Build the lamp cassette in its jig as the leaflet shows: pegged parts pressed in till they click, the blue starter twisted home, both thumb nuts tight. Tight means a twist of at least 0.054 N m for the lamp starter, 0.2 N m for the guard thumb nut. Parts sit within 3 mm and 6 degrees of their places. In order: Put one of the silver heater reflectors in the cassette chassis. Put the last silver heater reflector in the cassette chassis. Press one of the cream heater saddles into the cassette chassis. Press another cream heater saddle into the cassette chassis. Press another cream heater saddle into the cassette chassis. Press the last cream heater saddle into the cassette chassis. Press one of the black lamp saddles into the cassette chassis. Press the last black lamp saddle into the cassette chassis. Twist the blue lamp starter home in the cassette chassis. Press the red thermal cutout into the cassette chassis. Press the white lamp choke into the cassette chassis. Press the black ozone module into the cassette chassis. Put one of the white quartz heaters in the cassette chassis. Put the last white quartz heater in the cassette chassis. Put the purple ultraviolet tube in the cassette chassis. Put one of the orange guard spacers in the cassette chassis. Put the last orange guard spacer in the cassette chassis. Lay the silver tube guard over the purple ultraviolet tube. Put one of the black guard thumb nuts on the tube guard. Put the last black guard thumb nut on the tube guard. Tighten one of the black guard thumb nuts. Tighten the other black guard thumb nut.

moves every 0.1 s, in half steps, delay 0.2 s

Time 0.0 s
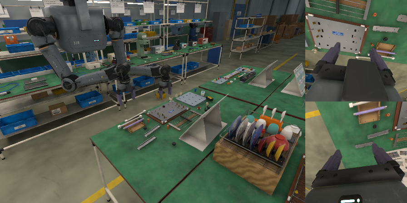C527 R456624485500600500574500567094e369592492 L524645545500600500426500433094e439597577

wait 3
R494500491500504500500
R483502479500508500500
R467506460500516500500 L494502491500506500500
R451508441500526500500 L487506476500514500492
R440510429500530500500 L475510452500528500500
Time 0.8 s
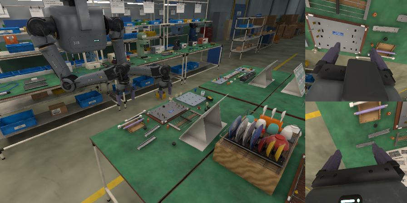C527 R454625482500600500577500564094e366593490 L524645545500600500426500433094e439597577

R436510422500532500500 L465516430500540500486
R434510420500534500500 L457518415500548500500
R434510420500534500500 L454518410500554500494
R434510422500534502500 L454520408500554500500
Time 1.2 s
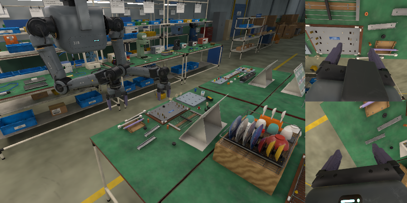C527 R443627468500600500588500547094e357595488 L519647535500600500414500449080e438597576

R432510422498534502500 L452520408498554500494
R430510423498534500500 L454520408498554500500
R429510425500536500500 L454520408500554500494
R428510430500536500500 L454518408500554500500
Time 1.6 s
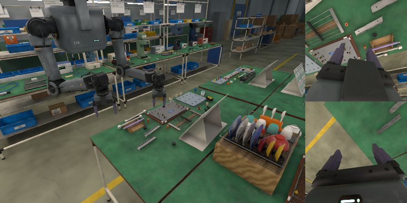C527 R428629450500600500597500523094e348596485 L509652515500600500401500487068e439597573

R424510430498536500500 L454518408498554500494
R420510433498536502500 L452520408498554502500
R419510436500536502500 L452520408500554500496
R418512440500538500500 L457516413500552500500
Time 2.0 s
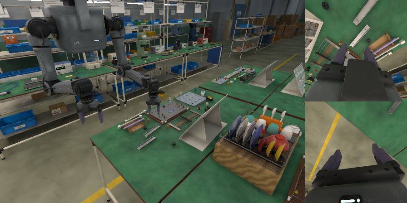C527 R410631432500600500600500492094e339597485 L497657492500600500406500533056e444595563

R416512442500538500500 L462514426498544500500
R415512445498538500500 L472512445498534500500
R413510447498538500500 L482508463500522500500
R411510449500538502500 L490504482500510500500
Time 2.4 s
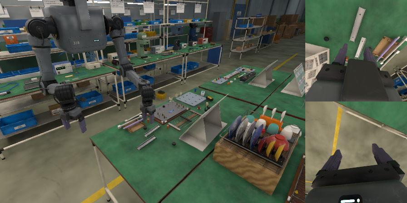C527 R394633420500600501594500467094e336597486 L489660476500600500422500562052e448592554

R411512449500538502500 L496500493498504500497
R418512452500536500500 L500500500498500500497
R430508458500530500500 L500500502500500500500
R446506469498522502500
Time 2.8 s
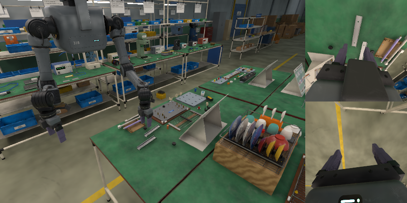C527 R372636407500600500579500438094e333596485 L487661470500600500429500571052e449590551

R465504479498516502500
R481502490500508500500
hold
R500500500
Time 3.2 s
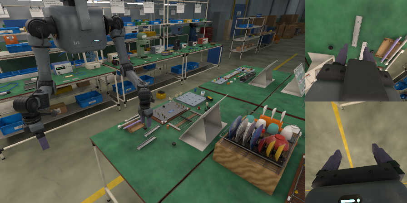C527 R362637401500600500568500427094e333596483 L487661471500600500429500571049e450590551

hold
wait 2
R500502500 L500502500
R500508500e498508500 L500510500e498508498
R500522500e498522500 L500522500e498522498
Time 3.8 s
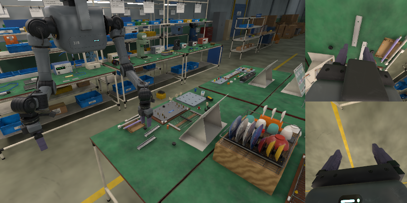C527 R362637401500600500568500427094e333596483 L487661471500600500429500571049e450590551

R500536500e498536500 L500534500e500536500
R500546502e500542502 L500544500e502542500
R500550500e503544503 L500552500e502542498
R500548500e503542503 L500550500e502540498
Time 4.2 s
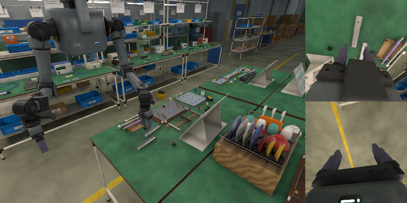C527 R362643401500600500568500427094e333603483 L487667470500600500429500571049e450597551

R500544500e500540502 L500542500e500540500
R500540500e500540500 L500538500e500540500
R500538500e498540500 L500540500e500540500
R500538500e498540500 L500538500e500540500
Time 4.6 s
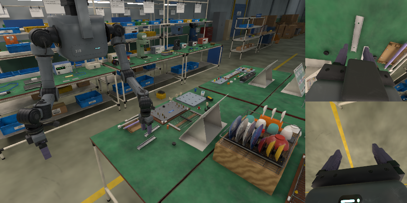C527 R362654401500600500568500427094e334612484 L487677470500600500429500571049e450606551

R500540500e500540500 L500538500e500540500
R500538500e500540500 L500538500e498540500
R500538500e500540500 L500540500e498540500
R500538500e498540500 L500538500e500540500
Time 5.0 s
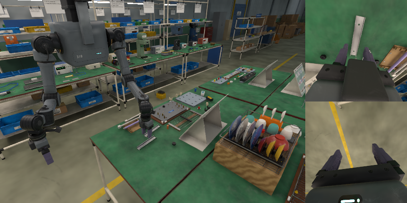C527 R362662401500600500568500427094e334621484 L487686470500600500429500571049e450615551

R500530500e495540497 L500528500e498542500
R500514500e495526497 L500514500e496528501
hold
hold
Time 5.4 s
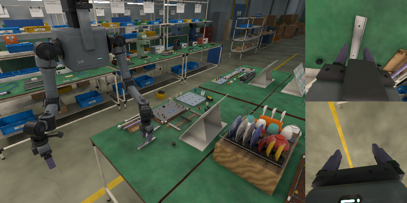C527 R362670401500600500568500427094e333629483 L487693471500600500429500571049e449623551

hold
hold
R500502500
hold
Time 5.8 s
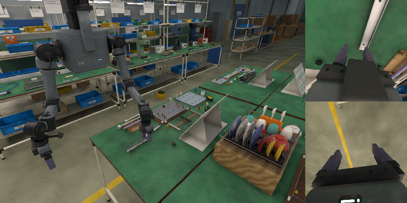C527 R362669401500600500568500427094e333628483 L487693470500600500429500571049e449623551

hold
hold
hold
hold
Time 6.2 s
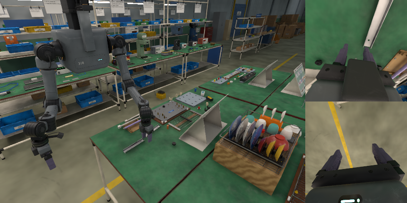C527 R362670401500600500568500427094e333628483 L487693470500600500429500571049e449623551

L487494497
L469490490
L443492482500502500500
L423496475500504502500
L419498474
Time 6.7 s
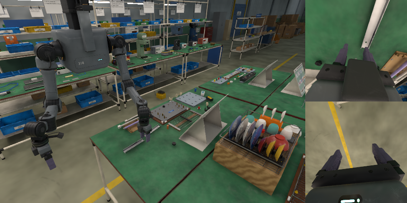C527 R362670401500600500568500427094e333628483 L482692469500600500429500571049e448623551

L430502478500502500500
L456508485
L478514492500502500500
L491510498
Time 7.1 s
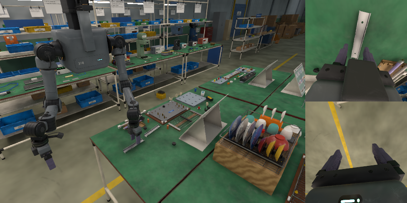C527 R362670401500600500568500427094e333628483 L466692464500600500431500572049e443624550

hold
hold
hold
hold
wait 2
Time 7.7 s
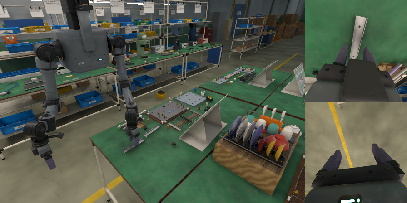C527 R362670401500600500568500427094e333628483 L464694463500600500431500573049e442623549

L502510500
L502520500
L502526500
L500528500
L500524500
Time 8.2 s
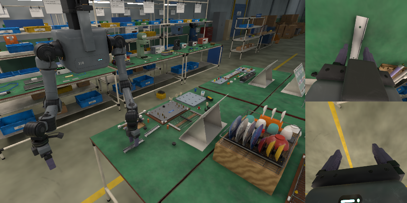C527 R362670401500600500568500427094e333628483 L465697463500600500431500573049e443623548

L500518500
hold
hold
L500500500500500500477
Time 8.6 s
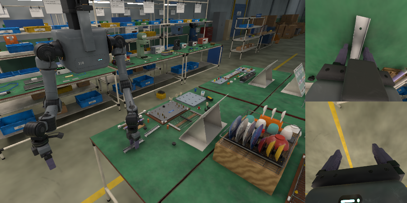C527 R362670401500600500568500427094e333628483 L465701463500600500431500573049e444622547

hold
hold
hold
hold
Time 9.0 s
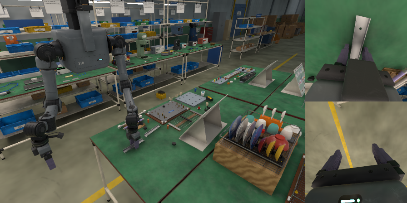C527 R362670401500600500568500427094e333628483 L465701463500600500431500573030e444622547

hold
L500500500500500500496
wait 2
L500482500500500500505
L500464500
L505444503
L511432512
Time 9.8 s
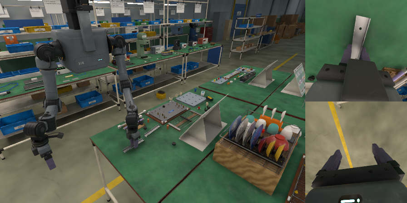C527 R362670401500600500568500427094e333628483 L465698463500600500431500573029e443623548

L528444535
L548468561
L561486577
L566496578
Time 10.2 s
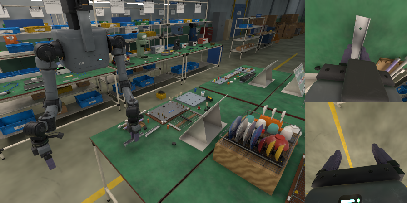C527 R362670400500600500568500427094e333628483 L469686468500600500431500573029e441626555

L566500578
L564502578
L564502580
L566500580
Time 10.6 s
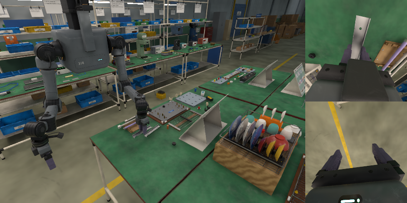C527 R362670401500600500568500427094e333628483 L483685486500600500431500573029e439628564

L566500578
L564500578
L564500578
L566500578500502500500
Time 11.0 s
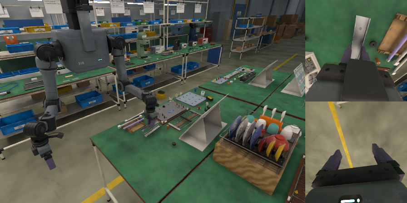C527 R362670401500600500568500427094e333628483 L497685503500600500431500573029e437629569

L566500578
L566498578
L564500578
L564500578
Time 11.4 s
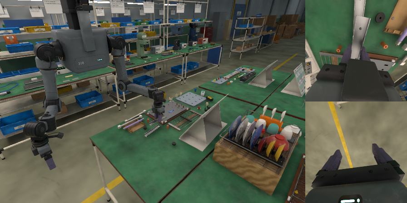C527 R362670401500600500568500427094e333628483 L511685521499600499432500573029e439629571

L566500578
L566498578
L566498578
L564500578
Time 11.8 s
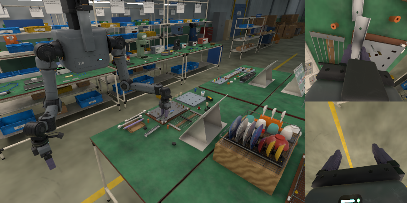C527 R362670401500600500568500427094e333628483 L525686538499600500432500573029e446628572

L563502576
L561506573
L552516561
L538526545
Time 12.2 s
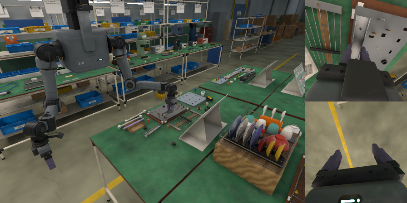C527 R362670401500600500568500427094e333628483 L537686554499600500432500574029e453627574

L520528526
L506524509
L500514502
L500506500500502500500
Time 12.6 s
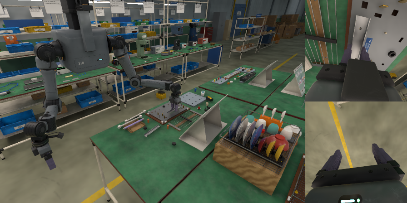C527 R362670401500600500568500427094e333628483 L546691564499600500432500573029e461624580

L500500500
hold
hold
hold
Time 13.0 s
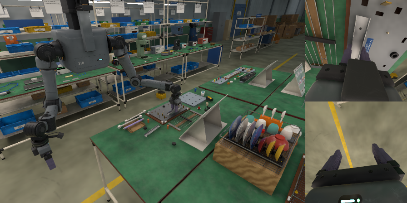C527 R362670401500600500568500427094e333628483 L546693564500600500433500574029e462624581

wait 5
L500506498
L500512498502500498500
L500514500
L500512502
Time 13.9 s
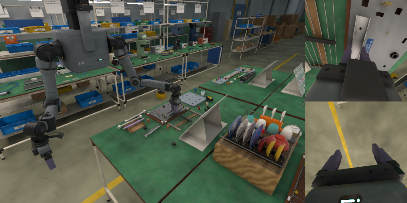C527 R362670401500600500568500427094e333628483 L546693564500600500433500574029e462624581

L500512500
L500510500
L500506500
hold
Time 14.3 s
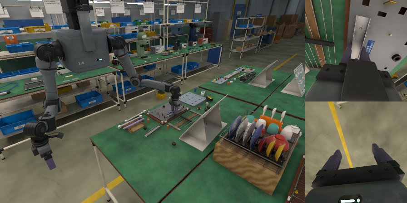C527 R362670401500600500568500427094e333628483 L546696564501600501433500574029e462624583

hold
L500504500500500500510
L500504500500500500509
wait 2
L500500500
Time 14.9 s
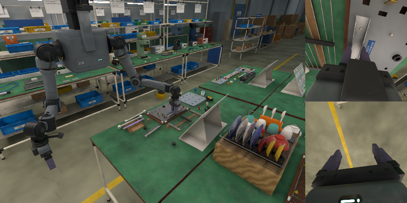C527 R362670401500600500568500427094e333628483 L546697564501600500433500574039e462624583

hold
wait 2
L500484500
L500464498
L496444493
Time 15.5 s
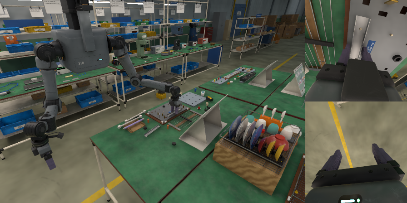C527 R362670401500600500568500427094e333628483 L546697564501600501433500574038e462623583

L489434486
L468448464500498500500
L448470439500496502503
L435488426500496502500
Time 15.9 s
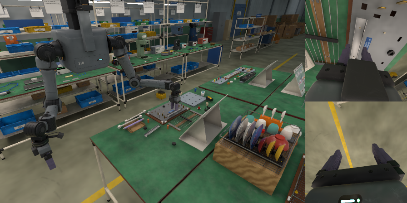C527 R362670401500600500568500427094e333628483 L544684562501600500433501574038e457625576

L435496424500496500505
L435502424500496500500
L434502422500496502500
L434502422500496502500
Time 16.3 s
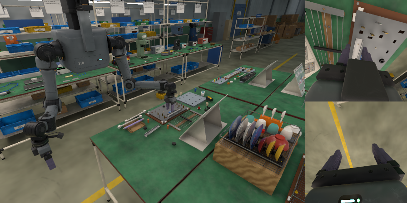C527 R362670401500600500568500427094e333628483 L531681546501600500430500572043e446628571

L434500422498496500504
L434502422498496500500
L434502422500496500500
L437500424500496500500
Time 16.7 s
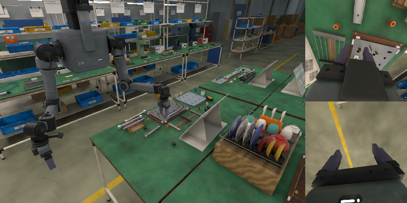C527 R362670401500600500568500427094e333628483 L518682530501600500428500570047e440629570

L437502424498496500503
L440512431498496502500
L449526441
L470540464500498500500
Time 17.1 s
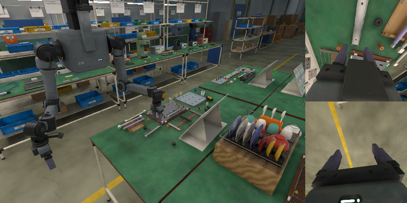C527 R362670401500600500568500427094e333628483 L502682511501600500426501567050e436629569

L488548484
L497542497
L500528500
L500514500
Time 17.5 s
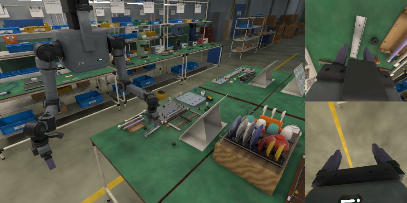C527 R362670401500600500568500427094e333628483 L497691504500600501425500566050e440629572

hold
hold
hold
hold
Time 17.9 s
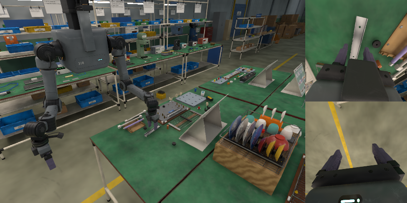C527 R362670401500600500568500427094e333628483 L497694504500600500425500566050e441629572

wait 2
L500510500
L502520500
L502526500
L502528498e505500503
L500524498
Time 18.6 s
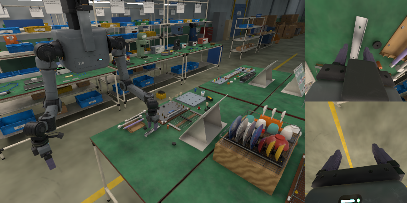C527 R362670401500600500568500427094e333628483 L497697504500600500425500566050e442629573

L498518500
hold
L502502500
L500500500500500500476
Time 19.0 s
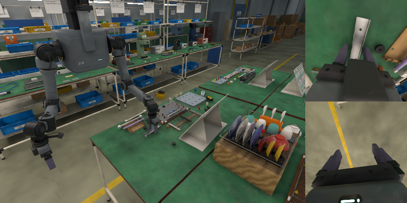C527 R362670401500600500568500427094e333628483 L497701504500600500425500566050e443629573

hold
L500500500
hold
hold
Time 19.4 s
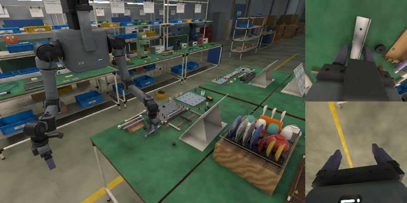C527 R362670401500600500568500427094e333628483 L497701504500600500425500566050e443629573

hold
hold
hold
L500482500500500500495
L500460500
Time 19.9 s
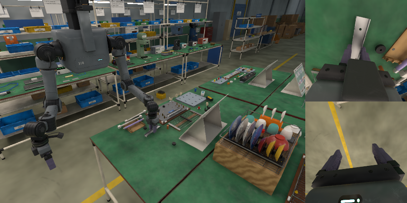C527 R362670401500600500568500427094e333628483 L497701504500600500425500566029e443629573

L500442500
L500434500
L500446500
L500464500
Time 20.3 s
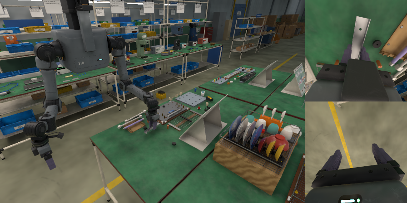C527 R362670401500600500568500427094e333628483 L497690504501600500425500566029e439629571

L500482502
hold
hold
hold
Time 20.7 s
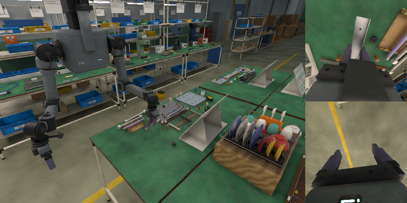C527 R362670401500600500568500427094e333628483 L497685504500600500425500566029e437629570

B500503502
B501513508
L502500502 B503528517
B504542525
B504552531
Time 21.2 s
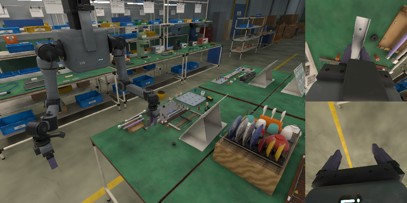C527 R369669403500600500570500428094e339628485 L501685510500600500423500564029e441629575

B504557535
B504559536
B504557535
B504551532
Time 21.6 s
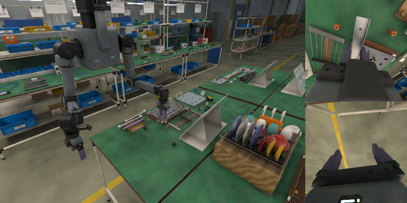C527 R399670417500600500576500435094e358628494 L522685535500600500418500557029e453629590

B503541526
B502529518
B501514509
hold
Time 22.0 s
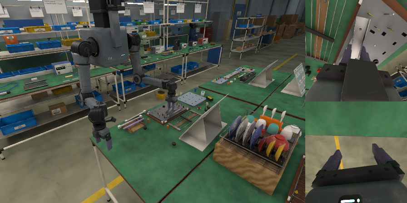C527 R429670434500600500582500443094e383628508 L540685563500600500413500549029e467629614

hold
hold
hold
hold
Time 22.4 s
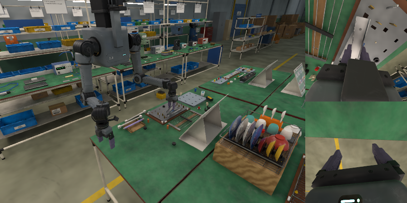C527 R429669433500600500582500443094e384628508 L539685563500600500413500549029e467629615

hold
L498500500500502500500
L495500513500508500500
L488500529500516500500
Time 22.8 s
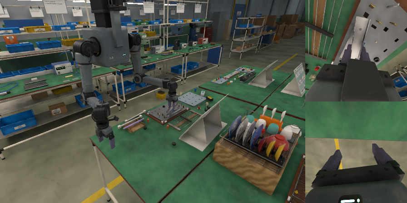C527 R429670434500600500582500443094e384628508 L539685564500600500413500549029e467629615

L477504546500528500500
L473510557500536500500
L475520554500532502500
L482528541500524502500
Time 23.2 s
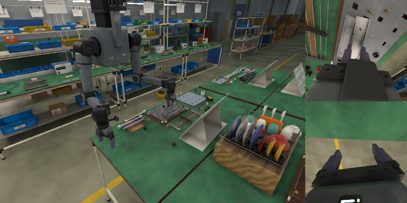C527 R429670434500600500582500443094e384628508 L535686573501600500424500565029e460630619

L490528521500514500500
L496522509
L500512502
hold
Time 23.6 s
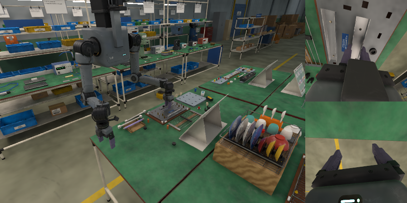C527 R429670434500600500582500443094e384628508 L532692579500600500433500574029e458630623

hold
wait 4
L500500498
hold
hold
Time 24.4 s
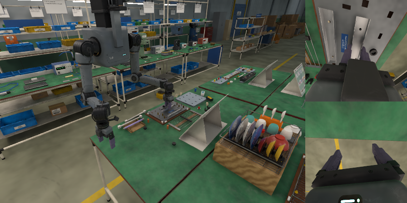C527 R429670434500600500582500443094e384628508 L532692578500600500432500574029e458630623

hold
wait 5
L500506500500502500500
L500512502
L500514502
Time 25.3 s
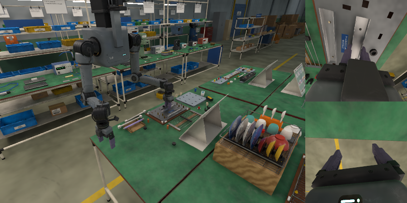C527 R429670434500600500582500443094e384628508 L532693578500600500432500574029e458630623

L500512502
L500512500
L500512500500500498500
hold
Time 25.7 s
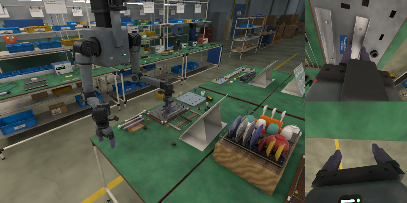C527 R429670434500600500582500443094e384628508 L532696579500600500433500574029e460630625

hold
L500502500
hold
L500502500500500500510
L500502500500500500509
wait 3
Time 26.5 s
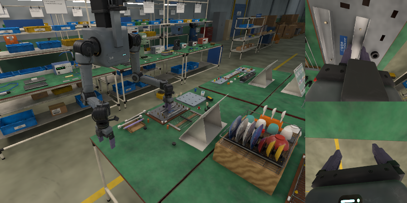C527 R429670434500600500582500443094e384628508 L532696579500600500433500574029e460630626

hold
hold
hold
L500482502
L502464510
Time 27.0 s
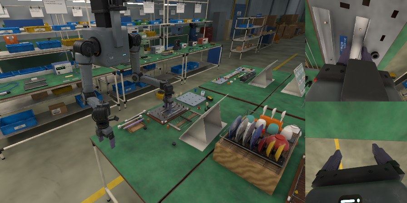C527 R429670434500600500582500443094e384628508 L532697579501600500433500574038e460630626

L508458537503494497500
L517462570507486494500
L522476595509482492500
L524488603510480490500
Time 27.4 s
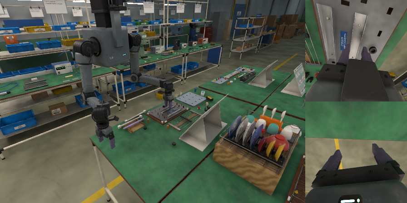C527 R429669434500600500582500443094e384628508 L534689584502600502431500572038e455630625

L525494607512480491500
L527494609512480491500
L527494609512480491500
L523494610512480491500
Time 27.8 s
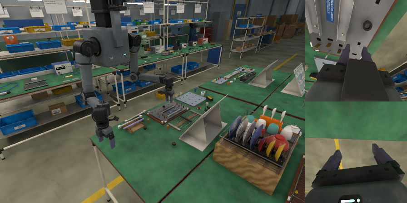C527 R429670434500600500582500443094e384628509 L539687607508599510421500561038e453629635

L523494597511482494500
L519498582509484494500
L512508555507490496500
L504514530
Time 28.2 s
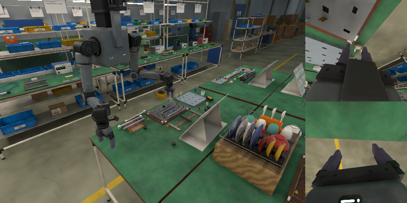C527 R429670434500600500582500443094e384628508 L543686627511598519413500550038e454627642

L502510510502498500500
hold
hold
hold
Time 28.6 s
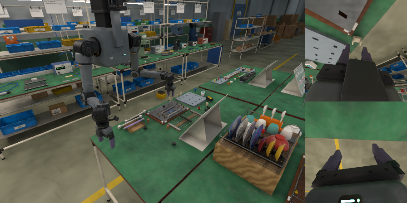C527 R429670434500600500582500443094e384628508 L545687635511597523411500545038e455626648

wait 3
L500514500
L500530500
L498538502
L498538502
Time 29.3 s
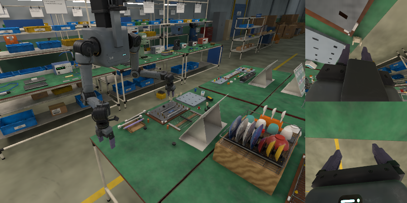C527 R429670434500600500582500443094e384628508 L545690635511597523411499545038e456625650

L500532500
L500522498
L500512498
L500504500
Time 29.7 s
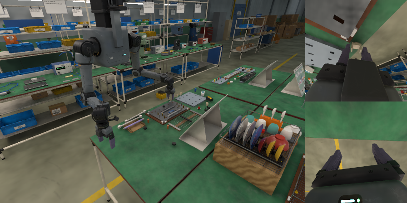C527 R429670434500600500582500443094e384628508 L545697636511597523411499545038e458624654

hold
L502500500500498498462
L500500500
L500500500500500500500
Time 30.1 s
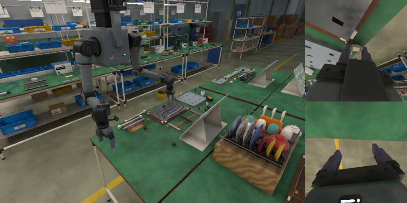C527 R429670434500600500582500443094e384628508 L545698635511597523411500545038e459624654

L500500500
hold
hold
hold
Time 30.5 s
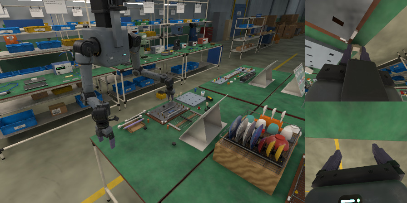C527 R429670434500600500582500443094e384628508 L545698635512597523411500545029e458624654

hold
L500482500
L500462498
L500440492
L500430480500502500500
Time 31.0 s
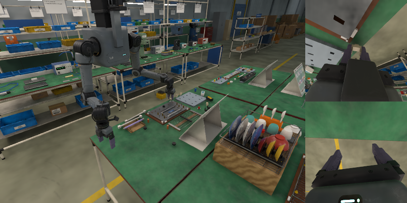C527 R429670434500600500582500443094e384628508 L545695636512597523411500545029e458624654

L497444449500506502500
L495468419500510502500
L495486399500512500500
L494498395500514500500
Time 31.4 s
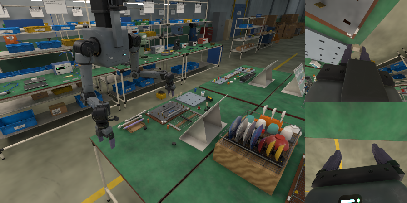C527 R429670434500600500582500443094e384628509 L544682625512597522413500549029e456627644

L490500396500514500500
L482500395500512500500
L470500398500512500500
L460500400498514500500
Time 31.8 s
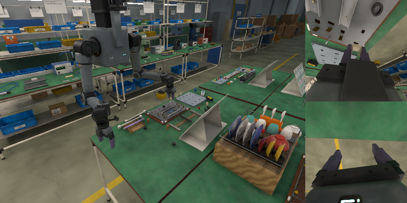C527 R429670434500600500582500443094e384628508 L542682602515596522418500557029e463628642

L451500406498514500500
L442500412498514500500
L433502418500514502500
L428502423500512502500
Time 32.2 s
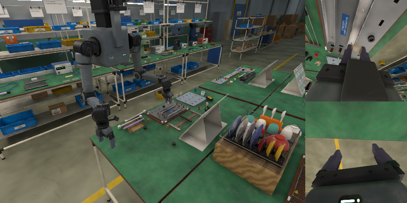C527 R429670434500600500582500443094e384628508 L532682581517597520424500566029e466628638

L429504427498512500500
L437510434498512500500
L453526451500508500500
L469538468500504500500
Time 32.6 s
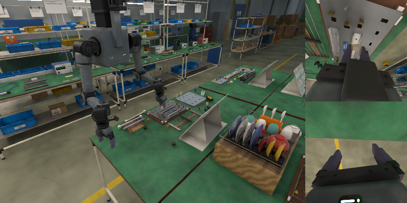C527 R429670434500600500582500443094e384628508 L517683565519597518431500572029e469628634

L485538487
L495528497498502502500
L500516500
L500504500500500500500
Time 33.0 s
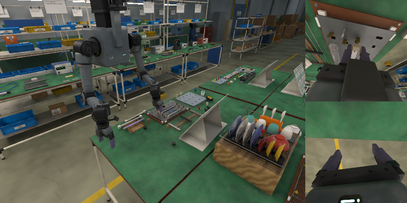C527 R429670434500600500582500443094e384628508 L513691560519597518433500574029e473628633

hold
hold
L500500500
hold
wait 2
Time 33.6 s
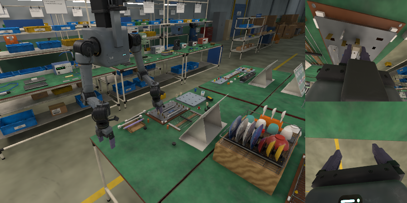C527 R429670434500600500582500443094e384628508 L513691560519597518433500574029e473628634

hold
L500508502
L500514502
L500516502
L500514500
L500510500
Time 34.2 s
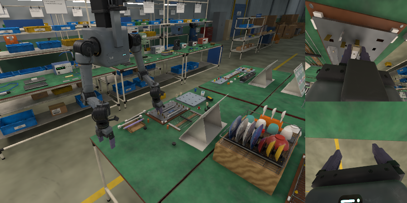C527 R429670434500600500582500443094e384628508 L513694561519597518433500574029e474628634

hold
hold
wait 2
L500506500
L500512500
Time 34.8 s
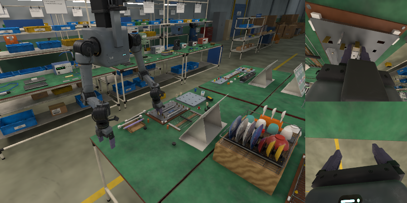C527 R429670434500600500582500443094e384628508 L513695561519597518433500574029e475627634

L500516500
L500522500
hold
hold
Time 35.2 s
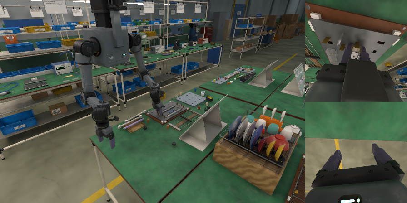C527 R429670434500600500582500443094e384628509 L513695561519596518433500574029e476627634

L500514500
L500508500
L500502500
L500498500
L500496500
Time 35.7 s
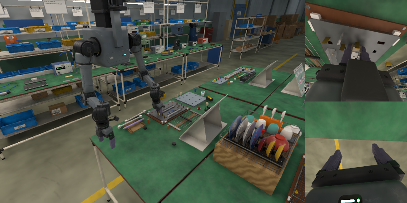C527 R429670434500600500582500443094e384629508 L513695561519597518433500574029e476628634

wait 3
L502498500
L502500500500500500510
L502500500500500500509
hold
hold
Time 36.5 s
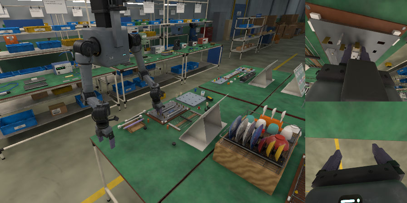C527 R429670434500600500582500443094e384628508 L513695561519597518433500574029e476627634

hold
hold
hold
hold
hold
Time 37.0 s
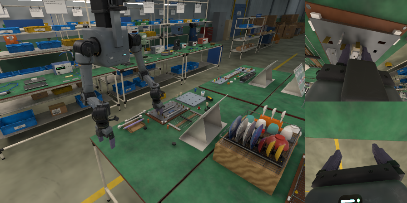C527 R429670434500600500582500443094e384628508 L513695561519597518433500574038e476627634

hold
L498502500
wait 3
L500482500
L500462502
L506444507500494500500
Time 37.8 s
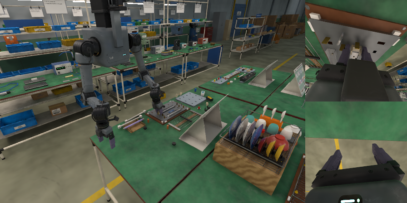C527 R429670434500600500582500443094e384628508 L513695561519597518433500574038e475628634

L518436517500488500503
L542450536498474502500
L563474556495458503505
L573490566495450503500
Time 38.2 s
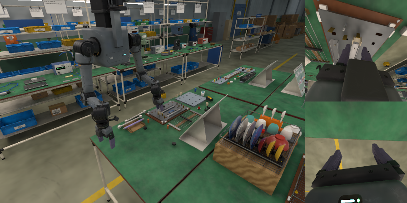C527 R429670434500600500582500443094e384628508 L515683563518597518428500569038e467629633

L576498568495450503503
L575500566495450503500
L574500568494448501500
L571500575494448501500
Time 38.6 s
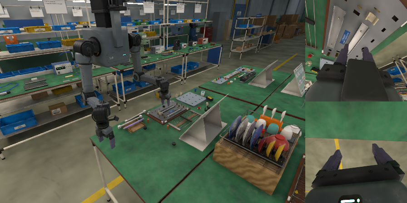C527 R429670434500600500582500443094e384628509 L531681578508598518408500539046e464629630

L566500580494448501503
L559500584494450499500
L551500587493450497500
L544500591493450497500
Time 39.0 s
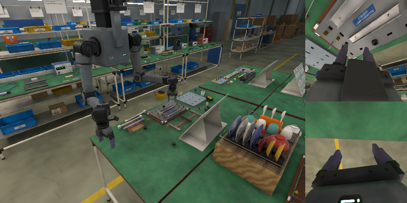C527 R429670434500600500582500443094e384628509 L546681595499599514400499500049e466629626

L538500594493450497500
L531500598493452497500
L525500599495454497500
L521500600497454495500
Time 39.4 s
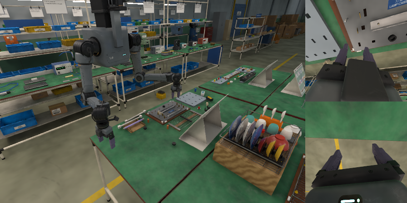C527 R429670434500600500582500443094e384628509 L555681615496600508407499463049e468629625

L521500600497454495500
L519502600495456495500
L518504594495458495500
L515518581497464497500
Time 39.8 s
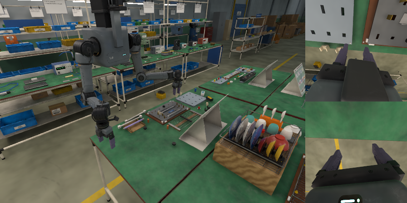C527 R429670434500600500582500443094e384628509 L559681637497600502426500433049e472629625

L513530561500474498500
L507530533502484498500
L503526512
L498516502
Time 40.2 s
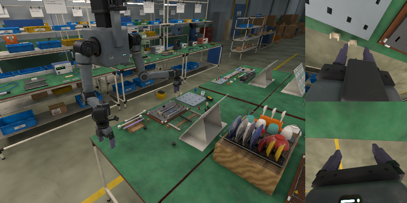C527 R429670434500600500582500443094e384628509 L562686653499600500444499417049e476628628

hold
hold
hold
hold
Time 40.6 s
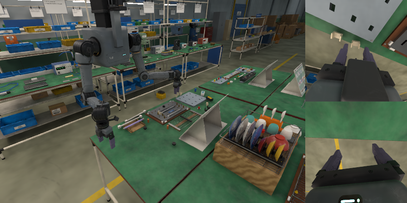C527 R429670434500600500582500443094e384628508 L562689654500600500445500416049e475628628

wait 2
L500514502
L500528502
L500536502
L500536500
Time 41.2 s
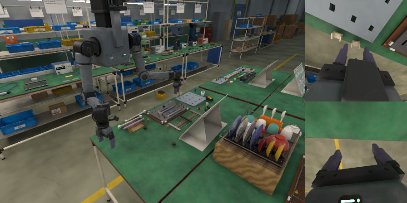C527 R429670434500600500582500443094e384628508 L562690654500600500445500416049e475628628

L500530500500498500500
L500522500
L500512500
L500504500
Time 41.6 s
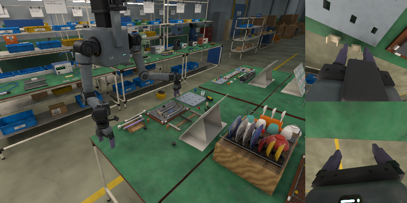C527 R429670434500600500582500443094e384628508 L562698654500600500446500416049e477628629

hold
L500500500500500500460
L500500500500500500460
L500500500500500500460
L500500500500500500460
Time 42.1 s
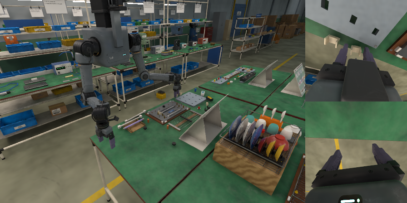C527 R429670434500600500582500443094e384628508 L562699654500600500446500416049e477628629

L500500500500500500469
hold
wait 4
L500484500
L500464500
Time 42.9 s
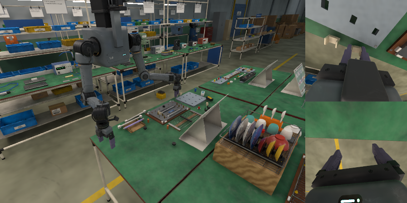C527 R429670434500600500582500443094e384628508 L562699654500600500446500416029e477628629

L499442496500498500500
L497432484500490500500
L492446455498470500500
L488466423498452500500
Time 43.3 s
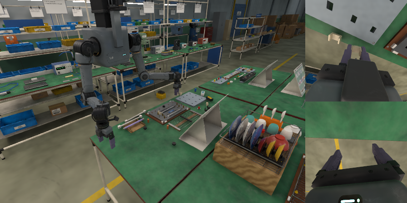C527 R429670434500600500582500443094e384628508 L562689654500600500447501415029e475628628

L484484405500440502500
L481496402500434502500
L483500399500434500500
L482500397500434500500
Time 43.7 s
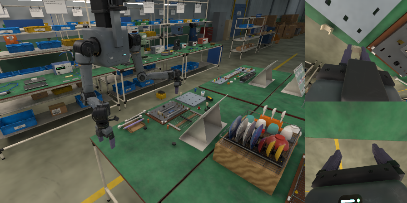C527 R429670434500600500582500443094e384628508 L559683637500600501483501402029e469629625

L483502399498434500500
L483502401498434500500
L482504406500438500500
L484512415500444500500
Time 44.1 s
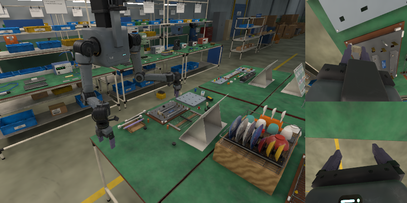C527 R429670434500600500582500443094e384628508 L556683617500600500527500404029e467629625

L489526437500458500500
L494536460498474500500
L498534482498488498500
L499528494500496498500
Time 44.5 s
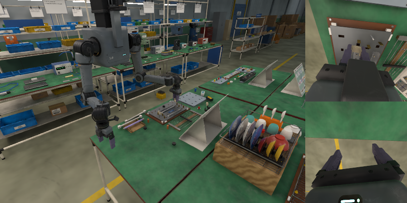C527 R429670434500600500582500443094e384628508 L553686599500600501563501422029e469629624

L500516500
hold
hold
hold
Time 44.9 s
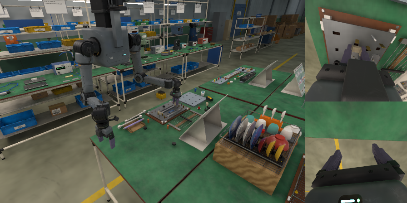C527 R429670434500600500582500443094e384628509 L552692597500600500568500426029e468629619

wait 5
L502506502
L502512502498500500500
L500514500
L500514500
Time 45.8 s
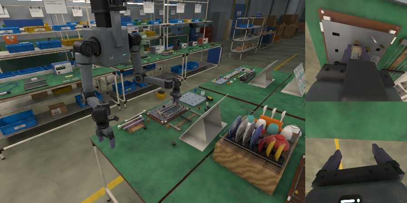C527 R429670434500600500582500443094e384628508 L553693597500600499567499426029e468629618

L500510502
hold
hold
L500506500
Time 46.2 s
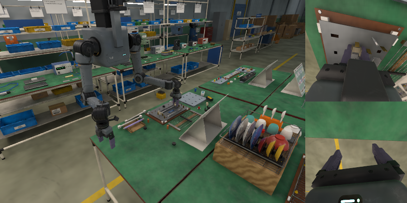C527 R429670434500600500582500443094e384628508 L553695597500600499567499426029e468629617

L500514500
L500516500
L498520500
L500520500
hold
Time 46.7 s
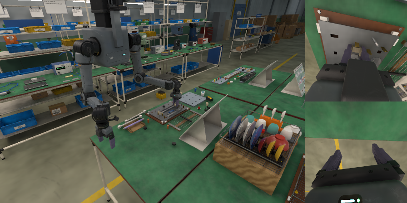C527 R429670434500600500582500443094e384628509 L553696597500600499567499426029e468629616

L500514500
L500506500
L500502500
L500496500
hold
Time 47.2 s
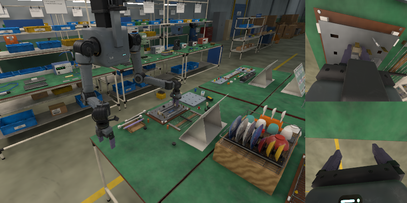C527 R429670434500600500582500443094e384629508 L553696597500600499567499426029e468629617

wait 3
L502498500500502500510
L502500500500502500509
hold
L500500500
L498500500500500500500
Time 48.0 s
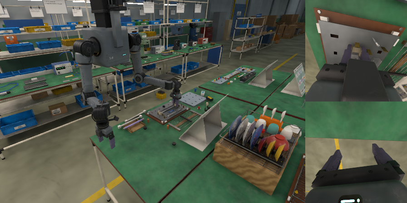C527 R429670434500600500582500443094e384628508 L553696597500600499567499426035e468629616

hold
hold
hold
hold
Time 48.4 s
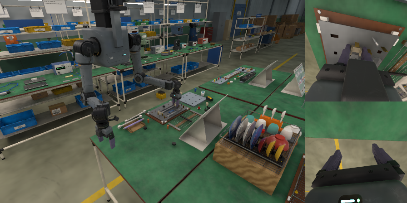C527 R429670434500600500582500443094e384628508 L553696597500600499567499426038e468629617

hold
L500484500
L500466500
L504448507500504500500
L508438519500512500503
L516450548500528500500
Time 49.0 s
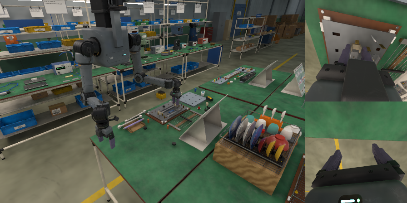C527 R429670434500600500582500443094e384628508 L553689598500600499566499425038e468629621

L524470573500546500504
L529486588500556502500
L532496591500558502506
L534500593500558500500
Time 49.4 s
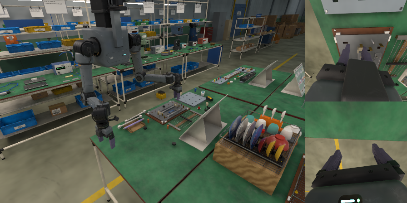C527 R429670434500600500582500443094e384628508 L557681612500600499540499408042e469629625

L532500593500560498500
L530500594502560498500
L530500594502558500503
L532500593500558500500
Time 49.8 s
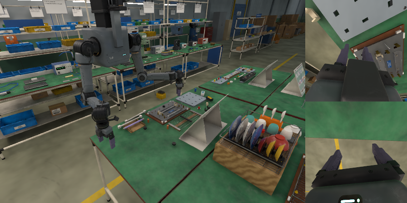C527 R429670434500600500582500443094e384628509 L564681632500600499496499400044e474628625

L532500593500558500500
L532502591502558500500
L531506587502556498503
L524516573500546500500
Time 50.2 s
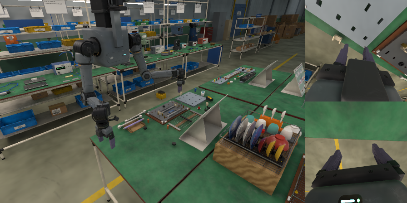C527 R429670434500600500582500443094e384628509 L571682653499600500453499412047e484626630

L518526554500534500500
L508530529502518500500
L502524510502506498500
L500514502
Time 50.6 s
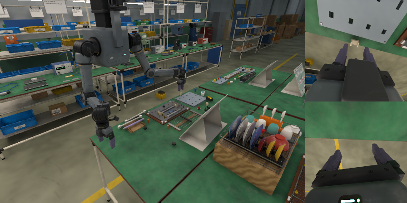C527 R429670434500600500582500443094e384628509 L575687665499600500431499427050e490623636

hold
hold
hold
hold
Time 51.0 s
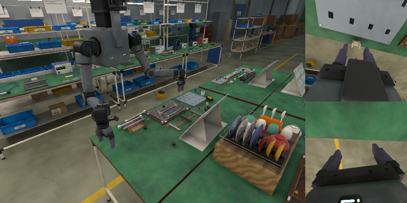C527 R429670434500600500582500443094e384628508 L575688665500600500431500428050e490623636

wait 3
L500514500
L498528500
L498536500
L500538500500498500500
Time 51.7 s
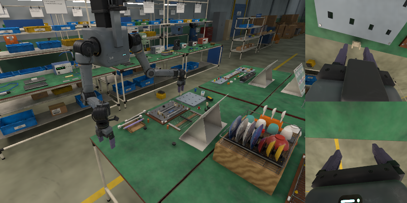C527 R429670434500600500582500443094e384628508 L575691665500600500431500428050e490623637

L500532500
L500522500
L500512500
hold
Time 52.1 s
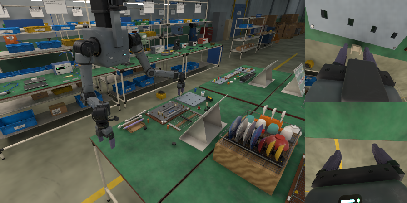C527 R429670434500600500582500443094e384628508 L575698665500600500432500427050e491622638

hold
L500498500500500500460
L500500500500500500460
L500500500500500500460
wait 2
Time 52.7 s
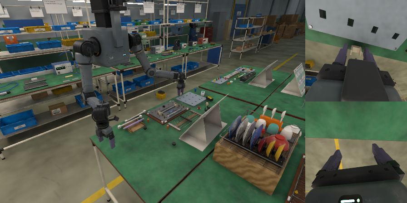C527 R429670434500600500582500443094e384628508 L575699665500600500432500427050e492622638

L500500500500500500463
hold
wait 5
L500482500
L500462500
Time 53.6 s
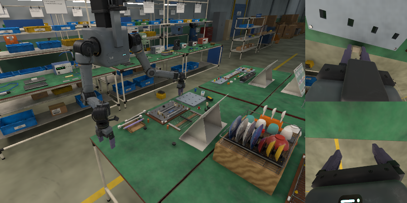C527 R429670434500600500582500443094e384628508 L575699665500600500432500427029e492622638

L500440500
L499424494500498502500
L496428470500486502500
L494444442498470500500
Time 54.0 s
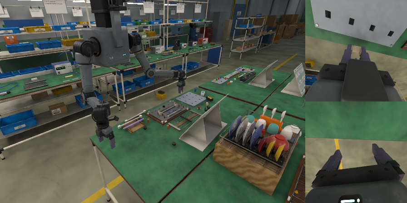C527 R429670434500600500582500443094e384628508 L575691665501600500432501427029e490623637

L490470414498458500500
L487490399500450502500
L488498394500446502500
L488500394500444500500
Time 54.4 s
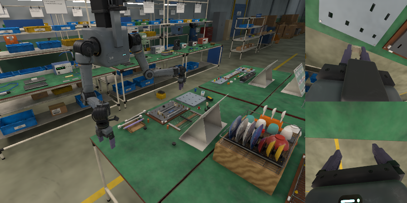C527 R429670434500600500582500443094e384628508 L573678651500600500452500412029e485626629

L488500394500444500500
L487502392498446500500
L489500392498446498500
L489500392500444500500
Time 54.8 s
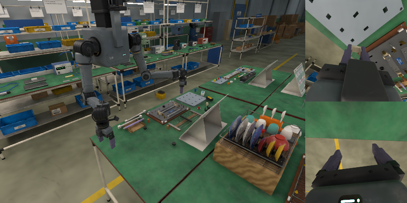C527 R429670434500600500582500443094e384628508 L571678631500600501488501401029e481627626

L488500394500446500500
L488500396500446500500
L486502397498446500500
L487506402498450500500
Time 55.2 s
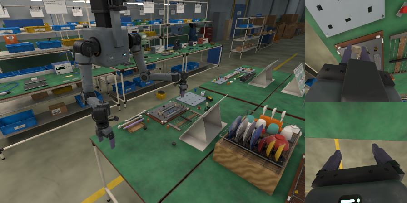C527 R429670434500600500582500443094e384628508 L568678604500600500534500406029e481627621

L491520420500460500500
L494536444500470500500
L496544470500484500500
L498544490e500496469
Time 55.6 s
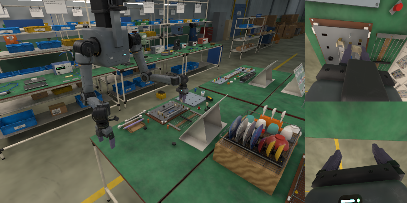C527 R429670434500600500582500443094e384628508 L566682585500600500564501423029e484626614

L500538500
L500530500
L500516500
hold
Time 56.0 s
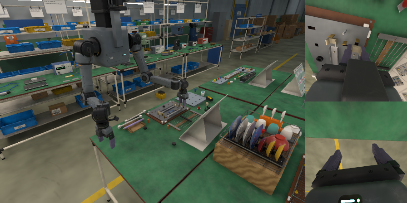C527 R429670434500600500582500443094e384628509 L566690583500600500567500426029e484625609

hold
hold
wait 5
L502508500498498498500
L502514500
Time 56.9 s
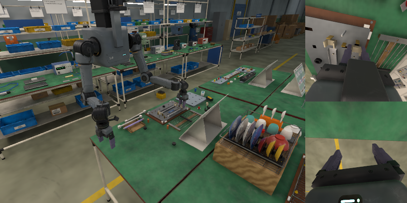C527 R429670434500600500582500443094e384628508 L566692583500600500567500426029e484625609

L500516498
L500512500
L500508500
hold
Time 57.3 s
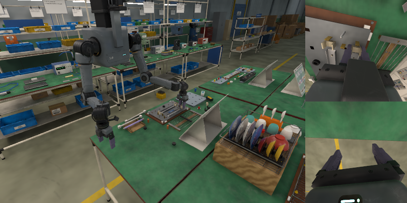C527 R429670434500600500582500443094e384628508 L566694582500600499568499426029e483625607

hold
L500500500
hold
L500504500
L500510500
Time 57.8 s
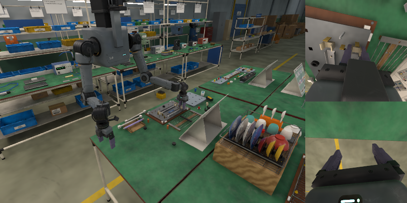C527 R429670434500600500582500443094e384628508 L566695582500600499568499426029e483624607

L500514500
L500520500
L498522500
hold
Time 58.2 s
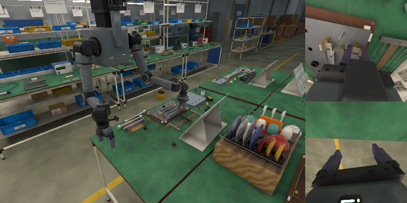C527 R429670434500600500582500443094e384628509 L566696582500600499568499426029e483624606

L498518500
L500512500
L500506500
L500500500
L500496500
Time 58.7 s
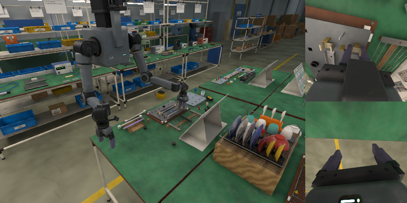C527 R429670434500600500582500443094e384628509 L566696582500600499568499426029e483624606

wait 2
L500498500
L500500500498500500510
L500500500498500500509
L500500500500500500500
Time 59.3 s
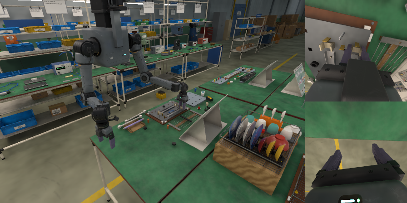C527 R429670434500600500582500443094e384628508 L566696582500600499568499426029e483624606

hold
hold
hold
hold
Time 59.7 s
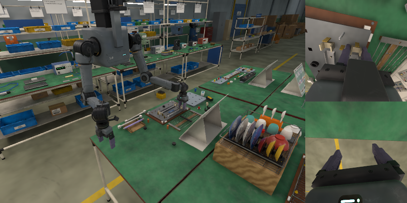C527 R429670434500600500582500443094e384628508 L566696582500600499568499426038e483624606

hold
L500484500
L500466500
L500448500
L500440500
L502450500
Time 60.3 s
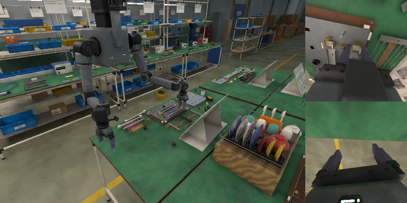C527 R429670434500600500582500443094e384628508 L566691582500600499568499426038e483625609

L500470500
L498486500
hold
hold
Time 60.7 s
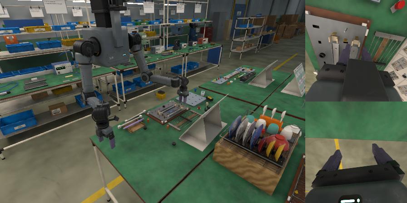C527 R429670434500600500582500443094e384628508 L566681582501600499568499426038e485625613

hold
B503499502
B512498506
B525496512
B538495519
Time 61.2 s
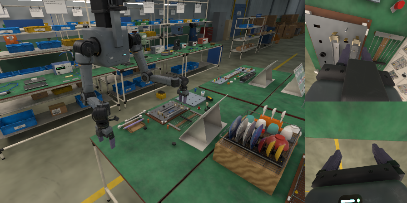C527 R430670434500600500582500443094e386628507 L566682583500600499568499427038e486625612

B548494524
B555493528
B560493531
L502500498 B562493531
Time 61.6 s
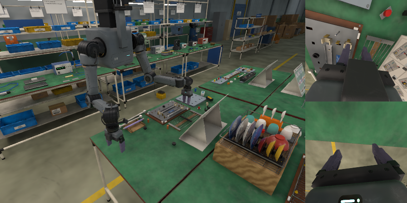C527 R448670424500600500585500447094e399628496 L577681580500600499571499430038e494625606

B560493530
B554494528
B547494524
B537495519
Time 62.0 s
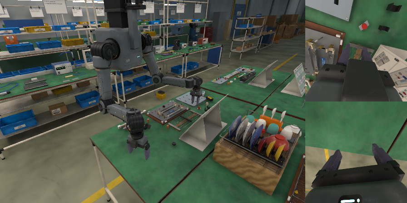C527 R483669410500600500590500456094e427628477 L597681577501600499578499437038e512625596

B525497513
B511499506
hold
hold
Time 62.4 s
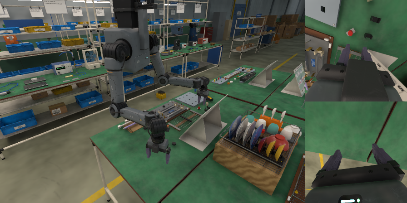C527 R507669403500600500592500461094e446628467 L610681577501600499581499442038e523625590

hold
hold
hold
hold
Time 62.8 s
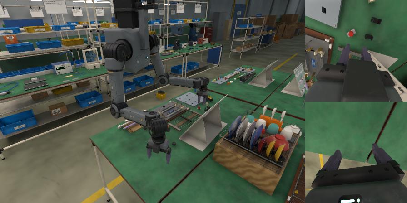C527 R506670403500600500592500461094e446628467 L609681577500600499582499442038e523625590

hold
L508502509500512500500
L519504521500526500504
L532504534500542500500
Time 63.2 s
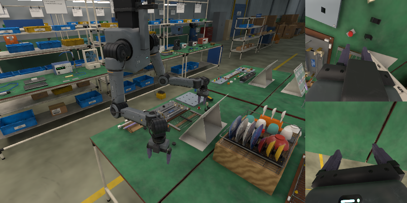C527 R506670403500600500592500461094e446628467 L609681577500600499582499442038e523625590

L542506544500558500506
L548508551500566500500
L548508553502570500503
L550508553502570498500
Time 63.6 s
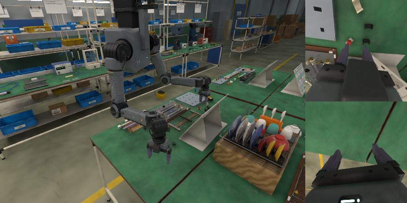C527 R506670403500600500592500461094e446628467 L617683586500600499554499416044e530623591

L548510553500568498500
L545510548500562500500
L537510541500552500503
L524512526500536498500
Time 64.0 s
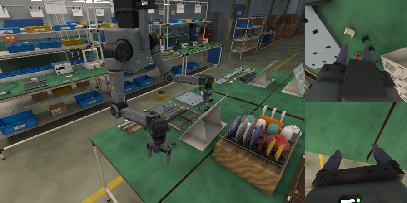C527 R506670403500600500592500461094e446628467 L627685597500600500505500400047e539618595

L511516514500518498500
L503514503500508500500
L502504502
hold
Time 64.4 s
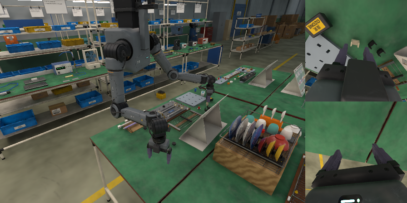C527 R506670403500600500592500461094e446628467 L632688602500600500482500402050e544615597

hold
hold
hold
hold
hold
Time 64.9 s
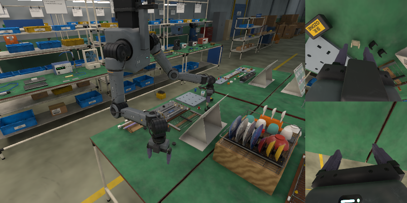C527 R506670403500600500592500461094e446628467 L632688602500600500481500402050e544615597

hold
L500500502
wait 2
L502500500
hold
L500502500
L500514502
L501526504500498500500
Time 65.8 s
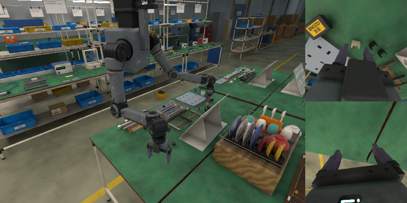C527 R506670403500600500592500461094e446628467 L632688603500600500481500402050e544615597

L500534502
L500538500
L500532500
L500522500
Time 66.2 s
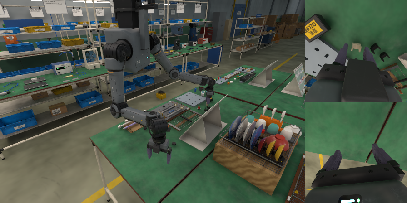C527 R506670403500600500592500461094e446628467 L632696603500600500482500402050e546613597

L500512502
hold
hold
L500500500500500500460
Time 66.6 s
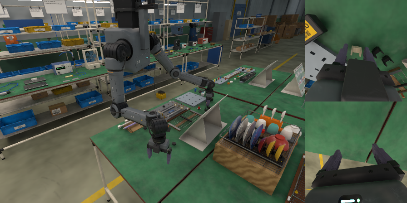C527 R506670403500600500592500461094e446628467 L633699603500600500482500402050e548612598

L500500498500500500460
L500500500500500500460
hold
L500500500500500500461
hold
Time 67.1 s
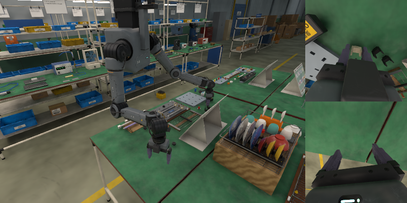C527 R506670403500600500592500461094e446628467 L633699603500600500482500402030e548612598

hold
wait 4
L500482500
L500462500
L497444497
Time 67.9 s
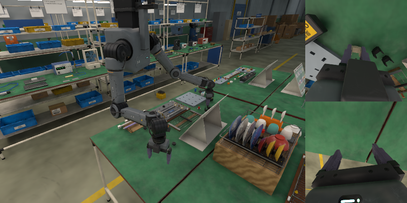C527 R506670403500600500592500461094e446628467 L632697603500600500482500402029e547613597

L489432488500498500500
L468444466500492500500
L445466444500486502500
L432488429500482502500
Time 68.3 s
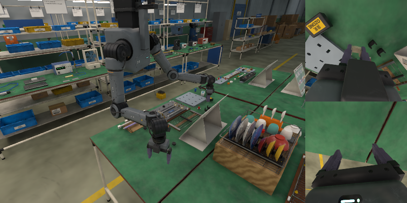C527 R507670404500600500592500461094e446628467 L630684600501600500485500401029e539618596

L428498423500480502500
L428502423500480500500
L429502425500482500500
L426502424498482502500
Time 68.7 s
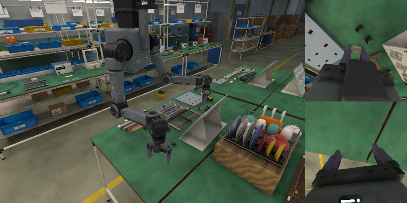C527 R506670403500600500592500461094e446628467 L616682586500600500497500400029e528623593

L429500425498482500500
L427500428500482500500
L422502433500480502500
L417502438500480502500
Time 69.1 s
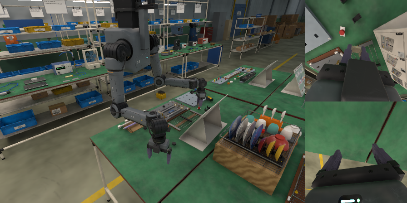C527 R506670403500600500592500461094e446628467 L599682567501600500513500401029e512628592

L414500443498480500500
L410500452498478500500
L407500458500476500500
L403500467500476500500
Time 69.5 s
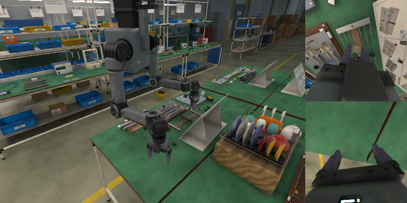C527 R506670403500600500592500461094e446628467 L582682555500600500527500404029e504629595

L401500476500478502500
L400502482500478502500
L399500489500476500500
L398500493498476500500
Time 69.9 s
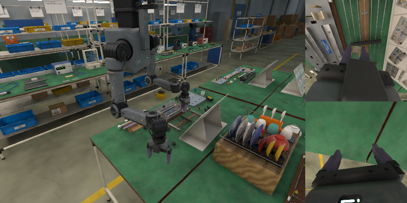C527 R506670403500600500592500461094e446628467 L558683548500600500545500411029e493629607

L399502495498476502500
L403506494500478502500
L413512496500480500500
L436524497500486500500
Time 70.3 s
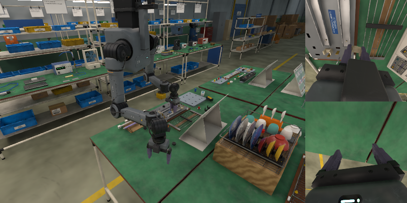C527 R506670403500600500592500461094e446628467 L536683546500600500561500421029e490626620

L456536497500490500500
L481536496
L496528499
L500514500
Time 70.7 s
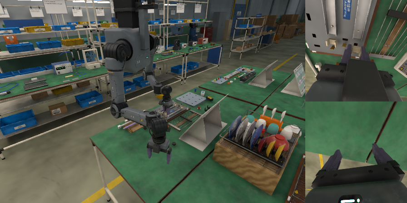C527 R506670403500600500592500461094e446628467 L526690546500600500567500426029e485625621

hold
hold
L502500500
hold
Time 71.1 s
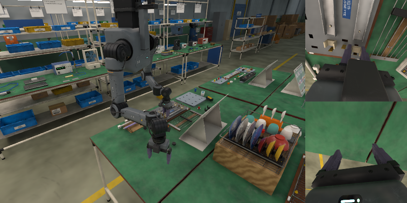C527 R506670403500600500592500461094e446628467 L526692546500600500567500426029e483625620

hold
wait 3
L500508500498500502500
L500516500498498502500
L498518498
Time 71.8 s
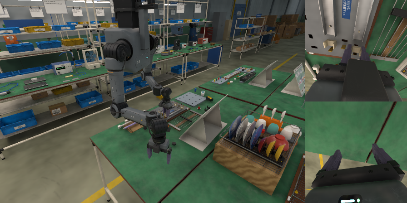C527 R506670403500600500592500461094e446628467 L526692546500600500567500426029e481625619

L500514502
L500508502
hold
hold
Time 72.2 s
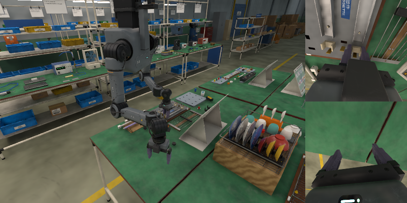C527 R506670403500600500592500461094e446628467 L526695546499600499568500426029e478625616

L500508500
L500514500
L500516500
L500520502
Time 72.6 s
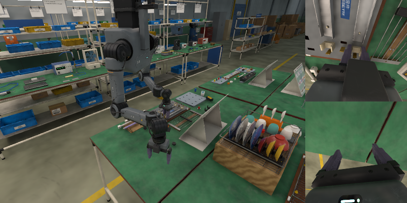C527 R506670403500600500592500461094e446628467 L526696546499600499568500426029e477625616

L500522502
hold
L500516502
L500508502
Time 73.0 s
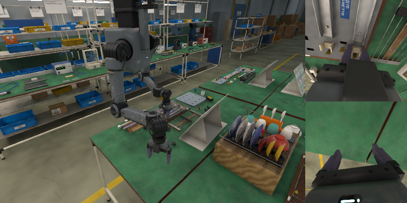C527 R506670403500600500592500461094e447628467 L526696546499600499568500426029e477625616

L500502502
L500498500
hold
hold
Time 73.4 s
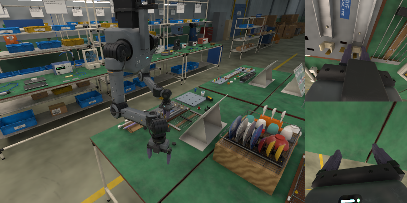C527 R506670403500600500592500461094e446629467 L526696546499600499568500426029e477625616

hold
hold
L500500502500500500510
L500500500500500500509
hold
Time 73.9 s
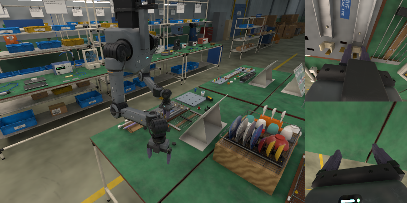C527 R506670403500600500592500461094e446628467 L526696546499600499568500426029e477625616

hold
hold
hold
hold
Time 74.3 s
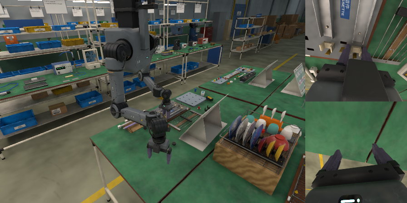C527 R506670403500600500592500461094e446628467 L526696546499600499568500426038e477625616

hold
L500484500
L504468501
L526456498
L550454495500498500503
L576468490500496500500
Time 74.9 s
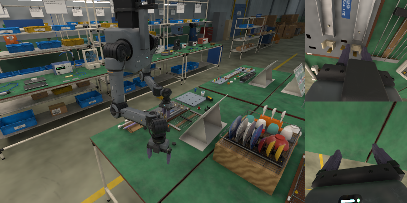C527 R506670403500600500592500461094e446628467 L526692546500600499568500426038e481625618

L594486488500496500505
L602496489500496500500
L602500490500494500507
L601500495500494500500
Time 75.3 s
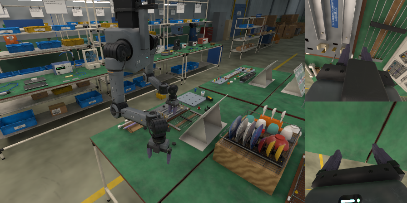C527 R506670403500600500592500461094e446628467 L544685544500600499570500428042e490628610

L600500501500496500500
L601500511500496500500
L600500520502494498500
L598500530502494498500
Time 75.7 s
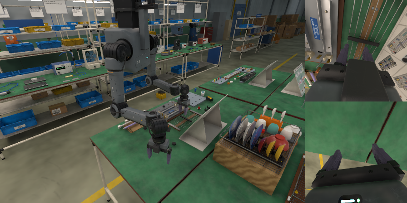C527 R506670403500600500592500461094e446628467 L567686544499600499572500431045e499630596

L596500537
L591498544500496500500
L589498551
L584500558500496498500
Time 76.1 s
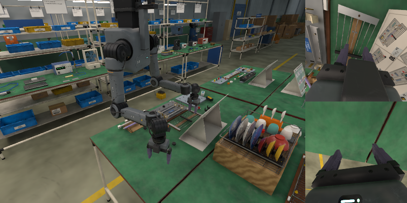C527 R506670403500600500592500461094e446628467 L586686550499600500574500433045e508629590

L583500562502494498500
L581500563
L580498561500496498500
L571502554500496498500
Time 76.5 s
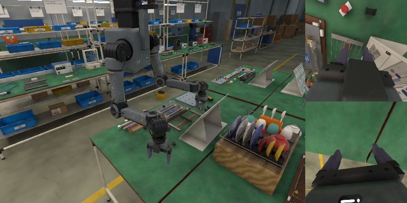C527 R506670403500600500592500461094e446628467 L606686564499600500577500436045e523625586

L557506545502496500500
L537510529
L519514514
L505512505
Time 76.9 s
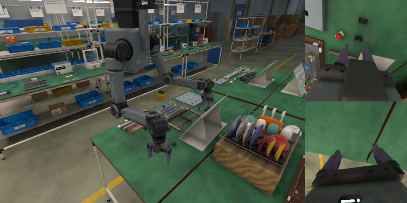C527 R506670403500600500592500461094e446628467 L621687575500600500579500438045e534620585

hold
L500500500
hold
hold
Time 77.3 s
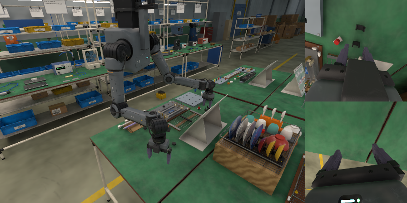C527 R506670403500600500592500461094e446628467 L622688576500600500579500438045e534620585

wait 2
L500512500
L500524502
L500530500
L502530500
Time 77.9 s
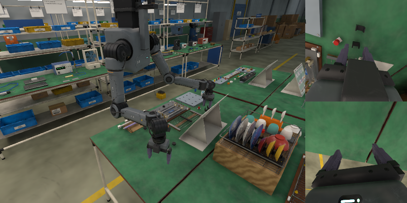C527 R506670403500600500592500461094e446628467 L622691576500600500579500438045e535620585

L500526500
L500518500
L500510500
hold
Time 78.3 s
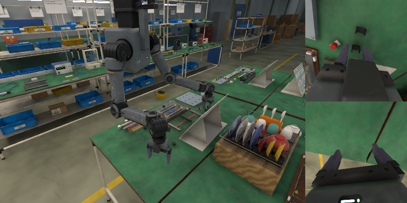C527 R506670403500600500592500461094e446628467 L622697576500600500579500438045e536619583

hold
L500500500500500500460
L500500500500500500460
L500500500500500500460
L500500500500500500460
L500500500500500500472
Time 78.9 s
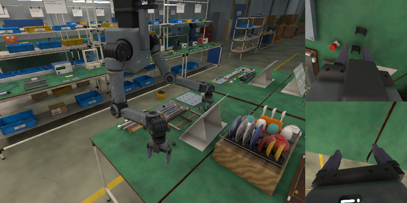C527 R506670403500600500592500461094e446628467 L622697576500600500579500438035e536619583

hold
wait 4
L500484500
L500466500
L497446503
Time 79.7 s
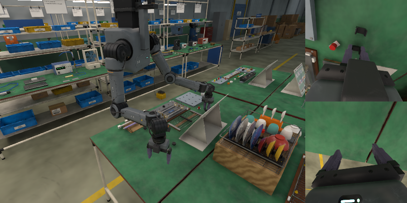C527 R506670403500600500592500461094e446628467 L622697576500600500579500438026e536619583

L488432503
L461442508500502500500
L431464513498506502500
L408484518498508502500
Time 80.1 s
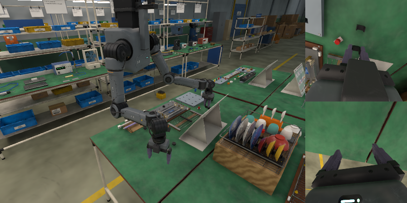C527 R507670403500600500592500461094e447628467 L620684577501600500579500438026e530622588

L402496519500508502500
L402502519500506502500
L402502519500506500500
L402502519500508500500
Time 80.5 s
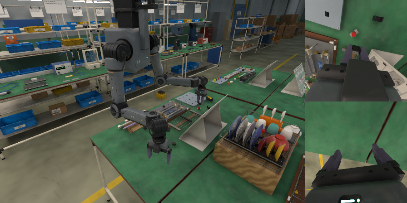C527 R506670403500600500592500461094e447628467 L601680580500600500575500434026e511628596

L400502519500508502500
L402502519500508502500
L404502518500508500500
L410506517500506500500
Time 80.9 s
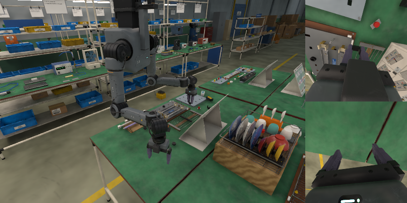C527 R506670403500600500592500461094e447628467 L579681584500600500571500430026e490629603

L420514517500506502500
L443530512
L467540507500502500500
L486536501
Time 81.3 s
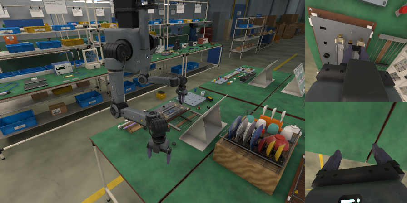C527 R506670403500600500592500461094e447628467 L562682587500600500568500427026e475626605

L496526499
L502512500
L500504502
hold
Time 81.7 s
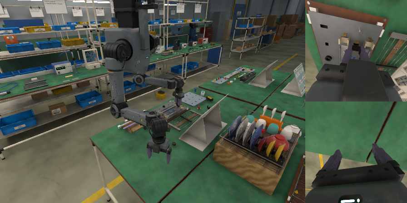C527 R506670403500600500592500461094e446628467 L557689588500600500567500426026e470625601

L500500500
hold
hold
hold
hold
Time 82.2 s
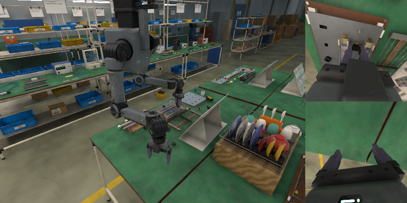C527 R506670403500600500592500461094e446628467 L557690588500600500567500426026e470625600

hold
L500508500
L500516500502500502500
L500516500
L500514500
hold
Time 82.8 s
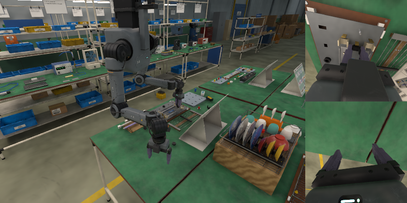C527 R506670403500600500592500461094e446628467 L557692588499600501567501426026e471626600

hold
hold
L500508500
L500514500
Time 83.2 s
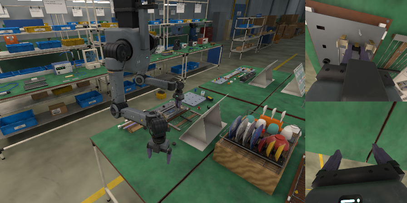C527 R506670403500600500592500461094e446628467 L557694588499600501567501426026e471626599

L500516500
L500520500
hold
hold
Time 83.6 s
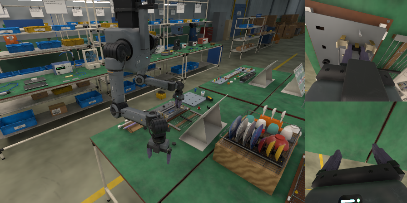C527 R506670404500600500592500461094e447628467 L557694588499600501567501426026e471626598

L500514500
L500508500
L500502500
L500498500
L500496500
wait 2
L500498500
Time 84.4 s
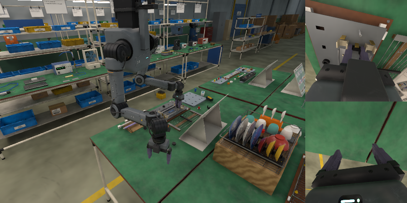C527 R506670403500600500592500461094e446628467 L557694588500600501567501426026e471626599

L500500500500502500510
L500500500500502500504
hold
hold
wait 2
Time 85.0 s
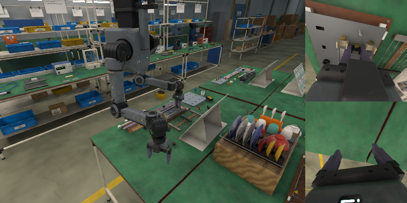C527 R506670403500600500592500461094e446628467 L557694588500600501567501426031e471626599

hold
hold
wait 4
L500486500
L502468500
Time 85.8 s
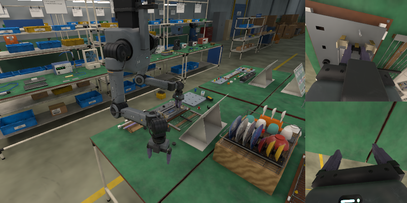C527 R506670403500600500592500461094e446628467 L557694588500600501567501426029e471626599

L515446501500498500503
L533438501500498500504
L561454499500498500500
L583478497500496500506
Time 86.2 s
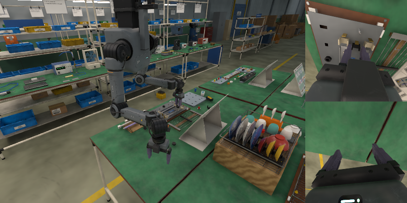C527 R506670403500600500592500461094e446628467 L559686588500600501568501426030e474626605

L595492496500494500500
L598496498
L600498497500496500500
L600500497500494500505
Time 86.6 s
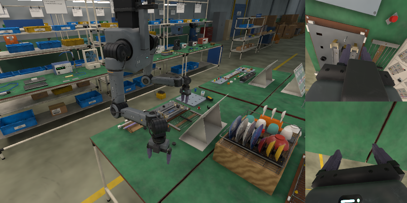C527 R506670403500600500592500461094e446628467 L578682588499600501570501428036e493629602

L600500497500494498500
L598500498500496498503
L598500498500496498500
L598498498500494498500
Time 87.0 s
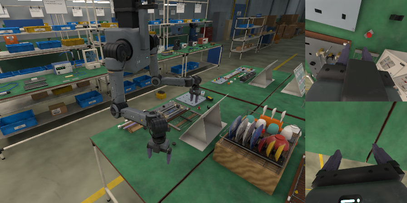C527 R506670403500600500592500461094e446628467 L599682587499600501572501431044e514628596

L598500498500494500500
L591506497500496500503
L575516498500496498500
L555526499
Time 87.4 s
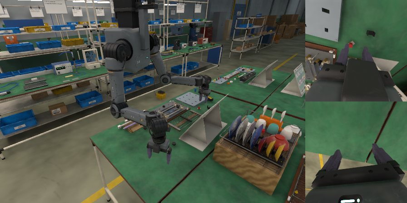C527 R506670403500600500592500461094e446628467 L618682587499600500575501434044e530623592

L531530500
L510524500
L500514500
hold
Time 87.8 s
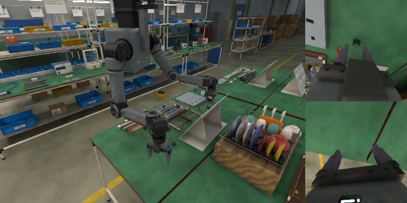C527 R507670403500600500592500461094e446628467 L631687587499600500576501435047e544615587

hold
hold
hold
hold
hold
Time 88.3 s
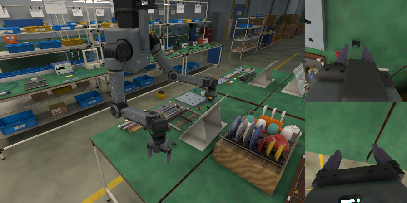C527 R506670403500600500592500461094e446628467 L631688587500600500576500435047e544615587

L500512502
L500524502
L498530502
L500532500
L500528500
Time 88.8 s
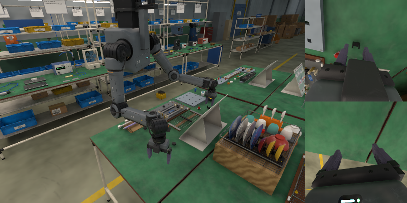C527 R506670403500600500592500461094e446628467 L631692587500600500576500435047e545614587

L500518500
L500508500
hold
hold
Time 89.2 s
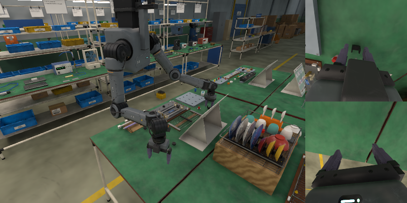C527 R506670403500600500592500461094e446628467 L631697587500600500576500435047e546613587

L500500500500500500460
L498500500500500500460
L500500500500500500460
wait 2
L500500502500500500466
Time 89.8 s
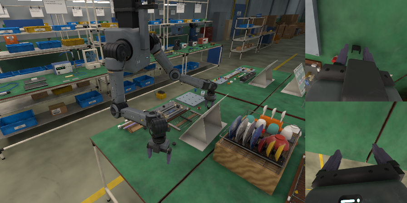C527 R506670403500600500592500461094e446628467 L631697587500600500576500435041e546613586

hold
hold
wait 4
L500482500
L498462498
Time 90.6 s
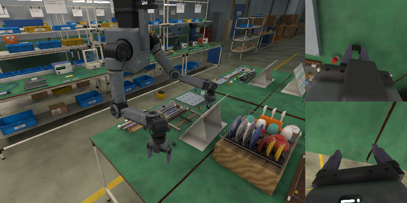C527 R506670403500600500592500461094e446628467 L631697587500600500576500435026e546613587

L495440495
L485430489
L461444470
L434468451500502502500
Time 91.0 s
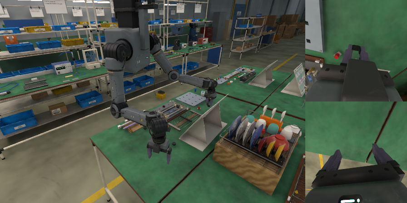C527 R506670403500600500592500461094e446628467 L630687586500600500576500435026e541616588

L417488438500504502500
L414498434
L414502434498502500500
L412502435498504500500
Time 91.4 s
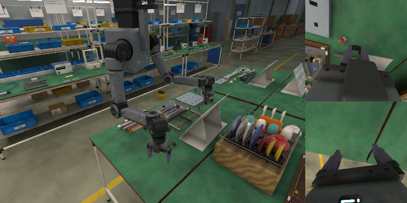C527 R506670403500600500592500461094e446628467 L618680577500600501575500434026e531622589

L411502435
L409502440500504502500
L407502448
L405500457500504500500
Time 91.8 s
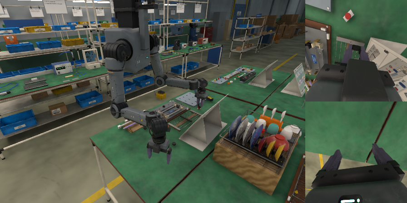C527 R506670403500600500592500461094e446628467 L600680563501600500574499432026e516627591

L401500466
L397502475500502502500
L395502486500504502500
L394500494
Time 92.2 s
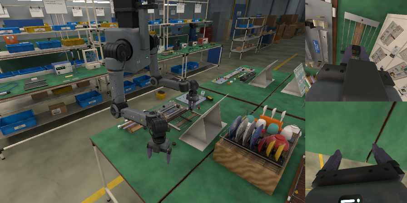C527 R506670403500600500592500461094e447628467 L576680552501600500572500430026e502629602

L394500502498504500500
L394500510
L395500516500504502500
L397502518
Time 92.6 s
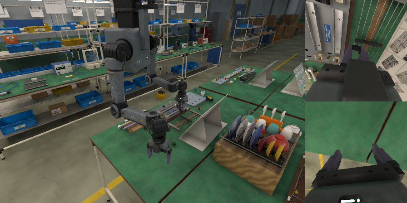C527 R506670403500600500592500461094e447628467 L555680550501600500570500429026e493628612

L401506517500504500500
L409512515
L431526511500502502500
L457538507
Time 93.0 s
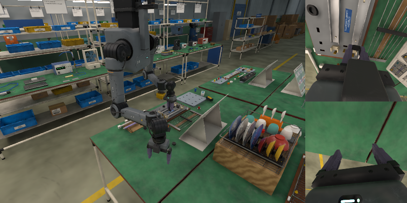C527 R506670403500600500592500461094e447628467 L530681554501600500568500426026e486621630

L480536500
L494528499
L500516502
L502506502
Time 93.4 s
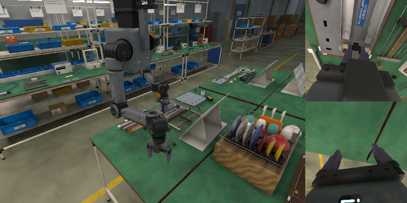C527 R506670403500600500592500461094e446628467 L521689555499600500567501426026e478621628

hold
hold
hold
hold
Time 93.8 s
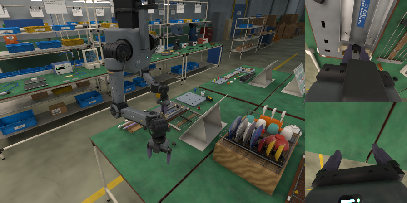C527 R506670403500600500592500461094e446628467 L522690556500600500567500426026e477621627

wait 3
L497506497500502500500
L497514495
L497516497
L498514500
L500510502
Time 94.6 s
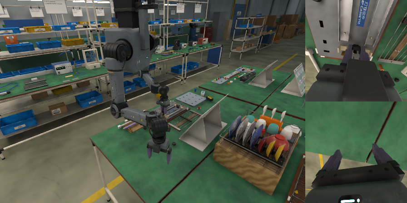C527 R506670403500600500592500461094e446628467 L521692555500600500567500426026e475621626

hold
hold
L500500500
hold
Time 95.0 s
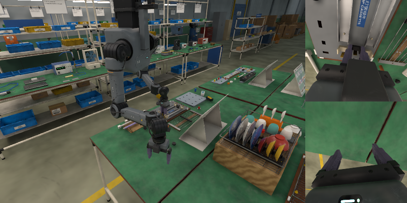C527 R506670403500600500592500461094e446628467 L521693555500600500567500426026e473621625

L500506500
L500514500
L500516500
L500520500
L500520500
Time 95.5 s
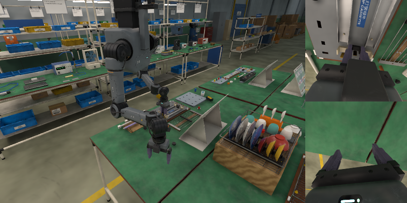C527 R506670404500600500592500461094e446628467 L521694555500600500567501426026e472621624

hold
L500514500
L500508500
L500502500
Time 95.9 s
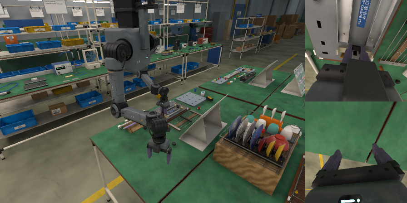C527 R506670404500600500592500461094e447628467 L521694555500600500567500426026e472621624

L500496500
hold
hold
L500498500
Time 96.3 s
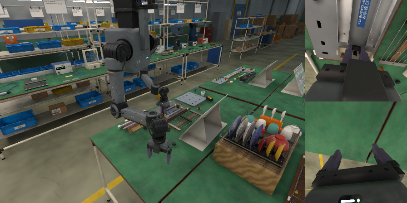C527 R506670403500600500592500461094e446629467 L521694555500600500567500426026e473621624

L500500500500500500510
L500500500500500500504
hold
hold
hold
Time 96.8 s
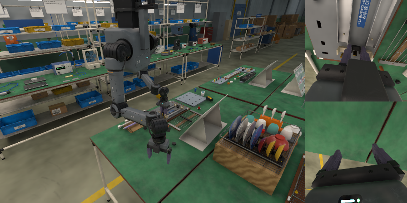C527 R506670403500600500592500461094e446628467 L521694555500600500567500426031e472621624

hold
hold
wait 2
L500482500
L500460500
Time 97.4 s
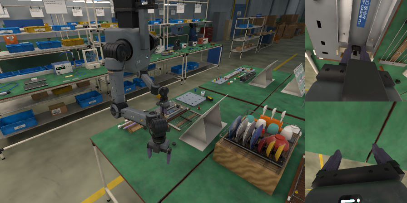C527 R506670403500600500592500461094e446628467 L521694555500600500567500426029e472621624

L502440500
L502432500
L500446502
L498466500
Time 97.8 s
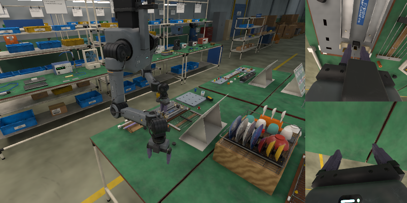C527 R506670403500600500592500461094e446628467 L521683555500600500567500426030e487620633

L498484498
hold
hold
L500500500
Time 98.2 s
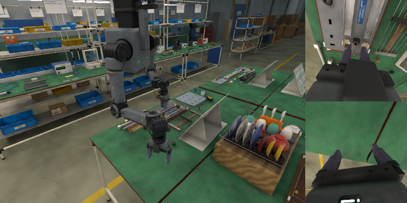C527 R506670403500600500592500461094e446628467 L521678555500600500567500426030e492619635

hold
R497500497498498500500
R491500488493492504500
R482500473485482505500
R473498461479472508500
R470496453472462512500
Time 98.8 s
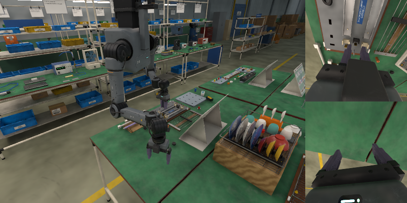C527 R505670401498600496594500466094e444628466 L521678555500600500567500426030e492619635

R468490445466450515500
R469486441463440520500
R478484443460430523500
R488482453461418527500
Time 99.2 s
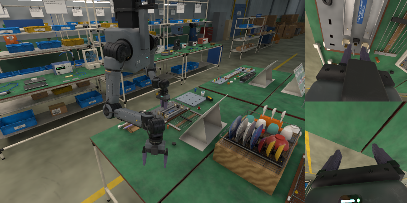C527 R499668390494596473600506497094e431625460 L521678555500600500567500426030e492619635

R502484471462408531500
R520486488463402528500
R541488499465406520500
R557488508469414509500
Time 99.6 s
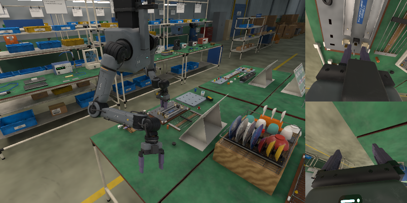C527 R497665382503582443579533552094e412615449 L521678555500600500567500426030e492619635

R566488521475420497500
R566494541480422494500e465450462
R563498564484422493500e471442451
R571480573485422489500e482438443
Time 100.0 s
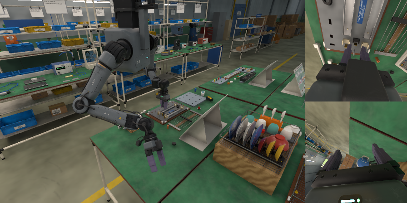C527 R508662384533571438538550578094e404606442 L521678555500600500567500426030e492619635

R609416561480422476500e507440429
R655326535471430461500e537442414
R669264523463438453500e555440411
R644250535461442453500e554434419
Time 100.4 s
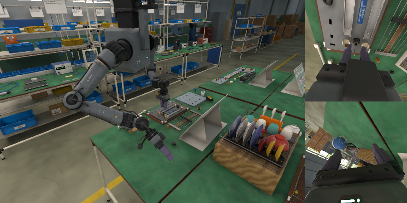C527 R530650399575554463492563577094e404591425 L521678555500600500567501426030e492619635

R607264553463446459500e549432432
R576284568461450463500e541430444
R552310573465454469500e533430454
R532340573468460474500e527432464
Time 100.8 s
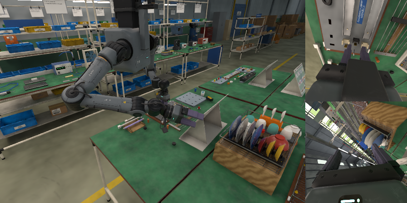C527 R558599409598519491488585551094e415576409 L521678555500600500567500426030e492619635

R515366568471466478500e517440474
R506396556476474483500e513454483
R502422540481482488500e512468489
R502444526486488491500e507478492
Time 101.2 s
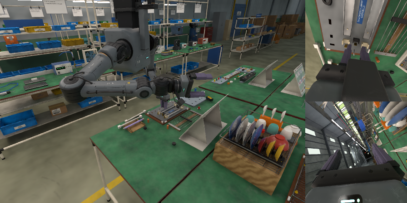C527 R563567425599503517493596527094e420562403 L521678555500600500567500426030e492619635

R499466516490492492500
R499484506
hold
R500498500500500500500
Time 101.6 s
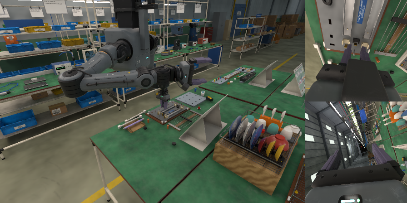C527 R563557430597499524497599517094e421559402 L521678555500600500567500426030e492619635

hold
hold
hold
L511502504502500498500
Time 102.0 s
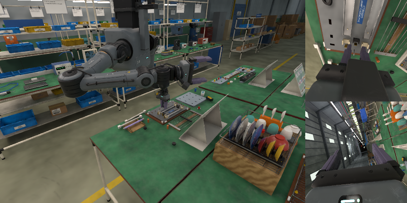C527 R563556430597498525498599516094e421559402 L521678555500600500567500426030e492619635

L533506511505502495500
L562510522508502490500
L587512533512502487500
L610512544516500486500
L633508558519500484500
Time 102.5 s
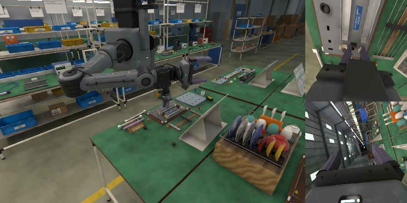C527 R563556430597498525498599516094e421559402 L528679557504600504566500425030e495619635

L652500572521498481500e540498496
L666490587523496483500e544496497
L673476602525494484500e552496495
L679460619525492484500
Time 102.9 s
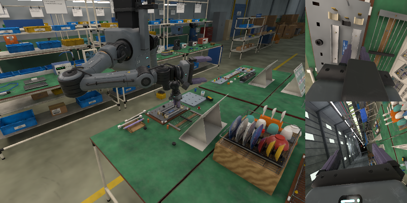C527 R563556430597498525498599516094e421559402 L561681573517597519567503426030e505620633

L677446638524488489500
L666432653523484491500
L649422662520482496500
L627416671514480499500
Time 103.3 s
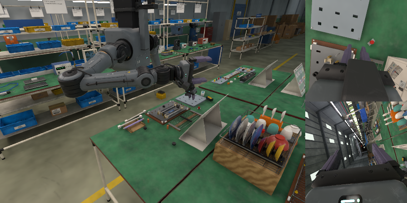C527 R563556430597498525498599517094e421559402 L595673597523590536572510431030e515618633

L601414675509478502500
L576418672501478506500
L551426663495480507500
L528438649490482508500
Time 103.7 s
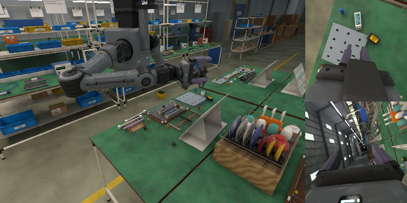C527 R563556430597498525498599517094e421559402 L624653639514586549583517446030e532612632

L508450633484484510500
L496464615477486509500
L489478594475490505500
L483490575472494504500
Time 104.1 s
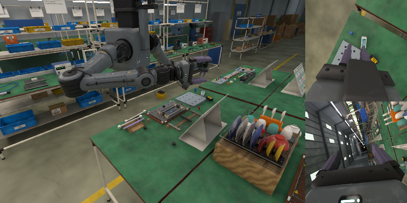C527 R563556430597498525498599517094e421559402 L629641670502592540588517456030e542605633

L481500555472496504500
L484506538472498502500
L487508525473500500500
L489508515479502498500
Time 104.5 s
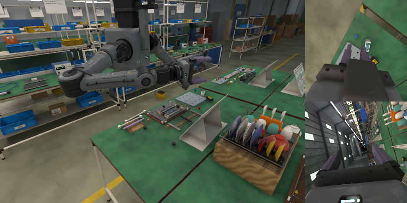C527 R563556430597498525498599517094e421559402 L625639685498598519589511457030e548599634

L491506508483502497500
L495506503485502497500
L498504502489502498500
L500502500
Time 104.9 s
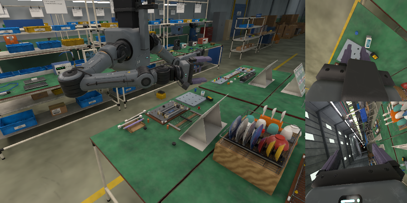C527 R563556430597498525498599516094e421559402 L623641688500600503589502454030e551596634

hold
hold
hold
hold
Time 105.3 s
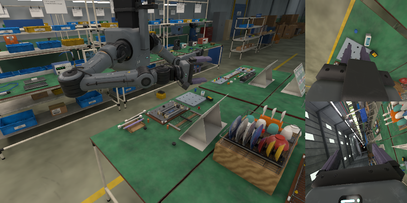C527 R563556430597498525498599516094e421559402 L623642688500600500589500454030e551596634

L500512500500500500504
L498526500500500500509
L498536500
L500538500500500500507
L500532500
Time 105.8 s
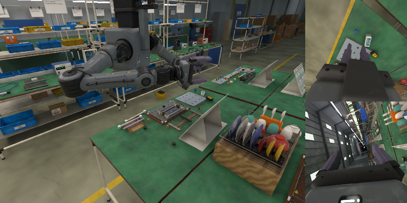C527 R563556430597498525498599517094e421559402 L623645688500600500589500454039e551597634

L500522500
L500510500
hold
hold
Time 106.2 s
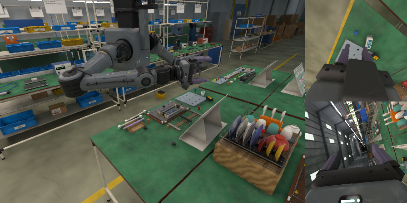C527 R563556430597498525498599517094e421559402 L623651688500600500589500454041e551597633

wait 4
R500504500 L500504500
R500512500e500512500 L500514500e500512502
R500526500e500526500 L500526500e500526502
R500538500e500538500 L498538500e500536500
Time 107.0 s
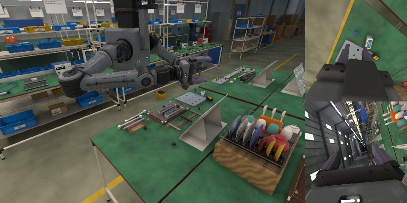C527 R563556430597498525498599516094e421559402 L623652688500600500589500454041e551597633

R500546500e500544500 L500546500e502538500
R500548500e500544500 L500548500e502540500
R500546500e500544500 L500544500e500540502
R500540500e500540500 L500538500e500540502
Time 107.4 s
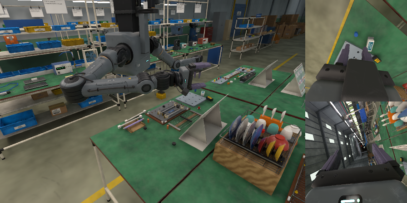C527 R563566430597498525498599517094e421569402 L623661688500600500589500454041e551606633

R500538500e500538500 L500538500e500540502
R500538500e500538500 L500538500e500540502
R500540500e500538500 L500540500e500540502
R500538500e500538500 L500538500e500540502
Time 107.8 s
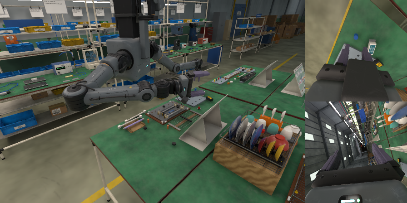C527 R563575430597498525498599517094e421578402 L623670688500600500589500454041e551615633

R500538500e500540500 L500538500e500540502
R500538500e500540500 L500538500e500540502
R500540500e500540500 L500540500e500540500
R500538500e500538500 L500538500e500538500
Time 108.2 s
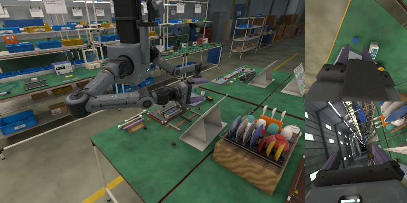C527 R563583430597498525498599516094e421587402 L623679688500600500589500454041e551624633

R500530500e500534500 L500530500e500538502
R500518500e500522498 L500518500e500530502
Re500508498 Le500514502
hold
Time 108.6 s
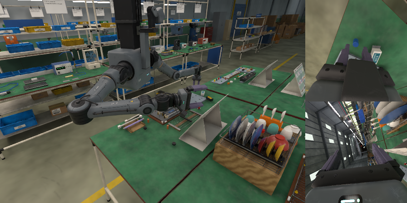C527 R563590430597498525498599517094e421593402 L623686688500600500589500454041e551630633

hold
hold
hold
hold
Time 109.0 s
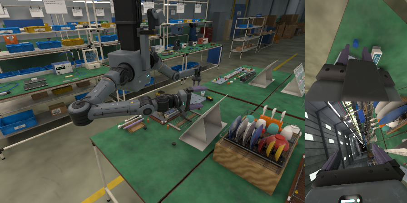C527 R563591430597498525498599517094e421594402 L623687688500600500589500454041e551632633

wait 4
L498512500500502500500
L498526502
L498534500
L498534500
L498528500
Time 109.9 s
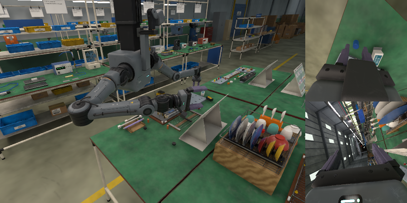C527 R563591430597498525498599517094e421594402 L622689688500600500588500453041e551632633

L500522500
hold
L500504500
L500500500
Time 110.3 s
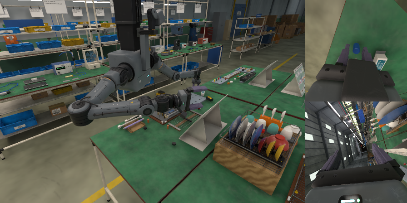C527 R563591430597498525498599517094e421594402 L622696688500600500588500453041e552631633

L500500500500500502460
hold
hold
hold
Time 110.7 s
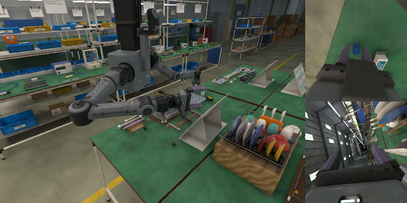C527 R563591430597498525498599516094e421594402 L622696688499600500588500453041e552631633

hold
hold
hold
hold
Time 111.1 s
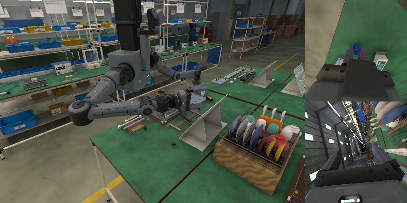C527 R563591430597498525498599517094e421594402 L622696688499600500588501453020e552631633

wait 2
R500496500 L500496500
R500484500e500484500 L500486500e498488498
R500468500e500470500 L500470500e498472500
R500456500e500460500 L500456500e498462498
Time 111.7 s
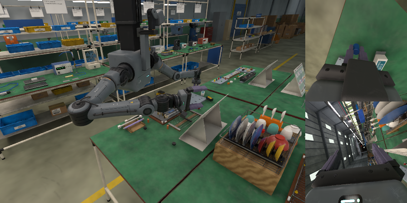C527 R563589430597498525497599517094e421593402 L622695688499600500588501453020e552630633

R500452500e500454500 L500450500e498462498
R500456500e500456500 L500456500e500462498
R500462500e500462500 L500462500e500462500
R500464500e500464500 L500464500e500462500
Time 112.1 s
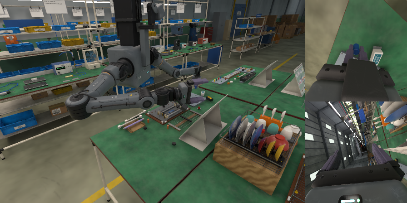C527 R563579430597498525498599516094e421583402 L622684688499600500588501453020e551622633

R500464500e500464500 L500464500e500462500
R500464500e500462500 L500462500e500462500
R500464500e500462500 L500462500e500462500
R500466500e500464500 L500466500e500462500
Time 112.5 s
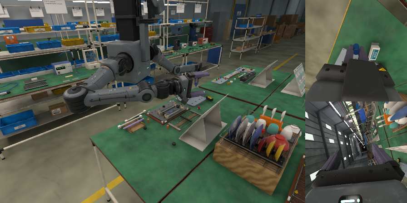C527 R563571430597498525498599517094e421575402 L622676688499600500588501453020e551613633

R500476500e500470502 L500476500e502460500
R500490500 Le502476500
hold
hold
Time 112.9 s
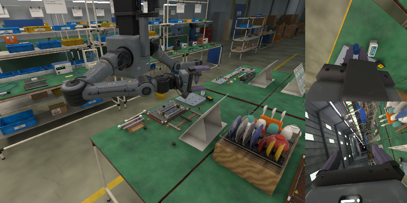C527 R563566430597498525498599516094e421569402 L622671688499600500588501453020e552606633

hold
hold
B498500500
B489500500
B474500499
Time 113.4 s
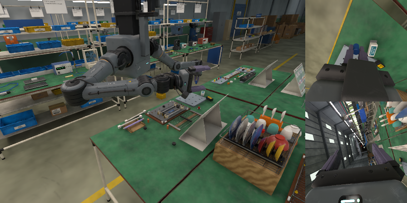C527 R563566430597498525498599517094e420569402 L622671688499600500588501453020e551606634

B460500499
B454500499
B458499499
B469499499
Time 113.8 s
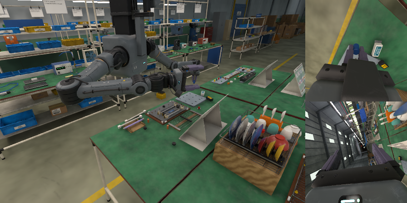C527 R552566435597498524497599517094e406569408 L611671693499600500588501453020e538606639

B486500499
hold
hold
hold
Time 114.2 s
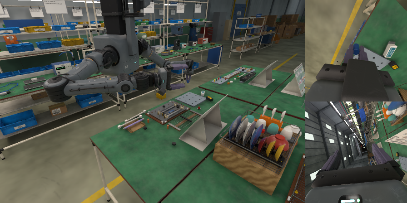C527 R540566439597499524497599517094e398569411 L600671697499600500588501452020e530606642

hold
hold
hold
hold
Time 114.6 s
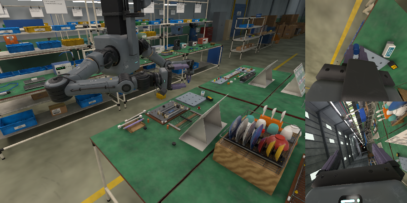C527 R541566439597498524498599517094e399569411 L602671697499600500588501452020e531606642

hold
L489502486500496500500
L477504470500490500500
L458510446500484500500
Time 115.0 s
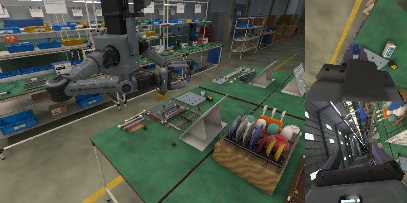C527 R541566439597498524498599517094e399569411 L601671696499600500588501453020e530608641

L446510430500480500500
L438512419500478500500
L435512418498476502500
L435512416498476502500
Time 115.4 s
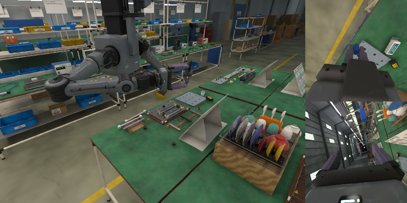C527 R541566439597498524498599517094e399569411 L594672686500600500593500462020e520620634

L435510416498476500500
L435512414498474500500
L435512416500474502500
L435512416500476502500
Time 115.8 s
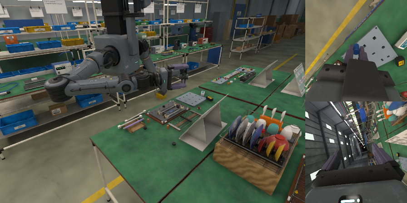C527 R541566439597498524498599517094e399569411 L578675665500600500598500482020e498634624

L435512416498476500500
L435512414498474500500
L437510415500474500500
L435510416500476500500
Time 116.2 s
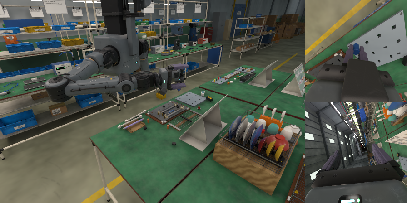C527 R541566439597498524498599517094e399569411 L566677649500600500600500499020e484637622

L435512416498476500500
L435512416498476500500
L435510416500476502500
L435510418500474502500
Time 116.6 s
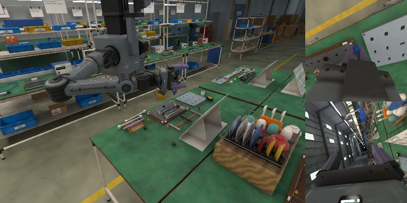C527 R541566439597498524498599517094e399569411 L550679628500600500598500520020e463637622

L437510417498474500500
L437510415498476498500
L437512417500476500500
L442512429500478500500
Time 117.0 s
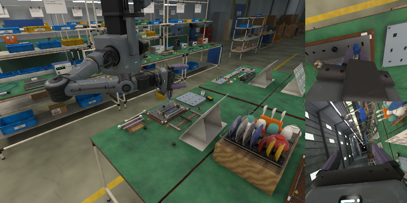C527 R541566439597498524498599517094e399569411 L536681609500600500592500539020e451633627

L453512441498482500500
L471516459498488500500
L485520479
L496512493
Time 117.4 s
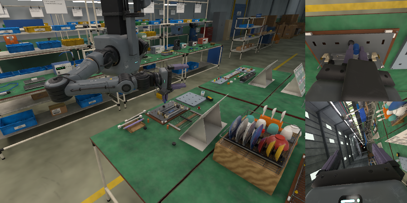C527 R541566439597498524498599517094e399569411 L524684594500600500585500552020e449630633

hold
hold
hold
L500500500
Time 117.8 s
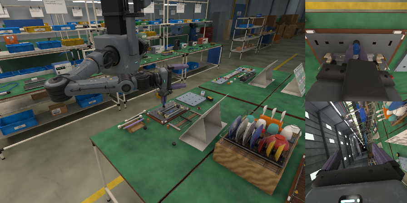C527 R541566439597498524498599517094e399569411 L523686592500600500585500553020e448630632

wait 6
L502508500498498500500
L502516500
L500520498
L498516500
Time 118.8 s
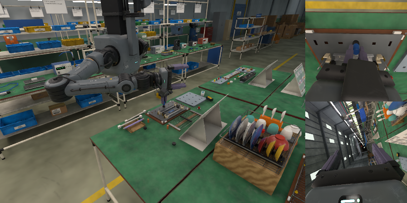C527 R541566439597498524498599517094e399569411 L523688592500600499584501554020e447631628

L500510502
L500504500
hold
hold
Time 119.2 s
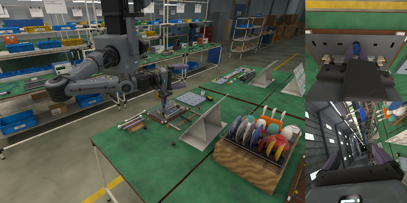C527 R541566439597498524498599516094e399569411 L523690592500600499584501554020e446631627

L500504500500546500507
L500504500500592500500
L500504500500606498500
L500504498498608500500
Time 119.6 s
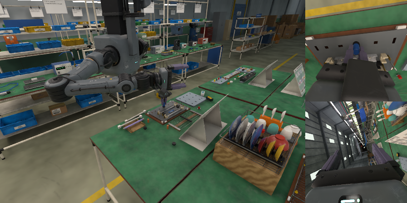C527 R541566439597498524498599517094e399569411 L523690592499600499597501523020e444631625

L500504498500610500500
L500504498500610500500
L500504498500610500500
L500504498500610500500
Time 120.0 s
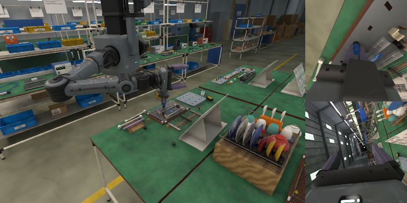C527 R541566439597498524498599517094e399569411 L523690592499600500584501445020e440630621

L500504498500608500500
L500504498500608500500
L499504496500610502500
L497504497500610502500
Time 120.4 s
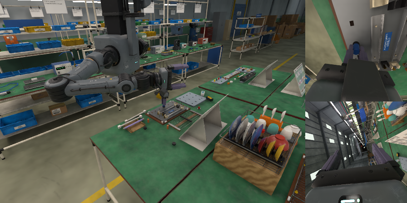C527 R541566439597498524498599517094e399569411 L523690592499600500527501404020e438630618

L497504497500610500500
L497504497500610500500
L498504498500610500500
L498504498500610500500
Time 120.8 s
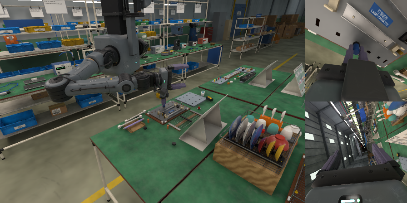C527 R541566439597498524498599517094e399569411 L523690593500600502448501415020e436630614

L498504498500610502500
L498504498500610502500
L498502498500610500507
L496502499500602500500e497498497
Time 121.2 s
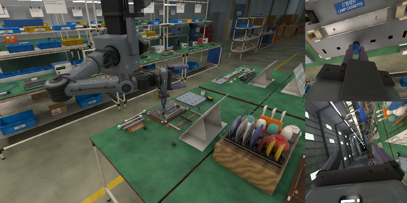C527 R542566439597498524498599517094e399569411 L523691593500600501401501490021e435630607

L496502501500566500500
hold
L496502501502506500507
hold
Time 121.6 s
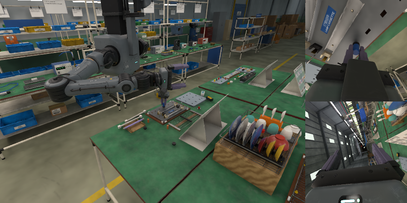C527 R541566439597498524498599517094e399569411 L523691592501600500407501537021e435630605

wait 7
L496502501500500500510
L496502501500500500509
hold
hold
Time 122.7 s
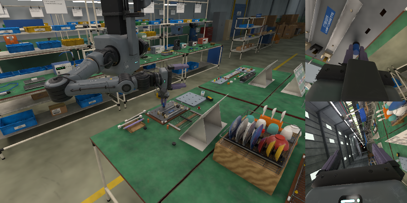C527 R542566439597498524498599517094e399569411 L523691593502600501407501538020e435630607

hold
hold
hold
hold
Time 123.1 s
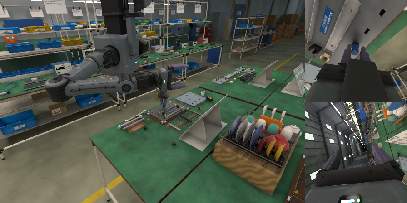C527 R541566439597498524498599517094e398569411 L523691593502600501408501538029e435630607

hold
Le499500506
Le497498515
Le498498521
L500498500e498498521
L500486498e498498509
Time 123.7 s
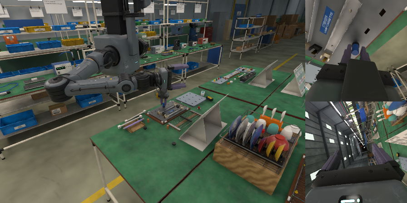C527 R541566439597498524498599517094e399569411 L523691593502600501408501538029e434629609

L502470500500498500500e499500496
L524458497498484502500e521512485
L552456495500466500500e550526483
L578470492500448500500e578534490
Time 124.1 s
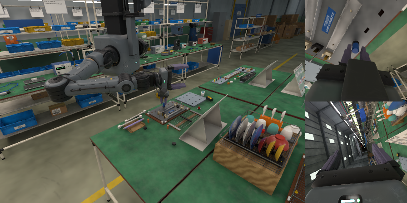C527 R541566439597498524498599517094e399569411 L523688593502600501407501537029e434629610

L590488491500438502503e595536496
L596496490500434500500
L596498492500432500504
L594500492500432500500
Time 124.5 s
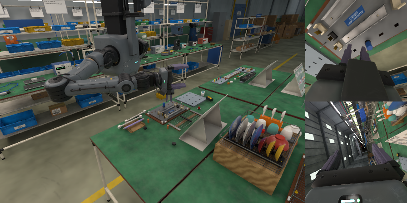C527 R541566439597498524498599517094e399569411 L541681591500600501400500496029e455637608

L596500490500432500500
L596500490500432500500
L592498491500436498500
L560498495500460498500
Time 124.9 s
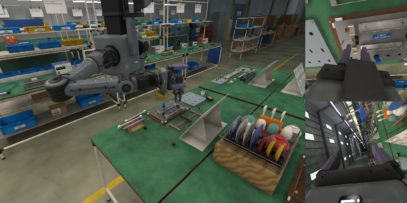C527 R541566439597498524498599517094e398569411 L562681589499600501416500446033e477640606

L520500498500486500500e526498509
L498502500500498500503e510500516
L522502499500484498500e528496506
L566500494500456498500
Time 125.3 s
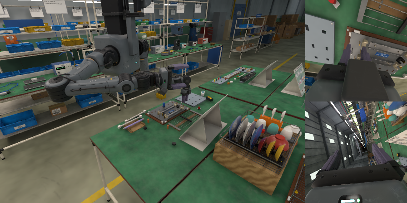C527 R541566439597498524498599517094e399569411 L572681588499600501432500427033e486639607

L570496491500456500500
L534496495500478500500
Le512496508
L510504500500490500500
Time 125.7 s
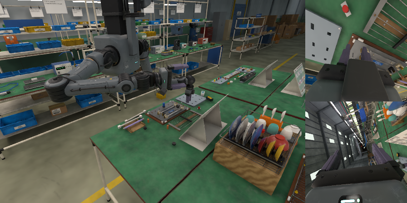C527 R542566439597498524498599516094e399569411 L584681587500600500452500413036e497637606

L554500495500464500500
L588500489500442498500
L596504490500436498500
L580514493500442500500
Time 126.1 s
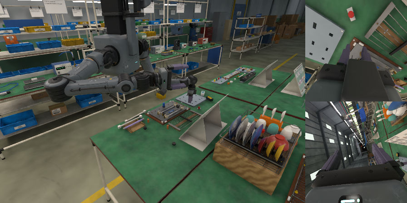C527 R541566439597498524498599517094e398569411 L591681587500600500469500405036e507633603

L558530496500458500500
L534540495500476498500e536474460
L512538497500490498500
L502526498
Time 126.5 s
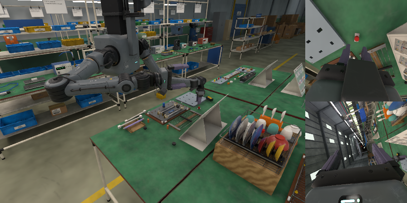C527 R542566439597498524498599517094e399569411 L607686586500600500507500400036e521626593

L500512500
hold
L500500500
hold
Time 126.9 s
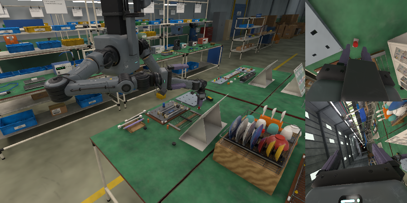C527 R541566439597498524498599517094e399569411 L607690585500600500509500400036e521625591

hold
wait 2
L500512502
L501522504500498500500
L500528502
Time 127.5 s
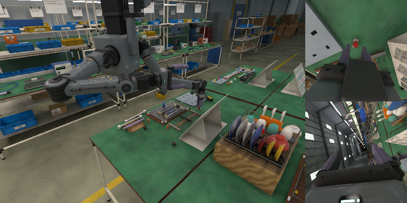C527 R541566439597498524498599517094e399569411 L607690585500600500509500400036e521625591

L500530500
L500528500
L500520502
L500508500
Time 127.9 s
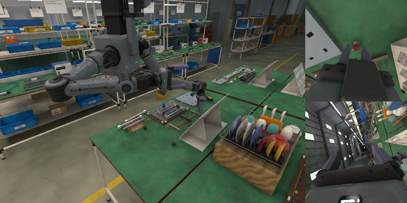C527 R541566439597498524498599517094e399569411 L607696586500600500510500400036e522624590

hold
L500500500500500500464
hold
hold
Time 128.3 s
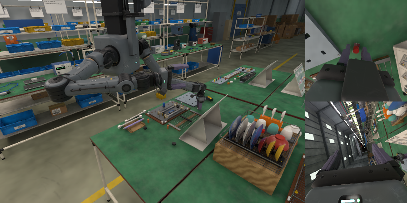C527 R541566439597498524498599517094e399569411 L607699586500600500510500400036e522624589

hold
hold
hold
hold
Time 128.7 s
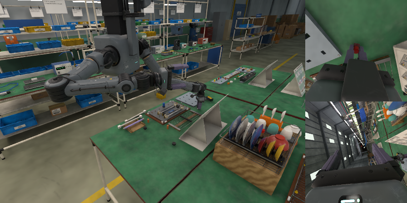C527 R541566439597498524498599517094e399569411 L607699586500600500510500400017e522624589

hold
L500488500
L500474500
L500462500
L500456502
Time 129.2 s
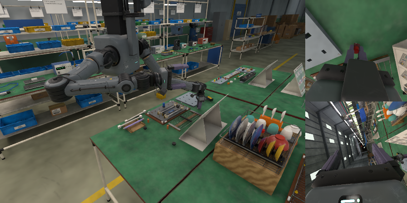C527 R541566439597498524498599517094e399569411 L607696586500600500510500400016e522625590

L500464500
L500478500
L500490498
hold
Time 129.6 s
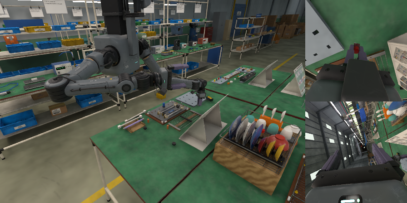C527 R541566439597498524498599517094e399569411 L607689586500600500510500400016e521625592

L500500500
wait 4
L502498502
hold
hold
hold
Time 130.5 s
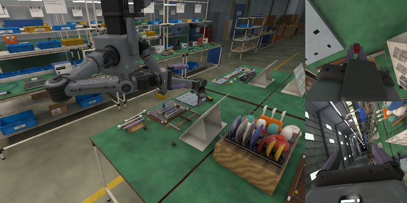C527 R541566439597498524498599517094e399569411 L607688586500600500510500400016e522625592

hold
R500490500e500490500 L500490500e502488500
R500472500e500472500 L500474500e502472500
R500460500e500460500 L502460500e500460500
R500458500e500458500 L500458498e500458500
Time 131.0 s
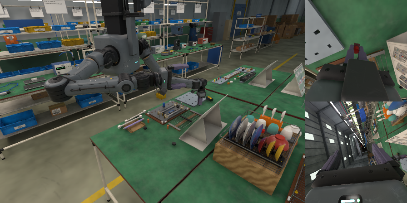C527 R541564439597498524498599517094e398566411 L608686586500600500510500400016e522622592

R500466500e500464500 L498466500e500462500
R500480500e500478500 L500480500e500476500
L500494500
hold
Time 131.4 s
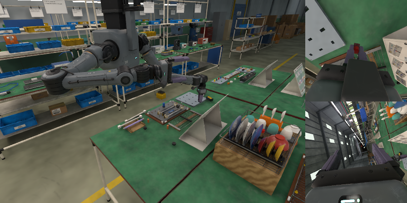C527 R541556439597498524498599516094e398559411 L608678586500600500510500400016e522615592

hold
hold
L498500500500502500500
L485500499500512500500
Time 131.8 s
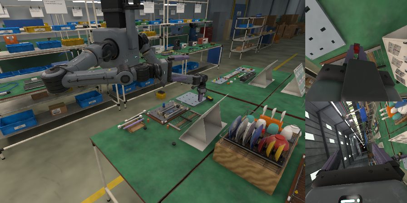C527 R541556439597498524498599517094e399559411 L608678586500600500510500400016e522615592

L469500498500524500500
L447500499500540500500
L427500501500554500500
L414502500500562502500
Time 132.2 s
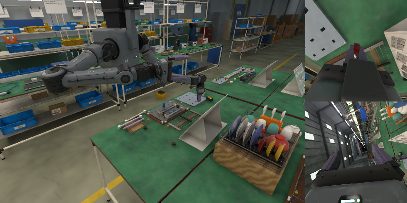C527 R541556439597498524498599516094e398559411 L601678585501600500491500400016e514620596

L410502499500566502500
L409500497500568500500
L409500497498568500500
L409500497498568502500
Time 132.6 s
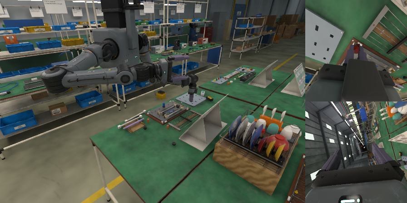C527 R541556439597498524498599516094e398559411 L582678585501600500445501416016e495627604

L412500498500568502500
L410500499500568500500
L410502499500568500500
L410502499500568502500
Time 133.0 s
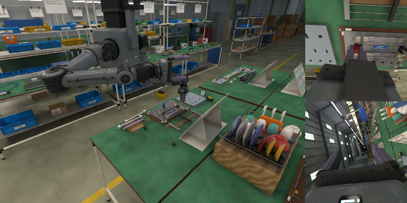C527 R541556439597498524498599516094e398559411 L562677584500600500411500455016e476629608

L412500498500568502500e419488523
L412500498500568500500e417484524
L410500499500568500500e415478524
L408500499498568500500e417474524
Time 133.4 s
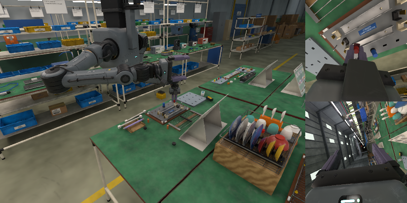C527 R541556439597498524498599516094e399559411 L542678584500600500400500506016e457627613

L412502498498568500500e422468527
L414506498500564502500e431464529
L422510498500560502500
L440524498500546500500
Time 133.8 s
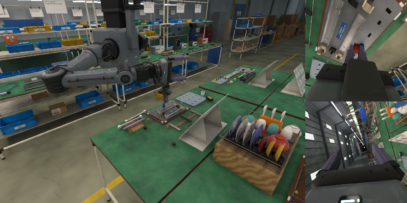C527 R541556439597498524498599516094e399559411 L522678583500600500416500555016e440620620

L459538499500530500500
L480546500498516500500
L494546499
L500538498
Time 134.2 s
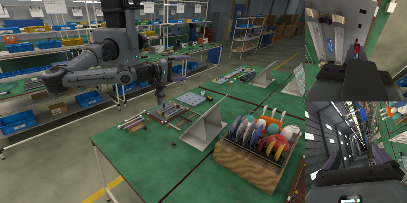C527 R541556439597498524498599517094e398559411 L513685583499600500433500574016e434616625

L502526500
L502514502
L500504500
hold
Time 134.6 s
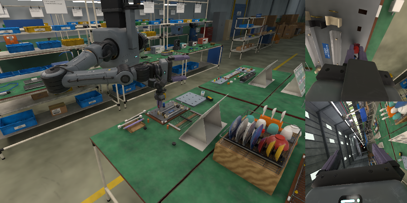C527 R541556439597498524498599517094e398559411 L513691583499600500433500574016e435616624

hold
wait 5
L500508500500500498500
L502516500499500496500
L500518500
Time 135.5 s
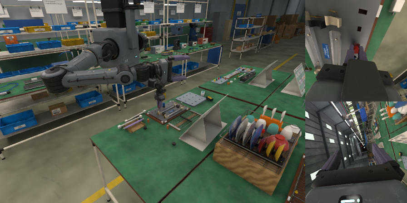C527 R541556439597498524498599517094e398559411 L513692583500600499433500574016e435616624

L500514500
L500508500
hold
hold
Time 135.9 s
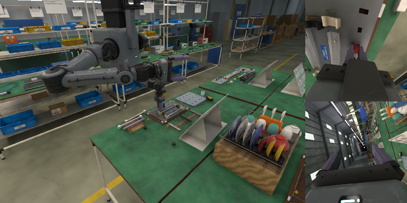C527 R541556439597498524498599517094e398559411 L513695583501600499433501574016e435617625

L500508500
L500514500
L500516500
L500520500
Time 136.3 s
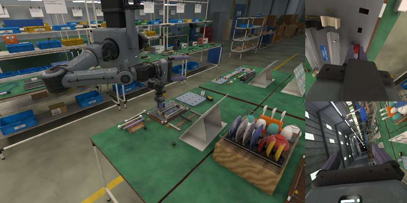C527 R541556439597498524498599517094e398559411 L513696583501600499433501574016e436617625

L500520500
hold
L500514500
L500506500
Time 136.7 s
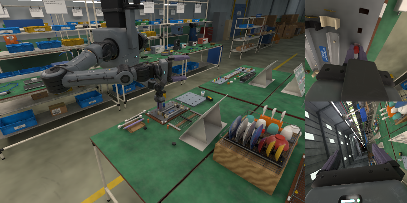C527 R541556439597498524498599517094e398559411 L513696583501600499433501574017e436617625

L500500500
L500496500
L500494500
hold
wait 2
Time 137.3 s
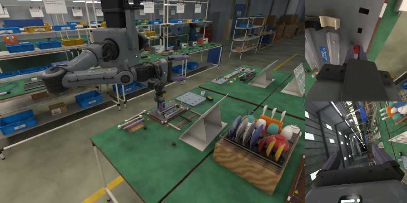C527 R541556439597498524498599516094e399559411 L513696583501600499433501574016e436617625

L500496500
L500498500500500500510
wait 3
L500502500
hold
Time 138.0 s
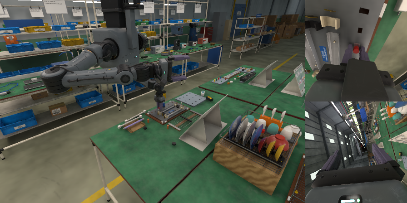C527 R541556439597498524498599516094e398559411 L513696583501600499433501574026e436617625

hold
hold
L500484500
L500466500
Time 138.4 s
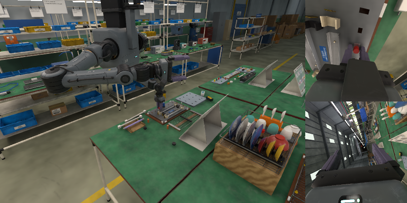C527 R541556439597498524498599517094e398559411 L513696583501600499433501574026e436617625

L500444500
L500430502
L500428502
L500434500
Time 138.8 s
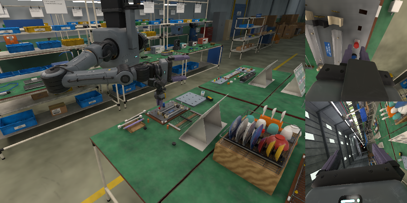C527 R541556439597498524498599517094e398559411 L513685583501600499433501574026e433615625

L500452498e494498501
L500470500e498500502
L500486500500500500500e498500502
Le498500500
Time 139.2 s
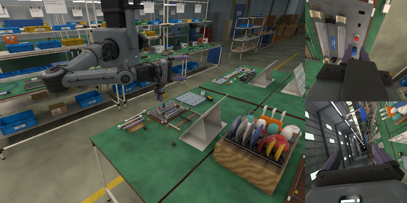C527 R541556439597498524498599517094e398559411 L513674583501600499433501574026e432615625

hold
hold
hold
L503502505500496500500
L512508516504490499500
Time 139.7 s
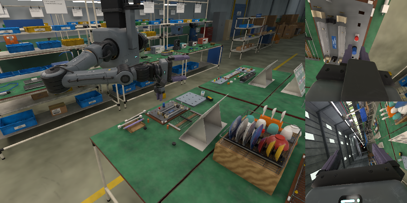C527 R541556439597498524498599517094e399559411 L513673583501600499433501574026e432615625

L525516529508482498500
L539522549512474497500
L551528567514464497500
L565528584517452494500e545520509
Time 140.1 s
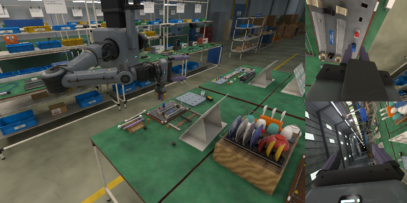C527 R541556439597498524498599517094e399559411 L518676589502600505424498565026e436616627

L579526602521442492500e556520515
L589522620522434487500e566520521
L596514635521424483500e572518523
L599502647520414479500e581516524
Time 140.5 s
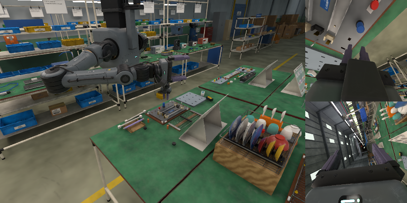C527 R541556439597498524498599516094e398559411 L534682611502598520404497526026e447621629

L601488658519408475500e587510524
L599478665518402472500e591504526
L591466669516396468500
L579456669511392465500
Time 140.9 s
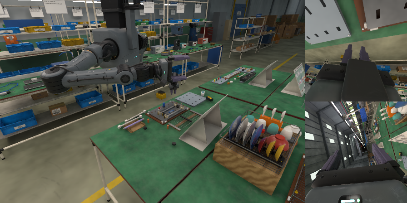C527 R541556439597498524498599516094e398559411 L553682641500594533406511468026e461623632

L566450664509388463500
L553448652505388464500
L539448637500390463500
L526452621496392464500e576474519
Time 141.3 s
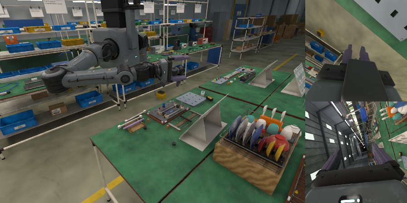C527 R541556439597498524498599517094e398559411 L570671681493593537476534409026e486621639

L516460605493396469500e568472520
L509466588490402471500
L506472568486410474500
L505480550485418477500
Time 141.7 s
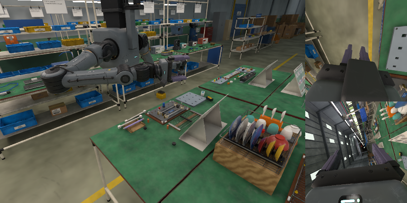C527 R541556439597498524498599517094e398559411 L574662705491596525556526421026e502615643

L504486536484428481500
L503490526485438485500
L504492518485450489500e523478511
L504494511488460492500
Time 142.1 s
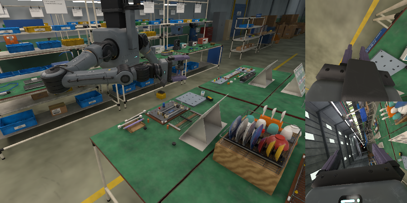C527 R541556439597498524498599517094e398559411 L575659714496600508592507462026e513608646

L502496508491472494500
L502500502493484497500
L502500500498494498500
hold
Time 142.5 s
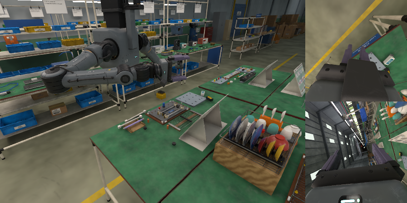C527 R541556439597498524498599517094e398559411 L575658716500600500598500482026e515605648

hold
hold
hold
B507500495
B520499484
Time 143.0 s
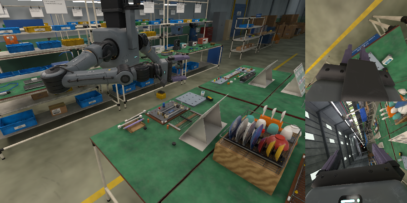C527 R541556439597498524498599517094e399559411 L576658716500600500599500484026e516605648

B535498471
B547496462
L503500497 B553496457
B554496456
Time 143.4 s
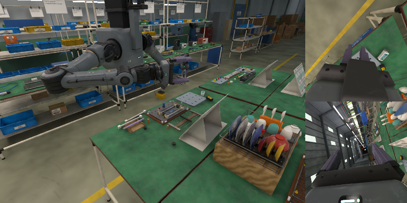C527 R544556425599498516499599517094e400559409 L600658699500600500597500476026e535605635

B549496460
B539497468
B524498480
B509499492
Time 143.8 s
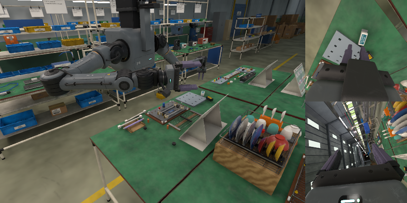C527 R547555402600498505501599516094e402559404 L636658667500600500593500464026e563605613

hold
hold
hold
hold
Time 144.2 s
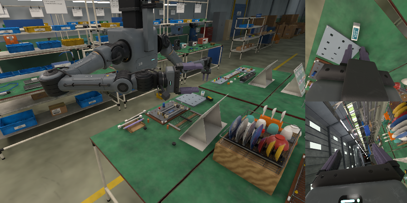C527 R547556400600498503501599517094e402559404 L638658664500600500593500463026e566605610

hold
L500502500500500500508
L498512500
L498524502500500500522
L497534503
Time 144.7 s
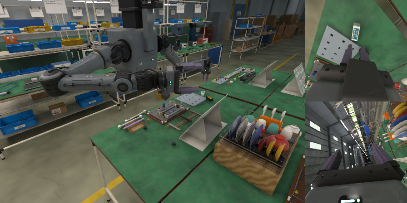C527 R547556400600498503501599517094e401559404 L639658664500600500593500463026e566605610

L497538503500500500522
L497532503
L498522502
hold
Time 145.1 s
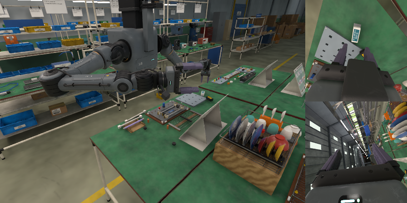C527 R547556400600498503501599517094e402559404 L638665664500600500593500463054e566605610

L500502500
hold
hold
hold
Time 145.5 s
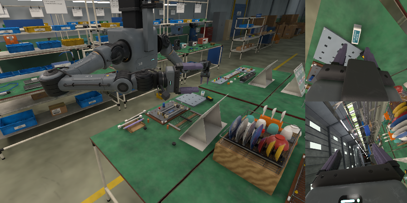C527 R547556400600498503501599517094e402559404 L638668665500600500593500463054e566605610

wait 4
L498500500
hold
hold
hold
R500504500 L500504502
R500516500e500516500 L500516500e500516500
R500534500e500534500 L500532500e500534500
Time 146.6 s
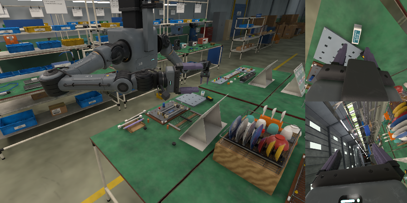C527 R547556400600498503501599517094e402559404 L638668665500600500593500463054e566605610

R500546500e500546500 L498548500e500542500
R500550500e500546502 L500550500e500540502
R500546500e500544500 L502546500e500538500
R500542500e500540500 L500540500e500540500
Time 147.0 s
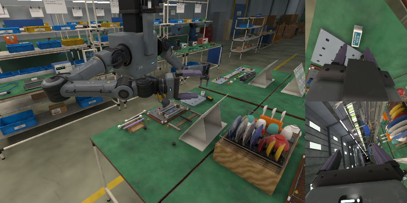C527 R547565400600498503501599517094e402568404 L637677665500600500593500463054e566613610

R500538500e500538500 L500538500e500540500
R500536500e500538500 L500538500e500540500
R500530500e500534498 L500530500e500542500
Re500518498 Le500530498
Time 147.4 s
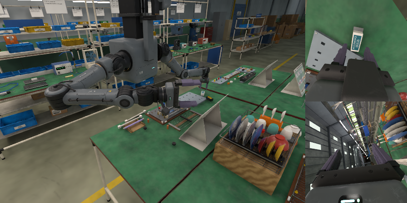C527 R547574400600498503501599517094e402577404 L637686665500600500593500463054e566621610

R500502500
hold
hold
hold
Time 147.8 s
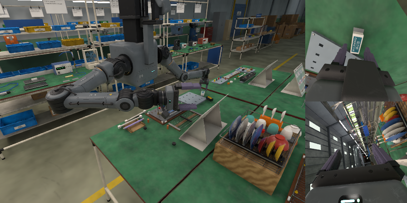C527 R547576400600498503501599517094e402579404 L638688665500600500593500463054e566625610

hold
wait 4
L500514502500498500500
L501528504
L500536502
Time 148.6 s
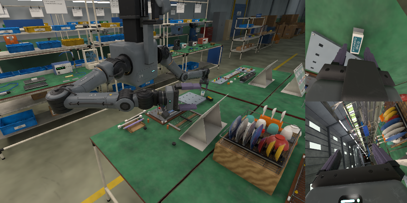C527 R547576400600498503501599517094e402579404 L638688665500600500593500463054e566625610

L500536500
L500530500
L500522500
L500512502
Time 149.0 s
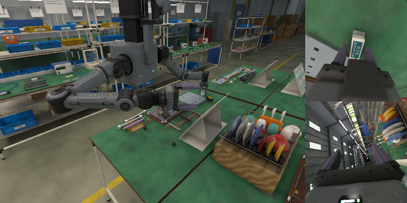C527 R547576400600498503501599517094e402579404 L638696665500600500593500464054e568623611

hold
hold
L500500498500500500460
L500500498500500500460
L500500500500500500460
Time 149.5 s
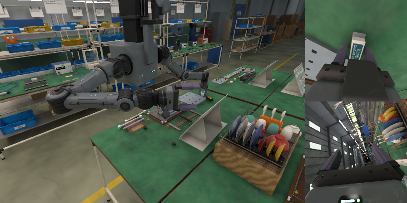C527 R547576400600498503501599517094e402579404 L638698665500600500593500464054e568623611

hold
hold
L500500500500500500460
L498500500500500500466
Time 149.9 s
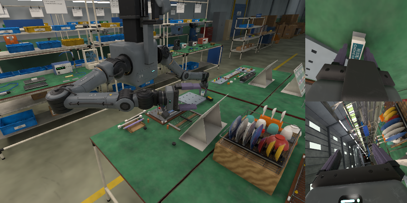C527 R547576400600498503501599517094e402579404 L638698665500600500593500464046e568623611

hold
hold
L500500500
hold
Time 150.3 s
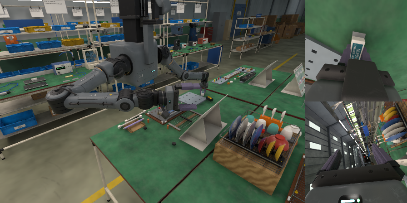C527 R547576400600498503501599517094e402579404 L638698665500600500593500464033e568623611

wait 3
L500488500
L500476500
L500464500
L500458500
L502466500
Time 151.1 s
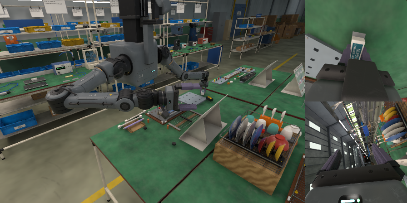C527 R547576400600498503501599517094e402579404 L637693665500600500593500464033e567624611

L502478500
L500488500
hold
hold
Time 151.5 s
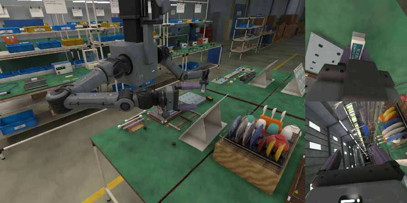C527 R547576400600498503501599517094e402579404 L638688665500600500593500464033e566625610

hold
L502498502
B497496500
B492489500
B487480500
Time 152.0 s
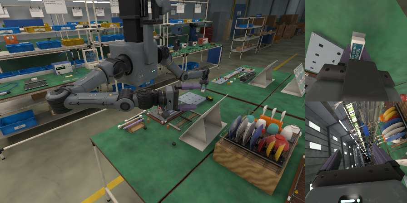C527 R547576400600498503501599517094e401579403 L638688665500600500593500464033e566625610

B482472500
B478465500
B474459500
B470454500
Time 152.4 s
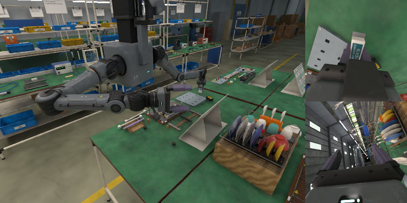C527 R536576396600498503501599517094e393579400 L627688661500600500593500464033e558625607

B467449500
B465446500
B464444500
B464443500
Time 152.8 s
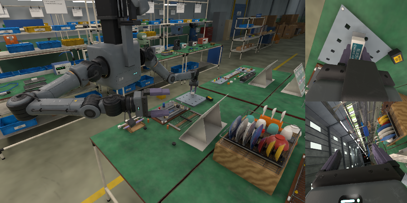C527 R509576386600498503501599517094e364579389 L600688651500600500593500464033e529625596

B464443500
B464444500
B466447500
B468451500
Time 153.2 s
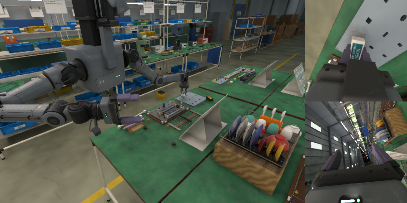C527 R482576374600498503501599517094e336579378 L572688639500600500593500464033e501625585

B471456500
B475461500
B479467500
B484474500
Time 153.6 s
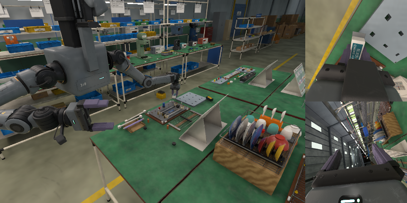C527 R459576366600498503501599517094e314579369 L550688631500600500593500464033e479625576

B489482500
B494491500
hold
hold
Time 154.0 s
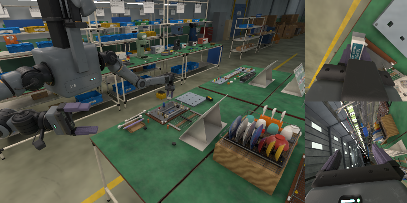C527 R450576362600498503501599517094e305579365 L540688627500600500593500464033e470625572

hold
hold
hold
hold
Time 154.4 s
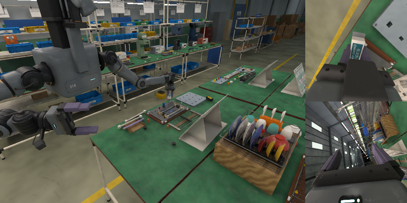C527 R450576362600498503501599517094e305579366 L541688627500600500593500464033e470625572

hold
L501498487500510500500
L500498471500522500500
L499498449500534500500
L498500435500544500500
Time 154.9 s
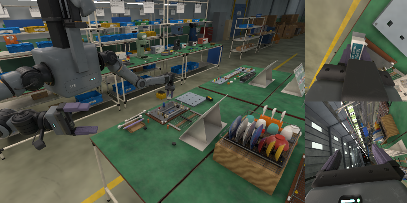C527 R450576362600498503501599517094e305579366 L541688626500600500592500461033e469625572

L501504436500546500500
L501508447500540502500
L501512465500526500500
L501516484500512500500
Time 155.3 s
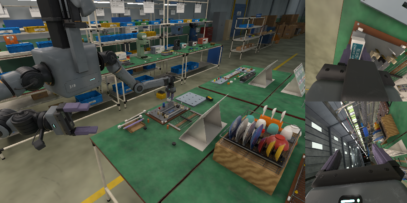C527 R450576362600498503501599517094e305579366 L541688612500600500574500433033e464633564

L501510496500504500500
hold
hold
hold
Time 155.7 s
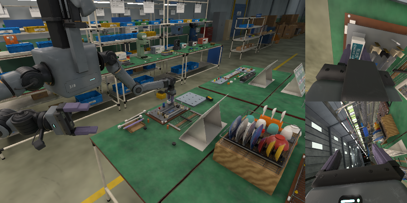C527 R450576362600498503501599517094e305579366 L541691609500600500567500426033e463634563

hold
L500500500
hold
L502500500
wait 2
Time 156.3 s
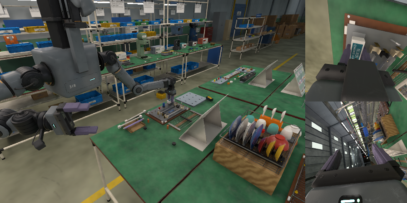C527 R450576362600498503501599517094e305579366 L542691609500600500568500426033e463634563

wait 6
L498506502
L498514502
L498516502
L500512502
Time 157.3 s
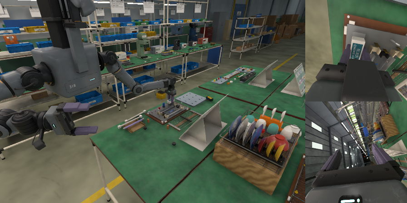C527 R450576362600498503501599517094e305579366 L541692609500600500568500426033e463634563

L500508500
L500502500
hold
hold
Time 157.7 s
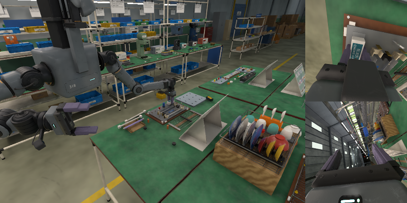C527 R450576362600498503501599517094e305579366 L541695609500600500568500426033e463634563

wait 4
L500504502
L500510502
L500514500
L500520500
L500522500
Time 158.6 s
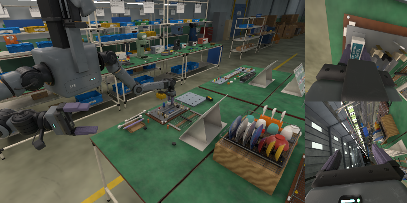C527 R450576362600498503501599517094e305579366 L541695609500600500568500426033e464633563

L500520500
L500514500
L500506500500500500500
L500500500
L500496500
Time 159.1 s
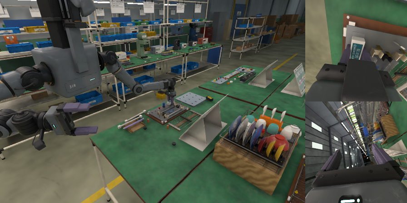C527 R450576362600498503501599517094e305579366 L542695609500600500568500426033e464633563

L500494500
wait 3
L500496502
L500498502500500500510
L500500502500500500509
hold
hold
L500500500
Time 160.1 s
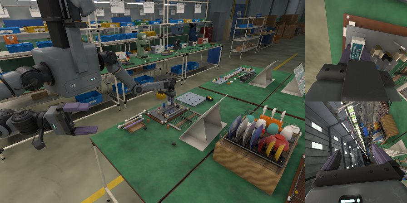C527 R450576362600498503501599517094e305579366 L541695609500600500568500426036e464633563

hold
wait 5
L500502498
hold
hold
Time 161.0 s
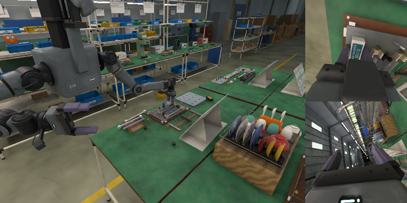C527 R450576362600498503501599517094e305579366 L542695609500600500568500426042e464633563

hold
L500488500
L498474500
L500464500
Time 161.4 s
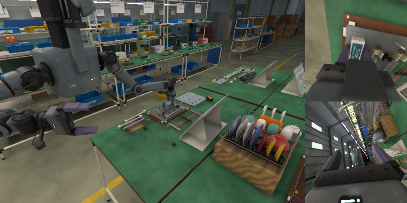C527 R450576362600498503501599517094e305579366 L541694609500600500568500426042e464633563

L500462500
L500468502
L500480500
L500490500
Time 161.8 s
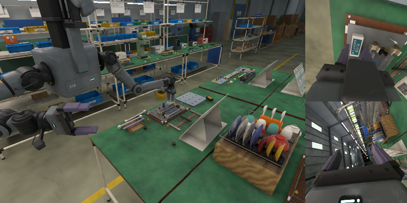C527 R450576362600498503501599517094e305579366 L541687609500600500568500426042e463634563

hold
hold
hold
B502502500
B506507500
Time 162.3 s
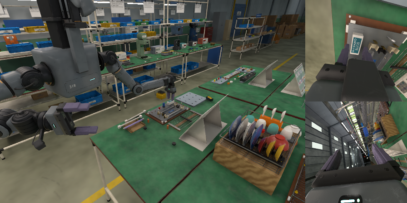C527 R450576362600498503501599517094e305579366 L541685609500600500568500426042e463634563

B513514500
B520521500
B526528500
B532534500
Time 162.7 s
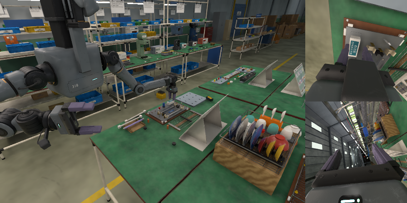C527 R457576364600498503501599517094e312579367 L548686610500600500568500426042e471634564

B536539500
B540543500
B543546500
B545548500
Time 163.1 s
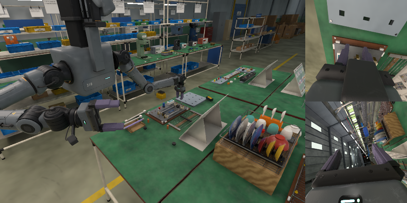C527 R480576368600498503501599517094e335579372 L571686615500600500568500426042e493634569

B546549499
B546549499
B544548500
B542546500
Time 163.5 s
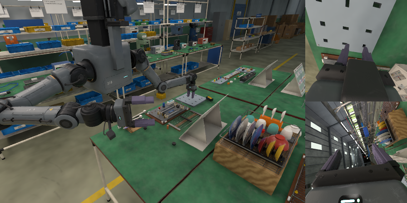C527 R505576373600498503501599517094e356579376 L597685620500600500567500426042e515634573

B539542500
B535537500
B530532500
B524526500
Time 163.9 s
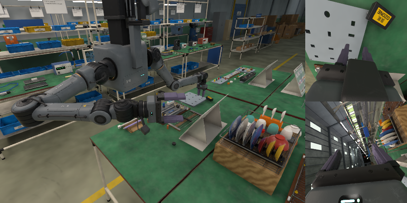C527 R532576378600498503501599517094e383579381 L623685625500600500567500426042e542634579

B518519500
B510513500
hold
hold
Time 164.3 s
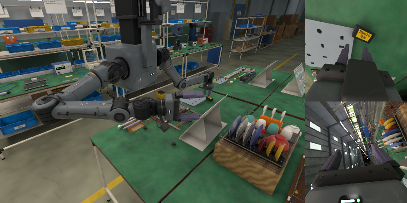C527 R546576381600498503501599517094e401579385 L638685628500600500567500426042e559633582

hold
hold
hold
hold
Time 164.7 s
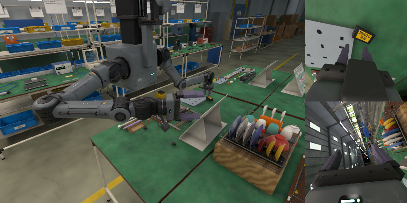C527 R546576381600498503501599517094e400579385 L637686628500600500567500426042e559634582

hold
hold
hold
L502500502500490500500
L506500501502476500504
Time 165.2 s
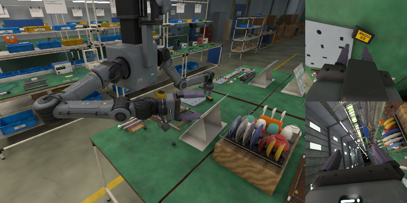C527 R546576382600498503501599517094e401579385 L637685628500600500567500426042e559634582

L511498502503460497500
L513496503503448497508
L515498503504440499500
L517498504504434499509
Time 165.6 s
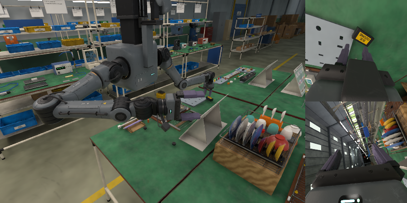C527 R546576382600498503501599517094e401579385 L639685629501600502582500443042e561633583

L517498504506432499500
L515498505506432501503
L513498503504434501500
L515496503504436501503
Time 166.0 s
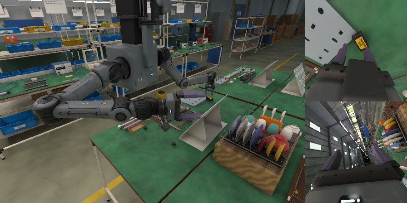C527 R546576382600498503501599517094e401579385 L642685630500600505599501484054e564630584

L513498503504442501500
L511502502504454501500
L506508501502470502500
L504514499500482500500
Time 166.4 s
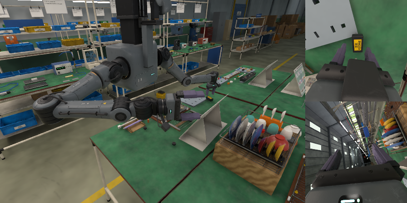C527 R546576382600498503501599517094e401579385 L645684631495600507593502536060e571623584

L500510500
L500504500
hold
hold
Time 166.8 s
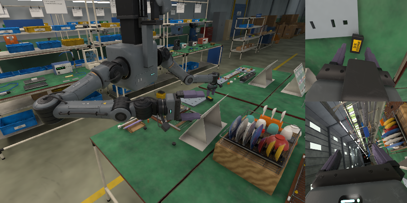C527 R546576382600498503501599517094e401579385 L646687631494600507588502547060e573622584

hold
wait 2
L500514502
L500528502
L500536500
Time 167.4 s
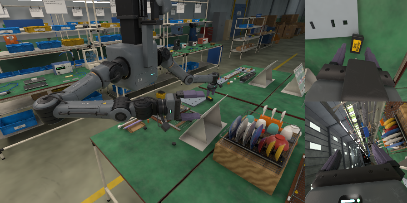C527 R546576382600498503501599517094e401579385 L646687631495600507589502546060e573622584

L500538500
L502532500
L500524500
L500512500
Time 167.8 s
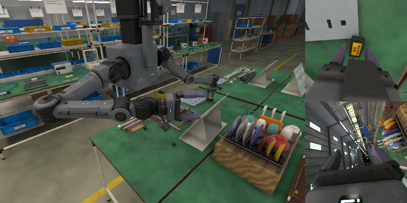C527 R546576382600498503501599517094e401579385 L646694631494600507589502546060e575620583

L500504500
hold
L500500500500500500460
L500500500500500500460
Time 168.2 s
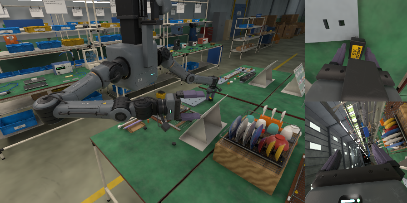C527 R546576382600498503501599517094e401579385 L646697631494600507589502546060e576619583

L500500500500500500460
L500500500500500500460
L500500500500500500460
hold
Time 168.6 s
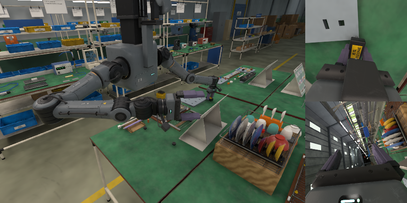C527 R546576382600498503501599517094e401579385 L646697631494600507589502546040e576619583

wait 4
R500496500 L500496500
R500486500e500486500 L500486500e498486502
R500472500e500472500 L500472500e500470502
R500460500e500460500 L502458500e500460500
R500450500e500454500 L502448500e498462500
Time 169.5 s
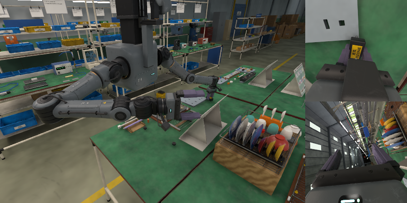C527 R546575382600498503501599517094e401578385 L646696631494600507589502546039e576619583

R500450500e500452498 L500450500e498460500
R500456500e500456500 L498454500e500460500
R500460500e500458500 L500458500e500458500
R500458500e500458500 L500456500e500458502
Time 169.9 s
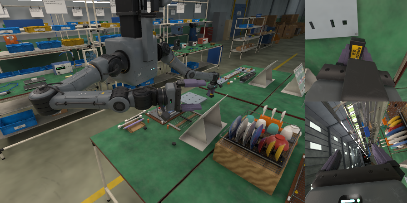C527 R546563382600498503501599517094e401566385 L646685631494600507589502546039e575608583

R500458500e500458500 L500456502e500458502
R500458500e500460500 L500458500e500458500
R500460500e500460500 L500460500e500456500
R500460500e500458500 L500462500e502456500
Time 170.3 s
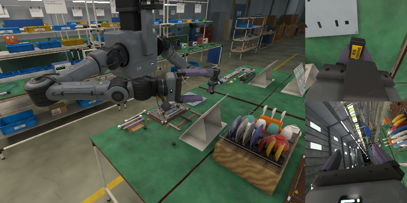C527 R546554382600498503501599517094e401556385 L646675631494600507589502546039e575598583

R500468500e500462500 L500468500e502456502
R500480500e500474502 L500478500e502464502
Le502484502
hold
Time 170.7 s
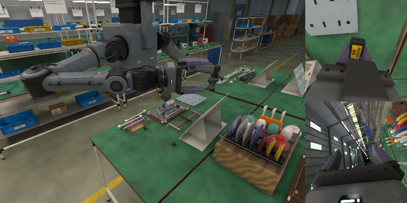C527 R546546382600498503501599517094e400550385 L646668631494600507589502546039e576591583

R500500500
hold
hold
B498500500
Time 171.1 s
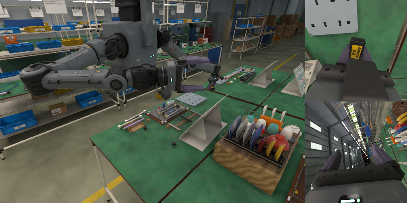C527 R546546382600498503501599517094e401549385 L646667631494600507589502546039e576589583

B491499500
B480498500
B469497500
B459497501
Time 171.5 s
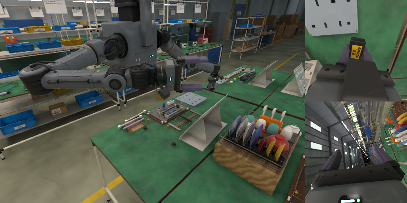C527 R543545383600498503501599517094e397549387 L643667632494600507589502546039e572589585

B450496501
B443496501
B438495500
B436495500
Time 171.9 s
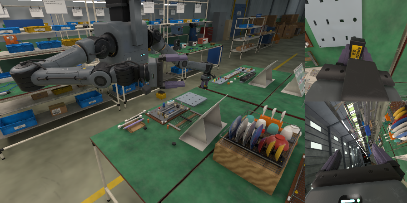C527 R525546395600498503501599517094e379549398 L624667644494600507589502546039e554589597

B436495501
B438495501
B441495501
B447496500
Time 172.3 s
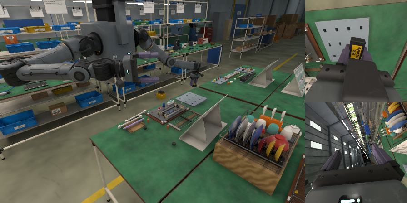C527 R504546408600498503501599517094e361549409 L603667657494600507588502547039e536589608

B456497500
B466497500
B476498501
B487499500
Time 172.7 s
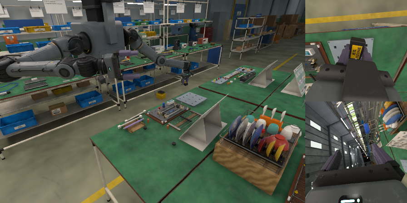C527 R485546419600498503501599517094e341549421 L584667669494600507588502547039e515589620

L504498499
hold
hold
hold
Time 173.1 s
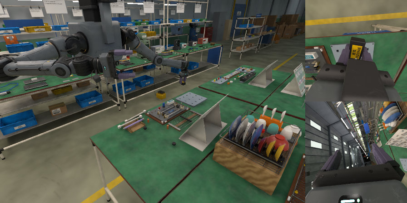C527 R481546422600498503501599517094e335549425 L580667671494600507588502547039e510589623

hold
hold
hold
Le512490497
Le521478493
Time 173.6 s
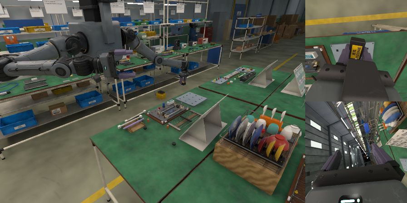C527 R481546422600498503501599517094e335549425 L580667671494600507588502547039e510589623

Le525470495
Le528466498
L500500500500502500500e524468499
L494500491500512500500e506496489
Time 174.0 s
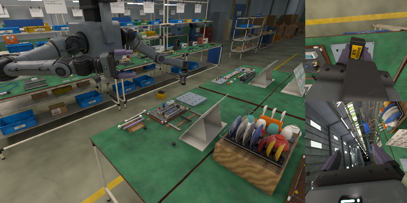C527 R481546422600498503501599517094e335549425 L580667671495600507588502547039e515583623

L484500481500524500500e484534475
L470506465500540502500e460568464
L464506455500556500500
L459506450498566500500
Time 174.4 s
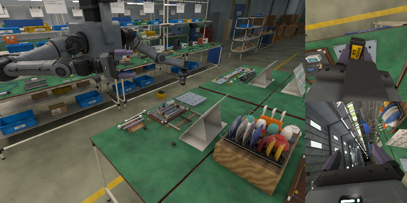C527 R481546422600498503501599517094e335549425 L577667667496600508595501530039e512590618

L456506446498570500500
L456506446498570500500
L455506444498570502500
L456506446498570502500
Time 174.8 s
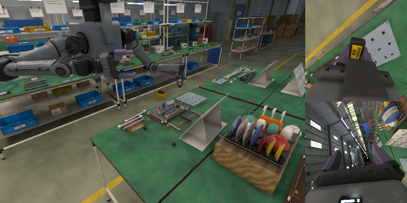C527 R481546422600498503501599517094e335549425 L567668655501600508598501479039e494606612

L456506446498570500500
L456506446498570500500
L455506444498570502500
L455506444498570502500
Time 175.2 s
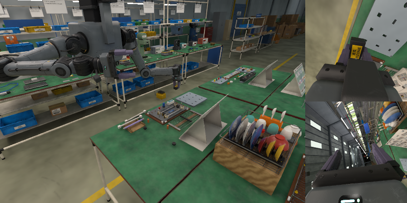C527 R481546422600498503501599517094e335549425 L558670643504600506573501432039e476615609

L456506446498570500500
L456506446498570500500
L455506444498570502500
L455506444500568502500
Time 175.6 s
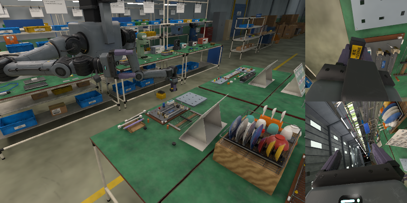C527 R481546422600498503501599517094e335549425 L549671633505600503534501406039e465618605

L456506446500568502500
L456506446498570502500
L455504444498570502500
L453504444500570502500
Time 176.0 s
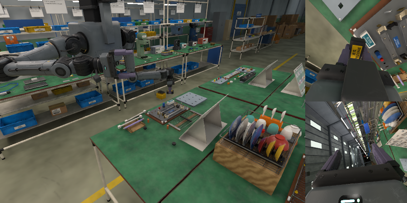C527 R481546422600498503501599517094e335549425 L539672620504600501481501402039e452620601

L454506446500568502500
L456506446500568502500
L456506446500570500500
L454504446500570500500
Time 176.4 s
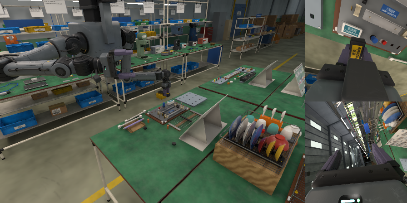C527 R481546422600498503501599517094e335549425 L529673608503600499434501425039e440619597

L454504446500568502500
L456506446500568502500
L456506446500570502500
L454504446500570502500
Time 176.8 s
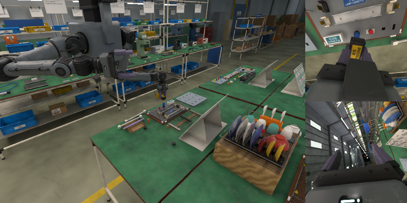C527 R481546422600498503501599517094e335549425 L518674594501600499403501476039e427617596

L454504446500570500500e469486525
L456506446500570500500
L456506448500568500500
L459508450500566500500
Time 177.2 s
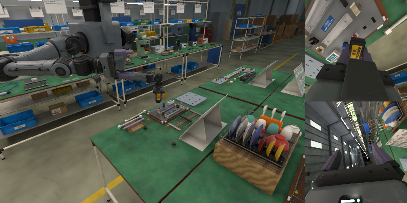C527 R481546422600498503501599517094e335549425 L510675584500600499403500523039e421615600

L461514451500562500500
L469528462500548500500
L478542474500534500500
L489548488500518500500
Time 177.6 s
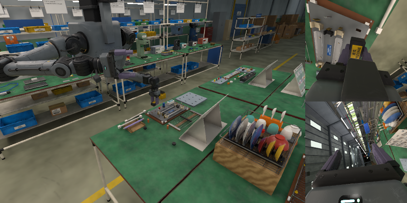C527 R481546422600498503501599517094e335549425 L500679572500600500427500569039e419613611

L497546497
L500536500
L500526500
L500514502
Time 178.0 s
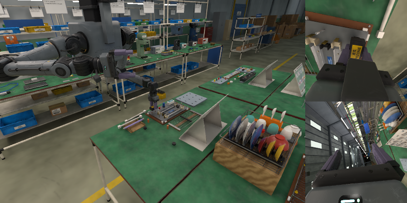C527 R481546422600498503501599517094e335549425 L499688570500600500433500574039e423613614

L502504502
hold
hold
hold
hold
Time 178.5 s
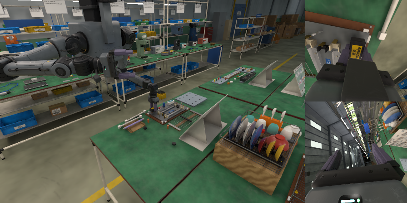C527 R481546422600498503501599517094e335549425 L499691571500600500433500574039e424613615

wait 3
L502506498
L501514496
L502516498500500498500
L500512500
L500508500
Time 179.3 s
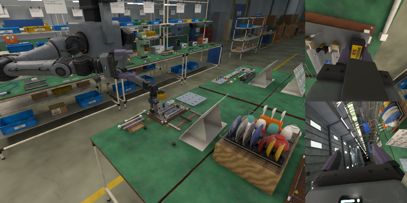C527 R481546422600498503501599517094e335549425 L499693570500600500433500574039e425614615

hold
hold
L500512500
L500518500
L500522500
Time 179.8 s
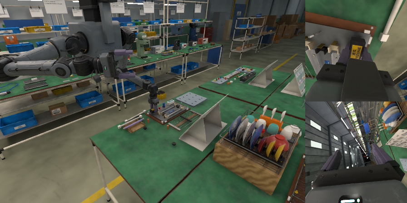C527 R481546422600498503501599517094e335549425 L499694570501600500433501574039e425613616

L500524500
hold
L500520500
L500514500
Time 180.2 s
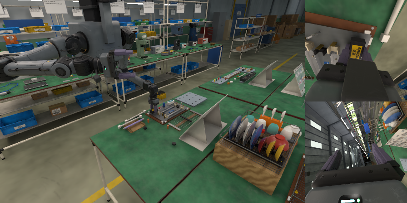C527 R481546422600498503501599517094e335549425 L499695570500600500433500574039e426614616

L500508500
L500502500
L500498500
L500496500
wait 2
L500498500
L500500498500500500510
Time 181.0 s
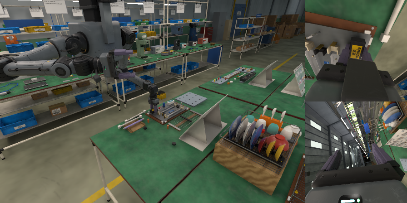C527 R481546422600498503501599517094e335549425 L499695570501600500433500574039e426614616

L500500500500500500509
hold
hold
L500502500
hold
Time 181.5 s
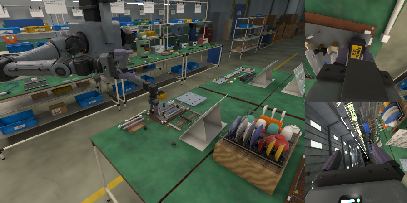C527 R481546422600498503501599517094e335549425 L499695570501600500433500574049e426614616

hold
hold
L500484500
L496470499500500500496
L476460493
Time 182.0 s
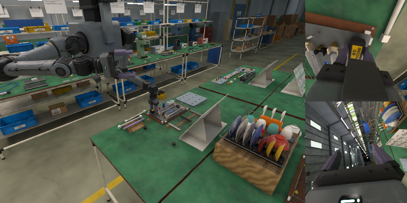C527 R481546422600498503501599517094e335549425 L499695570501600500433500574048e426614616

L454460485500498500490
L432472480500496500500
L419488474500496500494
L413498474500496502500
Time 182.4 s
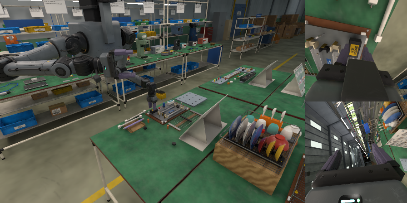C527 R481546422600498503501599517094e335549425 L492686568501600500432501573038e421610622

L410500472500496502494
L410502472498496500500
L415508475498496500497
L430518480500496502500
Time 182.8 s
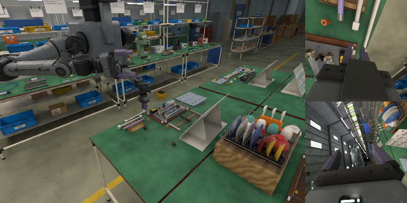C527 R481546422600498503501599517094e335549425 L473686561501600500430500571026e429606638

L450526484e527506500
L471526490e505506493
L487522495
L498512498
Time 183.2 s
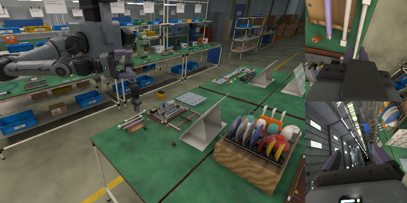C527 R481546422600498503501599517094e335549425 L459690558500600501428500569023e437607640

hold
hold
hold
hold
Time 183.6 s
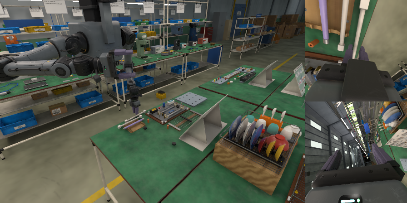C527 R481546422600498503501599517094e335549425 L458692557500600500428500569023e437607640

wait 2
L500512500500498500500
L500524498
L500530498
L502530500
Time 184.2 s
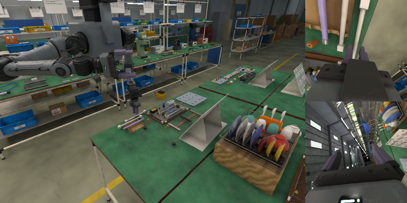C527 R481546422600498503501599517094e335549425 L458694557500600500427500569023e437607639

L502526502
L500518500
L500510500
hold
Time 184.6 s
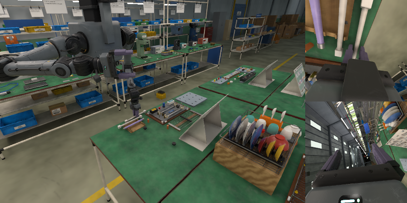C527 R481546422600498503501599517094e335549425 L458700557500600500427500569023e436608636

hold
L500500500500500500486
hold
hold
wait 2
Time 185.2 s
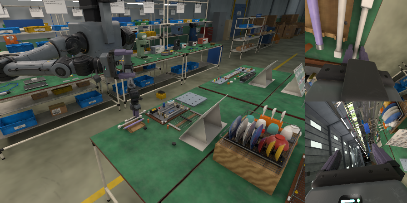C527 R481546422600498503501599517094e335549425 L458701557500600500427500569023e436609636

hold
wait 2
L500480500500500500505
L502460500
L506440499
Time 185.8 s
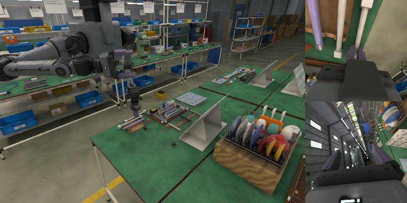C527 R481546422600498503501599517094e335549425 L458700557500600500427500569012e436608637

L518428496
L551442489500502500500
L584468480
L599488477500502500500
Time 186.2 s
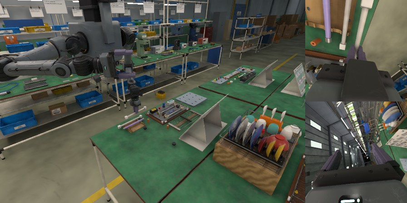C527 R481546422600498503501599517094e335549425 L460689557500600500428500569012e437607640

L604496480500504500500
L609498491
L607500502500502498500
L604500519500502498500
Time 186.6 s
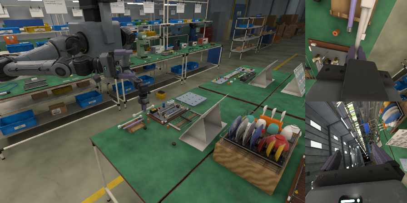C527 R481546422600498503501599517094e335549425 L484684553499600500429500571012e429613621

L601500534
L596498547502502500500
L592498556502504500500
L588498565
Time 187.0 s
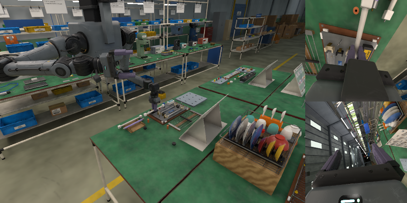C527 R481546422600498503501599517094e335549425 L506684558500600500430500572012e433617607

L582500566500502498500
L575502562
L562506552
L542510534502502500500
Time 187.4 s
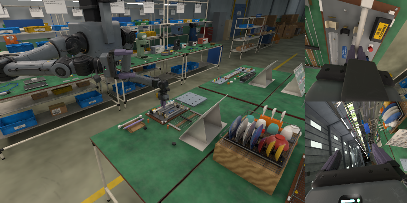C527 R481546422600498503501599517094e335549425 L523684570500600500432500573012e439619600

L520516518
L506512507
hold
hold
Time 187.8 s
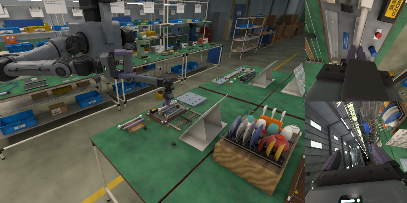C527 R481546422600498503501599517094e335549425 L532687578500600500433500574012e446619599

hold
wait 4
L502506502
L502514502
L502516502
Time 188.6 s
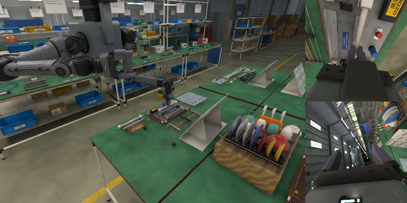C527 R481546422600498503501599517094e335549425 L532687579500600500433500574012e446619600

L502514500
L500514498
L500514500
L500512500e497500497
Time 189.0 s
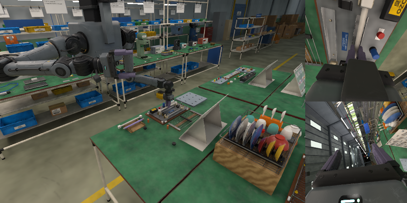C527 R481546422600498503501599517094e335549425 L533690579500600500433500574012e447619600

L500512500
hold
hold
L500502500500498500510
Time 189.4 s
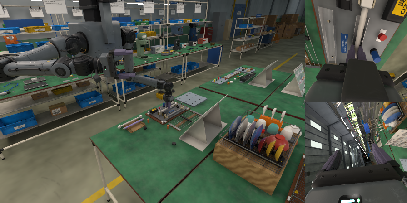C527 R481546422600498503501599517094e335549425 L533693579500600500433500574012e447619600

L500502500500498500509
L500502500500500500500
hold
hold
hold
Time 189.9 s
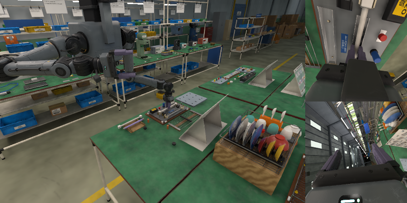C527 R481546422600498503501599517094e335549425 L533693579500600500433500574022e447619600

hold
hold
L500486500
L498466498
L488450484
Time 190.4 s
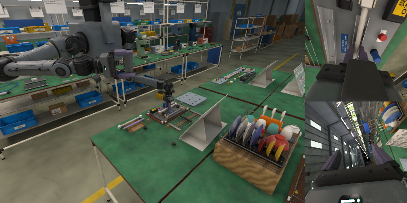C527 R481546422600498503501599517094e335549425 L533693579500600500433500574021e447619600

L474446467500500500504
L455462444
L441484427500500500506
L436496420
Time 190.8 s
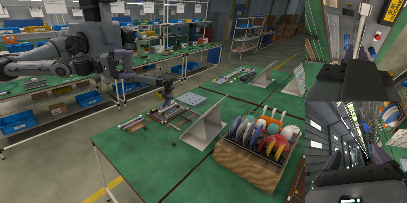C527 R481546422600498503501599517094e335549425 L529683574500600500432500574021e442619599

L438498419500500502508
L436500420
L430502423498500500500
L422502431
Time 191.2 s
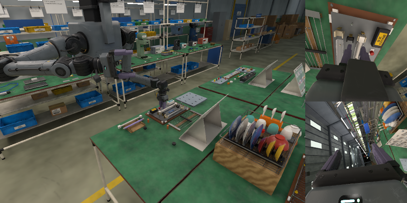C527 R481546422600498503501599517094e335549425 L517681558500600501432500574029e439619603

L417500436498500500503
L413500445
L407500456
L404500469
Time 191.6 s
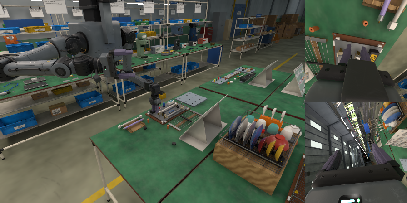C527 R481546422600498503501599517094e335549425 L498681541500600500432500574032e440618610

L401500478
L397500487
L396500492
L399502495
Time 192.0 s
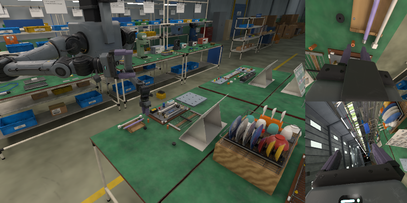C527 R481546422600498503501599517094e335549425 L476681534500600500432500573032e442616619

L405506496500502500500
L422522498
L443536500
L469534498
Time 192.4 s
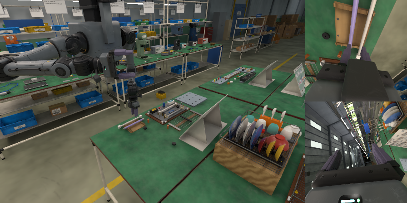C527 R481546422600498503501599517094e335549425 L457682533501600500433500574032e448616622

L491526498
L500514498
hold
L500500500
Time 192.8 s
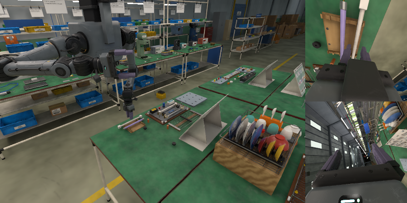C527 R481546422600498503501599517094e335549425 L449689533501600500433500574032e451616622

hold
hold
L500500500
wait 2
L500510500
L500522498
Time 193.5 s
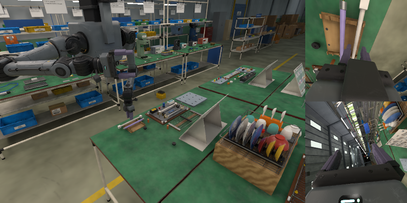C527 R481546422600498503501599517094e335549425 L449690533500600500433500574032e451616622

L500530498
L500532500
L500526500e486502493
L500518500e487502495
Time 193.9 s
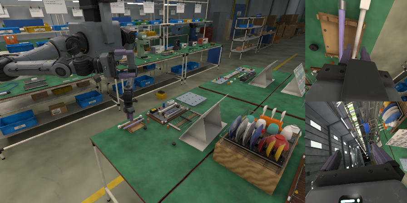C527 R481546422600498503501599517094e335549425 L449695532500600500433500574032e450616620

L498510500e496500499
L502502502500500500500e502500500
hold
L500500500500500500477
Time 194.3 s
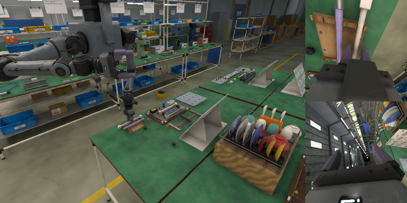C527 R481546422600498503501599517094e335549425 L449698533500600500433500574032e448617619

hold
hold
hold
hold
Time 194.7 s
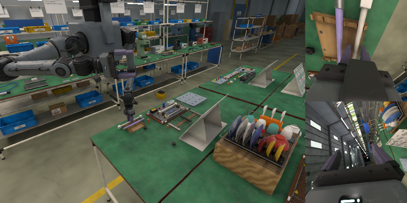C527 R481546422600498503501599517094e335549425 L449698533500600500433500574031e448617619

hold
hold
hold
L500482500500500500497
L500462500500500500497
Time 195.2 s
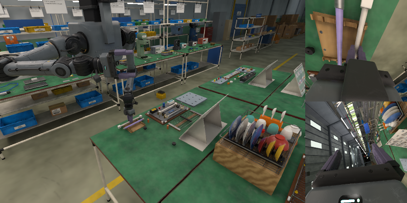C527 R481546422600498503501599517094e335549425 L449698533500600500433500574012e448617619

L502440500500500500497
L508428498500500500497
L538436494500500500505
L569456487
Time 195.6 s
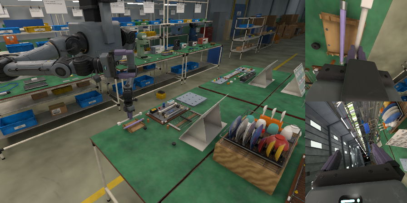C527 R481546422600498503501599517094e335549425 L450686533500600500433500574012e450616622

L591478485
L599492483
L605498486
L606500488
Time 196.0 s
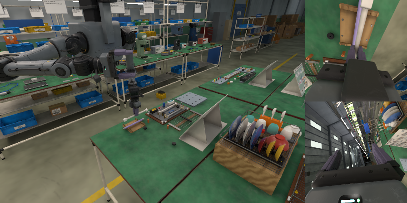C527 R481546422600498503501599517094e335549425 L468680530500600500433500574012e444617617

L605500494
L605500504
L604498517
L600498528
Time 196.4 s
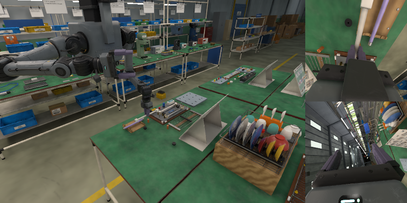C527 R481546422600498503501599517094e335549425 L491680529500600500433500574012e444619606

L596498537
L594500545
L591500554
L586500559
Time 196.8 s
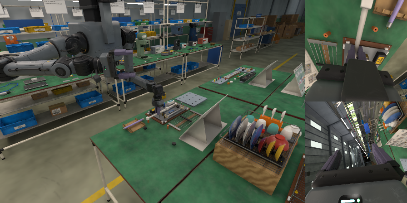C527 R481546422600498503501599517094e335549425 L513680537500600500433500574012e447620599

L581500564
L582498566
L579500565
L575504562
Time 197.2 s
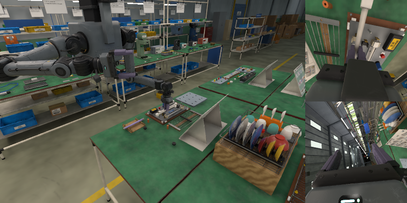C527 R481546422600498503501599517094e335549425 L531680551500600500433500574012e452620595

L562516552
L548528541
L527530523
L510524508
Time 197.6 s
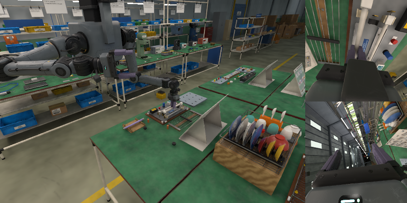C527 R481546422600498503501599517094e335549425 L545684563500600500433500574012e461619594

L500514502
L498506500
hold
hold
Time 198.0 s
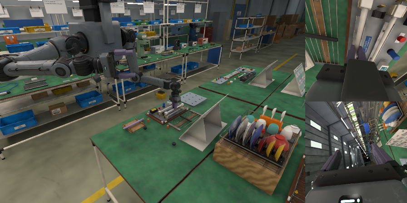C527 R481546422600498503501599517094e335549425 L546687564500600500433500574012e462619595

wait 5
L500506500
L502512500
L502514500
L500514500
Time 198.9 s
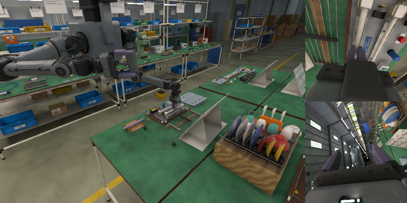C527 R481546422600498503501599517094e335549425 L546688564500600500433500574012e462619595

L500514500
L500514500
L500514500
L500512500
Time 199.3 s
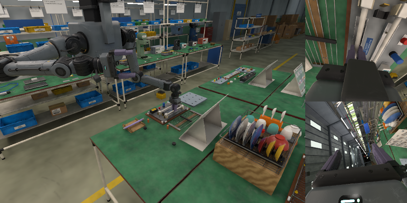C527 R481546422600498503501599517094e335549425 L546692564500600500433500574012e463619596

hold
hold
L500502500500500500510
L500502500500500500509
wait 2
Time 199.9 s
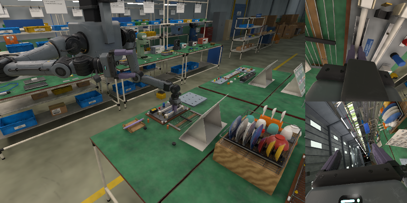C527 R481546422600498503501599517094e335549425 L546693564500600500433500574012e464618596

hold
hold
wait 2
L500484500
L497464497
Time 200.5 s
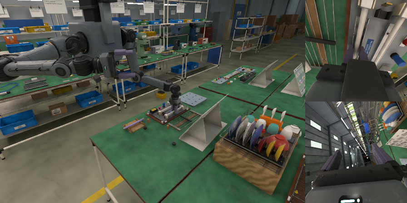C527 R481546422600498503501599517094e335549425 L546693564500600500433500574021e464618596

L486450484
L469448468500500500504
L448464448
L435484434500500502507
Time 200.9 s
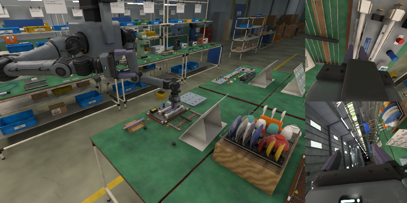C527 R481546422600498503501599517094e335549425 L543684560501600500433501574021e459619594

L425498428
L425500426500500500510
L424500430
L422500433
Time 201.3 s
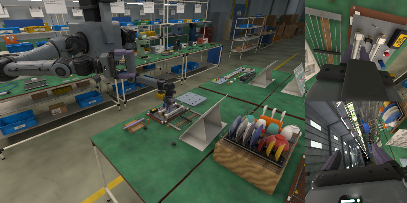C527 R481546422600498503501599517094e335549425 L527681545500600500433500574031e453620595

L417500438
L411500445500500502503
L406502455
L404502463
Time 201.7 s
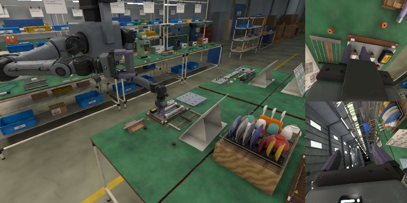C527 R481546422600498503501599517094e335549425 L509681531500600500433500574034e449620598

L400500474498500500500
L398500483
L396500492
L397500495
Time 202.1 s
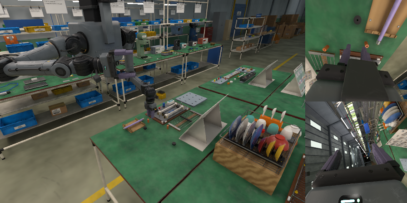C527 R481546422600498503501599517094e335549425 L490681525500600500433500574034e447619603

L398502499
L404508500
L420522501
L443534500
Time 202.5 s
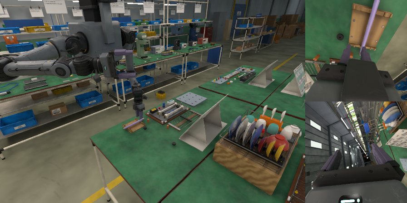C527 R481546422600498503501599517094e335549425 L465682524500600500433500574034e447618612

L471534498
L492528500
L500514500
L500504500
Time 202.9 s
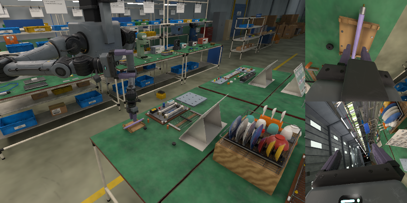C527 R481546422600498503501599517094e335549425 L457689524500600500433500574034e449618613

hold
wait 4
L500510500
L502522500
L502530500
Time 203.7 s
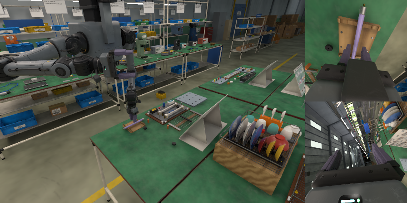C527 R481546422600498503501599517094e335549425 L457690524500600500433500574034e449618612

L500530500
L500526500
L500518500
L500510500
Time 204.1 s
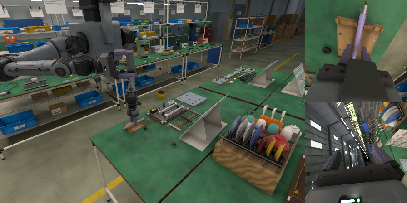C527 R481546422600498503501599517094e335549425 L457696524500600500433500574034e449618611

hold
hold
L500498500500500500478
hold
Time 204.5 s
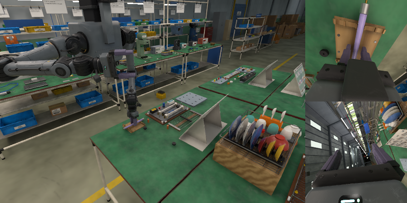C527 R481546422600498503501599517094e335549425 L457698524500600500433500574034e449618611

hold
hold
hold
hold
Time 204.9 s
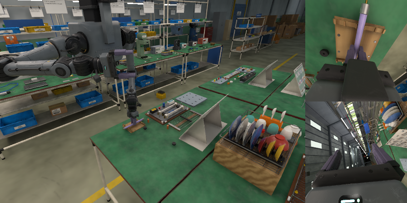C527 R481546422600498503501599517094e335549425 L457698524500600500433500574014e449618611

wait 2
L500482500500500500496
L502462500
L504440501
L513428501
L542440505
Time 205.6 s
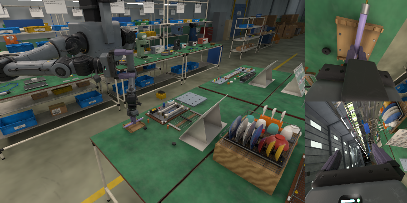C527 R481546422600498503501599517094e335549425 L457694524500600500433500574014e449618612

L577462508
L598480510
L602494509
L605500512
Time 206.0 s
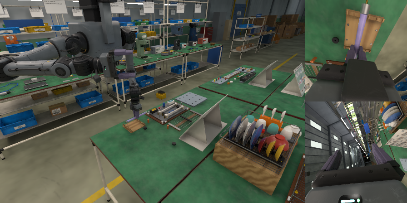C527 R481546422600498503501599517094e335549425 L469681525499600500433500574014e444618611

L606500518
L604500527
L600500536
L595498545
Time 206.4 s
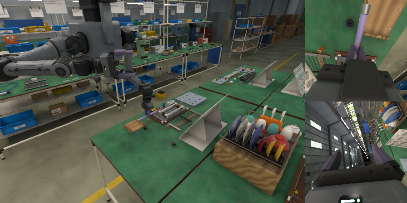C527 R481546422600498503501599517094e335549425 L492681529499600500433500574014e444619604

L591498554
L584500566
L577500574
L572500579
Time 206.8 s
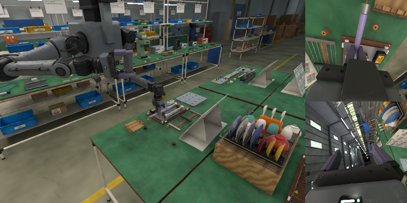C527 R481546422600498503501599517094e335549425 L513680540499600500433500574014e445619599

L568500580
L566502580
L564504578
L553516566
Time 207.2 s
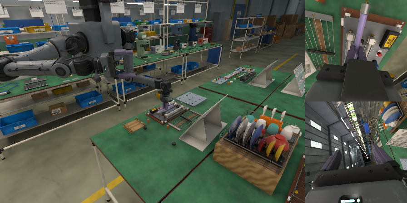C527 R481546422600498503501599517094e335549425 L528681557499600499433500574014e449620596

L539528551
L522530528
L508526510
L500514502
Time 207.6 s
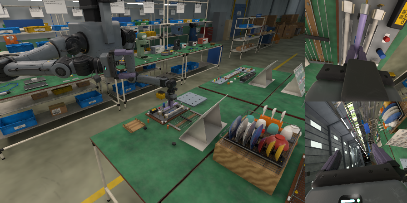C527 R481546422600498503501599517094e335549425 L538684570500600500433500574014e454620596

L498504500
hold
hold
hold
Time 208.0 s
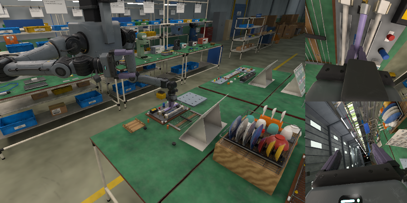C527 R481546422600498503501599517094e335549425 L539688571500600500433500574014e455619598

hold
L502500498
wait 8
L500506500
L498512502
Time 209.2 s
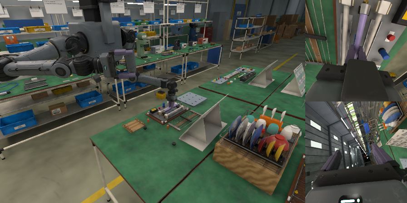C527 R481546422600498503501599517094e335549425 L539688571500600500433500574014e455619598

L498514502
L500516502
L500514500
L500512500
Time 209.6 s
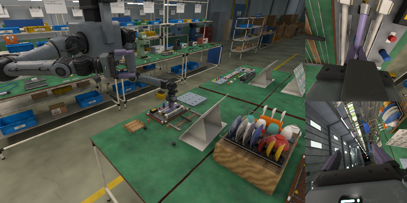C527 R481546422600498503501599517094e335549425 L539691571500600500433500574014e456619599

L500514500
L500512500
L500506500e498500498
Le495500497
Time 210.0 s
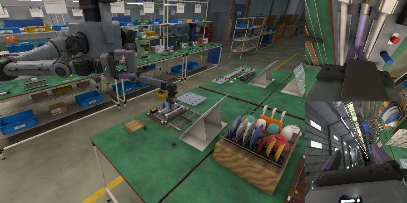C527 R481546422600498503501599517094e335549425 L539693571500600500433500574014e456619600

hold
hold
L498502500500500500510
L498502500500500500509
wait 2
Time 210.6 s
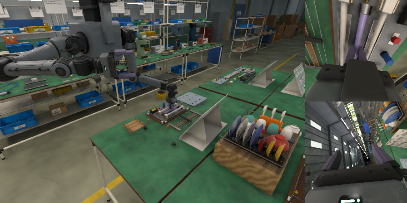C527 R481546422600498503501599517094e335549425 L539694571500600500433500574014e456619599

hold
L502500500
hold
hold
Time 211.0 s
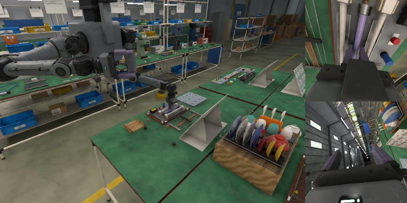C527 R481546422600498503501599517094e335549425 L539694571500600500433500574023e456619599

hold
L500484500
L500464498500500500503
L491448486500498500500
L477444470500494500506
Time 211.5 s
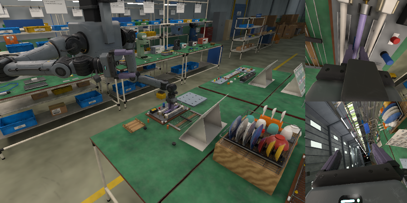C527 R481546422600498503501599517094e335549425 L539691571500600500433500574023e455619598

L458462446500490500500
L446482428502486500504
L436494422500486502500
L433498424500486500500
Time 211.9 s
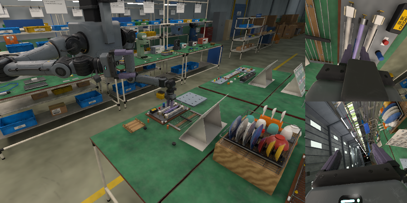C527 R481546422600498503501599517094e335549425 L532682562500600500429500570033e449620597

L426502432500484500500
L418502442500484500503
L412500451498484500500
L406500461498484502500
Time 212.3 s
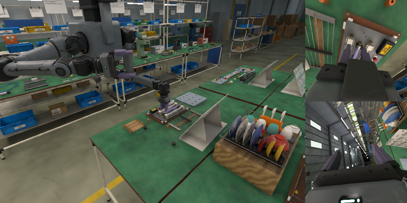C527 R481546422600498503501599517094e335549425 L517681547500600501421500561036e445619602

L406504471500484502500
L409508476500486500500
L425520483500490500500
L444532487498492500500
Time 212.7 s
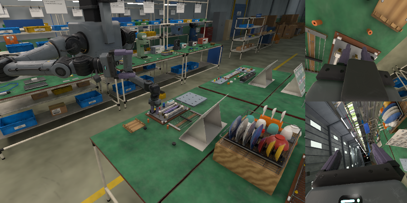C527 R481546422600498503501599517094e335549425 L497682538500600501414500551036e441618610

L470534492
L489526496
L500514498
hold
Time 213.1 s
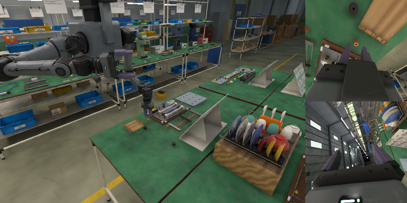C527 R481546422600498503501599517094e335549425 L487687536500600500412500547036e441618613

hold
hold
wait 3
L500512500
L502524500
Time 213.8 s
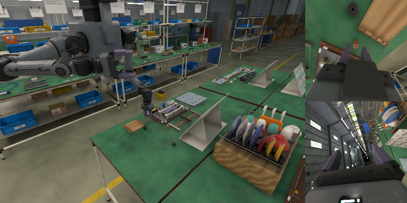C527 R481546422600498503501599517094e335549425 L487689536500600500412500547036e441618612

L502530500
L500532500
L500526500
L500518500
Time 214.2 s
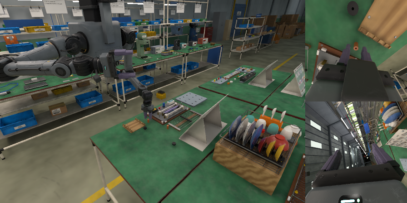C527 R481546422600498503501599517094e335549425 L487694536500600500412500547036e442618612

L502510500e496502493
hold
hold
L500500502500498500477
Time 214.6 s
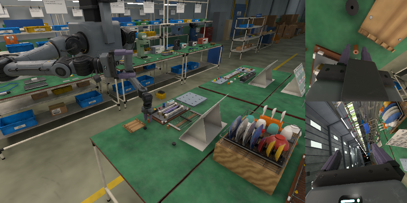C527 R481546422600498503501599517094e335549425 L487698535500600500412500547036e442618610

hold
hold
hold
hold
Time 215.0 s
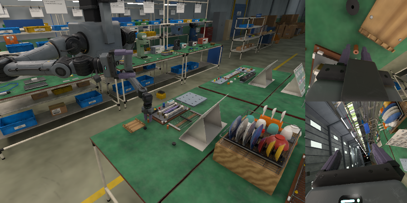C527 R481546422600498503501599517094e335549425 L487698536500600500411500546035e441618610

hold
hold
L500500500500500500497
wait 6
L500484500500500500496
L500464498
L500442500
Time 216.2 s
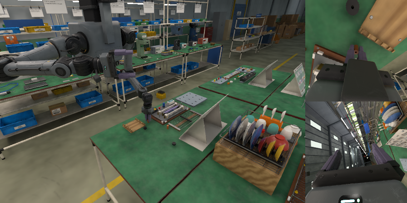C527 R481546422600498503501599517094e335549425 L487698536500600500411500546015e441618610

L502428502
L521428510502494500500
L543440518502488500500
L569462524500480500500
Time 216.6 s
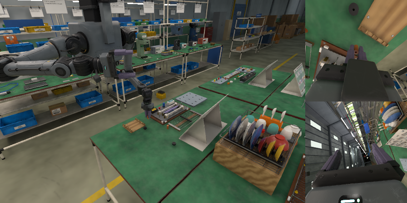C527 R481546422600498503501599517094e335549425 L487686536500600499411500546015e440618612

L582484532500474500500
L580498532500474500500
L567506527500478500500
L545512517502486500500
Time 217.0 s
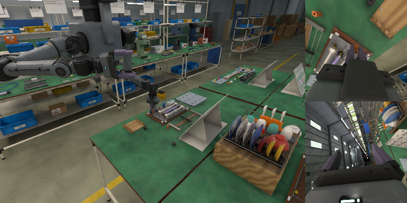C527 R481546422600498503501599517094e335549425 L500677541500600500406500533015e439618608

L522514510
L509510504500498498500
hold
hold
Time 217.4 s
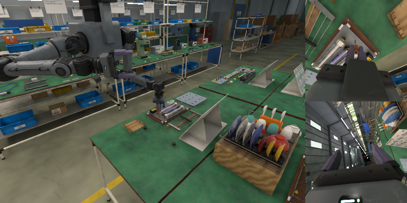C527 R481546422600498503501599517094e335549425 L511680545500600500403500522015e442619604

hold
hold
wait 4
L500508500
L500514500
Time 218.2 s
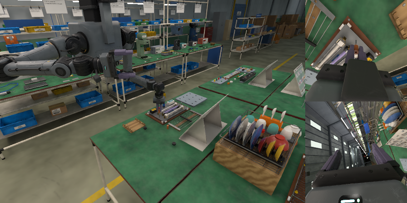C527 R481546422600498503501599517094e335549425 L511680545500600500402500522015e442619604

L502516500
L502516500
L500522500
L500528500
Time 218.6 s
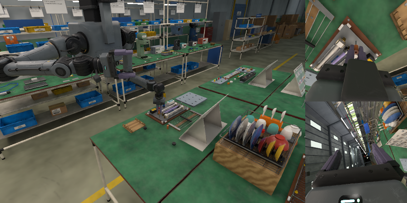C527 R481546422600498503501599517094e335549425 L511683545500600500402500522015e442619604

L500532500
L500532500
L500528500
L500522500
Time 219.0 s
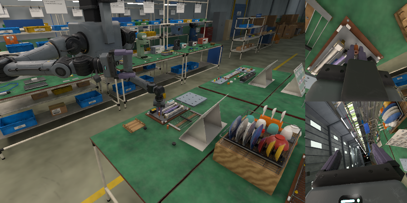C527 R481546422600498503501599517094e335549425 L511689545500600500402500522015e443619603

L500512500
L500504500
hold
hold
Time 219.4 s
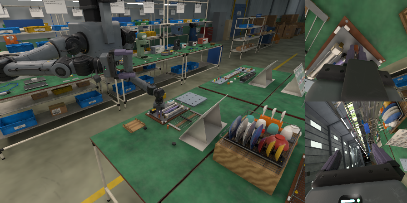C527 R481546422600498503501599517094e335549425 L511693546500600500402500522015e443619603

L500502500500500500510
L500502500500500500509
hold
hold
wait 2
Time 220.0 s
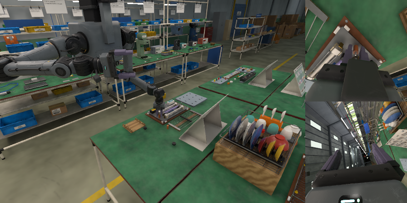C527 R481546422600498503501599517094e335549425 L511693545500600500402500522024e443619603

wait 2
L500482500
L501462496500498500500
L510448478500492500503
L521446455500484500506
L533464425500474500500
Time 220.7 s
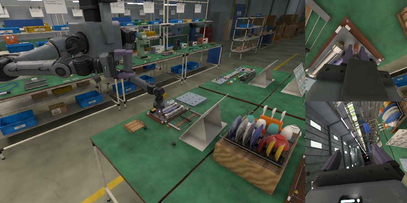C527 R481546422600498503501599517094e335549425 L511688545500600500402500521024e444619602

L540486410500466502510
L543498403500464500500
L541504405500466500500
L534518419500470500500
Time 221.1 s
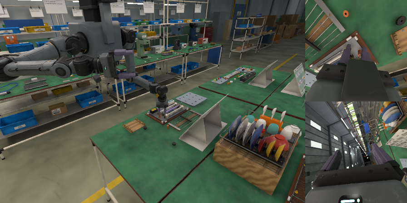C527 R481546422600498503501599517094e335549425 L519682528500600500400500499034e457619590

L526530439500478500500
L513534466500488500500
L504528489500496500503
L500516500
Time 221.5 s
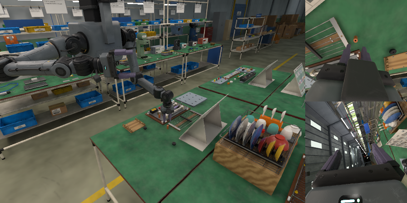C527 R481546422600498503501599517094e335549425 L526685513500600500402500481034e465616578

hold
L500500500
hold
hold
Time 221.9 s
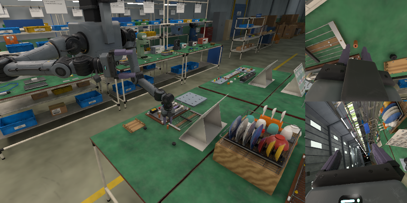C527 R481546422600498503501599517094e335549425 L526689512500600500402500479037e466616576

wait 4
L502500502
hold
hold
hold
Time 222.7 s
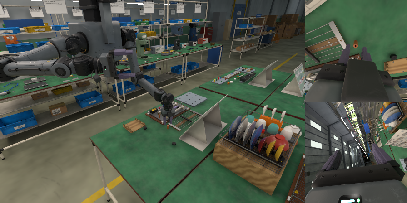C527 R481546422600498503501599517094e335549425 L526689512500600500402500479037e466616576

L500512500
L502524502
L502530502
L502532500
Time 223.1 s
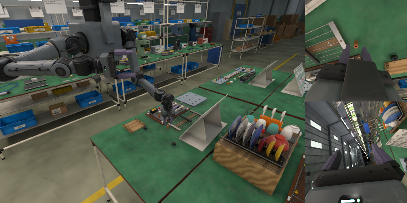C527 R481546422600498503501599517094e335549425 L527692512500600501402500479037e466615575

L500528500
L500520500
hold
L500502500
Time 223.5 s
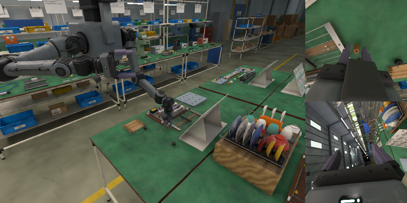C527 R481546422600498503501599517094e335549425 L527697512499600501402500479037e467615574

hold
L498500500500500500476
hold
L500500500
Le495498495
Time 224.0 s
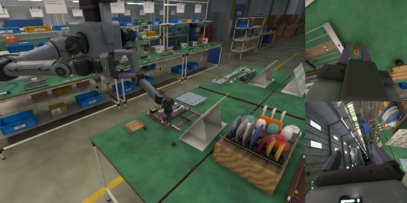C527 R481546422600498503501599517094e335549425 L527698512500600500402500479037e467615573

hold
hold
hold
L500500500500500500497
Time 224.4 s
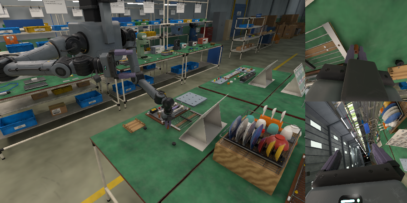C527 R481546422600498503501599517094e335549425 L527698512500600500402500479015e467614573

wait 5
L500484500500500500496
L500464500
L502444500
L503428503
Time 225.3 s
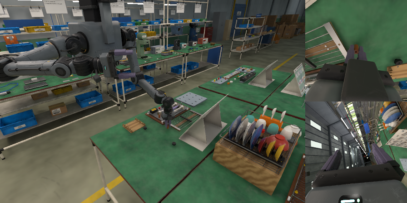C527 R481546422600498503501599517094e335549425 L527694512500600500402500479015e466615574

L510428520500498500500
L519440543500496500500
L531464567500494500500
L542484583500492500500
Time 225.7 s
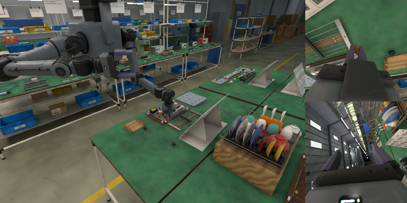C527 R481546422600498503501599517094e335549425 L529679517500600500403500478015e465617580

L546496590500492502500
L546500592502492500500
L544502591502492500500
L544500591500492500500
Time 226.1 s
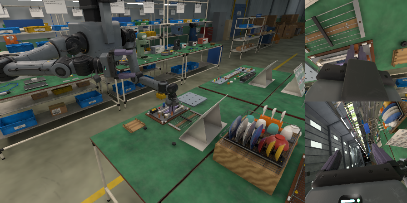C527 R481546422600498503501599517094e335549425 L537677533499600500404499473015e464618585

L546500592500492500500
L546500592502490500500
L546500590502492500500
L546500590500492500500
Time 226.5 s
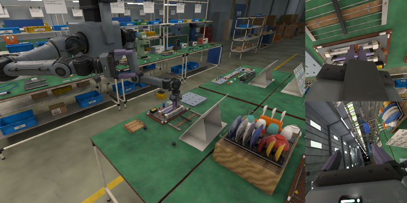C527 R481546422600498503501599517094e335549425 L548677556500600500406500466015e465618591

L544500591500492500500
L544500591500492498500
L546498592500492498500
L546500590502492500500
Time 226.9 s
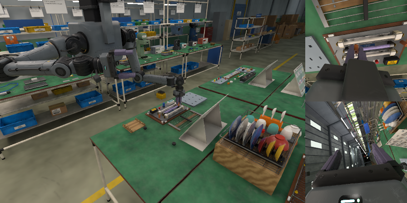C527 R481546422600498503501599517094e335549425 L557677576500600500408500460015e469617593

L539502580502492500500
L532504565500494500500
L519512541500496500500
L510514520
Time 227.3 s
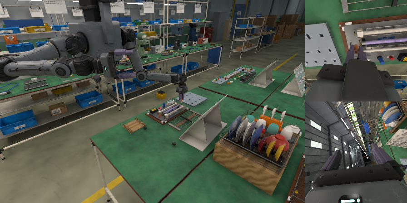C527 R481546422600498503501599517094e335549425 L566678594500600500411499455015e476616596

L503510505
L500504502
hold
hold
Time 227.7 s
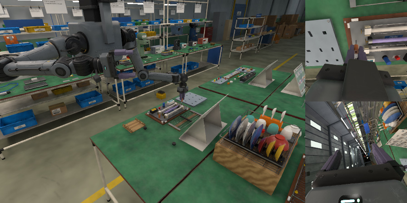C527 R481546422600498503501599517094e335549425 L567680597500600500411500454015e477615596

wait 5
L498506500
L498514502502498500500
L498518502
L500516500
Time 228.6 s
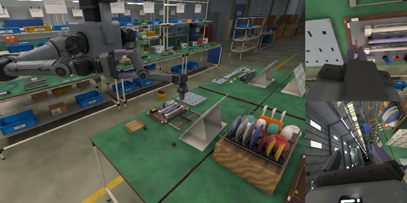C527 R481546422600498503501599517094e335549425 L567682597500600500411500454015e477615597

L500520500
L500528500
L500532500
L500532500
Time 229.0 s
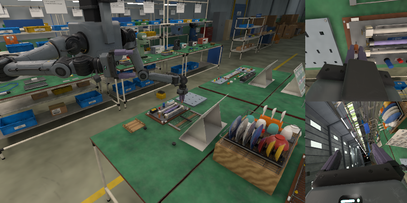C527 R481546422600498503501599517094e335549425 L567687597500600501411500454015e478615597

L500528500
L500522500
L500512500
hold
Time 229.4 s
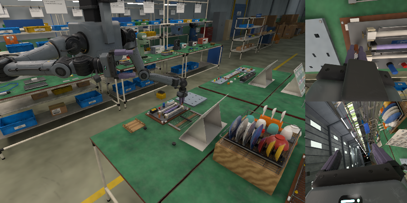C527 R481546422600498503501599517094e335549425 L567692597500600501411500454015e479614597

hold
L500500500500500500510
L500500500500500500509
hold
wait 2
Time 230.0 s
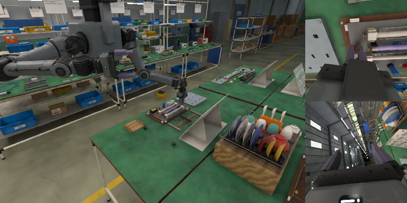C527 R481546422600498503501599517094e335549425 L567693597500600501411500454022e480614597

hold
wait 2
L500482500
L501464496
L501450475500498500500
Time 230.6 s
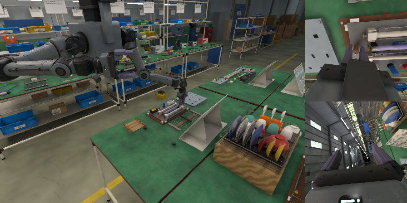C527 R481546422600498503501599517094e335549425 L567692597500600501411500454024e479615597

L499448449500494500504
L500464422500490500500
L500486402500486500507
L500498394498486500500
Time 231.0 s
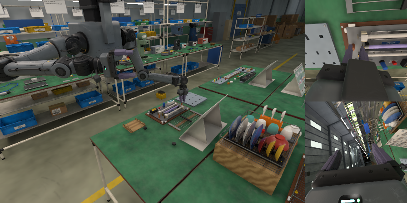C527 R481546422600498503501599517094e335549425 L567682587501600501413501450024e478615594

L500500394498486500510
L500500394500486500500
L499500392500486500503e526482448
L500502396498486500500
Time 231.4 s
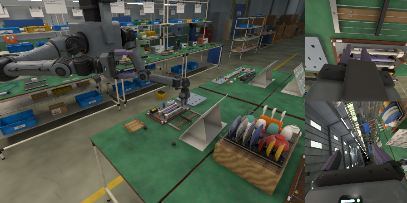C527 R481546422600498503501599517094e335549425 L567682563500600501419501441034e481613586

L501510402498488500500
L501528426500492500500
L500540451500494500500
L499540478
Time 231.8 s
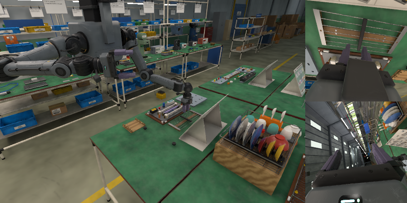C527 R481546422600498503501599517094e335549425 L568683544500600500425500434037e486609577

L501530494
L500516500
hold
L500500500
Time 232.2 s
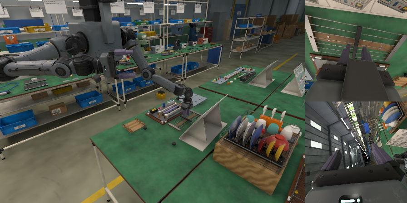C527 R481546422600498503501599517094e335549425 L568691540500600500426500433037e490605571

hold
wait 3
L500516500
L500530500
L502532500
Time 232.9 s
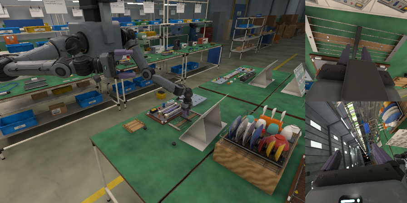C527 R481546422600498503501599517094e335549425 L568693540500600500426500433037e490605571

L502526500
hold
L500504500
hold
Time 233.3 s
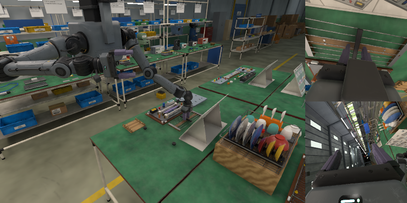C527 R481546422600498503501599517094e335549425 L568698540500600500426500433037e494602570

L500500500500500500463
hold
hold
hold
hold
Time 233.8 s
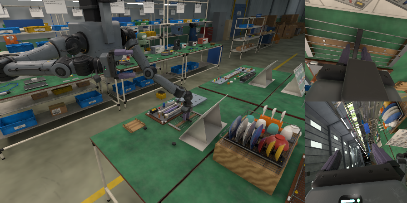C527 R481546422600498503501599517094e335549425 L568698540500600500426500433037e494602570

hold
hold
hold
L500484500
L500464500
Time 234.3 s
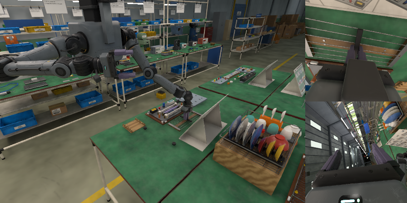C527 R481546422600498503501599517094e335549425 L568698540500600500426500433013e494602570

L500440502
L495426507
L475436528
L452456553
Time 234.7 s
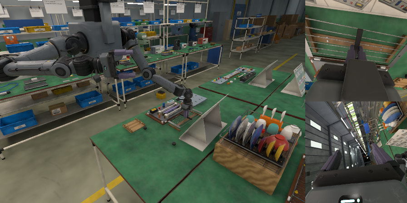C527 R481546422600498503501599517094e335549425 L568688540500600500426500433013e487607573

L435480571
L433494578
L431500578
L433502578
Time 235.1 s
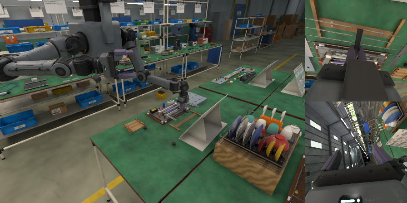C527 R481546422600498504501599517094e335549425 L557680552500600500426500433013e472616585

L439504570
L451504558
L469510535
L483516518
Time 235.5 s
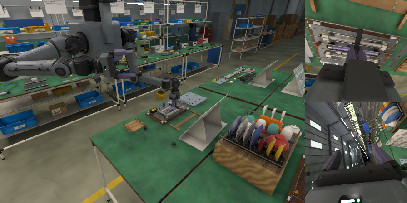C527 R481546422600498504501599517094e335549425 L543681568500600500426500433013e456619595

L495510505
hold
hold
hold
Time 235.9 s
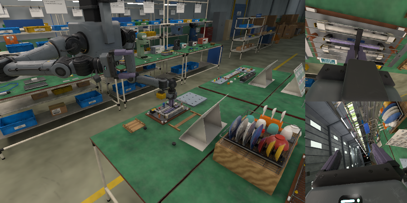C527 R481546422600498503501599517094e335549425 L539683571500600500426500433013e454619595

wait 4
L500506500
L500514500
L500516500
L500514500
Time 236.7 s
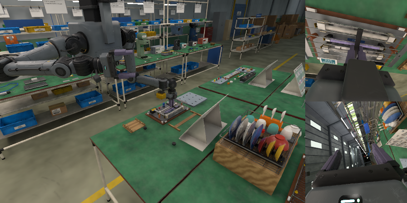C527 R481546422600498503501599517094e335549425 L539684571500600500426500433013e454619595

L502514500
L500512498
L500506498
L500502500
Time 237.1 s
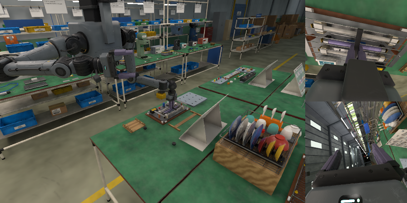C527 R481546422600498503501599517094e335549425 L539688571500600500426500433013e454619593

hold
hold
L500502500500500500510
L500502500500500500509
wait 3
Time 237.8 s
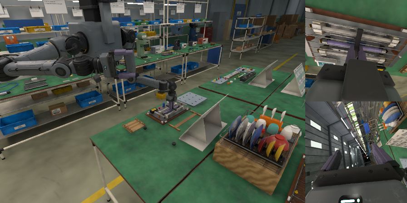C527 R481546422600498503501599517094e335549425 L539688571500600500426500433019e454619593

hold
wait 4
L498484498
L494470489500500500505
L484468465500502500500
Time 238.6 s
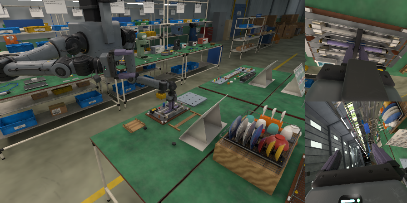C527 R481546422600498503501599517094e335549425 L539688571500600500426500433022e454619593

L473472438500504500511
L463484420500504500500
L457496413500506500506
L454500410500506500500
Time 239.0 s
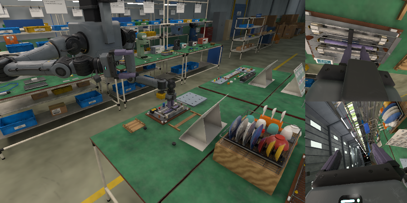C527 R481546422600498503501599517094e335549425 L536682563500600500425500434033e453620596

L452500410500506500504
L446500418498506500500
L439500423498506502500
L429500427500506502500
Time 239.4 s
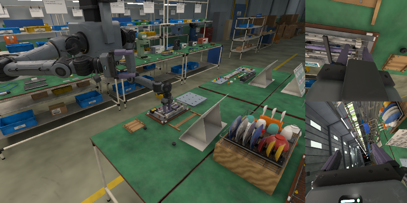C527 R481546422600498503501599517094e335549425 L525681542501600500422501437043e453619595

L427500434500506500503
L418500444498506500500
L413500449498506500500
L410500452500506500500
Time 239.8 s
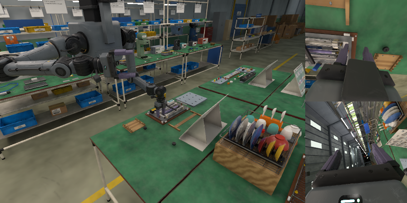C527 R481546422600498503501599517094e335549425 L509681526500600500419501441046e453619594

L411502456500506500500
L418510462500506502500
L428522468500506502500e483500479
L454536477
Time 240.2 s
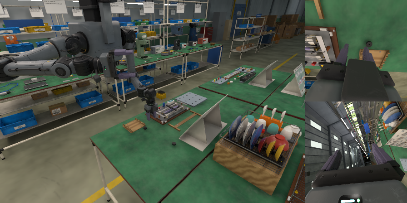C527 R481546422600498503501599517094e335549425 L490682516501600500417501445046e452620595

L477546487
L493542497
L498528500
L500514500
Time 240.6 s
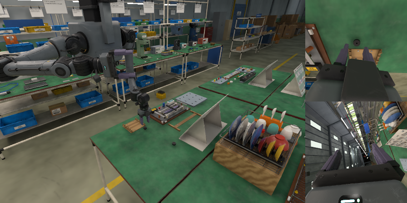C527 R481546422600498503501599517094e335549425 L481690512500600501416500446046e446619589

hold
hold
hold
hold
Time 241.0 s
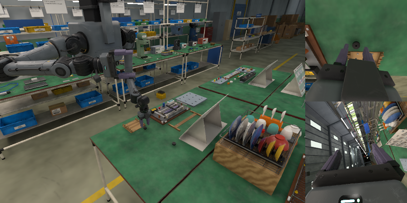C527 R481546422600498503501599517094e335549425 L481693512500600500416500446046e445619589

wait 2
L500510500
L500520500
L500528498
L500528500
L500524500
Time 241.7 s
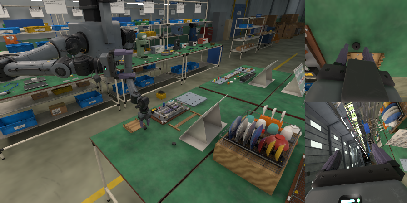C527 R481546422600498503501599517094e335549425 L481695512500600501416500446046e444619588

L500518500
hold
L500502500
L500500500500500500460
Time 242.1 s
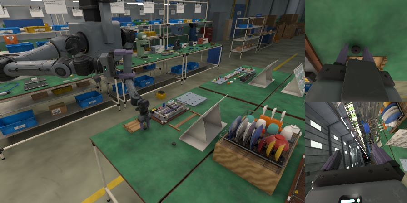C527 R481546422600498503501599517094e335549425 L481700511500600500416500446046e443619586

L500500500500500500460
L500500500498500500460
hold
hold
L500500500500500500462
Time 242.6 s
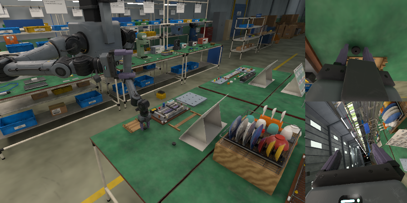C527 R481546422600498503501599517094e335549425 L481701511500600500416500446045e442618586

hold
hold
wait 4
L500484500
L500464500
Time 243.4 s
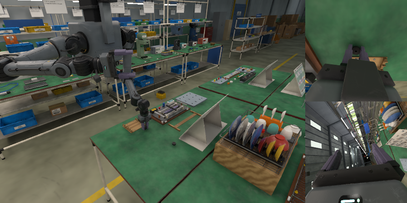C527 R481546422600498503501599517094e335549425 L481701511500600500416500446025e442618586

L502442500
L504428501502500500500
L523428511
L544436523
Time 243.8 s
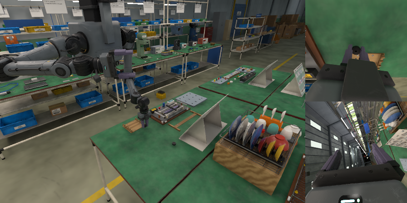C527 R481546422600498503501599517094e335549425 L481693511500600499416500446025e444619589

L565452535
L581468542
L588478547
L588480547
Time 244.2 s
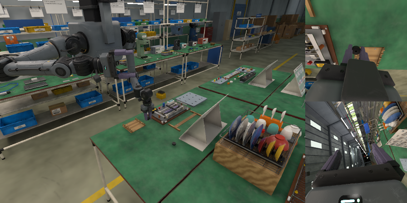C527 R481546422600498503501599517094e335549425 L492679518500600500416500446025e454619596

L585480551
L583478556
L578478561
L573480566
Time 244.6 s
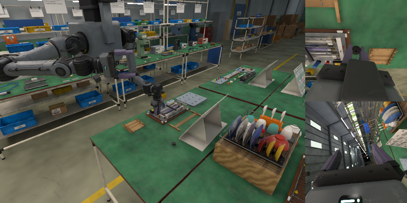C527 R481546422600498503501599517094e335549425 L511674529500600500416500447025e456619597

L568480571
L563478576
L558480580
L552480583e510498516
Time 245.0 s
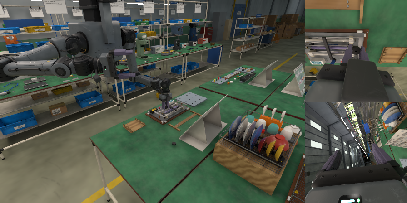C527 R481546422600498503501599517094e335549425 L527669544500600500416500446025e458619599

L545480587e508498519
L543480589e505498515
L540480592500500500500e505500513
L540480590
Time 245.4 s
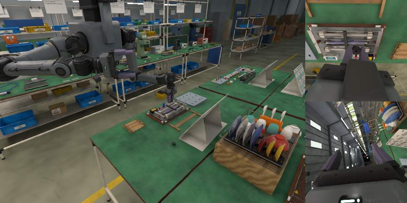C527 R481546422600498503501599517094e335549425 L538665563500600500416500446025e459619602

L534482581
L528486566
L520490545
L512494528
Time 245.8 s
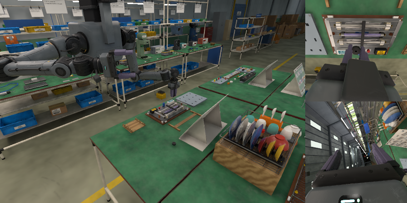C527 R481546422600498503501599517094e335549425 L545661580500600499416500447025e460619603

L505498513
hold
hold
hold
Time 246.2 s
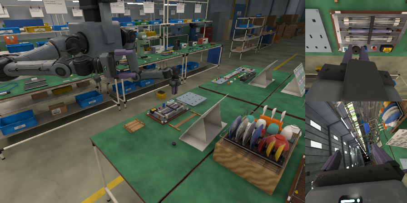C527 R481546422600498503501599517094e335549425 L548660587500600500416500447025e461619604

hold
B502504503
B508514513
B515527526
B520539537
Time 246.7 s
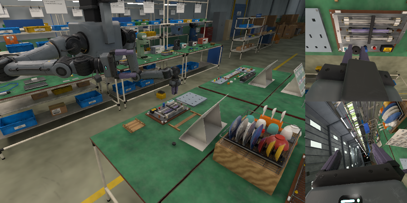C527 R483546423600499504501599517094e336549425 L548660588500600500416500446025e462619605

B523547543
B524548544
B523544541
B518535533
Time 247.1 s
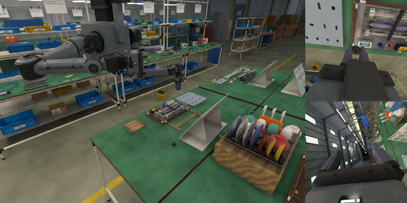C527 R519546445598498517499599517094e375549428 L562659618500600500424500435025e475619623

B511522522
B504508509
hold
hold
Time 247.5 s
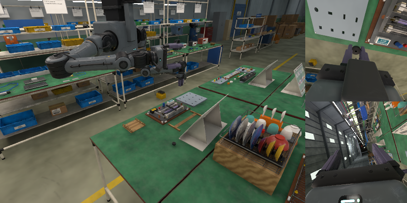C527 R538546460597498524498599517094e395549432 L569659635500600500429500430025e480619633

hold
hold
hold
hold
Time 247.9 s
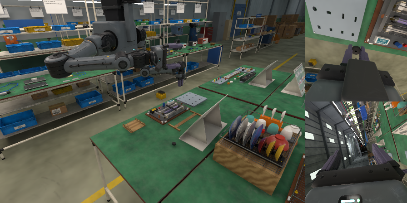C527 R537546458597498524498599517094e394549431 L568660634500600500428500430025e480619633

hold
R500518500497504507500
R502542502497506513495
R502570502494512522500
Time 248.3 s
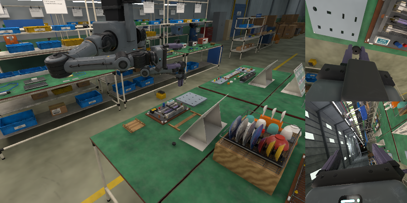C527 R537547458597500523496599516094e394548431 L568660634500600500428500430025e480619633

R502592502492516528490
R502606502493518532500
R503612503493520536489
R501614504496520538500
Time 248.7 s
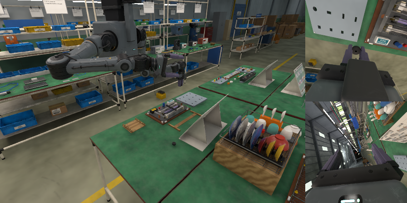C527 R537566459597520512478597512084e396553431 L568660634500600500428500430025e480619633

R500612502496520538495
R500614500498520539500
R498612502500522539496
R498612502502522536500
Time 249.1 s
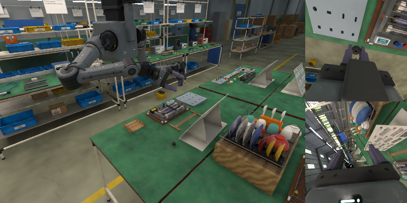C527 R538591459588547497454587515076e405567434 L568660634500600500428500430025e480619633

R497612505504522536496
R497612505506522538500
R497610505508522537496
R495610505510522537500
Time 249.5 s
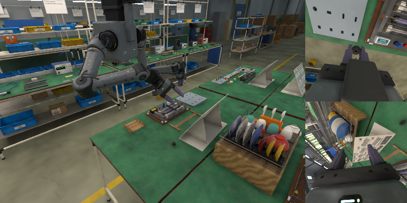C527 R537613460573567486437574524068e415577437 L568660634500600500428500430025e480619633

R493610506512524536495
R495608507514524536500
R496608509514524536496
R494608509516524535500
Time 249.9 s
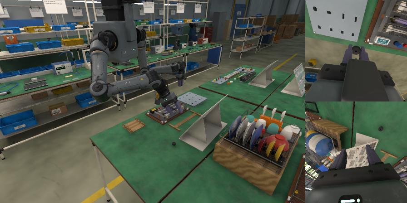C527 R536640461546587482424549544059e435589447 L568660634500600500428500430025e480619633

R494606509517524533496
R494606509519524533500
R494606511521524530497
R496602511520522526500
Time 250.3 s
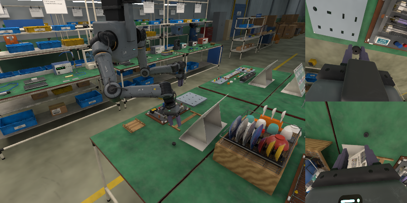C527 R535664463518598488425522562051e449594457 L568660634500600500428500430025e480619633

R496596509517518523500
R497582505511512514500
R498568502505506505500
R496550501
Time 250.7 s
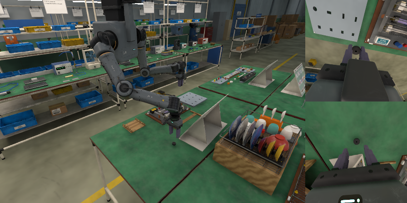C527 R535685465501600500432501573048e462594466 L568660634500600500428500430025e480619633

R500532498500502500500
R502514498
hold
R498500500
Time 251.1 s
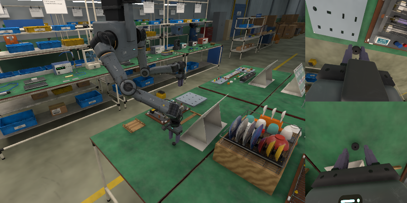C527 R534693465500600500433500574048e464595468 L568660634500600500428500430025e480619633

hold
hold
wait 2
R500510498
R499520496
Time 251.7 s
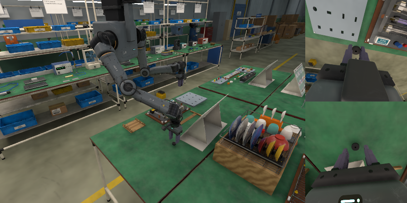C527 R534693465500600500433500574048e464595468 L568660634500600500428500430025e480619633

R500528498
R500530500
R500524502
R500516500
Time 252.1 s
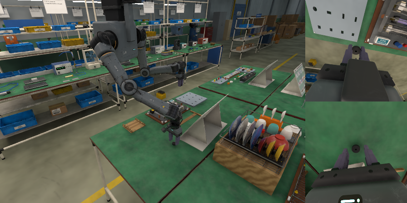C527 R534696465500600500433500574048e465595470 L568660634500600500428500430025e480619633

R500510500
R500504500
hold
R500500498500500500460
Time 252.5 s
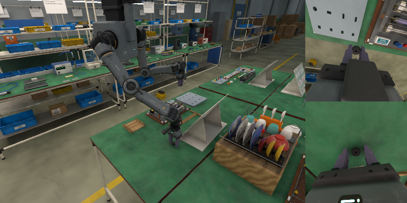C527 R534701465500600500433500574048e467595472 L568660634500600500428500430025e480619633

R500500498500500500460
R500500500500500500460
R500500500500500500460
R500500500500500500469
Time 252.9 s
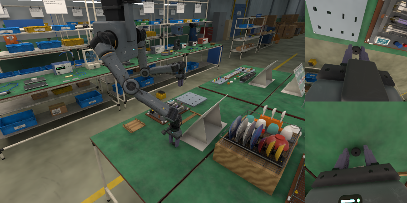C527 R534701465500600500433500574031e467595472 L568660634500600500428500430025e480619633

hold
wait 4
R500486500
R500468500
R500448498
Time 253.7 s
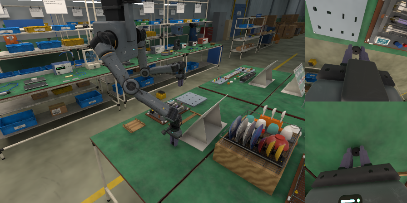C527 R534700465500600500433500574024e466595471 L568660634500600500428500430025e480619633

R500436500
R500434500
R500442500
R502456500
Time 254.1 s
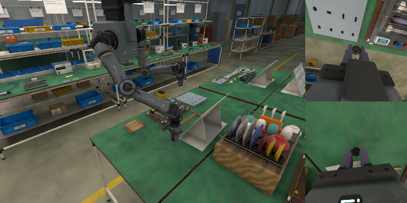C527 R534688465501600500433500574024e462595466 L568660634500600500428500430025e480619633

R500472500
R500488500
hold
hold
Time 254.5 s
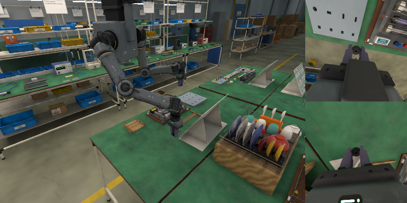C527 R534680465500600500433500574024e461594464 L568660634500600500428500430025e480619633

hold
B496501500
B485506500
B473511500
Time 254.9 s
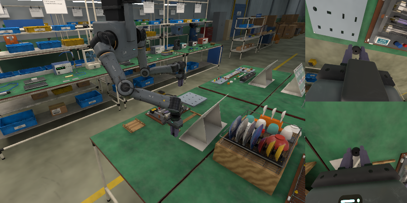C527 R534680465500600500433500574024e461594465 L568659634500600500428500430025e480619633

B468513500
R497502505 B474511500
B488506500
hold
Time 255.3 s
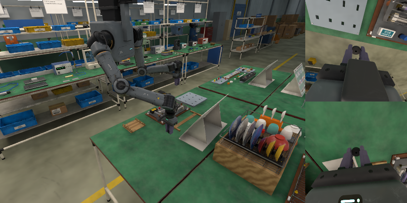C527 R524680475500600500433500574024e452594474 L558660644500600500428500430025e471619642

hold
hold
hold
hold
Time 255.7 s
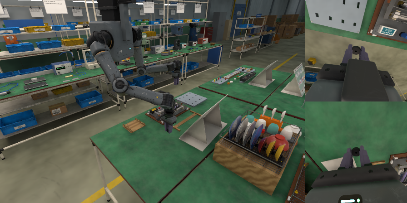C527 R525680475500600500433500574024e452594474 L558660644500600500428500430025e471619643

hold
hold
hold
R498500511500488500500 L502504489500488500500
R496500521500472500500 L505510474500476500500
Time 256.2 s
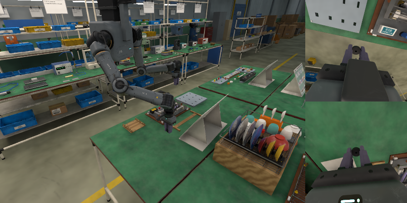C527 R525680475500600500433500574024e452594474 L558660644500600500428500430025e470619643

R493500536500454500500 L507518458500460500500
R492500547500440500500 L511524445500444500500
R491500553500432500500 L511528436500436500500
R489500555500430500500 L512528432500432500500
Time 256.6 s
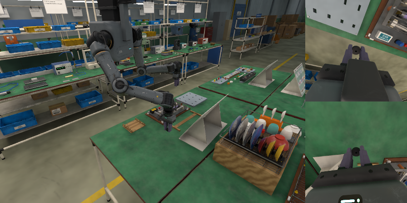C527 R523680481500600500416500554024e451594475 L560663637500600500447500415025e473618642

R490500557500428500500 L512530430500432500500
R490500557502426500500 L512530430500432498500
R489498555502428502500 L512528430500430498500
R489498555500428500500 L512528430500430500500
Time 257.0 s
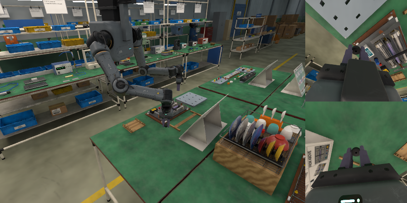C527 R521680493500600500400500503024e451595475 L562669622500600500496500400025e479618637

R492500557500428500500 L514528430500432500500
R490500557500428500500 L512530432498434500500
R490500557500428500500 L509528439500440500500
R489500555500428500500 L510526449500450500500e520482430
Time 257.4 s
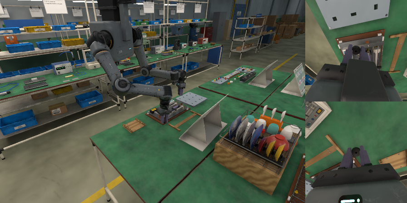C527 R519680506500600500414500449024e454594477 L565676607500600500547500412025e485616625

R492498559502428500500 L507524468500468498500e510484443
R490500559502428500500e526484507 L503520483500484500500
R488500558500428500500 L499514496502494500500
R489500555500428500500
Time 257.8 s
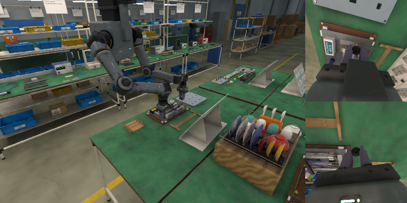C527 R516680518500600501454501411024e458592479 L567681597500600500572500431025e488612613

R490500557500426500500
R490500557500426500500
R492498557500428500500
R491500555500430500500
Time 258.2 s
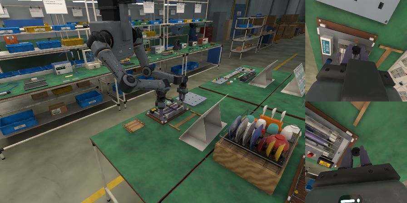C527 R514680529500600500501500400024e462591481 L567683597500600500573500432025e488612612

R490500551500436500500
R491502545500444500500
R494510530500462500500
R497516515500480500500
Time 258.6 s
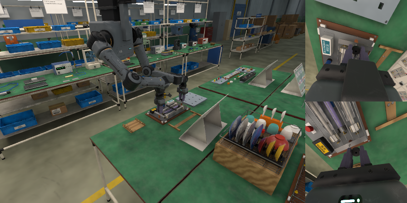C527 R512680543500600500556500417024e468589488 L567683597500600500573500432025e488612612

R499512504
R500504500502498500500
hold
R500500500500500500500
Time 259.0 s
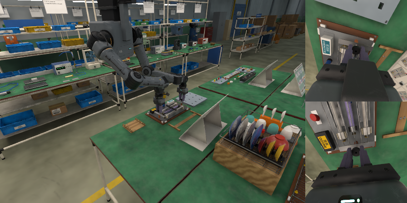C527 R511682546500600500567500426024e469589490 L567683597500600500573500432025e488612612

hold
hold
hold
hold
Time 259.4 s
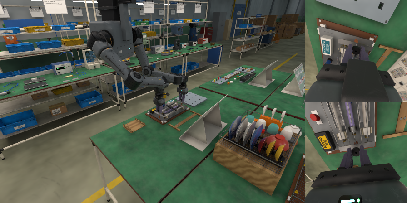C527 R511682546500600500567500426024e469589490 L567683597500600500573500432025e488612612

hold
R502508500 L500506500
R502516500498500502500 L500514500500498500500
R500518500 L500516500
R500514500 L500512500
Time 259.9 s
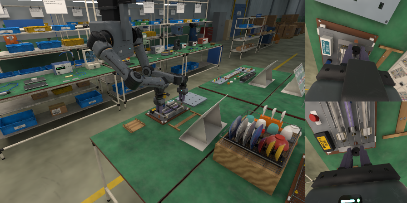C527 R511684545500600500567500426024e469590490 L567683597500600500573500432025e488612612

R500508500 L500508500
hold
L500500500
hold
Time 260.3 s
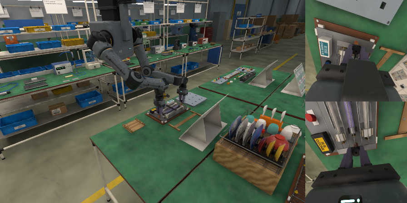C527 R511686546499600500567500426024e469590492 L567686597500600500574500433025e487612610

R500500500500502500505 L500500500500500500504
R500502500 L500502500
R500504500500508500500 L500504500500506500500
R500504500500546500500 L500502500500532500500
R500506500500590500500 L500502500500562500500
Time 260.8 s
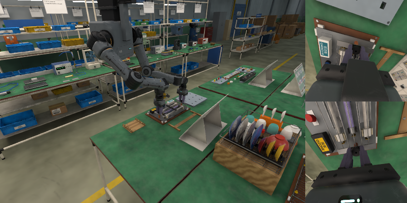C527 R511686546499600500566500425024e469590492 L567686597500600500574500432025e487612610

R500506500500610500500 L500502500500576500500
R500504500500612500500 L500502500500578500500
R500504500500612500500e466536515 L500502500500578500500
R500506500500614500500 L500502500500578500500
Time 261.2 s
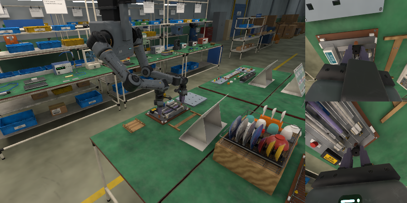C527 R511686546499600500497500400025e464596493 L567686597500600500530500405025e485614616

R500504500500614500500 L498502500500578500500
R500504500500614500500 L498502500500578500500
R500504502500614500500 L498502500500578500500
R502504502500614500500 L498502500500578500500
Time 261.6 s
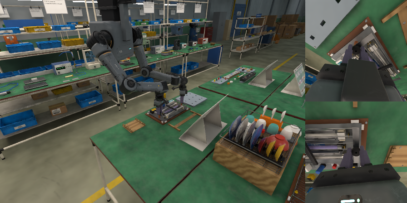C527 R511686546499600501423500437025e457603497 L567686597500600500472500404025e483616621

R502504502500614500500 L498502500500578500500
R502504502500614500500 L498502500500578502500
R502504502500614500500e459530537 L498502500500578502500
R502504502500614500500 L498502502500578500500
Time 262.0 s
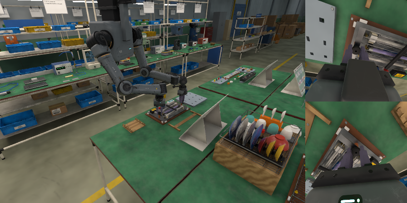C527 R511686545500600501400500506025e452607501 L567686597500600500428500430025e482616623

R502504502502614500500 L498502502500576500500
R502504502502614500500 L498502502500576500500
R502504500500614500500 L498502502500578500500
R502506500500614500500 L498502502502578502500
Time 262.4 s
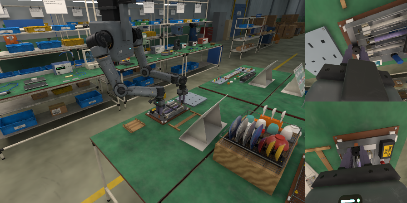C527 R511686546501600501447500585025e440614511 L567686597500600499401500489025e483617627

R502506500500614500500 L498502502502576500500
R502504500500614500500 L498502502500576500500
R502504500500614500500 L498502502500578502500
R502504500502614500500 L500502502502578500500
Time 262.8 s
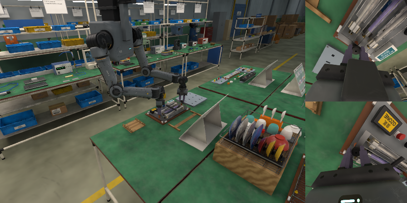C527 R511686546501600500529500596025e431617518 L567686597500600499411500546025e485616629

R502504500502614500500 L500502502502576500500e512496510
R502504500500614500500 L500502502500576500500
R500504500500614500500 L500502502500578500500
R500504500500614500500 L500502502502578500500
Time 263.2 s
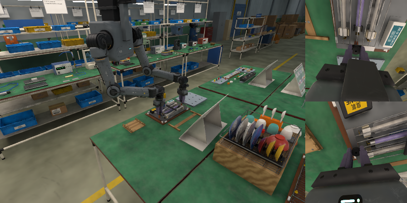C527 R511686546500600499586500550025e427618521 L567686597500600500445500583025e487615630

R500504500500614500500 L500502502502576500500
R500504500500614500500 L500502502502576500500
R500504500500614500500 L500502502502578500500
R500504500500612500500 L500502502500578500500e528488515
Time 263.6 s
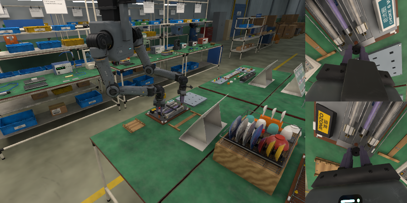C527 R511686546500600499595500468025e425619523 L567686597500600500500500600025e492614633

R500504500500612500500e504500511 L500502502500576500500
R500504502500614500500 L500502502502576500500
R502504502500612500500 L500502502502576500500
R502504502500604500500e526490544 L500502502500570500500
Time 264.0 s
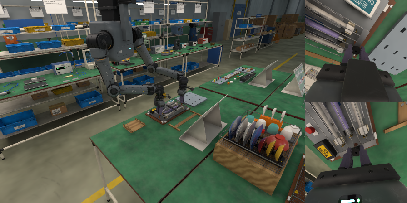C527 R511686546499600500539500408025e425618526 L567686597500600500556500583025e497611637

R500504502500568500500 L500502502500544500500
R500504502500526500500 L500502502500516500500
hold
hold
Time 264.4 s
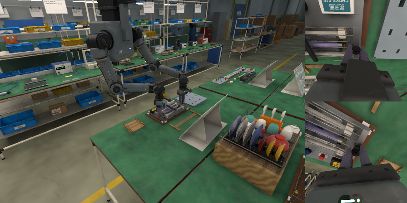C527 R511686546499600500478500402025e429617532 L567686597500600500585500553025e504608641

R500504500500500500510 L500502500500500500510
R500504500500500500509 L500502500500500500508
hold
hold
hold
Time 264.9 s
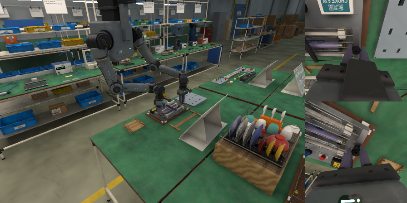C527 R511686546499600500478500402025e429617532 L567687597500600500585500553035e504608641

hold
hold
hold
R500504502
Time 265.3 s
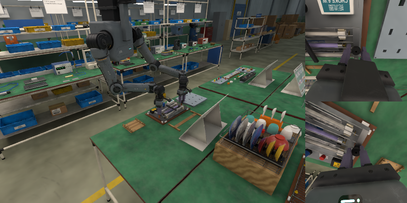C527 R511686545499600500478500402030e429617532 L567687597500600500585500553033e504608641

hold
R500500500500480500500e501500504 L500500500500478500500
R500498498500440498500 L500498500500434500500e471518480
R500498500502410498500 L498498500500402500500
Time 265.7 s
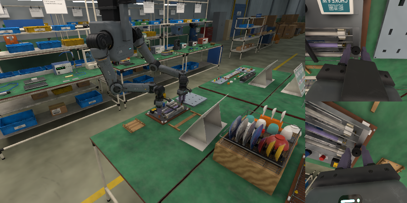C527 R511687546499600500484500401034e429617533 L567686597500600500581500559033e503608640

R498500498500400500500 L496500499500392500500
R500500500500400500500 L498502500500390500500
R502498500502400500500 L502500502500390500500e456518477
R500500500502400500500 L500500500502390500500
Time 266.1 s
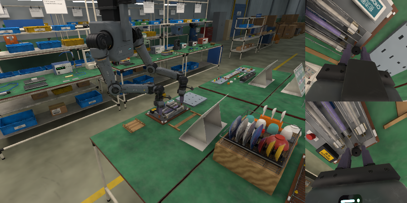C527 R511687546500600499553500415034e426618528 L567686597500600499516501599033e494613635

R500500498502400498500 L498500498502390500500
R500500500500400500500 L500500500502390498500
R500500500500400500500 L500500500500392500500
R500500500502400500500 L502500500500392500500
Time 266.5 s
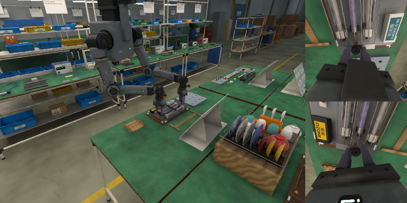C527 R511687546500600500597500476034e425619525 L567686597500600500437500577033e487616630

R500500498502400500500 L500500498502392500500
R500500500500400500500 L498500500502390500500
R500500500500400500500 L500500500500390500500
R502500500500400500500 L502500500500392500500
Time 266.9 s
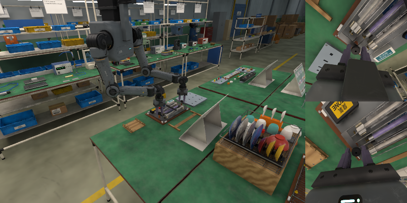C527 R511687545500600500591500542034e424619524 L567686597500600500401500515033e484616628

R500500500500400500500 L502500500502392500500
R500500500502400500500 L500500500502390500500
R500500500502400500500e524496487 L500500500500390500500
R500500500500400500500 L500500500500392500500
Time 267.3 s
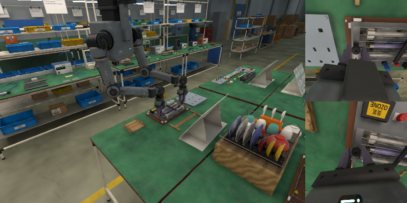C527 R511687546500600500527500596034e427618521 L567686597500600500430500429033e482616624

R502500498498400500500 L502500500502392500500e510492471
R500502500500400502500 L500500500502390500500
R500500500500400502500 L500500498500390500500
R500500502500400500500 L500500500500392500500
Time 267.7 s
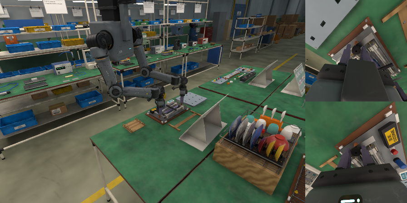C527 R511687546501600500460500592034e432617517 L567686597500600500495500400033e483616620

R500500500500400500500 L500500500502392500500
R500500500500400500500 L500502500500390502500
R500500500500400502500 L502500500500390500500
R500500500500400502500 L502498500502390500500
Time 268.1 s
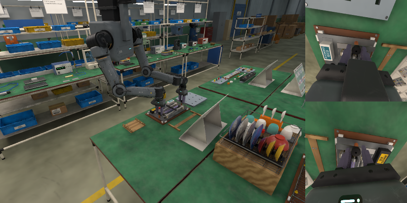C527 R511687546501600500408501538034e439615512 L567686597500600500571499430033e486613612

R500500500500400500500 L500500500500392502500
R500500498500420500487 L498500500500414502487e510488478
R500500500500460502500 L498500500502456500500
hold
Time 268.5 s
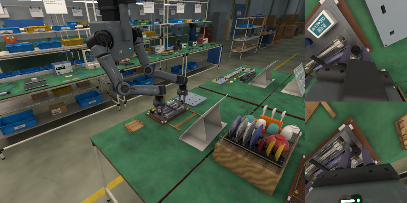C527 R511687545500600500409500460034e450609503 L567686597500600499599500510033e491607601

R498500502502500500500 L500500500500500500500
hold
hold
R500500502500520500495 L500500500500522500500
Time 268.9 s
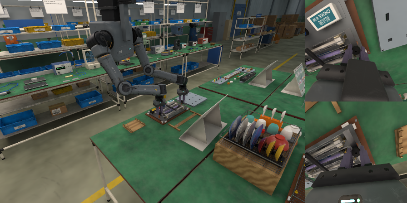C527 R511687545500600500411500455025e450609502 L567686597500600500599500516025e490607601

R500500502500558500500 L500500500500564500495
R500500502500588500500 L500502500500598500500
R500500502500598500500e461524539 L500502500500608500500
R500500502500600500500 L500502500500610500500
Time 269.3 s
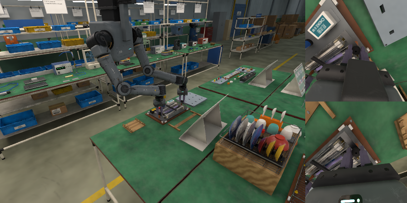C527 R511687545500600500402500482025e448610504 L567686597500600500599500484025e490609603

R500500502500600500500 L498502500500610500500
R500500502500600500500 L498502500500610500500
R500500502502600500500 L498502500500610500500
R502500502502600500500 L498502500500610500500
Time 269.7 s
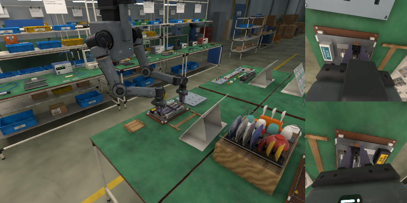C527 R511687545500600500421500562025e438615514 L567686597500600500546499411025e485614615

R502500502500600500500 L498502500502610500500
R500500500500600500500 L498502502502610500500
R500500500500600500500 L498502502500610502500
R500500500502600500500 L498502502500610502500
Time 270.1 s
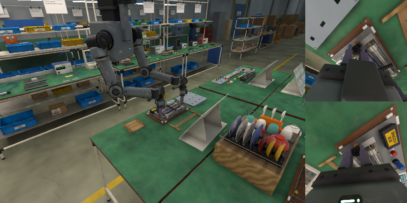C527 R511687546500600500484500599025e430618519 L567686597501600500465500406025e483616622

R500500500502600500500 L498502502500610500500
R500500500500600500500 L498502502500610500500
R500500500500600500500 L498502502502610500500
R500500500500600500500 L498502502502610500500
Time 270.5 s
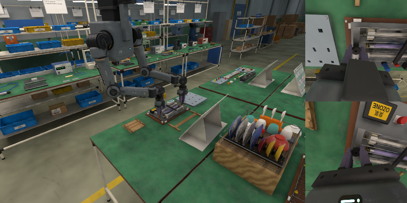C527 R511687546500600500556500583025e426619521 L567686597500600499407500463025e483617626

R500500500500598500500 L498502502500610500500
R500500500500598500500 L498502502500610500500
R500500500500598500500 L500502502500610500500
R500500500500598500500 L500502502500610500500
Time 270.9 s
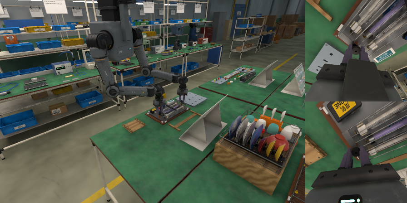C527 R511687546500600500598500521025e424619524 L567686597500600500410500544025e485616629

R500500500500598500500 L500502502500610500500
R500500502500598500500 L500502502500610500500
R500500502500598500500 L500500502500610500500
R502500502502598500500e507498515 L500500502500610498500e534484524
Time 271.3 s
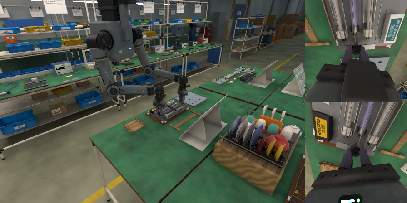C527 R511687545500600500590500457025e425619526 L567686597500600500462500593025e490615632

R502500502502596500500 L500500502500610498500
R502500502500596500500 L500500500500610500500
R502500502500598500500 L500500500502608500500e542476526
R500500502500580500500 L500500500500588500500
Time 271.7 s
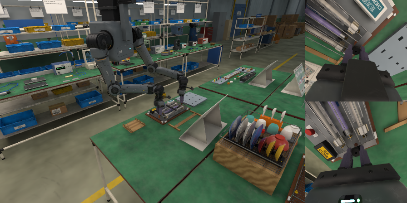C527 R511687545500600500528500404025e427618530 L567686597500600500552500585025e500610638

R500500502500540500500 L500500500500546500500
hold
hold
R500500502500498500510 L500500500500500500510
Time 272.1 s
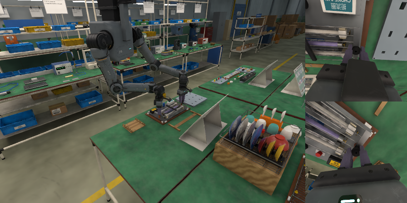C527 R511687545500600500491500400025e429617533 L567686597500600500582500557025e505607641

R500500502500498500509 L500500500500500500509
hold
hold
R500500500500496500500 L500500500500494500500
R502500498500462500500 L500500500500458500500
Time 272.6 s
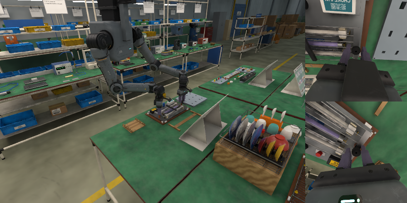C527 R511687546500600500492500400034e429617534 L567686597500600500582500557035e505607641

R500500498500422500500 L500500500500416500500e467520478
R498500498500404500500 L500500500500396500500
R498502498500402500500 L498502498500390500500
R502500500502402500500 L500500502502390500500e456522475
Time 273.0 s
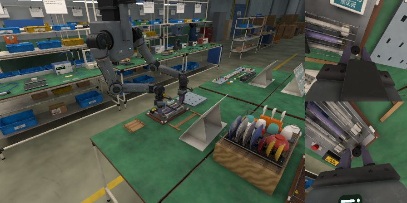C527 R511687546500600500530500405034e427618530 L567686597500600500551500586034e499610637

R500500500502402500500 L500500502502392500500
R500500500500402500500 L500500500500392500500
R500500500500402500500 L500500500500392498500
R502498500502402500500 L500500500502392498500
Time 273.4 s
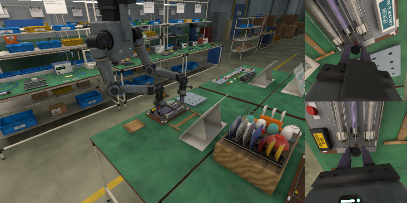C527 R511687546500600500583500444034e425618527 L567686597499600500480500598034e492614633

R498500500502402500500 L500500500502392500500
R500500500500402500500 L500500498500392500500
R502500500500402500500 L502500500500394500500
R500500500502402500500 L500500500502394500500
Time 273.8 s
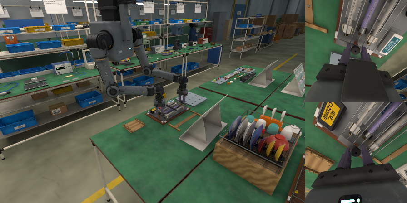C527 R511687546500600500597500525034e424619523 L567686597500600500409500542034e485616629

R500500500502402500500 L500498500502392500500
R500500500500402500500e517496486 L500500500500392500500
R500500500500402500500 L500500500500392500500
R500500498500402500500 L502500500502392500500
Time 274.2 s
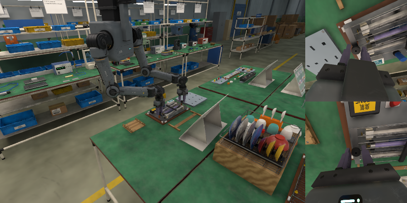C527 R511687546500600500561500579034e425619522 L567686597500600500404500472034e483617627

R500500500500402502500 L500500500502392500500
R500500500500402502500 L500500500500392500500
R502500500500402500500 L500500500500392500500e508494472
R500500500500402500500 L500500500502392500500
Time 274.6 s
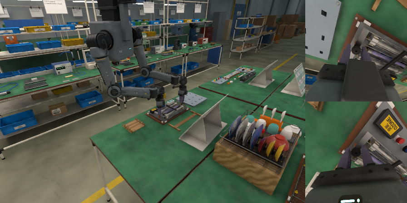C527 R511687546500600500490500600034e430618519 L567686597500600500456500410034e482616623

R500500500500402500500e538488476 L500500498502394500500
R500500502500404500500 L500500500500394500500
R500500500500404502500 L502500500500392500500
R500500498500402502500 L500500500500392500500
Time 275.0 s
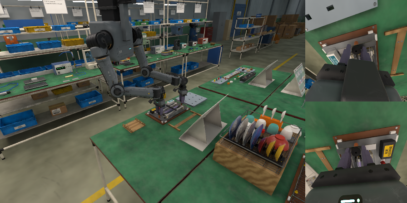C527 R511687546501600500419501558034e439615512 L567687597500600500546500411034e485614615

R502500500500402500500 L502500500500392500500
R500500500500402500500 L500500500500392502500
R500500500500406502487 L500500500502398502487
R500500500500440502500 L500500500502434502500
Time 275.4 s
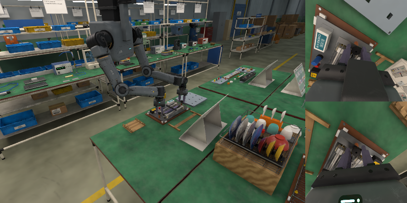C527 R511687546501600499401501487034e447610505 L567687597500600499597499474034e489610605

R500500500502478500500 L498500498500476500500
hold
hold
hold
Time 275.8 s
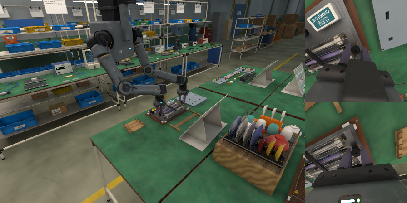C527 R511687545500600500412500452025e450608502 L567686597500600500599500514025e490608601

R498500502500506500495 L500500500500506500500
R500500502500538500500 L500500500500542500495
R500500502500576500500 L500500500500584500500
R500500502500596500500 L500500500500606500500
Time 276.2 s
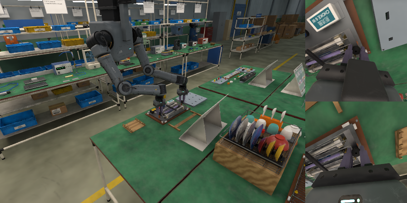C527 R511687545500600500410500457025e449609503 L567686597500600500600500508025e490609602

R500500502500600500500 L500500502500610500500
R500500502502600500500 L500500502500610500500
R500500502502600500500 L500500502502610500500
R500500502500600500500 L500500502502610500500
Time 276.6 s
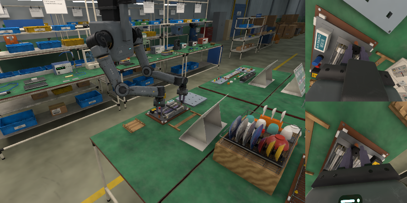C527 R511687545500600500403500526025e442614510 L567686597500600499577500436024e486613612

R502500502500600500500 L500500502500610500500
R502500502500600500500 L500500502500610500500
R502500502502600500500 L500500500500612500500
R502500502502600500500 L500500500500610500500
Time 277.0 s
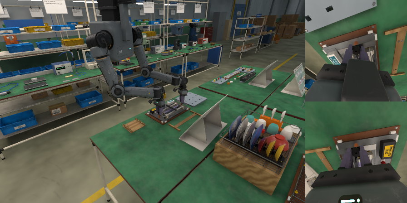C527 R511687545500600500439500579025e435616515 L567686597500600500515500401024e484615618

R502500502502600500500 L500500500500610500500
R502500502500600500500 L500500500500610500500
R502500500500600500500 L500500500500610500500
R502500500502600500500 L500500500500610500500
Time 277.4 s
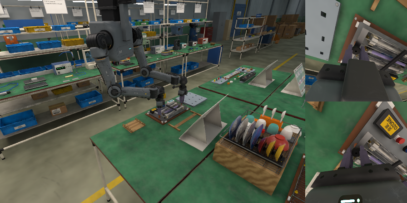C527 R511687546500600500510500600025e429618519 L567686597500600500437500423024e483616624

R502500500502600500500 L500500500500610500500
R502500500500600500500 L500500500500612500500
R502500500500600500500 L500500500500612500500
R502500500500598500500 L500500500500610500500
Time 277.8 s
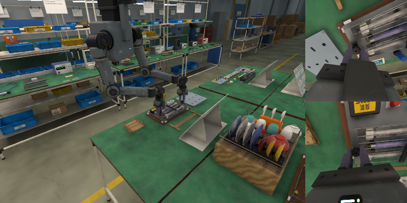C527 R511687546500600500581500558025e425619523 L567687597500600500400500505024e484616628

R502500500500598500500 L500500500500610500500
R502500500500598500500 L500500500500610498500
R502500500500598500500 L500500500500610498500
R500500500500598500500 L500500500500610500500e530488518
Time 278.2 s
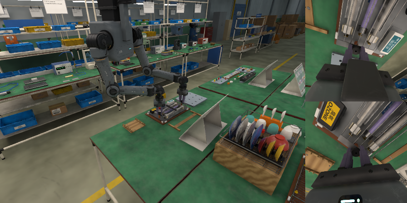C527 R511687546500600500599500487025e424619526 L567687597500600500437500577024e489615632

R500500500500598500500 L500500500500610500500
R500500500500598500500e507498513 L500500500500610500500
R500500500500598500500 L500500500500610500500
R500500500500598500500 L500500500500610500500
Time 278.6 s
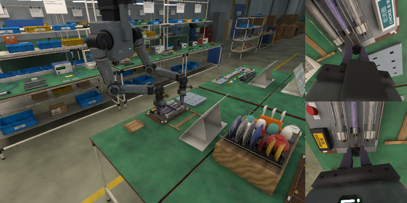C527 R511687546500600500570500429025e426618528 L567687597500600500504500600024e495613635

R500500500500592500500 L500500500500604500500e538478525
R500500500500560500500 L500500502500566500500
L500500502500524500500
hold
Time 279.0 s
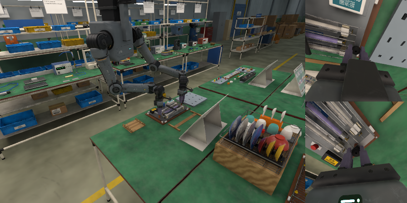C527 R511687545500600500499500400025e428617533 L567687597500600500580500560024e505607641

hold
R500500500500500500510 L500500502500500500510
R500500500500500500509 L500500502500500500509
hold
hold
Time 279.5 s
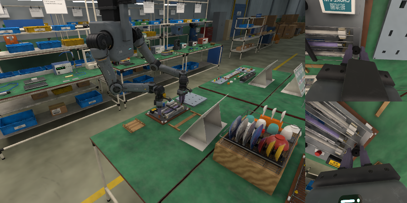C527 R511687545500600500494500400025e428617533 L567687597500600500583500556024e505607641

hold
hold
L500500500
hold
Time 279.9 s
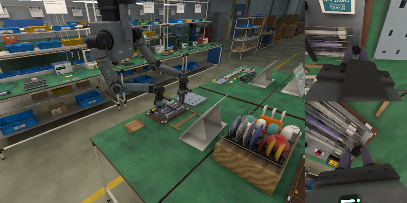C527 R511687545500600500495500400034e428617533 L567687597500600500583500556030e505607642

R500500500500482500500 L500500498500478500500
R500500500500442500500 L500500498500436500500
R498500500500412500500 L500500498500404500500e460522476
R498500498500402500500 L500500500500392500500
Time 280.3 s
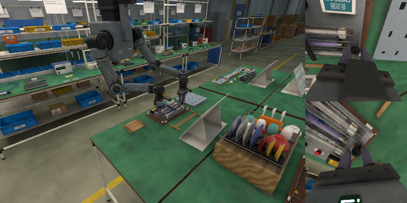C527 R511687546500600500500500400034e428617533 L567687597500600500579500561033e504607641

R500500500500402500500 L498500500500390500500
R500500500500402500500 L500500502502390500500
R500500500502402500500 L500500500502392500500
R500500498502402500500 L500500498502392500500
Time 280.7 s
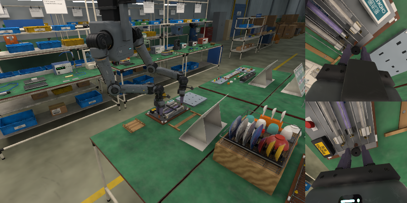C527 R511687546500600499572500431034e425618527 L567686597500600499503501600033e494613634

R500500500500402500500 L500500500500392498500
R500500502500402500500 L500500500500392498500
R500500500502402500500 L500500502502392500500
R500500498502404500500 L500500500502392500500
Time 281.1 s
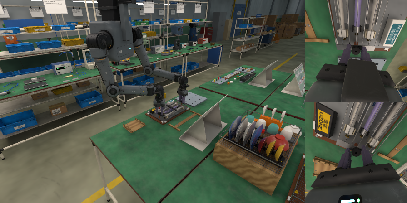C527 R511687546500600500600500499034e424619524 L567687597500600499428500569033e487615630

R502500500500404500500 L500500498500392500500
R502500500500402500500 L500500500500392500500
R500500500500402500500e516498486 L502500500502392500500
R498500500500402500500 L500500500502392500500
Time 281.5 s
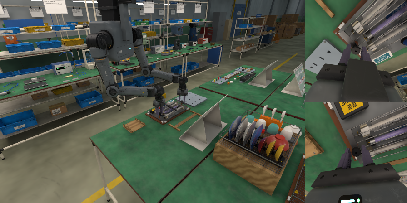C527 R511687546500600500580500560034e425619523 L567687597500600500400500504033e484616628

R500500498500402500500 L500500500500392500500
R500500500500404502500 L500500500500392500500
R500500502500402502500 L500500500502392500500
R502500500502402500500 L502500500502392500500e507494474
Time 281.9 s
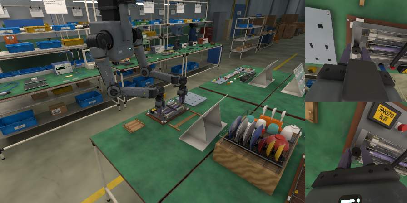C527 R511687545500600500508500600034e429618519 L567687597500600499438499422033e482616624

R500500500502402500500 L500500500500392500500
R500500498500402500500e538488476 L500500498500392500500
R500500502500404500500 L500500500502392500500
R502500500500404500500 L502500500502392500500
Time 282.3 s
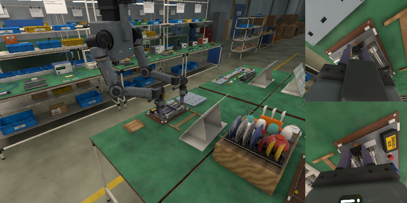C527 R511687546500600500437500578034e436616515 L567687597500600499516499401033e484615618

R500500500500402500500 L500498500500392500500
R500500500500402500500 L500500500500394500500
R500500500500402502500 L500500500500392502500
R500500500500402502500 L500500500500392502500
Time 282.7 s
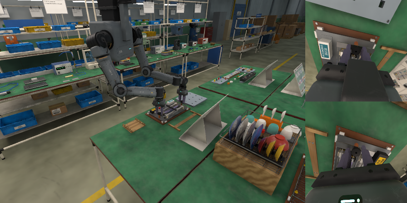C527 R511687546501600500401501514034e444612507 L567687597500600499584499445033e487612609

R500500500500422500487 L500500500502414500487
R498500498500462500500 L498500500502456500500
R498500500500490500500 L498500500
hold
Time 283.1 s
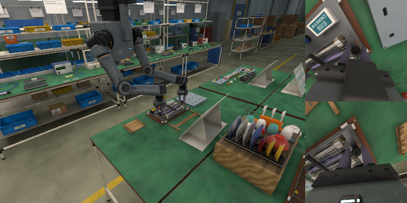C527 R511687545500600500410500456034e450608502 L567687597500600500600500508033e490608602

hold
hold
R500500502500520500495 L500500500500522500495
R500500502500558500500 L500500500500564500500
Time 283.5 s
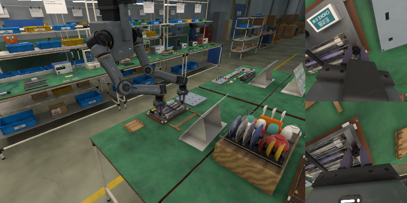C527 R511687545500600500412500452025e451608502 L567687597500600500599500513025e490608601

R500500502500588500500 L500500500500598500500
R500500502500600500500 L500500500500608500500
R500500502502600500500 L498500500500610500500
R500500502502600500500 L498502500500610500500
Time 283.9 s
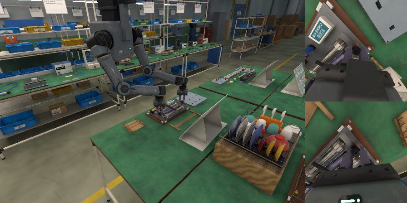C527 R511687545500600500401500488025e447610505 L567687597500600500596500471024e489610606

R502500502500600500500 L498502500500610500500
R502500502500600500500 L498502500500610500500
R502500502500602500500 L498502500500610500500
R502500502500602500500 L496502501500612500500
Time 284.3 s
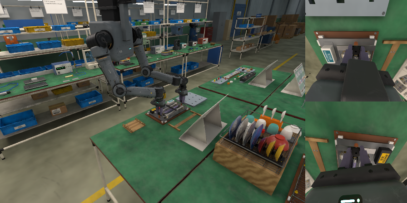C527 R511687545500600500419500559025e439615512 L567687597500600500544500410024e485614616

R502500502500600500500 L496502501500610500500
R502500502502600500500 L496502501500610500500
R502500502502600500500 L498502502502610500500
R502500500500600500500 L498502502502610500500
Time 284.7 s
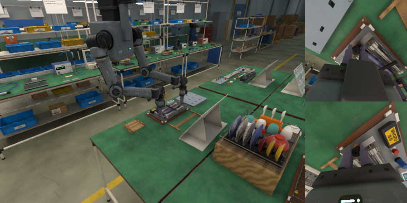C527 R511687546500600500490500600025e430618519 L567687597500600499454500411024e482616623

R502500500500600500500 L498502502502610500500
R502500500500602500500 L498502502502610500500
R502500500500600500500 L498500502502610500500
R502500500500598498500 L498502502502610500500
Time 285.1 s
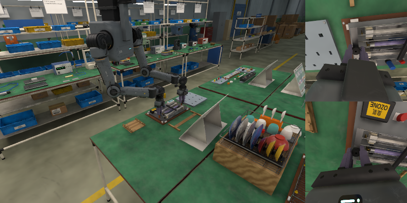C527 R511687546499600500553500585025e427618521 L567687597500600499406500465024e483617626

R502500500500598498500 L500502502500610500500
R502500500500598500500 L500500502500610500500
R502500500500598500500 L500500502500610500500
R502500500500598500500 L500502502502610500500e526492517
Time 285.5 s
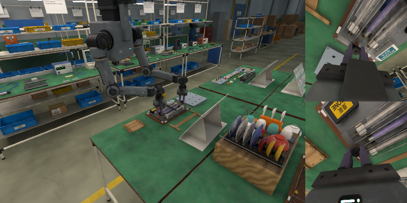C527 R511687546500600500597500524025e425619524 L567687597500600500411500546024e486616630

R500500500500598500500 L502500502502610500500
R500500500500598500500 L502500502500610500500
R500500500500598500500 L502500502500610500500
R500500500500596500500e507496515 L502500502500610500500e542480526
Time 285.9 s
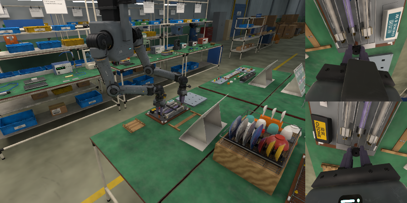C527 R511687546500600500587500451025e425619527 L567687597500600500474500596024e492614633

R500500500500598500500 L502500500500610500500
R500500500500598500500 L502500500500610500500
R500500500500578500500 L502500500500590500500
R500500502500540500500 L502500500500546500500
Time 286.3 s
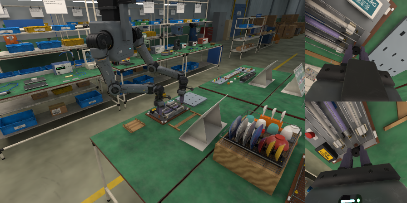C527 R511687546500600500531500405025e427618530 L567687597500600500554500584024e501610639

hold
hold
R500500500500498500510 L500500500500500500510
R500500500500498500509 L500500500500500500509
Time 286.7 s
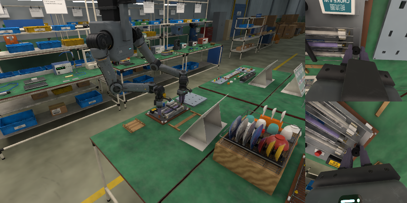C527 R511687545500600500495500400025e429617534 L567687597500600500583500556024e506606642

hold
hold
hold
hold
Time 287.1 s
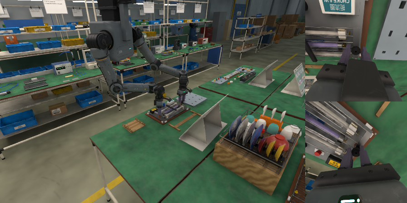C527 R511687545500600500495500400034e428617534 L567687597500600500583500556033e506606642

R500500500500496500500 L500500500500496500500
R500500500500462500500 L502500500500458498500e479514488
R500500500500424500500 L500500498500416498500
R498500498500406500500 L496502499500396500500
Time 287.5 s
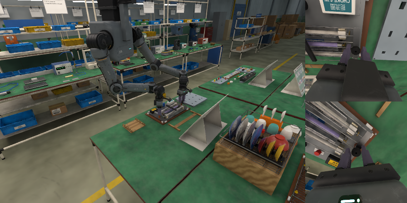C527 R512687546500600500507500400034e428617533 L568686597500600500575500566033e504608641

R500500500500402500500 L500500500500392500500e457524472
R502500502502400500500 L502500502500390500500
R498500500502402500500 L498502500500392500500
R498500498500404500500 L498500500502392500500
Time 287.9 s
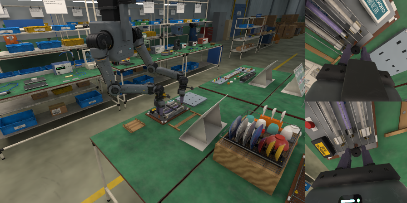C527 R512687546500600500566500425034e426618529 L567687597500600500514500599033e497612636

R500500500500402500500 L500498500502392500500
R502500500502402500500 L502500498500392498500
R500500500502402500500 L502500500500392498500
R500500500500402500500 L498500500502392500500
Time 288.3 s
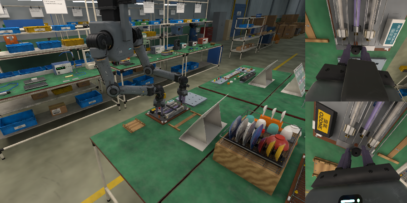C527 R511687546500600500600500499034e424619525 L567687597500600500428500570033e488615631

R500500500500402500500 L500500500502392500500
R502500500500404500500 L500500500500394500500
R500500500502404500500e514496487 L500500500500394500500
R500500500502402500500 L500500500500392500500
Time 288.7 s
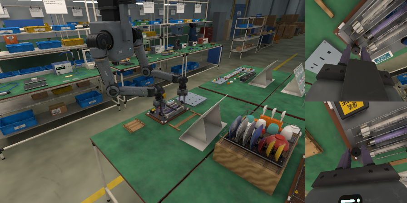C527 R511687546500600500574500568034e425619522 L567687597500600500400500495033e484617628

R500500498500402500500 L502500498502392500500
R500500500500402500500 L500500500502392500500
R500500500500402502500 L500500500500392500500
R500500500500404502500 L500500500500392500500
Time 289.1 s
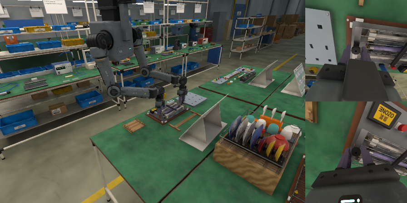C527 R511687546500600500517500599034e428618520 L567687597500600500429500430033e482616625

R500500500500404500500 L502500500502392500500e508494472
R500500500500402500500 L500500500502394500500
R500500500500402500500 L500500498500394500500
R500500500500404500500 L500500502500392500500
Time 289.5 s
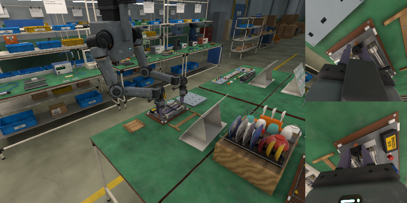C527 R511687546500600500445500584034e433617516 L567687597500600500504500400033e483616620

R500500500500404502500 L500500500500392500500
R502500500500402502500 L500500498500392500500
R502500500500402500500 L502498500502392502500
R500500500500402500500 L500500500502392502500
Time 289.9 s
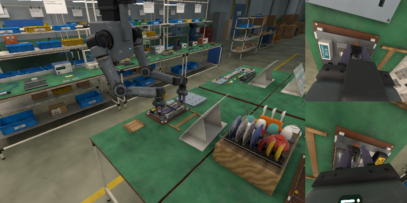C527 R511687546500600500401500514034e444613509 L567687597501600499583499444033e486612610

R498500500500408502487 L500500500500398500487
R498500500500440502500 L498500500500434500500
R500500500 L500500500
R500500500502498500500
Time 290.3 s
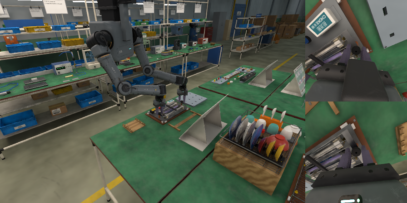C527 R511687545500600500412500453034e451608502 L567687597500600499599500510033e490608601

L500500500500500500500
hold
R500500502500504500495 L500500500500506500500
R500500502500538500500 L500500500500542500495
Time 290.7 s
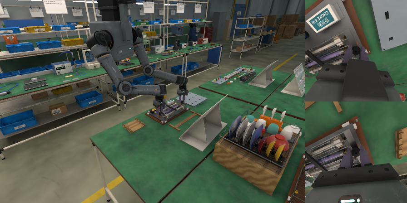C527 R511687545500600500412500452025e450608502 L567687597500600500599500512025e490608601

R500500502500578500500 L500500500500584500500
R500500502500596500500 L500500500500606500500
R500500502500598500500 L500500500500610500500
R500500502500598500500 L498500500500610500500
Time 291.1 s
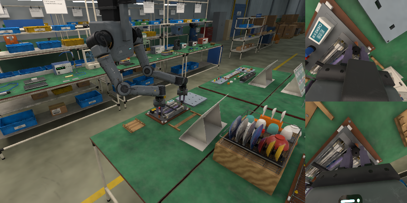C527 R511687545500600500400500498025e446611506 L567687597500600500592500460025e488611607

R500500502500600500500 L498500500500610500500
R502500502500600500500 L498500500500610500500
R502500502500600500500 L498500500500612500500
R502500502500600500500 L498500500500610500500
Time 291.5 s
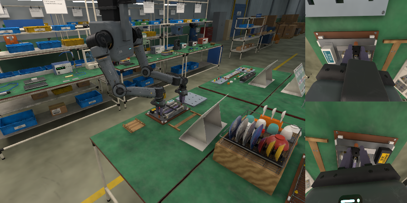C527 R511687545500600500425500566025e438615514 L567687597500600500532500405025e485615616

R502500502500600500500 L498500500500610500500
R502500502500600500500 L498500500502610500500
R502500500502600500500 L498500500502610500500
R502500500502600500500 L498500502500612500500
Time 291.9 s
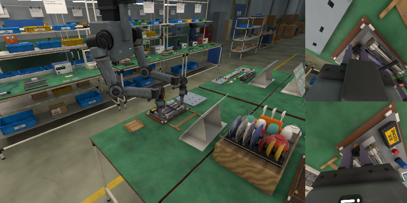C527 R511687546499600500490500600025e431617519 L567687597500600500452500412025e483616623

R502500500500600500500 L498500502500612500500
R500500500500600500500 L498500502502610500500
R500500500500600500500 L498500502502610500500
R500500500500600500500 L500500502500612500500
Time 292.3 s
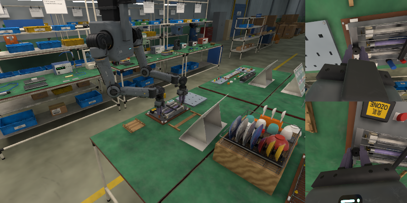C527 R511687546499600500561500579025e426618522 L567687597500600500403500476025e483617627

R500500502500600500500 L500500500500612500500
R500500502500600500500 L500500500500612500500
R500500502498598498500 L500500502500610500500
R500500502498598500500 L500500500500610500500
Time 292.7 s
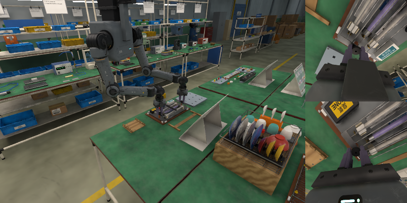C527 R511687545499600501599500515026e424619525 L567687597500600500417500556025e487616630

R500500500500598500500 L500500500500610500500e528490515
R502500502500598500500 L500500502500610502500
R502500502498600500500e508498509 L500500500500610502500
R502500500498600502500 L500500502500610500500
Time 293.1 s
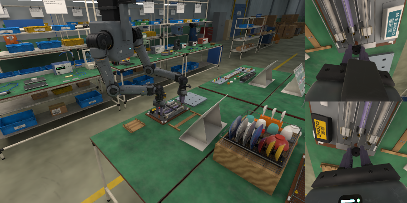C527 R511687545500600501588500453026e424619527 L567687597501600500476500597026e491614633

R500500498500598502500 L500500500500608500500
R500500500500600500500 L500500502500610502500e541476522
R500500500500594500500 L502498500500604502500
R498500500500560502500 L500498500500568500500
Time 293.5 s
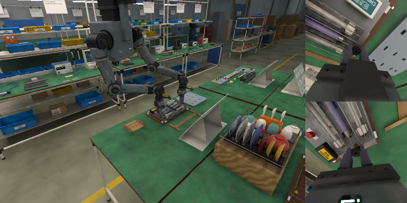C527 R511687546500600500522500403025e427618531 L567687597500600500564500577025e502609640

R498500500500522502500 L500498500500526500500
hold
hold
hold
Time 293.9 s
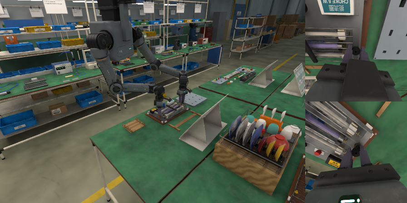C527 R511687545500600500496500400025e428617534 L567687597500600500584500554025e505606642

hold
L502498498
hold
hold
R500500502 L500496498500500500510
L500496498500500500508
R500500502500500500500
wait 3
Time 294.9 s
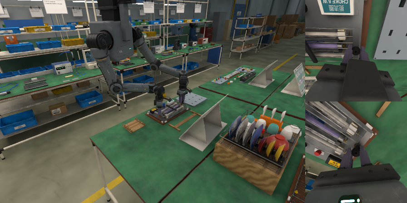C527 R511687545500600500496500400025e428617534 L567687597500600500584500554033e506606642

L500502500500482500500
L500502500500446500500
L498500500500418500500e467522480
L498500502500408500500
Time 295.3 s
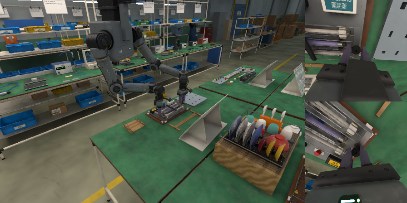C527 R511687545500600500496500400025e428617534 L567687597500600500573500569033e504607641

L498502502500408500500
L502500502502410500500e460520478
L500500500502410500500
L498500500500408500500
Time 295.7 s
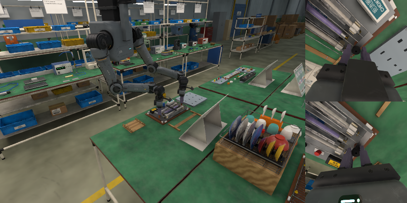C527 R511687545500600500496500400025e428617533 L567687597500600500512500599033e496612635

L500500502500408498500
L500500502502410500500
L500500500502428500487
L502498500500464498500
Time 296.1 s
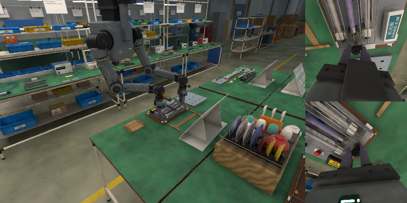C527 R511687545500600500496500400025e428617533 L567687597499600500445500583033e489615631

L500500502500490500500
L500500502
hold
L500500502502502500494
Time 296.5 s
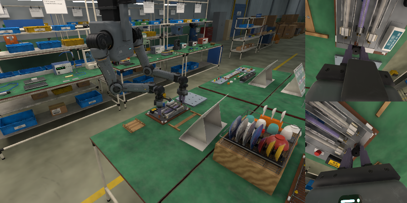C527 R511687545500600500496500400025e428617533 L567687597500600499431500573025e488615631

L500500502502524500500
L500500502500568500500
L500500500500604500500
L500500500500614500500e535486519
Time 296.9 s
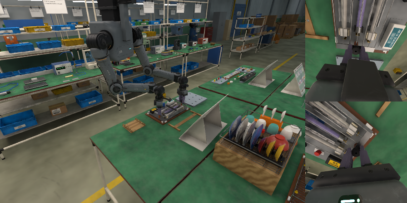C527 R511687545500600500496500400025e428617533 L567687597500600500450500587026e490615632

L502500500500616502500
L502500500500616502504
L502498498500614500504e544476525
L500498498498616500500
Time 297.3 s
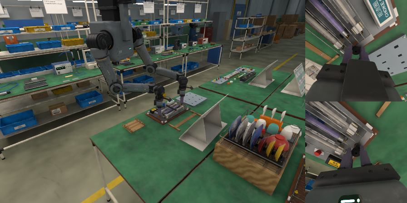C527 R511687545500600500496500400025e428617533 L567687597501600501534499594026e499611638

L498500500500594502500
L500500500500548502500
L500500500500514500500
hold
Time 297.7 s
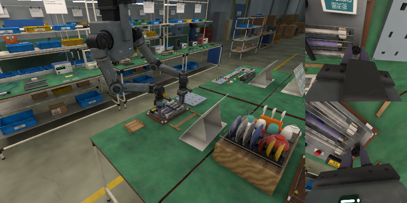C527 R511687545500600500496500400025e428617533 L567687597500600500583500555025e506606642

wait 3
R500500500500500500511 L498500500500500500511
hold
hold
L500498500
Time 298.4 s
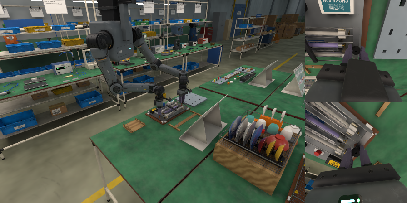C527 R511687545500600500496500400025e428617533 L567687597500600500584500554025e506606642

hold
hold
hold
hold
hold
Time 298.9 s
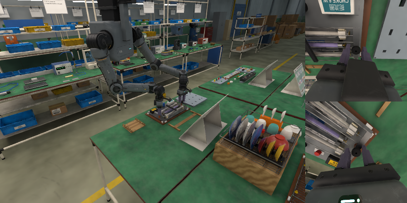C527 R511687546500600500496500400036e428617533 L567687597500600500584500554036e506606642

hold
L500502500
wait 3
R500486500 L500484502500500500504e495504495
R500474500500500500503 L500470502500500500514
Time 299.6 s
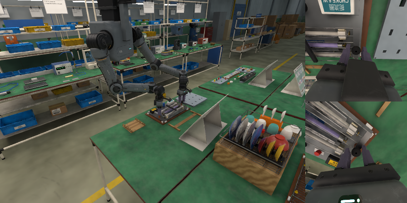C527 R511687546500600500496500400036e428617533 L567687597500600500584500554036e506606642

R500470500 L500468498
R498472502 L500470498
R497474505 L500472500e500502482
R497474503 L507468492500500498500e481514459
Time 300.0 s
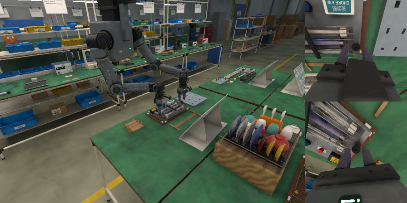C527 R511681546500600500496500400036e429617529 L567680597500600500584500554050e505607641

R497474503500500500510 L506466491500500498507e449530425
R490464510 L496464501500500502500e436528399
R479446525500500500508 L491454508503500503503e445514393
R472442533e522494438 L495452505e463502414
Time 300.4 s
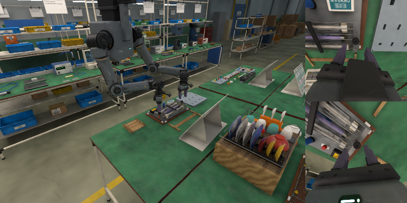C527 R510675547500600500496500400049e430618523 L568672596501600499584500554057e497611626

R472450531500500502503e524492448 L498464500e479498447
R477464525 L498480502e489498476
R483478518
R492488510 L500498500
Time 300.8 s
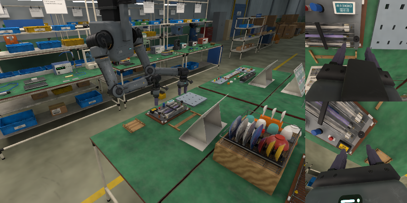C527 R504664554500600500496500400060e434616512 L567665597500600500584500554060e491611613

hold
hold
hold
hold
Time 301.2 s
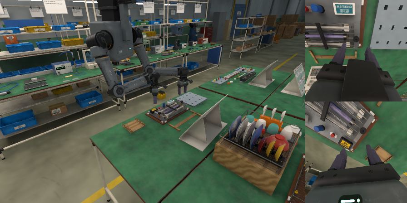C527 R503662555500600500496500400060e434616511 L567664597500600500584500554060e491611613

hold
hold
hold
hold
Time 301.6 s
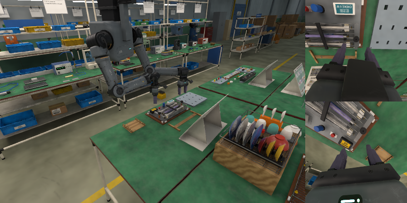C527 R503662555500600500496500400060e434616511 L567664597500600500584500554060e491611613

hold
hold
hold
hold
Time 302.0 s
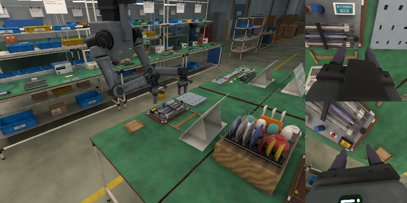C527 R503662555500600500496500400060e434616511 L567664597500600500584500554060e491611613

done
